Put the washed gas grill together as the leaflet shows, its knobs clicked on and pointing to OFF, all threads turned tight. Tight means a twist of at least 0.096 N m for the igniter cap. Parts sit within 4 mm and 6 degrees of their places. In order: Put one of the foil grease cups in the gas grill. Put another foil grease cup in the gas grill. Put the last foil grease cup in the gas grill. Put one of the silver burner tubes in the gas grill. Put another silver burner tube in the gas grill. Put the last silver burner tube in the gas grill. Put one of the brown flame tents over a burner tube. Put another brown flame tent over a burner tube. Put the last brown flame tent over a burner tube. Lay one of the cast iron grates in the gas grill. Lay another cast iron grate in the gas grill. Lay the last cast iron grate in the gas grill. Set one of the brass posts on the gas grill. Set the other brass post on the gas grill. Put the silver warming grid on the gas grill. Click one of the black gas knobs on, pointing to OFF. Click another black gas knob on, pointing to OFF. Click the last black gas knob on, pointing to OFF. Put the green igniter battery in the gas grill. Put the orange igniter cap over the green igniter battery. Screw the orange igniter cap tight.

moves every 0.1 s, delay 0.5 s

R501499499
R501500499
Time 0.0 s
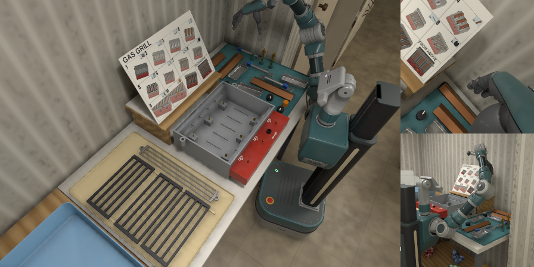C553 R555668513500600500406500535096t515488623i521606624m504606625r487607622l472604602e633678523

hold
R500500498e501499504
Re502498505
Re503497506
Re504497507
R501500499e504496508
Re504495509
Re504494509
Re505493510
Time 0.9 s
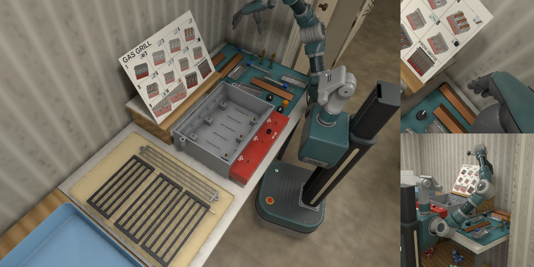C553 R554668513500600500406499535096t515488623i521606624m504606625r487607622l472604602e633677524

Re505493510
Re505492510
R500501498e505492510
Re505491510
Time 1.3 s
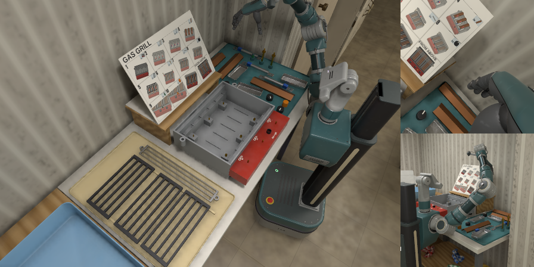C553 R555668513500600500406499535096t515488623i521606624m504606625r487607622l472604602e635675527

Re505491510
Re505490510
Re505490510
Re506490509
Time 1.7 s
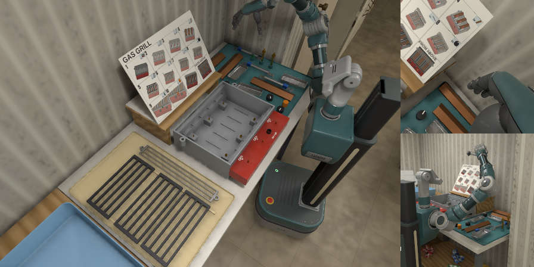C553 R554668513499600500406499535096t515488623i521606624m504606625r487607622l472604602e637672531

Re505490508
Re505490508
R501500498e505490508
Re505490508
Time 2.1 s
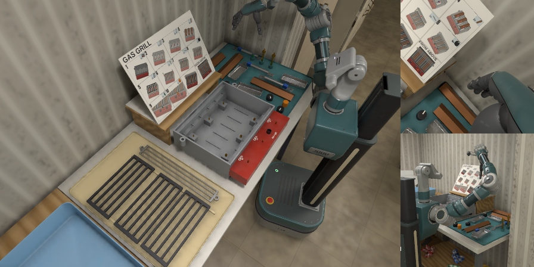C553 R554668513499600500406499535096t515488623i521606624m504606625r487607622l472604602e639667535

Re504489507
Re505489507
Re504489507
Re504489507
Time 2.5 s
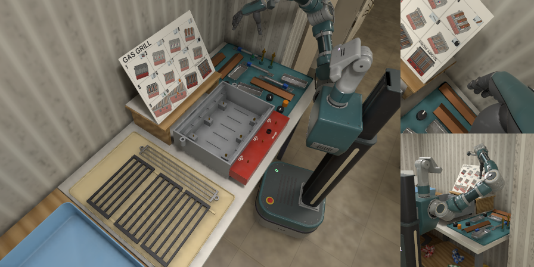C553 R554668513499600500406499535096t515488623i521606624m504606625r487607622l472604602e641662538

Re504488506
Re504489506
R501499498e504489505
Re504489505
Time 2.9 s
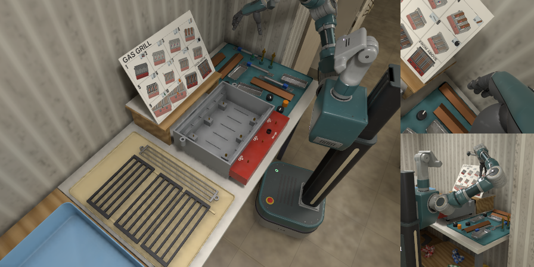C553 R554668513499600500406499535096t515488623i521606624m504606625r487607622l472604602e643657541

Re503491504
Re502492504
Re502494503
Re502494503
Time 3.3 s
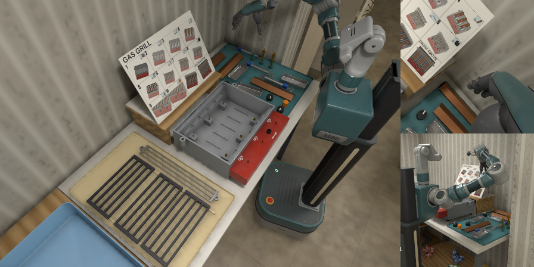C553 R554668513499600500406499535096t515488623i521606624m504606625r487607622l472604602e644652543

hold
Re502496502
R501499499
Re502497501
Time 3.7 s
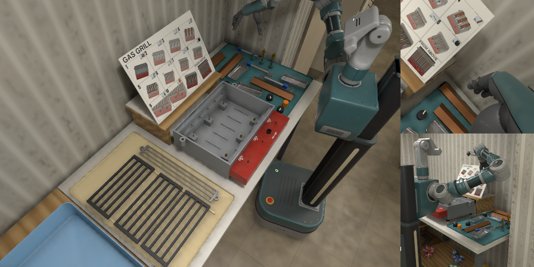C553 R554668513499600500406499535096t515488623i521606624m504606625r487607622l472604602e645647545

hold
R501498498
hold
hold
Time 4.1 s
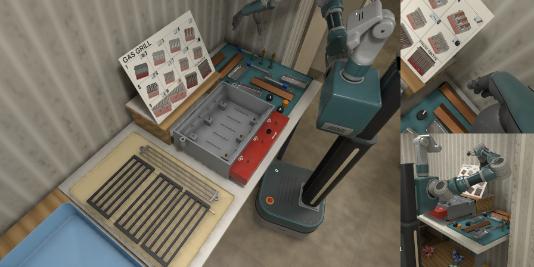C553 R554668513499600500406499535096t515488623i521606624m504606625r487607622l472604602e646645546

hold
hold
Ri501500500r500489501l500498501
Ri502500500m501500500r500458494l502476507
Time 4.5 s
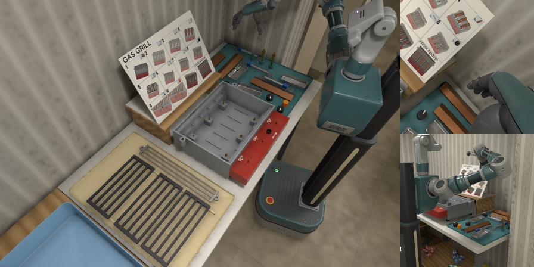C553 R555668513499600500406499535096t515488623i521606624m504606625r487607622l472604602e646644546

Ri502500500m502500500r502437467l506446496
Rm502500500r503451448l507440468
Rl505464455
Rl501491466
Rl500501485
Rr500501495
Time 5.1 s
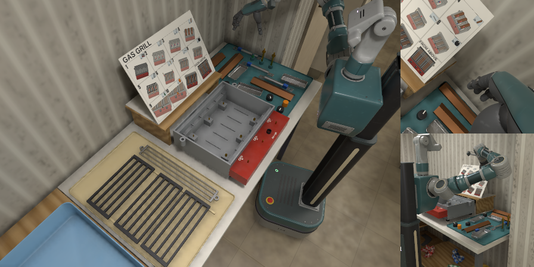C553 R555668513499600500406499535096t515488623i522605624m504606625r487588622l472596606e646644546

Rl500500497
R501500501
R502500504501502500500
R503500507501503500500
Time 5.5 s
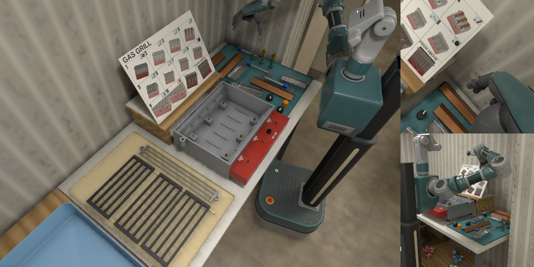C553 R555668513499600500406499535096t515488623i523606624m506606625r490539571l479538565e646644546

R504501510501504500500e509499500
R505502513501505500500e512498500
R507502516502506501500e513500500
R508503519502507501500e514503501
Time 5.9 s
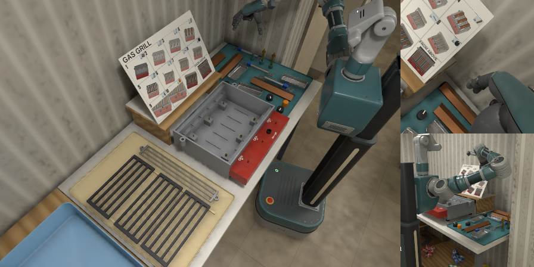C553 R555668513499600500406499535096t515488623i523606624m506606625r490540566l478539560e646644546

R509503522502508501500e516504501
R511505524502509501500e517503500
R513506526502509501500e519505500
R514507527502509501500e520507501
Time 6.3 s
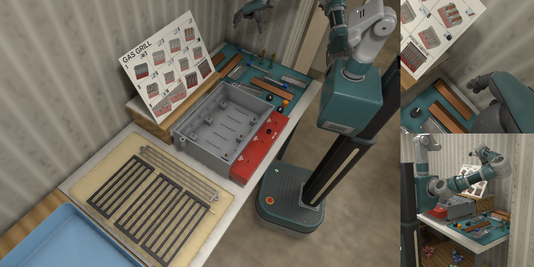C553 R556669518499600502409499540096t515488623i523606624m506606625r490540566l478539559e649644546

R515509528501510501500e520509501
R516512528501511501500e520511501
R517514528500510501500e520514501
R517516527500510502500e520516501
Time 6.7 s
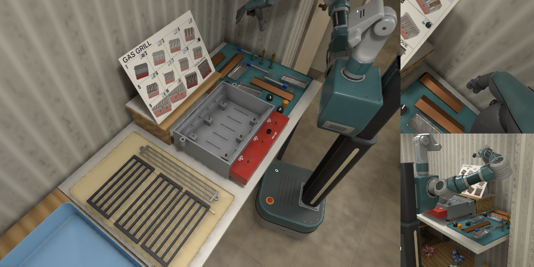C553 R560671528498600504414496551096t515488623i523606624m506606625r490540566l478539559e656644546

R517518525500510502500e519515500
R516521522499509501500e517519501
R514523519498508501500e514520501
R512526517498508501500e512523502
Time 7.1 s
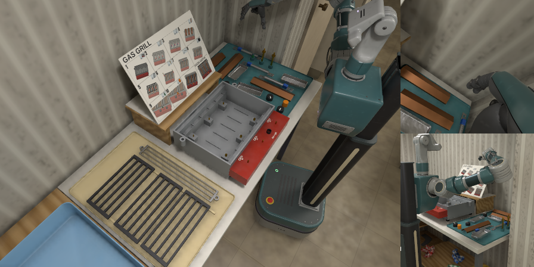C553 R566675541497600506422494563096t515488623i523606624m506606625r490540566l478539559e664648546

R509527513498507501500e510523502
R506530508497505501500e508524502
R503530504497504501500e503528503
R499530500497503501500e500529504
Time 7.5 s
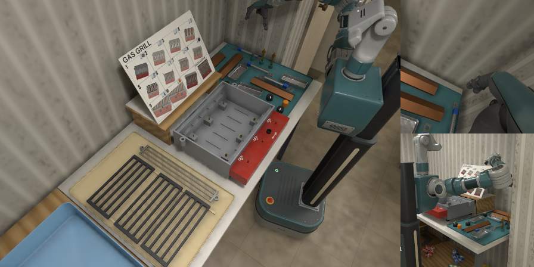C553 R573683553495600505432493573096t515488623i523606624m506606625r490540566l478539559e672654547

R495531496e495525504
R492529492498500500500e494521503
R489528489498499500500e492519504
R486526486498498501500
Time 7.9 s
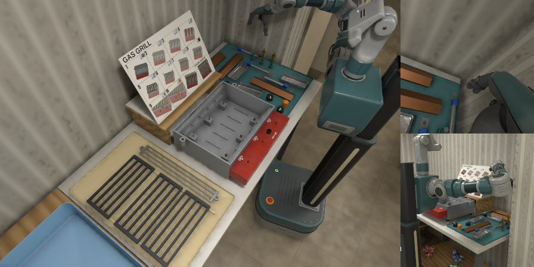C553 R577695559493600501440495580096t515488623i523606624m506606625r490540566l478539559e677663547

R484524482499497501500e486520503
R483522480500496500500e485509504
R482517480501496501500e486502504
R482516479501495501500e484504503
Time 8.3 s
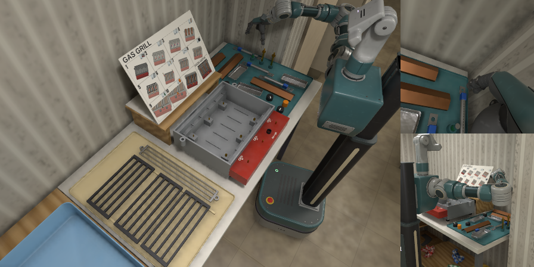C553 R575708558492600497442498582096t515488623i523606624m506606625r490540566l478539559e675675549

R483516477501494500500e484504503
R484513478502494500500e482504502
R484510478503494500500e481502502
R485508479503494500500e483502502
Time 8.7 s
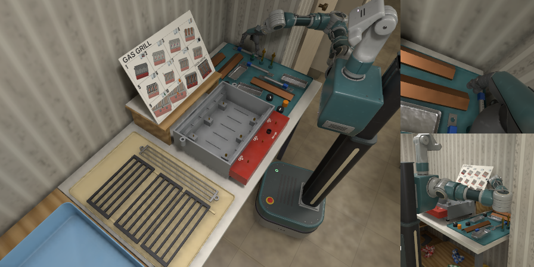C553 R568719552492600495439499579096t515488623i523606624m506606625r490540566l478539559e669683550

R486506481503495501500e483500501
R488506482504495501500e484496501
R490504484504495500500e486496501
R491503486504495500500e488495501
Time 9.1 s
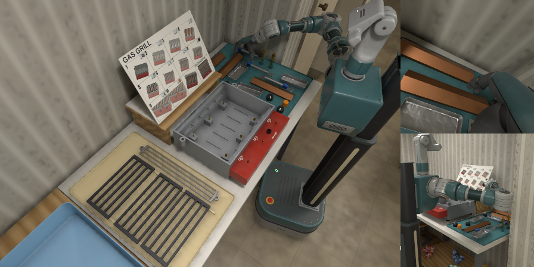C553 R561725543491600497433497574096t515488623i523606624m506606625r490540566l478539559e661685551

R492502487503495500500e490494501
R494501489503496500500e491497500
R495501491503497500500e492497500
R496501493503498501500e494496500
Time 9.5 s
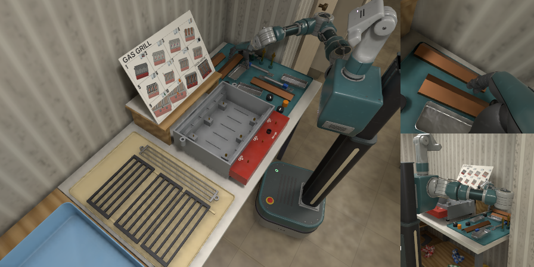C553 R554729535491600501427493568096t515488623i523606624m506606625r490540566l478539559e653685552

R497500494502498501500e496495500
R499500495
R500500497501499500500
R500500498
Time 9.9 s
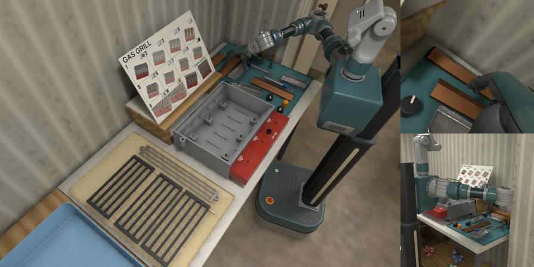C553 R550730531491599505423490563096t515488623i523606624m506606625r490540566l478539559e647684552

hold
hold
hold
hold
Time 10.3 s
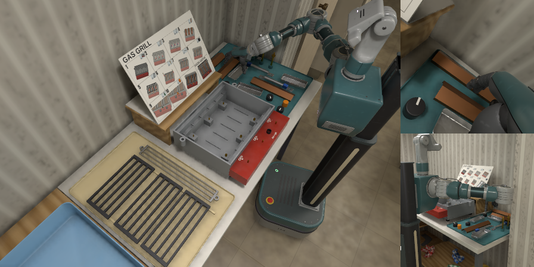C553 R549730528490599508421488560096t515488623i523606624m506606625r490540566l478539559e645682552

hold
R501498498
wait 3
R501493499t500504501i500493501m500496500
R501487499t500510501i500487501m500490500
R500486498t500511501i500486500m500488500
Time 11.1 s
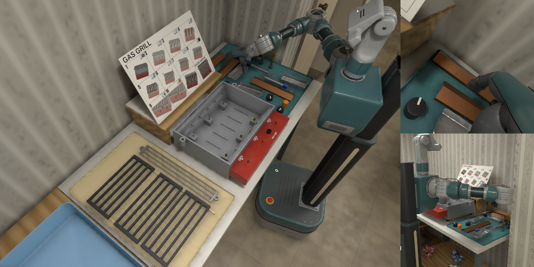C553 R549730528490599508421487560096t515488623i523606624m506606625r490540566l478539559e645682552

R500492498t500513500i501495500m500488500
R500506499500500499500t500505500i501496500m500495500
R501518499t500505500m500495500
R501529499t500510500i499493500m500495500r500500499
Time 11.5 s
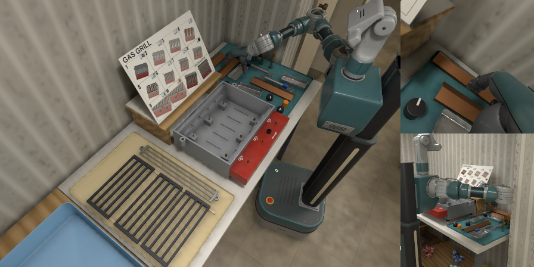C553 R549729528490599508421487560096t515490624i523600625m506604625r490540566l478539559e645682552

R501532499t500502500i500499500m500498500r500501500
R501527498i500501500r500500501
R501518498r500500501
R500508499
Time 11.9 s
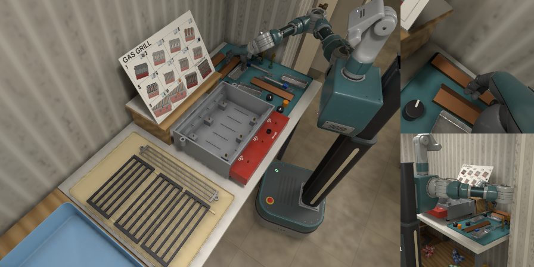C553 R549728528491599508421488560073t515503624i524590625m506591625r490540566l478539559e644681552

R500502499
hold
hold
R500500501500501501500
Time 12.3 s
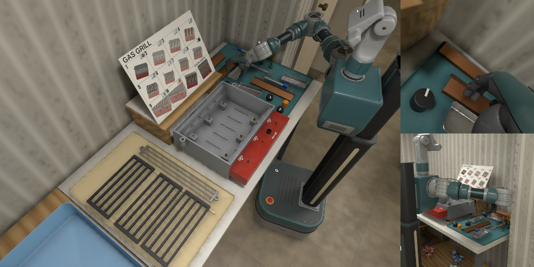C553 R549740528491599508421488560067t515506624i524588625m506588625r490540566l478539559e644685552

R499502504500502502500
R499506503500502501500
R500509500
R500510499
R501510499e500500500
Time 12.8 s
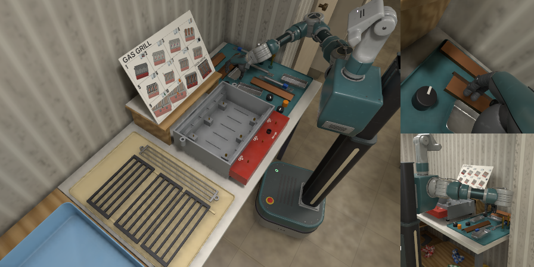C553 R549742528491599508421488560068t515506624i524588625m506589625r490540566l478539559e644686552

R501506499
hold
hold
Rt500503500i500497500m500497500
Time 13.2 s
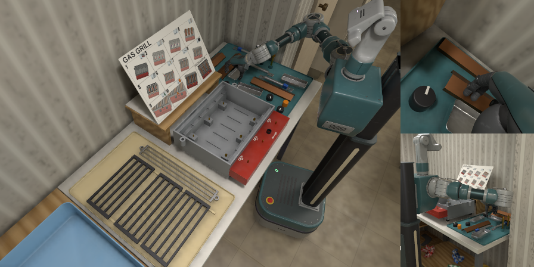C553 R548744529490599508422487562068t515506624i524588625m506589625r490540566l478539559e644687552

Rt500505500i500495500m500495500
Rt500505500i500495500m500495500
Rt500505500i500495500m500495500
Rt500504500i500495500m500495500
Rt500504500i500495500m500495500
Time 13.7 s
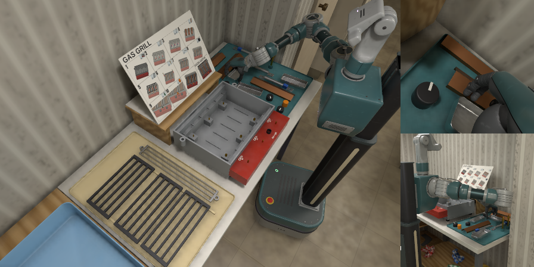C553 R548747529490599508422487561068t515506624i524588625m506589625r490540566l478539559e643687552

Rt500499500i499500500m500498500
Rt500504500i500499500r500500499
R500498498t500507500i500498500r500500497l501501498
R500491498i500497500m500498500
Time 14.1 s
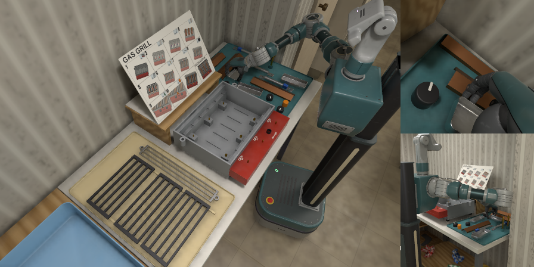C553 R548747529490599508422487561056t515511624i524582625m506582625r490540566l478539559e643687552

R500481498m500497499r500500497l501500497
R499467494500498501500i500496499m500496499r500500497l500500498
R498457487500496500500r500500497l500500498
R496454477500492500500i500497500l500501498
R494456467500489500500e488487500
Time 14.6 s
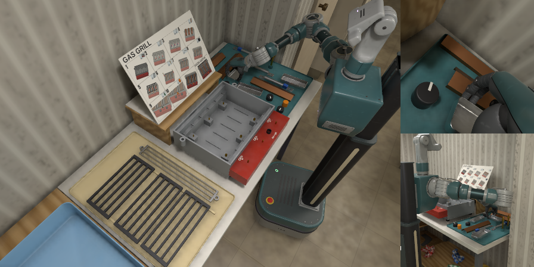C553 R548747529490599508422487562053t515512625i524580625m506580626r490540565l479539559e643687552

R492459462500487500500t501506499r500501498l500501499e484486500
R492462458500485500500e480487498
R492467455500484499500e476488497
R491473452500483500500
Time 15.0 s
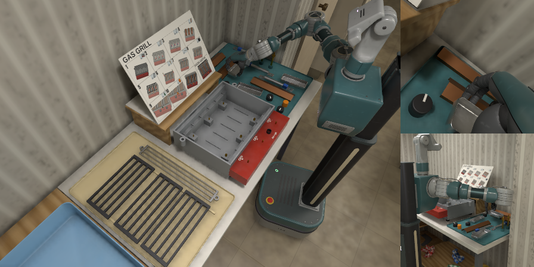C553 R548734527489599508421487559052t515513625i524579625m506580625r490540561l479539556e644684552

R490481449500482500500
R490488446500481500500
R489494445500480500500
R489497445500480500500e466497486
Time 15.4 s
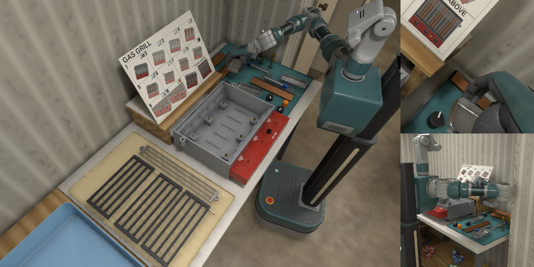C553 R545717512488599506411486543052t516513624i524579625m506580625r490541559l479541554e636678552

R490499445500481500500e466498485
R490499444500481500500e466498483
R490500444499480500500
R490501445499480500500
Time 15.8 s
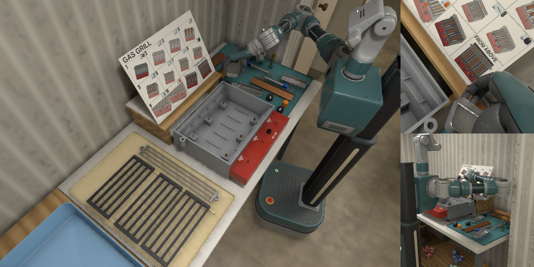C553 R540708490487599503403487518052t516513624i524580625m506580625r490541559l478541554e622675548

R489501445500481500500
R490502445500481500500e467501472
R490503445500480500500e470501472
R490504445499480500500e471504469
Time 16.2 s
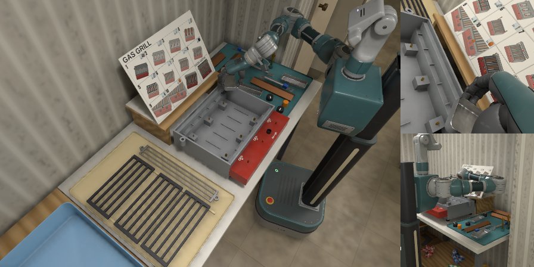C553 R535707467487599500401487489052t516513624i524580625m506580625r490541559l478541554e607674541

R489505445499481500500e471506466
R489506445499481500500e473506465
R490507446500481501500e475505462
R491508449500482501500
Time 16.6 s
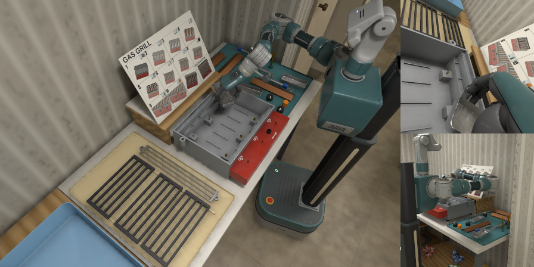C553 R531708443489599496409488461052t516513624i524580625m506580625r490541559l478541554e591675530

R493515459499486500500
R495524471499490500500
R498533484500494501500
R500537493
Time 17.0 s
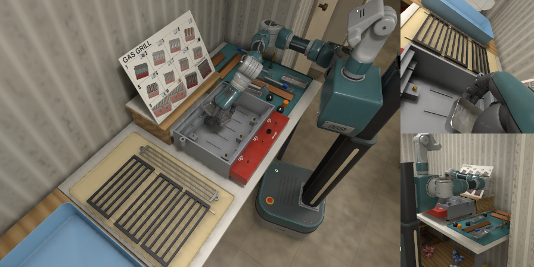C553 R526710420491599493424489436052t516513624i524580625m506580625r490541559l478541554e579676515

R501532498
R501523499
R501512500500500500500
hold
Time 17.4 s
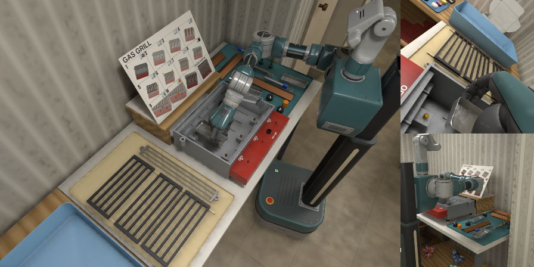C553 R522717402493599491439488421052t516513624i524580625m506580625r490541559l478541554e571681502

hold
hold
R500505500e500498501
R499511502e501503501
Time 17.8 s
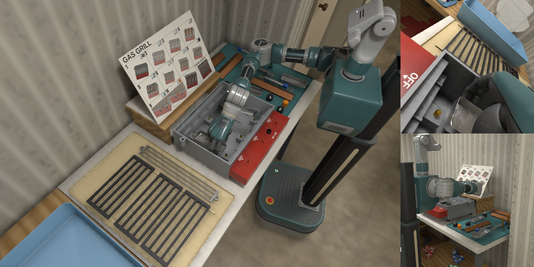C553 R522730400492599491441488420052t516513624i524580625m506580625r490541559l478541554e571689500

R499516502500501501500e502509501
R500518500
R501517499
R501514499
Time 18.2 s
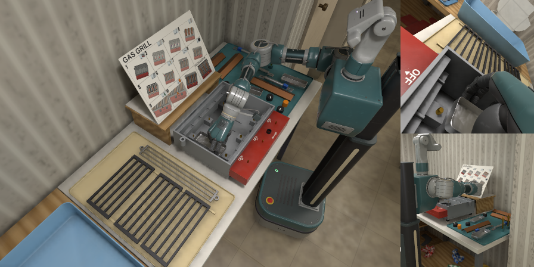C553 R522731400493599491441488420052t516513624i524579625m506579625r490541559l478541554e572689500

R501508500
hold
R501500499
hold
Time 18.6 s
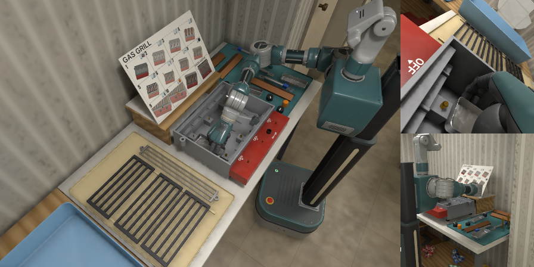C553 R521737401492599491441487421052t516513624i524579625m506579625r490541559l478541554e572692501

hold
hold
Rt500503500i499498500m500499500
Rt500501500i500499500m500499500
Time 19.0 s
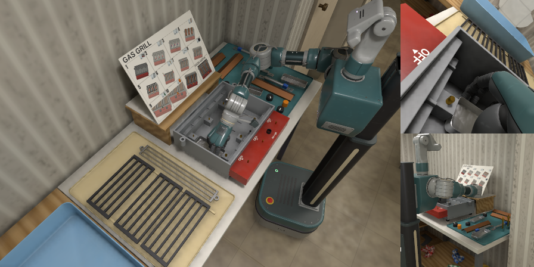C553 R521741401492599491440487421052t516513624i524579625m506579625r490541559l478541554e573694500

Rt500499500i500501500m500501500
Rt500498500i500502500m500502500
Rt500498500i500503500m500503500
Rt500497500i500503500m500503500
Rt500498500i500503500m500503500r500500502l500500501
Rm500503500
Rm500503500
hold
R500495499
R500487499m500502500
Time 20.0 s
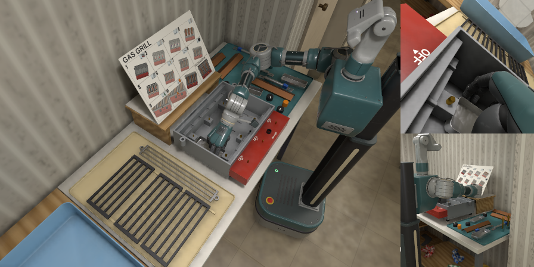C553 R521741401492599491440487421059t516509624i524583626m506583625r490541559l478541554e573694500

R500475499
R500462499m500503500
R501456501
R503456504501499499500m500502499e498472503
R506464512m500499500r500500502l500499502
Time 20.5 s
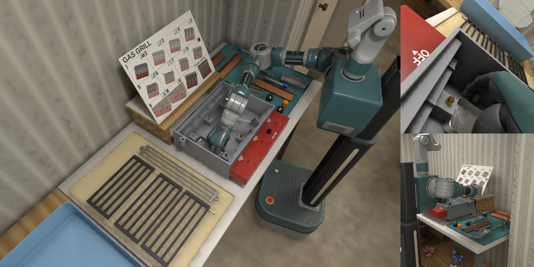C553 R521740401492599490440487421061t516509624i524584626m506584625r491541561l478541555e573694501

R510474522501499500500l501498503
R515485533501499499500
R519492541501498499500m500499500r499500502l500500502
R522497546501498499500l500500502
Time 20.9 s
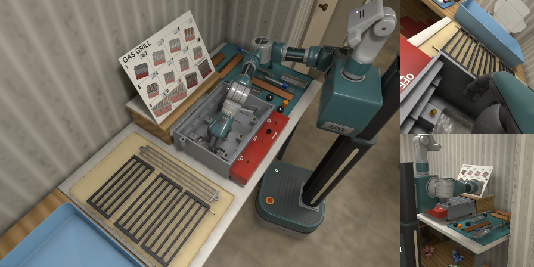C553 R521725402492599491441487421062t516508624i524584626m506587625r491541561l478541555e572687501

R523499548501498498500r500500502e530499540
R522499548502497498500
R522499547502497498500t499500500r500499501
R522499547502498498500
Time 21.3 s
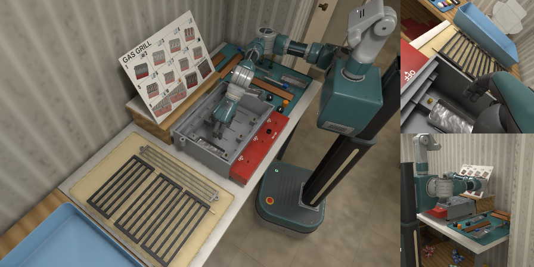C553 R526715413493599492442489419062t516508624i524584626m506585625r491541563l479539558e575680509

R522499547502498499500
R521499548501497499500
R521498548501497499500e543499525
R521499547502498498500e544498523
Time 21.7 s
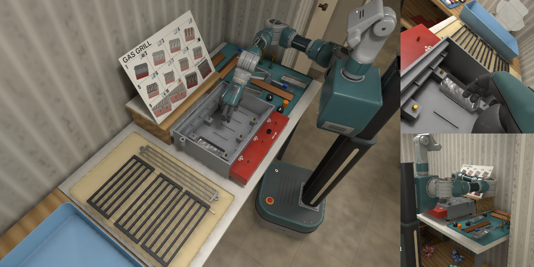C553 R536714434494600493445491417061t516508624i524584626m506585625r490541565l479539559e588680527

R522499547502498498500e546499520
R522500547502498499500
R522502547501498499500
R521508545501498498500
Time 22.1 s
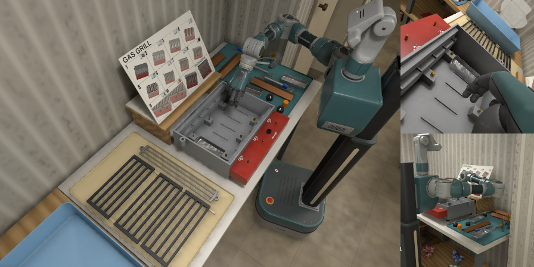C553 R545714455496600495448494415061t515508624i524584626m506585625r490540566l479539560e605681540

R519516543502498499500
R517526538502498499500
R515535532501498499500
R513540527
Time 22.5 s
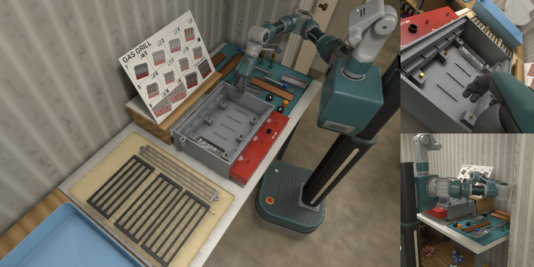C553 R555714476497600498450496414061t515508624i524584626m506585625r490540566l479539560e625681549

R512540524501499499500
R509534518
R506524510501499500500
R503514505
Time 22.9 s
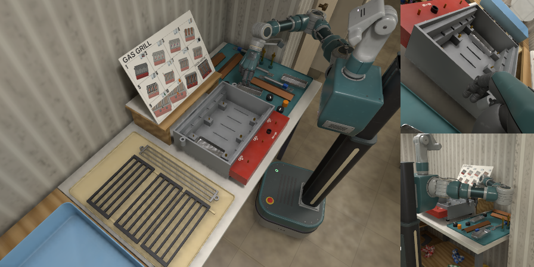C553 R563722494499600499452499412061t515508624i524584626m506585625r490540566l479539560e643682552

R501505501
hold
R500499498
hold
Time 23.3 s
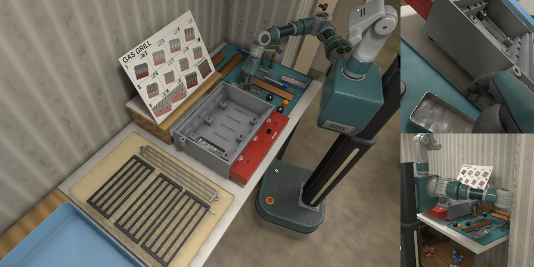C553 R567738504500600500454500411061t515508624i524584626m506585625r490540566l479539560e652685552

hold
R500504497501500500500t500498500i500503500m500503500
R500509496t500497500i500504500
R501511497501500501500m500503500
R501511498
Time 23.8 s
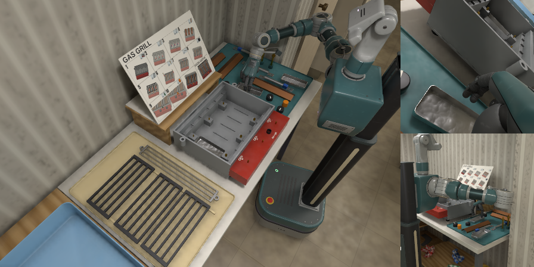C553 R567741505499600500454500411061t515508624i524584626m506585625r490540566l479539560e653686552

R501511498
R500510499
R501506499
R501502499
Re500496501
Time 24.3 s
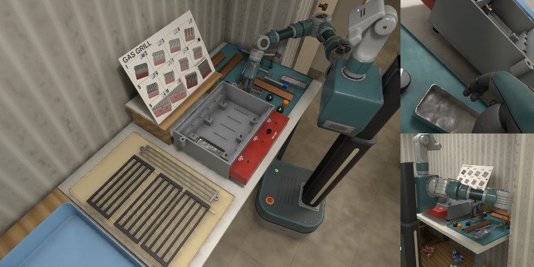C553 R567744504499600501454501411067t515506624i524588626m506588625r490540566l479539560e652687552

hold
hold
hold
Rt500504500i500498500m500497500
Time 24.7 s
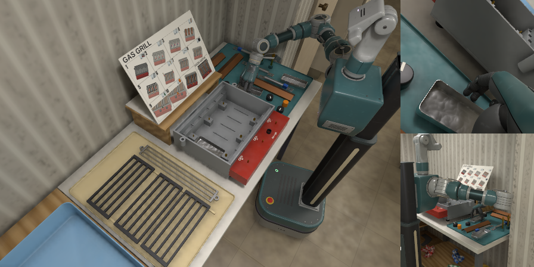C553 R567748504499600501454501411068t515506624i524588626m506588625r490540566l479539560e652688552

Rt500506500i500496500m500495500
Ri500496500m500495500
Rt500505500i500496500m500495500
Rt500504500i500495500m500495500
Rt500504500i500495500m500495500
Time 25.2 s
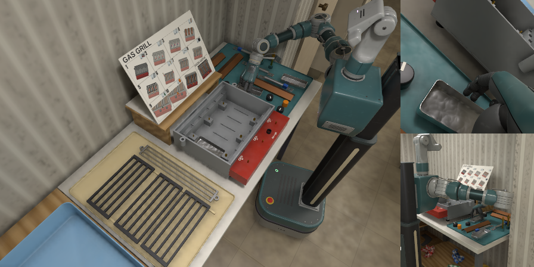C553 R567748504499600501454501411068t515506624i524588626m506588625r490540566l479539560e652687552

Rt500499500i500495500m501500500
Rt500502500i500499500m500499500
Rt501507500i500499500m500497500r500501498l500501498
Rr500500497l501500497
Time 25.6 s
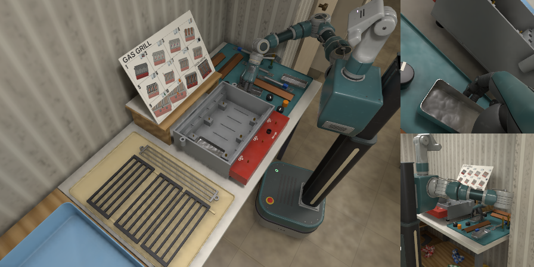C553 R567748504499600501454501411055t515512624i524583626m506582625r490540566l479539560e652687552

R500498499i500497499m500497499r500500497l501500497
R500492498m500496499r500500497l500500498
R500483498t500506499r500500497l500500498
R500471496r500501498l500501498
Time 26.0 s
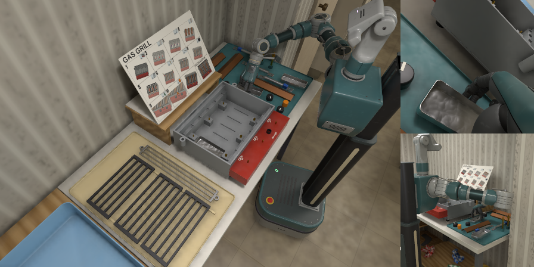C553 R567748504499600501454501411054t515512624i524580626m506581626r490540566l479539559e652687552

R499461493
R497455488500498500500
R496454483500497499500r500501499l500501499
R494455478500496499500
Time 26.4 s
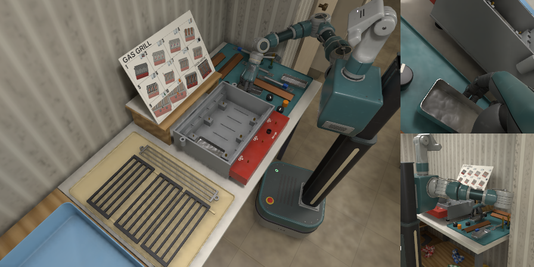C553 R567746504499600501454501411052t515513625i524580625m506580625r490540562l479539556e652687552

R493459474500496500500
R492467468500495500500e471491498
R490477462500494500500
R488487456501493500500
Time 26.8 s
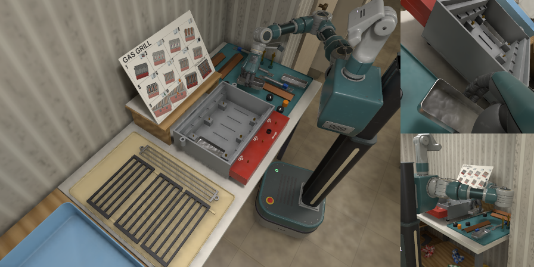C553 R567729501498600501456501410052t515513624i524580625m506580625r490541560l478540554e651684552

R487495452500492500500
R487498450500492500500e455498487
R488499451500492500500
R489498454500493500500
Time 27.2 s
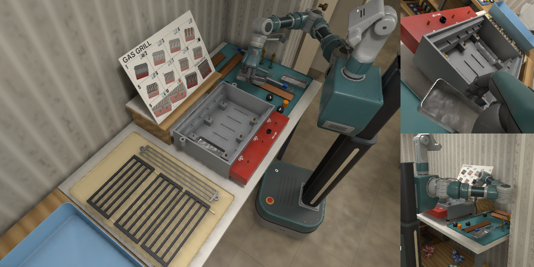C553 R563713489499600501462501408052t515513624i524580625m506580625r490542559l478541554e640681552

R490499459500494500500
R493501470500495500500
R496502481
R499502491
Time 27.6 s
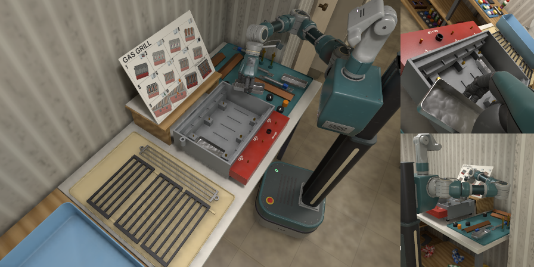C553 R557711469499600502473502404052t515513624i524580625m506580625r490542559l478541554e621680548

R500501497500499501500
hold
hold
B500500499
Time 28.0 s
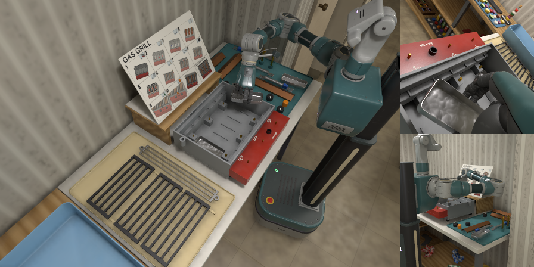C553 R553711454499600502481502402052t515513624i524580625m506580625r490542559l478541554e604679540

B500503493
B500510480
B501517465
B501523451
B502528441
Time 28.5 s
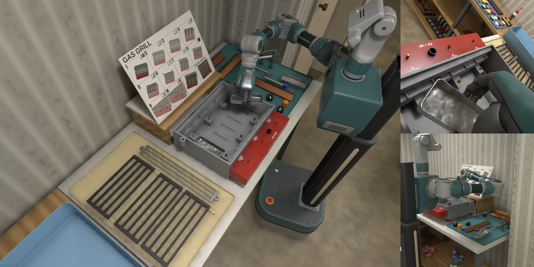C553 R553711453499600502482501402052t515513624i524580625m506580625r490542559l478541554e603680539

B502532432
B503534427
Rt499506499i499498500 B503535426
B503534427
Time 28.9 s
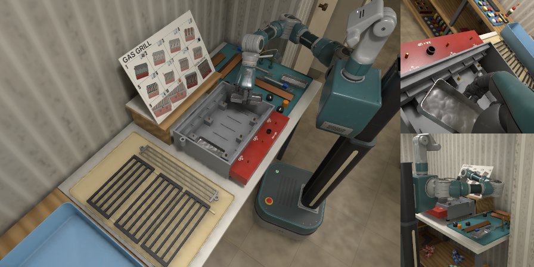C553 R553711455499600502477501403052t515513624i524580625m506580625r490542559l478541554e608680538

B503532431
B502529438
B502524448
R500499498 B501518459
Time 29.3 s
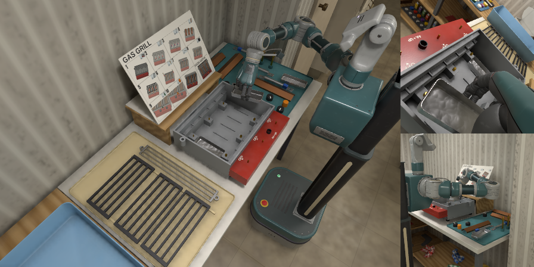C553 R555711461499600502458501409052t515513624i524580625m506580625r490542559l478541554e625680532

B501512473
B500506488
hold
hold
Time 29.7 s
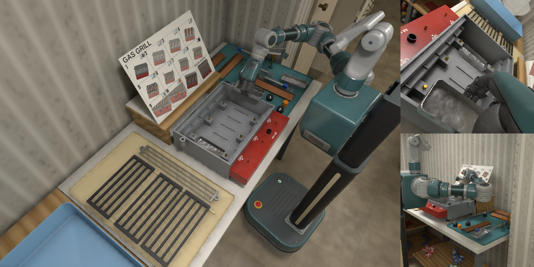C553 R558711467499600502440501420052t514514624i523580625m506580625r490542559l478541554e641680522

hold
hold
R498494497
R496490495500499500500
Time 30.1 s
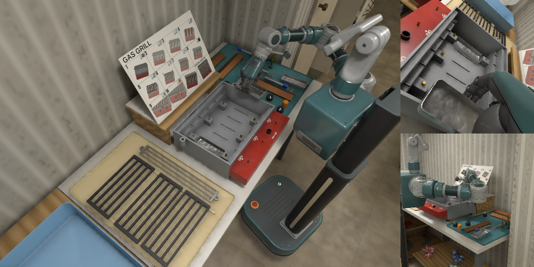C553 R560711470500600502433501425052t514514624i523580625m506580625r490542559l478541554e648680517

R491492489500498500500
R485498483500497500500
R479507478500496500500
R477515477500496501500
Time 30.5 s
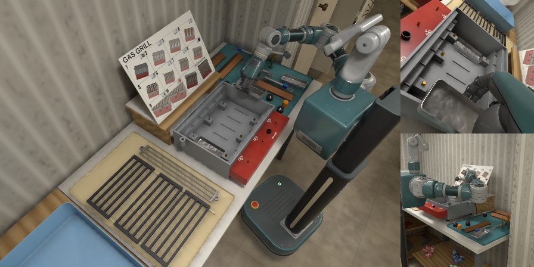C553 R560711469500600502434501425052t514514624i523580625m506580625r490542559l478541554e647680517

R482525480500496501500
R487531485e486515496
R493535491500498500500e493515497
R498535495
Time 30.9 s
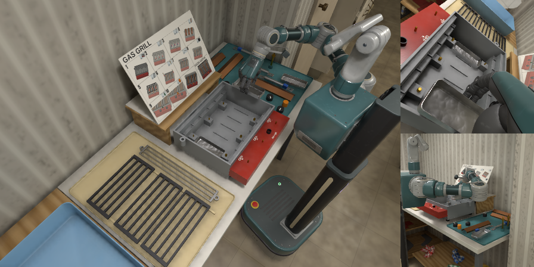C553 R556709466500600502436501423052t514514624i523580625m506580625r490542559l478541554e641679517

R500528498
R500519499
R500509499
hold
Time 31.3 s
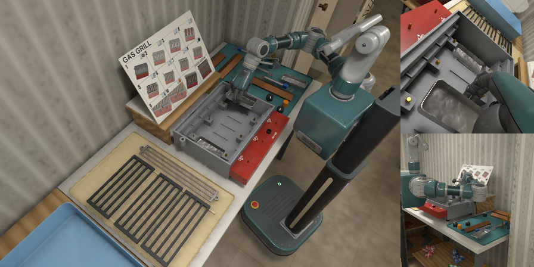C553 R548718458499600502440501420052t514514624i523580625m506580625r490542559l478541554e631683515

hold
Rt501506500
R500501499
R501505499500501501500
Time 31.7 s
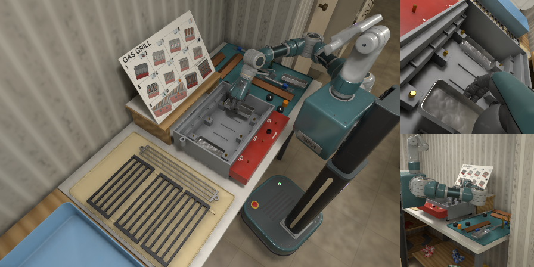C553 R547730457499600502441501419052t514514624i523580625m506580625r490542559l478541554e631689514

R501509499501501502500
R501512499
R501514499
R500515499
R500515499
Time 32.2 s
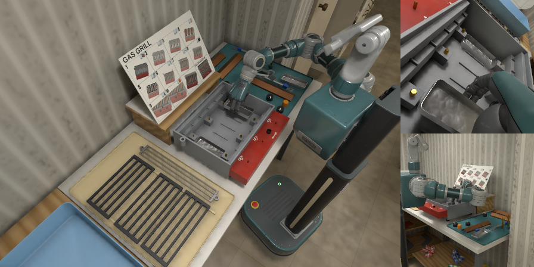C553 R547731457499600502441501420052t515514624i523580625m506580625r490542559l478541554e632690514

R500513498
R500511498
R500507498
hold
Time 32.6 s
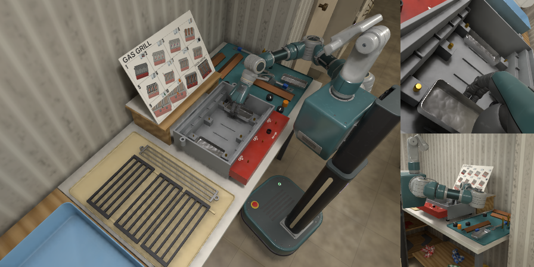C553 R548737457497600502440500420052t515514624i523580625m506580625r490542559l478541554e633693514

R500500499
hold
Rt500504500i500498500m500497499
Rt500501500i500499500m500499500
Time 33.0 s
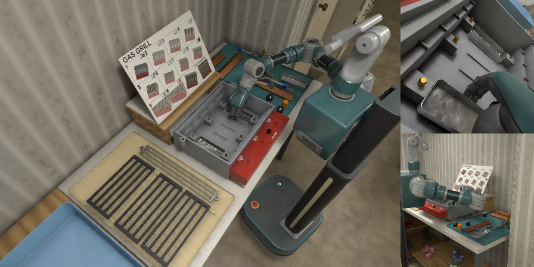C553 R548742457497600502440500420052t515514624i523580625m506580625r490542559l478541554e634696513

Rt500499500i500501500m500501500
Rt500499500i500502500m500502500
Rt500498500i500502500m500502500
Rt500498500i500503500m500503500
Rt500497500m500503500
Ri500502500r500500502l500500502
Rr500500503
Rr500500503l501498503
R500498499l501498503
R500492499r500500502l501499503
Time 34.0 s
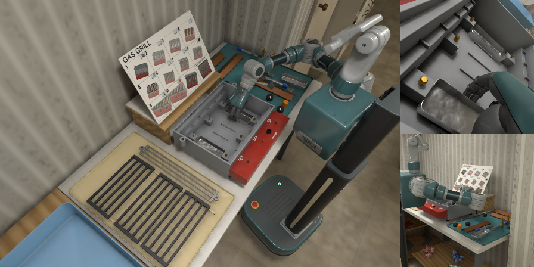C553 R548742457497600502440500420058t515511624i523583625m507583625r490542559l478541554e634696513

R500482499r500500502l500500502
R500469499l500500502e497481503
R500459499r500499501
R501454500r500499501
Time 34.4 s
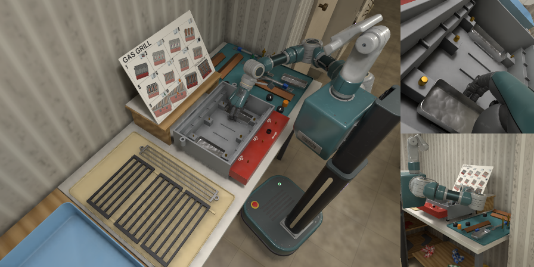C553 R548742457497600502440500420061t515509624i524584625m507585625r490541562l479540556e634696513

R505456502r500499501
R512466508
R519477513
R528488519500499500500
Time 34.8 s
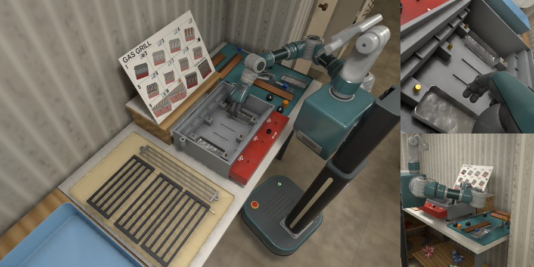C553 R548733457497600502440500420061t515509624i524584625m507585625r490541565l479539559e633692514

R536495525e545500504
R541499528499498499500e551500502
R542500529
R542505529
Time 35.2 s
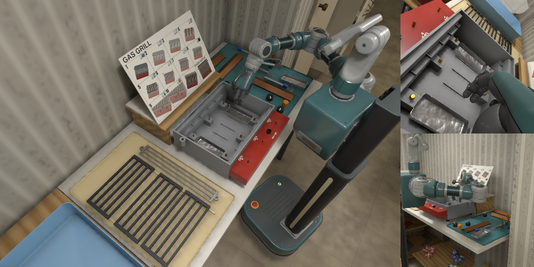C553 R552716460497600503440500420061t515509624i524584625m507585625r490540566l479539560e635683516

R542510528500498499500
R541514528
R540516528e546500486
R540516528500499500500
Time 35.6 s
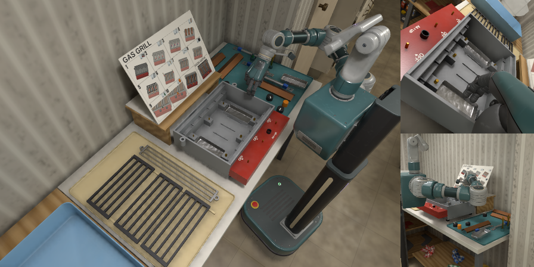C553 R568714471497600502442500419061t515509624i524584625m507585625r490540566l479539560e653682517

R540516528500498500500
R541517528
R540516528500499499500
R540516528500498499500
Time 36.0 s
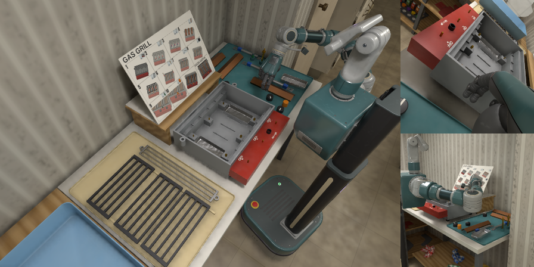C553 R586719484497600502443500418061t515509624i524584625m507585625r490540566l479539560e674685513

R540516528
R541516528
R540516528501499499500
R538516526501498499500
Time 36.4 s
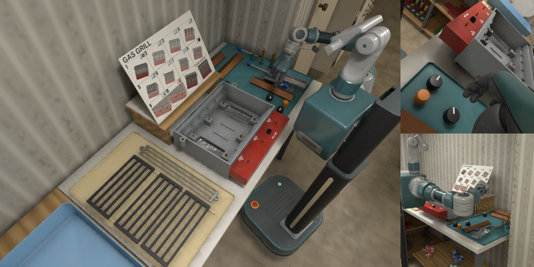C553 R603726496497600501445500417061t515509624i524584625m507585625r490540566l479539560e692684506

R533516522
R523515515500499500500
R513512508
R505507503
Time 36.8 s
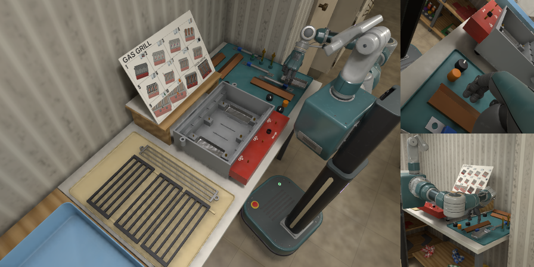C553 R621733509498600501446500416061t515509624i524584625m507585625r490540566l479539560e704683498

hold
hold
hold
R500499499
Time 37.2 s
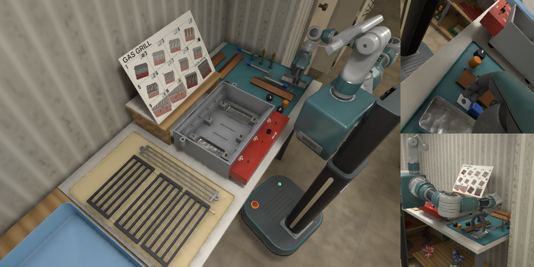C553 R634740518498600501448500414061t515509624i524584625m507585625r490540566l479539560e708681494

R500500499t500498500i500503500m500503500
R500503499501500499500t500497500i500504500m500504500
R500506498t500497500
R500509498500501499500
R501511499e499499501
R501511499e499498501
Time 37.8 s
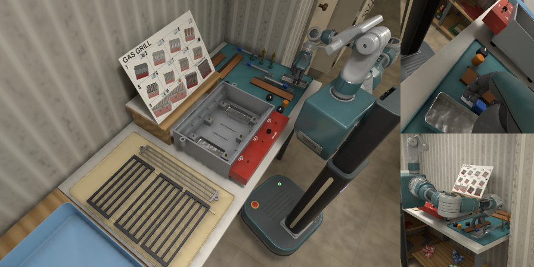C553 R634741518498600501448500414061t515509624i524584625m507585625r490540566l479539560e708682494

R500509499501500500500
R500505499
hold
R500500498
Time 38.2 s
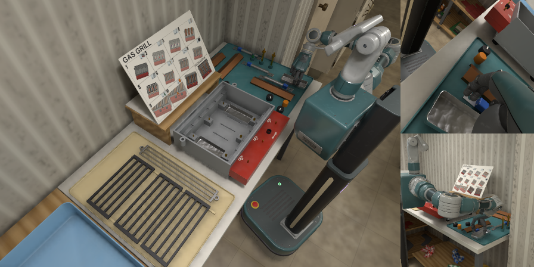C553 R635744518500600502448501415068t515506624i524588625m507588625r490540566l479539560e708682494

hold
Rt500504500i500496500m500497500
Rt500506500i500494500m500495500
Rt500506500i500494500m500495500
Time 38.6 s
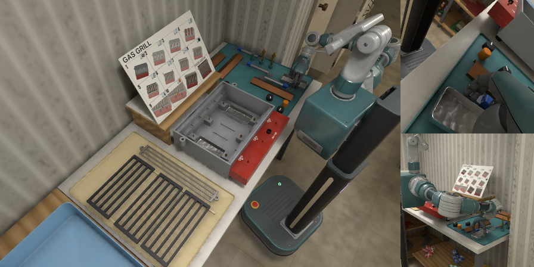C553 R635748518500600502447502415068t515506624i524588625m507588625r490540566l479539560e708682494

Rt500505500i500495500m500495500
Rt500504500i500495500m500495500
Rt500499500i500495500m500495500
Ri500501500m500498500
Rt501505500i500499500l500500499
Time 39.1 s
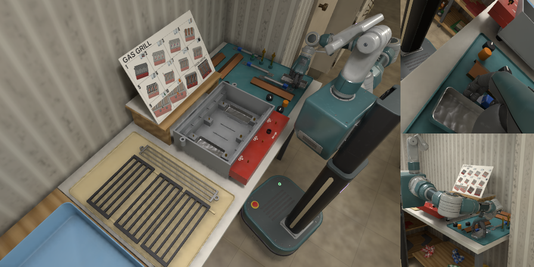C553 R635748518500600502447502415062t515509624i524585625m507586625r490540566l479539560e708682494

R500498499t501509500i500498500r500500497l500500497
R499490499m500498500
R499481499i500496500m500497499r500500497l501500497
R498469498t500505500m500496499r500500497l501501498
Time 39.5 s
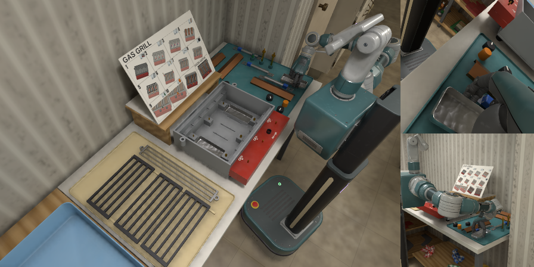C553 R635748518500600502447502415054t515511624i524580625m507580625r490540566l479539560e708682494

R496460496l501501498
R489460490r500501498l500501498
R482466483
R472474475
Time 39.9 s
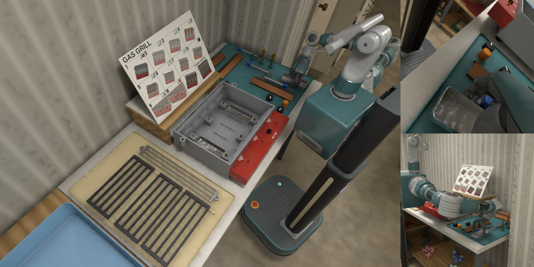C553 R635746518500600502447502415052t515513625i524580625m507581626r490540563l478539557e708681494

R465481468499501500500t500506499m500498500r499501499
R461484465
R460485464500501500500e480502516
R460486463500501500500
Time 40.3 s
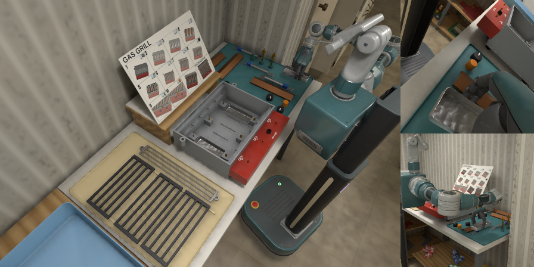C553 R633732517500600502447502415052t515513625i524579625m507579625r490540560l479540555e709679494

R460485464
R460485464500501500500
R461486464
R461486464500501501500e461499517
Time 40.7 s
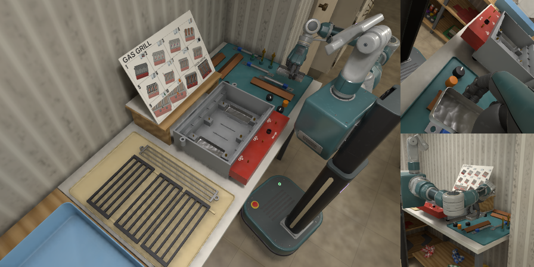C553 R619722505500600502447502415052t515513624i524579625m507580625r490541559l479541554e703681498

R460486463499502501500e457496516
R460487463
R461490463500501500500
R460492463
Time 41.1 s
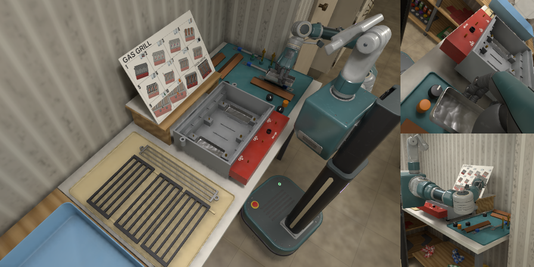C553 R601716490500600502446502416052t515513624i524579625m507580626r490542559l479541554e690682507

R459496463500501501500e447495505
R459499463e447493501
R460502463500501501500
R460506463500502501500
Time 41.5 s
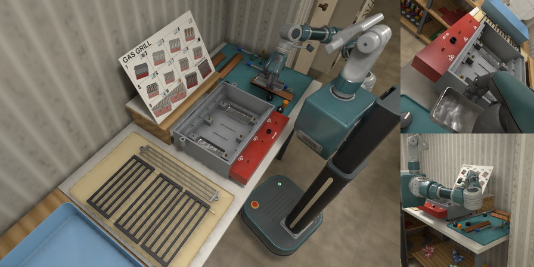C553 R584711474500600501444501417052t515513624i524579625m507580626r490542559l479541554e671681514

R460510464
R460513464
R461515465500501500500e454501485
R464518467
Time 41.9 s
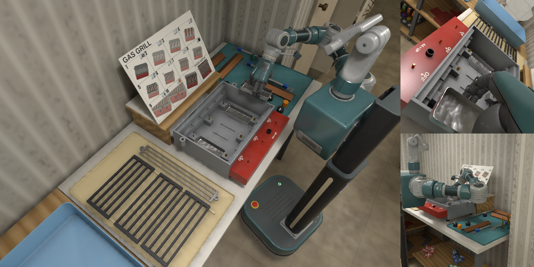C553 R567709459500600501443501418052t515513624i524579625m507580626r490542559l479541554e647679517

R468521470501501501500
R476528478
R484531486500501501500
R492528493
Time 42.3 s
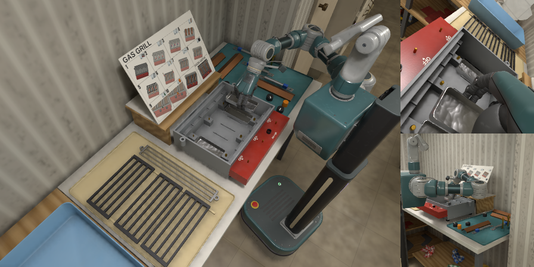C553 R549712444500600501442500419052t515513624i524579625m507580626r490542559l479541554e624679513

R498521497
R500511499
hold
hold
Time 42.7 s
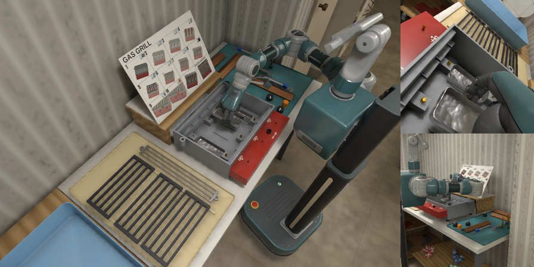C553 R535721431500600501441501419052t515513624i524579625m507580626r490542559l479541554e608682506

R501505499
R502510499
R502513499
R501514499
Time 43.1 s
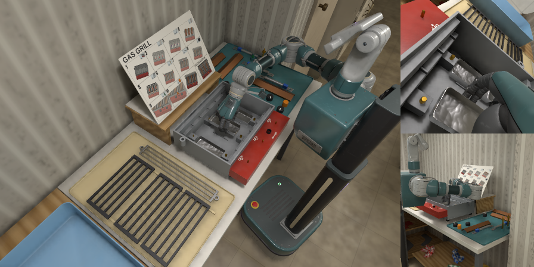C553 R533730430499600501440500420052t515513624i524579625m507580626r490542559l479541554e606687504

R500515499
R500515499
R500514499
R500512499
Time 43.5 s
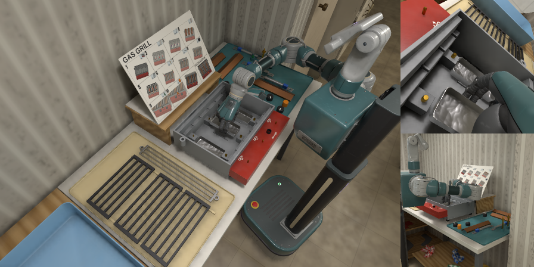C553 R534733430499600501440500420052t515513624i524579625m507580626r490542559l479541554e607689504

hold
R501502499
hold
hold
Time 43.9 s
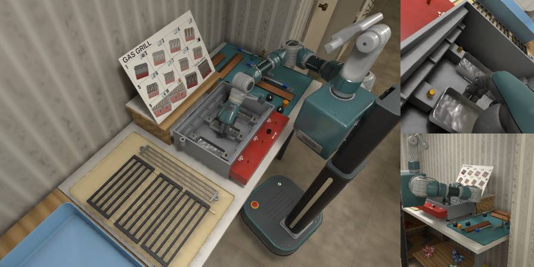C553 R534739430499600501440500420052t515513624i524579625m507580626r490542559l479541554e607692504

hold
hold
R500501498t502506500i499497500
hold
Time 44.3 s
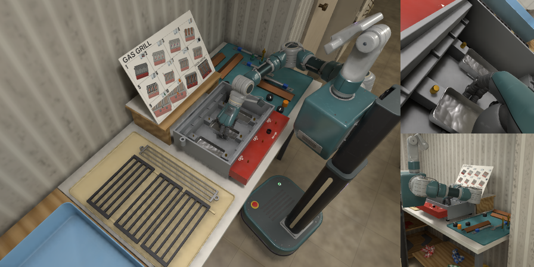C553 R534742430499600501440500420052t515513624i524579625m507580625r490542559l479541554e608694504

R500501499
hold
Rt499506500
hold
Rt500503500i500498500m500499500
Rt501500500i500501500m500499500
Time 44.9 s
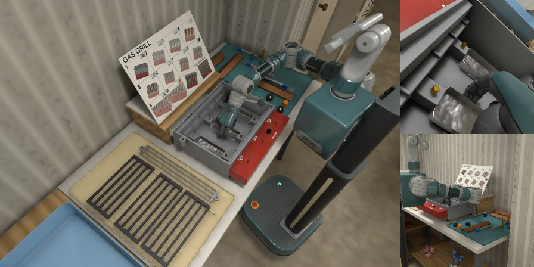C553 R534742430499600501440500420052t516513624i523580626m507579625r490542559l479541554e608694504

Rt501499500m500501500
Rt500499500i500502500m500502500
Rt500498500i500502500m500503500
Rt500497500i500503500m500504500
Rt500497500i500503500m500505501
Rm500503500r500500502l500500502
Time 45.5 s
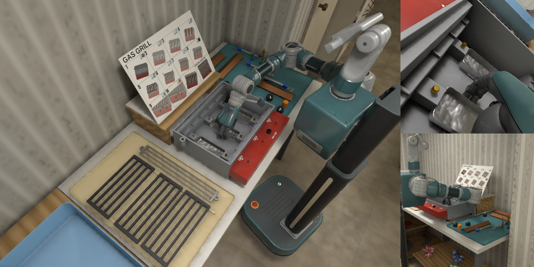C553 R534742430499600501440500420053t516512625i523580626m507580625r490542559l479541554e608694504

R500495499t499500500r500499505l500499504
R501487500
R505476504r500499503l501499503
R510466512r500500502
R517462521499501501500r500500502e522479515
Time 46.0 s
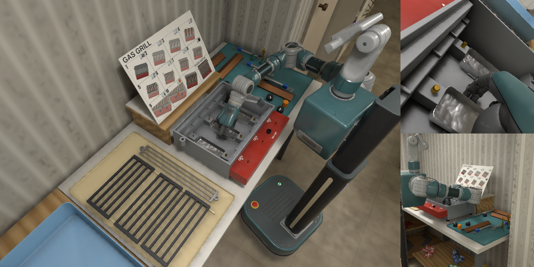C553 R534742430499600501440500420060t516509625i523584626m507584625r490542559l479541554e608694504

R524464529l500500501e534481519
R528467534499500500500e541487519
R530470536499499500500e543489516
R530476536499499500500
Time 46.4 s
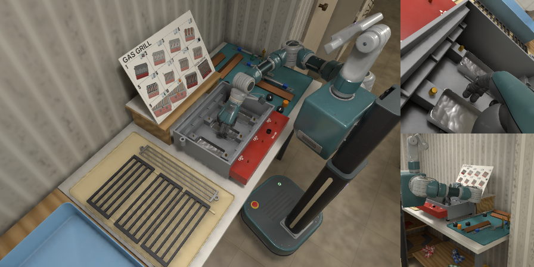C553 R535737431499600501440500420061t515509625i523584626m507585625r490540564l478539558e609692505

R530482536499500500500
R530490537499500500500
R532497539499500500500
R533501541499500500500e551504501
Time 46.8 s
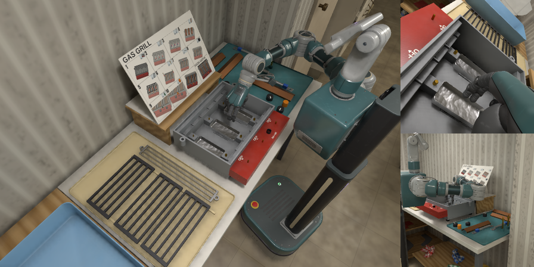C553 R544722443498600500440499420061t515509625i523584626m507585625r490540566l479539560e622684512

R534502542499500501500e552502498
R534506542e550502495
R534511541499500500500
R533515540499500500500
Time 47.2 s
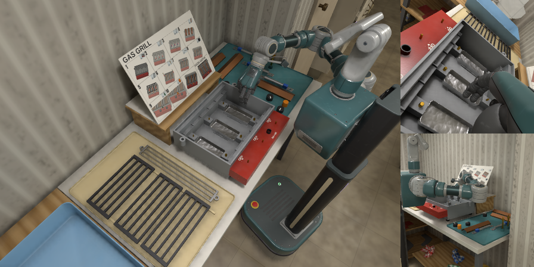C553 R557714459497600498440497420061t515509625i523584626m507585625r490540566l479539560e642682517

R532520539
R532522539499500500500
R532522538
R532522538500500501500e525499489
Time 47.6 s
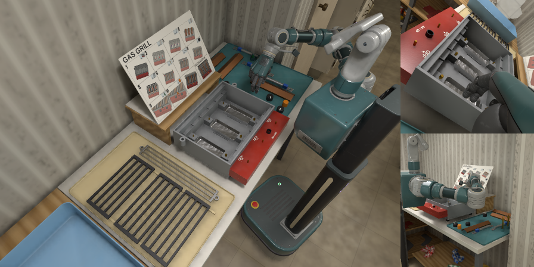C553 R572715477495600497440495420061t515509625i523584626m507585625r490540566l479539560e664684516

R531523538500500501500
R530523537
R528523534500499500500
R522521527500500500500
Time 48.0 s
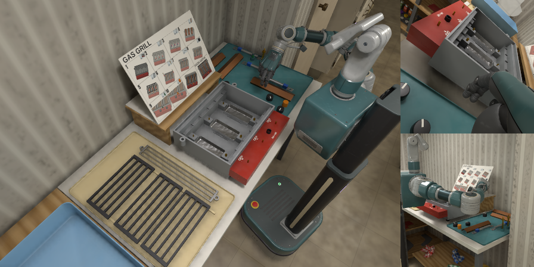C553 R587723495495600495440493420061t515509625i523584626m507585625r490540566l479539560e680687511

R514518516500500500500
R507513507
hold
hold
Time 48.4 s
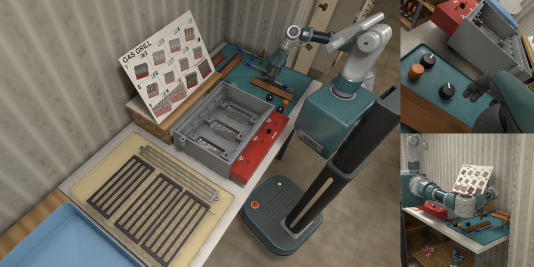C553 R600733512494600494440492420061t515509625i523584626m507585625r490540566l479539560e690687506

hold
hold
hold
R499498499
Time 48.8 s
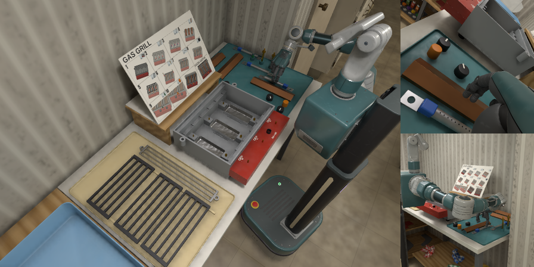C553 R607741520493600493441491420061t515509625i523584626m507585625r490540566l479539560e692689505

hold
R499499498
hold
hold
Rt500502500i500498500m500497500
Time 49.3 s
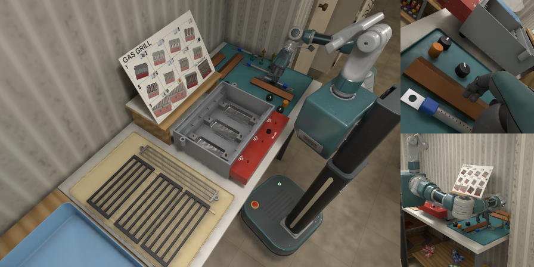C553 R607741520493600494441491420061t515509625i523584626m507585625r490540566l479539560e692689505

Rt500507500i500492500m500492500
Rt500511500i500489500m500488500
Rt500511500i500488500m500488500
Rt500510500i500495500m500495500
Rt500503500i500495500m500495500
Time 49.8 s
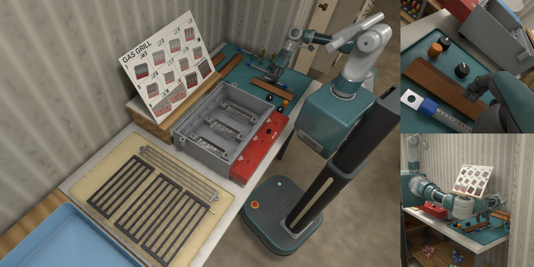C553 R607741520493600494441491420061t515509625i523584626m507585625r490540566l479539560e691689505

Rt500504500
Rt500503499i500496499r500500499l500500499
R500500499t500502500i500499500r500499500l501500500
R500505500r500500501
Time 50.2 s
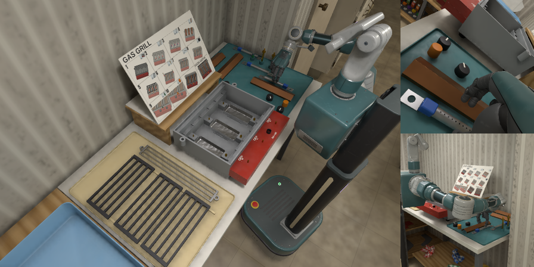C553 R607741520493600494441491420040t515519625i523573626m507573625r490540566l479539560e691689505

R501511501499500499500r500500501
R501514501
R500514500
R500513499
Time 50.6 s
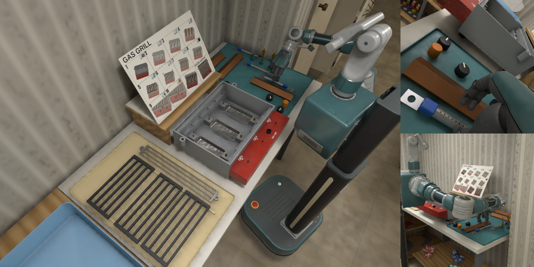C553 R607741520493600494441491420029t515525625i523568625m507569625r490540566l478539560e691689505

R500511499
R500506499
hold
hold
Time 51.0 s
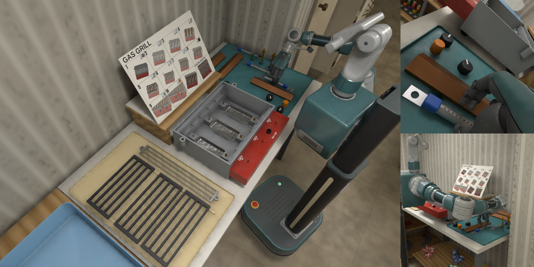C553 R608745521494600493441491420028t515525625i523568626m507568625r490540566l479539560e691690505

Rt500506500i500494500m500495500
hold
Rt499506500i500494500m500495500
Rt500506500i500494500m500495500
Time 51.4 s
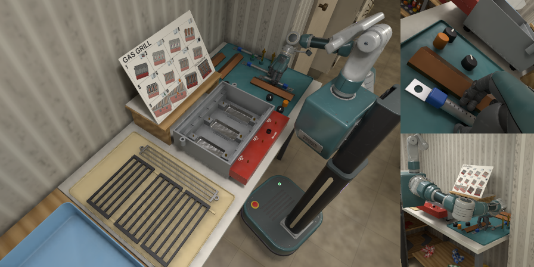C553 R607749521494600493441491420028t515525625i523568626m507568625r490540566l479539560e690691505

Rt500506499i500494499m500495500
Rt500502499i500499499m500495500
Rt500506498i500497499m500499499r500500499
Rt500510497i499495498m499498498r500500497l500500498
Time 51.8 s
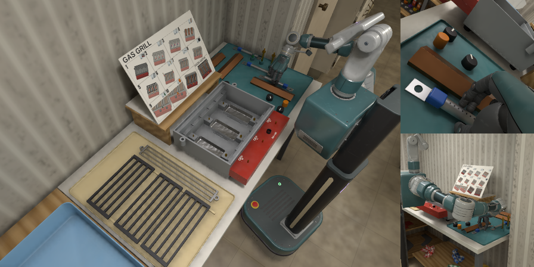C553 R607749521494600493441491420020t515529625i524563626m507564625r490540566l479539560e690692505

Rt501514496i499493498m499496497l500500497
Rr500500497
R500498498r500500497l501500497
R500490498r500500497
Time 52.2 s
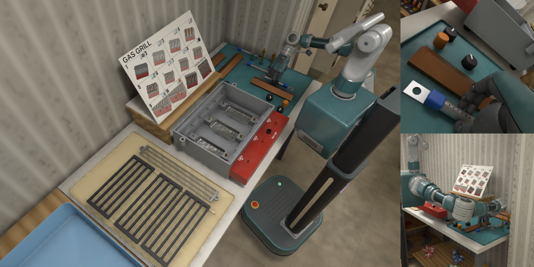C553 R607749521494600493441491420015t515530625i524560625m507560626r490540566l479539560e690692506

R499477497r500500497l501501498e502490501
R497464495r500500497l500500498
R491460489
R484463482500500501500r500501497l500500498
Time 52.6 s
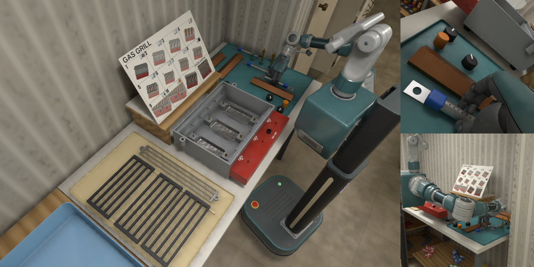C553 R607749521494600493441491420014t515532624i524560625m506560625r490540563l479539557e690692505

R477469474
R471475468
R467479464m500496499r500501499l500501499
R466479463501500501500e481498509
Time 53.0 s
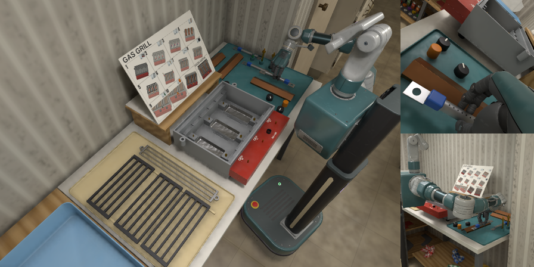C553 R606738520494600493441491420014t515532624i524560625m506560625r490540559l479540554e691688506

R467479462e480496509
R467479462500500501500m500495498r499502499l500501499e475496510
R467480462500500501500e471497510
R467481462500500501500e468498509
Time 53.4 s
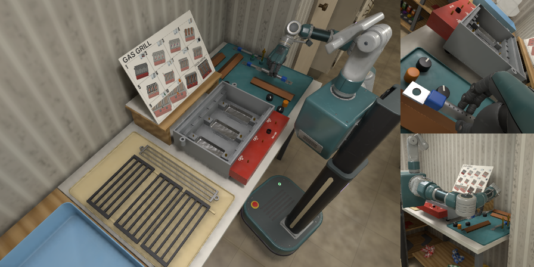C553 R596726508493600493441491420014t515532624i524560625m506560625r490541557l479540552e688687508

R466483462e466496509
R465487461500500501500
R465491460501500501500
R465494460
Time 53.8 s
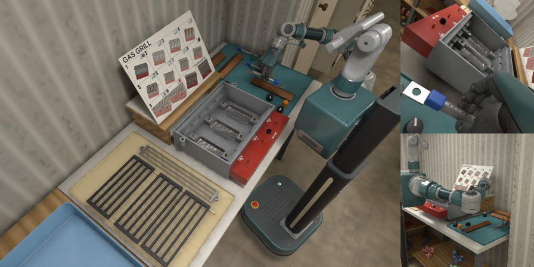C553 R581717493492600494441490420014t515532624i524560625m506561625r490542556l478541551e678685512

R467500461500500502500
R470504465e462499498
R476511471e470501497
R482520479
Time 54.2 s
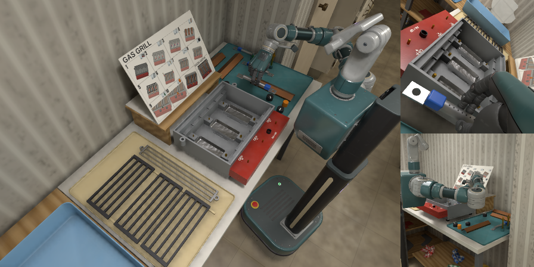C553 R567711477491599494441490420014t515532624i524560625m507561625r490543556l478542551e662684516

R490530487
R496537494501500501500
R499536497
R500527498
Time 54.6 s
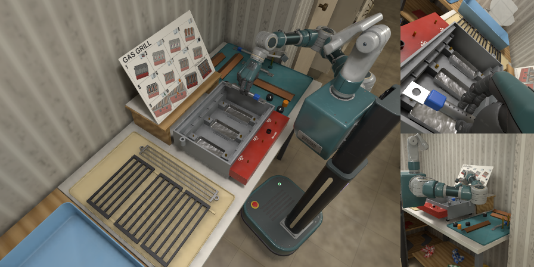C553 R553711461490599494441489420014t515532624i524560625m507561625r490543556l478542551e644683517

R500515499
R500505499500500500500
R500501499
Rt503512497
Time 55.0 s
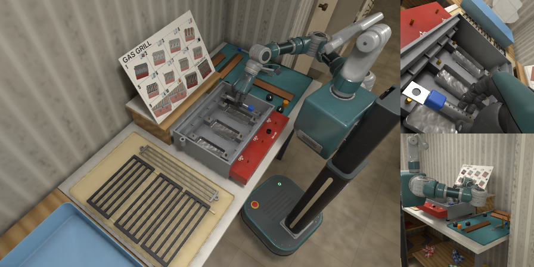C553 R549725457489599495441489420014t515532624i524560625m507561625r490543556l478542551e638688515

hold
hold
hold
hold
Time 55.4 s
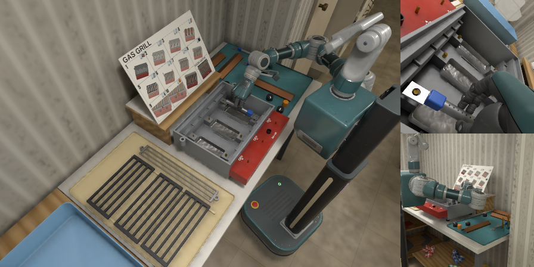C553 R549731457489599495441489420014t515532624i524560625m507561625r490543556l478542551e639693515

hold
R500500498
R500501499500501499500
R499502499500501498500
R499503499
R500504498500500499500
R500505498
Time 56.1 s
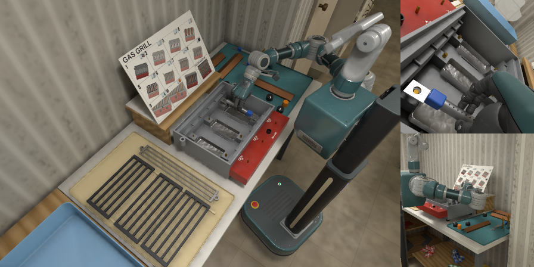C553 R549731457489599495441489420014t516532625i524560626m507560625r490543556l478542551e639693515

R500505498
R500505499500500499500e499499500
R499504499
R499503499499500499500
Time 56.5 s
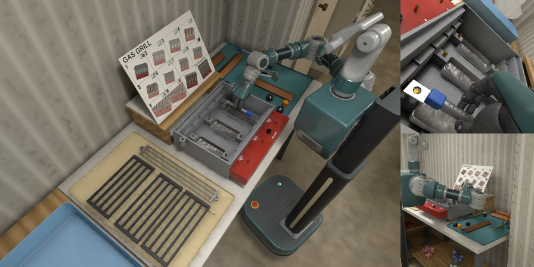C553 R548732457491599495440490420014t516532625i524560626m507560625r490543556l478542551e638693514

R500504499499500498500
R500504499499500498500t501512497i498493498
R499502499499500498500
hold
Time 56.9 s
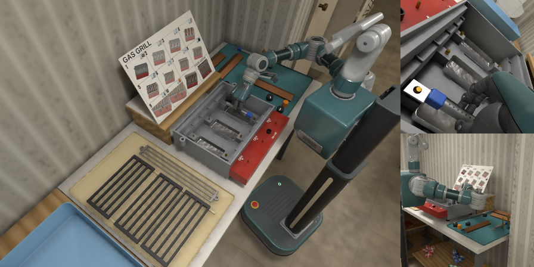C553 R548734457492600494440491420014t516532625i524560626m507560625r490543556l478542551e638694514

R500501499
hold
hold
Rt500506499i500496499m500498499
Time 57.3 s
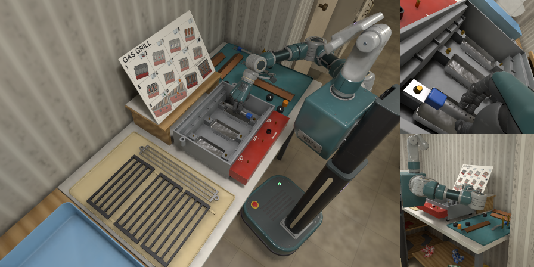C553 R548736457494600493440491420014t516532625i524560626m507560625r490543556l478542551e637694514

Rt501500500i500499500m500499500
Rt500499500i500501500m500501500
Rt500499500i499502500m500502500
Rt500498500i500503500m500503500
Rt500498500i500503500m500503500
Rt500495500i500506500m500505500r500499504l500499503
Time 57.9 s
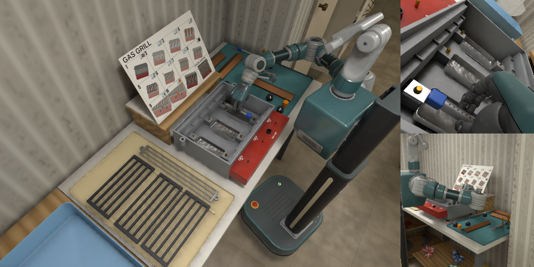C553 R548736457495600492440491421014t515531625i524560626m507560625r490543556l478542551e637694514

Rt500497499
Rr500498507l501498506
Rl501499503
R500495499r500501503l500500503
R500487499r500500502l500500502
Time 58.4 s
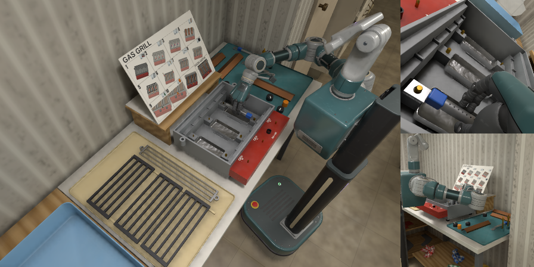C553 R548736457495600492440491421020t515528625i523563626m507564625r490543556l478542551e637694514

R500475499r500500502
R499462499l501500502
R500458500500502500500r500499501
R502463503500505500500r500499501l501500501e505479504
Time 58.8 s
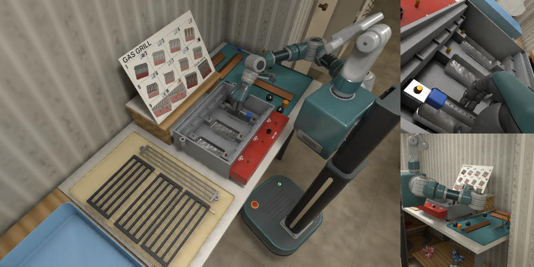C553 R548736457495600492440491421027t515526624i523568626m507567625r490541563l478539556e637694514

R504474508500509500500e512483504
R505486513500513500500e519489504
R507496518500518500500e524492503
R509500522501523499500
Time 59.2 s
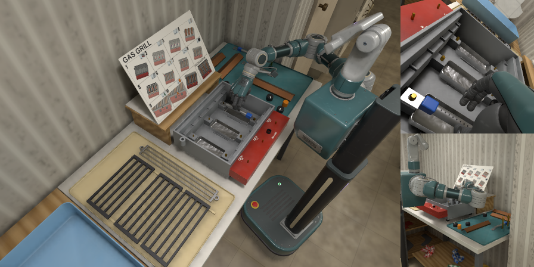C553 R548726457495600492440491421027t515526624i523568626m507567625r490541565l478539558e636690515

R510499525501526499500
R510499526501526500500
R511501526501526499500
R511501526500527499500
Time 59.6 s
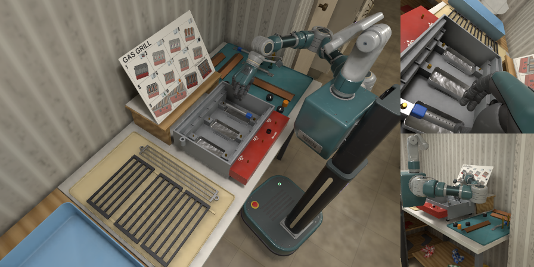C553 R550714461494600493430490429027t515526624i523568626m507567625r490540566l479539559e641682516

R510501526500527499500
R510501526501527499500
R510502525501527499500
R510502526501527499500
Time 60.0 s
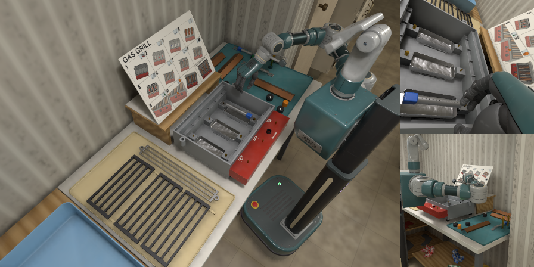C553 R554714472492600496410491458027t515526624i523568626m507567625r490540566l479539559e653679517

R510503526500526499500
R510503526500527499500e509497499
R511504526500527498500
R510503526500527498500
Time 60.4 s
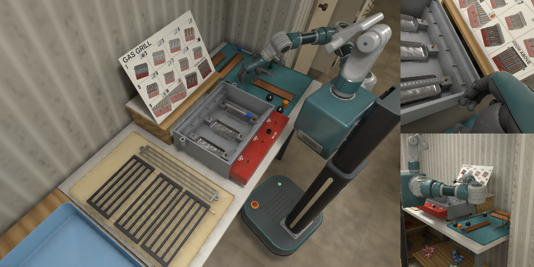C553 R559715484492600499400492497027t515526624i523568626m507567625r490540566l479539559e662678516

R510503526500526499500
R510503526501526499500
R510503526500527499500
R510503526500527499500
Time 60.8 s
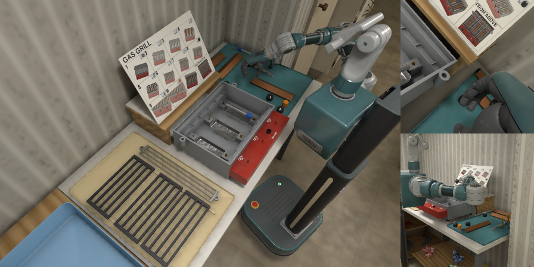C553 R563716496493600501407493536027t515526624i523568626m507567625r490540566l479539559e667677516

R510503526500526499500
R510503526500526498500e491499501
R510503526500527499500e491497502
R510503526500527499500
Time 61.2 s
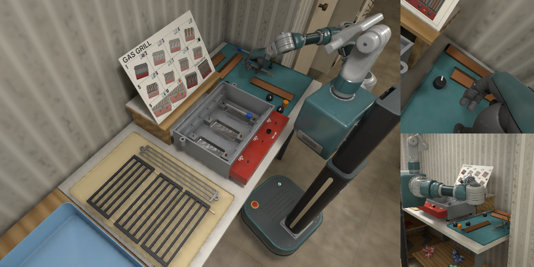C553 R568717508496600503428495569027t515526624i523568626m507567625r490540566l479539559e667677516

R510503526500526499500
R510501527500526500500
R511503526500527500500
R511503526500527499500
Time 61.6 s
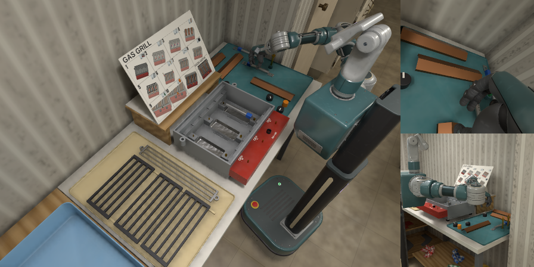C553 R573719520498600503460497592027t515526624i523568626m507567625r490540566l479539559e664678516

R510503526500526499500
R510503526500526500500e487497501
R510505525500525500500e488491501
R508509521500522500500e490491501
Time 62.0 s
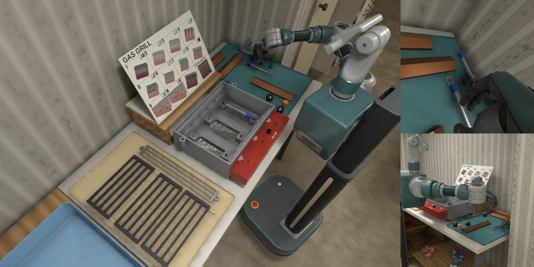C553 R577720532499600502499498600027t515526624i523568626m507567625r490540566l479539559e660678517

R506513515500516500500e493496500
R504514508500509500500e497499500
R502512502e498501500
hold
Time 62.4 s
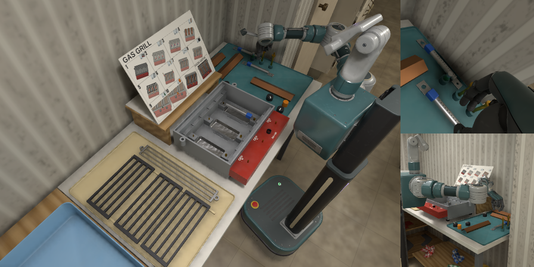C553 R582722544500600501538499592027t515526624i523568626m507567625r490540566l479539559e655679517

hold
hold
hold
hold
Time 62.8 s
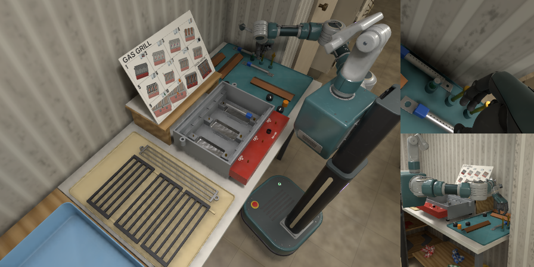C553 R585727551500600500559500580027t515526624i523568626m507567625r490540566l479539559e652676517

R499499499
hold
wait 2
R500507498
R501517498501500501500
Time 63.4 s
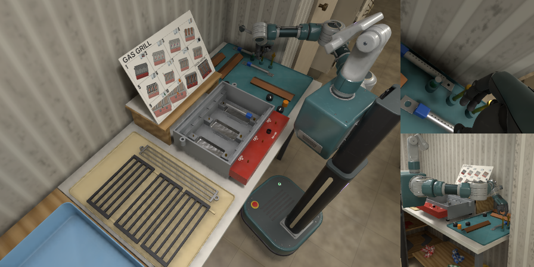C553 R585729551500600500560500580027t515526624i523568626m507567625r490540566l479539559e651676517

R501526497
R501529497500500501500
R500525497
R500519498
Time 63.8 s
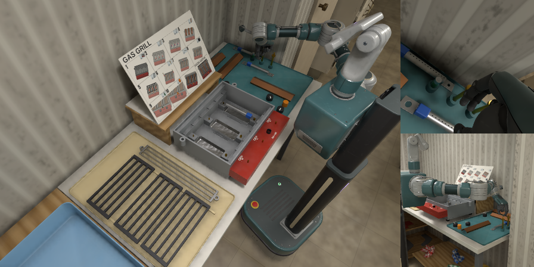C553 R585729551500600500560500580027t515526624i523568626m507567625r490540566l479539559e651676517

R500515498
R500514498e497503500
R500513499
R499511499
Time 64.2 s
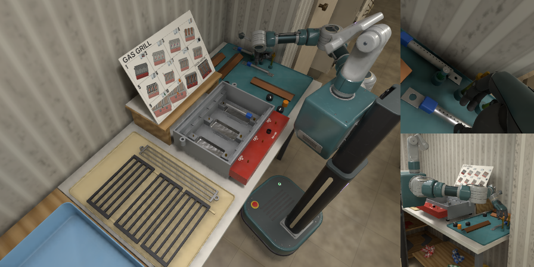C553 R585740551499600500560501580027t515526624i523568626m507567625r490540566l479539559e652681517

R500507498
hold
hold
Ri501499499
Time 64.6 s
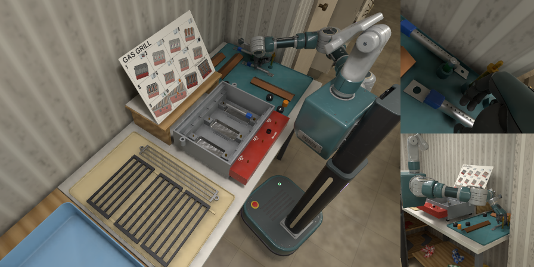C553 R585747550499600500560501580027t515526624i523568626m507567625r490540566l479539559e651684517

hold
hold
Rt500501500i500499500m500499500
Rt500504500i500497500m500496500
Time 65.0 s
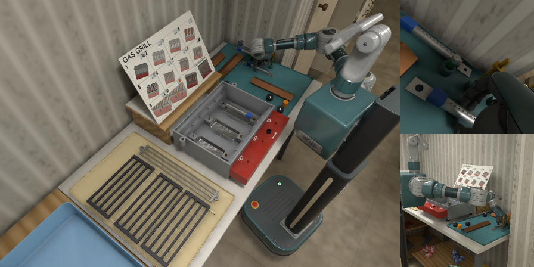C553 R585749550498600501560500580027t515526624i523568626m507567625r490540566l479539559e651685517

hold
Ri500496500m500496500
R500501499t500504500i500496500m500495500
hold
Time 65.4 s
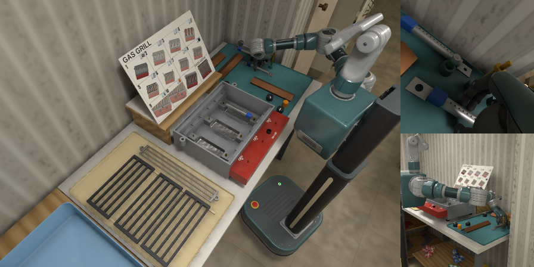C553 R585749550499600500560501580027t515526624i524567625m507568625r490540566l479539559e651685517

Rt500504500i500496500m500495500
Rt500505500i500496500m499500500
Rt499500500i499496500m500501500
Rt500504499i499500500m500498499
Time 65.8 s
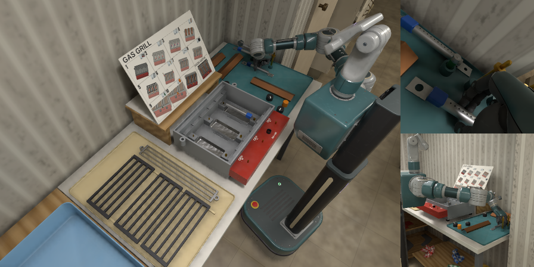C553 R585749550498600500560501580020t515528624i524564625m507563625r490540566l479539559e651685517

Rt501509498i499498499m500495499r500500498l500500498
Rt501513496i499497498m500494498r500500497
Rr500500497l501500497
R501494499t501512497i499495499m499494498r500500497
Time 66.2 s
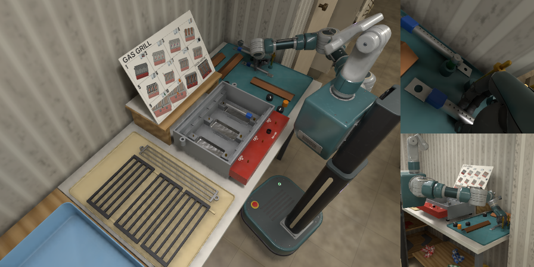C553 R585749550498600500560501580016t515530625i524560625m506560625r490540566l479539559e651685517

R500484499r500500497l501500498
R499468499r500500497l500500498
R499457498
R498454494500497500500r500501497l500500498
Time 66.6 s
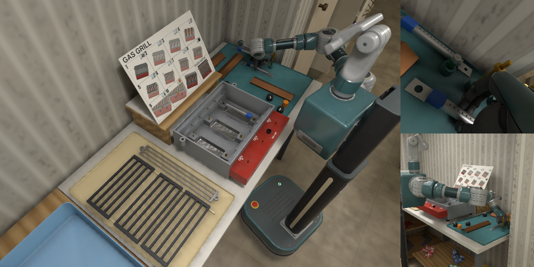C553 R585749550498600500560501580014t515531624i524560625m507559625r490540564l479539558e651685517

R495460488500494500500e502480501
R489469478500487500500r500501498l500501498
R483476467500480499500
R480483460500475499500
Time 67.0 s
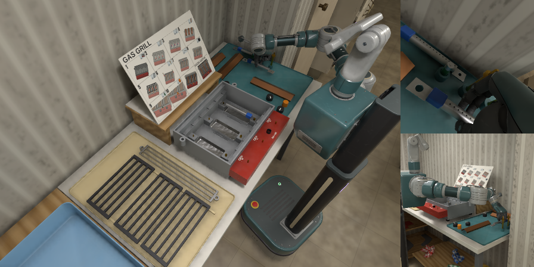C553 R585741550499600500560501580014t515531624i523560626m506559626r490540560l479540555e651683517

R478486456500473500500t500511497r500501499l500501499
R478489455500473500500
R478489455500472500500e495493500
R477489456500472500500r499501499e493492500
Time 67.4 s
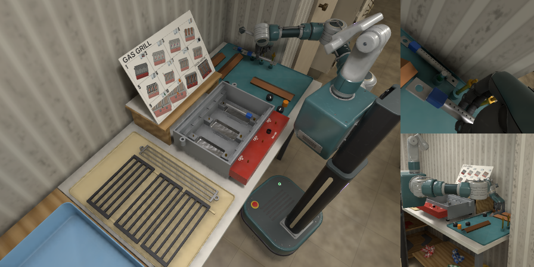C553 R581725544498600500548501588014t515531624i523560626m506559626r490541558l479540553e653675517

R478488456500473500500e489493499
R478490455500473499500e487494499
R478490455500472499500e487494499
R478493455500472500500e487495499
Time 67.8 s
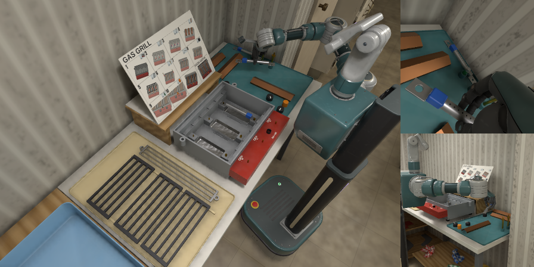C553 R572720526499600501510500600014t515531624i523560626m506559626r490542557l478541552e652673517

R478497456499472500500
R478499456499473500500
R478500455500473500500
R478500455500472500500
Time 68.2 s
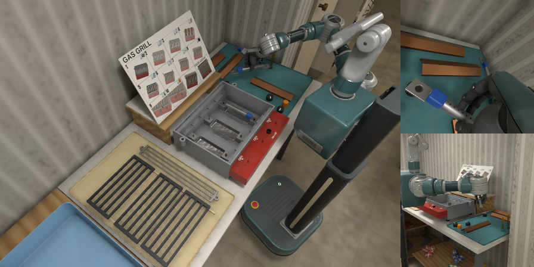C553 R563715507500600501469499595014t515531624i523560626m506559626r490542556l478541551e647669517

R478500455500472500500e478500495
R478500455500473500500e479499496
R478500456500473500500e475501493
R478501456500472500500e476502493
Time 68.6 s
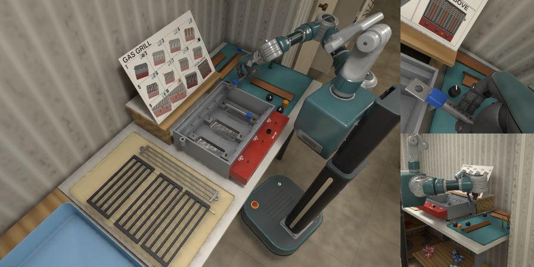C553 R553714488500600501433499575014t515531624i523560626m506559626r490542556l478541551e639668516

R478501456500472500500
R478501456500472500500
R477500455500473500500
R478500455500473501500
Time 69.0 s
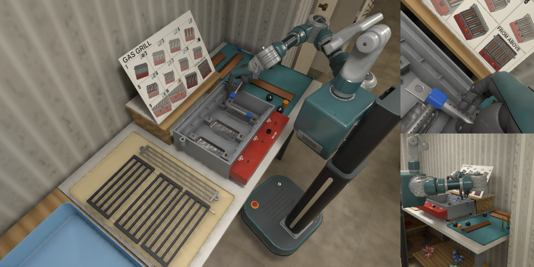C553 R543714469500600502409499541014t515531624i523560626m506559626r490542556l478541551e629668514

R478501455500473501500e471504485
R478501456500472500500e470502482
R478501456500472500500
R478502456500472501500
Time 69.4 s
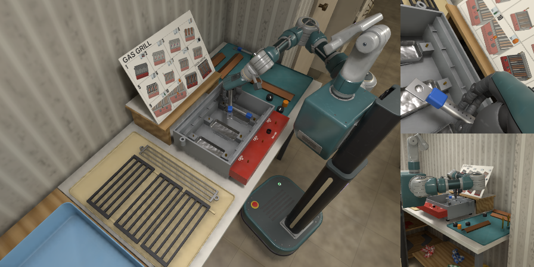C553 R534715451500600503400500501014t515531624i523560626m506559626r490542556l478541551e617669510

R479503456500473501500e468506474
R481507459500475501500e471497473
R483512464500478501500e474504474
R488521474500484501500e480517480
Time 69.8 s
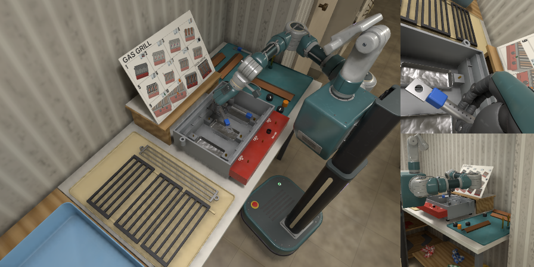C553 R524715432499600504408500460014t515531624i523560626m506559626r490542556l478541551e603670503

R493529484500490500500e489522487
R498530493500495500500e495526493
R500522498500498501500
R501514500
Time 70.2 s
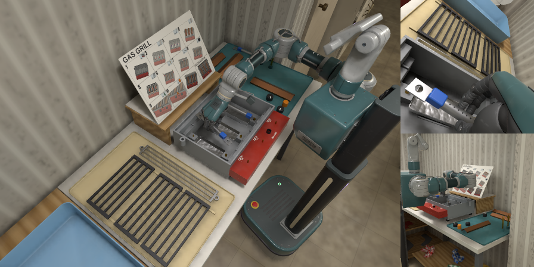C553 R515717414497600503430500429014t515531624i523560626m506559626r490542556l478541551e590671492

hold
hold
hold
hold
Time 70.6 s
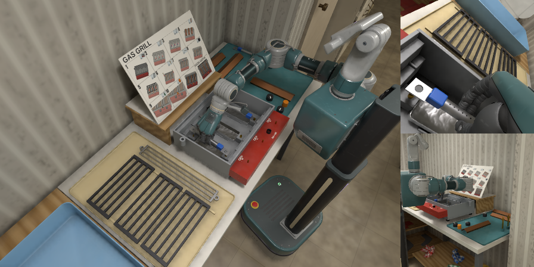C553 R512729408496600503440500420014t515531624i523560626m506559626r490542556l478541551e584679485

Rt499510497r500501500
R502500500
hold
hold
hold
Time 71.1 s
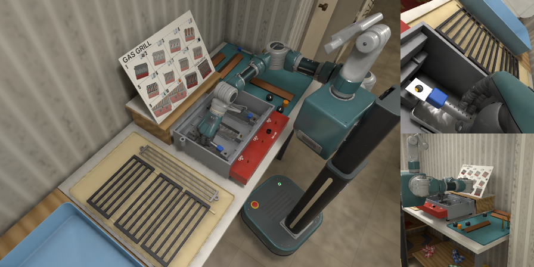C553 R512731408496600503440500420014t515531624i523560626m506559626r490542556l478541551e584682485

hold
R501500499499500500500
R502500498497499500500
R502501498497499500500
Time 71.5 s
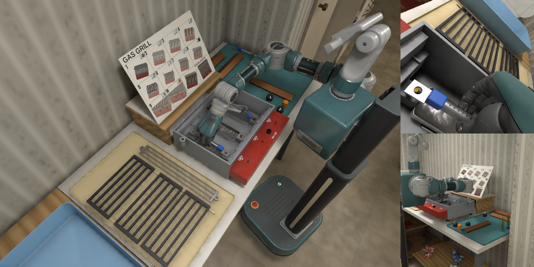C553 R512731408496600503440500420014t514531624i523560625m506559626r490543556l478541551e584682486

R501502498498500499500
R500504498499500499500
R501505499
R501506499
R501505500t501511497i500495498m500493497
R500505499499500499500
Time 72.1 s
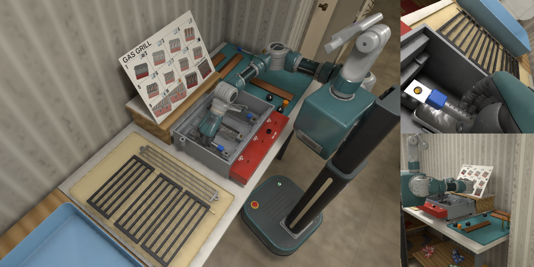C553 R512731408496600500441497419014t514531624i523560625m506559626r490543556l478541551e585684486

R500504500498500498500
R500504500498500498500
R501503500
R501501499500500499500
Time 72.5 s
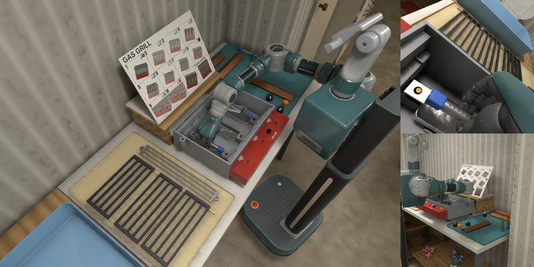C553 R512733408497600499441497419014t514531624i523560625m506559626r490543556l478541551e585685486

R501500499
hold
hold
hold
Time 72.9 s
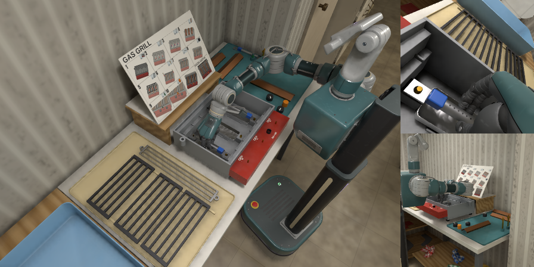C553 R512736408499600496441497420014t514531624i524559625m506559626r490543556l478541551e585688486

Rt501509498i499496499m500494498
Rt501504499i500498499m500498499
Rt500499500i500501500m500501500
Rt500499500
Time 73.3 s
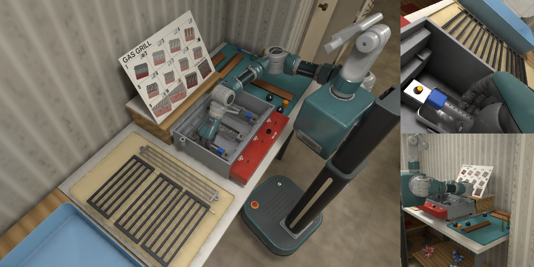C553 R512736408500600496441497420014t514531624i524559625m506559625r490543556l478541551e585688485

Rt500499500i500502500m500502500
Rt500498500i500502500m500502500
Rt500496500i500505500m500505500
Ri500506500m500507500r500500503l500499504
Rt501498500m500505500r500498506l500499503
Rt501500500r500499503l501497504
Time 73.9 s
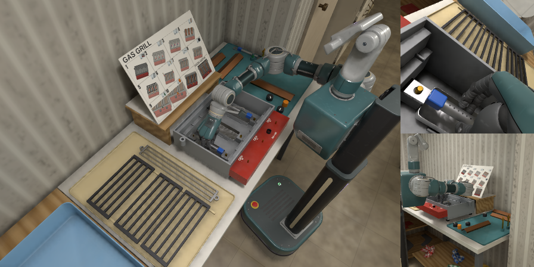C553 R512736408500600496441497420017t514529625i524561625m506561626r490543556l478541551e585688485

Rr500497504l501498503
R501493499r500499505l501499503
R501483499
R501472501500501500500r500500502l500500502
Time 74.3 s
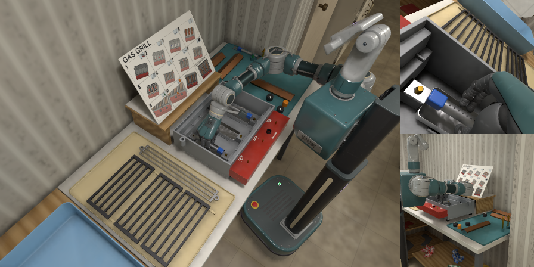C553 R512736408500600496441497419027t514525625i524566625m506567626r490543558l478541553e585688485

R502464504500502500500r500500501
R505465512500506500500e508478512
R508472522500511500500e515473519
R513482535499518501500l501501501e526475528
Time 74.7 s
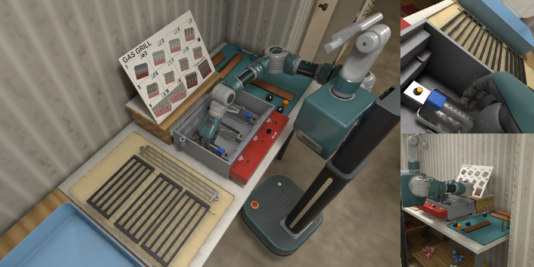C553 R512734408500600496441497420028t515525625i524568625m506568626r490540564l479539558e585688485

R517490546499524501500e536480533
R519495552500526501500
R519497553500527500500
R519496552500527500500
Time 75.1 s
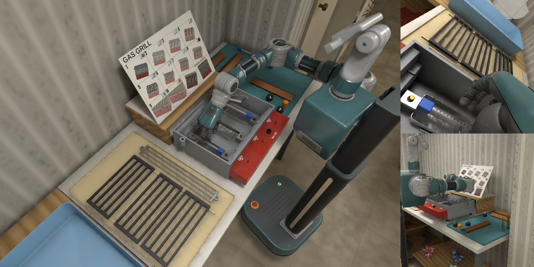C553 R514720411500600496436497424027t515525625i524568625m506568626r490540566l478538559e586680488

R519498551500527500500
R519498551500527500500
R518498551501527500500
R518498551501527500500e535494512
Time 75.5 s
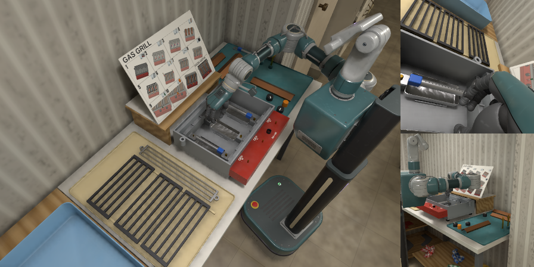C553 R521716431497600496414495450028t515525625i524568625m506568626r490540566l479539560e600671501

R518497551501528501500
R518498551501528501500
R518499551501527500500
R518502551501527500500
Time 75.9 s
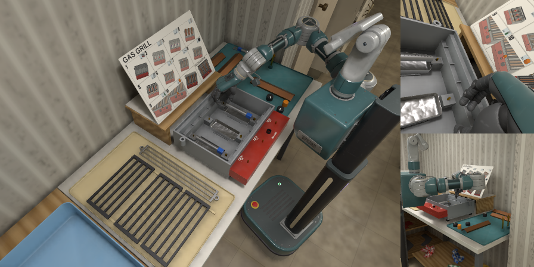C553 R529715454494600497401494488028t515525625i524568625m506568626r490540566l479539560e618669511

R518505551501527500500e522500503
R518509550501526500500
R517510550501526500500
R517511550501527499500
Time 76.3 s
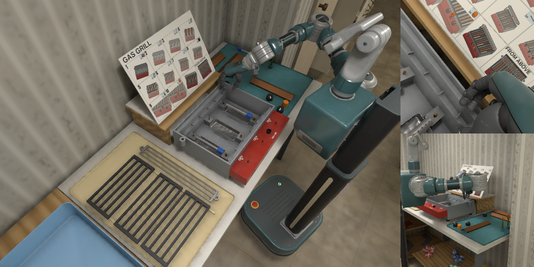C553 R537714477492600500405492529028t515525625i524568625m506568626r490540566l479539560e633667515

R517512550501527499500
R517512550501526500500e509505501
R518511550502526500500e504502500
R518511550502527500500
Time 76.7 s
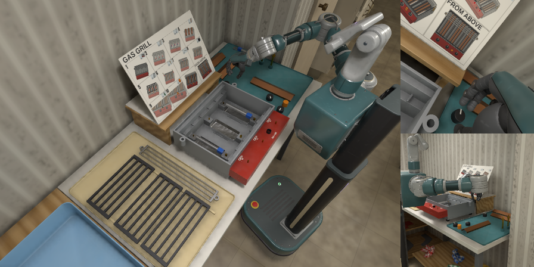C553 R545717500492600503423492564028t515525625i524568625m506568626r490540566l479539560e643668517

R517511550501527499500
R517510550501526499500
R517511550502526500500
R517511550502527500500e488506500
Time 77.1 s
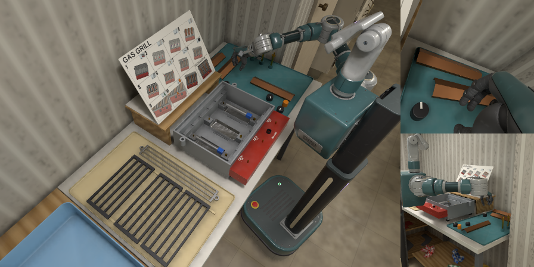C553 R552722522494600506454492588028t515525625i524568625m506568626r490540566l479539560e647671517

R517511550501527500500e484504499
R517510550501526499500e479506498
R517511550501526499500e474509497
R516512547502525500500e469511496
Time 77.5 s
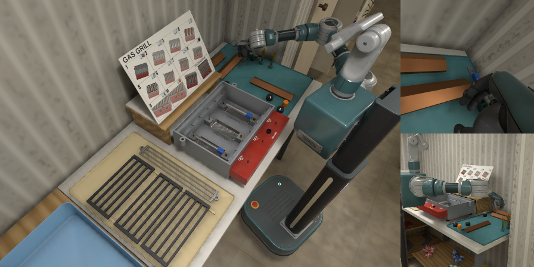C553 R560727545498600508492492599028t515525625i524568625m506568626r490540566l479539560e647673517

R514513544502523500500e467512492
R510513532501517500500
R506514517501510499500
R503509506
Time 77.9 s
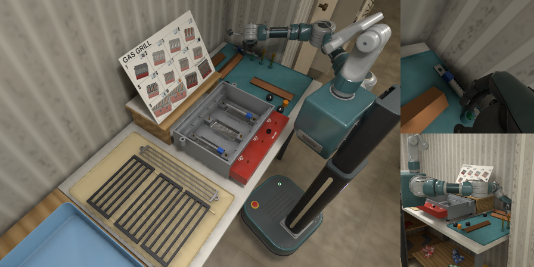C553 R568732567502600509531491595028t515525625i524568625m506568626r490540566l479539560e641676517

hold
hold
R501503501499500501500
R502506503
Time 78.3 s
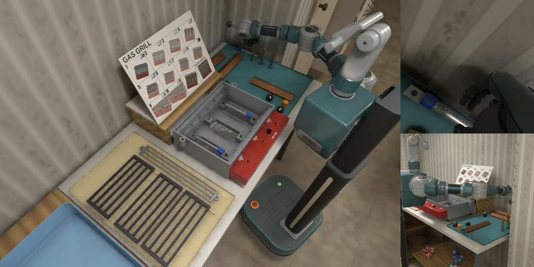C553 R574739584505600508558491581027t515525625i524568625m506568626r490540566l479539560e628680514

R502509503m500502500
R503511502m500503500
R503513501m500505500
R502513500
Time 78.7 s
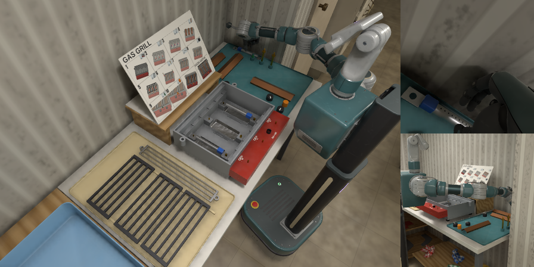C553 R574741585506599509559490580027t515525625i524568625m506567626r490540566l479539560e626682513

R502511499m500506500
R501507497m500507501
R500504496
R500503496m500505501
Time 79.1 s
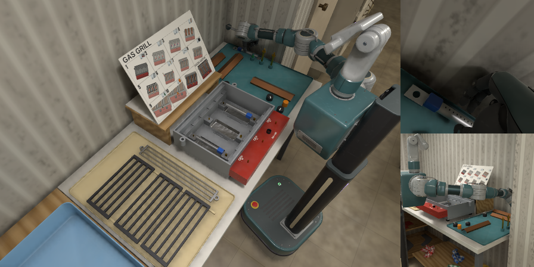C553 R574744585505600508559490580026t515525625i524568625m506564625r490540566l479539560e624684513

R500504497499501501500
R500504497i499500500
hold
Rm500501501
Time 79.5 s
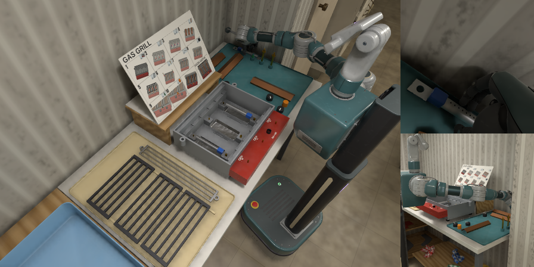C553 R574748585506599508559490580028t515525625i524568625m506568625r490540566l479539560e623686512

hold
hold
Rt500505500i500496500m500496500
Rm500495500
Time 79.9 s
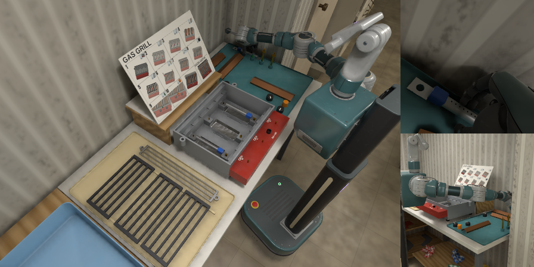C553 R574749584505600508560491580028t515526624i523568625m506570625r490540566l479539560e623687512

Rt500505500i500498500m500495500
Rt500505500i500502500m500495500
Rt500505500m500495500
Rt500505500m500495500
Rt500502499m500499499
Rt501506498i500497499m500497498r500500499l500500499
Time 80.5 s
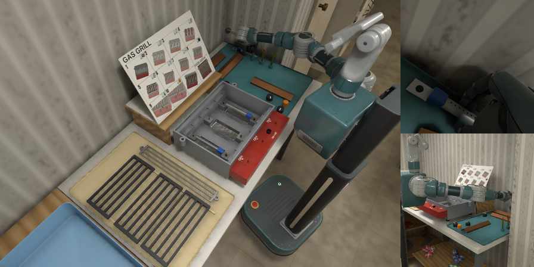C553 R573749584505600507560491580021t515529625i523565625m506566625r490540566l479539560e623687512

Rt501510497i500495499m500495498r500500497l500500497
Rt501511497i500495499
R500497498m500494498r500500497l501500497
R500489498r500500497
R500475499m499493497l501501498
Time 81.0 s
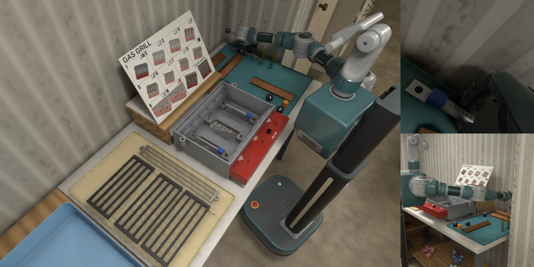C553 R573749584504600507560492580018t515532625i523567625m506562626r490540566l479539560e623687512

R500460498i499497499r500500497l500500498
R499451497e503475503
R500448498500499500500r500501497l500500498e502472503
R499453495500497500500
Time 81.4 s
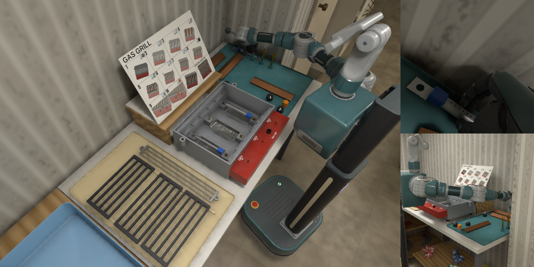C553 R574749584505600507560491580014t515534624i524564625m507562626r490540562l479539556e623687512

R497461488499494500500
R495471479500489499500t500510497m500494498r500501498l500501498
R492481469500483499500
R490488460500478500500
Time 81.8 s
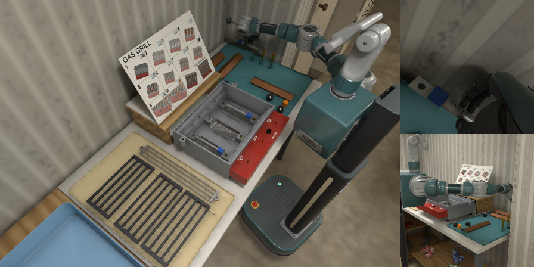C553 R573732584505600508560491580014t516534624i523563624m506562625r490540559l479540554e626679514

R488492455499474500500t499510497r499502499l500501499
R487495454499473500500e527494502
R487496454500473500500
R488496453500473500500
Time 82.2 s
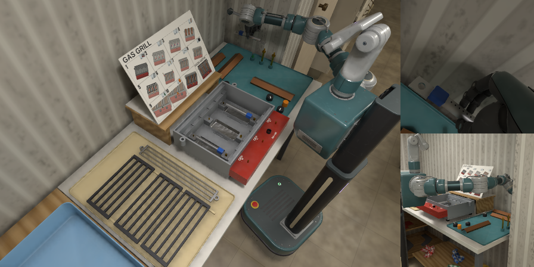C553 R572717578504600508549491587014t515534624i523563624m506562625r490541557l478541552e632671515

R488495454500473500500
R487495454499473500500
R487495454499473500500
R487495454500474500500e511498500
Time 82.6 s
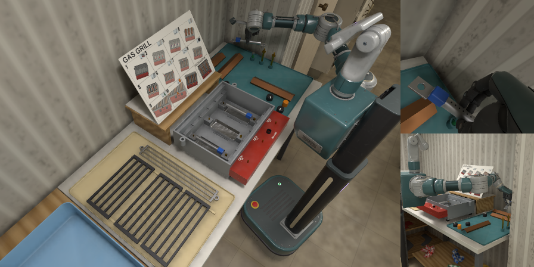C553 R567714560501600510513490599014t515534624i523563624m506562625r490543556l478542551e644668517

R488495454500474500500e507495499
R488496454500473500500
R488496455499473500500
R487497455499473500500
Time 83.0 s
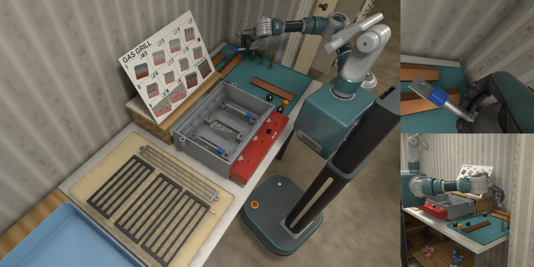C553 R561712540497599510474490596014t515534624i523563624m506562625r490543556l478542550e652668517

R487499454500474500500
R487500454500474500500
R488500454500473500500e493500500
R488501455500473500500t499509497e491500500
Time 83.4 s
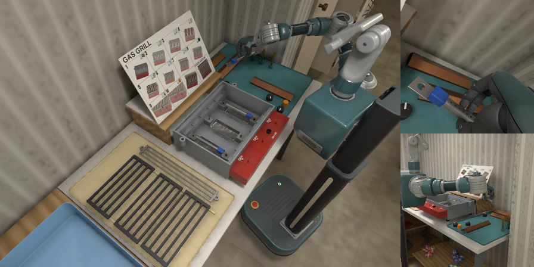C553 R556710521494599509438489578014t515534624i523563624m506562625r490543556l478542550e655666517

R488502455500473500500e489499500
R487502454500473500500
R487501454500474500500
R488501454500474500500
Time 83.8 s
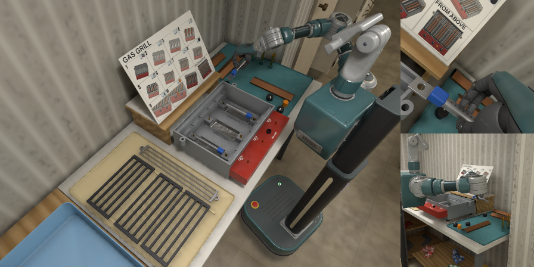C553 R550710502492599507413489548014t515534624i523563624m506562625r490543556l478542550e654667517

R488501455500473500500
R487501455500473500500
R487501455500474501500
R487501455500474501500e470502494
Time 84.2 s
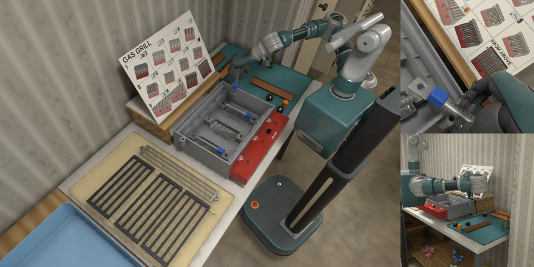C553 R545710483490599504401489510014t515534624i523563624m506562625r490543556l478542550e648667517

R488502455500473500500
R488502455500473500500
R488503455500474501500
R489509461500477501500
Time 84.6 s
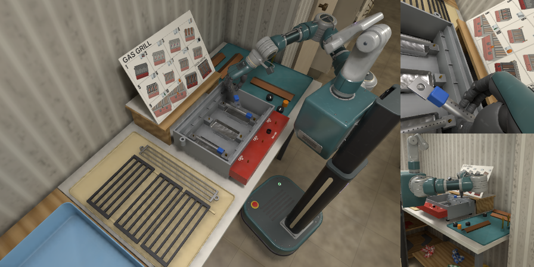C553 R539711463489599501405490471014t515534624i523563624m506562625r490543556l478542550e637668516

R492518470500483501500
R495527480500489500500
R498533489500494500500e491518495
R500533495t498509498i500498500
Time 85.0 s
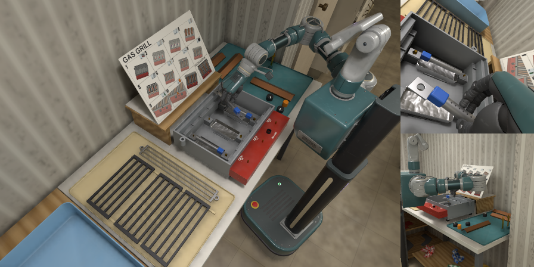C553 R534712444490599497424490436014t515534624i523563624m506562625r490543556l478542550e623670513

R501526499
R500516499
hold
R500501499
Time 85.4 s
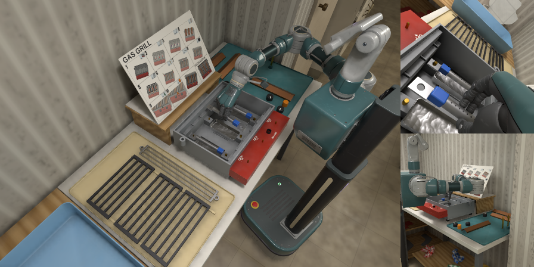C553 R530721433490599495440490421014t515534624i523563624m506562625r490543556l478542550e611677508

hold
hold
hold
hold
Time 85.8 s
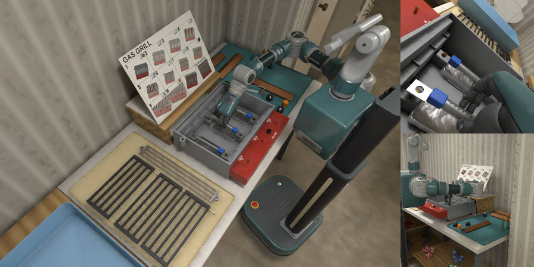C553 R530731433490599494441489420014t514534625i523563625m506562625r490543556l478542550e611683507

R499500498
hold
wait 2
R500500499500499500500
R501500499500498499500
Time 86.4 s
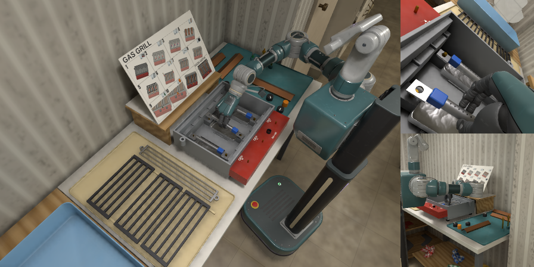C553 R530731433490599494441489420014t514534625i523563625m506562625r490543556l478542550e611683507

R501500499500498498500
R501501499499499498500
R501502499499499498500t500509497
R501504499
R500505499
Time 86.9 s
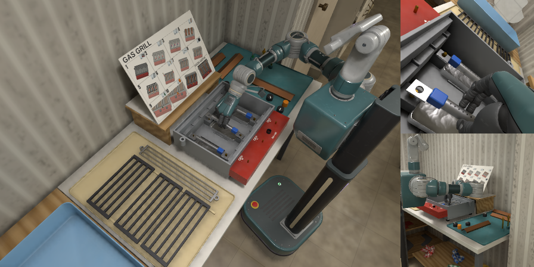C553 R530731433490599494441489420014t514534625i523563625m506562625r490543556l478542550e611683507

R500506499
R500505499
R500505499499500499500
R500505499499500498500
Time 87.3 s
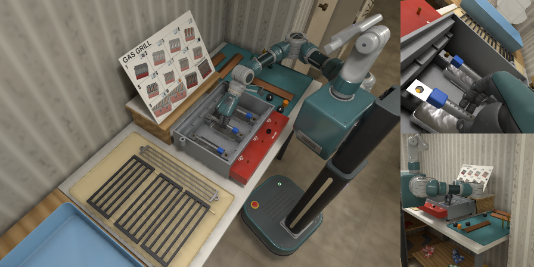C553 R531731433493600493443490419014t514534625i523563625m506562625r490543556l478542550e610684507

R500504499499500497500
R500503498499500498500
hold
hold
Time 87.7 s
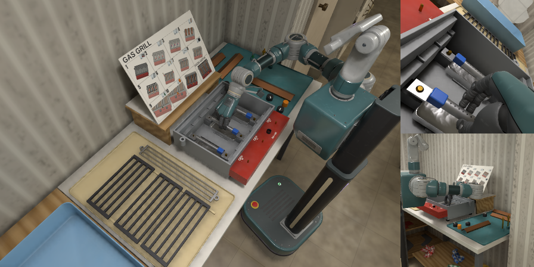C553 R531734433493600493443490419014t514534624i523563625m506562625r490543556l478542550e610686507

hold
Rt500504499m500497499
Rt499500500i500499500m500499500
Rt500499500i500501500m500501500
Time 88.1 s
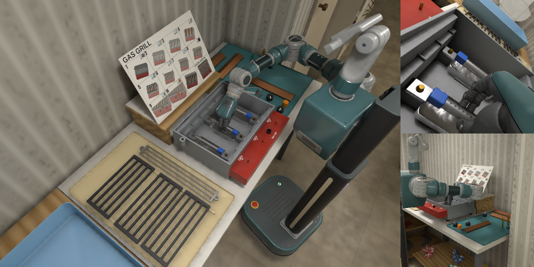C553 R531736433496600491442491419014t514534624i523563625m506562625r490543556l478542550e610688506

Rt500499500i500502500m500502500
Rt500498500i500503500m500503500
Rt500497500i500504500m500503500
Rt500494500i500504501m500504500r500498504l500499503
Rt501495500r500499504
Ri501500500r500498507l501498506
Rr500500504l501499503
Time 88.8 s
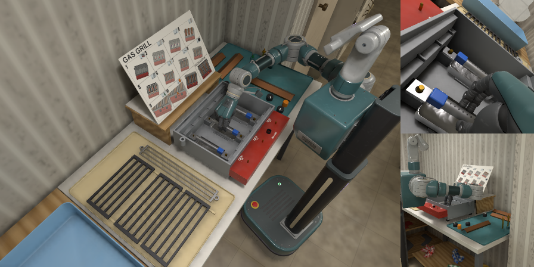C553 R531736433496600491442490419017t514532625i523564625m506563626r490543556l478542550e610688506

R500496500i500499500r500501503
R501488501r500500502l500500502
R506479506r500500502
R513473513e515484509
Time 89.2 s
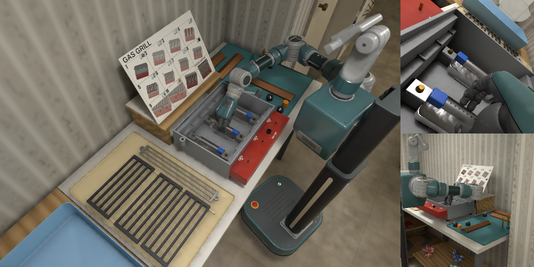C553 R531736433496600491442490419027t514527625i523569626m506568626r490542559l478541553e610688506

R521473522501500499500r500499501l501500502e525484513
R528475530r500499501e534487515
R532479535501500499500e542490516
R533480536502500499500
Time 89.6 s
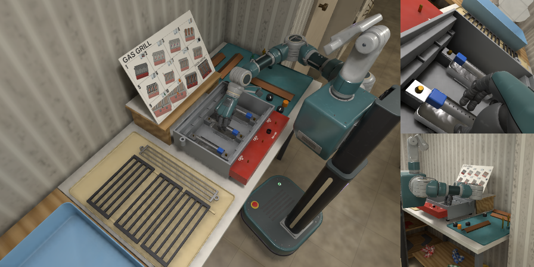C553 R531733433496600491442490419028t515526625i524568626m506568626r490542563l478540557e610687507

R533483536r500500501
R533486536502500499500
R534491537
R534496537502501499500e544499502
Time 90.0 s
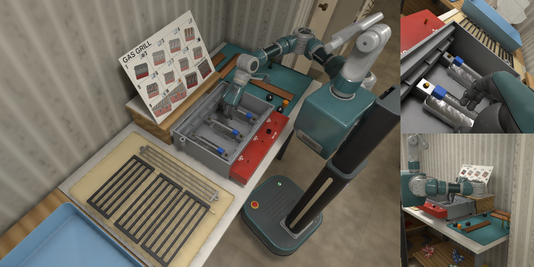C553 R539723442497600492442491419028t515526625i523568626m506568626r490541565l479539559e621680512

R533502537e545501500
R532507535501500499500e543501498
R532513534501500499500
R531518534502500499500
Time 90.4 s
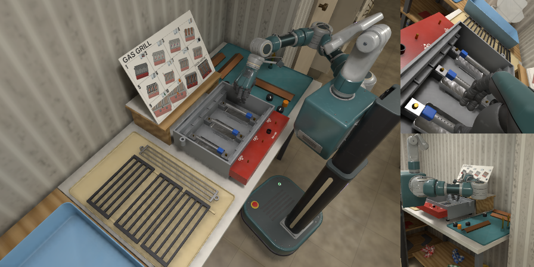C553 R554715459497600494442494419028t515526625i523568626m506568626r490541566l479539560e640678517

R531523534502500499500
R531526534502500499500
R531526533502500499500
R530525533502500499500e527503490
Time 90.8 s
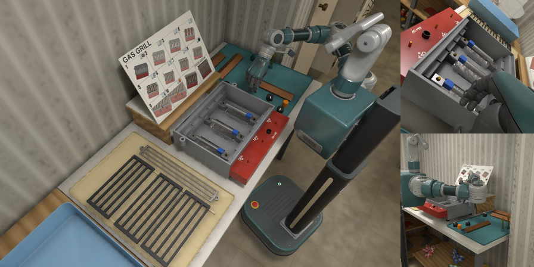C553 R569716475498600496441496419028t515526625i523568626m506568626r490541566l479540560e659678517

R529525532502501499500e524501490
R527525529e520502491
R522522523501500499500
R513517514
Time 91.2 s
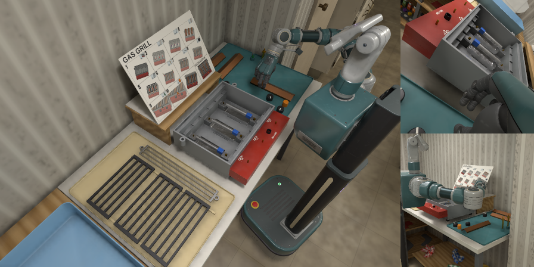C553 R583725490499600498441498419028t515526625i523568626m506568626r490541566l479540560e675682513

R506511506
R502505501501500500500
hold
hold
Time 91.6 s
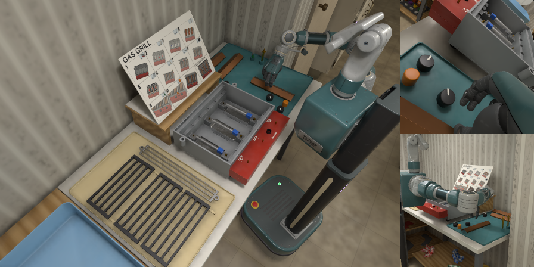C553 R595736504500600500440500420028t515526625i523568626m506568626r490541566l479540560e686684509

hold
hold
hold
R499498498
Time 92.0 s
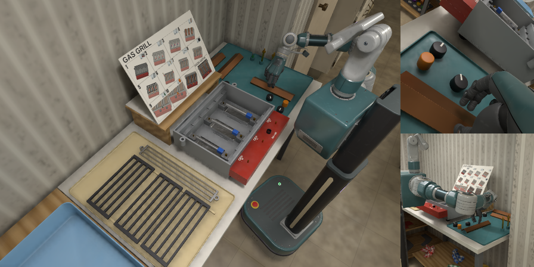C553 R599741509500600501441501419028t515526625i523568626m506568626r490541566l479540560e688685508

hold
R499499499
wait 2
Rt500495500i500505500m500504500
Rt500490500i500510500m500510500
Rt500485500i500515500m500515500
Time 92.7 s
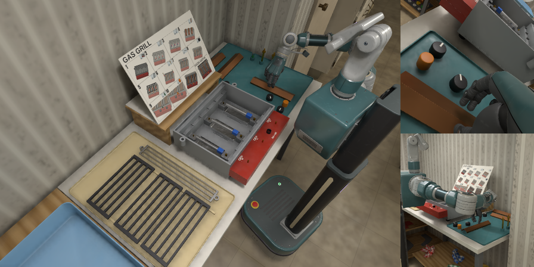C553 R599741509500600501441501420028t515526625i523568626m506568626r490541566l479540560e688685508

Rt500485500i500515500m500515500
hold
hold
hold
hold
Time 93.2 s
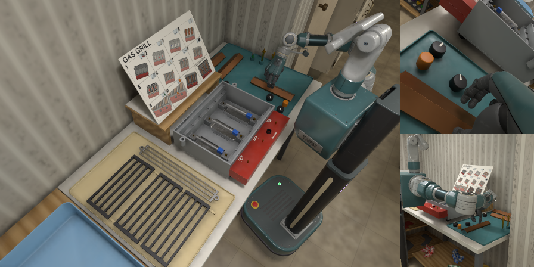C553 R599741509500600501441501420042t515519625i523575626m506575626r490541566l479540560e687685508

R500503499
R500508498501500499500
R500513498
R500514498501500499500
R500514499
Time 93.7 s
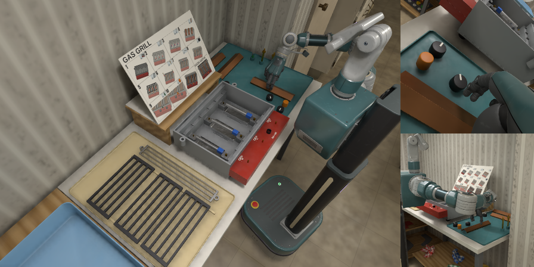C553 R599741509500600501441501420067t515506625i523588626m506588626r490541566l479540560e687685508

R500512499
R500509499
R500504499
hold
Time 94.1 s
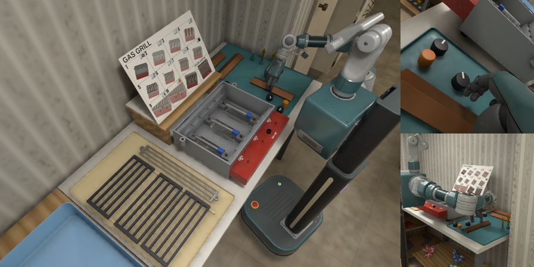C553 R599744509501600502441502420067t515506625i523588626m506588626r490541566l479540560e687686508

Rm500501500
hold
Rt500504500i500496500m500495501
hold
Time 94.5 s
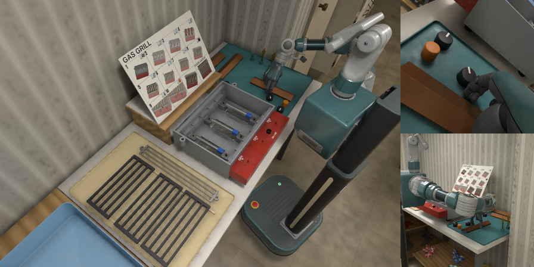C553 R599749509501600502441502420067t515506625i523588626m506587625r490541566l479540560e686687508

hold
Rt500503500i500496500m500495500
Ri500496500
Rt500503500i500495500m500495500
Rt500503500m500495500
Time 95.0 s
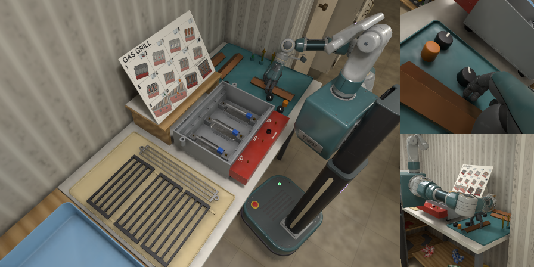C553 R599749509501600502441502420066t515507625i524587626m507587625r490541566l479540560e686687508

Rt500504500m500495500
Rt500499500i500495500m500495500
Rm499500500
hold
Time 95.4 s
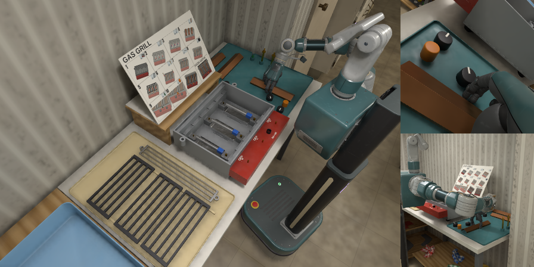C553 R599749509500600502441502419058t515511625i524583626m507583625r490541566l479540560e686688508

Ri500495500m500501500
hold
hold
Ri500494499
hold
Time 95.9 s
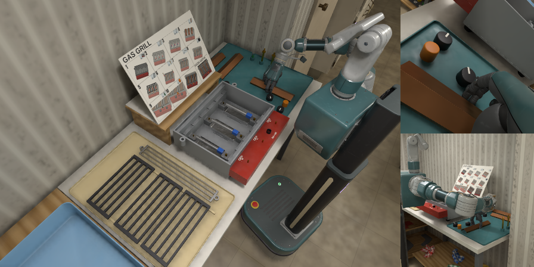C553 R599749509501600502441502420055t515510625i524580626m506580625r490541566l479540560e686688508

Rt500504500i500498500m500498500
R501502499t501512499i499497500m500494500r500500498l500500498
Rt501520497i499493499m500491498r500500497
Rt502521497i499490499m500491498r500500497l501500497
R501498499t501521497i499488499m499490498r500500497
R500490499r500500497l501501498
R499477498i499488498r500500497l500500498
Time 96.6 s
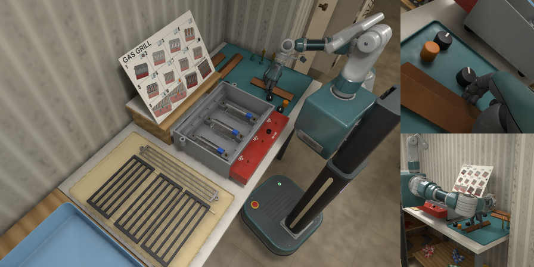C553 R599749509501600502441502420055t515510625i524578625m507581625r490541566l479540560e686688508

R496463495m500490498r500500497l500500498
R491458490e497487503
R484460483r500501497l500501498e490486506
R477465476
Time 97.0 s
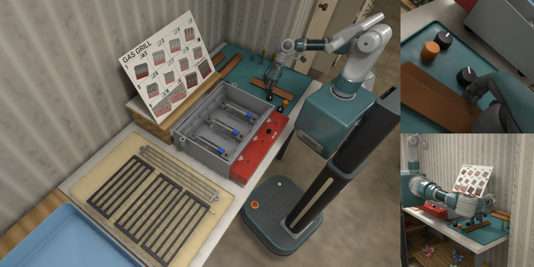C553 R599749509501600502441502420051t515513624i524579625m506579625r490540563l479540557e686687508

R471469470
R468472467r500501498l500501498
R468473467499500501500
R468475466
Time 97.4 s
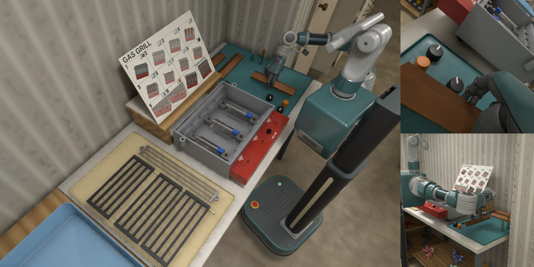C553 R597736507501600503440503420051t515512624i524578625m506578625r490540559l479540554e686684509

R467476465r499501499e465489509
R466480464
R465484464
R464489463
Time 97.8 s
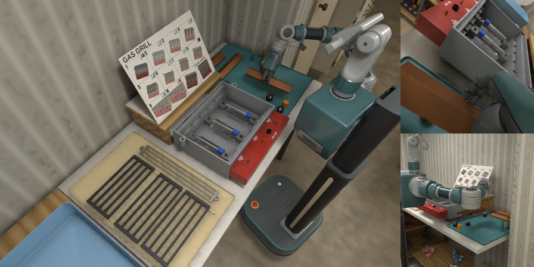C553 R586723496501600503441503420051t515512624i524578625m506578625r490541557l478541552e677680513

R463492462
R465496464e457495498
R469499467499500501500e463494496
R475507473
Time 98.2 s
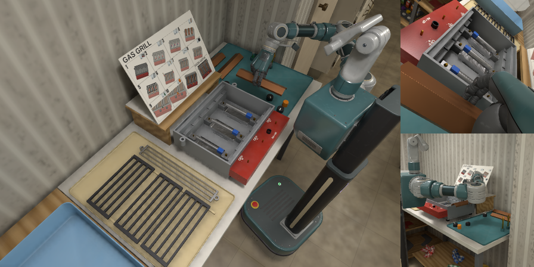C553 R571713481501600502441502420051t515512624i524578625m506578625r490542556l478542551e661676516

R483517480
R489520488
R495519494
R499513497
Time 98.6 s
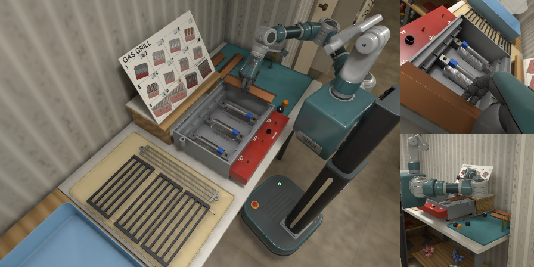C553 R556709466501600501441501419051t515512624i524578625m506578625r489542555l478542551e641673517

hold
R500501499
hold
hold
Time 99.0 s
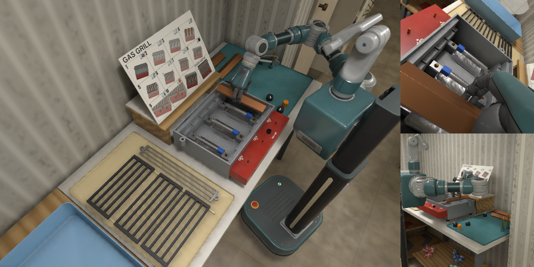C553 R547715457500600500441500419051t515512624i524578625m506578625r489542555l478542551e631675515

hold
R500504499500501500500
R500509499
R501512499501501500500
R500513499
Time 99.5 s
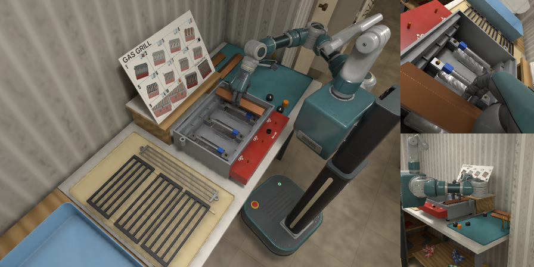C553 R547719457500600500441500419051t515512624i524578625m506578625r489542555l478542551e631677515

R500514498
R500514498
R500513499e502506500
R500510499e501502500
R500506499
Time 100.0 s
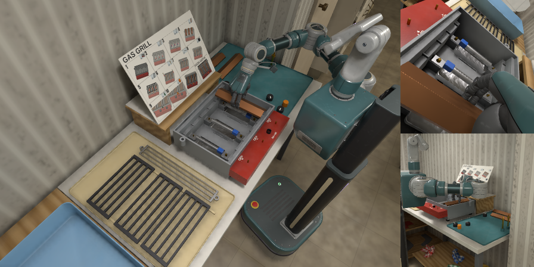C553 R547722457500600500440500420051t515512624i524578625m506578625r489542555l478542551e631679515

hold
hold
hold
hold
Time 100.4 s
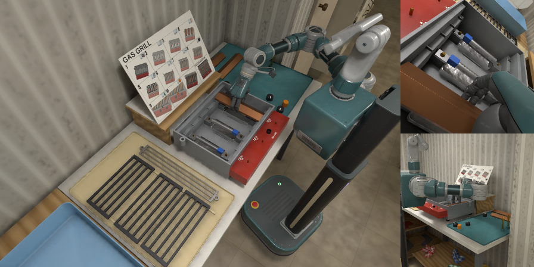C553 R547728457500600501440500420051t515512624i524578625m506578625r489542555l478542551e632682515

hold
R500501498
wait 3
Rt501511499i499494499m500495499
Rt499500500i500499500m500499500
Rt500499500i500501500m500501500
Rt500499500i500502500m500502500
Rt500499500i500503500m500503500
R500500499t500498500i500503500m500503500
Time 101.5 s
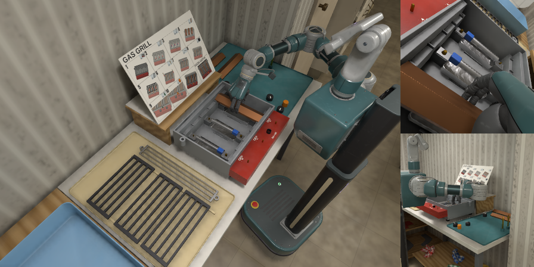C553 R547730457500600501440500420052t514511624i524578625m506579625r489542555l478542551e632682515

Rt500496500i500505500m500505500r500500503l500499503
Rt501498500r500499504
Ri500503500r500498507l501498506
Rr500500504l501499503
R500495499r500500504l500500503
R500487499l500500502
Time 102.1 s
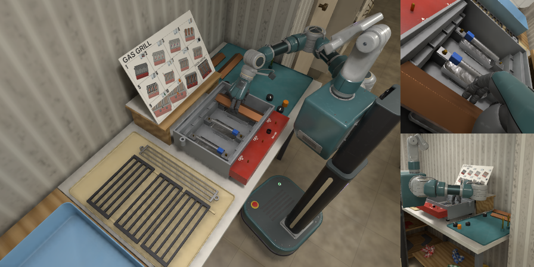C553 R547730457500600501440500420058t514509624i524581625m506582625r489542555l478542551e632682515

R499477500500501500500t500501500r500500502
R499468502500502500500r500500502l501500501
R499467510500505500500l501500501
R499472520500510500500r500499501
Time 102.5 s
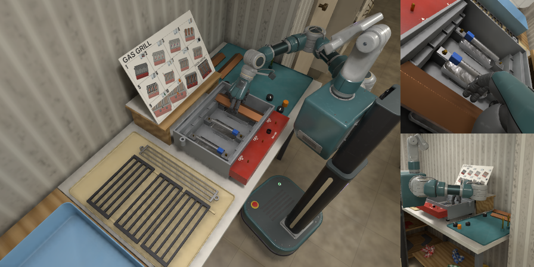C553 R547730457500600501440500420063t515507624i524585625m506585625r490541562l478540556e632682515

R499482532500515500500l500499501e521489504
R499492544500520500500e526493504
R498499551500524500500e526496503
R498501554500525500500e524498502
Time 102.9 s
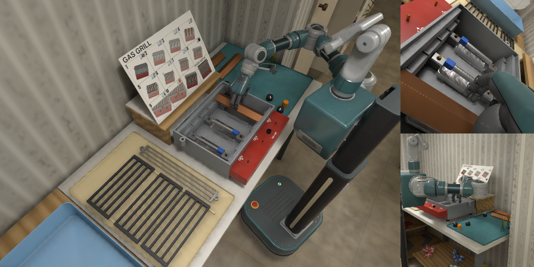C553 R547721458500600501438500421063t515508624i524586625m506585625r490541565l478540558e632678515

R498503553500525500500e521497501
R498506553501525500500
R499510552501524500500
R499515551501523500500
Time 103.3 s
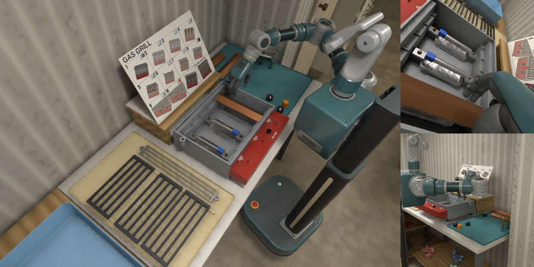C553 R547713471500600500423500436063t515508624i524586625m506585625r490540566l478539560e640673517

R499520549501523500500
R498520549501524501500
R498520549501523500500e502503500
R499521549501523500500
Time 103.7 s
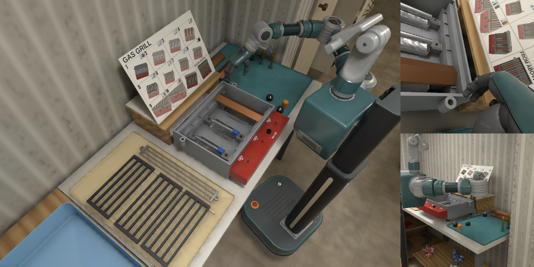C553 R546714495500600500405500469063t515508624i524586625m506585625r490540566l478539560e649672517

R498520549501523500500
R499521549501523500500
R498520547501522500500
R498521543501521501500
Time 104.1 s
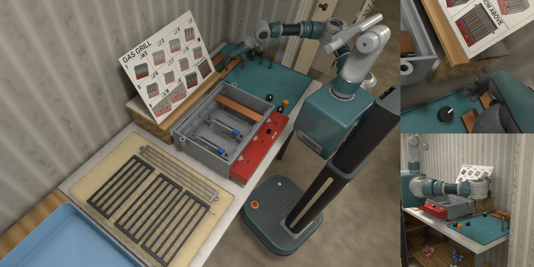C553 R546722517499600500400499503063t515508624i524586625m506585625r490540566l478539560e652674517

R498520533501516500500
R499517519501510500500
R499512508501505500500
hold
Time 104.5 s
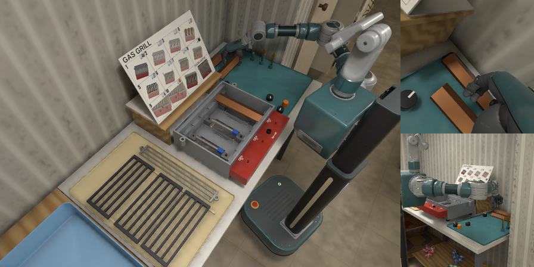C553 R546731539500600500407500537063t515508624i524586625m506585625r490540566l478539560e650677517

hold
hold
hold
hold
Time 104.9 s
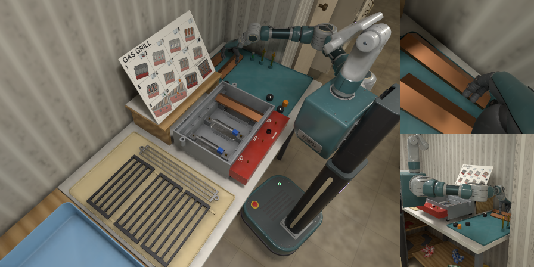C553 R545739554499600500418499558063t515508624i524586625m506585625r490540566l478539560e644681517

hold
R500498498
hold
hold
hold
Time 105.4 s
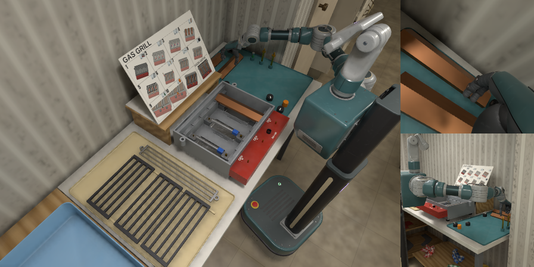C553 R545741555499600500419499559063t515508624i524586625m506585625r490540566l478539560e644681517

R500506499t500498500i500502500m500502500e497500500
R500512500500499500500
R500514500
R500514499
R500514498
R500512498
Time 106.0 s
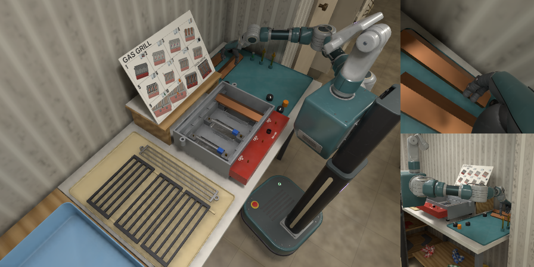C553 R545741555499600500419499559063t515508624i524586625m506585625r490540566l478539560e644681517

R500506499
R500502499
hold
Rm500501501
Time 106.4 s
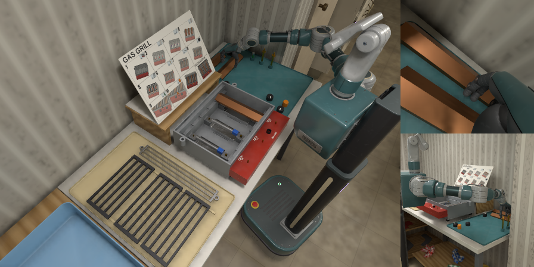C553 R545746555499600500419499558066t515506624i524587625m506587625r490540566l478539560e643683517

Rt500503500i500497500m500498501
Rt500505500i500495500m500495500
Ri500495500m500495500
Rt500505500i500495500m500495500
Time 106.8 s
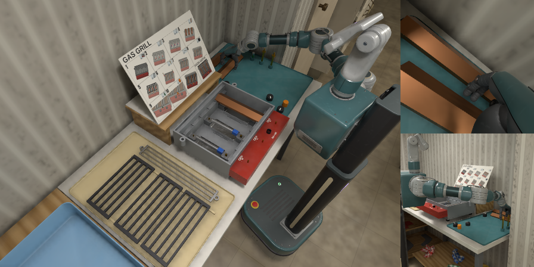C553 R545749556499600500419499558067t515506624i524587625m506587625r490540566l478539560e643685516

Ri500495500m500495500
Rt500505500i500495500m500495500
Rt500505500i500495500m500495500
Rt500501500i499500500m500500501
Rt500508500i499497500m500497500l501500499
Rt501516498i499494499m500494498r500500497l501500497
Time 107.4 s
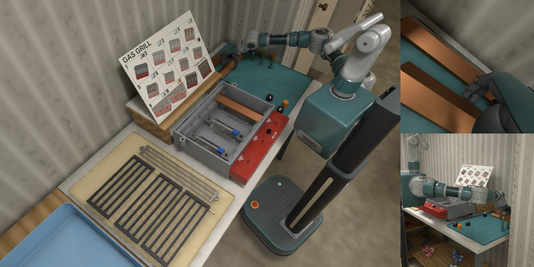C553 R545749556499600500419499558058t515509624i524582625m506582625r490540566l478539560e643685516

R501500498t501522497i500490499m500491498
R500493498r500500497l501501497
R500482497t501522497i499488499m499489498r500500497l501501497
R499466494500499500500i499488498
R499454490500497500500r500500497l500500498e503480502
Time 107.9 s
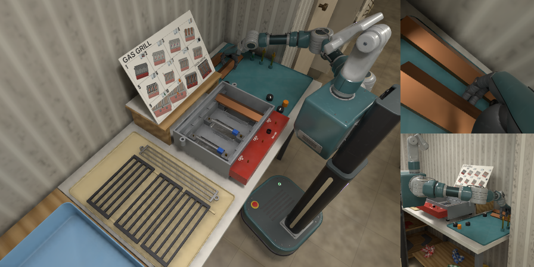C553 R545749556499600501419499558053t515511625i523579625m506579625r490540566l479539559e643685516

R498449483500494500500e505476502
R496449476500491500500r500501497l500500498
R496452471500490500500
R496453468500489500500
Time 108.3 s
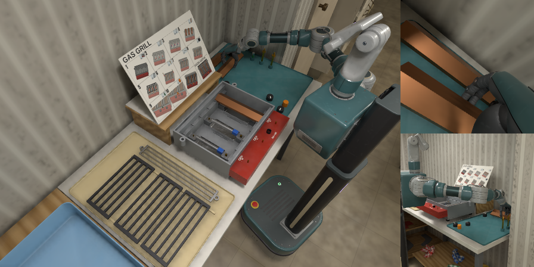C553 R545745555499600500419499558051t515512624i524578626m506578625r490540561l479540555e643684517

R495459462500487500500r500501499l500501499
R494465457499485500500e500485499
R493475451499482500500
R493484447500481499500r500501499l500501499
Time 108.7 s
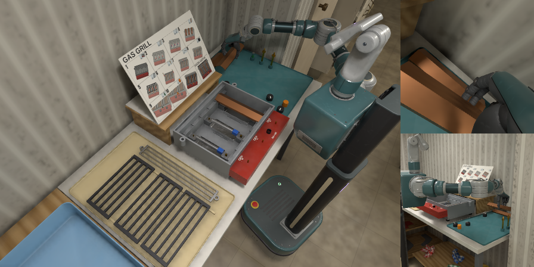C553 R544724547499600500413499550051t515512624i524577625m506578625r490541558l479540553e646674517

R493489445500481499500
R493489445499481500500
R493490445499480500500e490498499
R493491444500480500500e485496498
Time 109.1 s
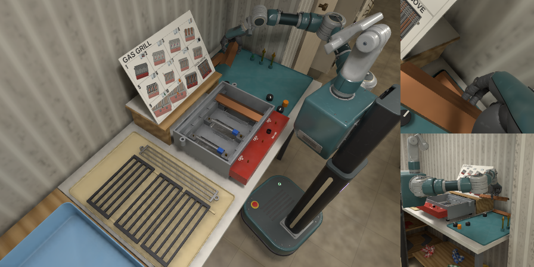C553 R542707531499600500405499531051t515512624i524577625m506578625r490542557l478541552e647667517

R493492444500480500500e484497498
R493493444500480500500e480498497
R493498445499481500500e479502497
R493503445499481500500e476505496
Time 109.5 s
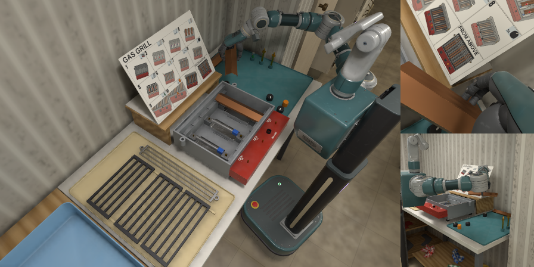C553 R539703508499600500400499503051t515512624i524577625m506578625r490542556l478542551e645666517

R493508445500480500500e473508495
R493510445500480500500e471506493
R493512445500481500500
R494512445500481500500
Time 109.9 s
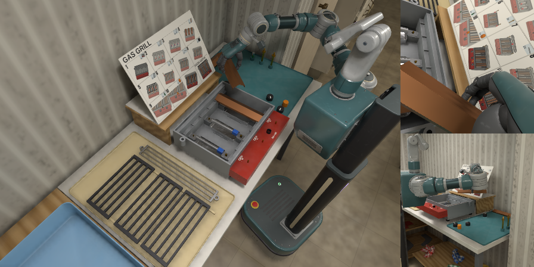C553 R536700484499600501404499473051t515512624i524577625m506578625r490542556l478542551e637664515

R494512445500481500500
R494514448499481500500
R495519456499484500500
R496523467500489500500
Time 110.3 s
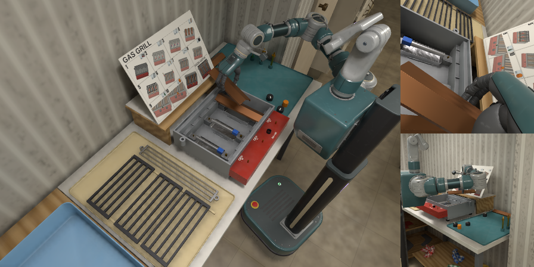C553 R533704461499600500416500446051t515512624i524577625m506578625r490542556l478542551e626666513

R498522481500494501500e488510493
R499518491500497501500
R501510497
hold
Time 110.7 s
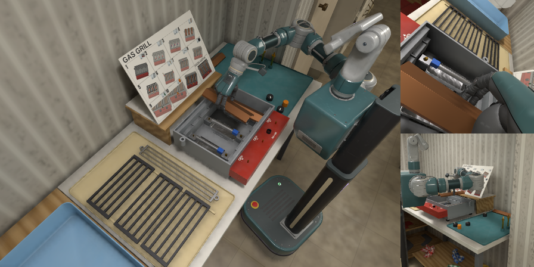C553 R530710439499600500434500425051t515512624i524577625m506578625r490542556l478542551e611670508

hold
R500500499
hold
hold
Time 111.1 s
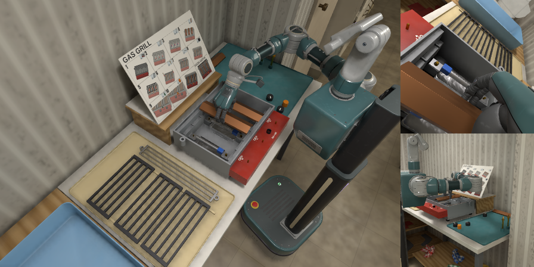C553 R529718432499600500441499419051t515512624i524577625m506578625r490542556l478542551e605675504

R500500500
R501500500
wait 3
R500504499
R501509500
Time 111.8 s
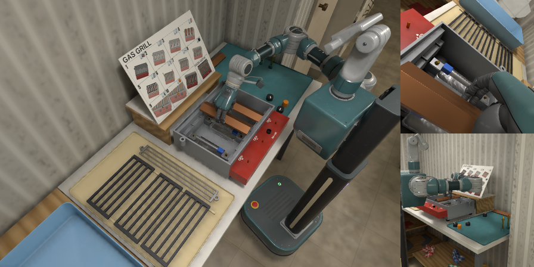C553 R529719432499600500441499420051t515512624i524577625m506578625r490542556l478542551e605675504

R501513500
R500513499499501501500
R500514499
R500514499500500500500
R500512499
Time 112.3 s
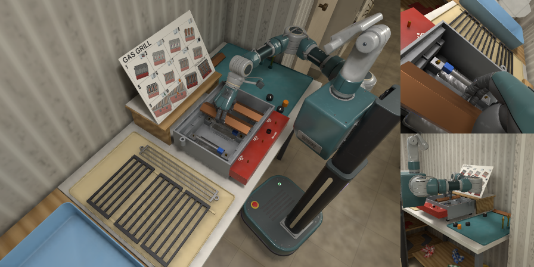C553 R529720432499600500441499420051t515512624i524577625m506578625r490542556l478542551e605676504

R500510498
R500506499
hold
hold
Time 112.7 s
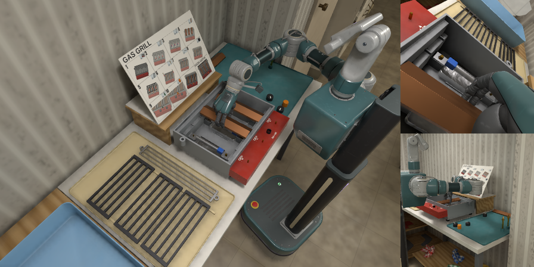C553 R529726433498600499440498420051t515512624i524577625m506578625r490542556l478542551e606680505

Rt501517498i499492499m500492498
Rt500506500i500497500m500497500
Rt500499500i500501500m500501500
Rt500499500i500501500m500501500
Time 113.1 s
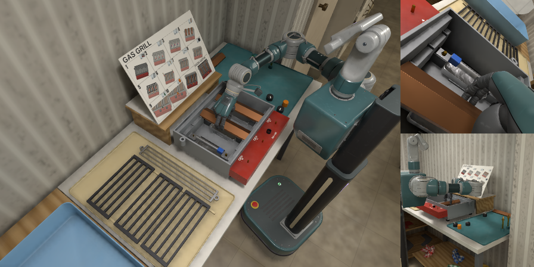C553 R529730433498600499440498420051t515512624i524577625m506578625r490542556l478542551e606682505

Rt500499500i500502500m500502500
Rt500498500i500502500m500502500
Rt500495500i500506500m500506500r500499501l500499501
Rt500497500i500506500r500497503
Rt500499500r500499506l501498505
Rt500501500r500499505l501499504
R500499499
R500491500t500501500r500500502l500500502
R500482503500502500500r500500502
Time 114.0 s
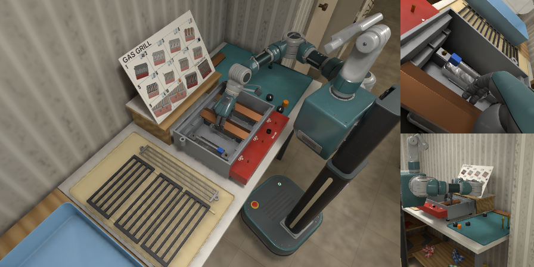C553 R529730433498600499440498420059t515508625i524582626m506582626r490542556l478541551e606682505

R499472512500505500500r500500502l500500502e507483505
R498468523500509500500r500500502e512479508
R496469536500513500500r500500502l500500502
R496473545500516500500
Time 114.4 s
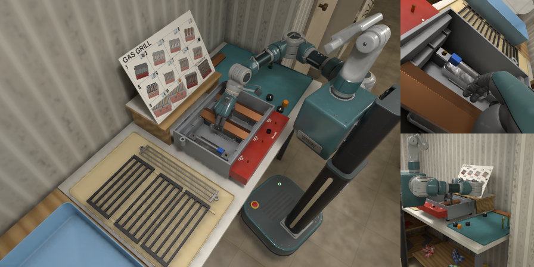C553 R529730433498600499440498420064t515507624i524586626m506585625r490540562l479540555e606682505

R496474549501518500500
R495475548501518500500l501500501
R495476548500518499500e518485506
R495476549500518499500e518484505
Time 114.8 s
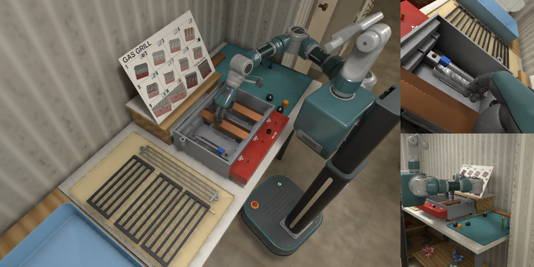C553 R529719438498600499434498424064t515507624i524586626m506585625r490540565l478540558e609676507

R495475549501519500500e514484503
R495475548501518500500e512486502
R495476548501518500500e510486501
R495476549501518500500
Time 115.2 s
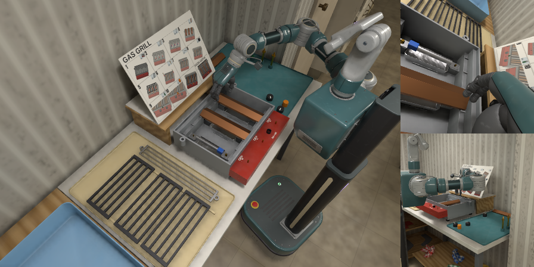C553 R527708459498600500418498443064t515507624i524586626m506585625r490540566l478539559e619669511

R496476549500518500500
R495476548500518500500
R495481548501518500500
R495488547501518500500e497491497
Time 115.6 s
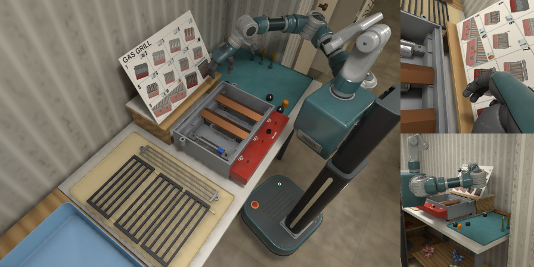C553 R525697480499600500405499468064t515507624i524586626m506585625r490540566l479539560e625663513

R496505544501517500500e497499499
R496520540501515500500e498506500
R497534538501514500500
R497539536501514500500
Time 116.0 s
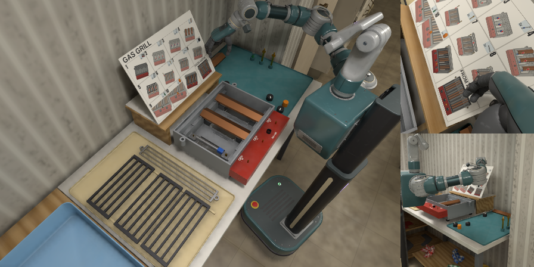C553 R524687502499600499400499494064t515507624i524586626m506585625r490540566l479539560e627658512

R497542535500514500500
R496542534500513500500
R497542534501513500500
R497541534501513500500e486518497
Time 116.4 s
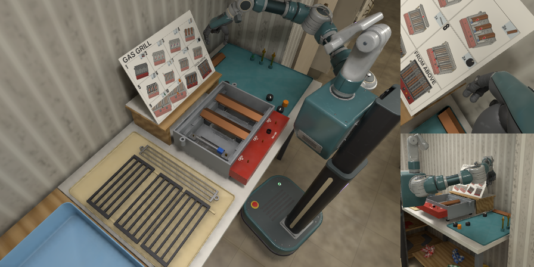C553 R522689522499600500402499519064t515507624i524586626m506585625r490540566l479539560e626657512

R497542533501513500500
R497543530501511500500
R498545522501508500500
R499544514501506500500
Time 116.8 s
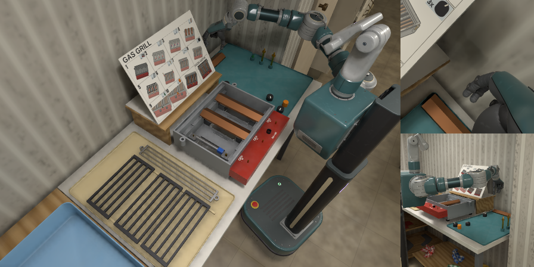C553 R520706538500600499408500539064t515507624i524586626m506585625r490540566l479539560e624665512

R499535506
R500522501
R500510498
hold
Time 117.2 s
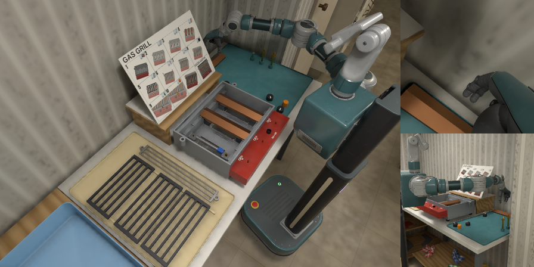C553 R519725553500600500416500555064t515507624i524586626m506585625r490540566l479539560e617673511

R500499498
hold
hold
hold
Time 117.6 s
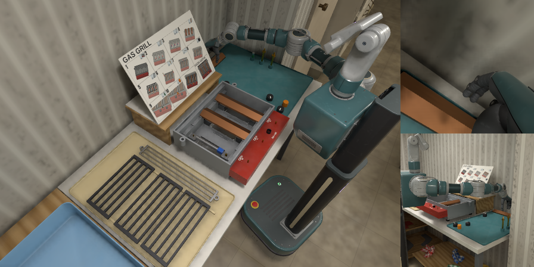C553 R519740557500600500419500559064t515507624i524586626m506585625r490540566l479539560e614682509

R500498498
R500498497
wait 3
R500506499500501500500t500499500i500502500m500502500
R500513498e495505497
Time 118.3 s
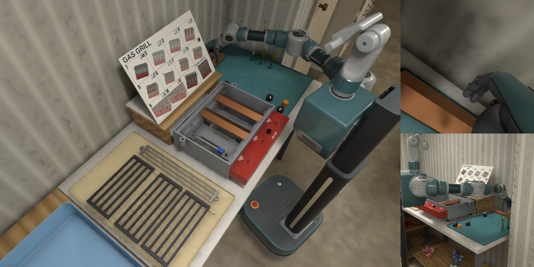C553 R519741557500600500419500559064t515507624i524586626m506585625r490540566l479539560e614682509

R502515496m500502500
R506511494
R511507492
R513503490
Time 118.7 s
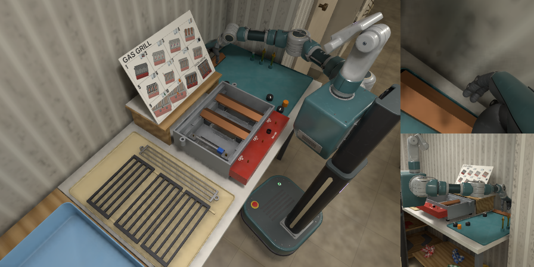C553 R519741557500600500419500559064t515507624i524586626m506585625r490540566l479539560e614682509

R513500490
R511499490499500500500
R507499493
hold
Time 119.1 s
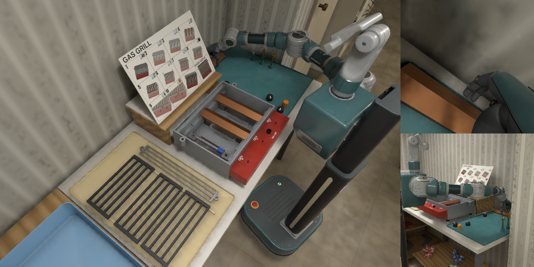C553 R520747556500600500420500560066t515507625i524588626m506588625r490540566l479539560e614684509

R497499501
R493498503
hold
R498499499
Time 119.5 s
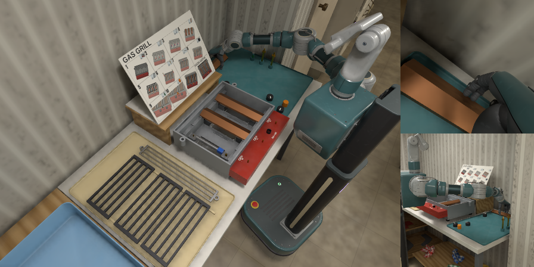C553 R525747552500600500420500560067t515506625i524588626m506588626r490540566l479539560e622683512

hold
hold
hold
hold
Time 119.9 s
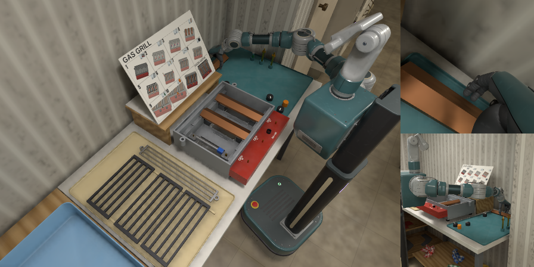C553 R523747553500600499420500560067t515506625i524588626m506588625r490540566l479539560e621683512

R500499499
hold
R500500499
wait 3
R499502498501501500500
R498505499
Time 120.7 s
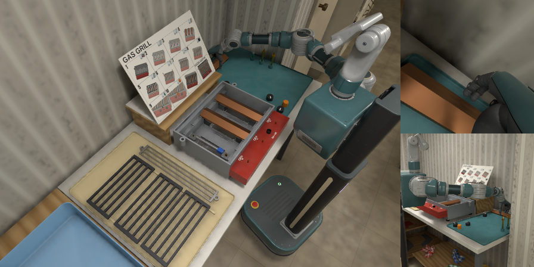C553 R523747553500600499420500560067t515506625i524588626m506588625r490540566l479539560e620683511

R498507498
R499506498
R500503498
hold
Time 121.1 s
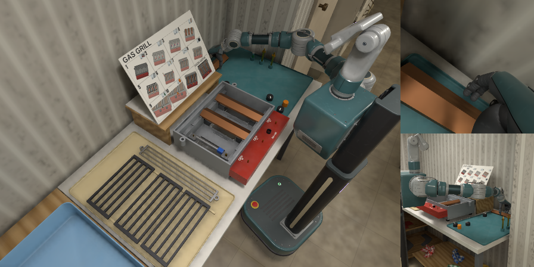C553 R523747554500600499420500560067t515506625i524588626m506588625r490540566l479539560e620683511

R501501499
hold
Rt500502500i500498500m500497500
Rt500505500i500496500m500495500
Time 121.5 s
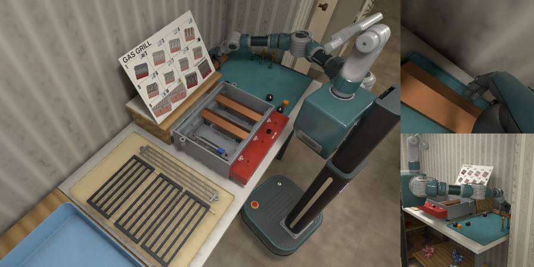C553 R522749553500600500420500561067t515506625i524588626m506588625r490540566l479539560e619685511

Ri500495500
Rt500504500i500495500m500495500
Rt500504500i500495500m500495500
Rt500504500i500495500m500495500
Rt500504500i500495500m500499500
Rt500499500i500495500m500501500
Rt500501500i500499500m500499500
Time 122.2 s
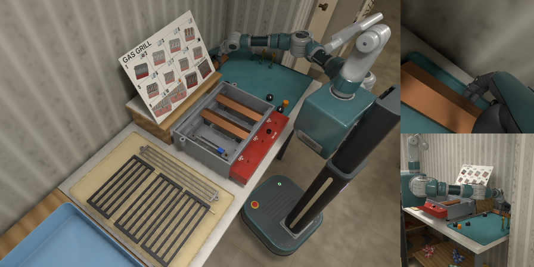C553 R523749554499600500420499560059t515510624i524584625m506584625r490540566l479539560e619685511

Rt501508499i499497499m500495499r500500499l500500499
Rt501517498i499493499m500492499r500500497l500500497
Rt501521497i499490499m500491498
R500500498m500491498r500500497l501500497
R500493498t501521497i499489499m500489498r500500497
R501483498r500500497l500500498
R502470498r500500497l500500498e503482503
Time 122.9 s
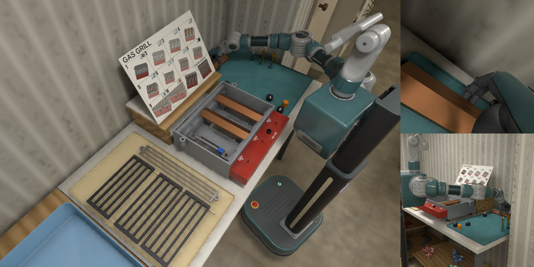C553 R523750554499600500420499561054t515512624i524580625m506580625r490540566l479539559e619685511

R504462497500502500500
R512463494500506500500r500501497l500501498
R520470489500509500500
R532477484500514500500
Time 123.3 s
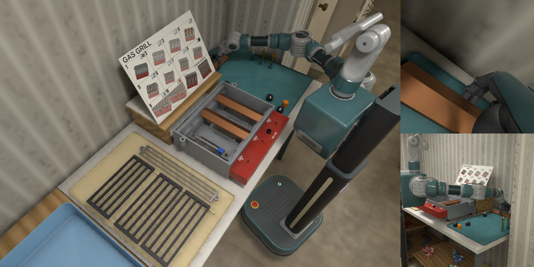C553 R523749553500600500420500561051t515513624i524579625m507579625r491540562l479540556e619685511

R541483480500518500500r499501499l500501499
R546487477500520499500
R547490476500521499500e533486503
R546490476499522499500r500501499l500501499
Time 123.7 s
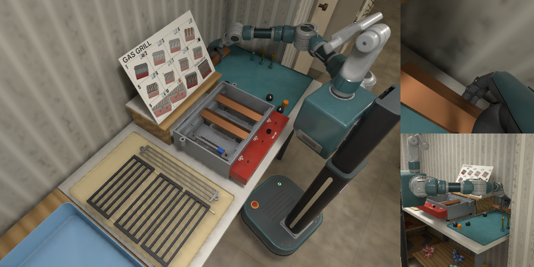C553 R525735552500600500423500564051t515513624i524579625m507579625r491540559l479540553e623676513

R547490477499522499500
R547489477499521499500
R547490476500521499500
R546489476500521499500e525493498
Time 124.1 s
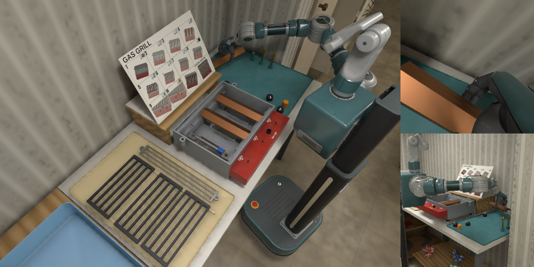C553 R541727545499600501440499580051t515513624i524579625m507579625r490541557l478541552e639669516

R546490476499521499500e523492497
R547489477499522499500
R547490476499522499500
R547489476499521499500
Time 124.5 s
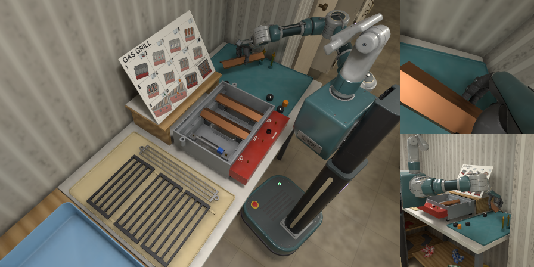C553 R561723535499600500469499595051t515513624i524579625m507579625r490542556l478542551e653665516

R546490477499521499500e523496494
R544490478500520499500e522487492
R539491480500518499500e520480490
R529493484499514499500e515481491
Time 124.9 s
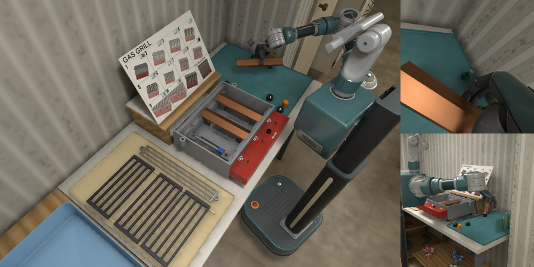C553 R581719526499600501500499600051t515513624i524579625m507579625r490542556l478542551e663662515

R519495489499509499500e510487493
R509497494499504499500e505491495
R503499498e502496497
Re501500499
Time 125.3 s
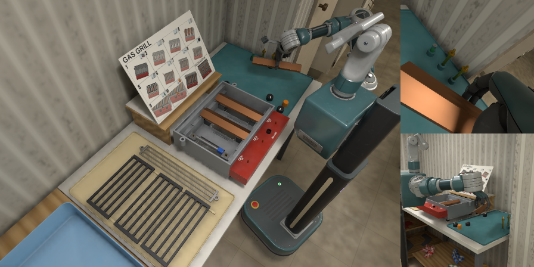C553 R601715516498600501530500595051t515513624i524579625m507579625r490542556l478542551e674660512

R500499499500500499500
hold
R499499498
B498504502
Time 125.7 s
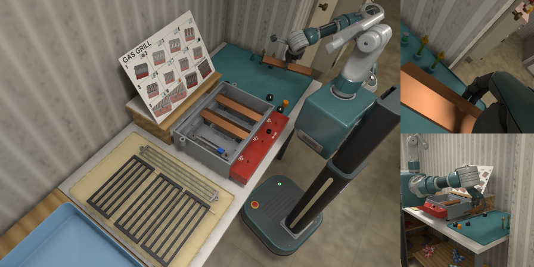C553 R610713512499600501543500590051t515513624i524579625m507579625r490542556l478542551e678653509

B495511504
B491520507
B488528510
B485536513
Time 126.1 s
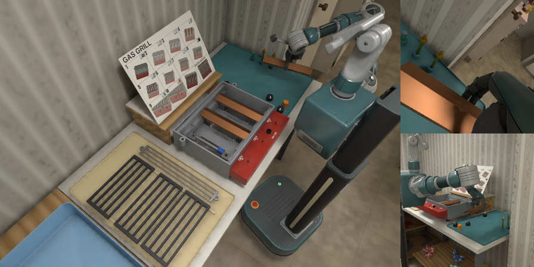C553 R611713512499600500544500590051t515513624i524579625m507579625r490542556l478542551e678653509

B482543515
B479549517
B476553519
B474557520
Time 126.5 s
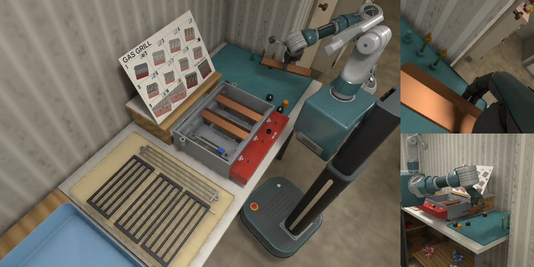C553 R607713508499600500543500590051t515513624i524579625m507579625r490542556l478542551e674653506

B473560521
B472563522
B471564523
B471565524
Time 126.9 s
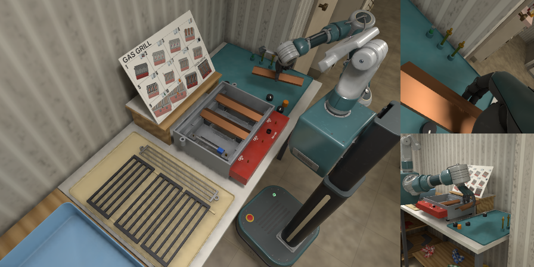C553 R593713490500600500539500592051t515513624i524579625m507579625r490542556l478542551e660653491

B471564523
B472562522
B473559521
B476555520
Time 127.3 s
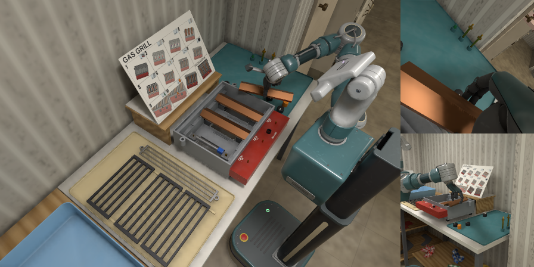C553 R574713462499600500533500595051t515513624i524579625m507579625r490542556l478542551e641653468

B478550518
B480544515
B483538513
B487531511
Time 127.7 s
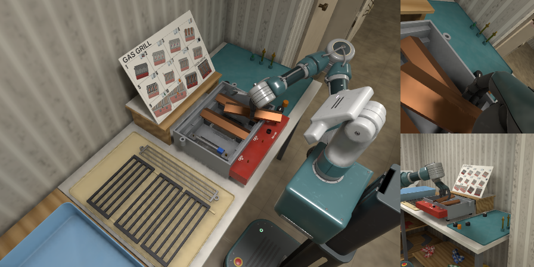C553 R556713431500600500526500597051t515513624i524579625m507579625r490542556l478542551e623653442

B490524509
B493516506
B497508503
hold
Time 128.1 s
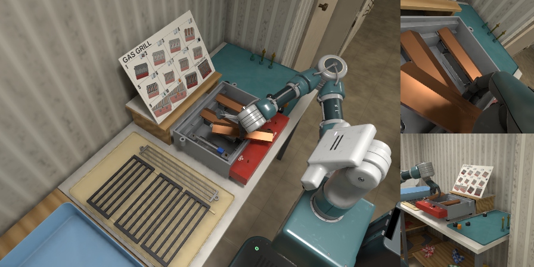C553 R543713406500600500521500598051t515513624i524579625m507579625r490542556l478542551e609653420

hold
hold
hold
hold
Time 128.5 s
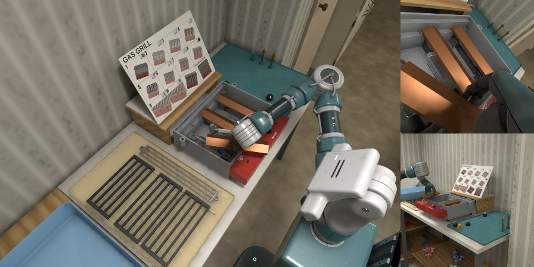C553 R537713393500600500518500598051t515513624i524579625m507579625r490542556l478542551e603653409

R500499498
hold
hold
R498493500500501500500e501493498
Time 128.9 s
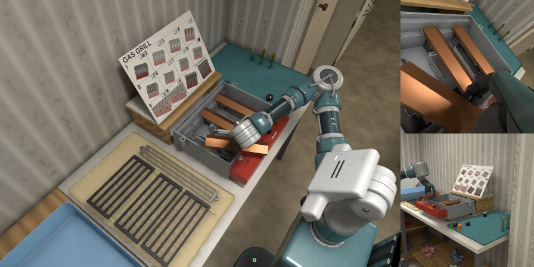C553 R537713393499600500518500598051t515513624i524579625m507579625r490542556l478542551e602653409

R494488502500503500500t503521497i500490499m499489498r500501500e498485496
R484489508501509500500e485487497
R474495515501514500500e474491498
R464502521501518500500e462489495
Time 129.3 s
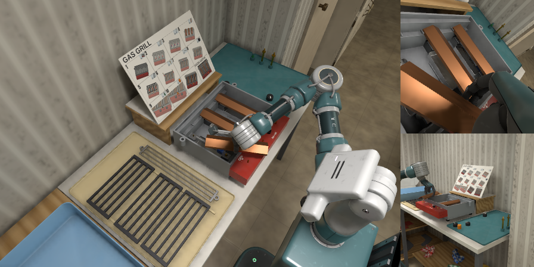C553 R537713393499600500518500598051t515513624i524579625m507579625r490542556l478542551e602653409

R460507524501521500500e455488492
R462510523501520500500t500522497e456496492
R468513519501517500500e462505494
R479514512501512501500
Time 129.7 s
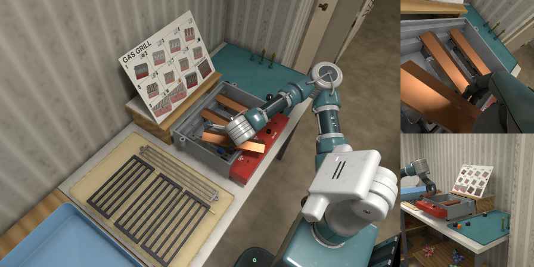C553 R532710396499600501527500596051t516513624i524579625m506579625r490543556l478542551e599648407

R490512506501506501500
R497507501
hold
R500499498
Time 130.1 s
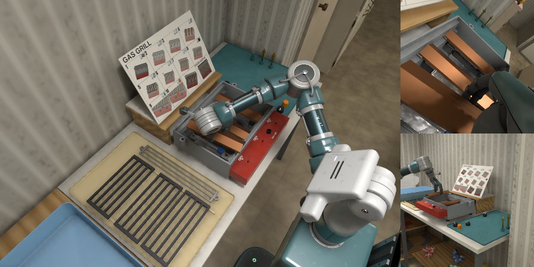C553 R515714406501600501553499585051t516513624i524579625m506579625r490543556l478542551e581645405

R500499499500500500500
hold
hold
R502504498499500500500
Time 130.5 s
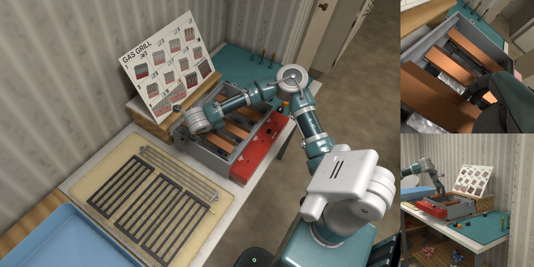C553 R511718409500600501560499580051t515513625i524579625m506579625r490543556l478542551e573648404

R503509498
R502512498
R501513498500499499500
R501515498
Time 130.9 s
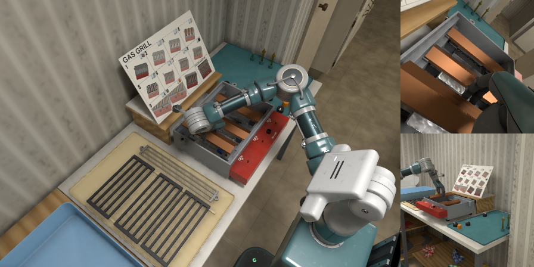C553 R511718409500600501560499580051t515513625i524579625m506579625r490543556l478542551e573648404

R500515499500500500500
R500513499
R501511499
R500506498
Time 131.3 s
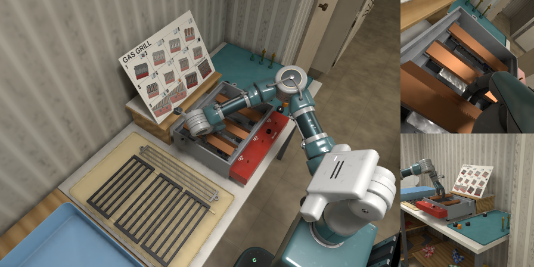C553 R512722409500600500560500580051t515513625i524579625m506579625r490543556l478542551e573650405

R500501498
hold
hold
Rt500511499i500495500m500495499
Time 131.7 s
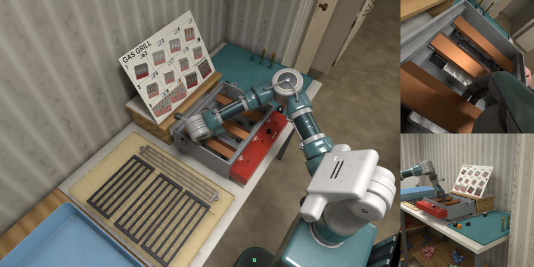C553 R512729409501600500560500580051t515513625i524579625m506579625r490543556l478542551e572653405

Rt501500500i500499500m500499500
Rt500499500i500501500m500501500
Rt500499500i500502500m500502500
Rt500499500i500502500m500502500
Rt500498500i500503500m500503500
Rt500496500i500505500m500505500r500500503l501498502
Rt500497500r500499504l500499502
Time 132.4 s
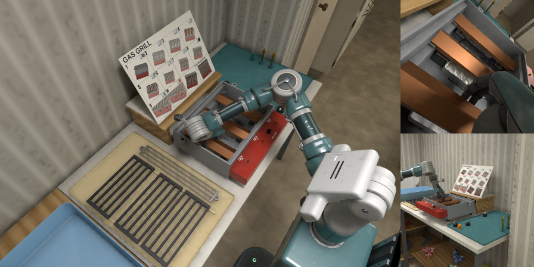C553 R512730409501600500560500580053t515511625i524579626m506579626r490543556l478542551e571654405

R500500499t500499500i499502500r500497505l500499504
Rr500498505l500499503
R500495499r500499505l501498504
R500486499r500501503e501492498
R499476498500499500500r500500502l501499503e503487497
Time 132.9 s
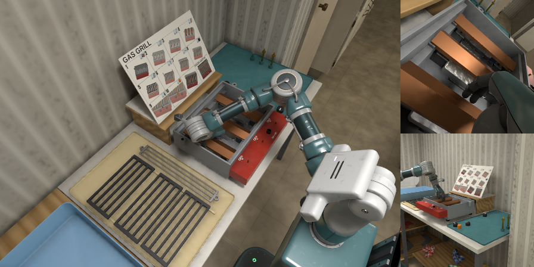C553 R512730409501600500560500580062t515508625i524585626m506585626r490542558l478541552e571654405

R497468496500498500500l500500502e503485496
R491467494500495500500r500500501
R481473490500491500500l500500501
R470483485500485500500
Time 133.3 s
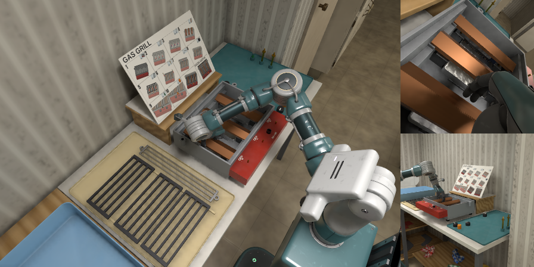C553 R512729409501600500560500580063t515508625i524586626m506586626r490540564l479539557e572654405

R459492480500479500500
R453498477500476500500e470497486
R451500476501475501500e470498485
R451502476501475501500e472502486
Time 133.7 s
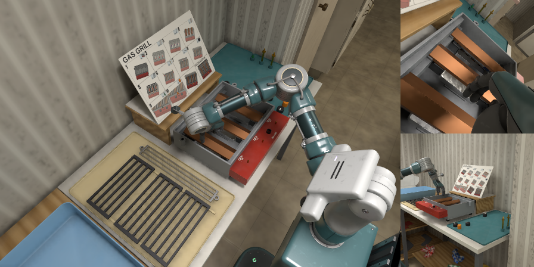C553 R509716407500600500555500584063t515508625i523586626m506586626r490540566l479539559e573647404

R451505477500475501500e473506486
R452509477500475501500e474508486
R453513477500475501500e474513487
R453517477500476501500e475515487
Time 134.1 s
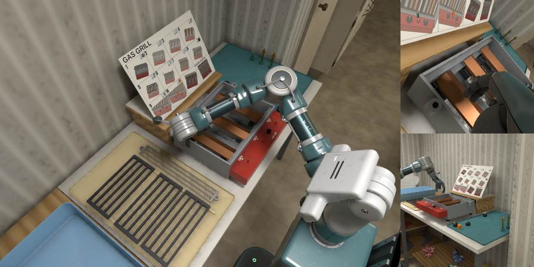C553 R491713399501600500527500596063t515508625i523586626m506586626r490540566l479539559e562645399

R454520478500476501500e475517486
R455521478500476501500e476519485
R455522478500477501500e476523484
R455522478500477502500e476525483
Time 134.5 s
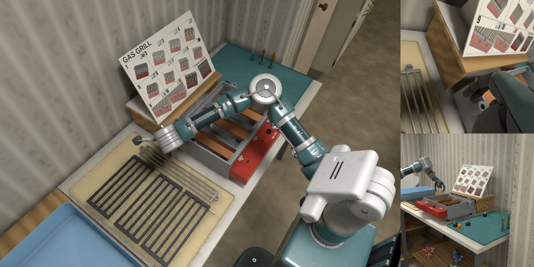C553 R470716390501600500490500599063t515508625i523586626m506586626r490540566l479539559e550646392

R455522478500476502500e477524481
R456521479500477501500
R459521481500479501500
R468519484500483501500
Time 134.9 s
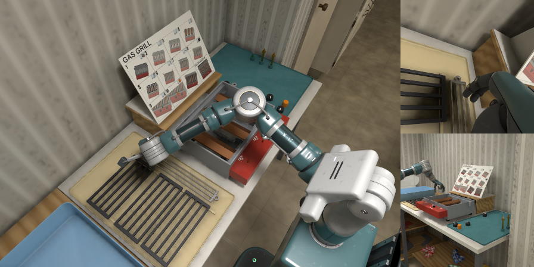C553 R450724380501600500456500590063t515508625i523586626m506586626r490540566l479539559e539653386

R480516490500489501500e489527487
R490511495500495501500e494520495
hold
hold
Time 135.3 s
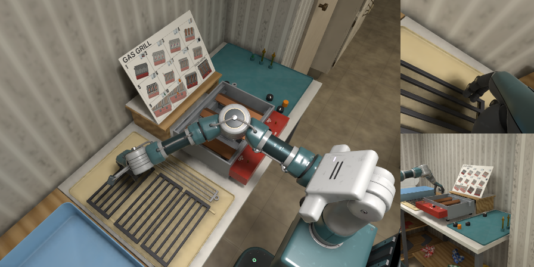C553 R431734372500600500429500570063t515508625i523586626m506586626r490540566l479539559e529663377

R501499499500500501500
hold
hold
R500506499t500497500i500503500m500503500
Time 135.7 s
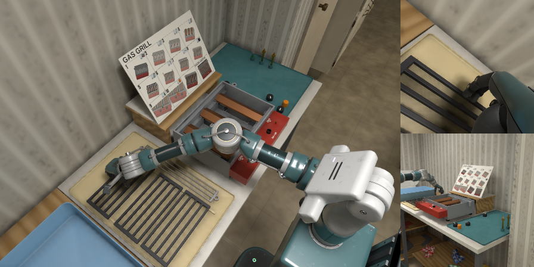C553 R423740368500600500419500559063t515508625i523586626m506586626r490540566l479539560e523673371

R499513499500500499500
R499516499
R500515499e500527498
R501513500e502528500
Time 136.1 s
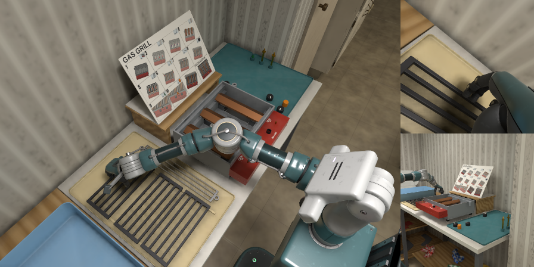C553 R423740368499600500419499559063t515508625i523586626m506586626r490540566l479539560e524674371

R502513501500501500500e501519498
R501507499m500501500
Rm500503500
hold
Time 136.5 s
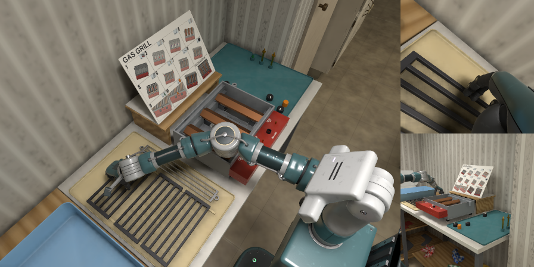C553 R422745368500600500419500559069t515505625i524588626m506589626r490540566l479539560e523677370

Rm500504500
hold
Rm500504501
Rm500504501
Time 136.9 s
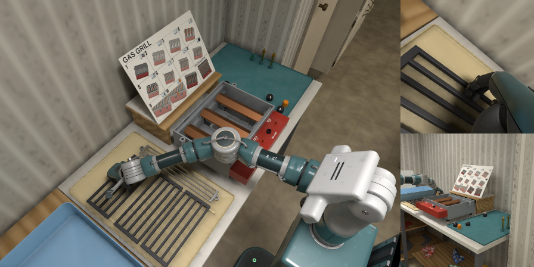C553 R422749368499600500420499560068t515505625i524588626m506586625r490540566l479539560e523684370

Rt500501500i500499500m500499501
Rt500503500i500496500m500495500
Rm500499500
Rt500503500i500496500m500501500
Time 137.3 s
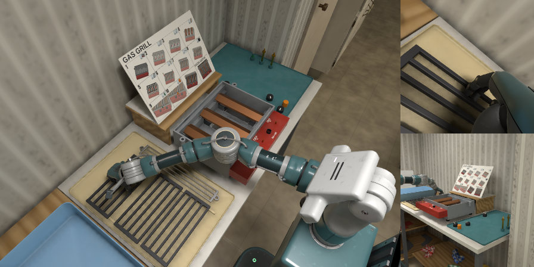C553 R422749368499600500420499560067t515506625i524588626m506587625r490540566l479539560e523684370

Rt500503500i500502500
Rt500503500
Rt500503500
Rt500509499i500495500m500494499r500500499l500500499
Rt501520497i499488499m500487498r500500497l500500498
Rt502530494i499483499m500482497l501500497
R502500499i499485499r500500497
R502493499t502531493i499483498m499481496r500500497l501501497e501502501
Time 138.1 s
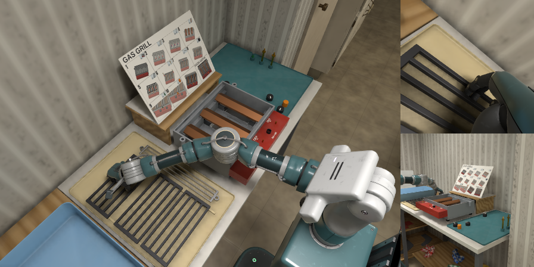C553 R422749368499600500420499560062t515511625i524588626m506587625r490540566l479539560e523684370

R503484500499499499500e504500505
R505467502499498500500t502532493r500500497l500500498
R509452505500497501500i499484499m500482497l500500498
R515444509500495500500r500500497l500500498
R520445512500493500500
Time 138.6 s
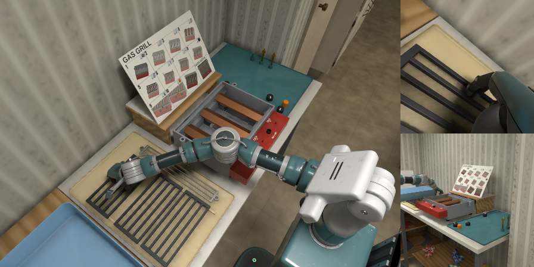C553 R422749369499600500420499560058t516513625i524585625m507586625r490540562l479539556e523684370

R522447514500492500500
R523450515500492500500r499501499l500501499e522476523
R522450514499492500500e522477520
R522450514499492500500e520480517
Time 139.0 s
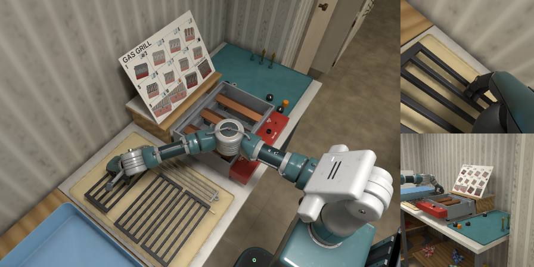C553 R425736370500600500418500557058t516512625i524585625m506585625r491540559l479539553e526681375

R522450514500492500500r500501499l500501499e521481515
R522451514500492500500e519481512
R524455515500492500500e520484512
R527461517499491500500r500502499e524489514
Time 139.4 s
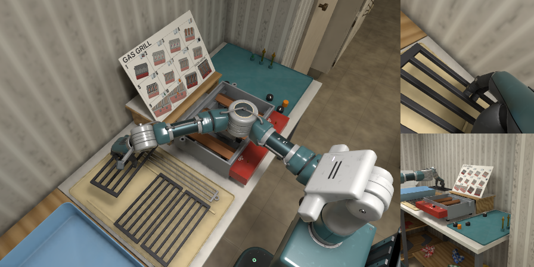C553 R434714377499600500412499547058t516512625i524585626m507585626r490541557l479540552e536671387

R530474520499489499500e527498516
R532487521500488500500e528503517
R536499524500487500500e534509519
R541502527499485500500e538513519
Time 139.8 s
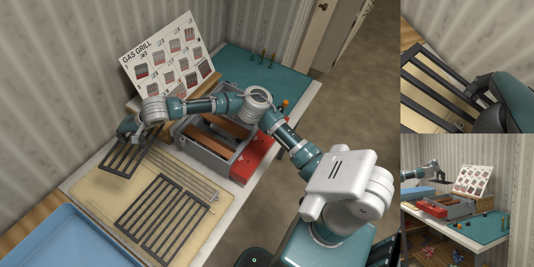C553 R444694384499600499407499536058t516512625i524585626m507585626r490542556l478541551e546662394

R544504529499484500500e541515517
R544505529500484500500e539515514
R543507529500484500500e537515511
R542508529499484500500e534514508
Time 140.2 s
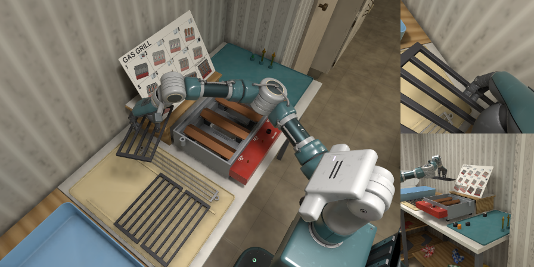C553 R457686393499600499402499520058t516512625i524585626m507585626r490543556l478541551e558660401

R543509528499485499500e533513505
R543508528500485499500e529511504
R543508529500484500500e526510502
R542509529499484500500e522507501
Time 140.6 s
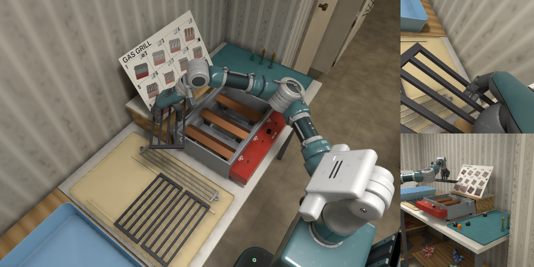C553 R476689406499600499400499497058t516512625i524585626m507585626r490543556l478541551e576666409

R543511529500484499500e519509500
R542508528500484500500e516507499
R543510527500484500500e513505500
R543510528500485500500e509503500
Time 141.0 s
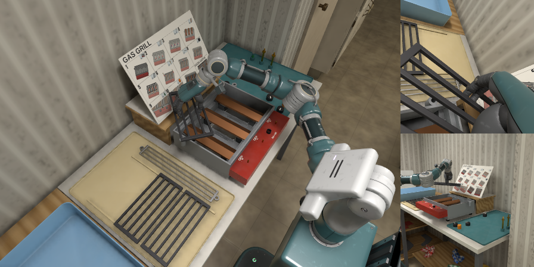C553 R494694419500600498403500474058t516512625i524585626m507585626r490543556l478541551e591672412

R543509529500485499500e505500500
R542509529500484499500e500498500
R542509528500484500500e496499500
R542510527500485500500e492500501
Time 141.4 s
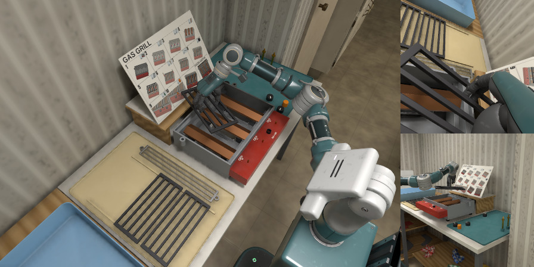C553 R513700432501600497412499452058t516512625i524585626m507585626r490543556l478541551e600675412

R538513524500486499500e488500501
R531515520501488499500e485500501
R519515512501492499500e487502500
R510513504e491504501
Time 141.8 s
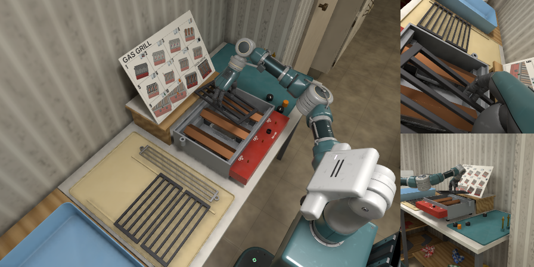C553 R531706445501600497425499434058t516512625i524585626m507585626r490543556l478541551e604676411

R503506499e494502501
R501500498e495501500
Re494499501
R500496498500499500500
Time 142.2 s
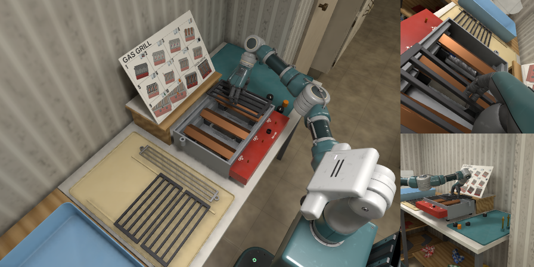C553 R546713456502600497439499421058t516512625i524584626m507584626r490543556l478541551e602676412

R500496497
R500497497
hold
hold
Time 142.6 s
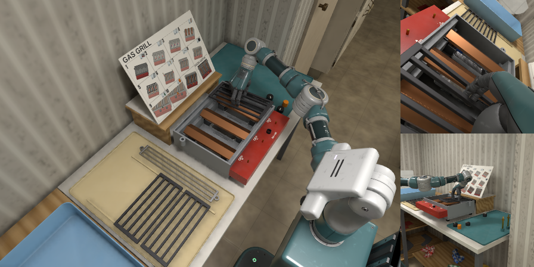C553 R548717457503600498440500420058t516512625i524584626m507584626r490543556l478541551e601677412

R501496497t501533492
hold
hold
hold
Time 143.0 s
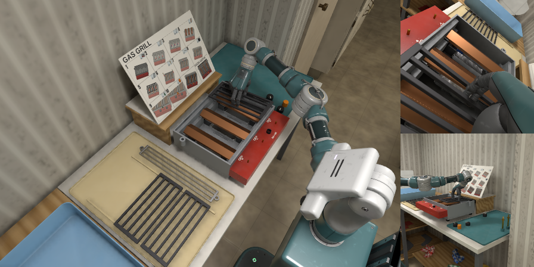C553 R548716457503600498441500419058t516512625i524584626m507584626r490543556l478541551e600677412

R501496497501501501500
R502496497502501502500
R503496498503501503500
R503496498
R502497498501500502500
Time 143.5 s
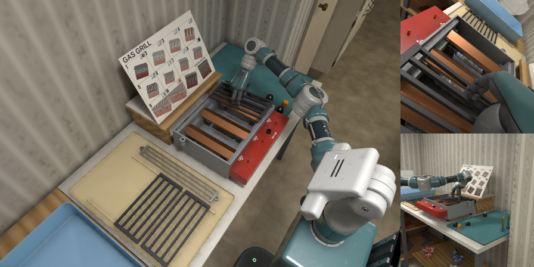C553 R548716457503600498441500419058t515512625i524585626m507585626r490543556l478541551e600677412

hold
hold
R500496497
hold
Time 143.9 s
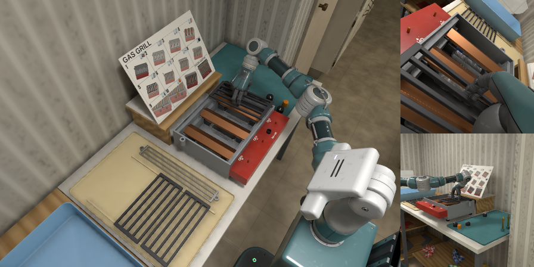C553 R548716457500600500440500420058t515512625i524585626m507585626r490543556l478541551e604678411

R500498498500500499500
R500501498499500499500
R499502498
R499502499
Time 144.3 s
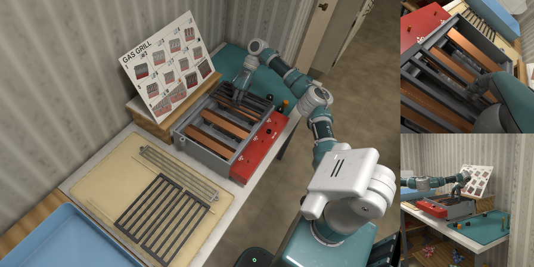C553 R549716457499600501440500420058t515512625i524585626m507585626r490543556l478541551e605678411

R499501499
R499501499
R499502499
R500502498
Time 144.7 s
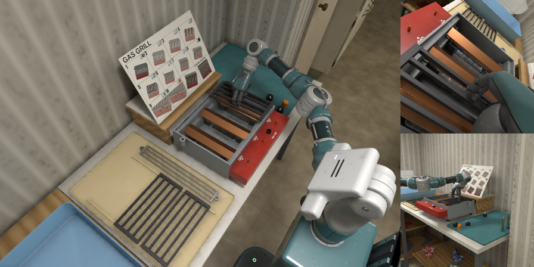C553 R548718457500600500440500420058t515512625i524585626m507585626r490543556l478541551e604678411

R501502498501500501500
R503501498502500502500
R503501498502500502500
R503500498501500502500
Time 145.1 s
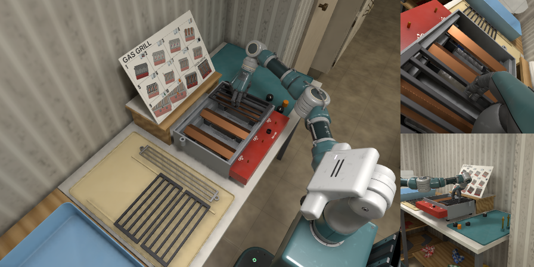C553 R548720457500600500440499420058t515512625i524585626m507585626r490543556l478541551e603679412

R502499498
R501498498
hold
hold
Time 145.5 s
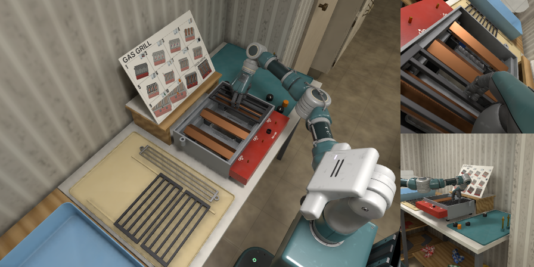C553 R548722458498600501440500420058t515512625i524585626m507585626r490543556l478541551e604680411

R500499498t501517498i499492500m499491498
Rt500501500i500500501m500499500
Rt500499500i500501500m500501500
Rt500499500i500501500m500502500
Rt500499500i500502500m500502500
Rt500498500i500503500m500503500
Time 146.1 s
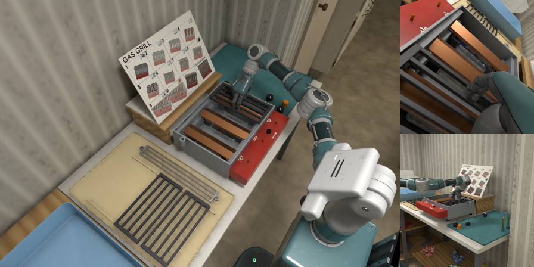C553 R549723458497600502440499420058t515512625i524585626m507585626r490543556l478541551e606680411

R501495498t500493500i500505500m500505500r500498504l500500502
R501488498t500496499i500503499m500506499r500499503l500499503
R500483497501501500500i500500499m500502499r500498507l501498506
R498483495t500501500i500497500m500498500r500499504l500499504
R492486489500504500500m500496500r500500504l500500502
R483490479499508500500i500498500r500500502l500500502e513498498
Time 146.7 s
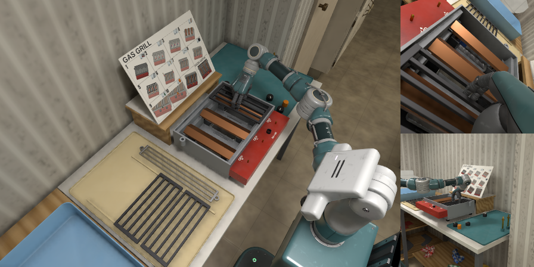C553 R549723458497600502440499420064t515509625i524588626m507587626r490543556l478541551e605680411

R475495469500512500500r500500502e519499498
R469497461500515500500r500500502
R466499457499516500500r500499501l501500501
R465500456499517500500r500499501
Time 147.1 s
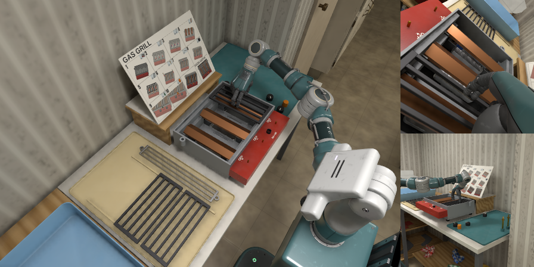C553 R548717457497600502439500421070t515505624i524589625m507591625r490541562l478540556e606679411

R465500456500517500500l500500501
R465500456500517500500
R464500457500517501500e497498501
R464500457499517501500e492497502
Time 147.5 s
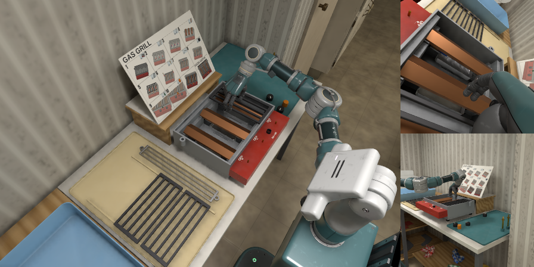C553 R538714446498600503427500432067t515506624i524587625m507588625r490541565l478540558e613678410

R465499457499516500500
R465499457500516500500
R465500457500517500500
R466502457500517500500
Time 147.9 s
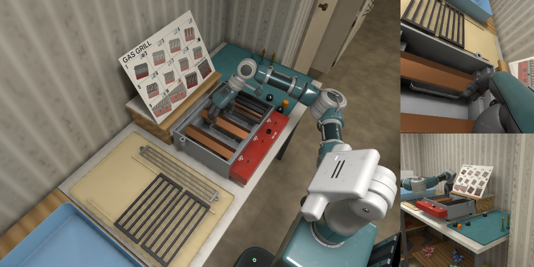C553 R523715428499600503412500452067t515506625i524587625m507588625r490540566l478539559e617679409

R466505457500517500500
R466509458500517500500e461500501
R466513459499517500500e457501499
R467516459499516500500e456503497
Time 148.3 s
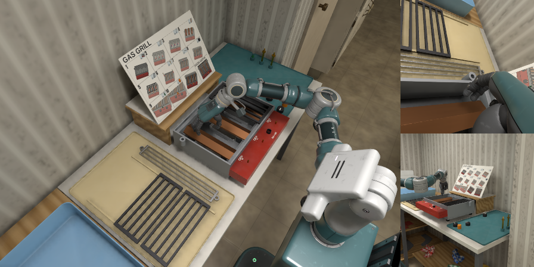C553 R508715410499600503403500474067t515506625i524587625m507588625r490540566l478540559e611678411

R467518459500516500500
R467516460501516500500
R468517460500516500500
R468518460500516501500
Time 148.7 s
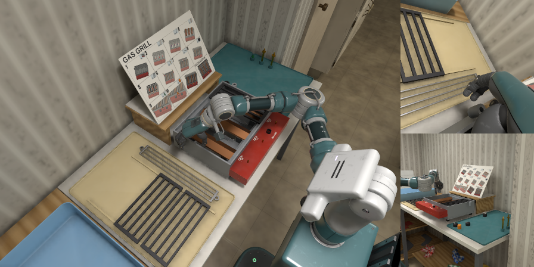C553 R493717392500600502400500499067t515506625i524587625m507588625r490540566l478540559e596679412

R467518460500516501500e448510476
R467517460500516500500e446507470
R468517461500515500500
R471518463500514500500
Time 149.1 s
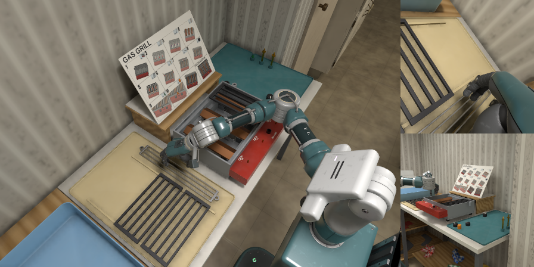C553 R478724376501600502403500522067t515506625i524587625m507588625r490540566l478540559e575681409

R477516471500511501500
R486514481501507501500
R494510491501504500500
R498504496
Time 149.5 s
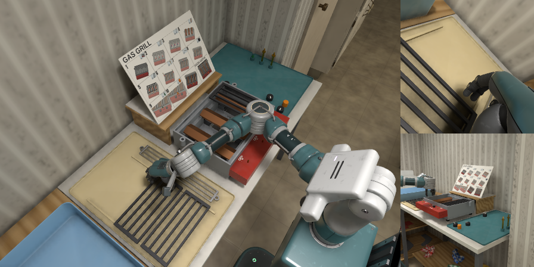C553 R464732359501600500411500545067t515506625i524587625m507588625r490540566l478540559e552685399

hold
hold
hold
hold
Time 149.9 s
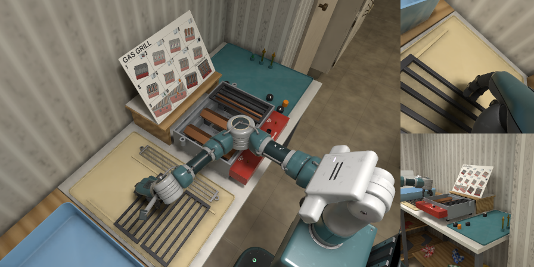C553 R453739347501600500419500559067t515506625i524587625m507588625r490540566l478540559e537690386

R500500500
hold
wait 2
R500505499500500501500
R500511500
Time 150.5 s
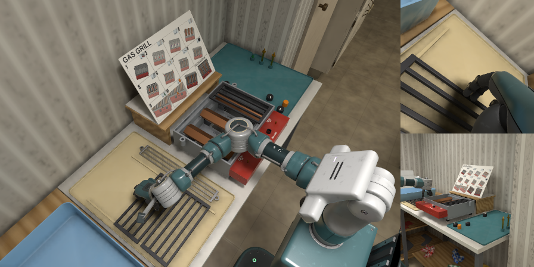C553 R453740346501600500420500560067t515506625i524587625m507588625r490540566l478540559e536690385

R501514500500500501500
R501513500
R501513499e500503499
R500511499e500503499
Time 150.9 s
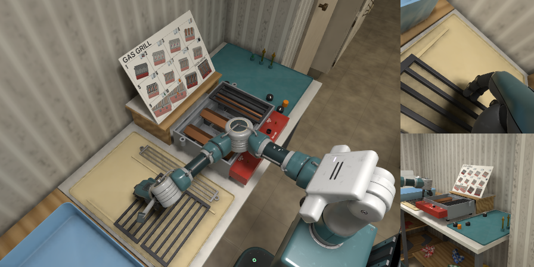C553 R453741346501600500420500560067t515506625i524587625m507588625r490540566l478540559e536691385

R500506499e500503499
R500504499
hold
Rm500503501
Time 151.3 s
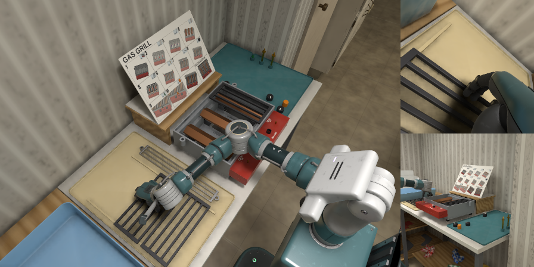C553 R453746347499600500420500560067t515506625i524587625m507588625r490540566l478540559e537694385

hold
hold
hold
Rt500502500i500497500m500498500
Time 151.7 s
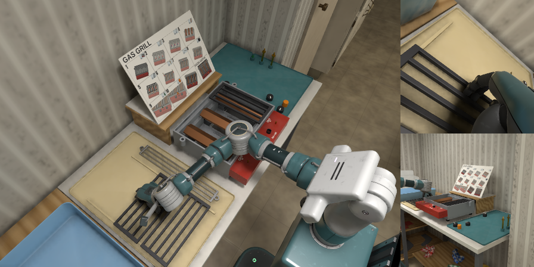C553 R453748347499600501420499560066t515506625i524587625m506586625r490540566l478540559e537694385

Rt500504500i500495500m499500500
Ri500499500
Rt500504500i500501500m500501500
Rt500504500
Rt500499500i500499500m500499500
Rt500510499i499492500m500493499r500500499l501500499
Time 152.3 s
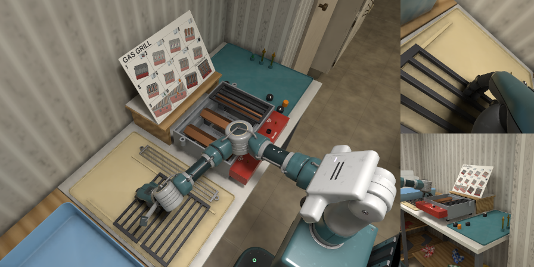C553 R452748347499600501420498560065t515507625i524587625m507587625r490540566l478540559e537694385

Rt501523496i499486499m500487498r500500497l501500497
R501500499t502532493i499483499m500484497
R501492499r500500497l500500497
R502482500t502532493i499482498m499482497r500500497
R505465504500496500500r500500497l500501498
R510452510500492501500r500500497l501501498
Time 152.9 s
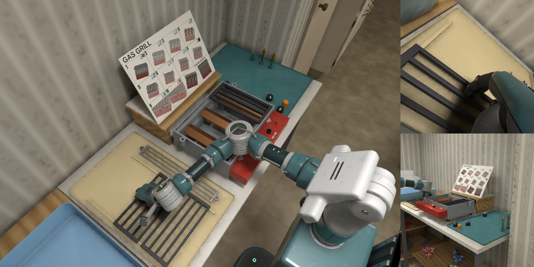C553 R452748347499600501420499560060t515512624i524586625m506586625r490540565l479540559e537694385

R518447518499486501500e525473527
R524452524499482500500m500484497r500501497l500501498e536475532
R528456529499479500500e545478533
R529460530499477500500e547482529
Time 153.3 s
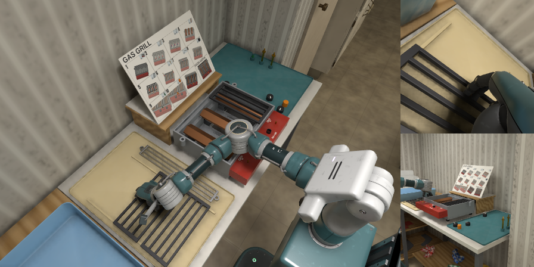C553 R453745347500600500419500559058t516512625i524585625m506585625r490540561l479540555e537693386

R531464532499476500500r499501499l500501499e551487526
R533470533499474500500e553491522
R535478536499473500500e555497518
R535485537499472500500r500502499e551501513
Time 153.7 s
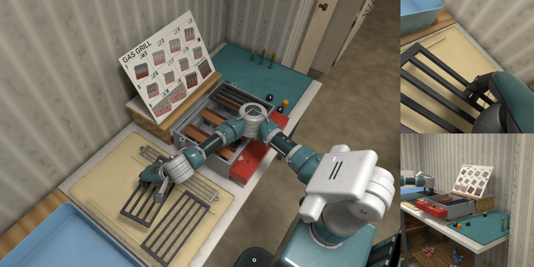C553 R461725356499600500408499540058t516512625i524585625m506585625r491541558l479541553e548684396

R535491537499472500500e544505508
R535494536499472500500e538505505
R536495536499472500500e533504503
R536496537499472499500e524505501
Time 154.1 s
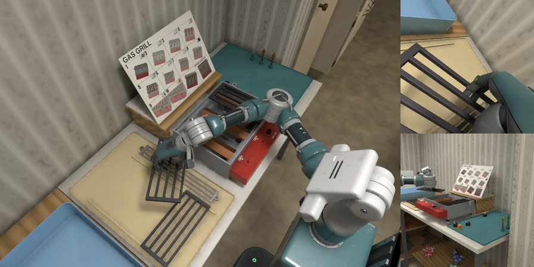C553 R475712370499600499400499504058t516512625i524585625m507585625r490542557l478542551e569678408

R536496537499472499500e516504500
R535498535500472499500e509502500
R531504530500475499500e505503500
R525508524500480500500
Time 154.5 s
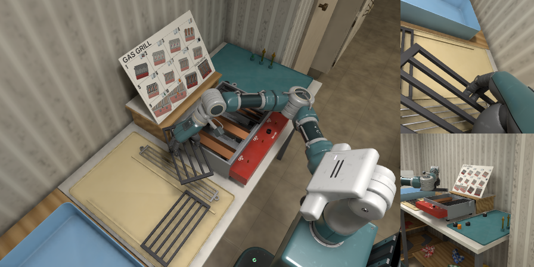C553 R491710387500600498407499464058t516512625i524585625m507585625r490543556l478542551e589679411

R515513514500488499500
R507514506500494499500
R502508500
R501501499
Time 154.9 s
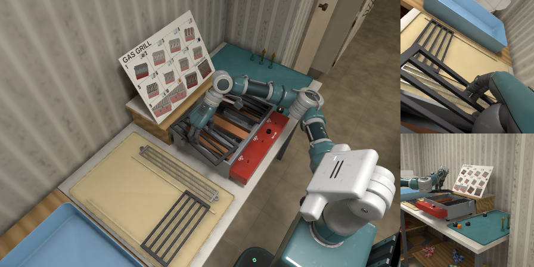C553 R506710403501600498428499430058t516512625i524585625m507585625r490543556l478542551e598681412

hold
hold
R502496499502501501500
R504496500504501503500
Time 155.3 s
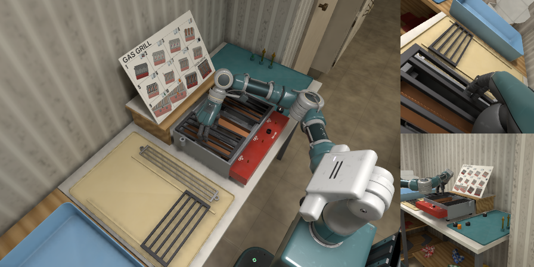C553 R512716409502600497441499420058t515512625i524584625m507585625r490543556l478542551e599683412

R504496500
hold
hold
hold
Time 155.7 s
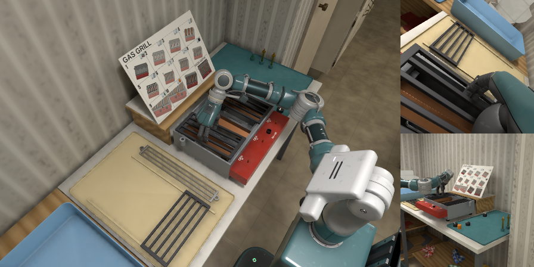C553 R512716409502600498440500420058t515512625i524585625m507585625r490543556l478542551e599683412

hold
R500497498500501500500
R500499499499501499500
R500500499
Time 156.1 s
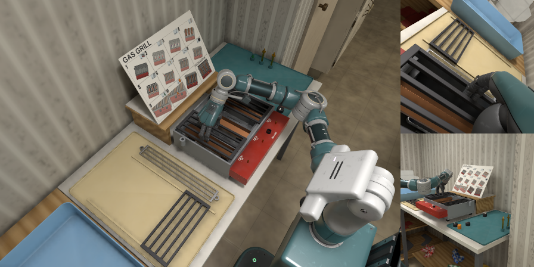C553 R513716409500600501440501420058t515512625i524585625m507585625r490543556l478542551e602683411

R500501499499500499500
R499501499
R499502499499500500500
R498502499
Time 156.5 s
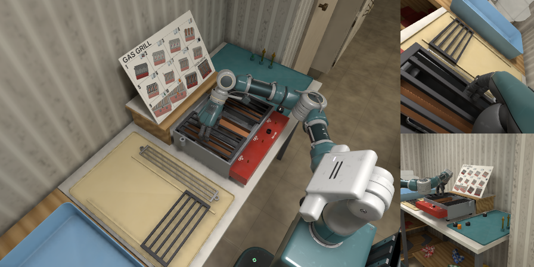C553 R513716409500600501439501421058t515512625i524585625m507585625r490543556l478542551e602683411

R498501499
R499501499
R500501498
R500501498501500501500
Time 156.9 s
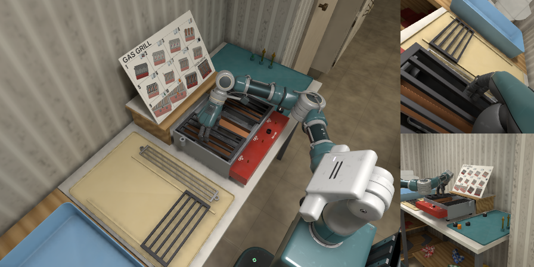C553 R513718410501600499439500421058t515512625i524585625m507585625r490543556l478542551e601684411

R500501497502500502500
R500501496
R501501495501500502500
R501500496t503533492
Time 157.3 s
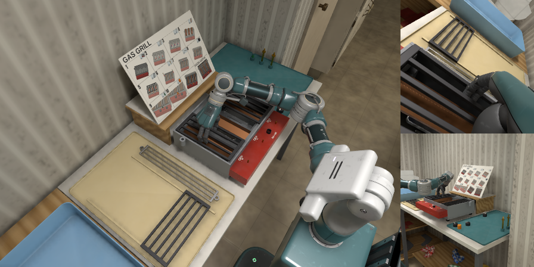C553 R512720410501600498439500421058t515512625i524584625m507585625r490543556l478542551e600684411

hold
R500498498
hold
hold
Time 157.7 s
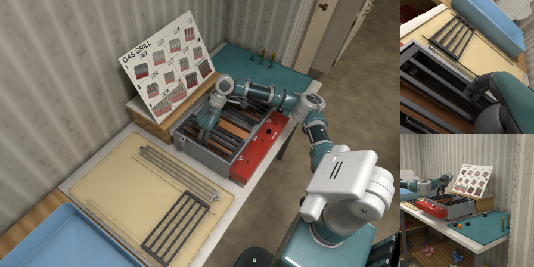C553 R512722409499600500439500421058t515512625i524584625m507585625r490543556l478542551e601685411

R500500498t502517498i499492500m499491499
Rt500500501i500500501m500499500
Rt500499500i500501500m500501500
Rt500499500i500502500m500502500
Ri500503500m500503500
Rt500499500i500503500m500504500
Rt500494500i500503500m500507500r500498504l500498502
Rt500495500i500501500m500508500r500499503l500499503
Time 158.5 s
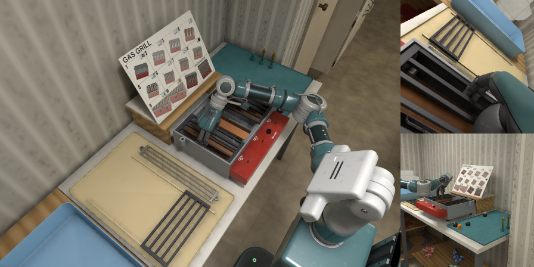C553 R512723409498600500439499421060t515510625i524585626m506585625r490543556l478542551e602686411

R500496498t500498500i500499500m500508500r500498506l501498505
R499488498m500503500r500499507l501498506
R499483497501501500500t500505500m500496500
R499483496501502500500t501516499i499494500m500488499r500500501l500500501
R497486488500506500500t501527497i499488500m499485498r500500497l500500497
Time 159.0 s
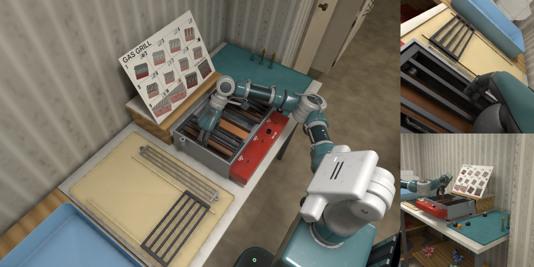C553 R512723409498600500439499421067t515506625i524589626m507587625r490542558l478541553e602686411

R491490476500512500500t500494500i500501500m500503500r500500501l500500501
R486494463500519500500e506495500
R483498454500524500500r500500502l500500502e504494500
R482501450500527500500r500500501
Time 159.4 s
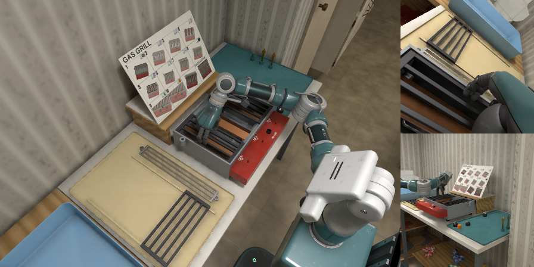C553 R511718408498600501438499421064t515508625i524588626m507587625r490541565l479539559e602685411

R481502449500528500500
R481506449500527500500
R482511449500527499500
R482516450500527499500
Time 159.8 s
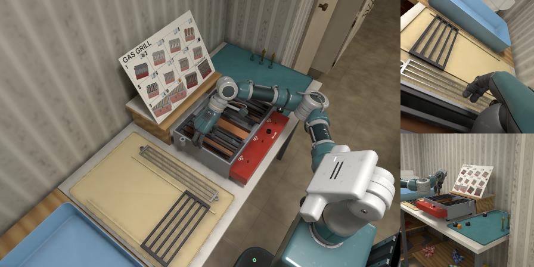C553 R507714397498600501423499436062t515509625i524586626m506586625r490541565l478539559e603683411

R481519451500527500500
R481520452500527501500
R482520452500527501500e440511485
R482521452500527500500e435511478
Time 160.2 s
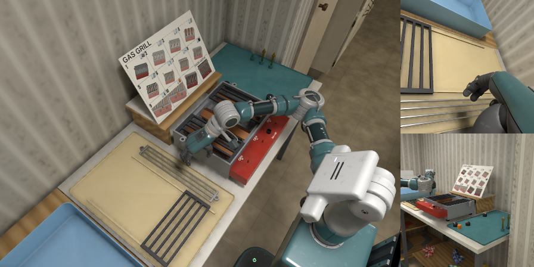C553 R499717376499600502404500471067t515506625i524587626m506587625r490540566l478539559e599681412

R482521451500527500500
R483521453500526500500
R484521456501524501500
R487518465501519501500
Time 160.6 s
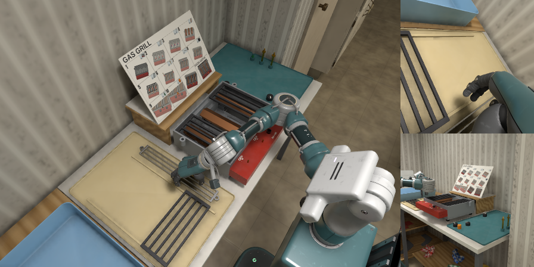C553 R491725355500600501400500510067t515506625i524587626m506587625r490540566l478539559e579685410

R492516477500512500500
R497511489500506500500
R499505496
hold
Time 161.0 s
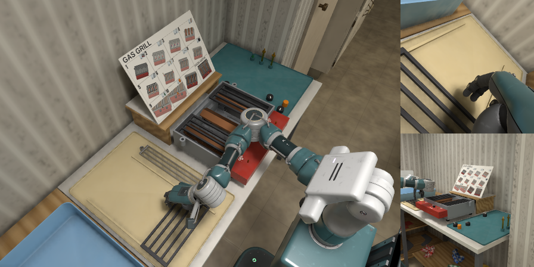C553 R483734335500600500412500547067t515506625i524587626m506587625r490540566l478539559e550691397

hold
hold
R501506500
R501512500
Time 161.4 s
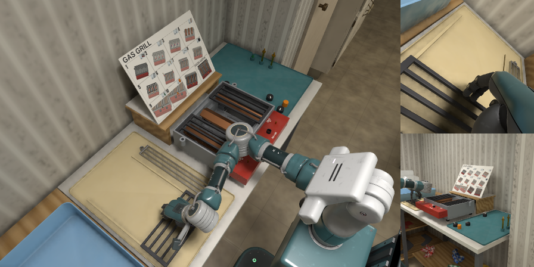C553 R480740327500600501420500560067t515506625i524587626m507587625r490540566l478539559e538697385

R501515500e503505501
R500514499500500501500e502504500
R500513499
R500511499
R501507499
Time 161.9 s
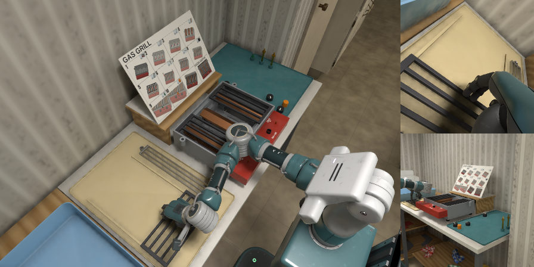C553 R480742327500600501420500560067t515506625i524587626m507587625r490540566l478539559e538698385

hold
Rm500503501
hold
hold
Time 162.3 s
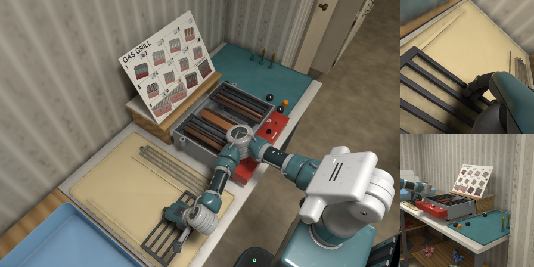C553 R479748327499600500420499560066t515506625i524587626m506587625r490540566l478539559e539700385

Rt499499499m500503500
R500502499499500499500t500500499i500498499m500501500
Rt500504500i500496500
Rt500505500i500501500
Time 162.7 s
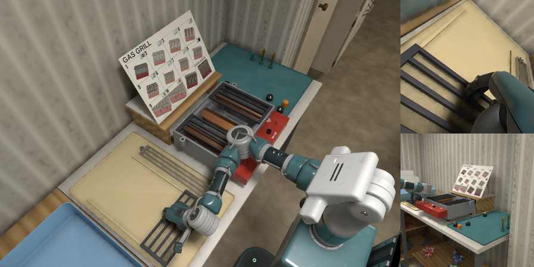C553 R480748327498600501420498560066t515506625i524587626m507587625r490540566l478539559e539701385

Rt500506500i500501500
Rm499500500
Rt500505500i500496500m500496500
Rt501516498i499489500m500490499r500500498l501501498
Rt502528495i499484500m500484498r500500497
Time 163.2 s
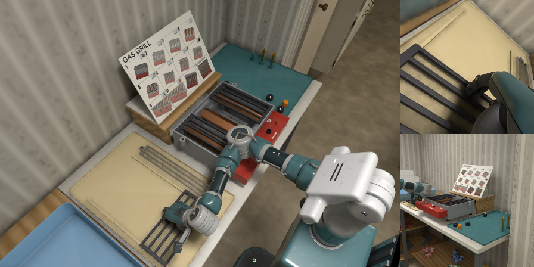C553 R479748327498600500420499560063t515509624i524587625m507587625r490540566l478539559e539701385

R501500498t502531493i499483499m499483497r500500497l501500497
R501494498t502532493i499482498m499482497r500500497l500500498
R500485499500499499500r500500497l500500498
R500472502500497500500m500483497r500500497l500500498
R501462505500493500500i499484499m500484497r500500497l501501498e505478513
R502458512499487500500e514475520
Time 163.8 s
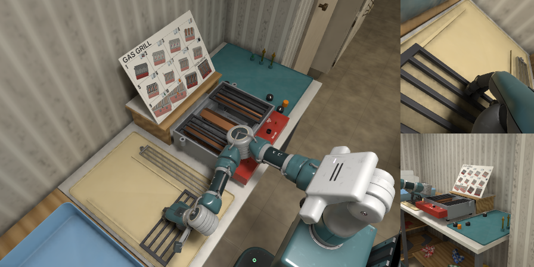C553 R479748327498600500420499560058t515513624i524586625m507586625r490541564l479540558e539701385

R502460518499481500500t502533492r500501497l500501498e524476526
R502466522499478501500e532478529
R502471523499476501500e536480528
R502472523499476500500r499501499l500501498e537484525
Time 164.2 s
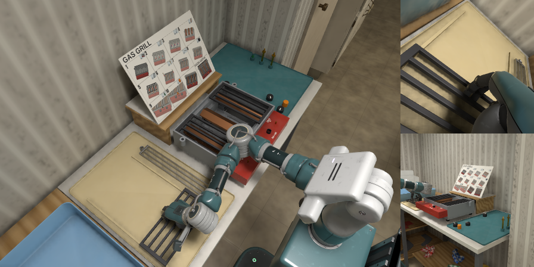C553 R479744328499600500419499559058t515512625i524585625m506585625r490540561l479540555e539699386

R502473522499476500500e535487520
R502474520499477500500e531488516
R502477518499480501500i498483498r500501499e526491512
R501482513499485501500e517494507
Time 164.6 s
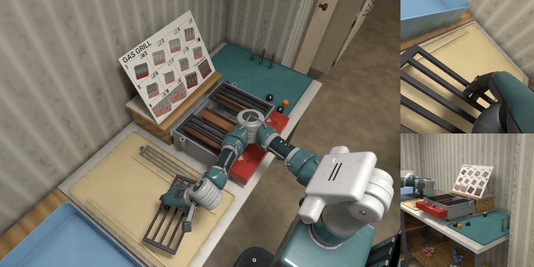C553 R480728335499600499407499537058t515513625i524585626m507585625r490541557l479541552e548689396

R501487508500491500500e511496505
R500492503500495500500e505498502
R500495500e504499502
Re502500501
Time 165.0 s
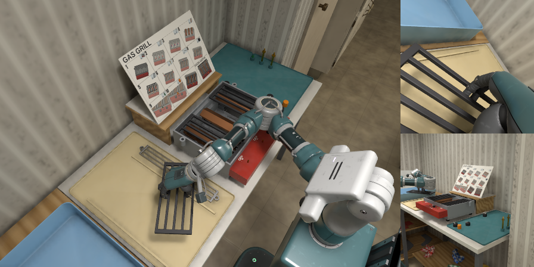C553 R482718345500600498400500502058t515513624i524585626m507586625r490542556l478542551e563683405

hold
hold
hold
hold
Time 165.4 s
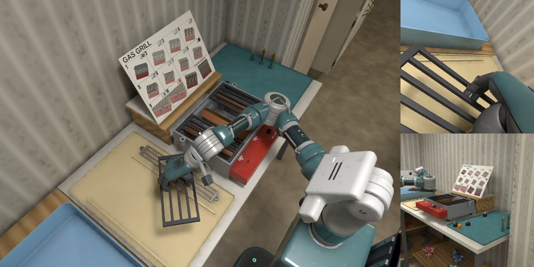C553 R482713350499600498401499486058t515513624i524585626m506586625r490543556l478542550e568681407

R500498498
R501499498
hold
hold
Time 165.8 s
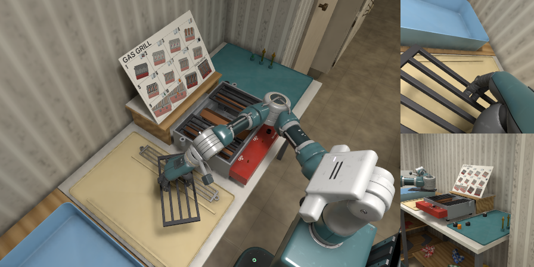C553 R482713350499600498401499486058t515513625i524585626m506586625r490543556l478542550e568681407

hold
B500498500
B500492500
B500484500
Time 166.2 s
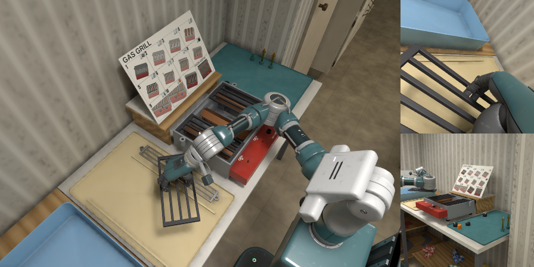C553 R482714350499600498401499486058t515513625i524585626m506586625r490543556l478542550e568681407

B500475500
R501497500 B500468500
B500461500
B500456500
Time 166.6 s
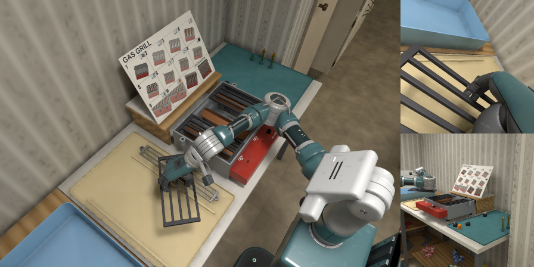C553 R482714350500600498401499486058t515513625i524585626m506586625r490543556l478542550e568681407

B501451500
B501448500
B500446500
B500446500
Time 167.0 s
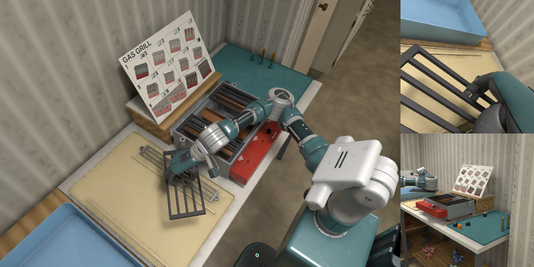C553 R488714357500600498401499486058t515513625i524585626m506586625r490543556l478542550e574681415

B500446500
B500448500
B500451500
B500456500
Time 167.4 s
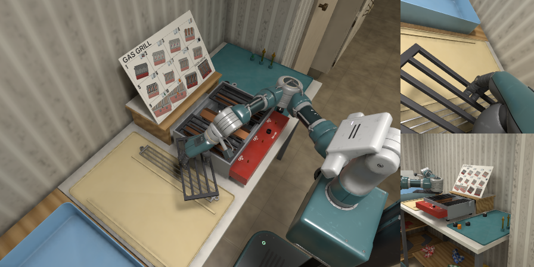C553 R500714374499600498401499486058t515513625i524585626m506586625r490543556l478542550e586681431

B500462500
B500468500
B500475500
B500483500
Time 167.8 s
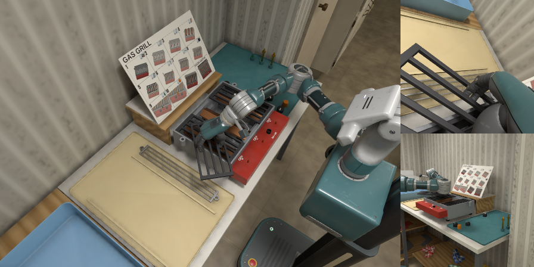C553 R514714393499600498401499486058t515513625i524585626m506586625r490543556l478542550e600681450

B500492500
hold
hold
hold
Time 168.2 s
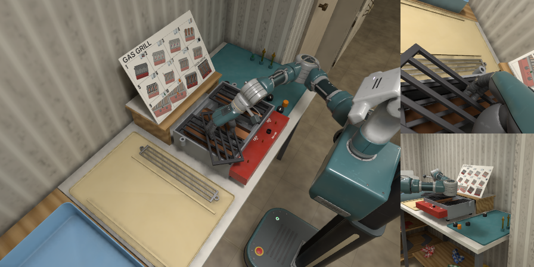C553 R524714406499600498401499486058t515513625i524585626m506586625r490543556l478542550e610681464

hold
hold
hold
hold
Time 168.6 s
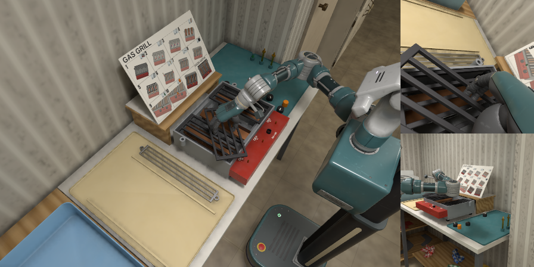C553 R526714410499600498401499486058t515513625i524585626m506586625r490543556l478542550e612681467

R500496499
R501491500500498500500
R501485503500496500500
R502485509500490500500
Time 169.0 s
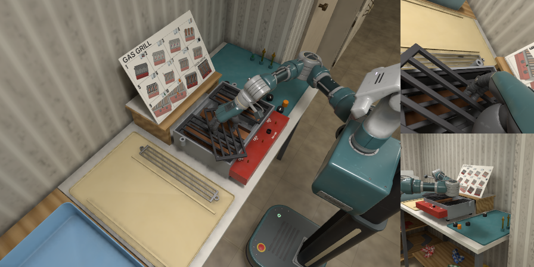C553 R526714410499600498401499486058t515513625i524585626m506586625r490543556l478542550e613681467

R502490515500484500500
R503497521500478500500
R504501524499475500500
R504502525499474500500
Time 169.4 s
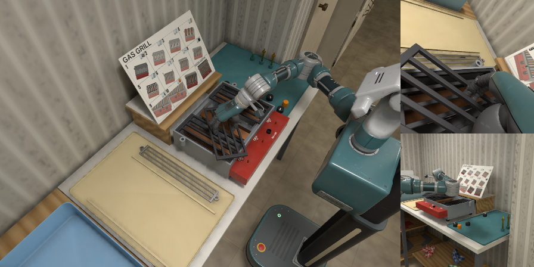C553 R527712410500600498401499484058t515513625i524585626m506586625r490543556l478542550e613681467

R504503525500473500500
R504504523501475500500
R503505520500478500500
R502506513500484500500
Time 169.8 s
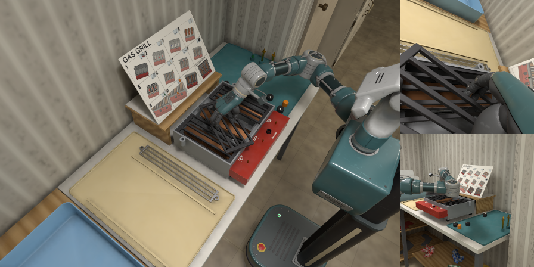C553 R528710418501600498409500459058t515513625i523585625m506586625r490543556l478542550e617681469

R502506507501490500500e497502499
R502503502501495500500e500500500
R501499500
hold
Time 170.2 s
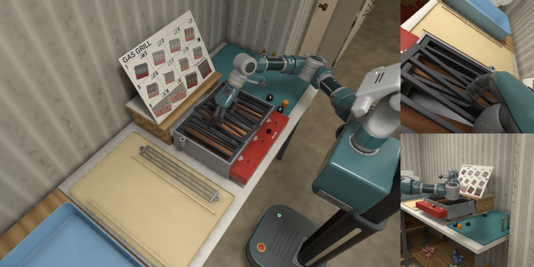C553 R529713429502600498430500429058t515513625i524585625m506586625r490543556l478542550e619685469

hold
hold
hold
R500496498
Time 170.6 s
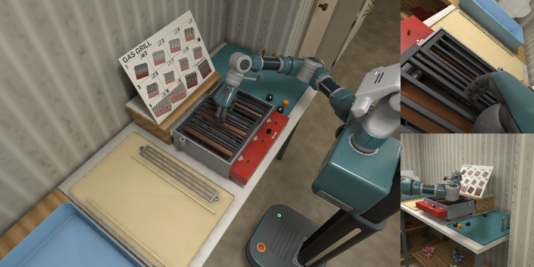C553 R530716433502600499440500420058t515513624i524585625m506586625r490543556l478542550e618687469

hold
hold
R500496499
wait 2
R501498499
R502500500500501501500
R502501501
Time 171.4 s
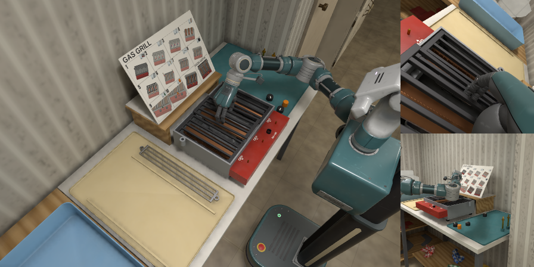C553 R530716433502600499440501420058t515513624i524585625m506586625r490543556l478542550e618687469

R502501501500500501500
R501501500500500501500
R500501499
R499501499
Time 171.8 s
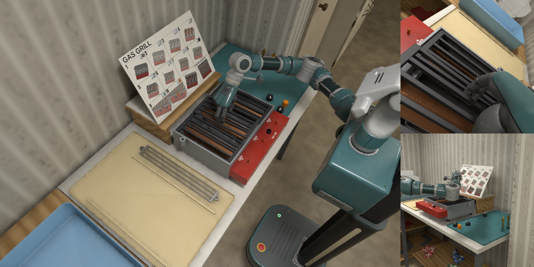C553 R530716433502600499440500420058t515513624i524585625m506586625r490543556l478542550e618687469

R498502500
R499502500
R500502499
R501502498501500501500
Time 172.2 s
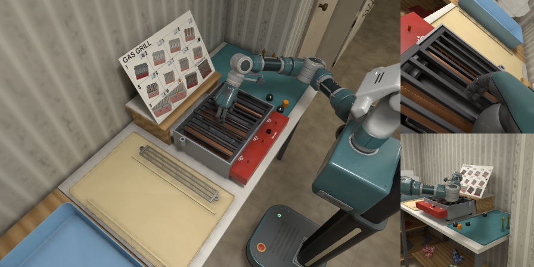C553 R530718434501600499439500420058t515513624i524585625m506586625r490543556l478542550e620688469

R501502498501500502500
R502501498501500502500
R502501497501500502500
hold
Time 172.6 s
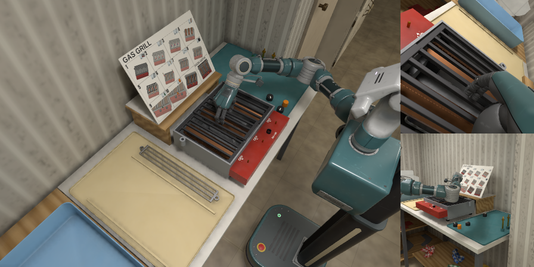C553 R530720434501600499440499420058t515513624i524585625m506586625r490543556l478542550e619689469

R501499498501500501500
hold
hold
R500500499t503525495i500488499m499487497
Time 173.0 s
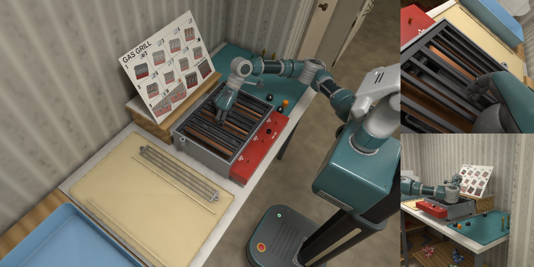C553 R530722434499600500440499420058t515513624i524585625m506586625r490543556l478542550e621690469

Rt501508499i500496500m500496499
Rt500499500i500501500m500501500
Rm500501500
Rt500499500i500502500m500502500
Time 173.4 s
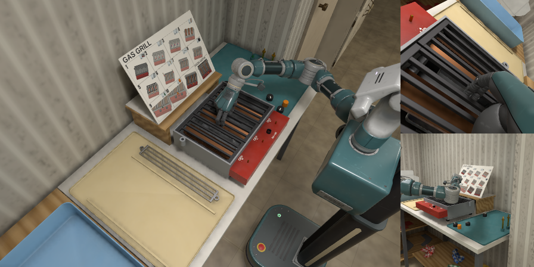C553 R530723434497600501440499420058t515513624i524585625m506586625r490543556l478542550e622690469

Rt500499500i500502500m500502500
Rt500495500i500505500m500505500r500499502l500499501
Rt500494500m500506500r500497503l501497503
R500498498t500496500i500501500m500506500r500499505l500499504
R500491498i500498500m500506500r500499504l500499503
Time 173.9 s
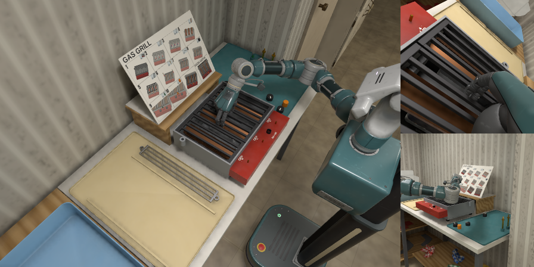C553 R530723434497600501440499420062t515510624i524587625m506587625r490543556l478542550e621690469

R501484499i500496500m500506500l500499505
R502483501500501499500t500499500m500496500r500500505l501499505
R503485505500504499500t500510500i499497500m500494500r500500504l501500503
R508489517500510500500t500501500i500499500m500499500r500500503l501500502e517490505
R515492529500516500500t500499500m500499500l500500501e530491507
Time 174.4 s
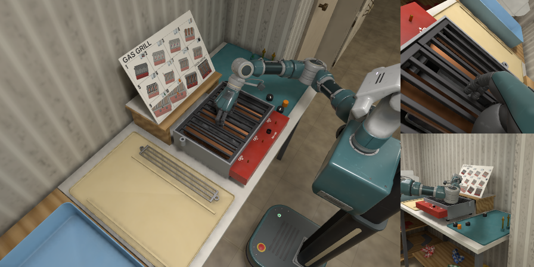C553 R530722434497600501439499420068t515507625i524592625m506590625r490540559l478540553e621690469

R521495540500521500500t500495500m500498500r500500501
R523499546500524500500
R524500549500526500500
R524500549500527500500
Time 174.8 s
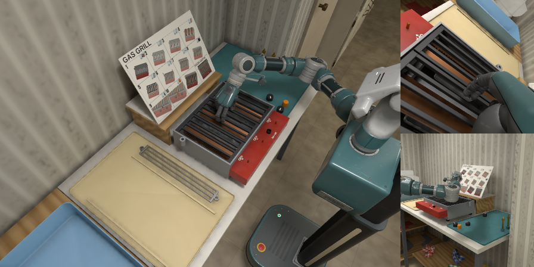C553 R531716435498600501438499422066t515508625i524588625m506590625r490540565l479539559e621688469

R524499549500526500500
R524500548500526500500
R524500549500526500500e531494496
R524500549501526500500e526492496
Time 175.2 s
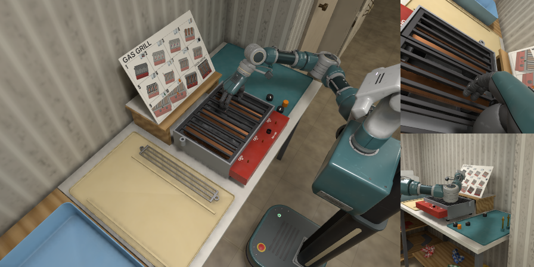C553 R539714451498600501418499443067t515506625i524587625m506589625r490540566l479539560e636685472

R525501549501526499500
R525502548500526499500
R524502549500527500500
R524503549500527500500
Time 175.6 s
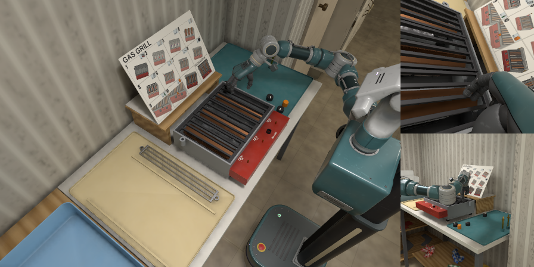C553 R549714473498600500402498479067t515506625i524587625m506588625r490540566l479539560e652684471

R524503548500526499500
R524502548500526499500
R524502549501526500500
R524503549501526500500
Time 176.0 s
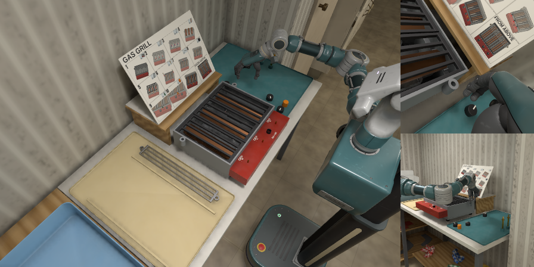C553 R560715495499600501402499518067t515506625i524587625m506588625r490540566l479539560e662681469

R524503548500526499500e492499502
R524502548500526499500e488497503
R523501548501526500500
R523502548501526500500
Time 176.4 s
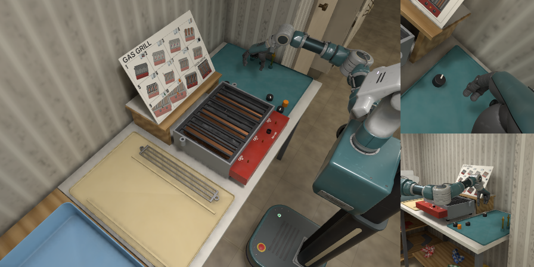C553 R570716516499600500416500555067t515506625i524587625m506588625r490540566l479539560e665681469

R522503545501525500500
R520504540501522499500
R514505528501516499500
R508507516501509500500
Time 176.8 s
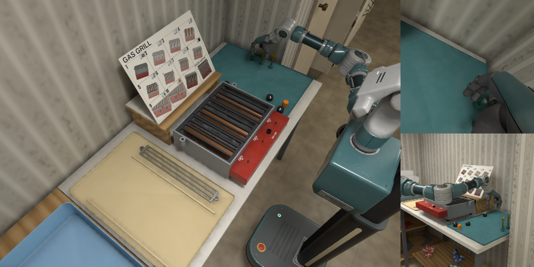C553 R581718538499600499444500583067t515506625i524587625m506588625r490540566l479539560e662680469

R504504506501504500500
hold
R499499498
R499499498
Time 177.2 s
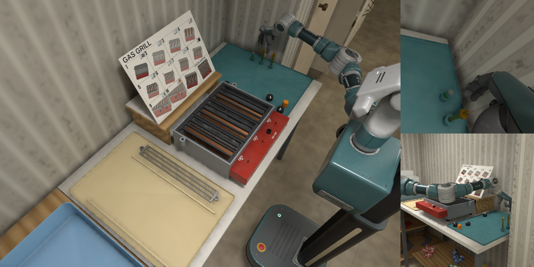C553 R591720558499600499477500597067t515506625i524587625m506588625r490540566l479539560e652681471

Rt500502500i500498500m500497500
Rt500507500i500492500m500492500
Rt500511500i500488500m500488500
Rt500510500i500488500m500488500
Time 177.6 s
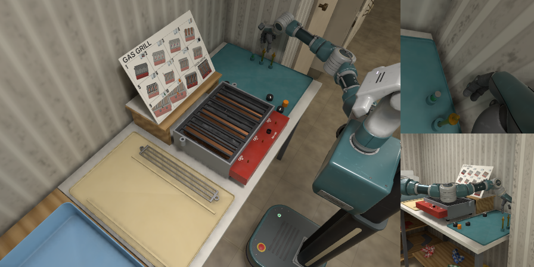C553 R593722563498600500486500599067t515506625i524587625m506588625r490540566l479539560e648681472

Rt500510500i500489500m500488500
Rt500510500i500494500m500495500
Rt500499500i500499500m500499500
Rt500507498i499494499m500495499r500500499l500500499
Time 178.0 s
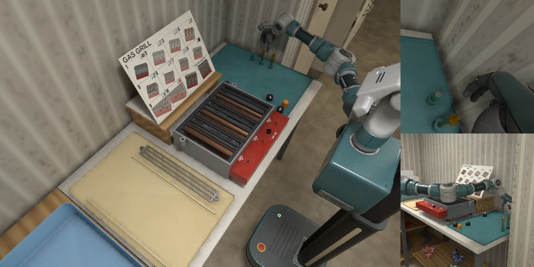C553 R593722563499600500486500599061t515508625i524584626m506585625r490540566l479539560e648681472

Rt500502500i500498500m500498500r499500500l501500500
Rt501509498i500496499m500496499r500500499l500500499
R500500498t501519495i499492498m500492497r500500497l500501498
R500505499499500500500t500499500i500502500m500501500r500500501l500500501
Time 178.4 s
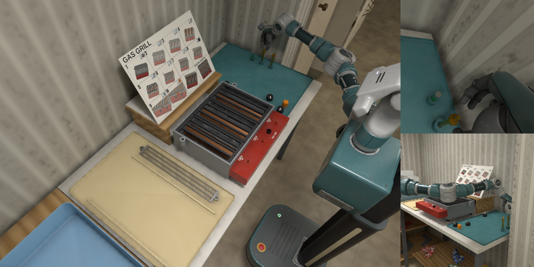C553 R593722563499600500486500599034t515521625i524570626m506570625r490540566l479539560e648681472

R500511500499500499500t499493502l501500501
R500514500r500500502
R500513499
R501512498
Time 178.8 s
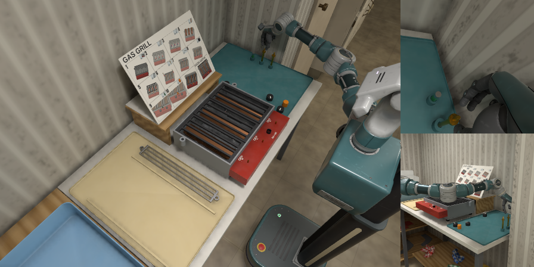C553 R593722563499600500485500599026t515526624i524566625m506568625r490540566l479539559e648681472

R501511498
R501506498
hold
hold
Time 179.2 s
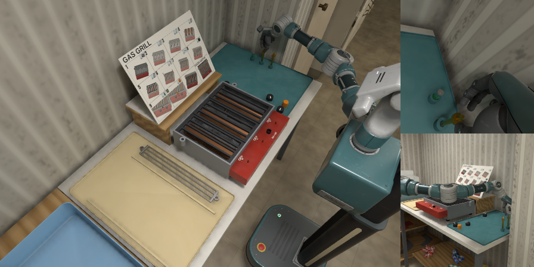C553 R593726563500600499485501599027t515527624i524568625m506568625r490540566l479539560e646682472

hold
hold
Rt500503500i500498500m500498500
Rt500506500i500496500m500496500
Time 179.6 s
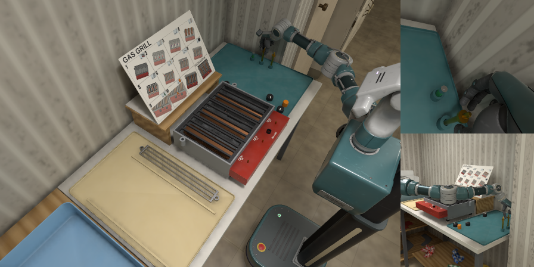C553 R593731563500600499486501599028t515526624i524568625m506568625r490540566l479539560e647684472

Rm500496500
Rt500505500i500496500m500496500
Rt500504500i500496500m500496500
Rt500504500i500496500m500496500
R500499498t500499500i500501500m500495500
Rt500503499i500499500m500499500
Rt501509497i499497499m500498498r500500498l500500498
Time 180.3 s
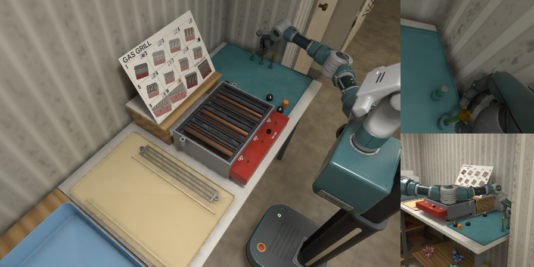C553 R593731563500600499486501599020t515530624i524565625m506565625r490540566l479539560e647684472

Rr500500497
R500498498t500506498m500498499r500500497l500500497
R500490498t500506498r500500497
R500481498r500500497l501501498
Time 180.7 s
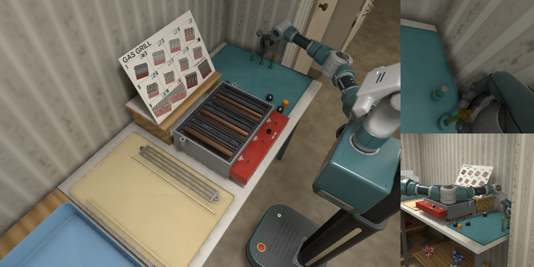C553 R593731563500600499486501599015t515532625i524562625m506561626r490540566l479539560e647684472

R500469497m500497499r500500497l501501498
R498461495500499500500t501507499i500496499r500500497l500501498e498484500
R494461489500496500500t501508498m500496498l500500498
R490466481500493500500t501509498i499495499r500501498l500500498
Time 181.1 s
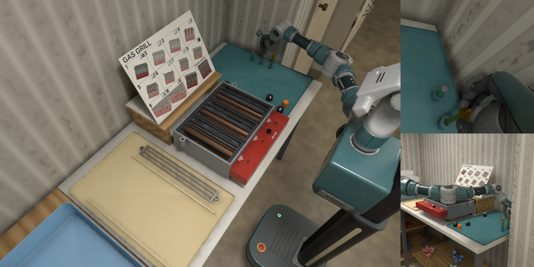C553 R593731563500600499486501599014t515534624i523563625m506562625r490540563l479539557e647684472

R483474470500489500500m499495498r500501498l500501498
R477479462500486500500
R474483458500485500500r500501499l500501499
R473485456500484500500
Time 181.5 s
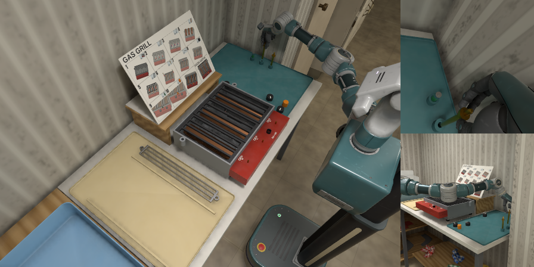C553 R593720563499600499485501599014t515534624i524562625m507562625r490540560l479540554e647680472

R473486455500483500500
R473486455499483500500t501509497r499501499l500500499e504496500
R473485455499483500500
R473485455500484500500
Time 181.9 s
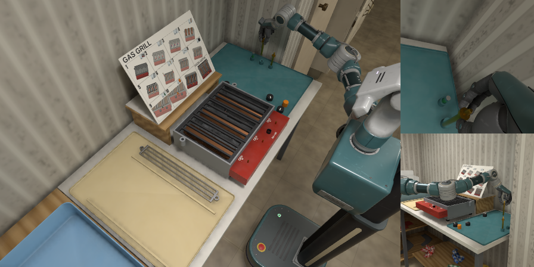C553 R586708552500600499470501595013t515534624i523562626m506561625r490541557l478541552e652677472

R473486456500484500500
R473485456500483500500
R473484456500483500500
R473485455500484500500e487496501
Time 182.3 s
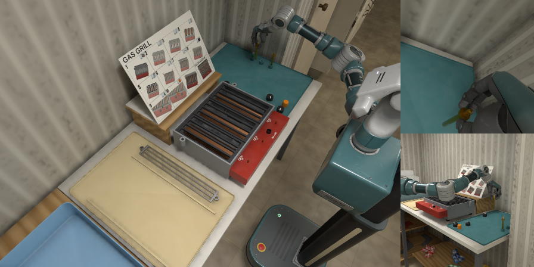C553 R574702533500600500448500585013t515534624i523562626m506561625r490542557l478542551e655676471

R473485455500484501500e487494501
R473486456499483501500
R476491460500485500500
R479498465500487500500
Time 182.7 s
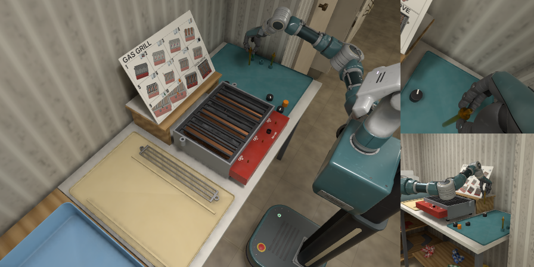C553 R562696515501600501429500570013t515534624i523562626m506561625r490542556l478542551e653675471

R485509474500491500500
R491518483499494500500
R496521491
R499517496500499501500t500509498i499494498m500496499r500501499
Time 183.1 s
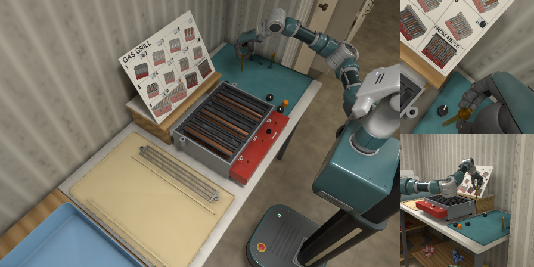C553 R551690496500600501414500551013t515534624i523562626m506561625r490542556l478542551e647673472

R500509498
hold
hold
R501499499
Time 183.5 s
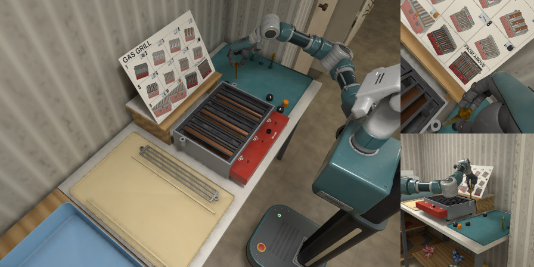C553 R543693485500600501407500538013t515534624i523562626m506561625r490542556l478542551e642675472

R502500500500500501500
R503501500500500502500
R504502500500500502500
R503502500500500502500
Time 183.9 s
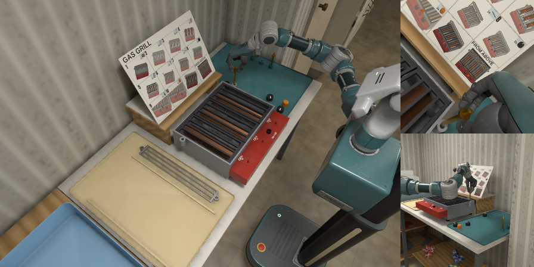C553 R543698485499600501407499537013t514534624i523562625m506561625r490543556l478542551e644677472

R502503500
R501504499
R500504498
R500504498
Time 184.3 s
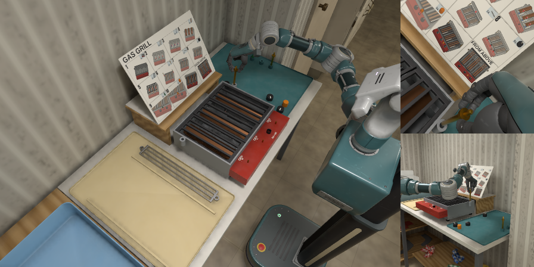C553 R544699485498600501407498537013t514534624i523562625m506561625r490543556l478542551e645678472

R501504498
R501505498
R500505499
R500504499
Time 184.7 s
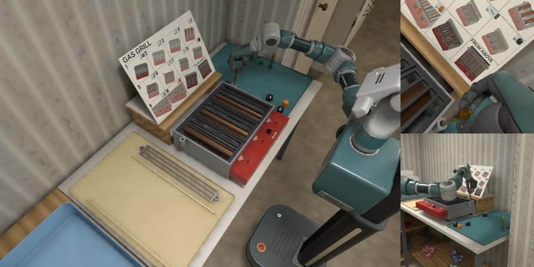C553 R544700485496600501407496537013t514534624i523562625m506561625r490543556l478542551e647678472

R500504498
R500504498
R500504499
R501504499
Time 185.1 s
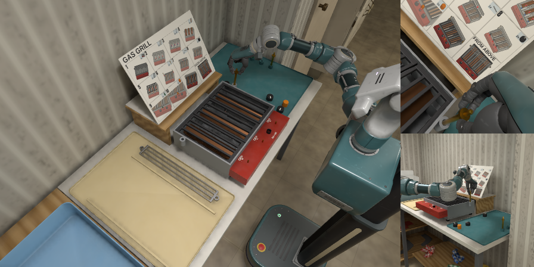C553 R545702485496600501407496537013t514534624i523562625m506561625r490543556l478542551e648679472

R501504499
R500504498
hold
hold
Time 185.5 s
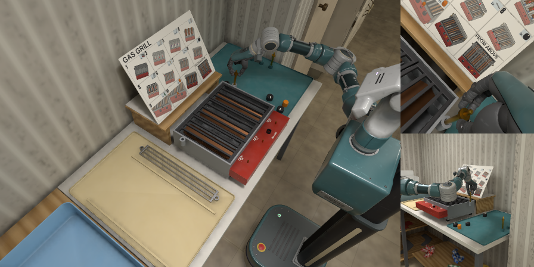C553 R544705485496600501407496537013t514534624i523562625m506561625r490543556l478542551e648680472

hold
Rt500505498i500498499m500498499
Rt500499500i500499500m500499500
Ri500501500m500501500
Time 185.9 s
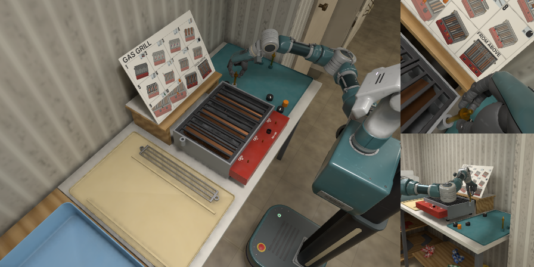C553 R544707485496600501407496537013t514534624i523561625m506561625r490543556l478542551e648681472

Rt500499500i500502500m500502500
Rt500498500i500503500m500503500
Rt500497500i500503500m500503500
Rt501495500i500504500m500504500r500499504l501499503
Ri500502500r500499503l500499503
Rr500498506l501498506
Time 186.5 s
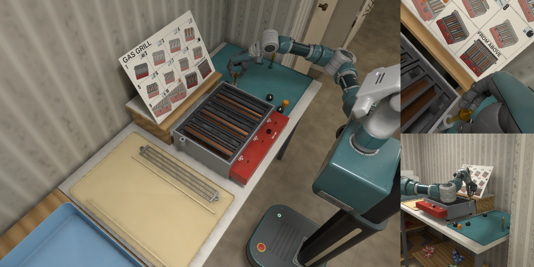C553 R544707485496600501407496537016t514532625i524562625m506562625r490543556l478542551e648681472

Rr500499504
R501495499r500500504l500500503
R501487499r500500502l500500502
R503479502m501500500r500500502e501492500
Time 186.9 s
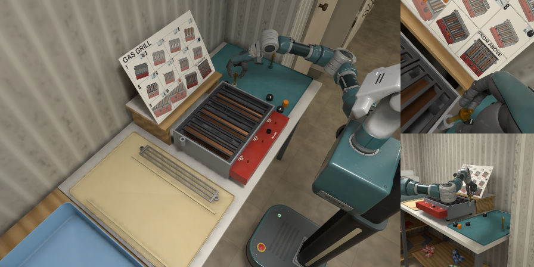C553 R544707485496600501407496537024t514528625i524567625m506566625r490542558l478541552e648681472

R506475506500502500500r500500502e503490500
R513480514500504500500r500500502l501500501
R521490522500505500500
R527500530499506500500r500499501
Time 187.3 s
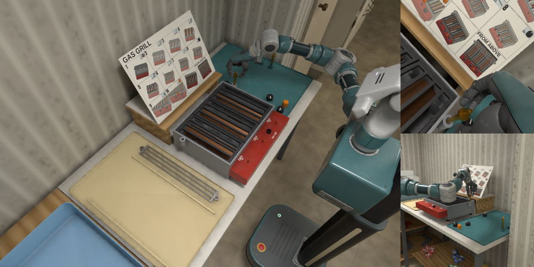C553 R545706485496600501407496537026t515526624i524567625m506567625r490541563l478540557e648681472

R532509535499508499500
R534513537500509499500
R535513538500509499500
R535513539500509500500
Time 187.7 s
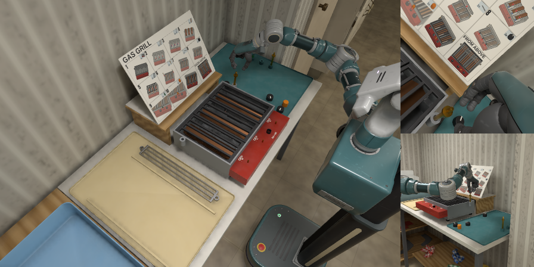C553 R548697490496600501409496540026t515526624i524567625m507567625r490541565l479539559e649677472

R535513539500509500500
R536513538500508499500
R535513538500508499500
R535513538500509499500
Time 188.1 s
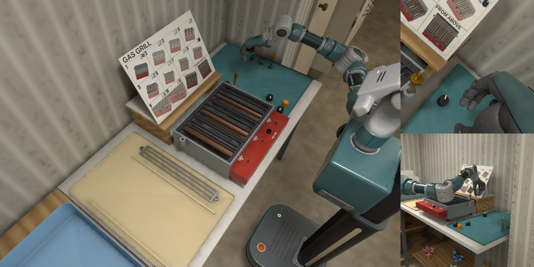C553 R562701506497600500414498551026t515526624i524567625m507567625r490540566l479539559e659678470

R535513539500509499500
R535512538500509500500
R535512538500509500500e501499500
R534513537501509499500
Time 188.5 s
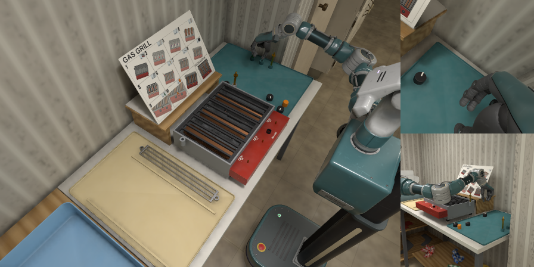C553 R578707523498600499421499561026t515526624i524567625m507567625r490540566l479539559e666679468

R531514534501508499500
R524516525500506500500
R515515515500504500500
R507510506
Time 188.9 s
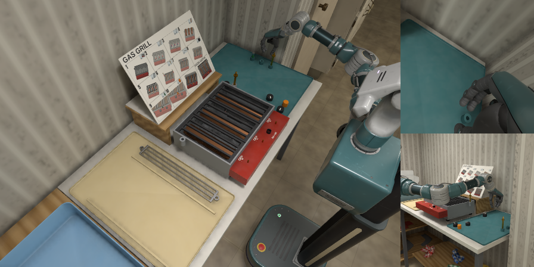C553 R593713540498600498430500571026t515526624i524567625m507567625r490540566l479539559e669679467

R502504500
hold
R500499498
hold
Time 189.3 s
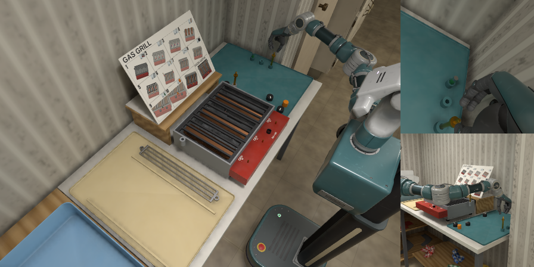C553 R605720553499600498438501578026t515526624i524567625m507567625r490540566l479539559e667680468

R499502498501500500500
R498508497502500499500
R499512496
R499513497501500499500
R500512498
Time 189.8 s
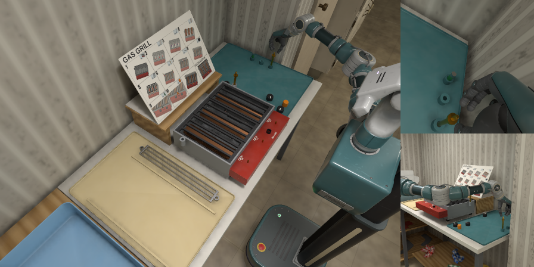C553 R606722555499600498438500579026t515526624i524567625m507567625r490540566l479539559e667681468

R500511498
R501508498
hold
R500499499
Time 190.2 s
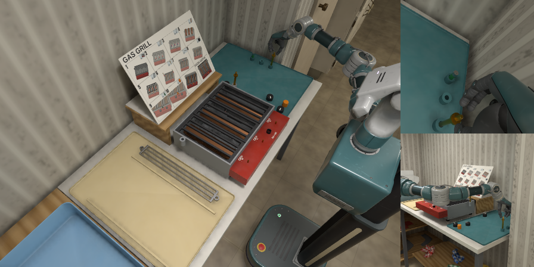C553 R605725554500600500438500579026t515526624i524567625m507567625r490540566l479539559e668681468

hold
hold
R500499498
Rt500503500i500498500m500497500
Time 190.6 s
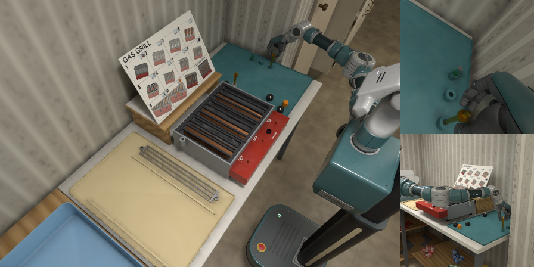C553 R605731554500600500438500579026t515526624i524567625m507567625r490540566l479539559e668683468

Rt500505500i500496500m500495500
Rt500505500i500495500m500495500
Rt500505500i500495500m500495500
Rt500505500i500495500m500495500
Rt500500499i500499500m500495500
Rt501504498i500499499m499499499
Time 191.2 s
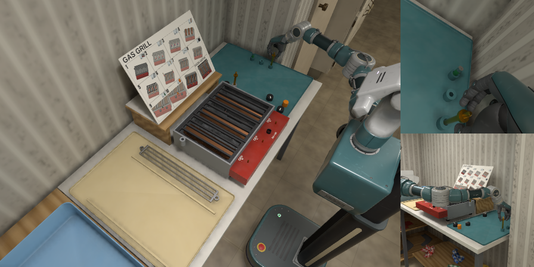C553 R605731554500600500438500579025t515527624i524566625m507567625r490540566l479539559e668683468

Rt501510497i499497499m499498498r500501498l500500499
R500498498t501510498r500500497l500500497
R500490498t500508498r500500497
R500480498t500506499i499495499m500497499r500500497l501501497
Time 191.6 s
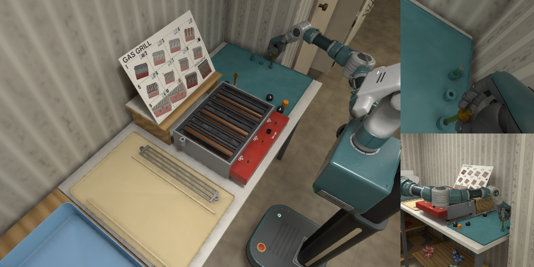C553 R605731554500600500438500579015t515531625i524561626m507561626r490540566l479539559e668683468

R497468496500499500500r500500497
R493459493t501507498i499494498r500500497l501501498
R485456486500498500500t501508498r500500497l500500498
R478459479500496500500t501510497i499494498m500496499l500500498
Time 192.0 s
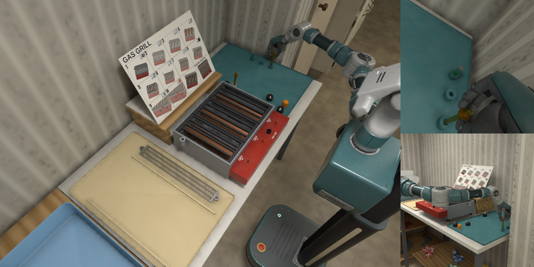C553 R605731554500600500438500579014t515533624i524562626m506561625r490540564l479539558e668683468

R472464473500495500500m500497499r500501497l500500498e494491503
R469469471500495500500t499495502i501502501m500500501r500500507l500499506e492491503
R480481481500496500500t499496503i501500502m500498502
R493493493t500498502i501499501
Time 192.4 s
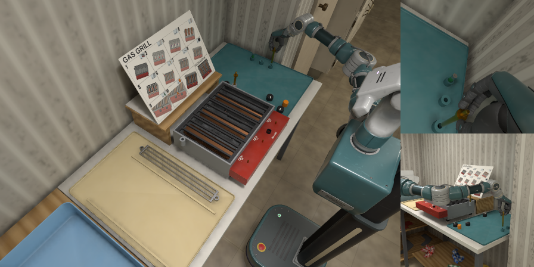C553 R604719553500600500438500578012t515533624i523561626m506559625r490540561l479540555e667680468

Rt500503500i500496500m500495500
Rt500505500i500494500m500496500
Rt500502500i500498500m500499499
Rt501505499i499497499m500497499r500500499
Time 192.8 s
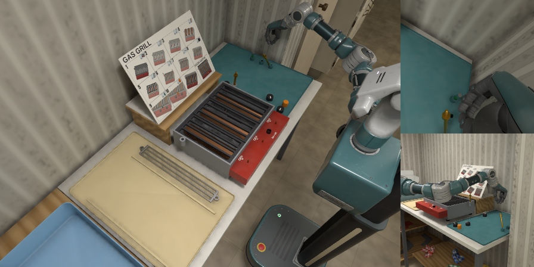C553 R593703543500600501433500574000t515541622i523556624m506556624r490540560l479540554e665677469

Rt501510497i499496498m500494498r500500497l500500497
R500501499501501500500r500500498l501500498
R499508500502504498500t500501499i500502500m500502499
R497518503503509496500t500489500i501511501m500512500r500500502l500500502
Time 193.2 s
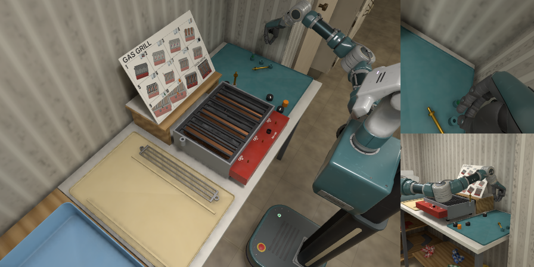C553 R591702542500600500432500573000t515541624i524554626m506552626r490540566l479539559e664676469

R494530506504515494500t500484500i500513500m500516500
R492540508506519492500t500485501i500512500
R491546509506521490500
R492548508505519491500m500502500
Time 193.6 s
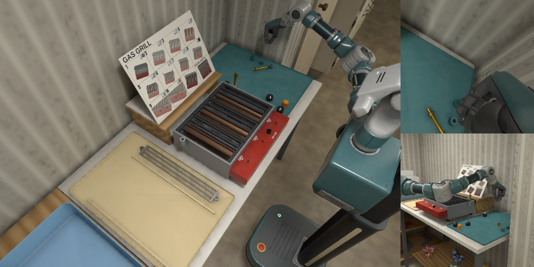C553 R591702542500600501432499573000t515543624i524552625m506550626r490540564l479539557e664676469

R494547506504514493500
R497543503503509495500
R499531501501505498500
R500519499e494505500
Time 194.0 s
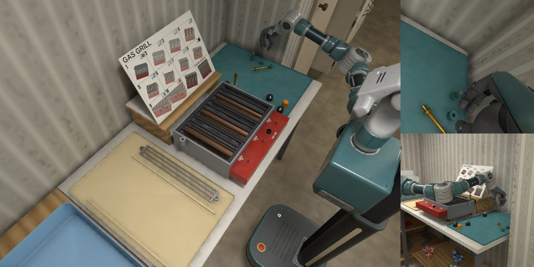C553 R589714545509599505448500585021t515529624i524564625m506565625r490540566l478539559e661679470

R501507498e497500501
R500501498501500500500
hold
hold
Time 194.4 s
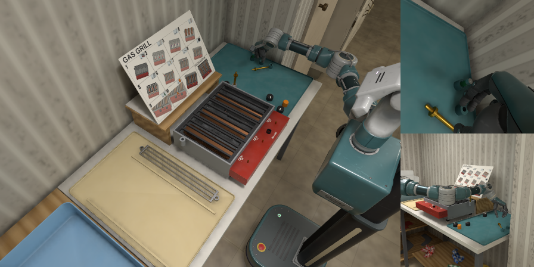C553 R587734549521597507468500595026t515526625i524567625m506567625r490540566l478539559e651685471

R500506499
R500514500
R500516499
R501514499
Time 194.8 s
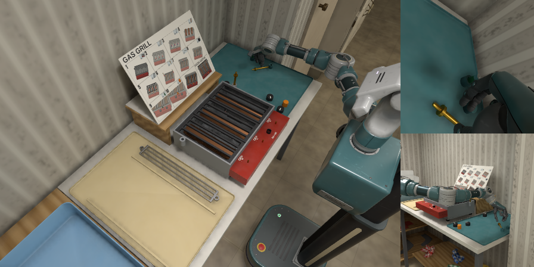C553 R587740549522597507470500595026t515526625i524567625m506567625r490540566l478539559e650686471

R501511499500500501500
R501509498
R500505498
hold
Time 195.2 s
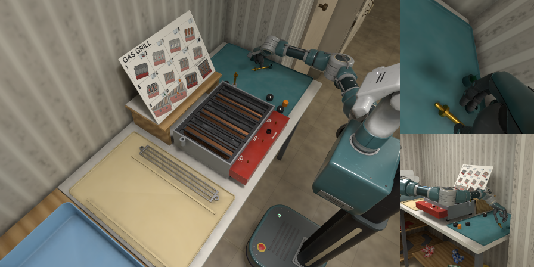C553 R586743549522597507470500595026t515526625i524567625m506567625r490540566l478539559e650687471

hold
Rt500505500i500498500m500497500
Rt500507500i500495500m500495500
Rm500495500
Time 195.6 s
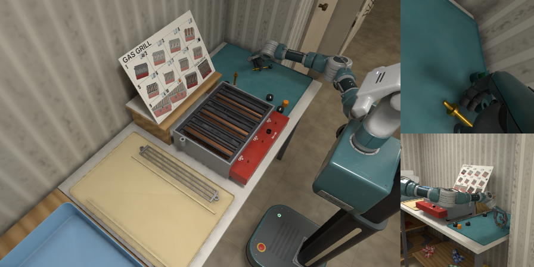C553 R587748549521597507470500595026t515526625i524567625m506567625r490540566l478539559e649689471

Rt500506500i500495500m500495500
Rt500505500i500495500m500495500
Rt500505500i500495500m500495500
Rt500505500i500494500m500494500
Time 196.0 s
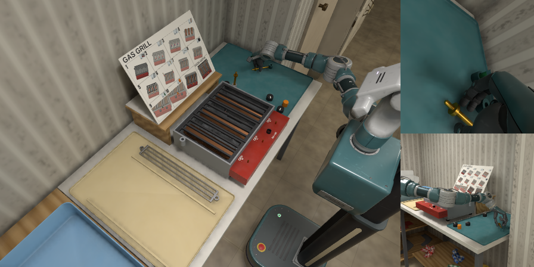C553 R587749549521598507470499595022t515529625i524566625m506566625r490540566l478539559e649689471

Rt500501500i500494500m500497500
Rt500506498i499498499m500498499
Rt501513495i499496498m499496497r500500498l501500498
Rt501517493i499495497m499494496r500500497
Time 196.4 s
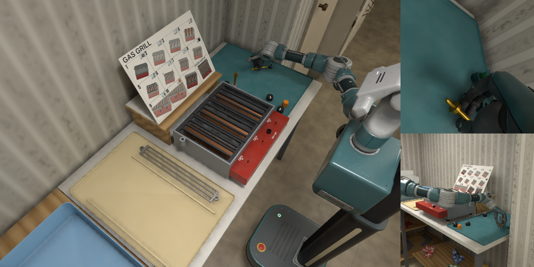C553 R586749549521598507469499595009t516536625i524560626m506559626r490540566l478539559e649689471

Rt502515494i499494497r500500497l501500497
Rt502515495i499492497m500493497r500500497
R500494498r500500497l500500498
R500488498t501514495r500500497l500500498
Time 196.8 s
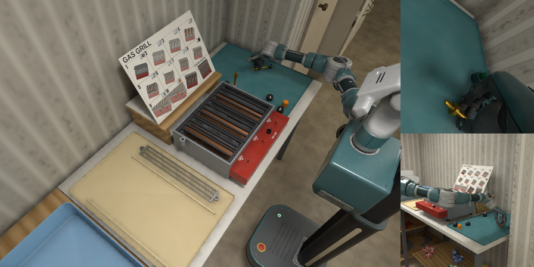C553 R586748549521598507469499595006t515536625i524557626m506557626r490540566l478539559e649689471

R501483498500500500500
R501481497r500501497l500501498
R502479495
R503475492
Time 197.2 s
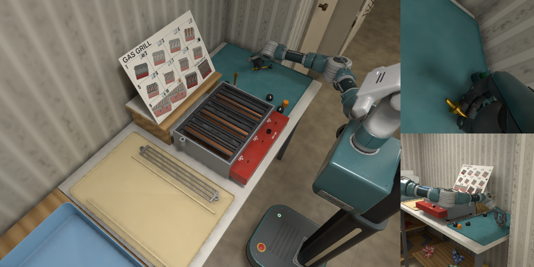C553 R586749549521597507469500595004t515538624i524558625m506557625r490540562l479539556e649689471

R506466487t502514495r499501498l500501498
R508459482
R509456480e517486498
R508459480i498492497r500502499e514487498
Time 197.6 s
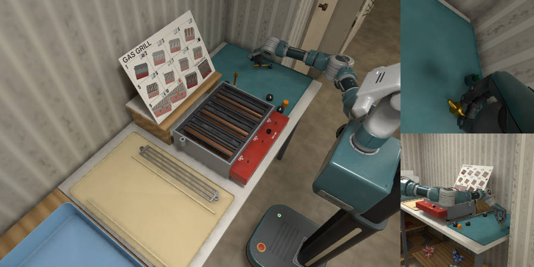C553 R587742549521597507469500595003t515539624i525558625m506556625r491540558l479540553e650688471

R506468485e509489499
R504478490
R502489494
R501496497
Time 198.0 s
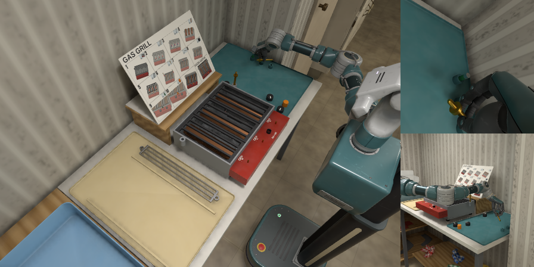C553 R589727543521597507469499595003t515539624i525558625m506556625r490541556l478541551e656683471

hold
hold
R499495494
R498491489
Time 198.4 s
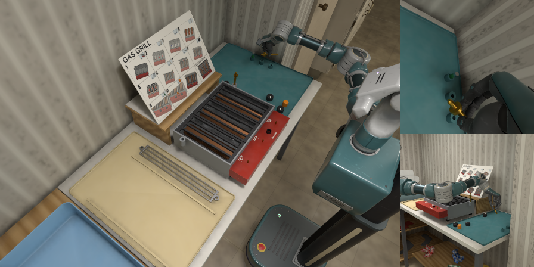C553 R592715538521597507469499595003t515539624i524558625m506556625r490543556l478541551e661679470

R496485482500500500500
R494481477
R493479475t503514495l500501500
R494480476
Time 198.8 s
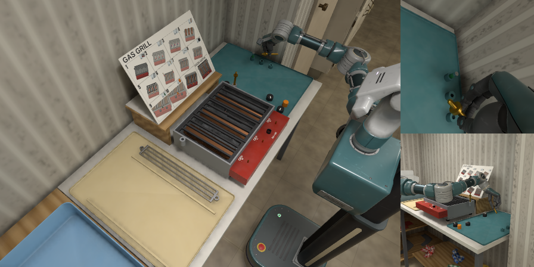C553 R592715537521597507469500595003t515539624i524558625m506556625r490543556l478541551e661679470

R496484481
R497490487
R499495494
hold
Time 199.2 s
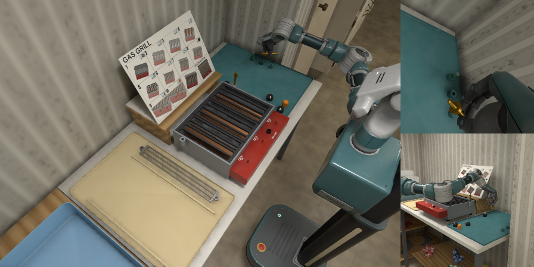C553 R590709530521597507469499595003t515539624i524558625m506556625r490543556l478541551e662677470

hold
R500499498
B500501500
B499507500
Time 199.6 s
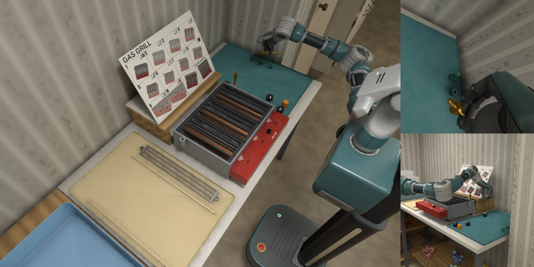C553 R588703523521597507469500595003t515539624i524558625m506556625r490543556l478542551e662676470

B497519500
B494533500
B492545500
B490554500
B489560500
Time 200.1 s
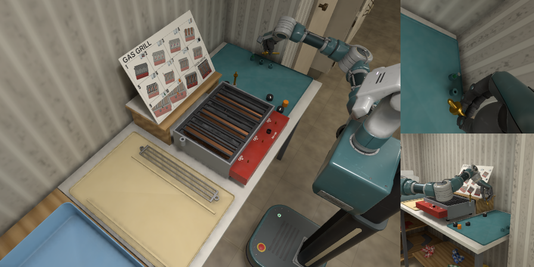C553 R588703523521598507469500595003t515539624i524558625m506556625r490543556l478542551e662676470

B489562500
B489561500
Rt504514495i497491497 B490557500
B491550500
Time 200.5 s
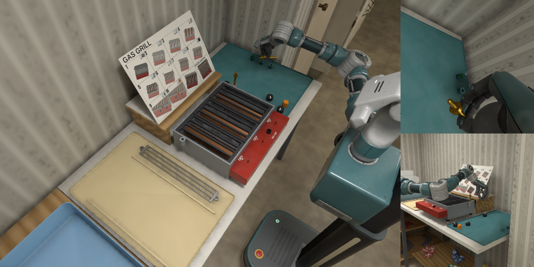C553 R582703512521598507469500595003t515539624i524558625m506556625r490543556l478542551e656676459

B493541500
B495529500
B497516500
hold
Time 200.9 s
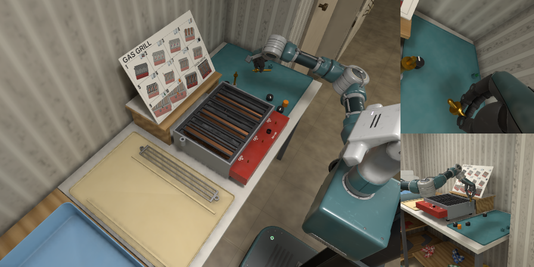C553 R570703488521597507469500595003t515539624i524558625m506556625r490543556l478542551e644676435

B500500500
Rt502514496m500495498 B500500499
B500503500
B499505500
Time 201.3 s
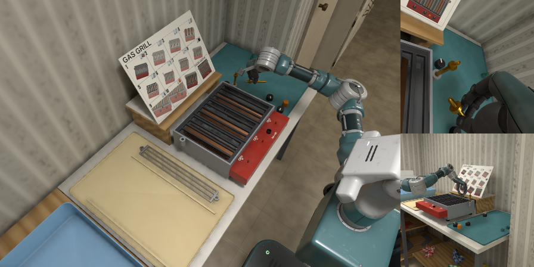C553 R562703471521597507470500595003t516538624i523558625m506555625r490543556l478542551e636676418

B499506500
B499506500
B499506500
Rt501514494 B499507500
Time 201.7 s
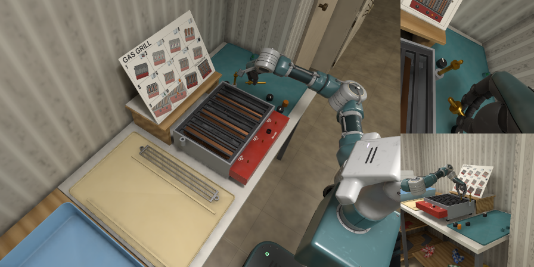C553 R562704471521598507470500595004t516538624i523558625m506555625r490543556l478542551e636676416

B498508500
B498509500
B498509500
B499509500
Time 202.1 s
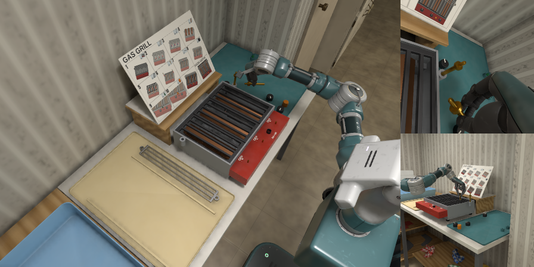C553 R561703468521597507470500595003t516539625i523558625m507556625r490543556l478542551e634676415

B499509500
B498510500
B498510500
B498511500
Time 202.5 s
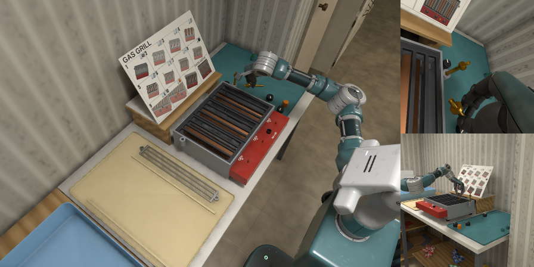C553 R559703465521597507470500595003t515539624i523558625m507556625r490543556l478542551e633676412

B498511500
B498511500
B498510500
B498510500
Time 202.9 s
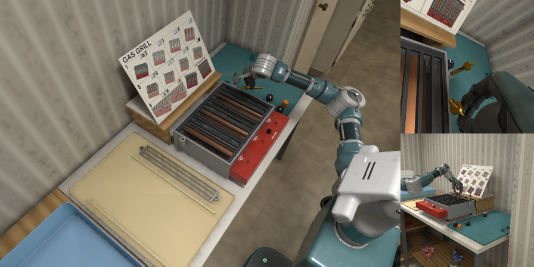C553 R558703462521597507470500595003t515539624i523558625m507556625r490543556l478542551e631676408

B498511500
B498511500
B498510500
B499509500
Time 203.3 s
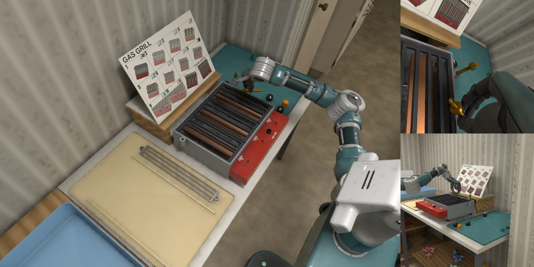C553 R555703457521597507470500595003t515539624i523558625m507556625r490543556l478542551e629676404

Rt502513496i499491497m499494497 B499508500
B499508500
B498508500
B498507500
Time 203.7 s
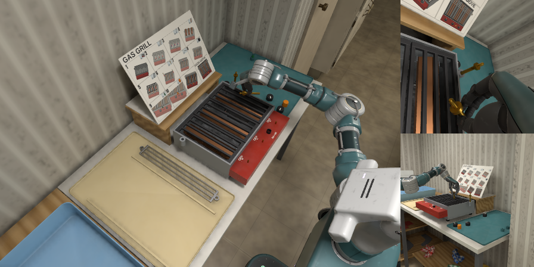C553 R553703453521597507470500595003t515539624i523558625m507556625r490543556l478542551e627676400

B499506500
B499505500
B500504500
B500503500
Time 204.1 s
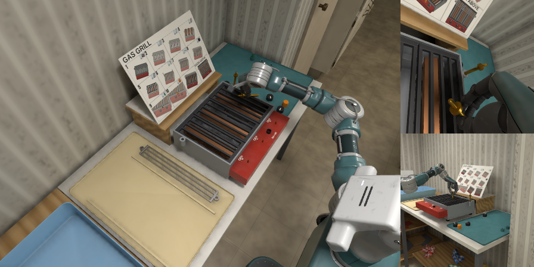C553 R552703450521597507470500595003t515538624i523558625m506556625r490543556l478542551e625676396

B500503500
hold
hold
hold
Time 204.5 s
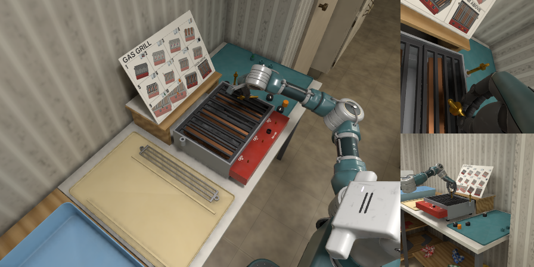C553 R551703447521597507470500595003t515538624i523558625m506556625r490543556l478542551e624676394

hold
hold
hold
hold
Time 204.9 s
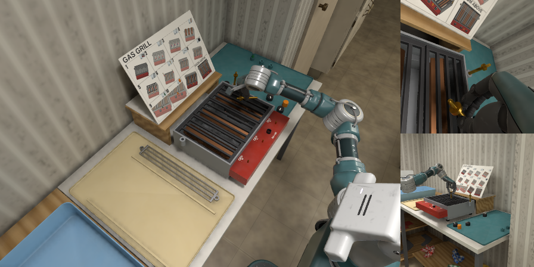C553 R550703446521597507470500595003t515538624i523558625m506556625r490543556l478542551e623676393

hold
hold
hold
hold
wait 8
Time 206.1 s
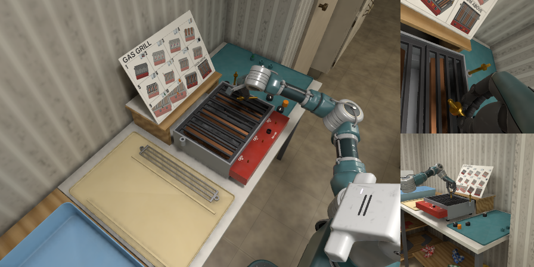C553 R550703446521597507470500595003t515538624i523558625m506556625r490543556l478542551e623676393

R495495495499501503500
R488492490498503508500
R478488483496505513500
R471487478494506518500
R466490474494507522500
R464495473495508523500
R463499472495509524500
R463501472495509524500
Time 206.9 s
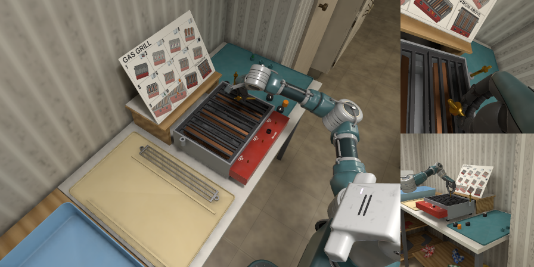C553 R546701444514599504472500596003t515538624i523558625m506556625r490543556l478542551e623676393

R463502471496508524500e499506500
R462502471497508525500e499506500
R463502470498509525500
R463503470498509524500
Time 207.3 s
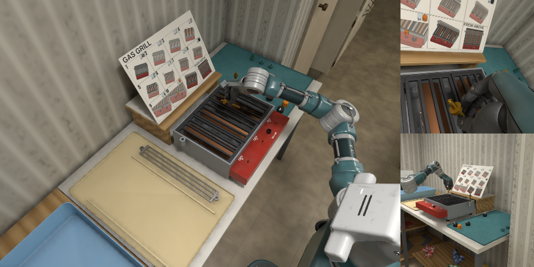C553 R530698433482598497483500599003t515538624i523557625m506556625r490543556l478542551e621677393

R462503471499508525500
R462504471500508525500
R465506473501508523500
R469507476501507520500
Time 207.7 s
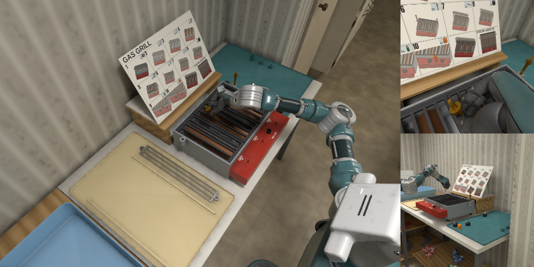C553 R512699421447585496495501600003t515538624i523557625m506556625r490543556l478542551e619680394

R478509482501505514500
R488509489500503508500e490511498
R496506495e499503500
hold
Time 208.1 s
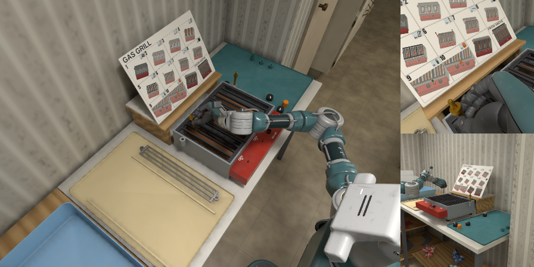C553 R495699410421561503506502600003t515538624i523557625m506556625r490543556l478542551e613687394

hold
hold
hold
hold
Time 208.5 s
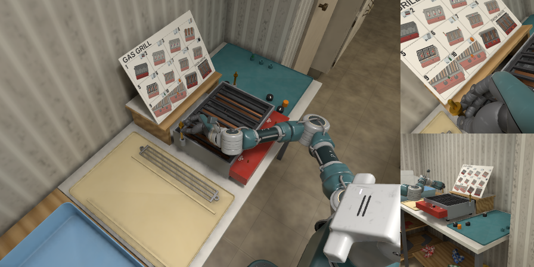C553 R486703404411545509512503599003t515538624i523557625m506556625r490543556l478542551e604695393

R501500500502500499500
R502501501
R501501501502500499500t504513495
hold
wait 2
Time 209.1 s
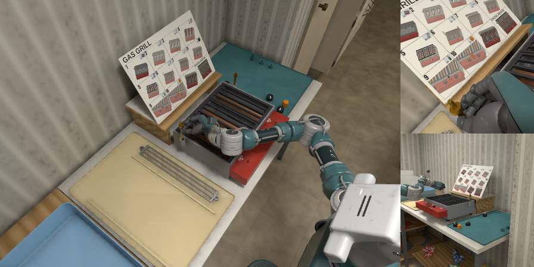C553 R486703404411546509512503599003t515538624i523557625m506556625r490543556l478542551e604695393

R501500498
R501502498
R501504498501500500500
R500505498
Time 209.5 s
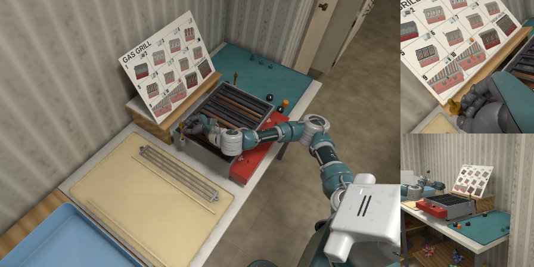C553 R487704405412546510512501599003t516538624i523557625m506555625r490543556l478542551e604695393

R500505498
R500505498
R500505498
R500505498
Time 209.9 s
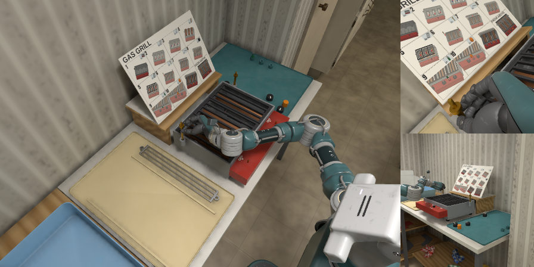C553 R487704405412546510512500599003t516538624i523557625m506555625r490543556l478542551e605696393

R500505499
R501505499
R501505498t502513496
R500505498
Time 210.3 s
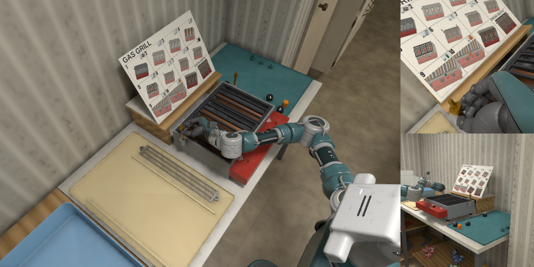C553 R487707405412546511512500599003t516538624i523557625m506555625r490543556l478542551e605697393

R500505498
R500505499
R501503499
hold
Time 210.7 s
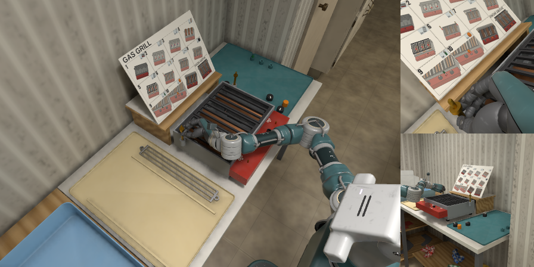C553 R487709405412546510512500599003t516538624i523557625m506555625r490543556l478542551e605698393

hold
hold
R500500499t501507498i499496498m500498499
Rt499500500i500499500m500499500
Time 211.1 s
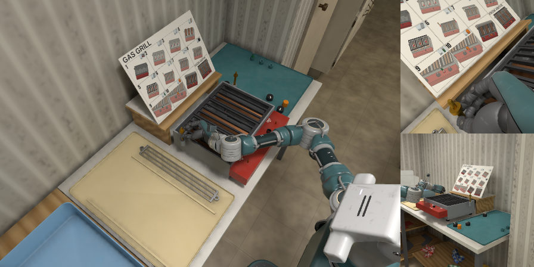C553 R487712405412546510512500599003t515538624i523557625m506555625r490543556l478542551e605699392

Rt500499500i500501500m500501500
R500500498t500498500i500501500m500502500
Rt500498500i500502500m500503500
Rt500497500i500503500m500504500
Rt500492500i500508500m500508500r500498504l501498502
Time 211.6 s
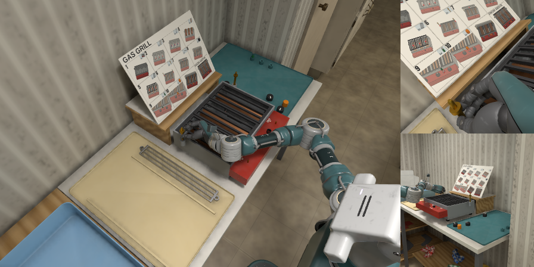C553 R487712405412546510512500599004t515538625i523557625m506555625r490543556l478542551e605699392

Rt500487500i500512500m500513500l500499503
Rt500484500i500516500m500516500r500498507l501498505
Rt500483499i500517499m500517500l500499504
Rt500485499i500514499m500515500r500500504
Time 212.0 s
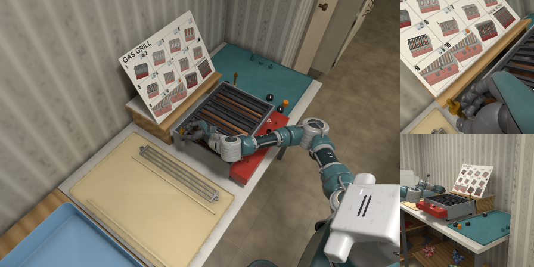C553 R487712405412546510512500599009t515535625i523560626m506558625r490543556l478542551e605699392

Rt500490500i500508500r500500502l500500502
Rr500500502
Rl501500502
Rr500500501
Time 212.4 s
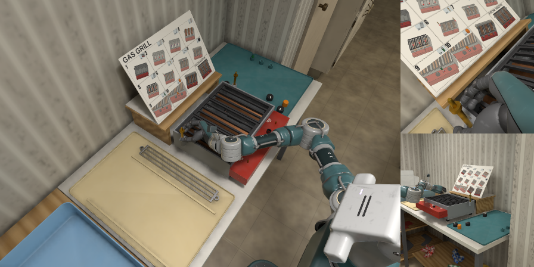C553 R487712405412546510512500599040t515520625i523575626m506574625r490541562l478540555e605699392

hold
Rl500499501
hold
R504499498
R511497496500500499500
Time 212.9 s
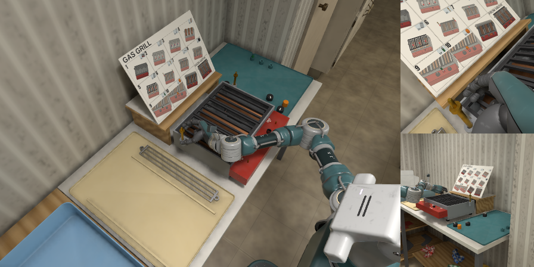C553 R487712405412546510512500599064t515507625i523586625m506586625r490541565l479540558e605699392

R517495493500501497500
R520493489499503495500e509489502
R514491483498506490500
R506488477497510484500
R497488472496512480500
R491489469495513478500
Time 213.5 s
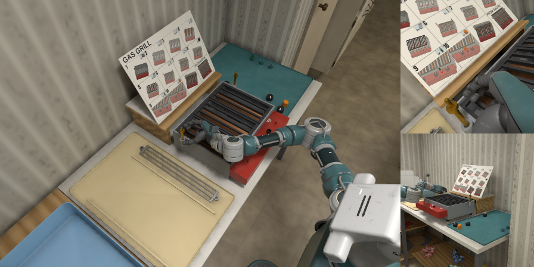C553 R490711404413547511512500599064t515507625i523586625m506586625r490541566l478539560e607699392

R487493471493513477500e432486491
R484498475492512477500e439465490
R482504481491512477500e448445489
R480509488490512477500
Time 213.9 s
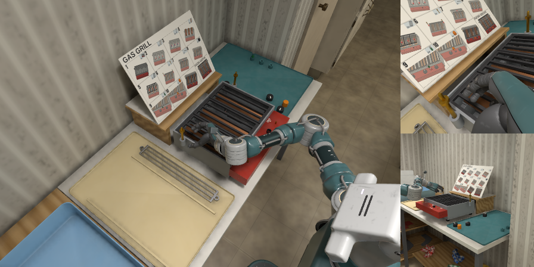C553 R495708397424562518523501597064t515507625i523586625m506586625r490541566l478539560e603695393

R478513492488511478500
R476519493487510479500e453474472
R480526496489509482500e459478472
R485534500491506486500e469489476
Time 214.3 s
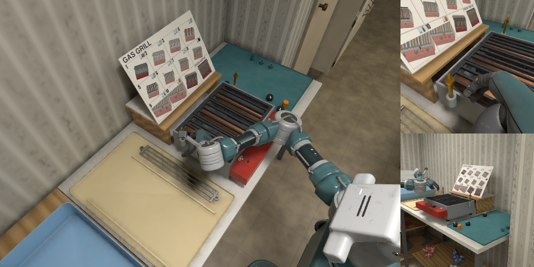C553 R490708386452585520540501591064t515507625i523586625m506586625r490541566l478539560e576687391

R490541504493503490500e478499481
R494544506496502494500e484509486
R497539504498501497500e489515491
R499528501e493515495
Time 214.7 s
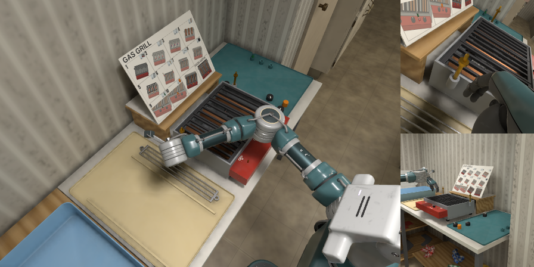C553 R481716382484598509555501584064t515507625i523586625m506586625r490541566l478539560e556671382

R499515499e497508497
R500506499e497504498
Re499502499
hold
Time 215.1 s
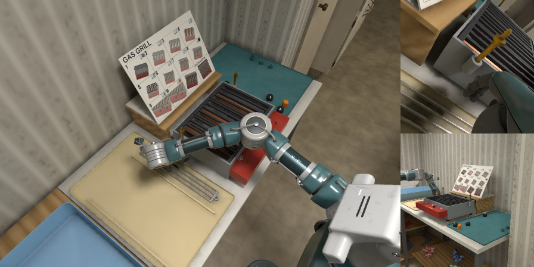C553 R478734384498600501559501581064t515507625i523586625m506586625r490541566l478539560e545670373

hold
R501505497499500500500
R501511495
R501512496
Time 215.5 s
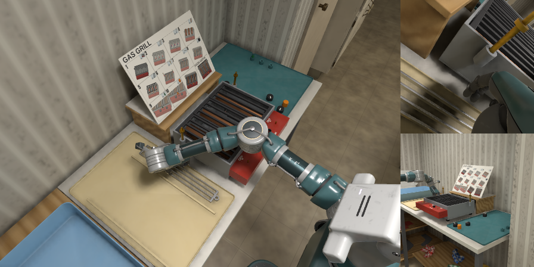C553 R478740384499600500559501581064t515507625i523586625m506586625r490541566l478539560e543673372

R500510498
R500509499
R500509499
R501510498
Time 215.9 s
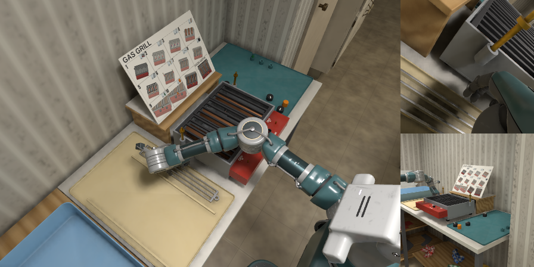C553 R478742384499600499559502581064t515507625i523586625m506586625r490541566l478539560e543674372

R501510498
R500506499
R500502499
hold
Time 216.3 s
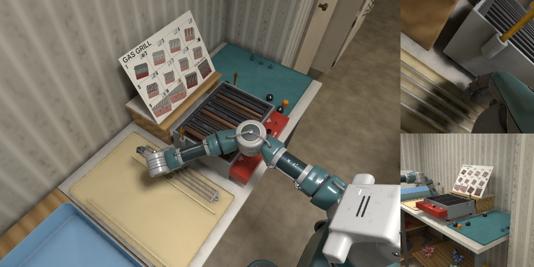C553 R478747383499600499559502581064t515507625i523586625m506586625r490541566l478539560e543677371

hold
Rt500504500i500495500m500495501
hold
Ri500495500m500495500
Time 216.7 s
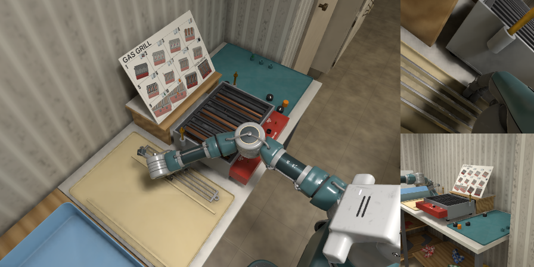C553 R478750383499600499559501581064t515507625i523586625m506586625r490541566l478539560e543679371

Rt500504500i500495500m500495500
Rt500499500i500495500m500495500
Rm500495500
Ri500501500m500499500
Rt501512499i500495499m500496499r500500499l500501499
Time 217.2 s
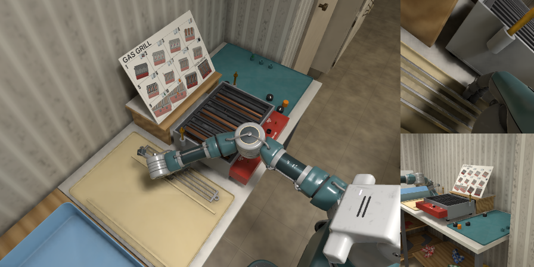C553 R478750384499600500559501581058t515510625i523582625m506584625r490541566l478539560e542679371

Rt502525496i499489498m500490497r500500497l501500497
Rt502533493i499484497m500485496l501501497
R501496499r500500497
R501487499t502532493i499482497m499483496r500500497l501500498
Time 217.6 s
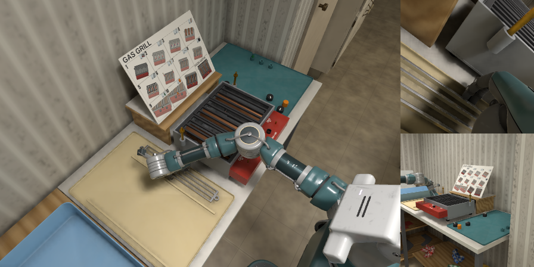C553 R478750384499600500559501581055t515509625i523579626m506579625r490541566l478539560e542679371

R500473499l500500498
R500458498r500500497l500500498e503477502
R501448498e503469501
R501443499t503533492r500501497l500501498e501460497
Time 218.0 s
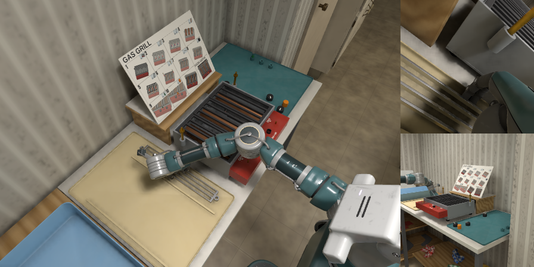C553 R478750383499600499559501581050t515513624i524578625m507579625r490540563l479540557e542679371

R500443500e501455492
R500443499e501463492
R501446499r499501498l500501498e503473494
R502450501500499500500e502476494
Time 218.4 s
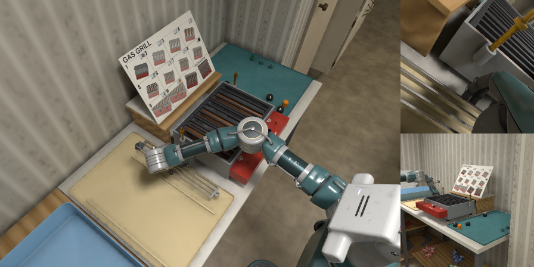C553 R478737383499600499559502581050t515513625i524577625m506578625r490540560l479540554e544674372

R504458506500495500500e507476497
R508467512500490500500e515475502
R514478521500484499500e524480511
R519488530500478499500e534489521
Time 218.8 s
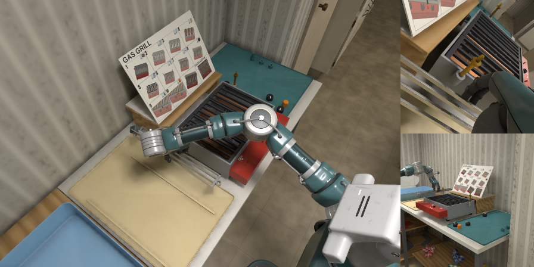C553 R478713383499600499559502581050t515513624i524578625m506578625r490541557l479541552e545657370

R521495535500474500500e541495526
R522498536500473500500e544499526
R522497535500473500500e544505525
R522497535501473500500e546511524
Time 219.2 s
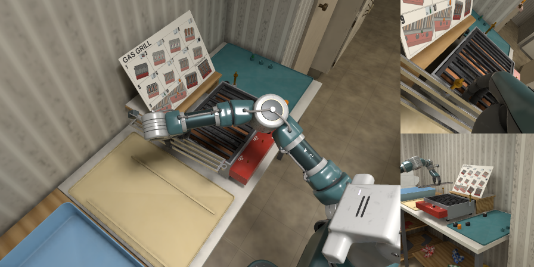C553 R480697388499600499550501587050t515513624i524578625m506578625r490542556l478542551e550645370

R522496535501473500500e546513521
R522497535500473500500e544513517
R522497535500473500500e542512513
R522497536501473501500e541513510
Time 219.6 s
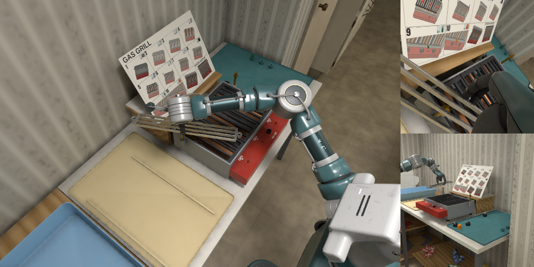C553 R489696403500600499514501599050t515513624i524578625m506578625r490542556l478542551e567642380

R522497535500472501500
R522497535500472500500
R521497534501474500500
R519498532501476501500
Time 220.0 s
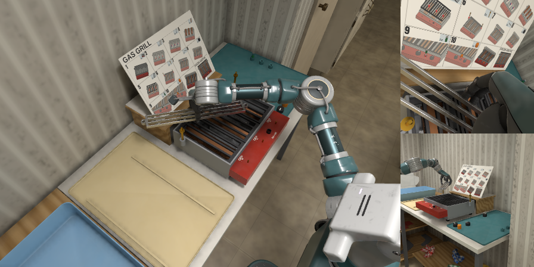C553 R499695419501600499474501597050t515513624i524578625m506578625r490542556l478542551e586647389

R516501525501480501500
R511504516501486500500
R506504508501492500500
hold
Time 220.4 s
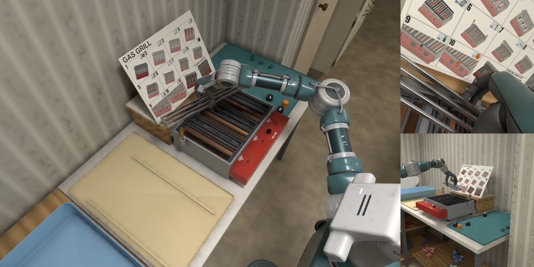C553 R508694435500600500438500579050t515513624i524578625m506578625r490542556l478542551e602653392

hold
Rt501533492i498483497r500501500
hold
R500499497
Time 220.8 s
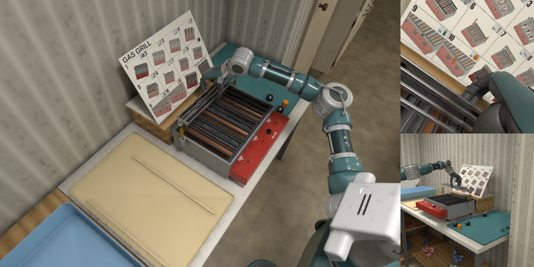C553 R514696445500600501420499560050t515513624i524578625m506578625r490542556l478542551e607658393

R499501496
R498502496499500500500
R499503497e497498500
R500503497
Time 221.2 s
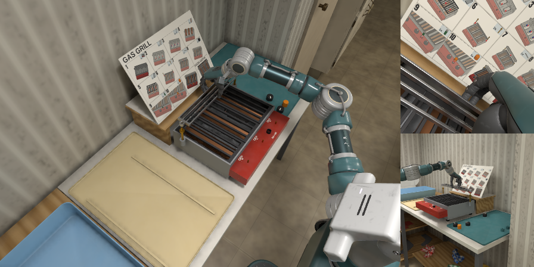C553 R514696446499600501419499559050t515513624i524578625m506578625r490542556l478542551e607659394

R500503497
R500504498
R500504499
R501504498
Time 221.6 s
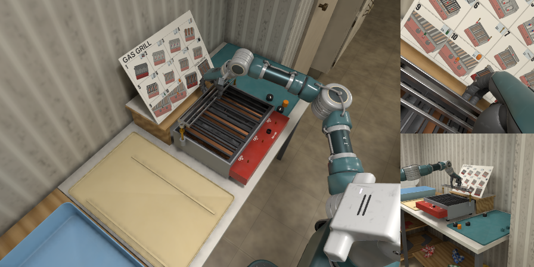C553 R513697445499600500419499559050t514513624i523578625m506578625r490543556l478542551e607659394

R501503498
R501503498
R500504498
R500504498
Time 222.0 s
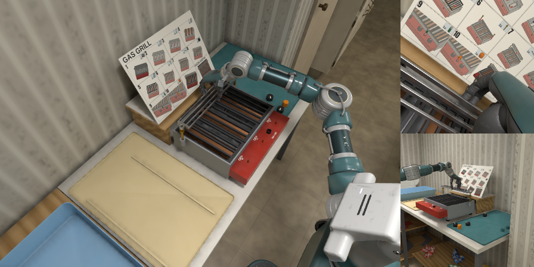C553 R513700445499600500419499559050t514513624i523578625m506578625r490543556l478542551e607659394

R500503498
R500502498
hold
hold
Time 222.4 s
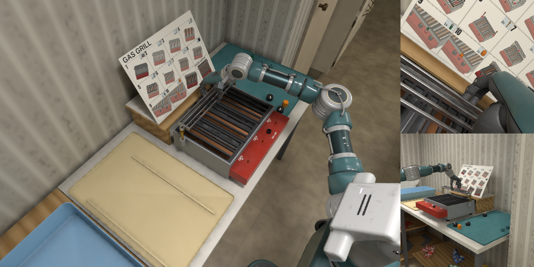C553 R514702445499600500419499559050t514513624i523578625m506578625r490543556l478542551e608660394

R501499499t502525496i499487498m500488497
Rt500509499i500496499m500496499
Rt500499500i500501500m500501500
Rt500499500i500501500m500501500
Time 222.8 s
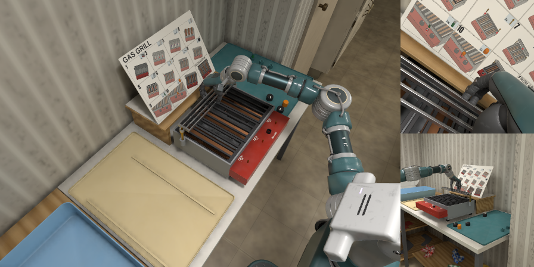C553 R513704445499600500419499559050t514513624i523578625m506578625r490543556l478542551e608661394

Rt500499500i500502500m500502500
Rt500499500i500502500m500502500
Rt500495499i500505500m500505500r500499501l500499501
Rt500494500i500507500m500506500r500497503
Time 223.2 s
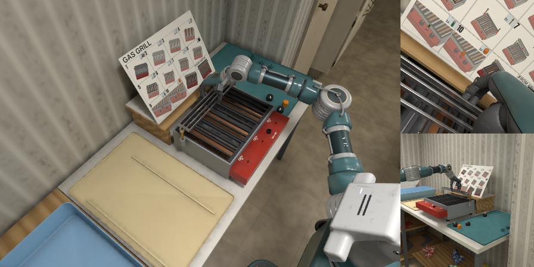C553 R513704445499600500419499559052t515512624i524579625m506579625r490543556l478542551e608661394

Rt500497500i500505500r500498506l501498505
Ri500502500l501499504
R500498498t500501500r500500503
R500490498r500500502l500500502
R500482498t501501500r500500502
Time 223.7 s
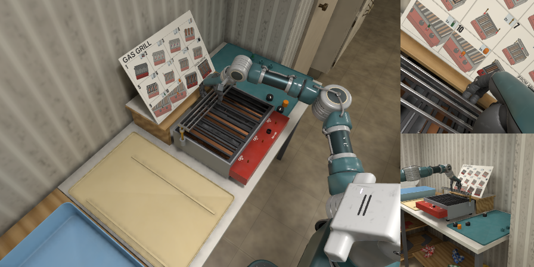C553 R514704445499600500419499559061t515508624i524583625m506583625r490542557l478541551e608661394

R500479498r500500502l500500502
R500481498r500500502
R500488498r500500502l501500502
hold
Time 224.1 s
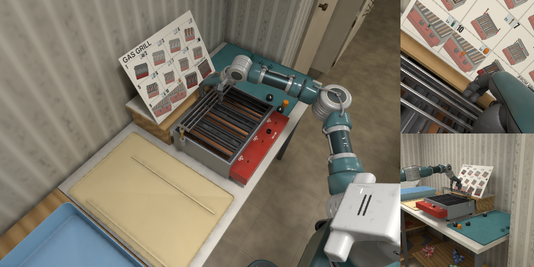C553 R514703445499600500419500559066t514506624i524587625m506587625r490540562l478540556e608661394

hold
hold
B500499500
B500497501
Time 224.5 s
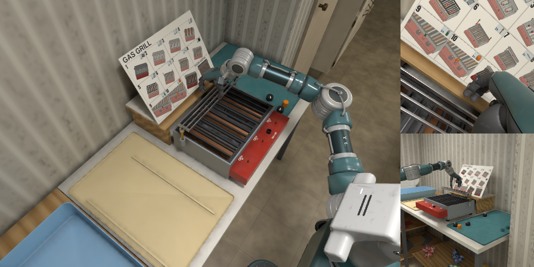C553 R513696445499600500419499559066t515506624i524587625m506587625r490540565l478539558e607658394

R501499499 B500493502
B499489503
B499485503
B499481504
B499477505
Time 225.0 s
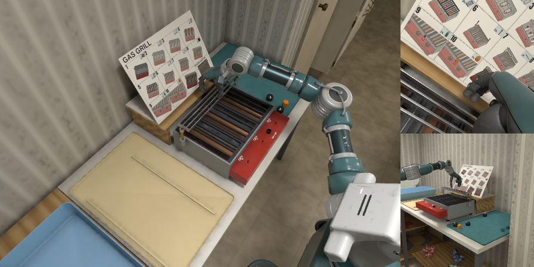C553 R513695445499600500419499559066t515506624i524587625m506587625r490540566l479539559e607658394

B499474507
B499471507
B499469508
B499466508
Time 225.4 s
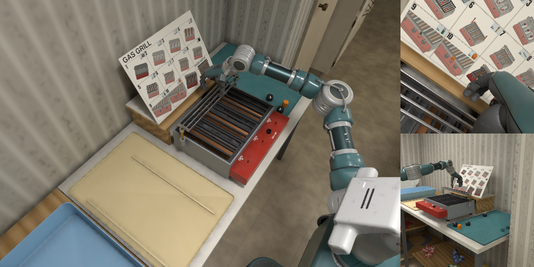C553 R515695448499600500419499559066t515506624i524587625m506587625r490540566l479539559e609658397

B499463509
B498459510
B498457511
B498455511
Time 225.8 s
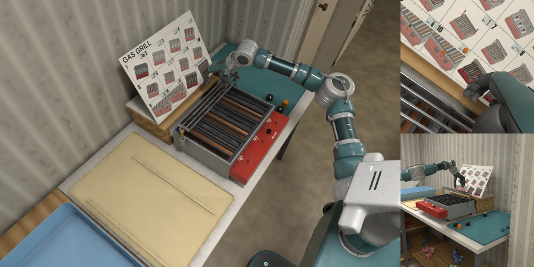C553 R519695456499600500418499557066t515506624i524587625m506587625r490540566l479539559e613658406

B498454511
B498452511
B499450512
B499448513
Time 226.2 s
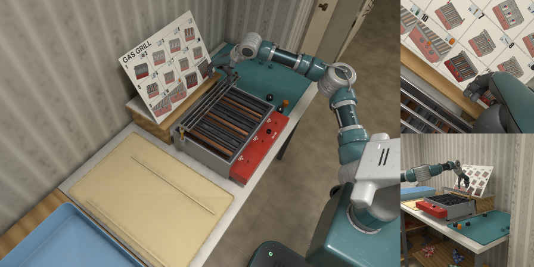C553 R524695466499600500416499555066t515506624i524587625m506587625r490540566l479539559e619658419

B498448513
B498447513
B498447513
B498447513
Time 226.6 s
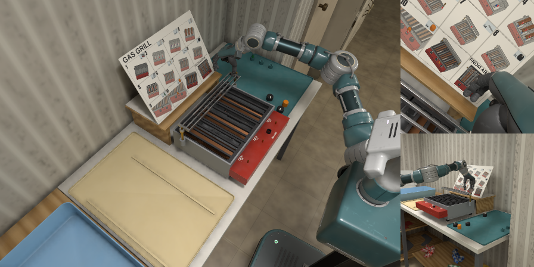C553 R530695480499600500414499552066t515506624i524587625m506587625r490540566l479539559e626658435

B498447513
B498447513
B498447513
B498449512
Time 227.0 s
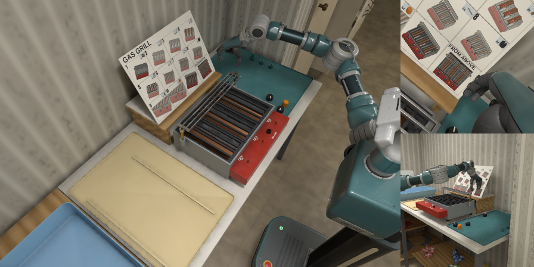C553 R536695495499600500412499548066t515506624i524587625m506587625r490540566l479539559e634658454

B498450512
B499452512
B499453511
B498455511
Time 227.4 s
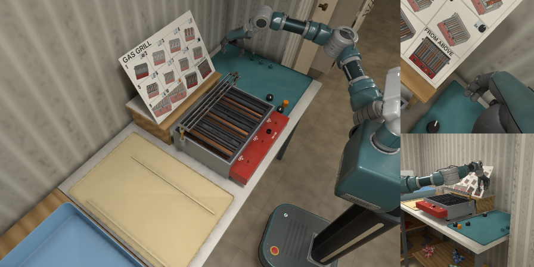C553 R541695511499600500411499545066t515506624i524587625m506587625r490540566l479539559e641658474

B498457510
B498460510
B499462509
B499465509
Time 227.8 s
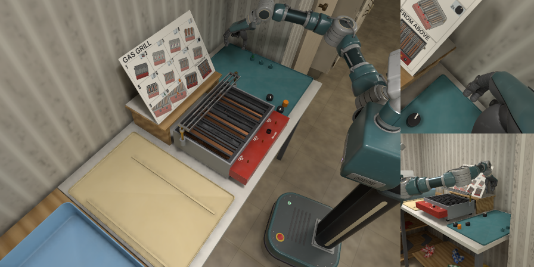C553 R545695526499600500409499542066t515506624i524587625m506587625r490540566l479539559e646658493

B499468508
B499471507
B499474506
B499478505
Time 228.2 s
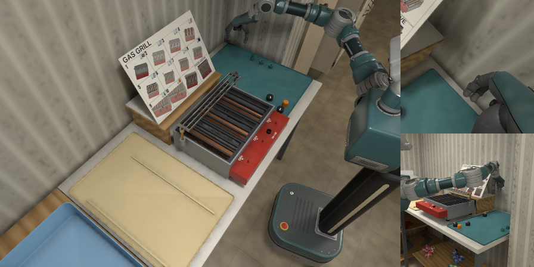C553 R549695539499600500408499539066t515506624i524587625m506587625r490540566l479539559e651658509

B499482505
B499485504
B499488503
B499492502
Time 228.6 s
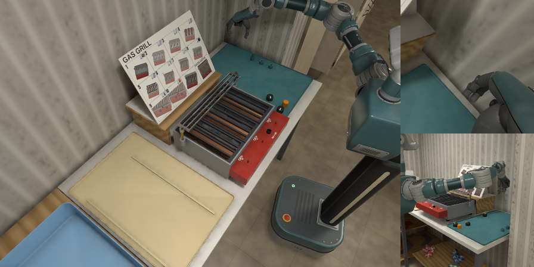C553 R551695548499600500407499537066t515506624i524587625m506587625r490540566l479539559e654658521

hold
hold
hold
hold
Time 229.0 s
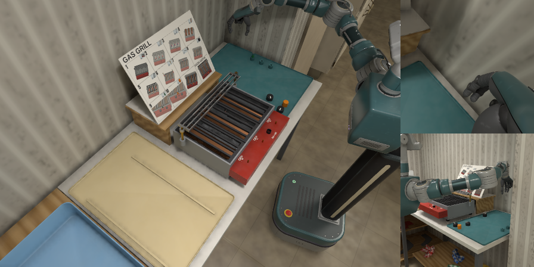C553 R552695554499600500407499535066t515506624i524587625m506587625r490540566l479539559e655658529

hold
R501498499t500501500i500499500m500499500
R502493497500498500500t500507500i500493500m500494500
R503488494500495500500t500506500i500494500m500493500
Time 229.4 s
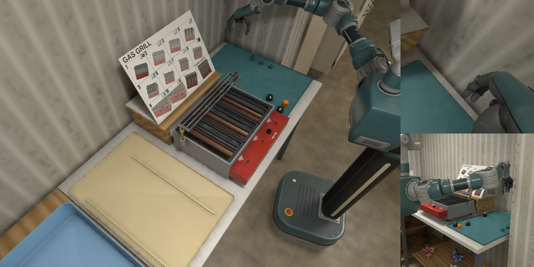C553 R552695554499600500406499535066t515506624i524587625m506587625r490540566l479539559e656658530

R506492490500489500500t500509500m500496500r500500499
R509499486500483500500t500501500i500498500r500500501
R512507482500478500500t500504500i500495500m500496500
R514512479500474500500t500507499i500496500m500496499r500500499
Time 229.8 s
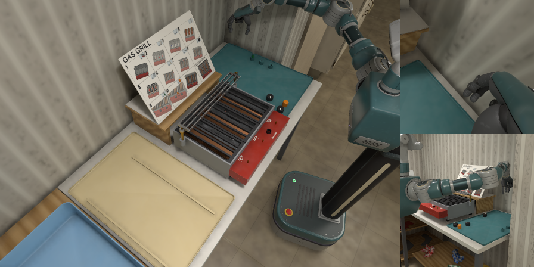C553 R552695554499600500406499535064t515507624i524586625m506586625r490540566l479539559e656658530

R515515478500472500500t501520497i499491499m500490498r500500497l500500498
R514515478499472500500t500499500i500499500m501500500r500501500l500500501e508509502
R514515478499472500500t499494501m500501501r500500501l500500501
R514514478500472500500m500503501
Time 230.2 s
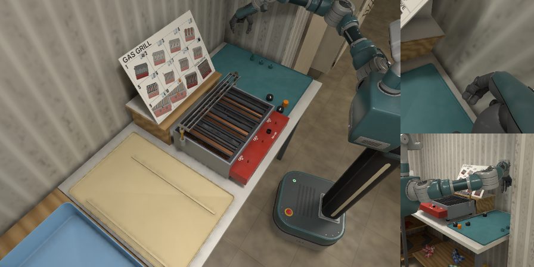C553 R555693550499600500401499516051t515514624i524580625m506580625r490540566l479539559e658659531

R515515478500473500500
R515514478500473500500t500499500
R514514478499472500500
R514515478499472500500
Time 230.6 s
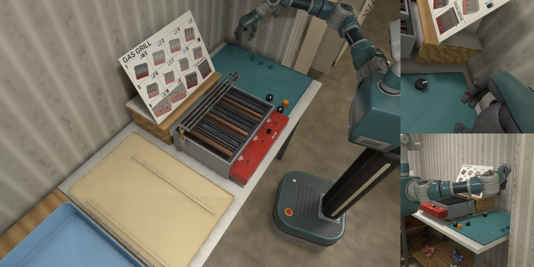C553 R561699541499600500403499476037t516523624i523574625m506575625r490540565l479539559e663664533

R514515478500472500500e494503499
R514514478500473500500
R514513478500473500500
R515515478500472499500
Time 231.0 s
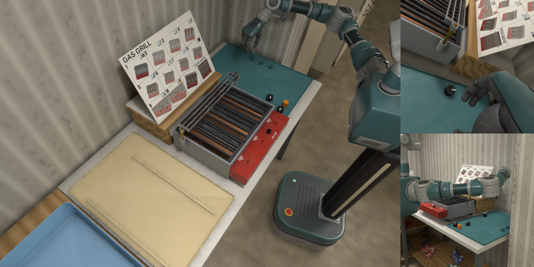C553 R567706533499600500421499439044t515517624i523576625m506576625r490540566l479539560e664667533

R515515478500472499500
R514515478500473500500
R514514478500473500500
R514514478500472500500e490504498
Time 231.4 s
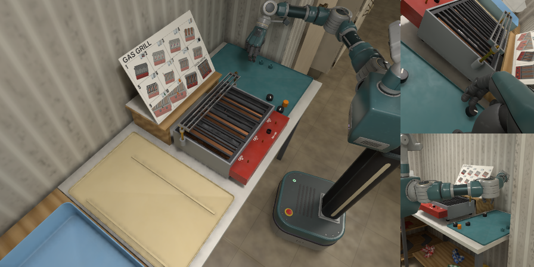C553 R573712523499600500452499412044t515517624i523576625m506576625r490540566l479539560e661669533

R514515478500472500500
R514515478500473500500
R515515478500473499500
R515514479500473499500
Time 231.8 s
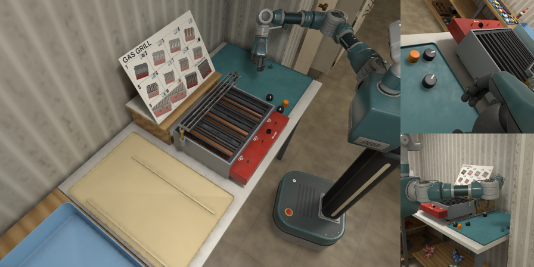C553 R579719515500600500491500400044t515517624i523576625m506576625r490540566l479539560e658672533

R514514478500473500500e487502497
R514514478500473500500e488501497
R514514479500474500500e488503496
R513515481500476499500e488504496
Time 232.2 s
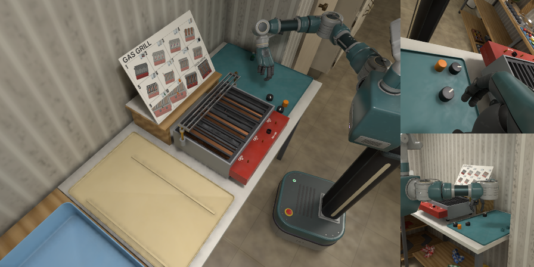C553 R585726506500600500532500405044t515517624i523576625m506576625r490540566l479539560e653674532

R509514486500483500500
R506513491500489500500
R504508496
hold
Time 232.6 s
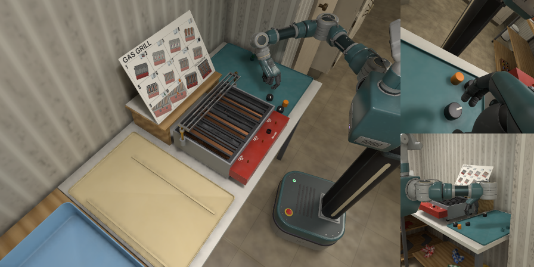C553 R590732497500600500567500426044t515517624i523576625m506576625r490540566l479539560e649676530

hold
R499504497500500501500
R498509495
R499511496500500501500
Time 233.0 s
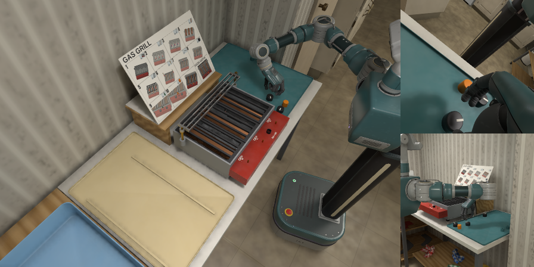C553 R594738492500600500582500443044t515517624i523576625m506576625r490540566l479539560e645678529

R500510498
R500509499
R500510499
R501511499
R501510499
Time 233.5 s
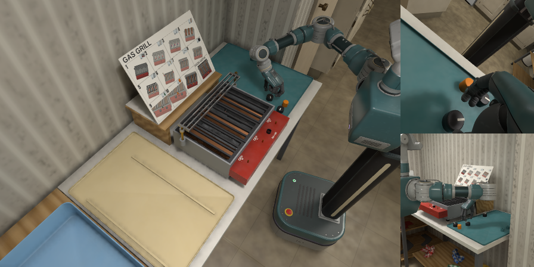C553 R593740491499600500582501443044t515517624i523576625m506576625r490540566l479539560e644679529

R501506498
hold
hold
hold
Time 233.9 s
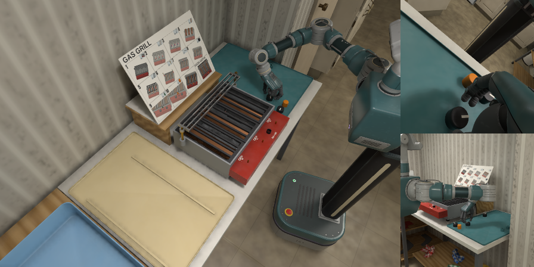C553 R593745491499600500582501443044t515517624i523576625m506576625r490540566l479539560e644681529

Rt500505500i500495500m500495500
hold
Rt500505500i500495500m500495500
Rt500504500i500495500m500495500
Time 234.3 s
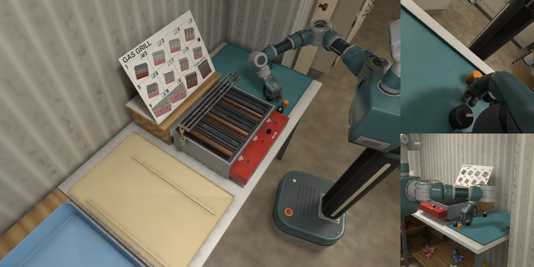C553 R593748491499600500582501443044t515517624i523576625m506576625r490540566l479539560e644682528

Rt500504500i500495500m500495500
Rt500499500i501500500m500495500
Rt501507499i500497499m500498499
Rt502520495i499491498m500493497r500500498l500500498
Rt502526492i498489497m500491496r500500497
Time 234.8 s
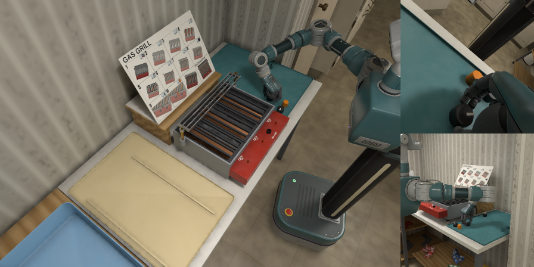C553 R593748491499600500582501443034t515522624i524571625m506571625r490540566l479539560e644682528

Rt502523493i498489497r500500497l501500497
R500495499t502522493i498487496m499489496r500500497
R500487499r500500497l501501498
R500475498500501500500r500500497l501500498e501490501
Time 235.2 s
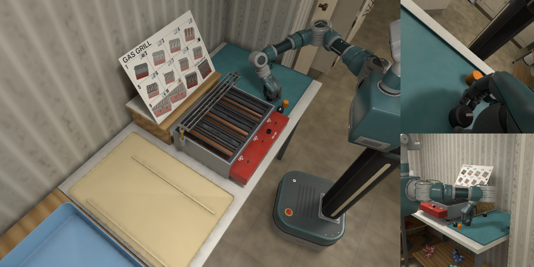C553 R593748491499600500582501443030t515523624i524568625m506568625r490540566l479539560e644682528

R499464495500503500500r500500497l500500498
R496458488500506500500
R492457479500511500500r500501497l500500498
R488460470500516500500e491483496
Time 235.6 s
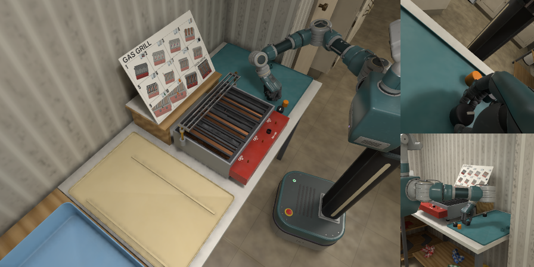C553 R593747491499600500582501443027t515526624i524568625m506567625r490540562l479539556e644682529

R486463464500519500500e489484495
R485466460500522500500t502525492i498485496m500488496r500501499l500501499e488486494
R484470458500523500500t503528490i498484495m500487495e489487494
R483474456500524500500t503532488i498482495m500485494r499501499l500501499e488486493
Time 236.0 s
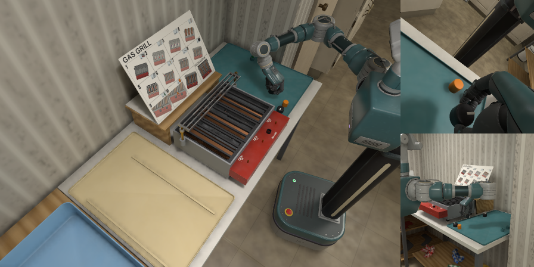C553 R592731488498600500578501438027t515526624i524568625m506567625r490540559l479540554e645677529

R482481453500526500500r499501499l500501499
R481489452500527500500r500501499
R481495452500527501500r500501499
R481498452500527501500e484490489
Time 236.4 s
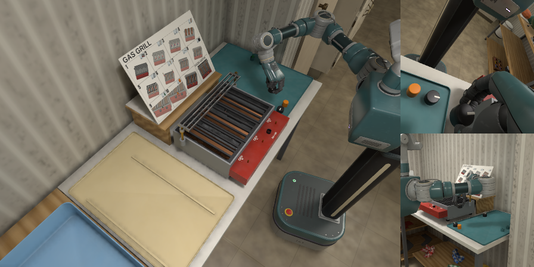C553 R585716472499600501557501418027t515526624i524568625m506567625r490541557l479540552e640670527

R481498451500527501500e483483486
R481498451500527501500e481481483
R480498452500527502500e480480480
R480499452500527502500e478475474
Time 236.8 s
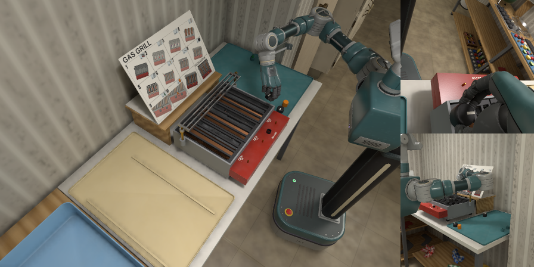C553 R577709453500600501522501402026t514526624i524567625m506567625r490542556l478542551e634665523

R481499452500527501500e478467467
R481498452500527501500
R480498452501527502500t506531488
R480498452501527502500
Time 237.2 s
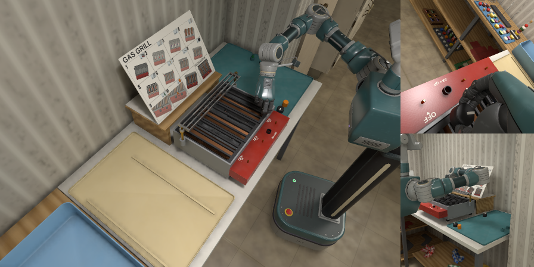C553 R569708432500600501483501402026t514526624i524567625m506567625r490543555l478542551e626658517

R480498452501527502500e484462437
R481499453500527502500e487468434
R481502455500525501500
R484510463501521501500e484501451
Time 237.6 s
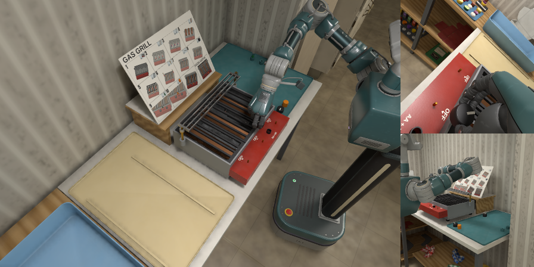C553 R561707412500600501446501416026t514526624i524567625m506567625r490543555l478542551e616645503

R489519474501515501500e480519471
R494523485500509501500e481527489
R498521494t503524492i497485495m500489496r500501500e484528499
R501514497500501501500t502521494i497486496m500490497e490521503
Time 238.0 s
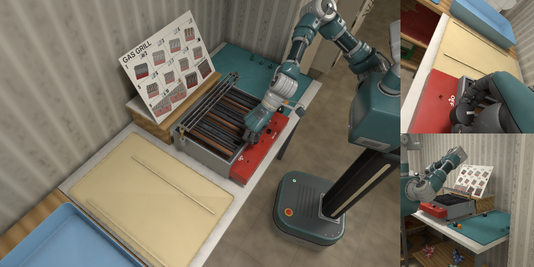C553 R553706392500600501418501443026t515526624i525568625m506566625r490543555l478542551e609629477

R502506499
hold
R501500500
hold
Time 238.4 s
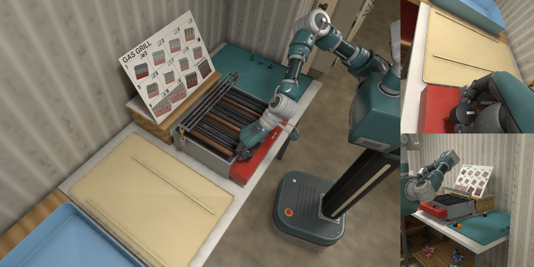C553 R548714382500600502408501460026t515526624i524568625m506567625r490543555l478542551e601634463

R501501500499500500500
R502502499498500501500e497508506
R502503499498500501500e496512508
R503503499498500501500e496513509
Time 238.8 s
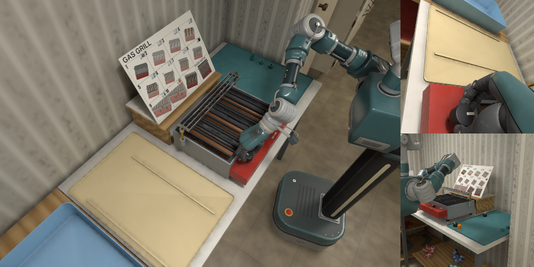C553 R548717381500600502408501460027t515525624i523567625m506566625r490543556l478542551e599640464

R503503500497499500500e497513509
R503503500497499501500e497513510
R502504499e496515508
R502505499499500500500e496514505
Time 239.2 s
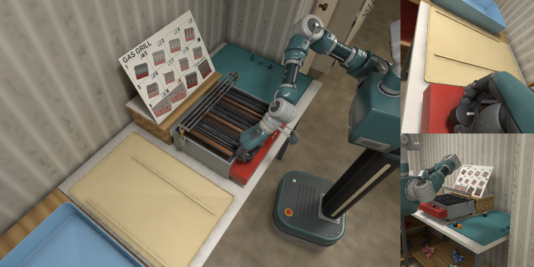C553 R548718381499600500408499460027t515525624i523567625m506566625r490543556l478542551e598641465

R501506499e497513505
R501506499e497513504
R501506499e497513504
R501505499e497513503
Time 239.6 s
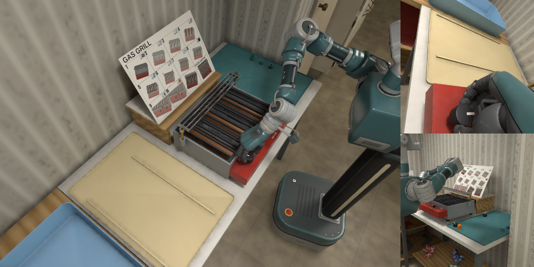C553 R549719381498600496409496459027t515525624i523567625m506566625r490543556l478542551e597646469

R501505499e497514503
R501506500e497514502
Re498511503
R501502499
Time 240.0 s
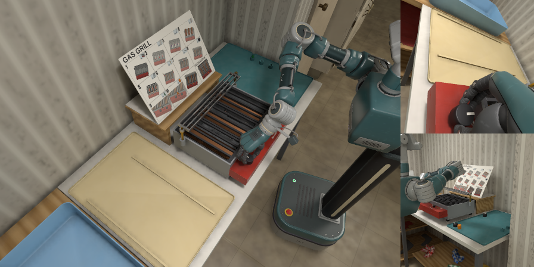C553 R549722381498600496409497460027t515525624i523567625m506566625r490543556l478542551e596652470

Rt502523493i499488496
Rt502526492i499486496m499489496
Rt503529490i498485495m499488495
R501503499t503532488i497483494m500486494
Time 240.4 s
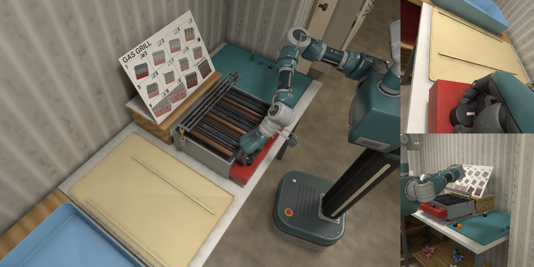C553 R549724381498600496409496460027t515525624i523567625m506566625r490543556l478542551e594657472

R501506499t504532488
R501508499
R501511499
R501513499
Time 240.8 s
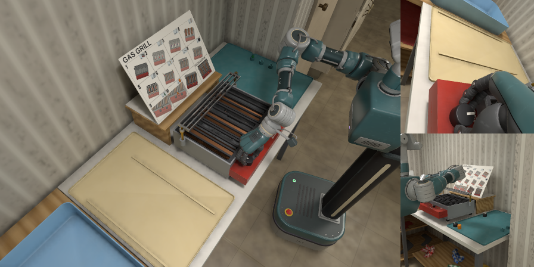C553 R549724381498600496409496460026t514525624i524567625m506566625r490543556l478542551e594658472

R501514499i498484495
R501515499
R502516499
hold
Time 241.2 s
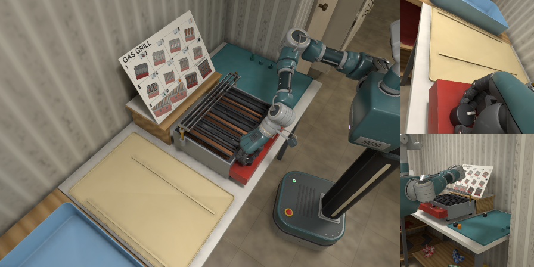C553 R549724381497600495409496460026t514526624i524567625m506566624r490543556l478542551e594659472

hold
R501517498
hold
hold
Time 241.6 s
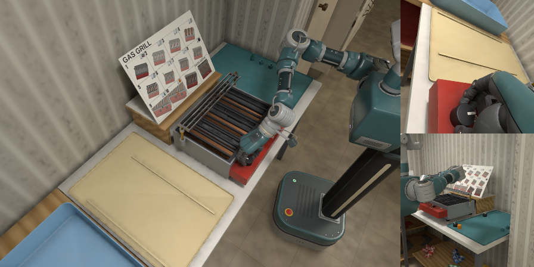C553 R549724381497600495409495460025t514526624i524566625m506566624r490543556l478542551e594660472

R502516499
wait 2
R502512499e499508501
R502508498e499511503
R502504498e499511503
R502501498e499509502
R502500498e499507501
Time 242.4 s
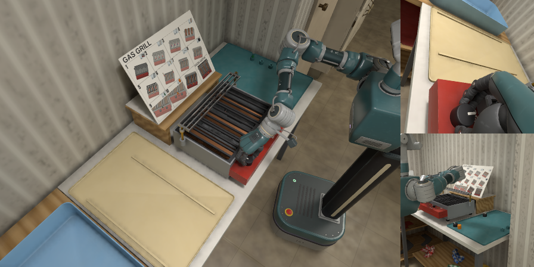C553 R548725381497600495408495460026t514525623i524566624m506565624r490543556l478542551e594660472

Re500502502
hold
hold
R502501498t503525492i498488497m499489496
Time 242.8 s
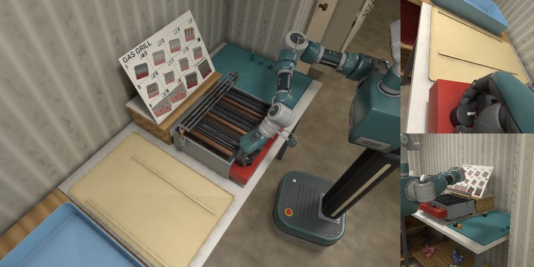C553 R548724381498600495408496460026t514525624i524566625m506566624r490543556l478542551e594662472

Rt501509498i499496499m500496499
Rt500499500i500501500m500501500
Rt500499500i500501500
Rt500498500i500501500m500502500
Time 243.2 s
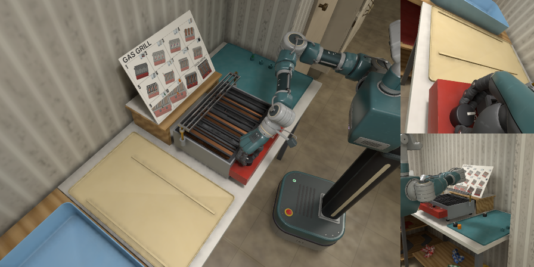C553 R549724381498600495408496460026t514525624i524567625m506566624r490543556l478542551e593663473

Ri500502500m500502500
Rt501495500i500506500m501506500r500499501l500499501
Ri500506500m501507500r500499502
Ri500503500r500498506l501498505
Rt501499500m500502500r500499504l501499504
R500498500r500499507l501498503
R500491500r500499505l500500504
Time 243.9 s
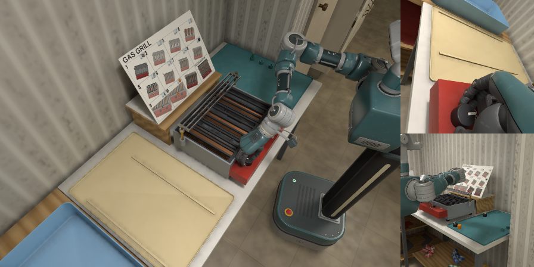C553 R549724381498600496408496460032t513523624i524569625m506569625r490543556l478542551e593663473

R501483501r500499503
R504475504500497500500r500500502
R507471510500494500500
R513477521500489500500
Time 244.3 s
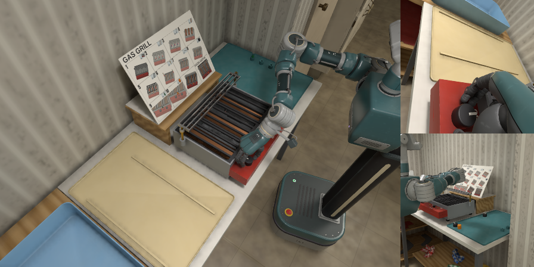C553 R549724381498600496409496460042t514518624i524574625m507576625r490541561l478540555e593663473

R520485531501484500500e518494540
R525493539501479500500e523502548
R528499543500477499500e528509552
R529502546500476499500e532513551
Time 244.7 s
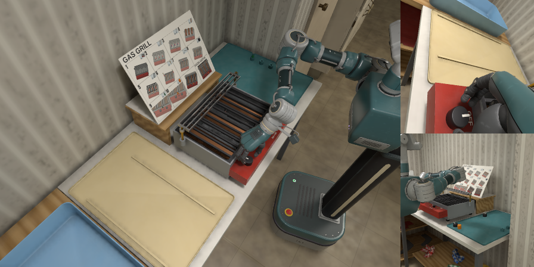C553 R549718382498600496409496458042t515518624i524574625m507576625r490540565l478539559e594660474

R529502546501475499500
R529502545501475500500
R529502544501475500500
R529502545501475499500
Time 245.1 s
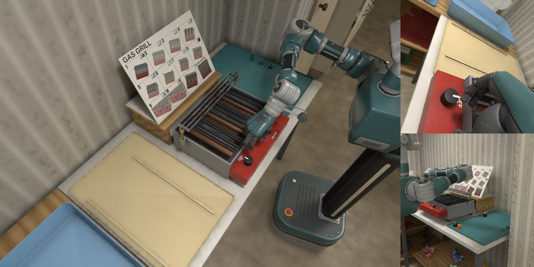C553 R557711394498600497421497439042t515518624i524574625m507576625r490540566l478540559e602658490

R529502545501475499500e537517529
R529502545501475499500e537516526
R529502545501475500500e535515520
R529505545500475500500e534513517
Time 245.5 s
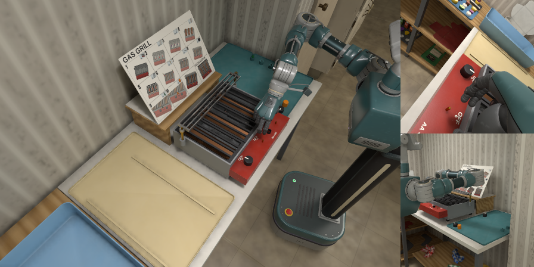C553 R569711414499600497447497415042t515518624i524574625m507576625r490540566l478540559e617664511

R528508545501476499500e533511515
R527513544501477500500
R527521541501477500500
R524527538501479500500
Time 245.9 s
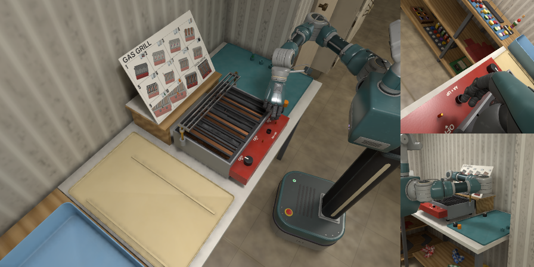C553 R581712434499600499481498402042t515518624i524574625m507576625r490540566l478540559e632671523

R521533533501482499500
R515538523501487499500
R509539513501492500500e508509501
R505532505e504507500
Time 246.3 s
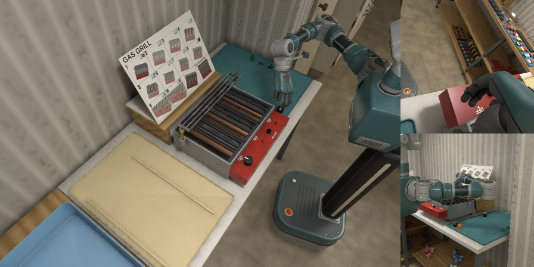C553 R593716454498600499516499401042t515518624i524574625m507576625r490540566l478540559e647676530

R502521501
R501511499501500500500
hold
hold
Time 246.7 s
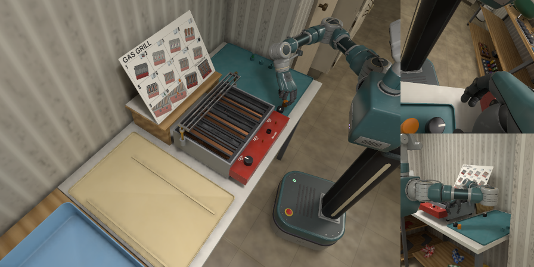C553 R602729468498600499541500409042t515518624i524574625m507576625r490540566l478540559e657682532

hold
R499505499501500500500
R499511499502499499500
R499514499
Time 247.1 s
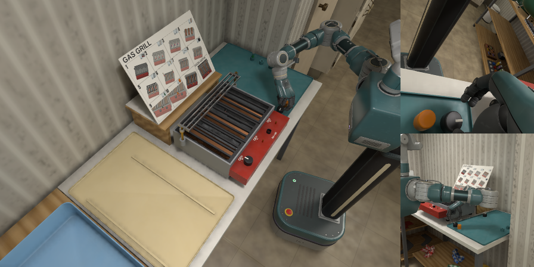C553 R603739470498600500544501410042t515518624i524574625m507576625r490540566l478540559e657685532

R500513499501500500500
R501513499
R501511499
R500506499
R500502499
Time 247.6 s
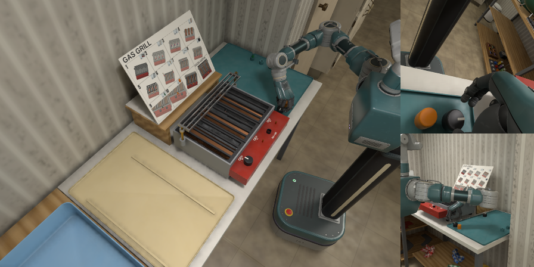C553 R603742470499600501544502410042t515518624i524574625m507576625r490540566l478540559e656686532

hold
hold
Rt500502500i500498500m499498500
Rt500504500i500496500m499496500
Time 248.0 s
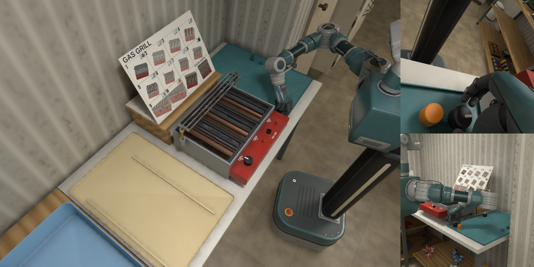C553 R603747470499600502544502410042t515518624i524574625m507576625r490540566l478540559e656688531

Ri500496500
Rt500503500i500496500m500496500
Rt500503500i500496500m500496500
Ri500496500m500496500
Rt500498500i500501500m500496500
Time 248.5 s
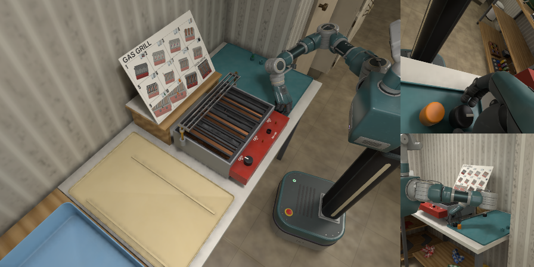C553 R603748470499600502544502410040t515519624i524573625m506574625r490540566l478540559e656688531

Rm500496500
Rt501507499i499496499m500499499r500500499
Rt502520496i499490498m500495498r500500497l501500498
R500498499t501518496i499492498m500496498
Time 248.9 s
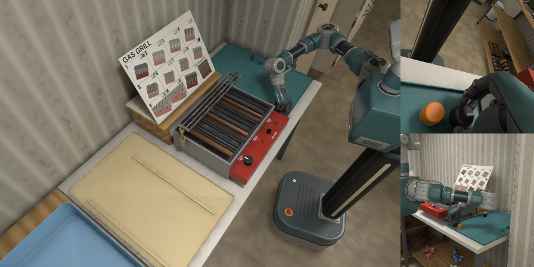C553 R603748470499600502544502410032t515522624i524569625m506569625r490540566l478540559e656688531

R500491499t501518496i499491498m500493498r500500497l501500497
R500481498t502520495i498489497m500491497r500500497
R500467496500501500500t503522494i498488497r500500497l500500498
R498455494500504500500t503523494i498486497m500489497r500500497l500500498e499483501
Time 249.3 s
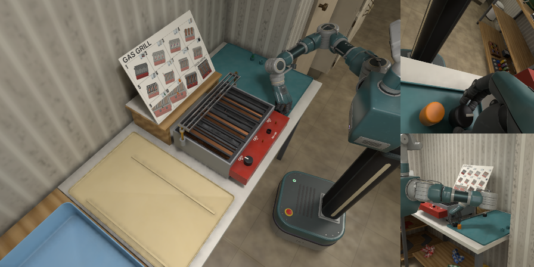C553 R602748470499600502544502410030t515522624i524568625m506567625r490541566l478539559e656688531

R494450487500509500500r500500497l500501498e495480500
R489450480500514500500t503523493i498485496m500490496l500501498e493481500
R485453473500518500500r500501498l500501498
R483458468500522500500t502522493i498487496r499501498l500501498
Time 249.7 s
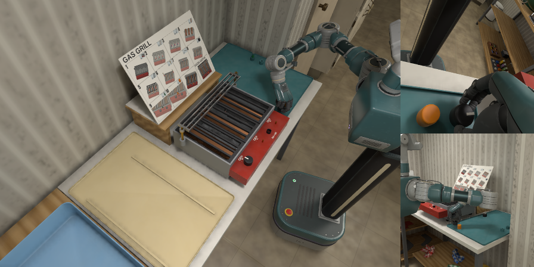C553 R602743470499600502544502410028t514525624i524568625m506567625r490540562l479540556e656687532

R481468464499525500500t503525492i498485495m499490496
R480478462499527500500t503528490i498483494m499488495r500501499l500501499
R479488461500528500500t504531488i497482494m499487494e480485492
R479495461500528500500r500501499
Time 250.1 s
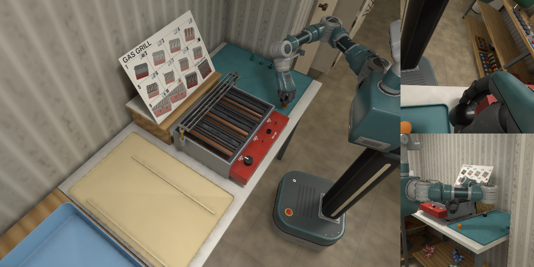C553 R599722464499600502529502404026t515525624i524567626m506566625r491540559l479541553e654679532

R480497461500528500500r499501499
R479498461500528500500
R479498461500528501500
R479497461500528501500
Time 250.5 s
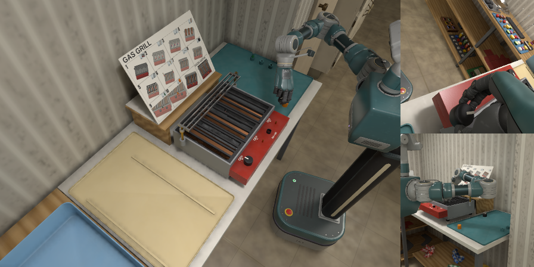C553 R590709449500600501492501400026t514526624i525567625m506566624r490542557l478542551e646673529

R479497461500528501500
R479498461500528501500e465476466
R480500463500527501500e466479463
R481504466500525501500e468485462
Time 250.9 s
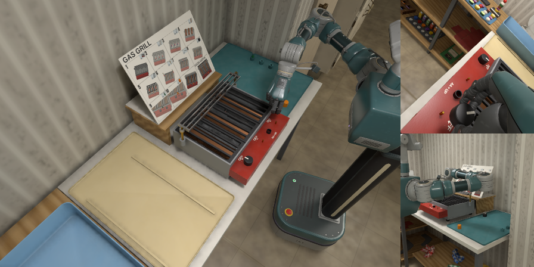C553 R581707432501600501453501412025t514526624i524567625m505565624r490542556l478542551e635666524

R486514474500520501500
R491522482500513501500
R496523490500507500500t503527491m501489496
R498519495500503500500t503521494i498486496m501492497r500501499
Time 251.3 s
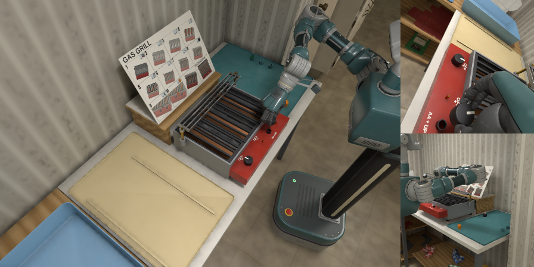C553 R572706416501600500422501437025t514526624i524567625m505565624r490542556l478542551e620656511

R500511498
R501504499
hold
hold
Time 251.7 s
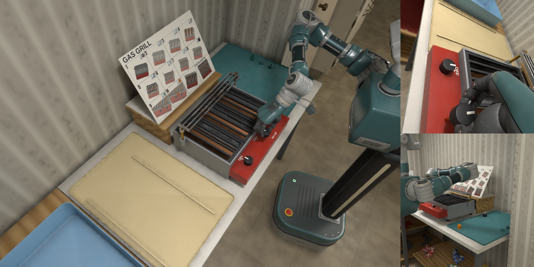C553 R566713406501600499409500459025t514526624i524567625m505565624r490543556l478542551e608654498

hold
R501501499499501501500
R501502500499502501500
R501502500499502500500
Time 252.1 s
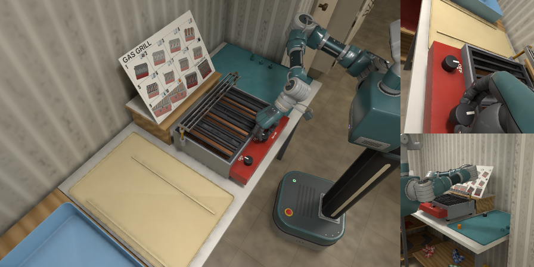C553 R566717405501600499408500460026t515525624i524567625m506566625r490543555l478542551e606657496

R501502499498502500500
R501502499498502501500
R501503500499502501500
R501503500499502500500
R501502499499502500500
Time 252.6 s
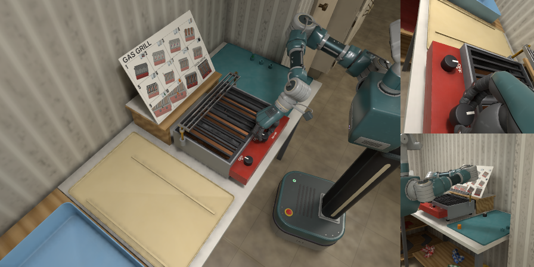C553 R566717406500600498408499462026t515525624i524567625m506566625r490543555l478542551e606657497

R501502499499501501500
R501504499499501501500
R501505499
R501505499
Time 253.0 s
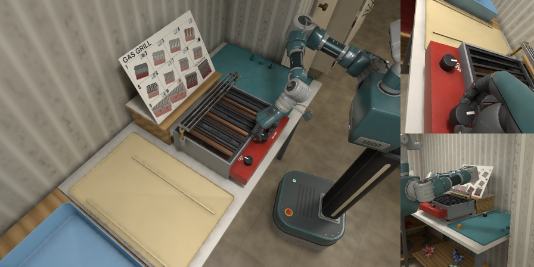C553 R566718406499600496407497464026t515525624i524567625m506566625r490543555l478542551e606659498

R501505499
R501505499
R501505499
R501505499
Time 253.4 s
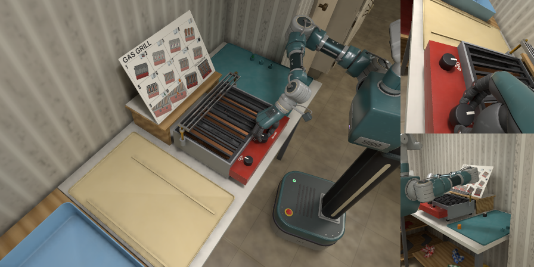C553 R566720406498600494406496466026t515525624i524567625m506566625r490543555l478542551e606660498

R501505498
R501504498e500500501
R500503499e500499499
R500501499
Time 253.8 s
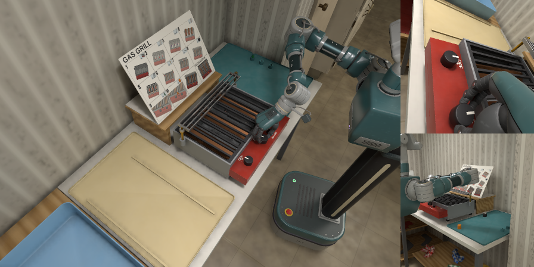C553 R566722406498600494406496467026t515525624i524567625m506566625r490543555l478542551e606662498

Rt503523493i498485495
Rt503526491i498483494m500490496
Rt504531488i497481493m500488495
R501504499
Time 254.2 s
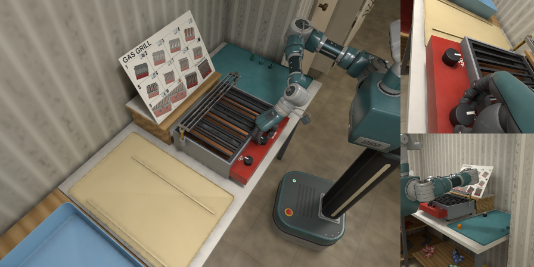C553 R567724406498600494406496466026t515525624i524567625m506566624r490543555l478542551e606663498

R501506498t504531489
R501509498
R501511498
R501513498i498483495m499487495
R501514498
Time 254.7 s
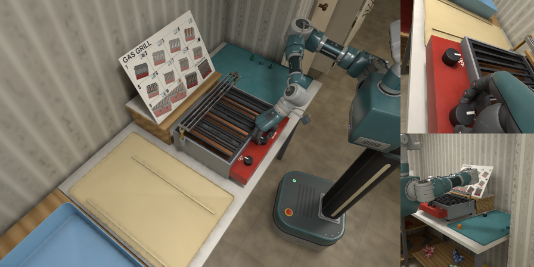C553 R566724406498600494406496466026t515526624i524567625m506566624r490543555l478542551e606663498

hold
R500515499
hold
hold
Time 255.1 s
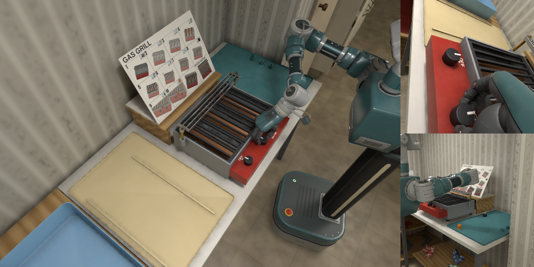C553 R566724406497600494406495466025t514526624i523567625m506565624r490543555l478542551e606664498

R501515499
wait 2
R501511499
R501506498
R501502498
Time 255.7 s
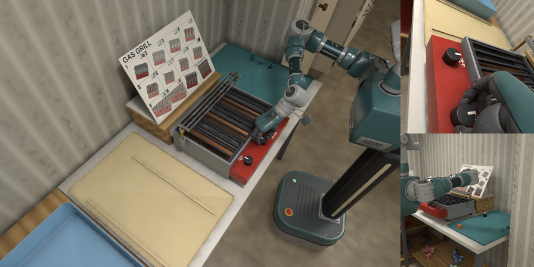C553 R566725406497600493406495466025t513526624i524566625m505565623r490543555l478542551e605664498

R501499498
R501499498
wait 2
Rt502517496i499492498m500493498
Rt500499500i500499500m500499500
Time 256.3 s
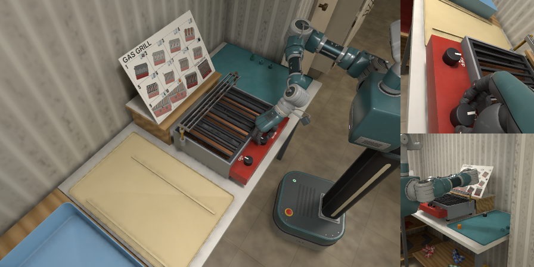C553 R566724406498600494406496467025t513525624i524566625m505565624r490543555l478542551e605664498

Ri500501500m500501500
Rt500499500i500502500m500502500
Rt500499500i500502500m500502500
Rt500498500i500502500m500503500
Rt501495500i500505500m500507500r500498504l501498502
Rt502496500i500505500m501507500r500499503l500499503
Rr500498506l501498506
Rt501500500l500499504
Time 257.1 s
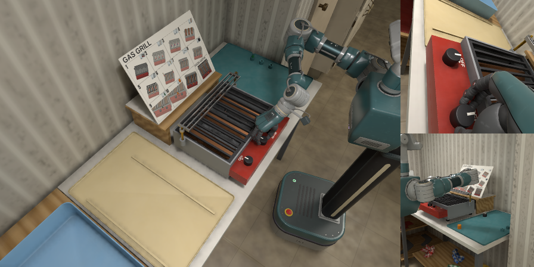C553 R566724406498600494406496466030t513523624i524569625m505567625r490543555l478542551e606663498

R500495499m500500501
R500487499r500500502l500500502
R500477503r500500502
R498468508500499500500r500500502l501500502e512480510
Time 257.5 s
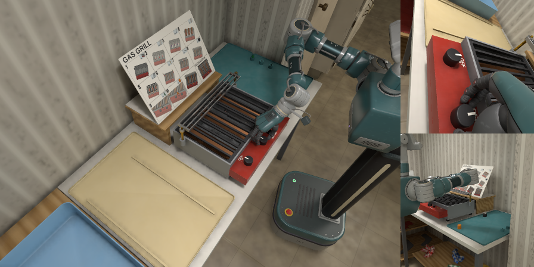C553 R566724405498600494406496466041t514518624i524574625m506574625r490542559l478541553e606663498

R495467517500497500500r500500502e518481517
R492472528500496500500r500500502
R490479539500494500500
R488484546500493500500
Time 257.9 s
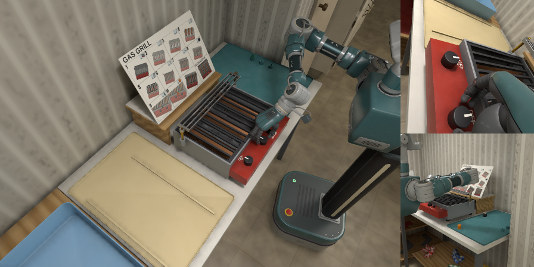C553 R566721406498600494406496466041t515519624i524574625m506575626r490541563l478540558e606662498

R487486549501493500500
R486487550501493500500
R487487549501492500500
R487487550501492500500e525506517
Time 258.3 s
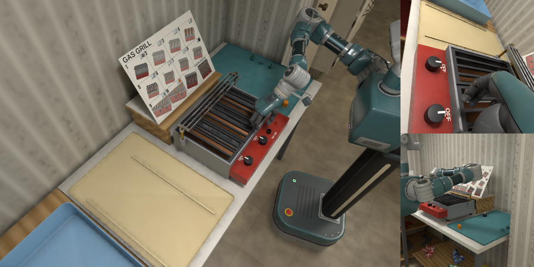C553 R564708415498600494408496462041t515519624i524574625m506575626r490540566l479540559e613655505

R487487550501492500500
R487487550501493500500
R487489550501493500500
R486491550501492500500
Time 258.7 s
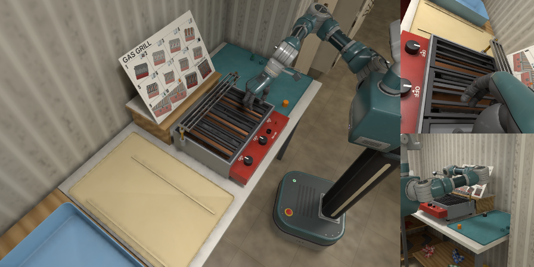C553 R558702437499600494412496452041t515519624i524574625m506575626r490540566l479540559e627658517

R486494550502492500500e504506503
R487496550502492501500e502506502
R488499548501493501500e500507501
R488505545501493500500e496509499
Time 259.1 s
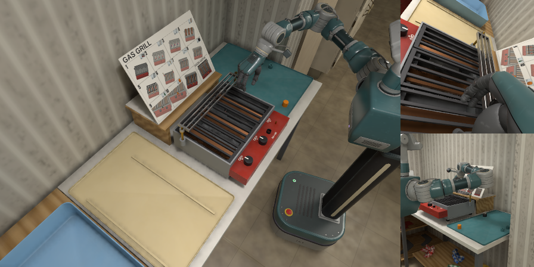C553 R553697460500600495418497443041t515519624i524574625m506575626r490540566l479540559e636661524

R488513543502493500500e492509497
R489522543502493501500e491512497
R490528543501494501500e488514496
R490532540501494500500
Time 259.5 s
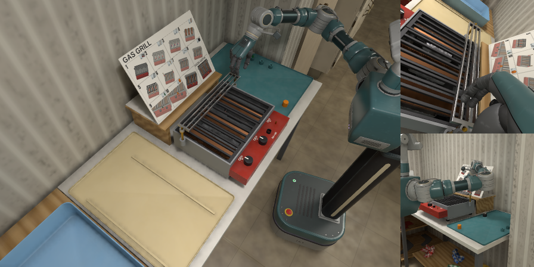C553 R547694482500600497425498434041t515519624i524574625m506575626r490540566l479540559e639664526

R491535532501495500500
R494539522501497501500
R498536512501498501500
R500527504
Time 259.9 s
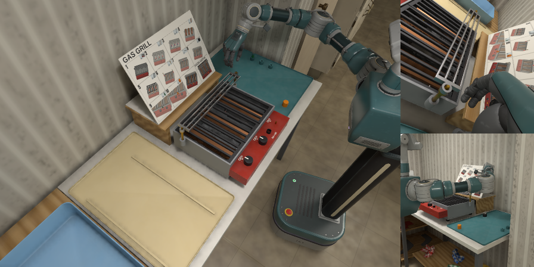C553 R541701502500600498432498427041t515519624i524574625m506575626r490540566l479540559e636668525

R500515499
hold
hold
R501499499
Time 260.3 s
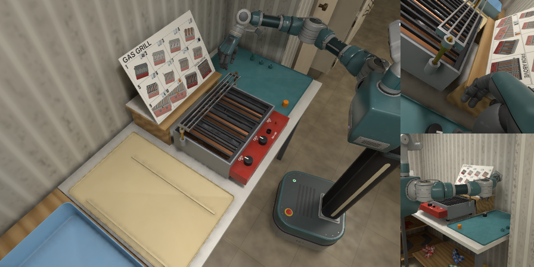C553 R538717514500600498436498423041t515519624i524574625m506575626r490540566l479540559e631675522

hold
R501504499t500499501i500502500m500502500
R501512499501500500500e499503499
R501523499t500499500e499506499
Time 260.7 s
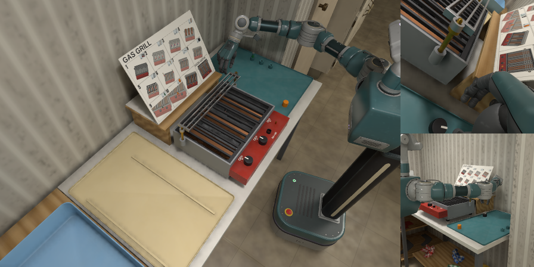C553 R538723515499600498437498422041t515519624i524574625m506575626r490540566l479540559e630679522

R502533499502501499500
R502535499502501499500
R501529498
R501522498
R501517499
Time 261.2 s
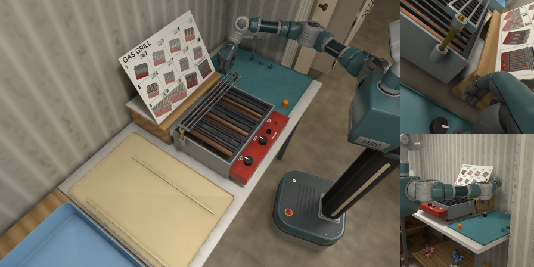C553 R538726515499600499437499422043t515518625i524576625m506576626r490540566l479540559e631680522

R501514499
R501514499501500500500
R501510499
hold
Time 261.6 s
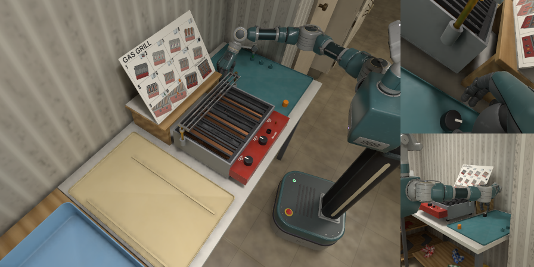C553 R538739515501600501436501423044t515517624i524576625m506576626r490540566l479540559e631685522

hold
hold
Rt500505500i500495500m500494500
hold
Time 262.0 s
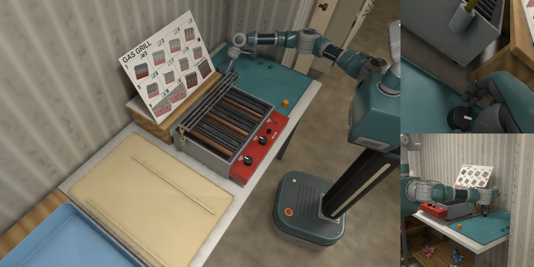C553 R538746516501600501436501423044t515517624i524576625m506576626r490540566l479540559e630689521

Rt500505500i500495500m500494500
Rt500504500i500495500m500494500
Rt500504500i500495500m500494500
Rt500499500i500494500m500499499
Rt501507498i499497499m500496498
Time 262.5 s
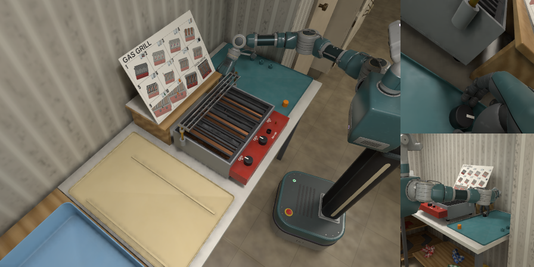C553 R538748516500600502436502423042t515518624i524575625m506575626r490540566l479540559e630689521

Rt502521494i499492497m500491496r500500498l500500498
Rt503532490i498488496m500486495r500500497
Rt502524493i498489497m500488496r500500497l501500497
R501495498r500500497
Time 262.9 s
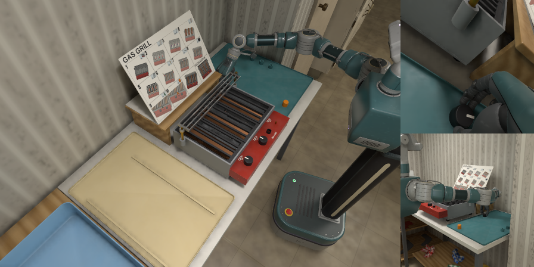C553 R538748516500600502436502423031t515522625i524569626m506568626r490540566l479540559e630689521

R501486498r500500497l501501498
R500473499r500500497l500500498
R500460499e499480502
R501450498t501523493r500501497l500500498
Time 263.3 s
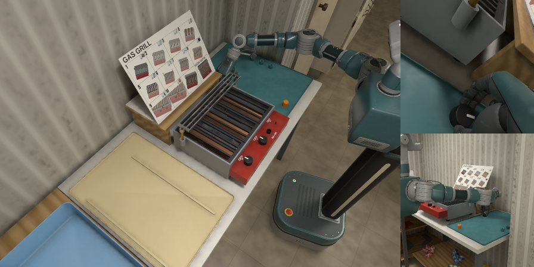C553 R538748516501600502436502423028t515524624i524567625m506567625r490540564l478540558e630689521

R501445497
R503445494i499489497r500501498l500501498
R506447488500501500500
R511450480500502500500r500501498e510479505
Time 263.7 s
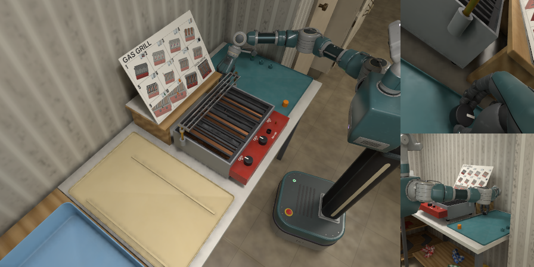C553 R538742516500600502436502423028t516524624i523568625m506567625r490540561l479540555e631687522

R515453473500502500500l500501499e513479506
R517459468499502500500e515483506
R519467465499502500500e512485505
R519476463499502500500
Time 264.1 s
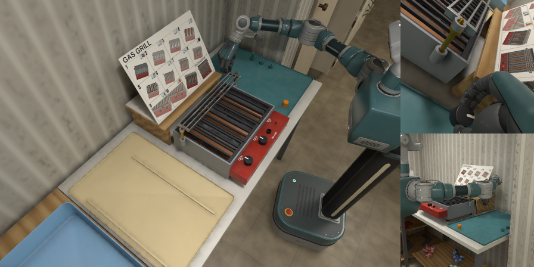C553 R539720515500600502436501423028t515524624i524568625m506567625r490541558l478540553e631677523

R520488463500502500500
R521497461500503500500
R524501455499503499500
R526505451499503499500t502525493i498488497r499501500
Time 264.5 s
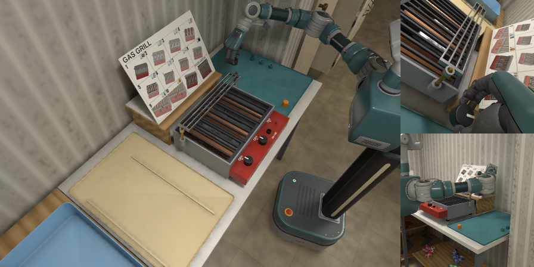C553 R544700504500600502434501425028t515525624i524567625m507567625r490542556l478542551e637668525

R526509451499503500500t502528491i498486496m499486495
R526513452499503500500t502531489i498485496m499484494e506499502
R526516453500503500500t503532488i498484495m499483493e503498501
R526516453500504500500e499496499
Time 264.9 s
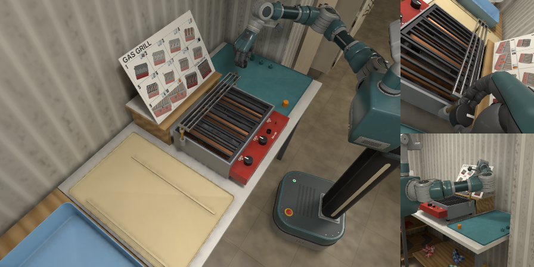C553 R553694489500600502431501427028t515525624i524567625m507567625r490542556l478542551e643665528

R526516453499504500500
R525516453499503500500
R525517453500503500500
R524518455500503500500
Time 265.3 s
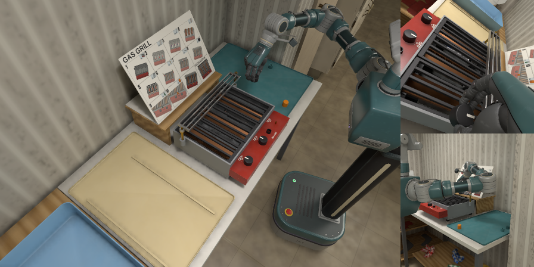C553 R563698468500600500428500430028t515525624i524567625m506567625r490543556l478542551e647665529

R522520458500503500500
R517520468t502528490i497486495m500485494
R511519481499501500500t501522494i498489497m500488496r500501499
R505513492
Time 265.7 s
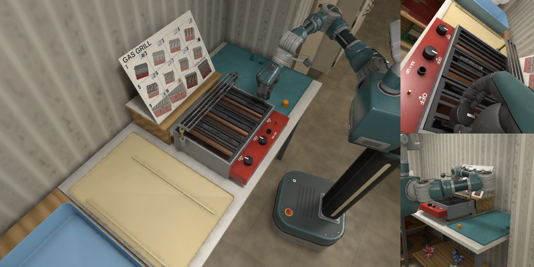C553 R574705449499600500425500434027t515525624i525567625m506567625r489543556l478542551e644663528

R502506497t501522493
Rt502523493m499489496
hold
hold
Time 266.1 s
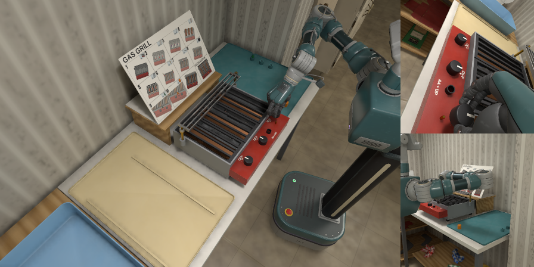C553 R583713431499600500422500437027t515525624i524567625m506567625r489543556l478542551e634663523

R501501499501500500500
R501503500501499501500
R502504500501498501500e502500500
R502505500502498501500e502499502
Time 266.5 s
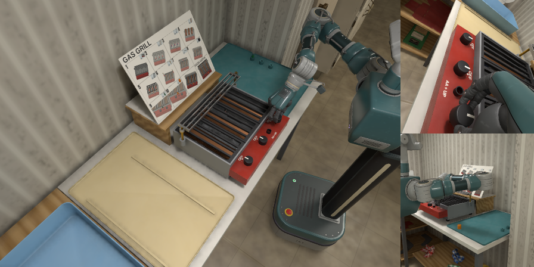C553 R584717430499600499422499437027t515525624i525567625m506567625r490543556l478542551e633665523

R502505499501499502500
R501505499
R501506499
R500506499501500500500
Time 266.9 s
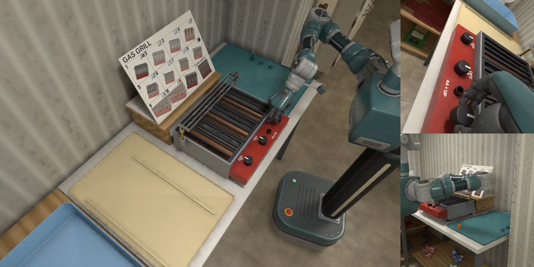C553 R584717430499600500422499437027t515525624i524567625m506567625r490543556l478542551e633666523

R501506498
R501505499
R501505499
R500505499
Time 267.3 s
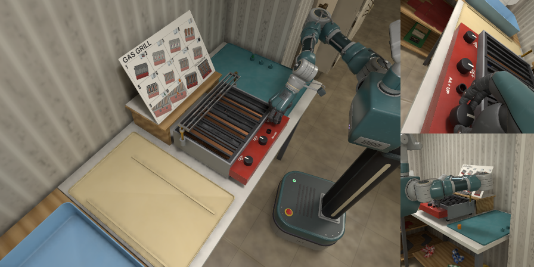C553 R585720430497600501424498436027t515525624i524567625m506567625r490543556l478542551e633666523

R500504499
R501502499
R501501499t502524492i498488496m500488495
Rt503527491i497486496m500486495
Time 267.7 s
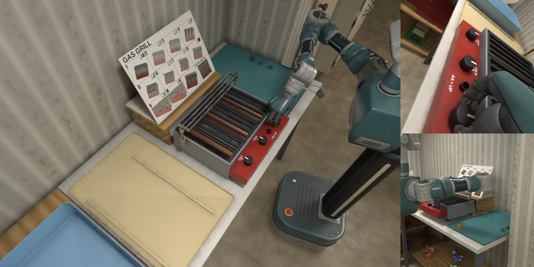C553 R585722430497600502424499435027t515525624i524567625m506567625r490543556l478542551e632668523

Rt503530489i497485495m500485494
R501502499t503532488i497484495m500484494
R500505499i498484495
R500508499
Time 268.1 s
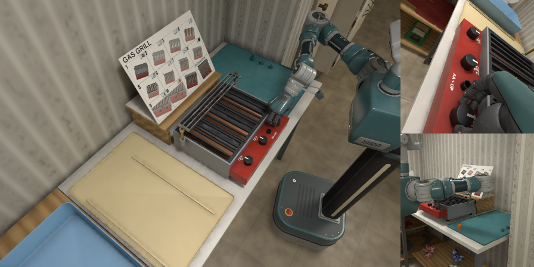C553 R584724430497600502424498435027t515525624i524567625m506567625r490543556l478542551e632669523

R500510499
R500512499
R500513500
R501513500
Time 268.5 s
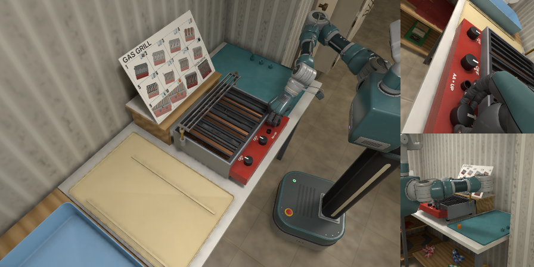C553 R585724430497600502424498435027t515525624i523567625m506567625r490543556l478542551e632669523

R501513500
R501514500
hold
hold
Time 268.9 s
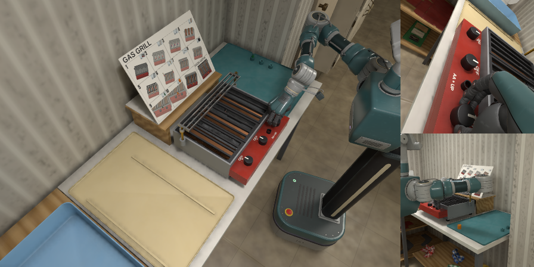C553 R584724430496600501424497436026t515525624i524566625m506566625r490543556l478542551e632670523

hold
hold
R500514500
hold
hold
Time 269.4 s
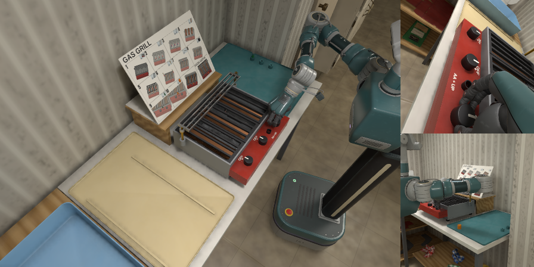C553 R584725430495600501424497435026t514525624i524565624m506566624r490543556l478542551e632670523

R501509501
R501505501
R500501500
R501498500
R501498500
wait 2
Rt502517496i499492498m499491497
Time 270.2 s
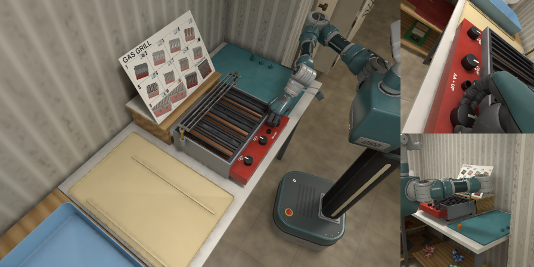C553 R584724430496600502424498435026t514525624i524566625m506566625r490543556l478542551e632670523

Rt500499500i500499500m500499500
Ri500501500m500501500
Rt500499500i500501500m500501500
R500499499t500499500i500501500m500501500
Rt500498500i499502500m500502500
Rt500495500i499506500m500506499r500498504l501498502
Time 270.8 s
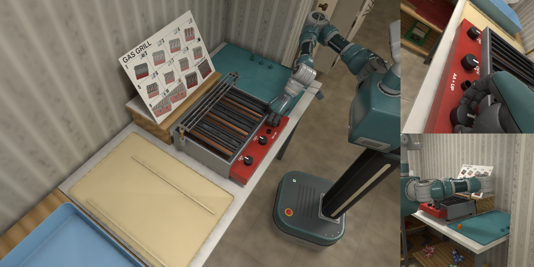C553 R584724430497600501424498435027t515525624i524567625m506567625r490543556l478542551e632669523

Rt500496500i499507500l500499503
Ri500504500r500498507l501498506
Ri499500500m500501500r500500504l500500504
R501495499t501500500i500499500r500500504l500500502
R501486499l500500502
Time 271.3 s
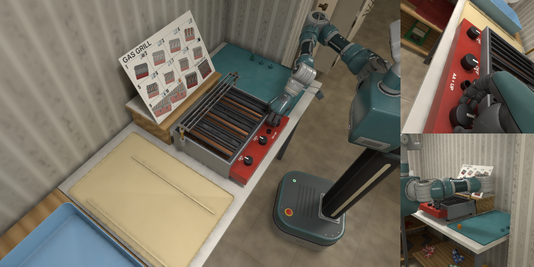C553 R584724430497600502424499436033t515522624i525570625m506570626r490543556l478542551e632669523

R500476501r500500502
R500469504500502500500
R500470513500505500500r500499501l501500501
R500478525500508500500r500499501e527489511
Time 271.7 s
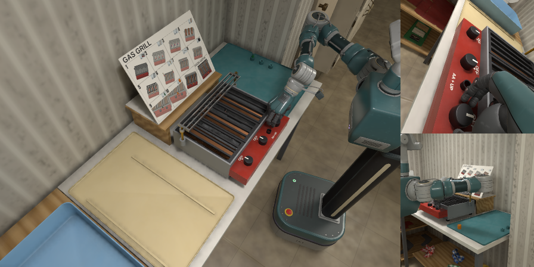C553 R584724430497600502424499436042t514518624i524576625m506575625r490541562l478540557e632669523

R499489537500512499500
R499499547500516499500
R499505553500518500500
R499506555500518500500
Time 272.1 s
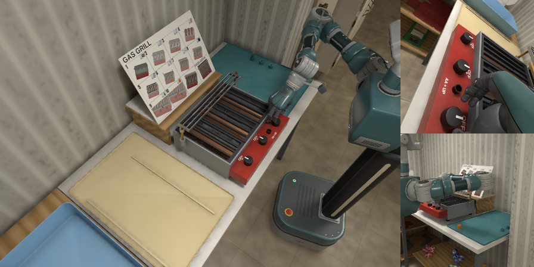C553 R584715431497600502423499436042t515518624i524575625m506575625r490541565l478540558e634664523

R499506555500518500500
R499507554500518500500
R499507554501518499500
R499507555501519499500e534505502
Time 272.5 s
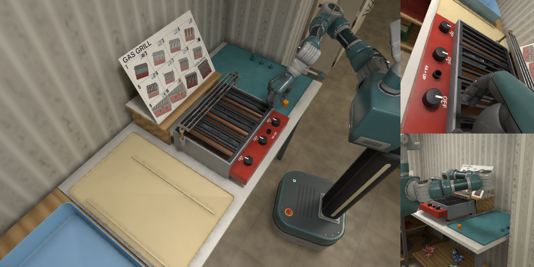C553 R584709447498600502413499451042t515518624i524575625m506575625r490540566l479540559e648663529

R499508555500519500500
R499507554500518500500
R499508554501518500500
R498508554501518500500
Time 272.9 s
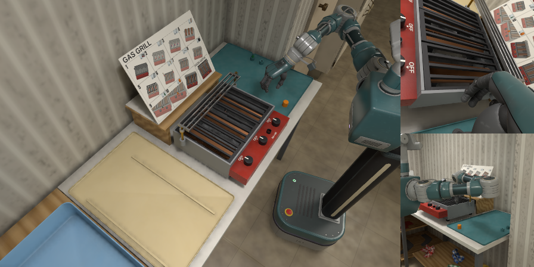C553 R583712471498600501403498476042t515518624i524575625m506575625r490540566l479540559e667668534

R498507554501518500500
R499507555500518500500
R499507555500518500500
R499508554501518500500
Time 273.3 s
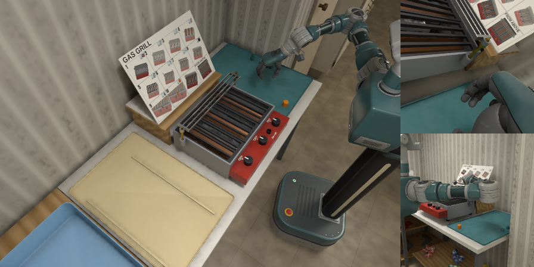C553 R583715495499600501400499503042t515518624i524575625m506575625r490540566l479540559e680671534

R499507554501518500500
R499507554501518500500e496498499
R499507555501519500500
R499507555501519501500
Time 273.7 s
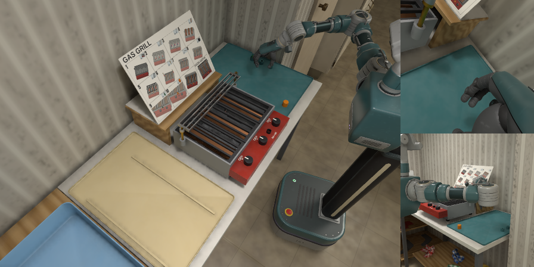C553 R582718519500600501405500530042t515518624i524575625m506575625r490540566l479540559e686674534

R499509551501517500500
R499511547501516500500
R499513535501512500500
R500515520501507501500
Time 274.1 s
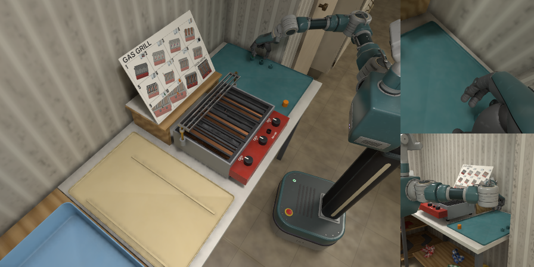C553 R582722544501600500416500554042t515518624i524575625m506575625r490540566l479540559e685674534

R500511507
R500505501500501500500
hold
hold
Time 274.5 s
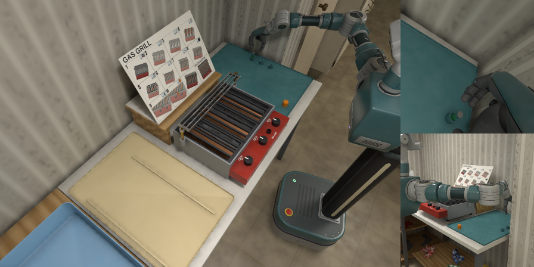C553 R581726566501600500433500574042t515518624i524575625m506575625r490540566l479540559e680674534

hold
R501502498t500505500i500495500m500495500
R501505498500499501500t500510500m500490500
R501507499t500504500i500495500m500495500
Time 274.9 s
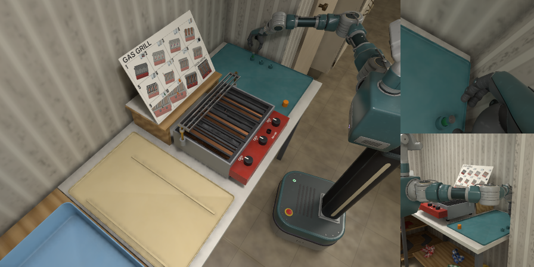C553 R581731572500600500438500578042t515518624i524575625m506575625r490540566l479540559e678675534

R500508499500499501500t500503500i500495500m500495500
R500511498t500503500i500495500
R500513498t500503500
R501513499t500503499m500498499
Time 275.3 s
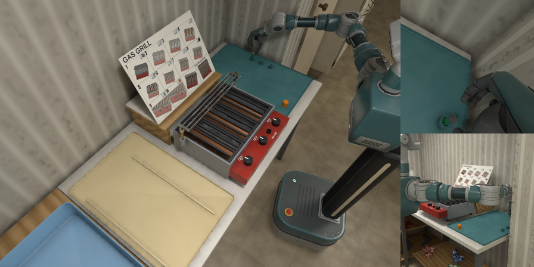C553 R581732572500600500438500578036t515521624i524572625m506572625r490540566l479540559e677675534

R501511499t501512497i499493498m500494498r500500498l500500499e497500501
R501507498t500501500i500498500m500499500r500500501l500499500e498499500
Rt500507499i499496499m500497499r500500499l500500499e497499501
Rt499494502i500504501m500504501r500500501l500500501
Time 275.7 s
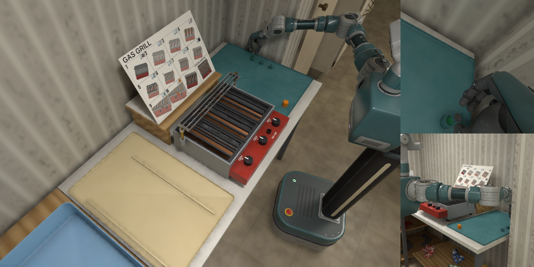C553 R581737572499600500437500577024t515527624i524566625m506566625r490540566l479540559e678676534

Rm500503501
hold
Rt500502500i501498500m500498500
Rt500506500i500495500m500496500
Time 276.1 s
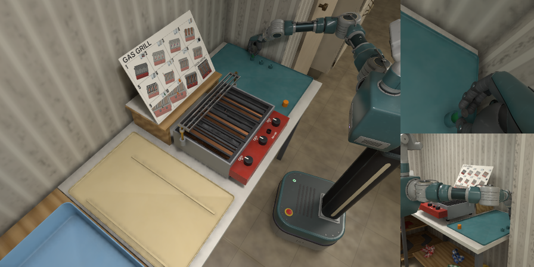C553 R581741572499600500437500577015t516533623i523562625m506562624r490540565l478539559e677677534

Ri500495500m500496500
Rt500505500i500495500m500496500
Rt500505500i500495500m500496500
Rt500499500m500496500
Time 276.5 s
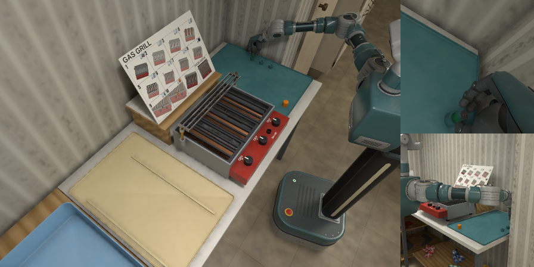C553 R581741572499600500437500577022t515529624i523565625m506565625r490540566l478539559e677676534

Ri500500499m500496500
Rt500500499m500495500
Rm500495500
Rm500495500
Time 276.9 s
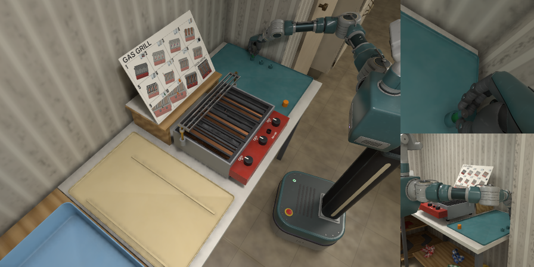C553 R581741572499600500437500577010t515534625i524559626m506560625r490540566l478539559e677676534

Rt501505499i499498500m500500499r500500499l501500499
Rr500500497l501500498
R500497499t500505499m500500499l501500497
R500491499i500497499r500500497
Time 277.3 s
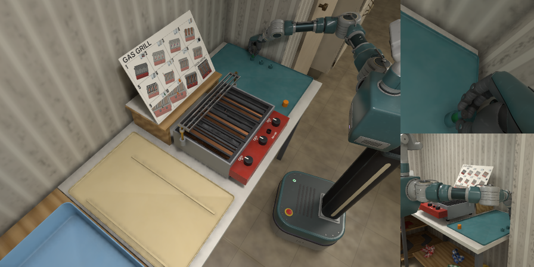C553 R581741572499600500437500577009t515533624i524559625m506554625r490540566l478539559e677676534

R500482499t500504499m500498499l500501498
R501470497500499500500r500501498l500501498
R501461494500498500500i499497499r500501498
R500461487500496500500
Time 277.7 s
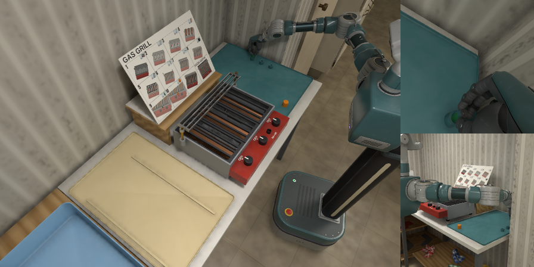C553 R581741572499600500437500577007t515535624i524559626m506554625r490540564l479539558e677676534

R499468477500494500500
R499477464500490500500
R499483454500487500500
R498487448500486500500t501505499i499496499m500499500r500501499l500500499
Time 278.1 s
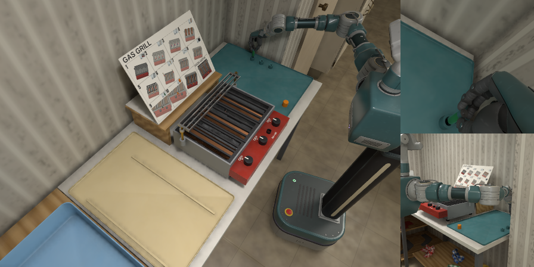C553 R581732572499600500436500577006t515535624i524559625m506553624r490541561l479540555e678675534

R498488446500485500500t501506499r500501498
R498489446500484500500t501507498l500500499
R499489446499484500500i499495498m500498499r500501498l500501499e502495499
R499490446499485500500i499494498l500501499
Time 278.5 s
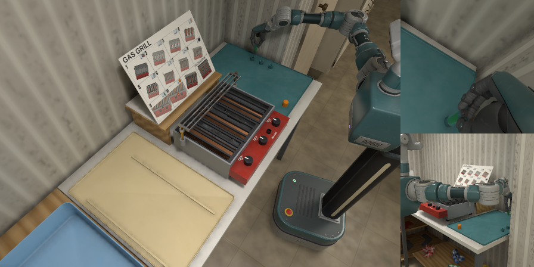C553 R581720560499600500428499569006t515535624i524559625m506553624r490541560l479540555e681673534

R498489446500485500500
R498490446500484500500
R498490446499484500500
R499489446499485500500
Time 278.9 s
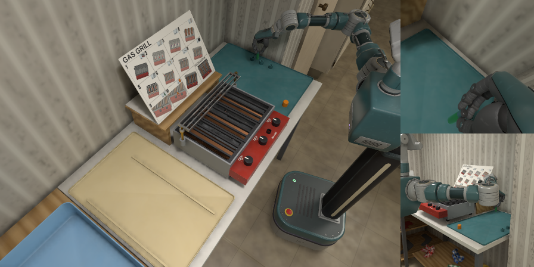C553 R579715538499600501414499551005t515536624i523559626m506553625r490542559l478540554e684673534

R499489446500485500500
R499489446500484500500e481489499
R498490446499484500500
R498489446499485500500
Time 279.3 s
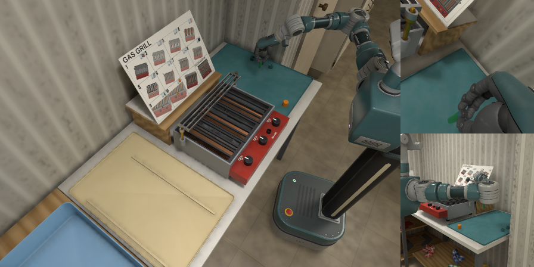C553 R578710515499600501405499530005t515536624i523559625m507553625r490542558l478541553e681671534

R499490446500485500500
R499490446500485500500
R499491446500484500500
R498493446500484500500e465488490
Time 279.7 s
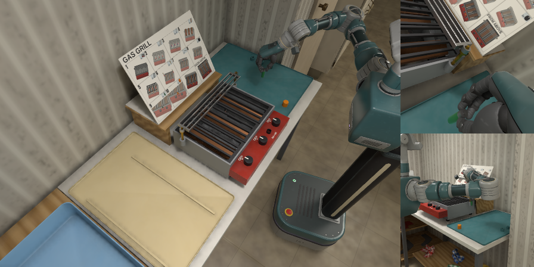C553 R578706492499600500400499507005t515536624i523559625m507553625r490542558l478541553e674668534

R498495446499485500500e465487488
R498495446499485500500e463489485
R499495446500484500500e462491483
R499496445500484500500e461491480
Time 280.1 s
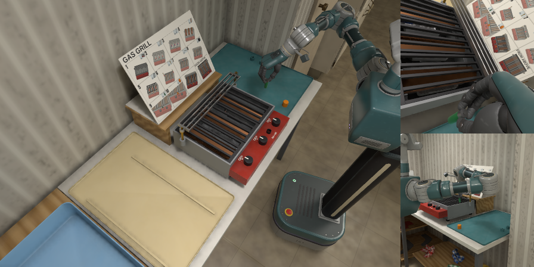C553 R577702469499600500401499485005t515536624i523559625m507553625r490542558l478541553e661664532

R499496446500485500500e462492478
R499501451500486500500e466496479
R499508459499488501500
R500518471499492501500
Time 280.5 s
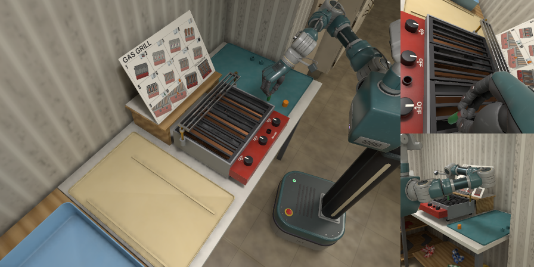C553 R576700447499600500408499462005t515536624i523559625m507553625r490542558l478541553e645658527

R500525482500495500500
R501525491
R501519496
R501511499
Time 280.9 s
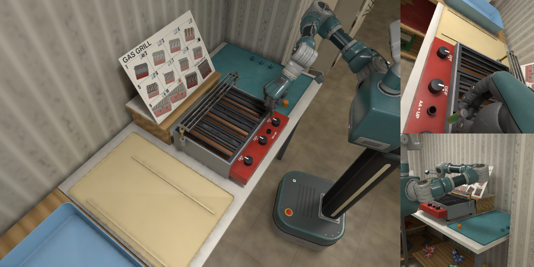C553 R575700425499600500418499443005t515536624i523559625m507553625r490542558l478541553e628654517

hold
hold
hold
R500500499499500500500
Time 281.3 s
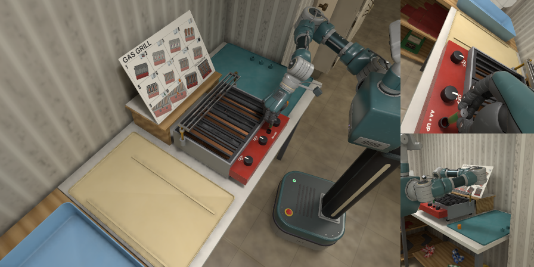C553 R575709418499600500422499437005t515536624i523559625m507553625r490542558l478541553e620659512

R500501500498500500500
R501502500498500500500
R501502500498500501500
R501503500497500501500
R501503500497500500500
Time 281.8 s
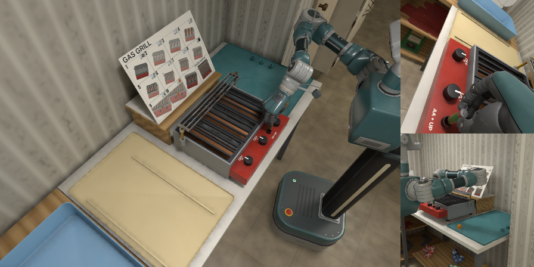C553 R575711418499600499422499438005t515536624i523559625m507553625r490542558l478541553e620661513

R500503499
R500504499
R501506498
R501506499
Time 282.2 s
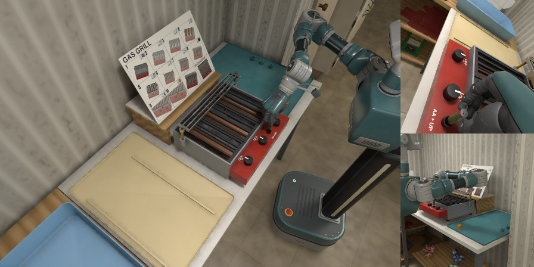C553 R574712419498600496422496438005t515536624i523559625m507553625r490542558l478541553e621663514

R501505499
R501505499
R501505499
R501505499e501501501
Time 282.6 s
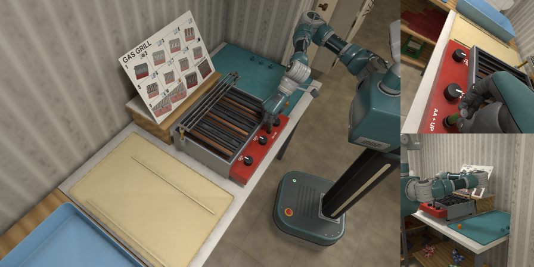C553 R574714419499600494422495438005t515536624i523559625m507553625r490542558l478541553e622665515

R501505498e501500502
R500505498
R500506498
R500506499
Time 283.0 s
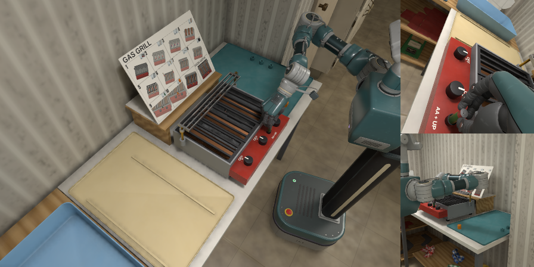C553 R575716419499600494422495438005t515536624i523559625m507553625r490542558l478541553e622666515

R501505499
R501505499
R501505499
R501505499
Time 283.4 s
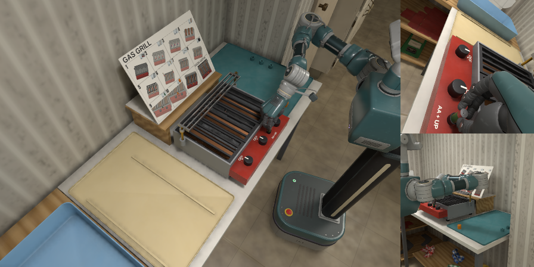C553 R574718419499600494422495438005t515536624i523559625m507553625r490542558l478541553e621667515

R501505499
R501505499
R500504499
R501499499t501507498m500500501l501500499
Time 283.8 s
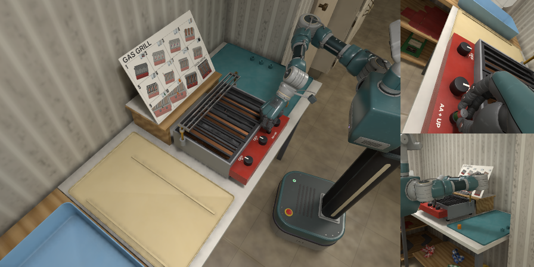C553 R575721419499600494422495438005t515536624i523559625m507553625r490542558l478541553e621668515

R501499499
hold
hold
hold
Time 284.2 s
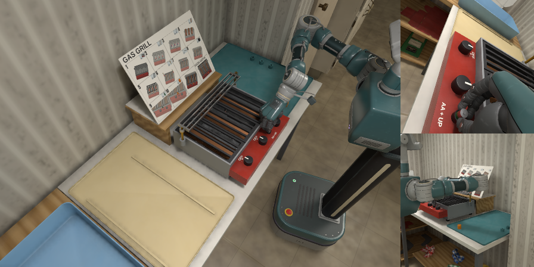C553 R574722419498600494422495438005t515536624i523559625m506552624r490542558l478541553e621670515

hold
R500494499
R500487499
R501482498
R501481498
R500483498
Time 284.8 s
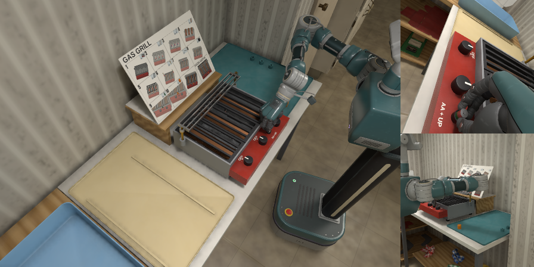C553 R575722419499600494422495438005t515536624i523559625m506552625r490542558l479541552e621670515

R500485499
R501491499
hold
hold
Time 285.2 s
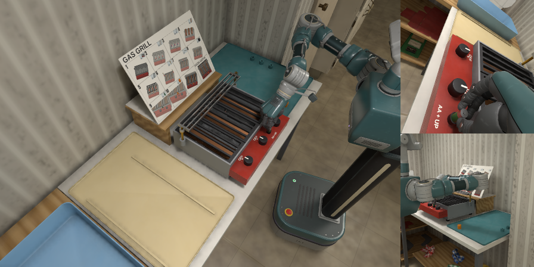C553 R575718419499600494422495438005t515536624i523559625m507553625r490542558l479541552e621667515

hold
R500501499500501501500
R501502499501501502500
R501503499501500502500
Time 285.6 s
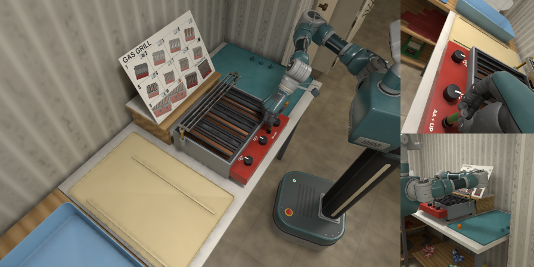C553 R575712419498600494422495438005t515536624i523559625m507553625r490542558l479541552e622664515

R501503498501500502500
R501504498m500499499
R501505498
R501506499
R501505499
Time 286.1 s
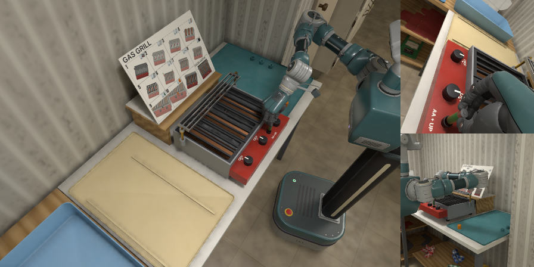C553 R575712419497600494422494438005t515536624i523559625m507553625r490542558l479541552e622664515

R501505499
R500505499
R500505499
R500505499
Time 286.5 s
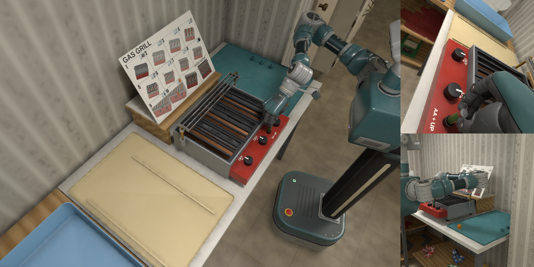C553 R575714419495600495422493438005t515536624i523559625m507552624r490542558l479541552e622665515

R501505499
R501505499
R501505499
R501505499e500500499
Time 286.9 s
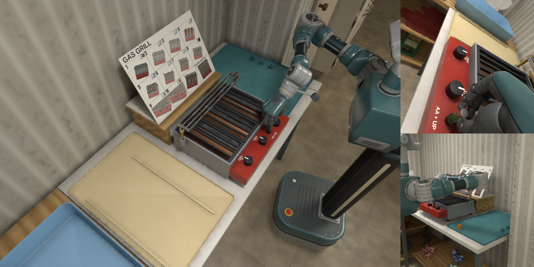C553 R575717419496600495422493438005t515536624i523559625m507552624r490542558l479541552e621667515

R501506498
R500505498
R500505499
R501505499
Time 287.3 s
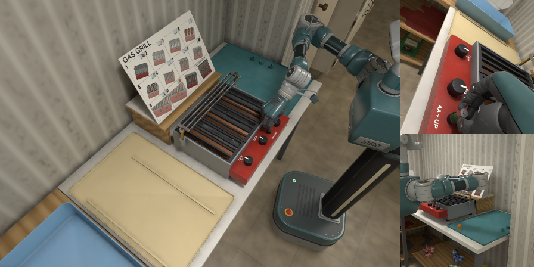C553 R575719419496600495422493438005t515536624i523559625m507552624r490542558l479541552e621668515

R501505499
R501505499
R501500499
R501499499
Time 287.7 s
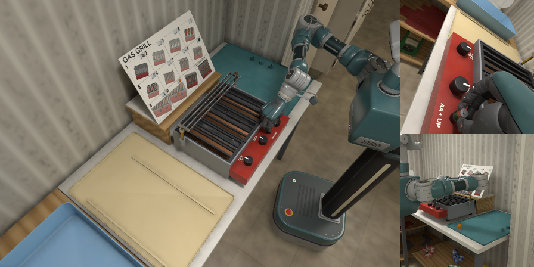C553 R575721419495600495422493438005t515536624i523559625m507552624r490542558l479541552e621669515

hold
hold
hold
hold
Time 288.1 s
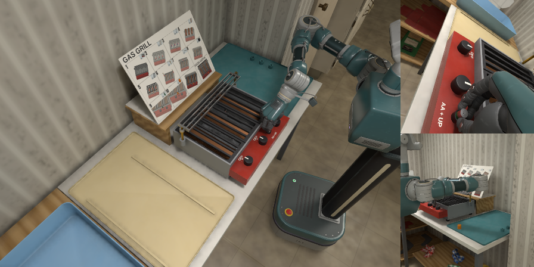C553 R575722419495600495422493438005t515536624i523559625m506552624r490542558l479541552e621670515

R500495499
R500490499
R501487499
R501486498
R501486499
R500486499
R500487499
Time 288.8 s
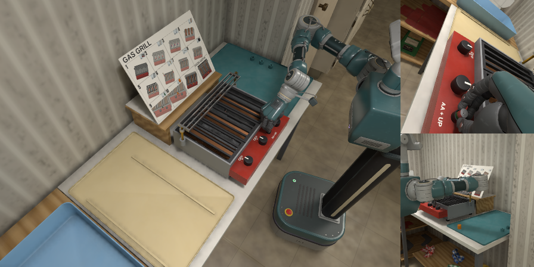C553 R575722419496600495422493438005t515536624i523559625m507552624r490542558l479541552e621669515

R500489498
R500494498
hold
R501499499
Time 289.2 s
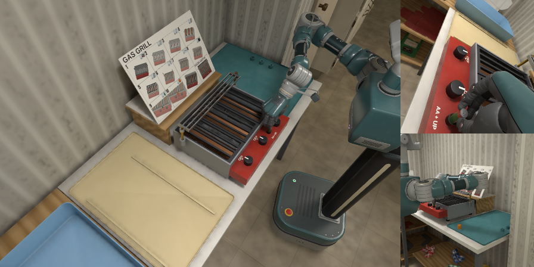C553 R575716419495600495422493438005t515536624i523559625m507552624r490542558l479541552e622666515

hold
R501500499
R500502499500499499500
R500504499499499498500
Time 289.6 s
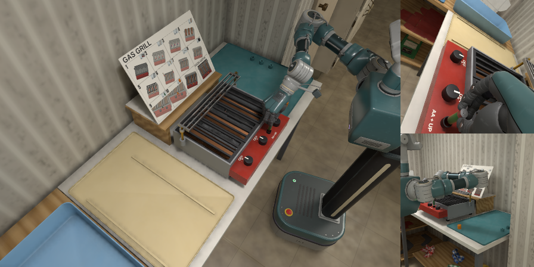C553 R575712419495600495422493438005t515536624i523559625m507552624r490542558l479541552e622664515

R500505499
R501505499
R501505499
R501505499
R501506499
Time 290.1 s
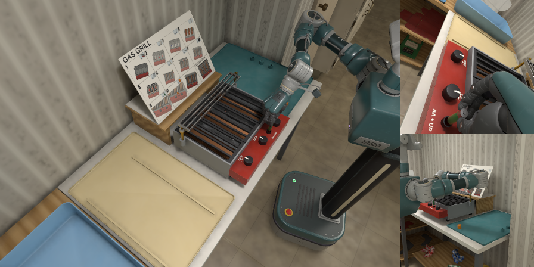C553 R575712419496600495422494438005t515536624i523559625m507552624r490542558l479541552e622664515

R501506498
R501506498
R501505499
R501505499
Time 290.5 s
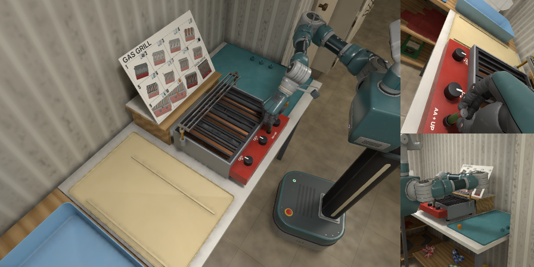C553 R575714419497600494422494438005t515536624i523559625m507552624r490542558l479541552e622666516

R500505499e500499499
R500506498
R500505499
R501506499
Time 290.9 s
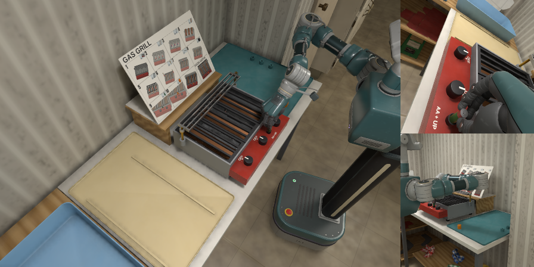C553 R575717419497600494422494438005t515536624i523559625m507552624r490542558l479541552e622667516

R501505499
R501505498
R501505499
R501506499
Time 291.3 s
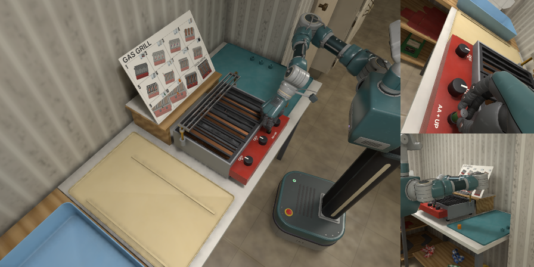C553 R575719419497600494422494438005t515536624i523559625m507552624r490542558l479541552e622667515

R501505499
R501500499t502508498m500500501
R501499499
hold
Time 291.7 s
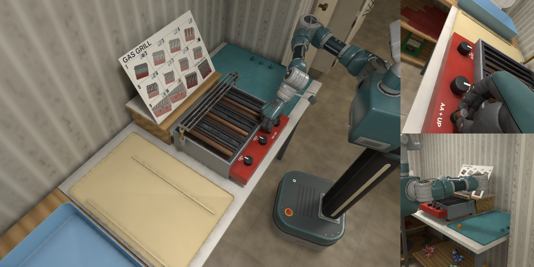C553 R575722419497600494422494438005t515536624i523559625m507552624r490542558l479541552e621669516

hold
hold
hold
Rt501507498i499495498
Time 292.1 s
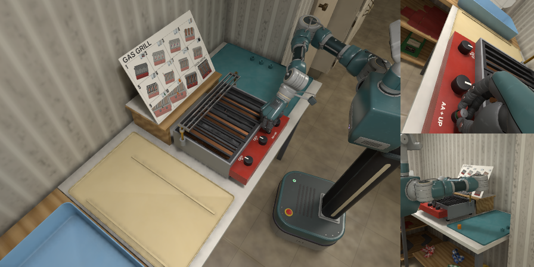C553 R575722419497600494422494438005t515536624i523559625m506552624r490542558l479541552e621670516

Rt500503499i500498499
Rt500499500i500501500
Rm500501500
Rt500498500i500502500m500503500
Rt500498500i500502500m500504500
Rt500496500i500504500m500507501
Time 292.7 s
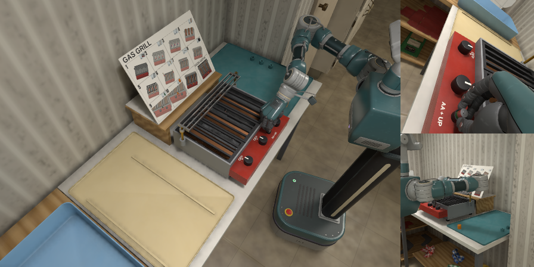C553 R575722419497600494422494438005t515536624i524559625m506552625r490542558l479541552e621670516

Rt500496500m500512501r500500503l500499502
Ri500502500m500512501r500500504l500498505
Rm500507500r499500504
Rm500501500r500498504l500500503
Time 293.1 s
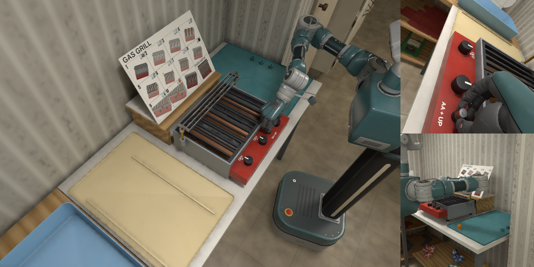C553 R575722419497600494422494438009t515534624i524561625m506553624r490542558l479541552e621670516

R501493500m500498500r500498503l500500502
R501485501500499500500r500499503
R505481506500496500500l500500502
R509482513501493500500
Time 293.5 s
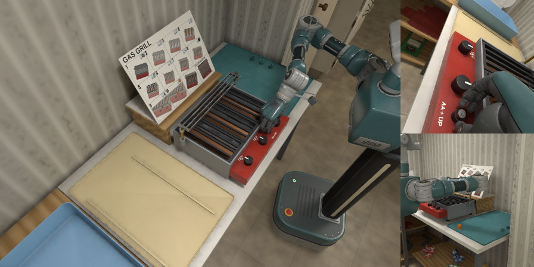C553 R575722419497600494422494438021t515530624i524565626m506566625r490542561l479540555e621670516

R515488525501487500500r500500501l501500501
R521495535501482500500
R526499542501478499500
R528500544502476499500
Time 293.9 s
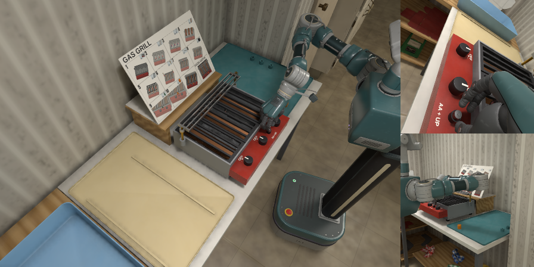C553 R575718420497600494423494437021t515529624i524565626m506565625r490540565l478539558e622668516

R527504544502476500500
R527509543502477500500e544512513
R526517542502478500500e540511509
R525524540502479500500
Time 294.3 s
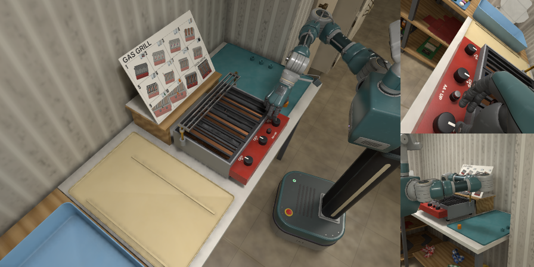C553 R582714432498600495438495422020t515529624i524565626m506565625r490541566l479539559e635667524

R525528540502479500500
R525528539502479500500
R524528537502480500500
R521527534502482500500
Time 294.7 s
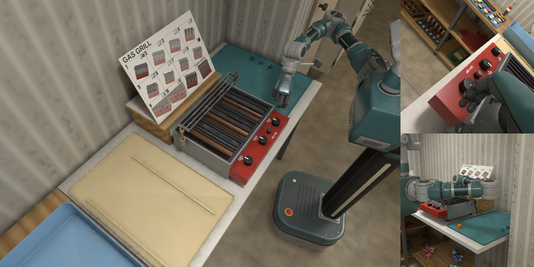C553 R594717452499600498467498405020t515529624i524565626m506565625r490541566l479539559e655673532

R515523525502486500500
R509518514502492500500
R504510505501496500500
R502503501
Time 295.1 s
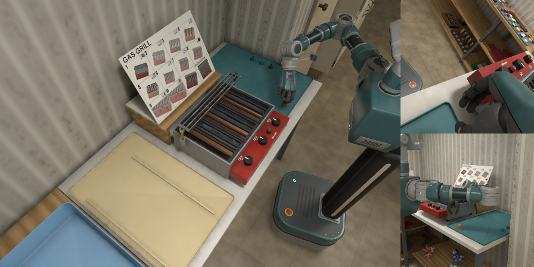C553 R605729469499600500497500400020t515529624i524565626m506565625r490541566l479539559e670678534

hold
hold
R500503498t500498500i500502500m500502500
R500506498501500500500t500492500i500507500m500507500
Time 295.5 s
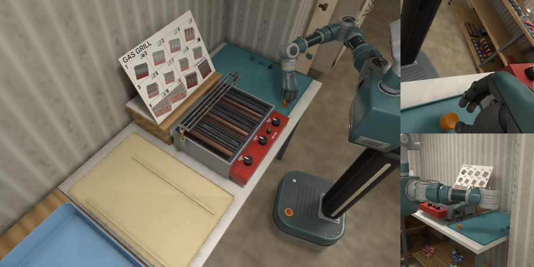C553 R610738479499600502514502401020t515529624i524565626m506565625r490541566l479539559e676680534

R500508498i500507500m500507500
R500508498
R500510499
R501512499e499500500
R501512499
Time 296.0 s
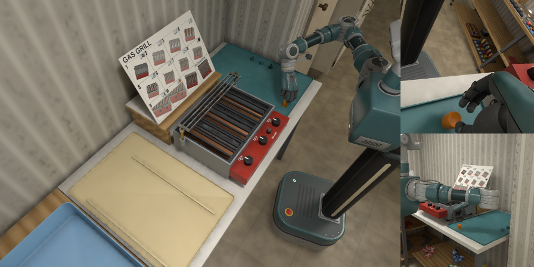C553 R611739479499600502515502401021t515529624i524565626m506565625r490541566l479539559e676681534

R500510499
R500506499
R500502499
hold
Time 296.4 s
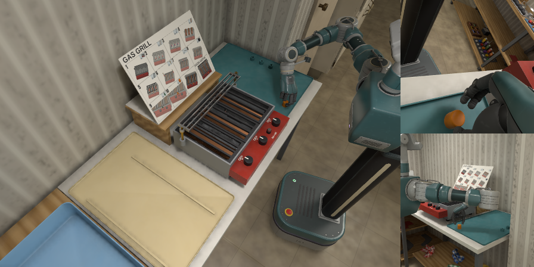C553 R610743479499600503515503401035t515522624i524572626m506572625r490541566l479539559e676682534

hold
Rt500503500i500497500m500497500
Rt500505500i500494500m500495500
Rt500505500m500495500
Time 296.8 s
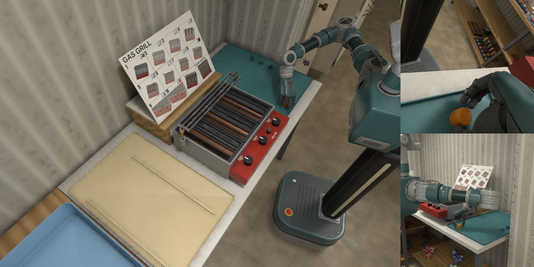C553 R610747479499600502515503401036t515522624i524572626m506572625r490541566l479539559e675682534

Rt500504500i500494500m500495500
Rt500504500i500494500m500495500
Rt500499500i500499500m500495500
Rm500495500
Rt501503499i499497499m500500499
Rt501510498i499494499m500499499r500500499l500500499
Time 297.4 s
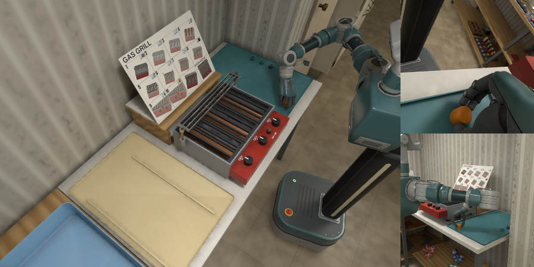C553 R610747479499600503515503401027t515526624i524567626m506568625r490541566l479539559e675682534

Rr500500497l500500497
R501498499m500497499
R501492499i499494499r500500497l501500497
R500483498t501508498i499494498r500500497
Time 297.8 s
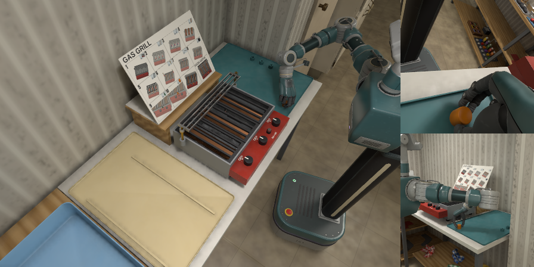C553 R610747479499600503515503401024t515525625i524565626m506562626r490541566l479539559e675682534

R499471497500499500500t501509498l501501498
R497463494500497500500r500500497l500500498
R493460487500491500500l500500498
R489461478500485500500t501510498i499494498m500496499r500501497l500500498e467490499
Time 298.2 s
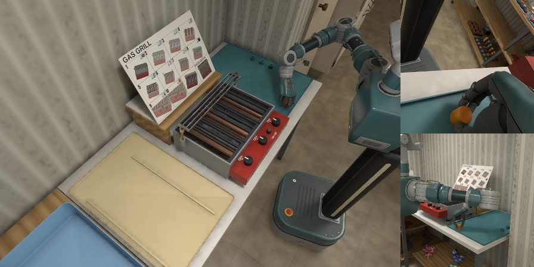C553 R610747479499600503515503401022t515527624i524564626m506563625r490541564l479539557e675682534

R484465471500480499500t501511497i499493498l500501498e451489496
R481468466500476499500r500501498e442489490
R480470464500474499500m499496498r500501498l500501499e439489485
R481472463500474500500l500501499e441488480
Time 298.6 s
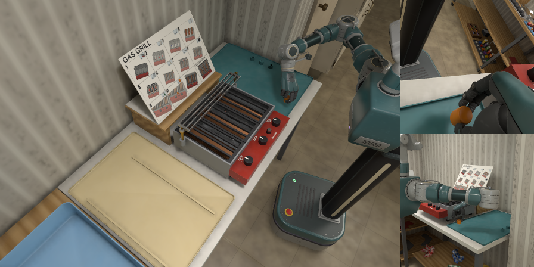C553 R610736478499600502517503401021t515527624i524564626m507563625r490540560l479540554e675680534

R481476464500474500500e443489475
R481479464500474499500r499501499e445489470
R480485464500475499500
R480490464500475500500
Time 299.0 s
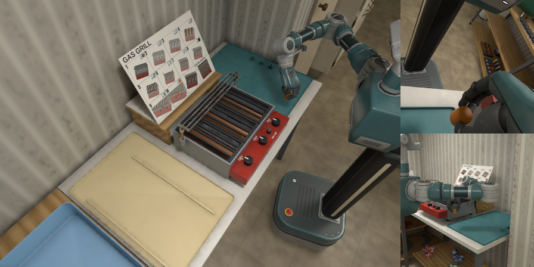C553 R603721467499600502544502410021t515528624i524564626m507563625r490541557l479541552e655675532

R481494464499474500500
R482496464499474500500e459497457
R481496463500475500500e464491455
R481496464500475500500e469481452
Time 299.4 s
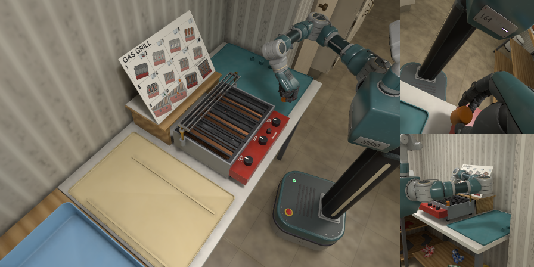C553 R595710452499600501575502434021t515528624i524564626m506562625r490542556l478542551e629670521

R482498466500476500500e476476453
R483501469500477501500e481476454
R487510475500482501500e487484463
R491518483500488500500e490498474
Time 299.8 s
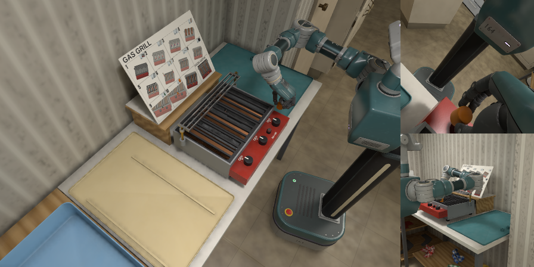C553 R586707437499600500594501467021t515528624i524564626m506562625r490543556l478542551e610668504

R495520491500494500500e494508487
R499517496e497509496
R501509499500499501500
Rt500511498i499492498
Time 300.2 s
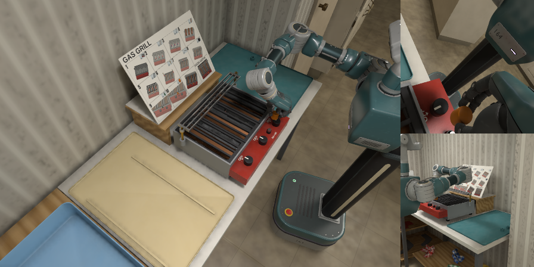C553 R578706423500600500600500502021t515528624i524564626m506562625r490543556l478542551e598659483

R501500499
hold
hold
hold
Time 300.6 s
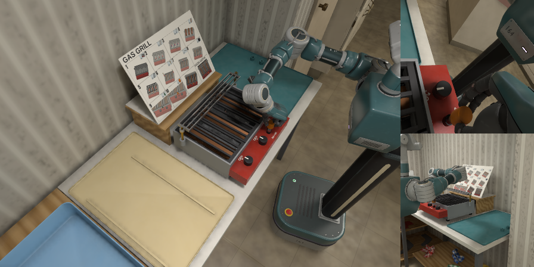C553 R575714418500600500599500514021t515528624i524564626m506562625r490543556l478542551e595660476

hold
R501500500
hold
hold
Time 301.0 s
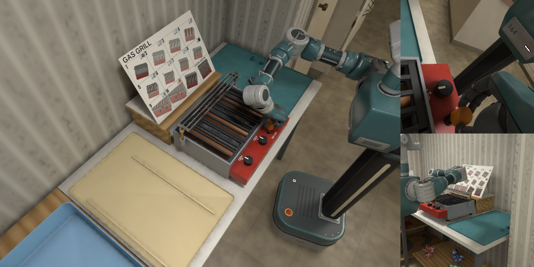C553 R575714418499600500599501515021t514527624i524563626m506562625r490543556l478542551e595660476

hold
R501501499
R501503499
R502505499501500501500
R502506499
R502505499501500501500
R501505499502500501500t503512497
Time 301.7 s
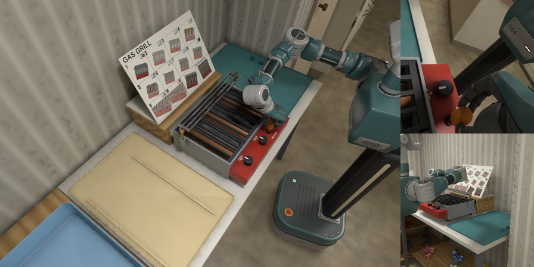C553 R575714418499600500599501514021t514527624i524563626m506562625r490543556l478542551e595661476

R501505499
R501505499
R501506500
R501506500
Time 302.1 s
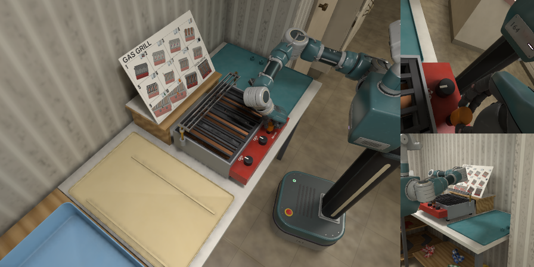C553 R575717418498600501599501514021t514527624i524563626m506562625r490543556l478542551e595661476

R501505499
R501505499
R501505499
R501505499
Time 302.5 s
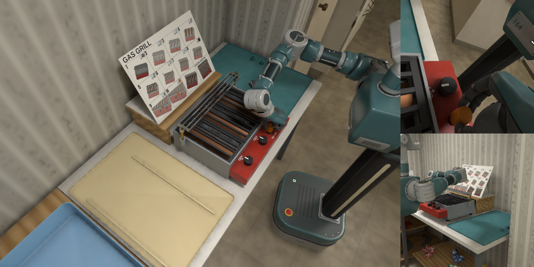C553 R575719418498600502599502514020t515527624i524563626m506562625r490543556l478542551e595662476

R501504499t501511497m501497499
R501499499
hold
hold
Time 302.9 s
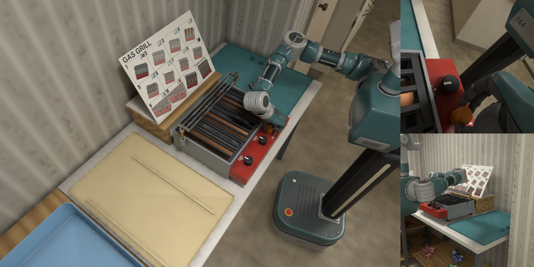C553 R575721418498600502599502514020t515527624i524563626m506562625r490543556l478542551e594664476

hold
hold
hold
Rt502517496i498490497m499495499e499506500
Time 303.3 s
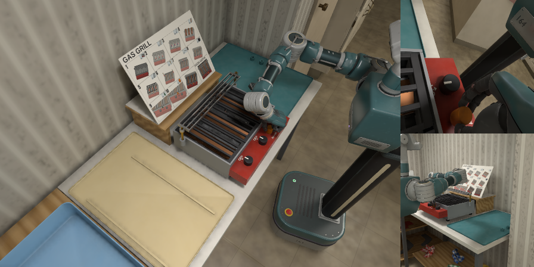C553 R575722418498600502599502514021t515527624i524563626m507562625r490543556l478542551e594664476

Rt502519495i498489496m499494498e499518503
Rt502520494i498488496m499493497e498527502
Re498530500
R501500499501503501500e499523502
R501500499501513501500e502509507
R501500499500527500500
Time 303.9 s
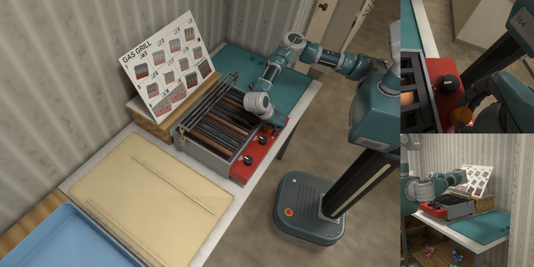C553 R575722418498600502599502514020t515528624i524563626m506562625r490543556l478542551e594665476

R501500499500542500500
R501501499500552500500e517504537
R501501499500556500500
R501500499501557500500
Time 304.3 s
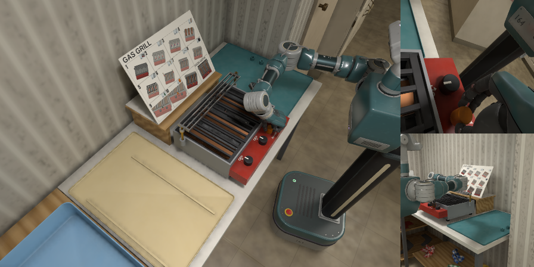C553 R575722418497600503599503510020t514528624i524562625m506562625r490543556l478542551e594676477

R501501499501557500500e529496543
R501501500500557501500
R502501500500555501500t505520494m500494498
R502501500500552501500
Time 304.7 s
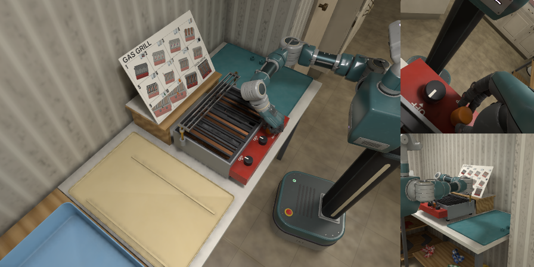C553 R575722418500600504586502448019t513528624i524562625m506562625r490543556l478542551e598678488

R502501500500546500500e521476519
R502501500500542500500t507519494m500492497
R502501500501540500500
R503502499502539500500e502496502
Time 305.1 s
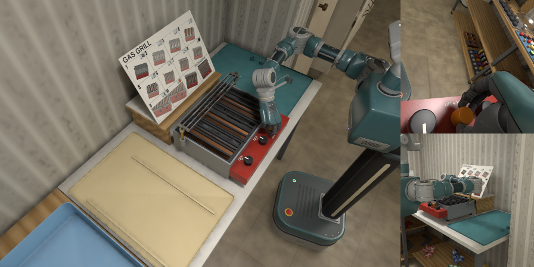C553 R575722418502600503519503402019t512528624i524562625m506562625r490543556l478542551e610676505

R503502499502539500500e496509499
R503502499501540500500t506518495i497487496
R503502499502544500500
R503502498502548500500
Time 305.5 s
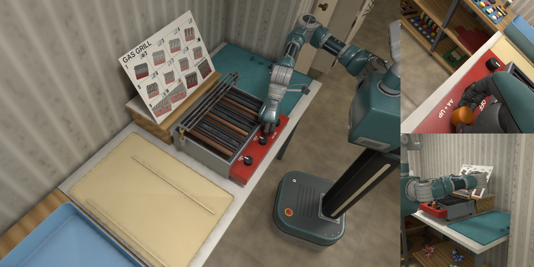C553 R575722418504600500453502412019t513528624i524562625m506563625r490543556l478542551e618667513

R503502498502552500500
R503501499502555500500
R503501498502557500500e467492448
R503501498503557500500e474467444
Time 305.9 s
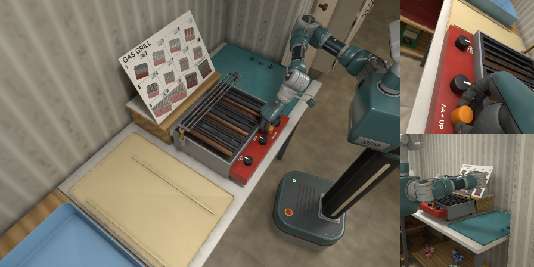C553 R575722418504600497412502453020t514529624i524563626m506563625r490543556l478542551e618666512

R502501498503557500500e484450442
R502500499502557500500e492455446
R502500499501550500500
R501500499501542500500e490510479
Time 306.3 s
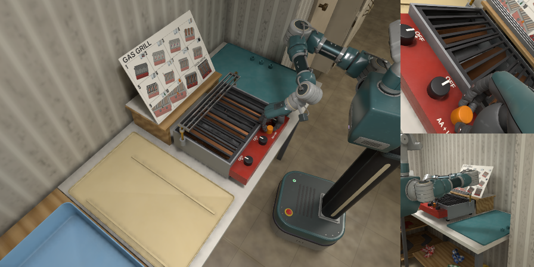C553 R575722418502600495404503528020t515529624i524564626m506563625r490543556l478542551e606665498

R501500499501536499500t502518495m500493498e495500481
R501500498501530499500e510457466
R501500499501524500500e521436455
R500499499500520501500e523446455
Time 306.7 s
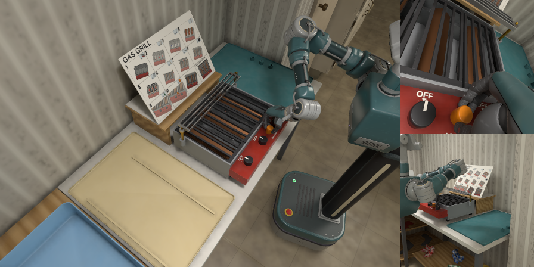C553 R575722418498600496456503590020t516529624i524564626m506562625r490543556l478542551e598649476

R499499500500514500500e516470470
R499499500500506500500
hold
hold
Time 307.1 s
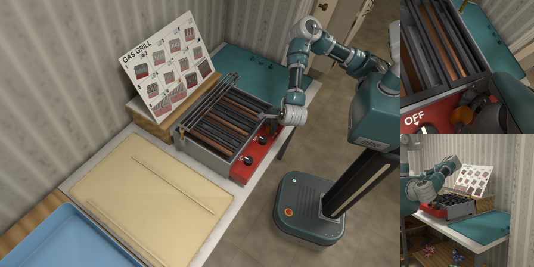C553 R576722418497600498504502600020t516528624i524563626m506562625r490543556l478542551e598642465

Rt503518495i498488496
Rt501509498i499494498m500497499
Rt500499500i500501500m500501500
hold
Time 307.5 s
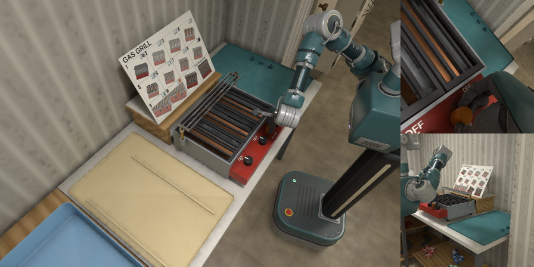C553 R576722418497600499520502598020t515528624i524563626m506562625r490543556l478542551e605627451

Rt500499500i500501500m500502500
Rt501498500i500502500m500502500
Rt501497500i500503500m500503500
Rt501494500i500507500m500508500r500498503l500499501
Rt500497500m500506500r500498506l501498505
Rt500499500r500499505l500499504
Rt500501500r500500503l500499503
R502500499500493500500r500500502l501498503e497505508
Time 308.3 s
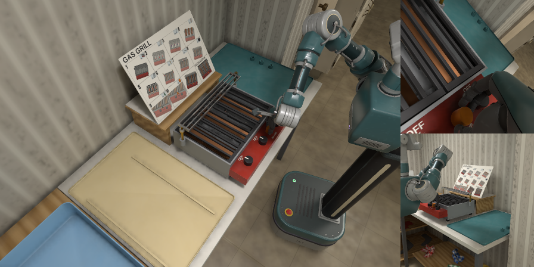C553 R575722418497600498520502598026t515525625i524565626m506565626r490543556l478542551e604627451

R502500499500481499500r500500502l501499503e493513520
R502501500500465498500r500500502e488525536
R501501501500451499500r500500502l500500502e487536549
R500500501499444500500r500500502e496527548
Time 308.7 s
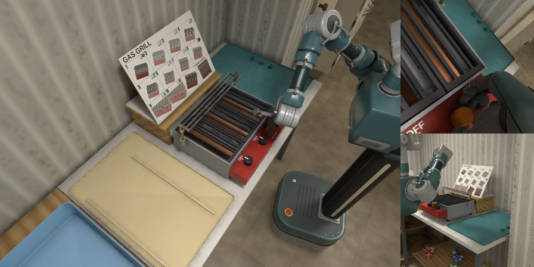C553 R575722418497600498520502598036t515521625i524572626m506572626r490541561l478540555e604627452

R500500500499442501500r500500502l500500501
R501500499500441500500
R499500499500441500500e521499547
R498501500499441500500m501505501
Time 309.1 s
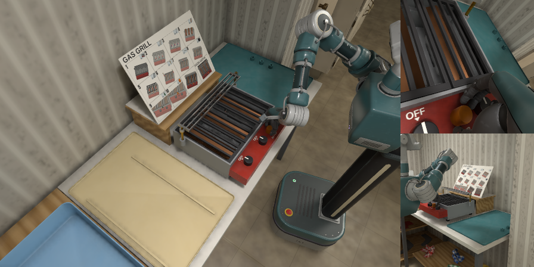C553 R576722418499600497482502598035t515522625i524572626m506572626r490541564l479539558e602633460

R498501499499441500500m501507501e529508553
R498501499499445499500m501508501
R499500498499451499500m501508501e525507534
R499500498498456500500m500503501
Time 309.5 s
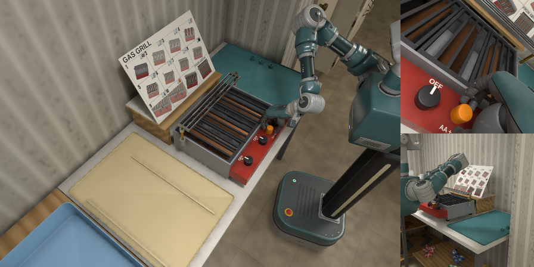C553 R576722418501600497414503551033t515522625i524572626m506567625r490541566l478539559e603639479

R500499498499461500500m500498500
R499499499499466500500
R499499499499468500500
R499500498499467500500e497537515
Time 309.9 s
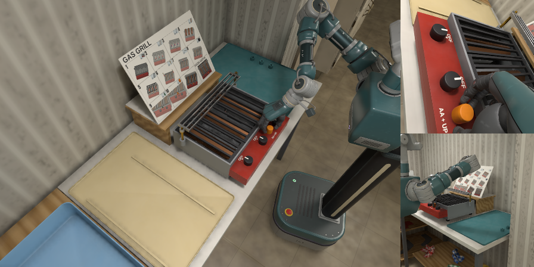C553 R576722418503600499404503471036t515522625i524572626m507573625r490541566l478539559e615642499

R500500497499464500500e492560517
R501501498499461500500e488569509
R501500498500458500500e483565495
R501500498500451500500
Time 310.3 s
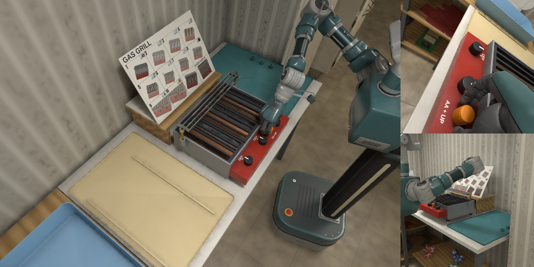C553 R576722418503600501435503424035t515522625i524572626m507572626r490541566l478539559e620644507

R501500498500444500500
R501499498500441500500
R501500498500440500500e469505457
R500500499500440500500e471494455
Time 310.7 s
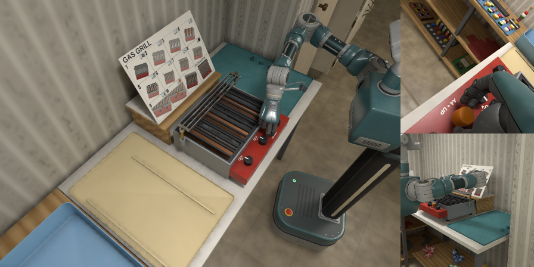C553 R575722418503600501482502402035t515522625i524572626m507572625r490541566l478539559e617665512

R500500499500441500500e475487456
R500499499501441501500e480471457
R500499500501444501500e485458459
R500499500501455501500e491462467
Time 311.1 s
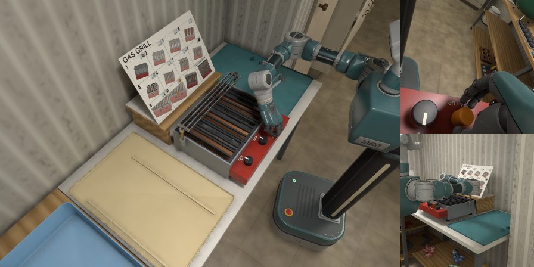C553 R575722418501600503559502420035t515522625i524572626m507572625r490541566l478539559e607679501

R500499500501469500500e497471478
R500500501501485500500
hold
R501500500
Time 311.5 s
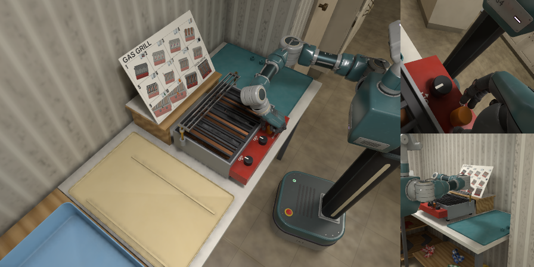C553 R575722418498600501600502494035t515522625i524572626m507572625r490541566l478539559e596674483

R501500499500500501500
hold
hold
Rt500505500i500494500m500496500
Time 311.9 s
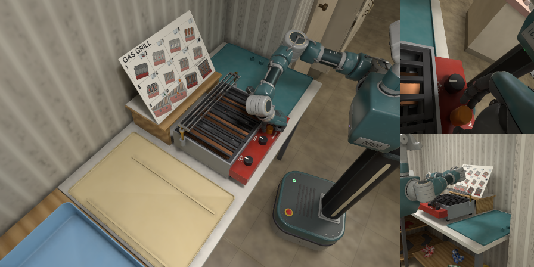C553 R575722418498600502595502532035t515522625i524572626m507572625r490541566l478539559e594661473

Rt500506500i500493500m500495500
Rt500506500i500493500m500495500
Rt500505500i500493500m500494500
Rt500500499i500497500m500495500
Ri500498499m500494500
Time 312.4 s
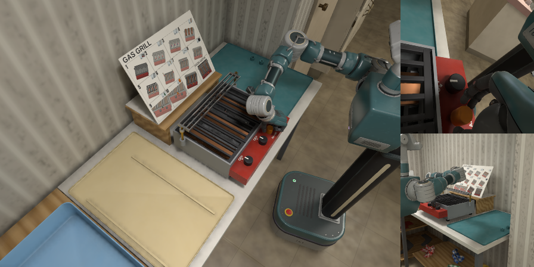C553 R575722418497600502595502532035t515522625i524572626m507572625r490541566l478539559e594661473

Rt500507498i499494498m499498499
Rt501515497i499490498m499496498r500500498l501501498
Rt502520495i498489497m499494496r500500497
Rt502518496m500493497r500500497l501501497
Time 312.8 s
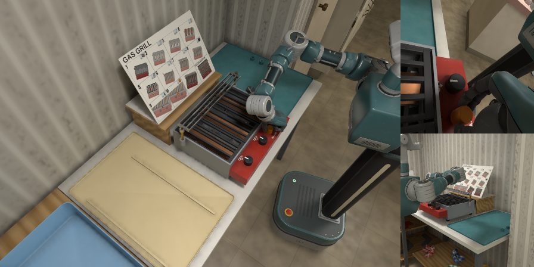C553 R575722418497600502595502532023t515527625i524565626m507566626r490541566l478539559e594661473

Rt501517495i498489496r500500497
Rt501518495i498488496r500500497l501500498e498512501
Rr500500497l500500498e498525505
R501500499t502519494m500493497r500500497l500500498e498529504
Rt502520494i498488496m500492497l500500498e499523502
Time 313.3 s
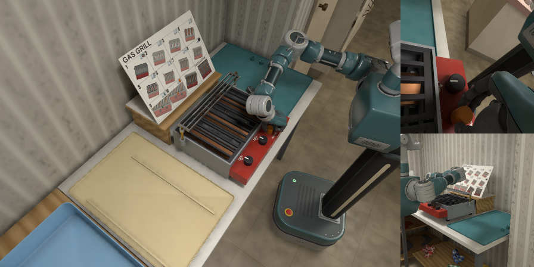C553 R575722418497600502595502532020t515528624i524563626m506563625r490541564l479539557e594661473

R502500498500510500500r500501497l500501498
R502500498500523500500l500501498e503503511
R502500499500538500500i497488496
R502500499500551500500e512500531
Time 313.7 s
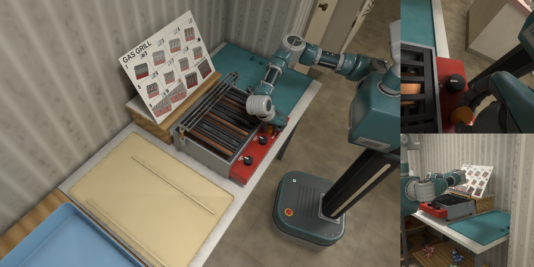C553 R575722418497600501595502531020t515528624i524563626m506563625r490541560l479540555e593666474

R502500499500557500500t503520494r500501499l500501499
R502500499500559500500
R501500499500559500500e527498545
R501501499500559500500
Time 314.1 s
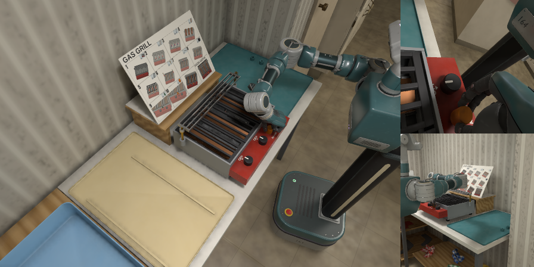C553 R575722418497600502600502509020t514528624i525562626m507563625r490541557l478541552e594672477

R501501499500559500500e531485538
R502501499500557500500
R502501499500551501500t506520494r500501499
R502501500500543501500
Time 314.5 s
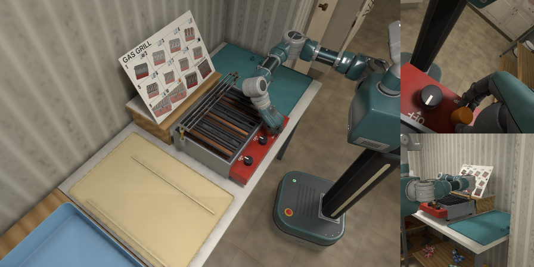C553 R575722418500600503573502432020t513528624i524562626m507563625r490542556l478542551e601673492

R502501500500538500500e515467506
R502501500500537500500t507520494
R502501500501535500500e506472496
R503501499501534500500e500495499
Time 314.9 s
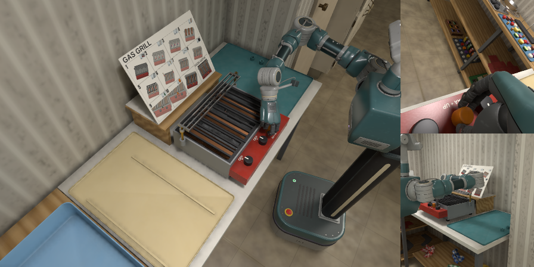C553 R575722418503600502498502400019t512528624i524562626m507563625r490542556l478542551e613667508

R503501499501534500500e494518502
R503501499501539500500e487521496
R503502499502545500500
R503502499502550500500t506518495i497486496m499490496
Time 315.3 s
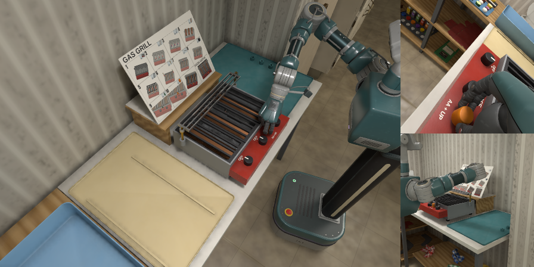C553 R575722418503600500445501417020t513529624i524562626m507564625r490543555l478542551e620653511

R503501499502555500500e468493459
R503501499502558500500
R502501499502559500500e469497447
R502501499502559500500e475493447
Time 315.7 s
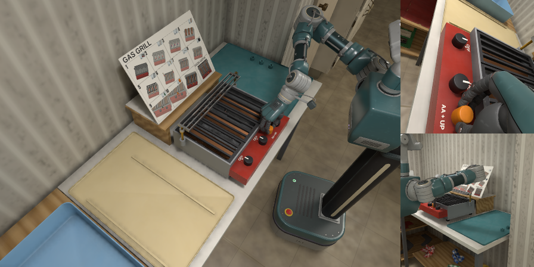C553 R575722418503600498409502458020t514529624i524563626m507564625r490543555l478542551e618656510

R502501499502559500500e484479447
R502500499502560500500e489480453
R502500499501560500500e491495464
R502500499501549499500t501519494i498485495m500493497e502474464
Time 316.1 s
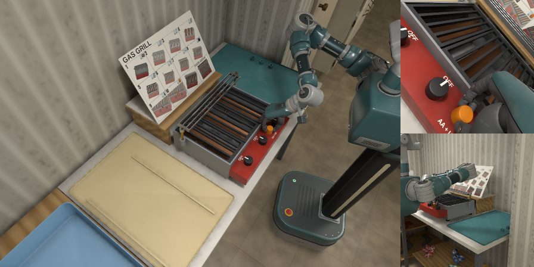C553 R575722418501600496407502536019t516530624i524564627m506564625r490543555l478542551e605655494

R502500499501533500500e515448458
R501499499501521501500e521447457
R501498500500516500500e519463465
R500499500499510500500e511481480
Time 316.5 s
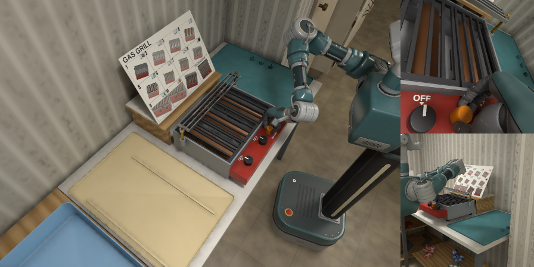C553 R576722418498600497469502595019t518529625i524564627m506563625r490543555l478542551e597648473

Rt500519494
hold
R501499500
hold
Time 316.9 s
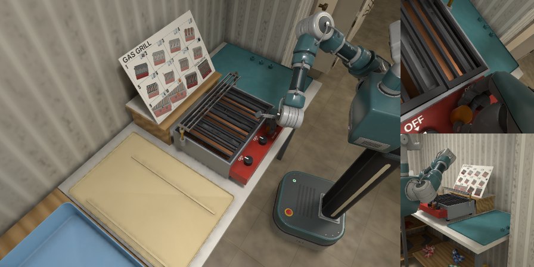C553 R576723418497600499514502599019t517529625i525563626m506562625r490543555l478542551e602633456

hold
hold
R502498501
hold
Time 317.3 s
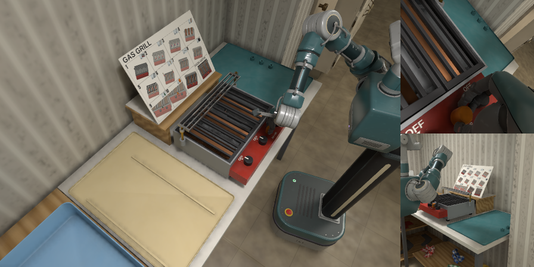C553 R576723418497600498520502598019t516529625i525563626m506563625r490543555l478542551e604628451

hold
Rt501516496i498490497m500495498
Rt500506499i499496499m500498499
Rt500499500i500501500m500501500
R501499500
Rt500499500i500502500m500502500
Rt500499500i500502500m500503500
Rt500496499i500506499m500505500r500499501l500500501
Rt499494499i499507499m500506500r500498504l500498504
Rt499497499r500497505l500499503
Rt499500500r500499506l501498505
R501500499500499500500t500502500r500500503l501500503
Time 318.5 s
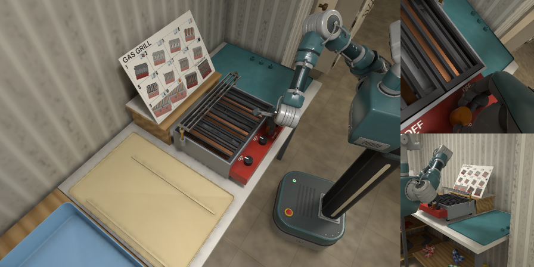C553 R576722418497600498520502598024t516525625i525564626m506564625r490543555l478542551e605627452

R501500499501489500500i500499500r500500502l500500503e495507510
R501500499501477499500r500500502l500500502e490517523
R501501500500461499500e487529540
R501501501500448499500r500500502l501500501e488539552
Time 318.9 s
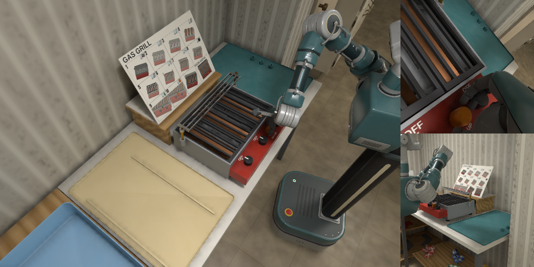C553 R576722418497600498520502598036t515520624i524571625m506570625r490541559l478540554e605627452

R501500501500443500500r500500502l501500501e496532552
R500500500499442501500
R500500498499441500500l500499501
R499500499499441500500m501504501
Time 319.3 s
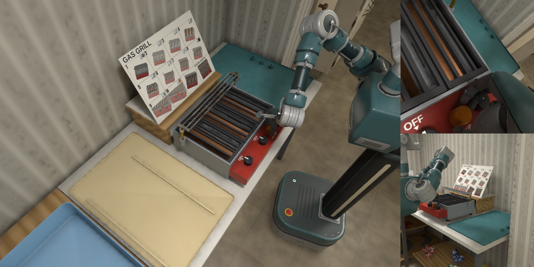C553 R576722418498600499504501600034t515522624i524571625m506571625r490540563l478540558e603631456

R499501500499441500500m501506502e527508553
R498501499499442500500m501507502
R498501498499446500500m501508502e529509543
R499501498499452499500m500506501
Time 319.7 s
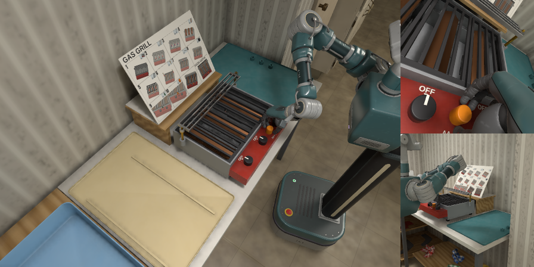C553 R576722418500600497431502572032t515522624i524571625m506568624r490540566l479540559e601642477

R500499498499457499500m500501500
R500499499499462499500m500498499
R499499499498467500500m500497499e509502509
R499500499498469500500
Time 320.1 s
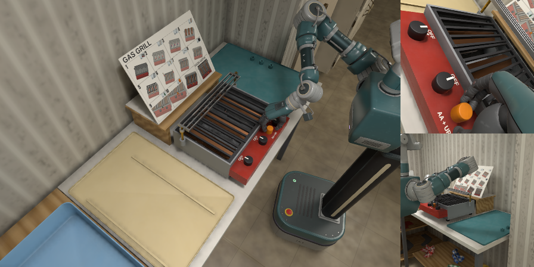C553 R576722418502600498400502494033t515522624i524571625m506569625r490540566l479539560e612645498

R499499498499467500500e497536512
R500499497500464500500e491560513
R501501498500462500500e488567506
R501501499499458500500e484556493
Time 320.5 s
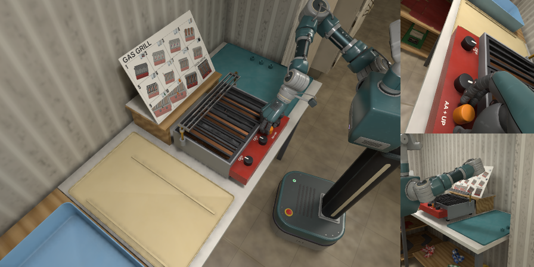C553 R576722418503600500425503434035t515522624i524571625m507574626r490540566l479539560e620647508

R501500498499451500500
R501500498500445500500
R500500497500442501500e468511461
R500499498500441501500
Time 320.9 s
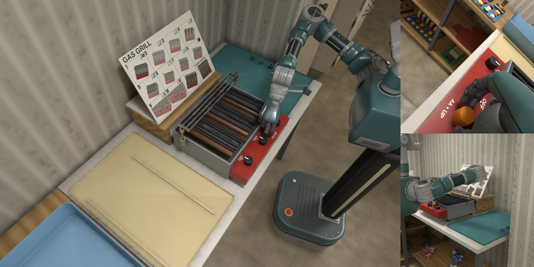C553 R576722418503600501464502407034t515522624i524571625m507572625r490540566l479539560e619660512

R501499499500440500500e471493455
R501500499500440500500e475487455
R500500499501441501500e479472455
R500499500501446501500e486457460
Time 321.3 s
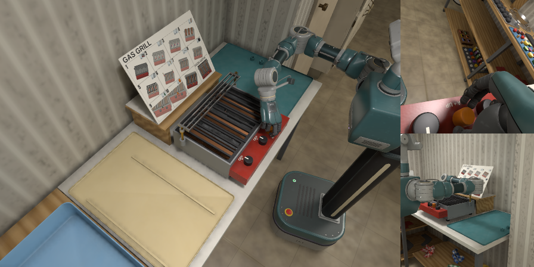C553 R576722418502600502532501405034t515522624i524571625m507572625r490540566l479539560e610678505

R500499501501457501500e492459468
R500499501501471500500e497471478
R500500500501486500500
hold
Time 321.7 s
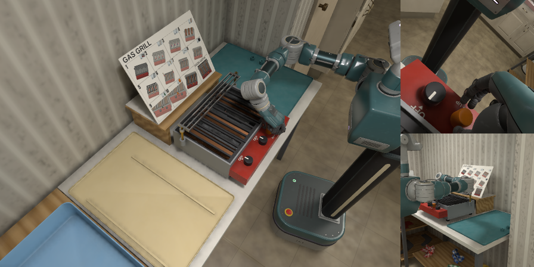C553 R576722418500600501593500464034t515522624i524571625m507572625r490540566l479539560e598677487

hold
R501500500
hold
hold
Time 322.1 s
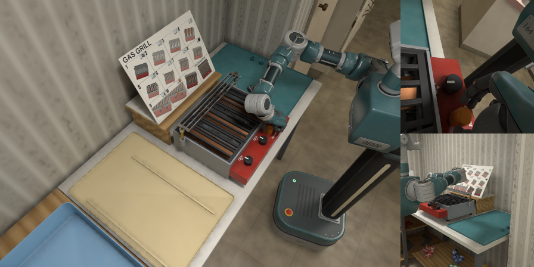C553 R576722418499600501596501528034t515522624i524571625m507572625r490540566l479539560e594662474

R501501499
hold
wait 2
Rt500504500i500496500m500496500
Ri500495500m500495500
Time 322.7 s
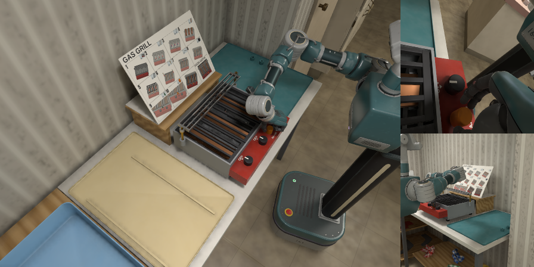C553 R576722418498600502595501531034t515522624i524571625m507572625r490540566l479539560e594661473

Rt500504500i500495500m500495500
Rt500499500i500495500m500495500
Ri500495500m500495500
Ri500495500m500495500
Ri500499500m500495500
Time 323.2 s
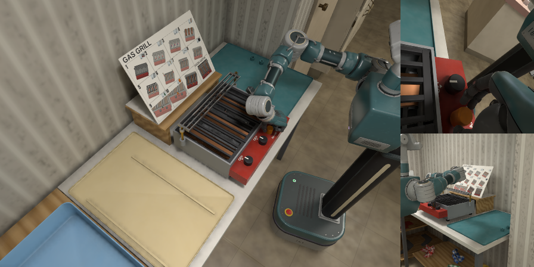C553 R576723418498600502595501531030t515524624i524569625m507569625r490540566l479539560e594661473

Rt500503500i500498500m500499500
Rt500510498i499495498m499497498r500500499l500501499
Rt501514497i499493498m499495497r500500497l501500497
R500500499m500494497l501500497
Rt501513497i499492498m500493498r500500497l501500497e498512501
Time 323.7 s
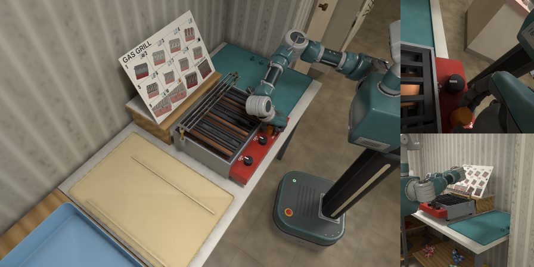C553 R576722418498600502595501531025t515523624i524562626m507562625r490540566l479539560e594661473

R501500499500499500500r500500497l501500497e498525505
Re498531505
R501500499500501500500t501514497i498491497r500500497l500500498e499527504
R500500498500511501500t501513497i498492497l500500498e500511504
R500500498501523502500m500494497r499501497
R500500498501538501500t501513497l500501498e508500521
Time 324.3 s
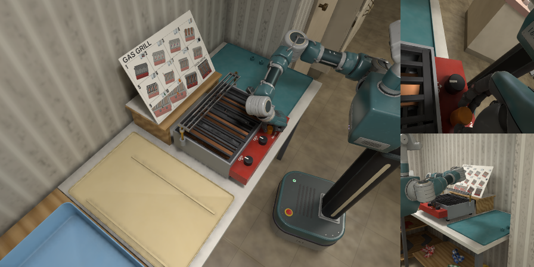C553 R576723418498600502595501531021t515526624i524562626m506561625r490540563l479539556e594663473

R500500498500551501500t501515496i498491497m500493497
R500500499500558501500t502516496i498490497r500501499l500501499e517503539
R500500499500559500500t502518495i498489497m499492497l500501499
R500501499500559500500r500501499e527499545
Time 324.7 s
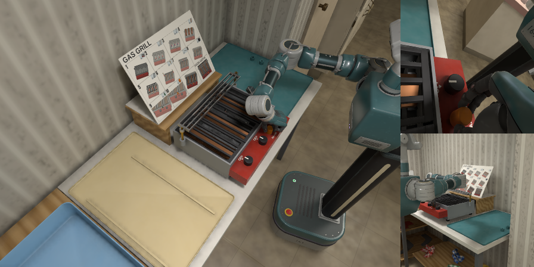C553 R576723418498600502597501525021t515526624i524562626m506561625r491540559l479539553e593672475

R500501499500559501500r500501499l500501499
R500501500500558501500r500501499e531484538
R500501500500557501500
R501501500500550501500
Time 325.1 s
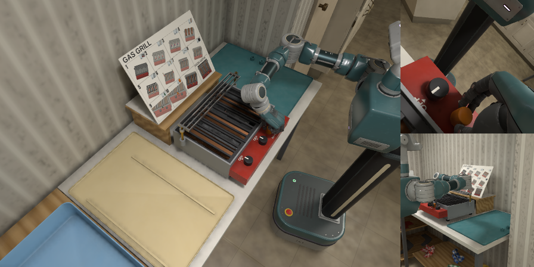C553 R575723418499600504591503458021t514526624i524561625m507561625r490541557l479540552e598673488

R501501500500542500500
R501501501501538500500
R502501501501536501500t505518495m500491496e510464498
R502501500501535501500e506471496
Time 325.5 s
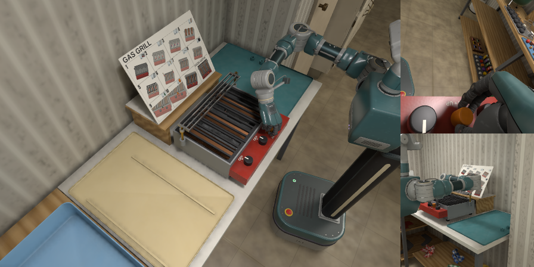C553 R575722418502600503527503404020t513526624i524561626m506561625r490542556l478542551e610670505

R503501500501533500500e500494498
R503502500502534500500e493518501
R503502500502540500500e486521495
R503502499502545500500
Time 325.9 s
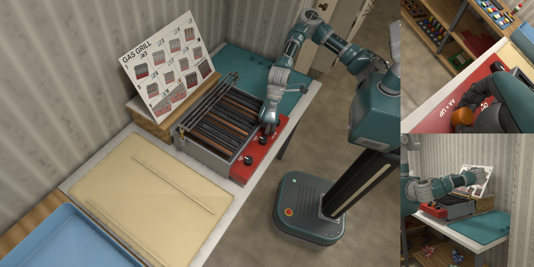C553 R575722418504600501461502408020t513527624i524561626m506562625r490543556l478542550e618658511

R503502499502550500500
R504501499502555500500t505516495i498488495e468493458
R504501499502558500500e467491450
R503501499502559500500t505516496m500491497e469496447
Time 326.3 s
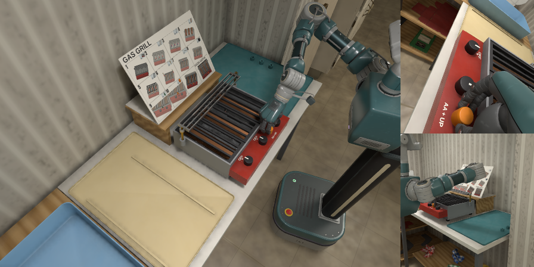C553 R575722418503600499422502438020t513527624i524562626m506562625r490543556l478542550e619655510

R503502499502560499500e474495446
R501500499500483500500e509500517
R500499498i497487496m499489495
Rt502517495i498490497m500491495
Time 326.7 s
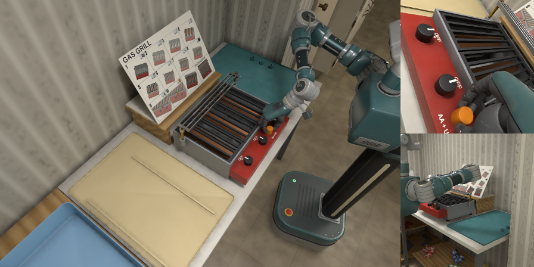C553 R575722418502600496400502506020t514527624i524562626m506562625r490543556l478542550e608656499

Rt497517495i498488496m500493496
hold
Rt499510497i499493498m501496498
Rt502501500i499499500m500499500
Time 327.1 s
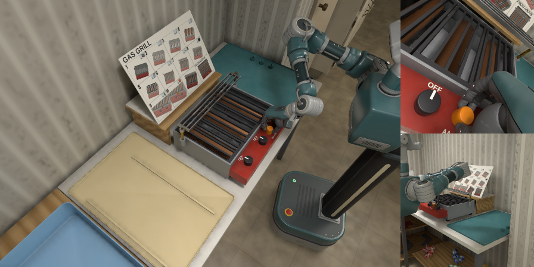C553 R575723418500600496416502555019t514528624i524562625m506562626r490543556l478542550e601653486

Rt503499500i500501500m500500499
Rt503498500i500502500m500501499
R500500498500499499500t502498500i500502500m500502499
Rt501497500i500502500m500503500
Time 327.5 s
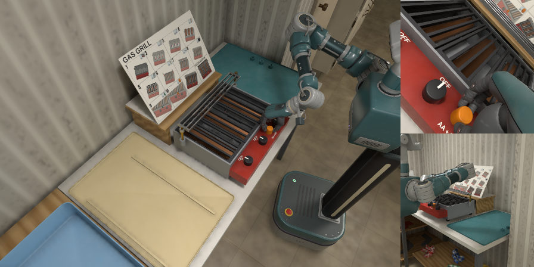C553 R575722418499600496406501534019t516528624i524563626m505561626r490543556l478542550e604654491

Rt499495500i499507499m501510499r500499502l500499502
Rt498497500i499506499m501511499r500499503l501498505
R499500499t497499500i500504500m502512499r500498507l500499504
Rm502512500l501499506
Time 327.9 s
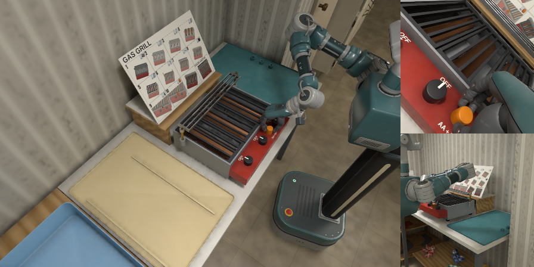C553 R575722418499600496406501534023t518526624i525565626m505562626r490543556l478542550e604654492

R497500499500495499500i500499500m502512500r500500504
R497501497501483499500m502513501r500500502l501499503
R497502496501469498500m503513501r500500502l500500502
R497502497501456498500m503512501r500500502e523506535
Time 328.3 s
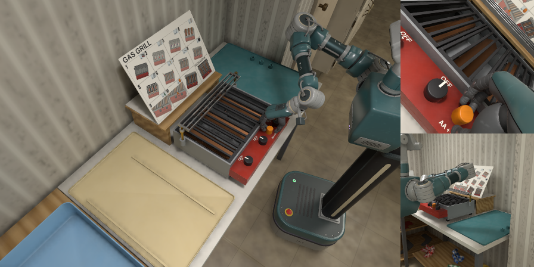C553 R576722418500600496406501534031t518522624i524571625m505565625r490542558l478540553e604654492

R498501499500449499500m502510501
R499500501499450500500e528501532
R501499500499454500500m499497501
R501498499499458500500m498493500
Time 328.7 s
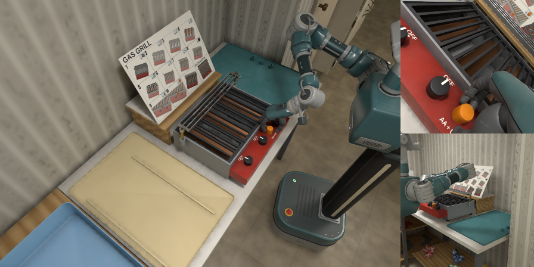C553 R576722417501600497403502524033t516522624i524571625m506568624r490541564l479539558e605654493

R500499498499460500500m498492500
R499500499499462500500
R500500498499462500500e496530504
R502501497500459500500e489553499
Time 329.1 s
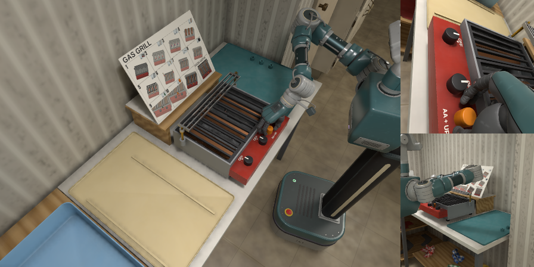C553 R575723417504600499409503458039t516522624i524571625m509580625r490541566l479539560e615656507

R502501497500455500500
R501502498500450499500e480547481
R501500498500445500500t499501500
R502500499500441500500
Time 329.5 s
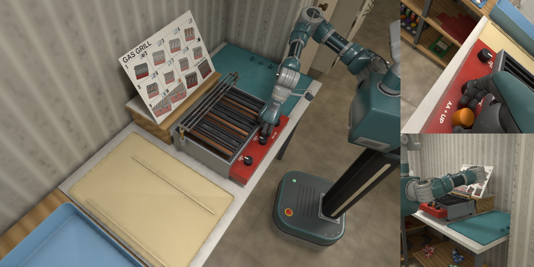C553 R575722417503600501448503415034t516522624i524571625m506570625r490541566l479539560e618659511

R501499499500440500500e470500458
R501500499501440500500e472493456
R501499499501440500500e476484457
R501499500501440500500
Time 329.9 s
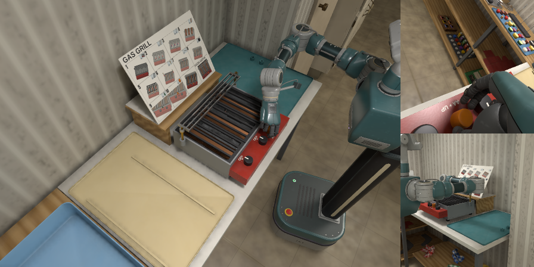C553 R575723417502600503510503401035t516522624i524571625m506571625r490541566l479539560e612678507

R501499500501441500500
R501500501501441500500
R500500501502440501500e494438466
R500499501502440501500
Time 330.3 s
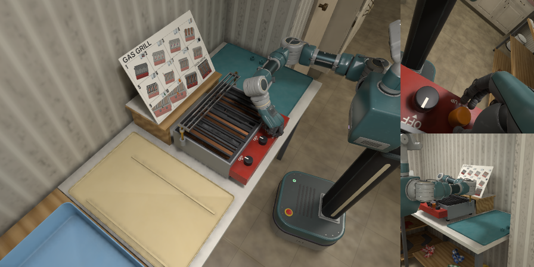C553 R575723417499600502582502443034t515522624i524571625m506571625r490541566l479539560e600681491

R501498501501441500500e500474484
R501501500500444499500
R501500500500463500500
hold
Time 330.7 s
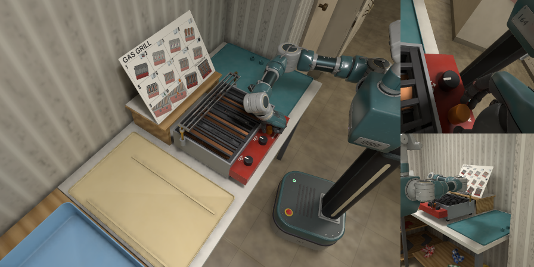C553 R575723417497600499597503526034t515522624i524571625m506571625r490541566l479539560e593677475

R501499500500498500500
hold
R501500499
hold
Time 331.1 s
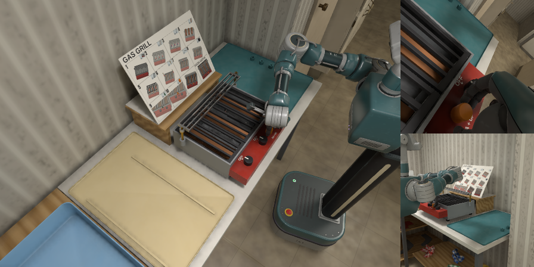C553 R575723417497600498543503590034t515522624i524571625m506571625r490541566l479539560e593661468

hold
Rt500503500i500497500m500496500
Rt500505500i500495500m500495500
Ri500495500m500495500
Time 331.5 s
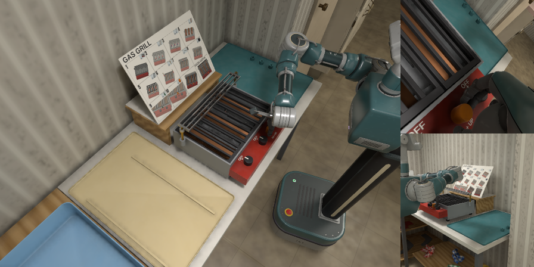C553 R575723417497600498531503595034t515522624i524571625m506571625r490541566l479539560e593660468

Rt500504500i500501500m500495500
Rt500504500i500501500m500494500
Rt500504500m500500499
Rt500504500
Rt500503499i499497499m500495498
Rt501509497i499493498m500490497r500500498l500500497
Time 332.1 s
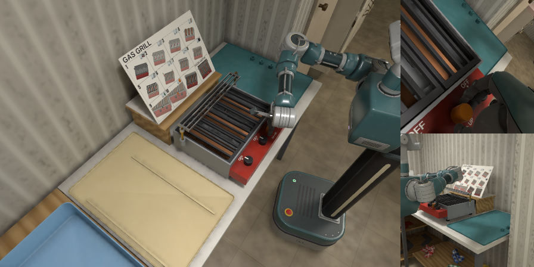C553 R575723417497600498531503595026t515527624i524569626m506567626r490541566l479539560e593660468

Rt501511496i499492498m500490497r500500497l501500497
Rt501512496
R501499499500499501500t501514496i499493499m499491497r500500497l501501498
Rt502515495i499492498m499490496l500500498
Rt502513496i499493498m499491497r500500497l500500498
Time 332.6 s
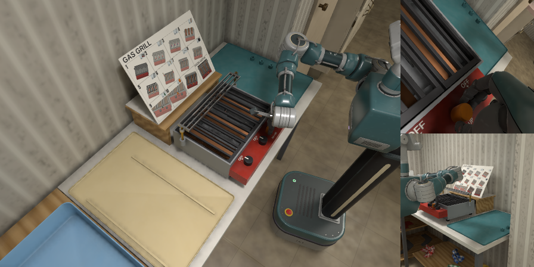C553 R575723417497600498531503595023t515530624i524570626m506566625r490541566l479539560e593660468

Rt501510497i499494499m500493498r500500497l500500498
Rl500501498
Rr499501497l500501498
Rt501508498i499496499m500495498r500500499l500500499
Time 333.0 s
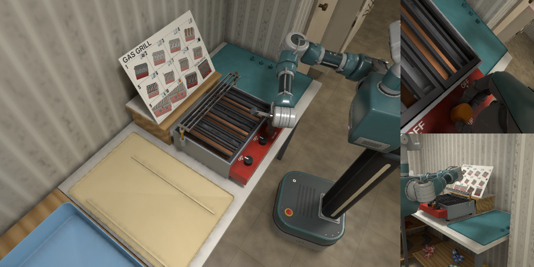C553 R576723417497600498530503595020t515531624i524568625m506564625r490540562l479540556e593660468

Rt500502500i500499500m500498500r500500501l500499501
Rt500499500i500501500m500501500
Rt500499500i500501500m500501500r500500501
Rt500498500i500502500m500502500
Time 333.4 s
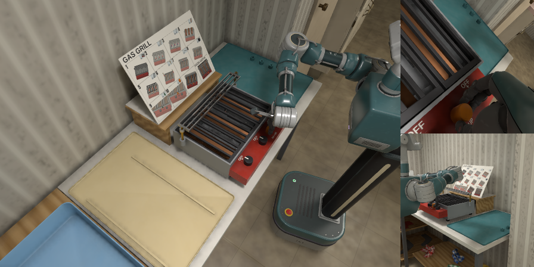C553 R576723417497600498530503595020t515531624i524568625m506564626r491540559l479540554e593660468

Rt500498500i500502500m500502500
Rt500495500i500504500m500506499r500500501l500500501
Rt500495500i500502500r500500502l500500502
Ri500500499
Rt500498500m500501500r500500502l500500502
R501500500501502500500i500499500r500500502
R500500501501511500500m500499500l500500502
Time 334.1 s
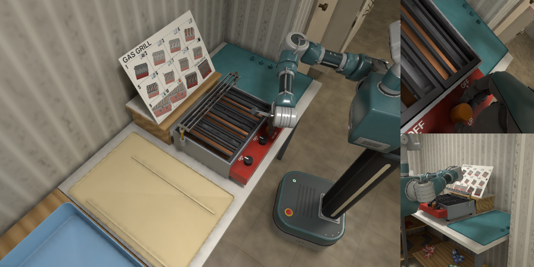C553 R576723417497600498530503595026t515528624i524571626m506567626r490540559l479540554e593660468

R500500502501519499500r500500502e500501501
R500500502501523499500r500500502l501500502
R500500500501521500500r500500502
R501500499500513500500r500500502
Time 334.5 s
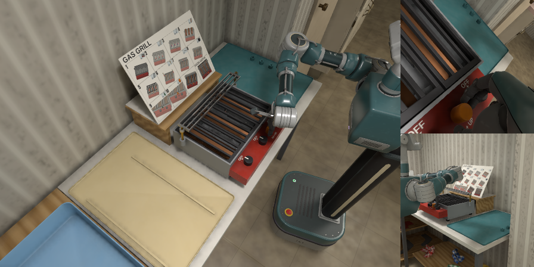C553 R576723417497600498530503595034t515523624i524572625m506572625r490540561l478539556e593660468

Rl500500501
hold
hold
Rt500502500i500496500m500497500
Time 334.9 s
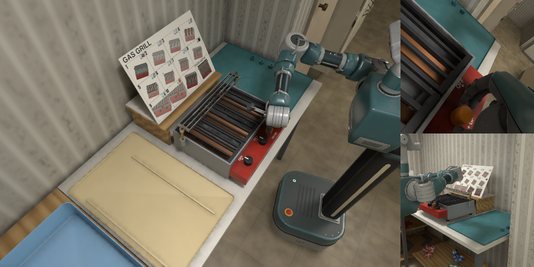C553 R575723418497600500552501586034t515523624i524571625m506571625r491540564l478539558e593661468

Rt500504500i500495500m500496500
Ri500495500m500495500
Rt500504500i500495500m500495500
Rt500504500i500495500m500495500
Rt500499500i500499500m500495500
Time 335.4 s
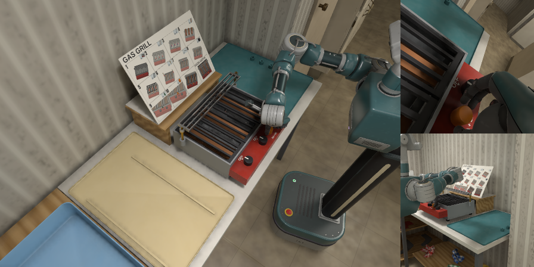C553 R575723418498600500561501579033t515523624i524571625m506571625r491540566l479539560e593662468

Rt500501500i500498500m500499500
Rt501509498i499495498m500498498r500500499l500500499
Rt502516496i499492497m500495497r500500497l500500497
Rt502514497i499493498l501500497
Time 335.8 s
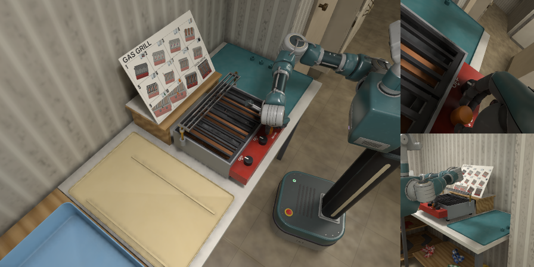C553 R575723418498600500561501579024t515526624i524566626m506565625r491540566l479539560e593662468

R501500500500503501500i499492498r500500497
R501500500500513501500r499500497l501501498
R501500500500526501500l500500498e501501505
R501500500500541500500r500500497l500500498e502500509
R501500499500553500500t503514496m500494498l500500498e505493515
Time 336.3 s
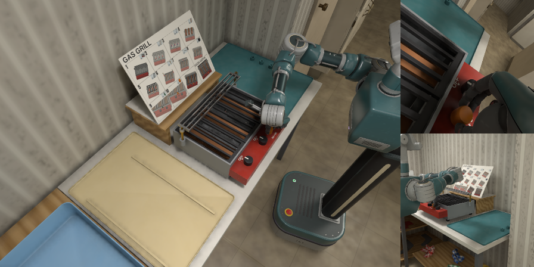C553 R575723418498600500561501579021t515528624i524564625m506563625r491540564l479539558e593662468

R501500499500558500500t503516495i498492498r500501497l500501498
R501500499501559501500t503518495i498491498m500493498l500501498
R501500499500559500500t503518494i498490497r500501498l500501498e515506540
R501500499500559500500r500501498
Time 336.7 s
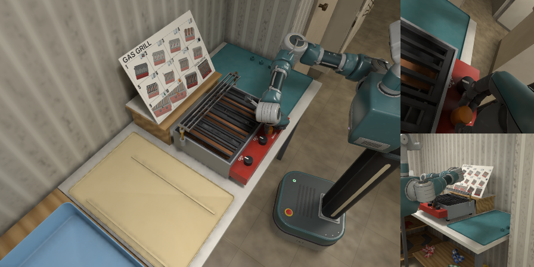C553 R575723418497600501580502560021t514528624i524564625m506563625r490540561l479540555e593662470

R501500499500560500500t504519494l500501499e524495543
R502500499500556501500
R502500499499541501500m499493497r499502499e522490529
R502500499499527500500
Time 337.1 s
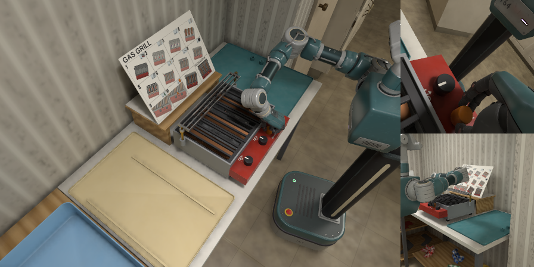C553 R575723418498600504598503480020t514528624i524564626m507563625r490541558l478541552e596662479

R502500498500521500500
R503500498500520500500
R503500498500519500500e510489508
R503500498500522500500
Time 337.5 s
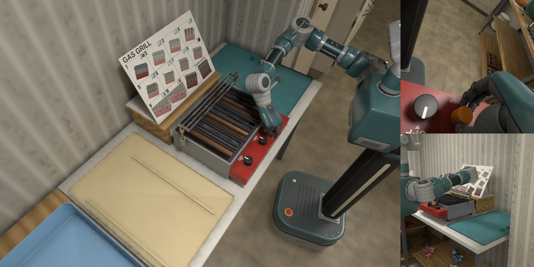C553 R575723418501600504552503415020t513528624i524563625m507563625r490542556l478542551e605660496

R502501498501534501500e517471506
R502501498501545501500e520450495
R502500498501545501500t506519495m500494498
R502500498500540500500e517424451
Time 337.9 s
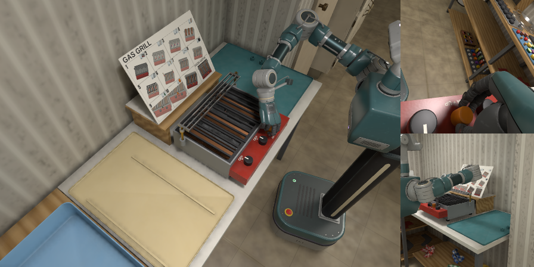C553 R575723418503600502522502403020t513528624i524563625m506562624r490543556l478542551e611656503

R503499497500536500500
R503499498500531501500
R502498498501524501500e515456419
R501498499501519501500e511477445
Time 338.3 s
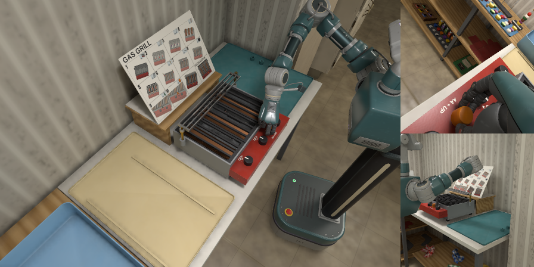C553 R575723418503600501470502405020t513528624i524563625m506562624r490543556l478542551e618643503

R501498499500517501500t507520494e508488463
R501498498500516501500e508491469
R501499497501512501500
Re503497487
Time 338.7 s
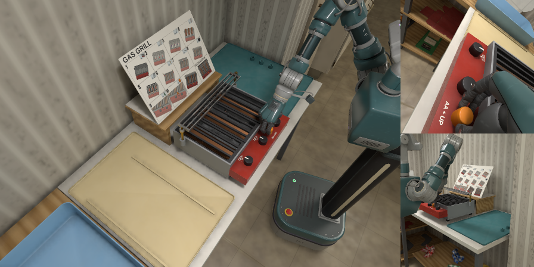C553 R576723417504600499429502430020t513527624i523563625m506562625r490543556l478542551e625612474

hold
R501498498
hold
hold
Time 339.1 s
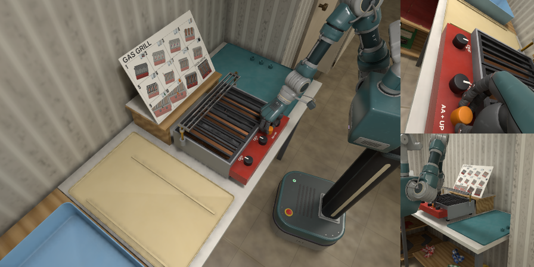C553 R576724417503600498414502450020t514528624i524563625m506562625r490543556l478542551e629605455

Rt504515496i499493498m500495498
Rt501505499i500498499m500498499
Rt500499500i500501500m500501500
Rt500499500i500501500m500501500
Rt501499500i500502500m500502500
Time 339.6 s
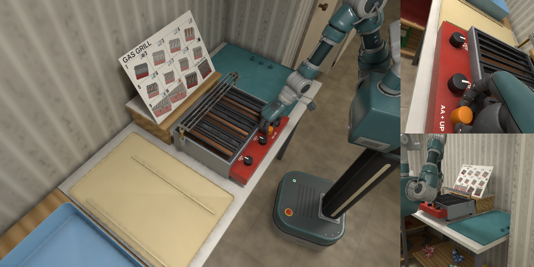C553 R576724417503600498412502452021t514528624i524564626m506562625r490543556l478542551e629604452

Rt501498500i500503500m500502500
Rt501495500i500506500m500506500r500499501l500499501
Rm500506500r500499502l500500503
Rt500499500r500498506l500499504
Rr500499504l501497504
R501500499501498500500r500499507l501498505
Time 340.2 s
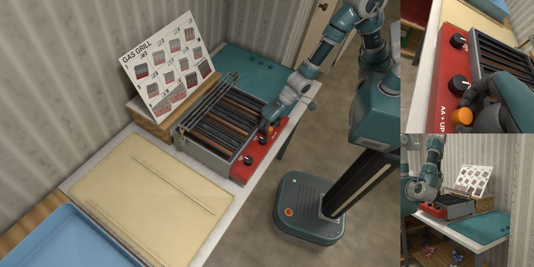C553 R576723417503600499412502452026t514525625i524566625m506565625r490543556l478542551e630604452

R501500499501489500500m501500500
R501500498500477500500r500499503
R502501498499463499500r500500502l501500501
R502501499500453499500
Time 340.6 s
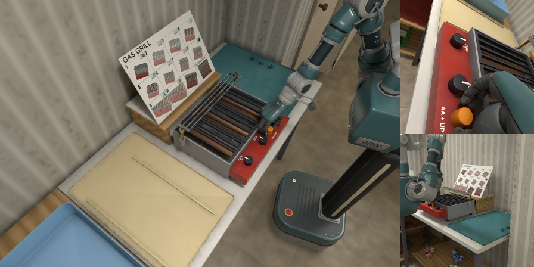C553 R576723417503600499412502452035t515521625i524571626m506571625r490541560l478541555e630604452

R501501501500449500500e477586597
R501501501500448500500
R501500498500446499500m500502501e475574529
R501500497500445499500m500501500e472554501
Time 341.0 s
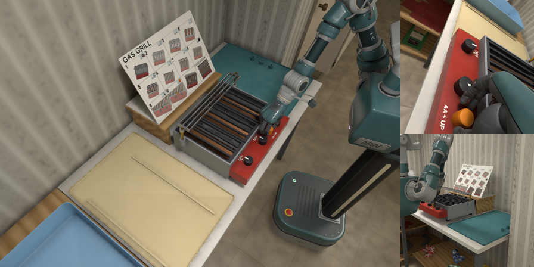C553 R576723416503600500427502432034t515522625i524571626m507571625r490540565l478539559e627607462

R502499497499452499500
R502499498499463499500e481521485
R502500499500478499500
R502500499500491500500
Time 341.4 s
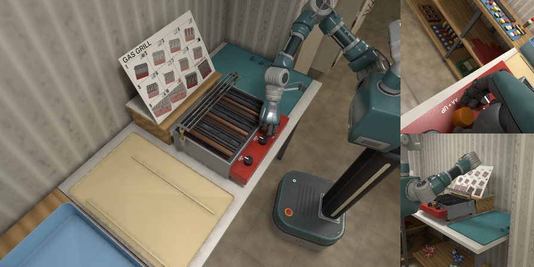C553 R576723418501600502492502400034t515522625i524571626m507571625r490541566l479539559e618638500

hold
hold
Rt500502500i500498500m500499500
Rt500506500i500495500m500495500
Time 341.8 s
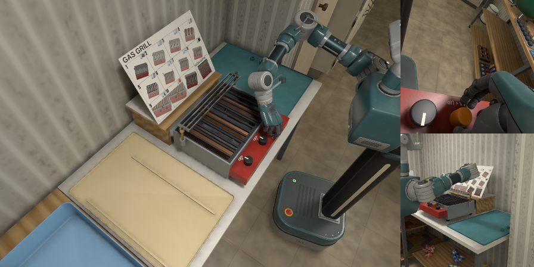C553 R575723417500600502553502415034t515522625i524571626m507571625r490541566l479539559e608655498

Ri500495500
Rt500501500i500494500m500495500
Ri500494500m500495500
Ri500494500m500495500
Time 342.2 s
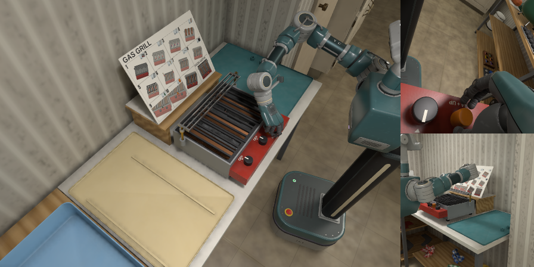C553 R576723417500600502556502417034t515522625i524571626m507571625r490541566l479539559e607655497

Ri500494500m500495500
Ri500499499m500495500
Rm500498500
R500500499t501510498i499495499m500498499r500500499
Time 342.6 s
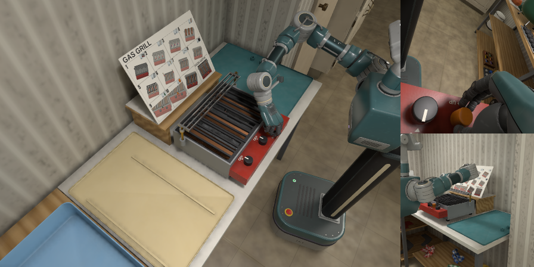C553 R576723417500600502556502417026t515524625i524564626m507566625r490541566l479539559e607655496

Rt501516496i499492498m499496497r500500497l500500498
Rt501516496i498491498m499494497
Rr500500497l501500497
R500500499501508500500r500500497
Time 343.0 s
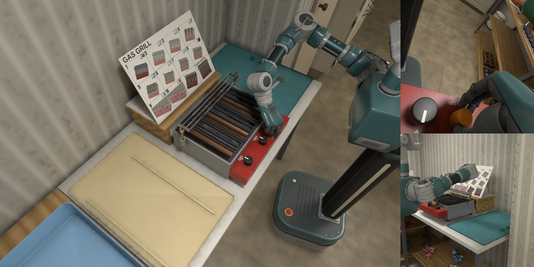C553 R576723417500600502556502417023t515523625i524561625m507561626r490541566l479539559e607655496

R500501500501519499500t502515496l501501498e509492509
R500501500501533499500i499491497r500500497l500500498
R499501500501545500500t502516496m500493497l500500498e523473515
R500501501501544500500t502518496i498490497m500492497r500501497l500500498
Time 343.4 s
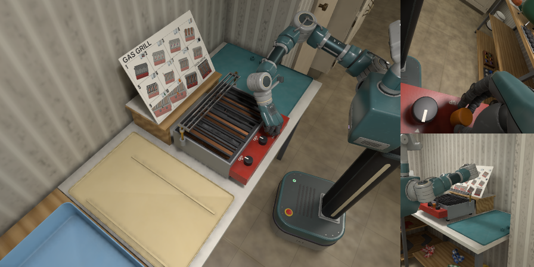C553 R576723417500600502556502417020t514525624i524560626m506561625r490540564l479539557e607655496

R501501501500536501500t502519495i497489496m500491496r500501497l500501498
R501501501500528500500t503519495l500501498e513475498
R501501501501525500500i498488496r500501498
R501501500501524500500l500501499
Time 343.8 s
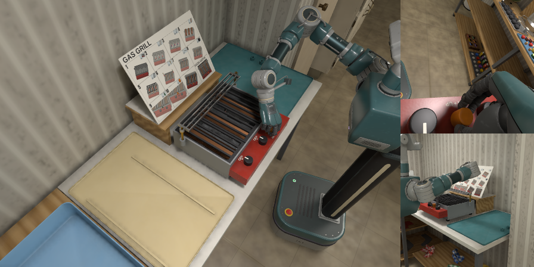C553 R575723417502600503524502403020t514526624i524560626m506561625r490540560l479540554e610652500

R501501500501524501500
R501500501501524500500r499501499
R501500501501524500500
R501500501501524500500
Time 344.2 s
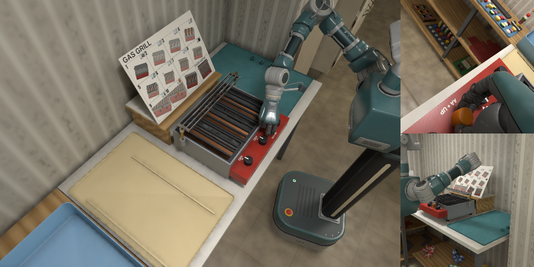C553 R575723417504600501474501404020t514526624i524561626m506561625r490541557l478540552e618639501

R501499501501523500500
R501499501501522501500e512476442
R501499501501520501500e510485456
R501498500501517500500
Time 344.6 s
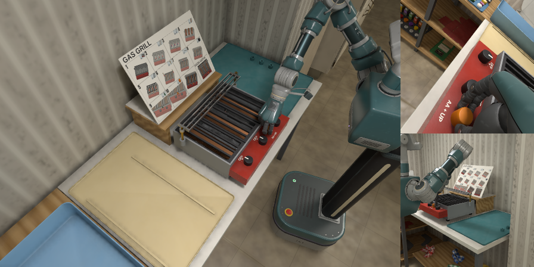C553 R575723417504600499442502419020t514527624i525560626m507562625r490542556l478541551e622621488

R501498499501510500500
R501498499501504500500
hold
hold
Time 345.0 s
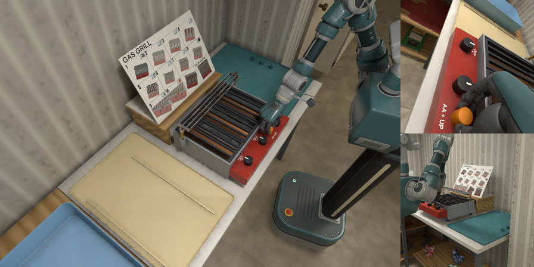C553 R575723417503600498419501442020t514526624i525560626m507561625r489542556l478541551e627607462

Rt503513497i498491497m499493497
Rt501504499i499497499m500498499
Rt500499500i500501500m500501500
Rt500499500i500501500m500501500
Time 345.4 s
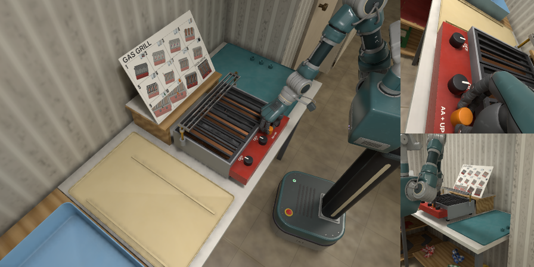C553 R575723417503600498412502453020t514526624i525560626m507561625r489543556l478541551e629604452

Rt500498500i500502500m500502500
Rt500498500i500502500m500502500
Rt500495499i500508499m500506499r500499502l500500502
Rt501496500i499509499m500507500r500499504
Rt501500500i499506499l501498505
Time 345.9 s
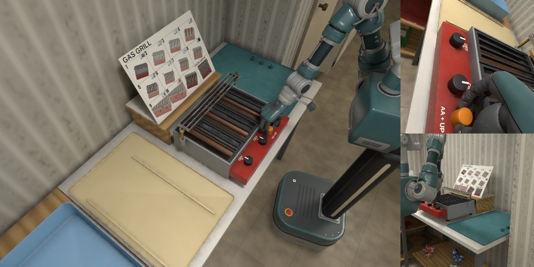C553 R575723417503600498412502452022t514525625i525562626m506563625r489542556l478541551e629604452

Rr500499506l501499503
R501500500500497500500l501498504
R501501502500488500500r500499505
R502501502500476500500r500500502l501499503
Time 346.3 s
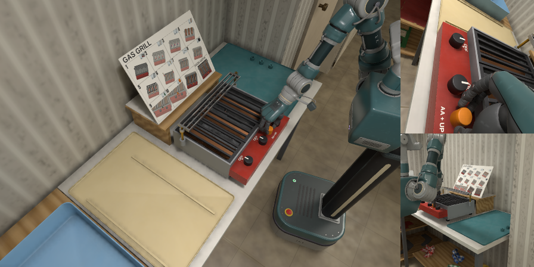C553 R576723417503600499412502452029t514522624i525566626m506566625r489542556l478541552e630604452

R503501500500462500500r500500502
R502501499500452500500e479568607
R500501500500447500500e477589595
R500500501500448500500
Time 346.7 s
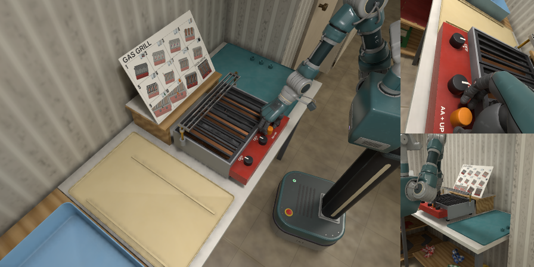C553 R576723417503600499413502451035t515522624i524571625m506571625r490541563l478540556e629604453

R501500499499456499500e481562527
R502499497499468499500
R502499497500482500500
R501500499500494500500
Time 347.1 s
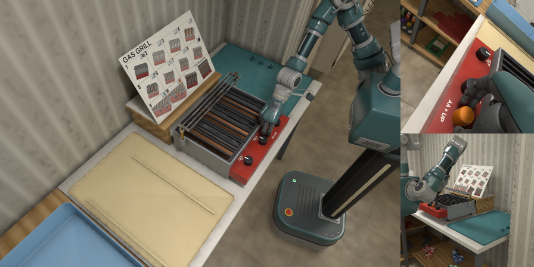C553 R576723417503600501449502414035t515522624i524571625m506571625r490540566l479539559e623620487

R501500499
hold
hold
hold
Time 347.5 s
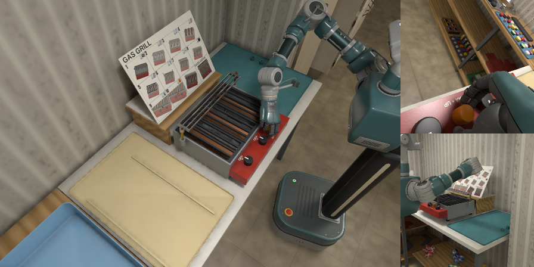C553 R575723418502600502509502400035t515522624i524571625m506571625r490540566l479539559e615647502

R500500498
hold
hold
hold
Rt500505500i500496500m500495500
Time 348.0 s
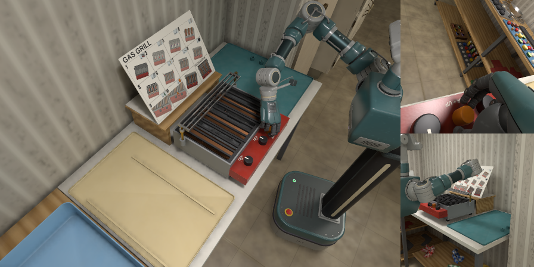C553 R576723418502600502515502401035t515522624i524571625m506571625r490540566l479539559e614648502

hold
Rt500505500i500496500m500494500
Rt500504500i500496500m500494500
Rt500504500i500496500m500499499
Rt500499500i500496500m500500499
Ri500496500
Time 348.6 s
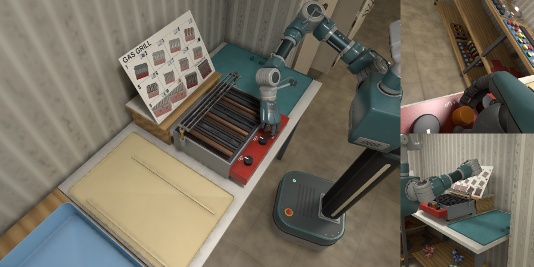C553 R576723418502600502515502401032t515523624i524571625m506570626r490540566l479539559e614648502

Rt500507499i499498500m500495499
Rt501516496i499494498m500491497r500500497l500501498
Rt502519494i499493497m499490496l501500497
R501500498m499491497r500500497l501500497
R501501497i498491498m500490497r500500497l501500497
R501500497501505500500t501518495i498491498r500500497
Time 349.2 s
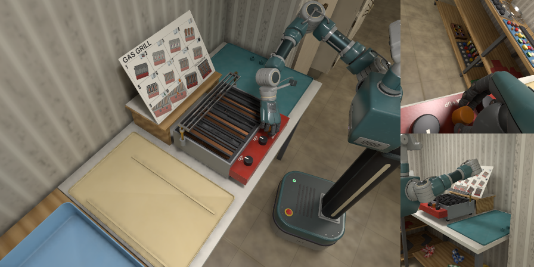C553 R576723418502600502515502401023t515527625i524564626m506566625r490540566l479539559e614648502

R501500497501514499500t502520494m500490496r500500497l500500498
R500501498500521500500t502523493i499491497m499489496r500501497l500500498
R500501499500524500500t503525492i499491497l500501498e511484502
R500500499500524500500t503526491m499489496r500501497
R500500499500524500500l500501499
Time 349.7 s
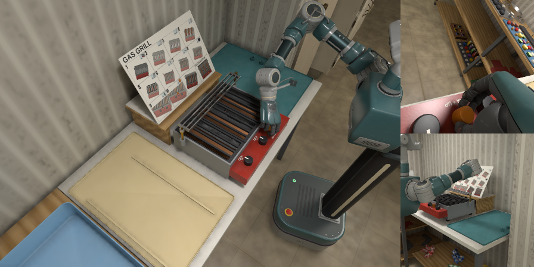C553 R576723418502600502514502401020t515529624i524563625m506564625r490540562l479539556e614648502

R500500499501524501500r500501498l500501499
R500500499501524501500i498490496
R500500499501523500500
R499499499500523500500m500488495r500501499l500501499
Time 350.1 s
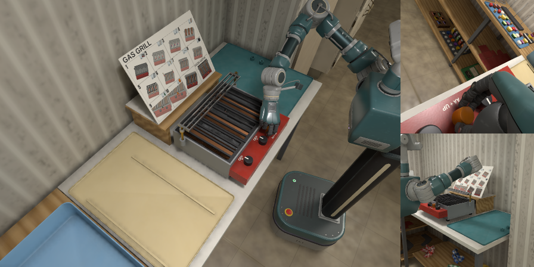C553 R576723418503600502488502401019t515529624i524562625m506564625r490541559l479539553e617642502

R499499499500524501500
R499498500501524501500
R499498500501523501500e512474440
R498498500500522501500e509485456
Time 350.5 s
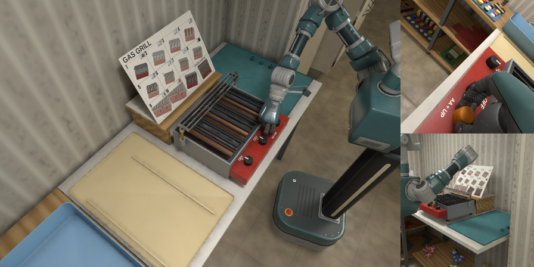C553 R576723417503600501454502411019t514529624i524562625m505564625r490542557l478541551e621627494

R498497500500519500500t508525491i498491497
R498497499500511500500
hold
hold
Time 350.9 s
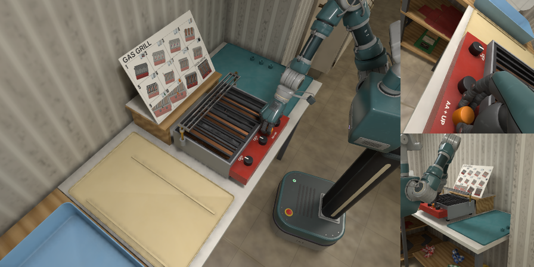C553 R576724417504600500427502431019t512529624i524562625m506565626r490543556l478542551e626609468

R501500500500500500500t510525491m499487494
hold
hold
hold
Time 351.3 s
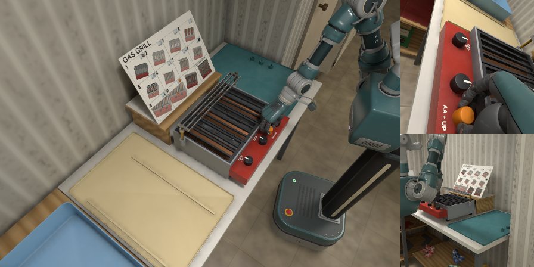C553 R576724417504600499413503451019t511529624i524562625m506565626r490543556l478542551e629604453

Rt509520494i498492498m500489496
Rt503508498i499497499m500496498
Rt500499500i500501500m499500500
Rt500499500m499501500
Rt500498500i500501500m500501500
Rt500498500i500502500m500502500
Rt501495500i499505500m500505500r500500501l500500501
Rt502490500i500512500m500510500r500500503l500499504
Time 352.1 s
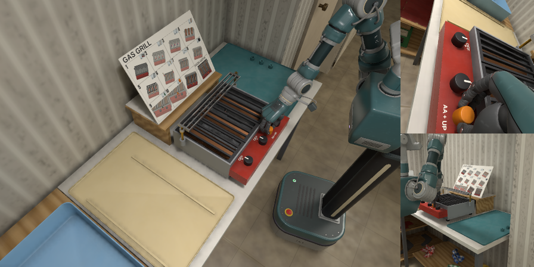C553 R576724417503600499413502451020t511530624i524563625m506566626r490543556l478542551e629604453

Rt503492500i499511500m501508500r500499504l501497504
Ri499505500r500498506l500499504
Rt502498500r500499504l500500502
Ri500499500r500500503l500500502
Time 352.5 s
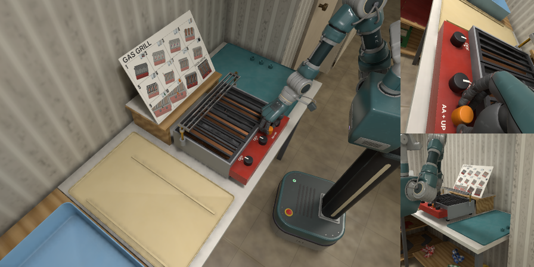C553 R576724417503600499412502452025t511527624i525566625m506567626r490543556l478542551e629604453

R500499499r500500502
R499492499500501501500r500500502l501500502
R499482500r500500502
R502470498l500500502
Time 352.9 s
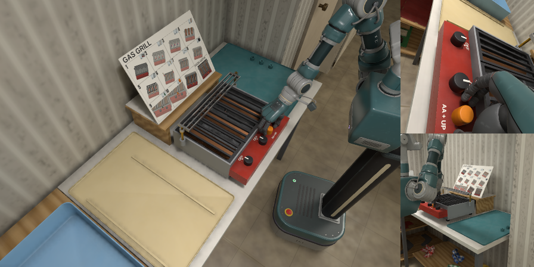C553 R576724417504600499412503452044t514518624i524577625m506577626r490541560l478540555e629604453

R505460495r500499501
R511455491
R516454488500500499500l501499501e540486516
R518457486e536491521
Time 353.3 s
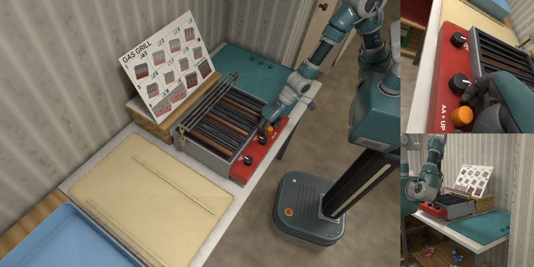C553 R576723417503600498412502452044t515517624i524576625m507577626r490541564l478540557e630604453

R516461487e530495522
R513471489e520498519
R509481492e511500515
R504491495
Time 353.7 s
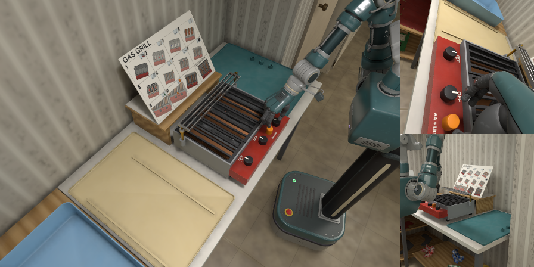C553 R578707416503600499412502453044t515517624i524576625m507577626r490540566l478540559e644597456

hold
R501500498
hold
hold
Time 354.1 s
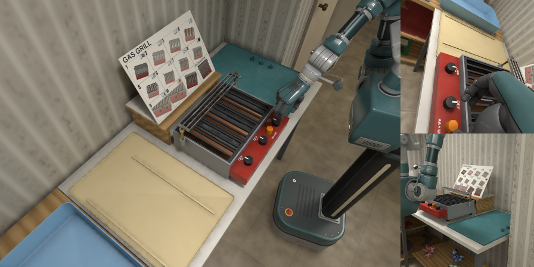C553 R585691411503600499412502453044t515517624i524576625m507577626r490540566l479539560e657594464

hold
hold
hold
hold
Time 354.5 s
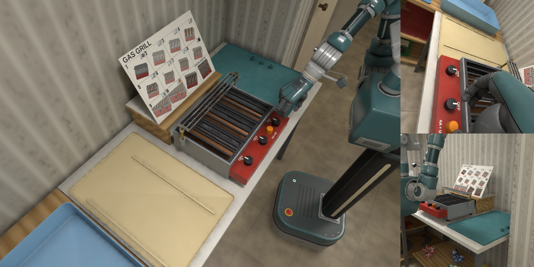C553 R586688410503600499412502453044t515517624i524576625m507577626r490540566l479539560e658594466

hold
hold
hold
hold
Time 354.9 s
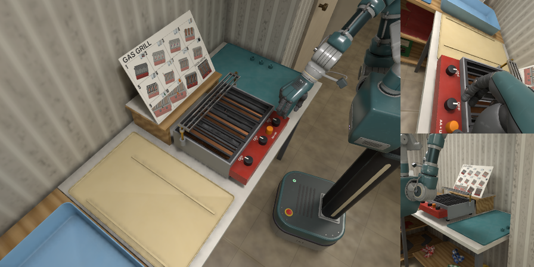C553 R586688410503600499412502453044t515517624i524576625m507577626r490540566l479539560e659594466

hold
hold
hold
hold
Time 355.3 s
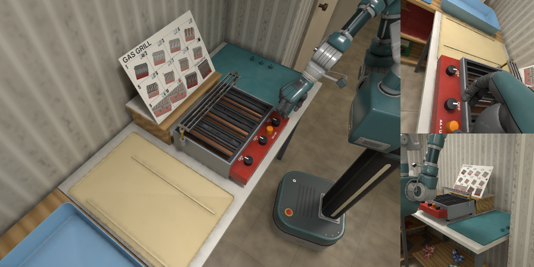C553 R586688410503600499412502453044t515517624i524576625m507577626r490540566l479539560e658594466

done
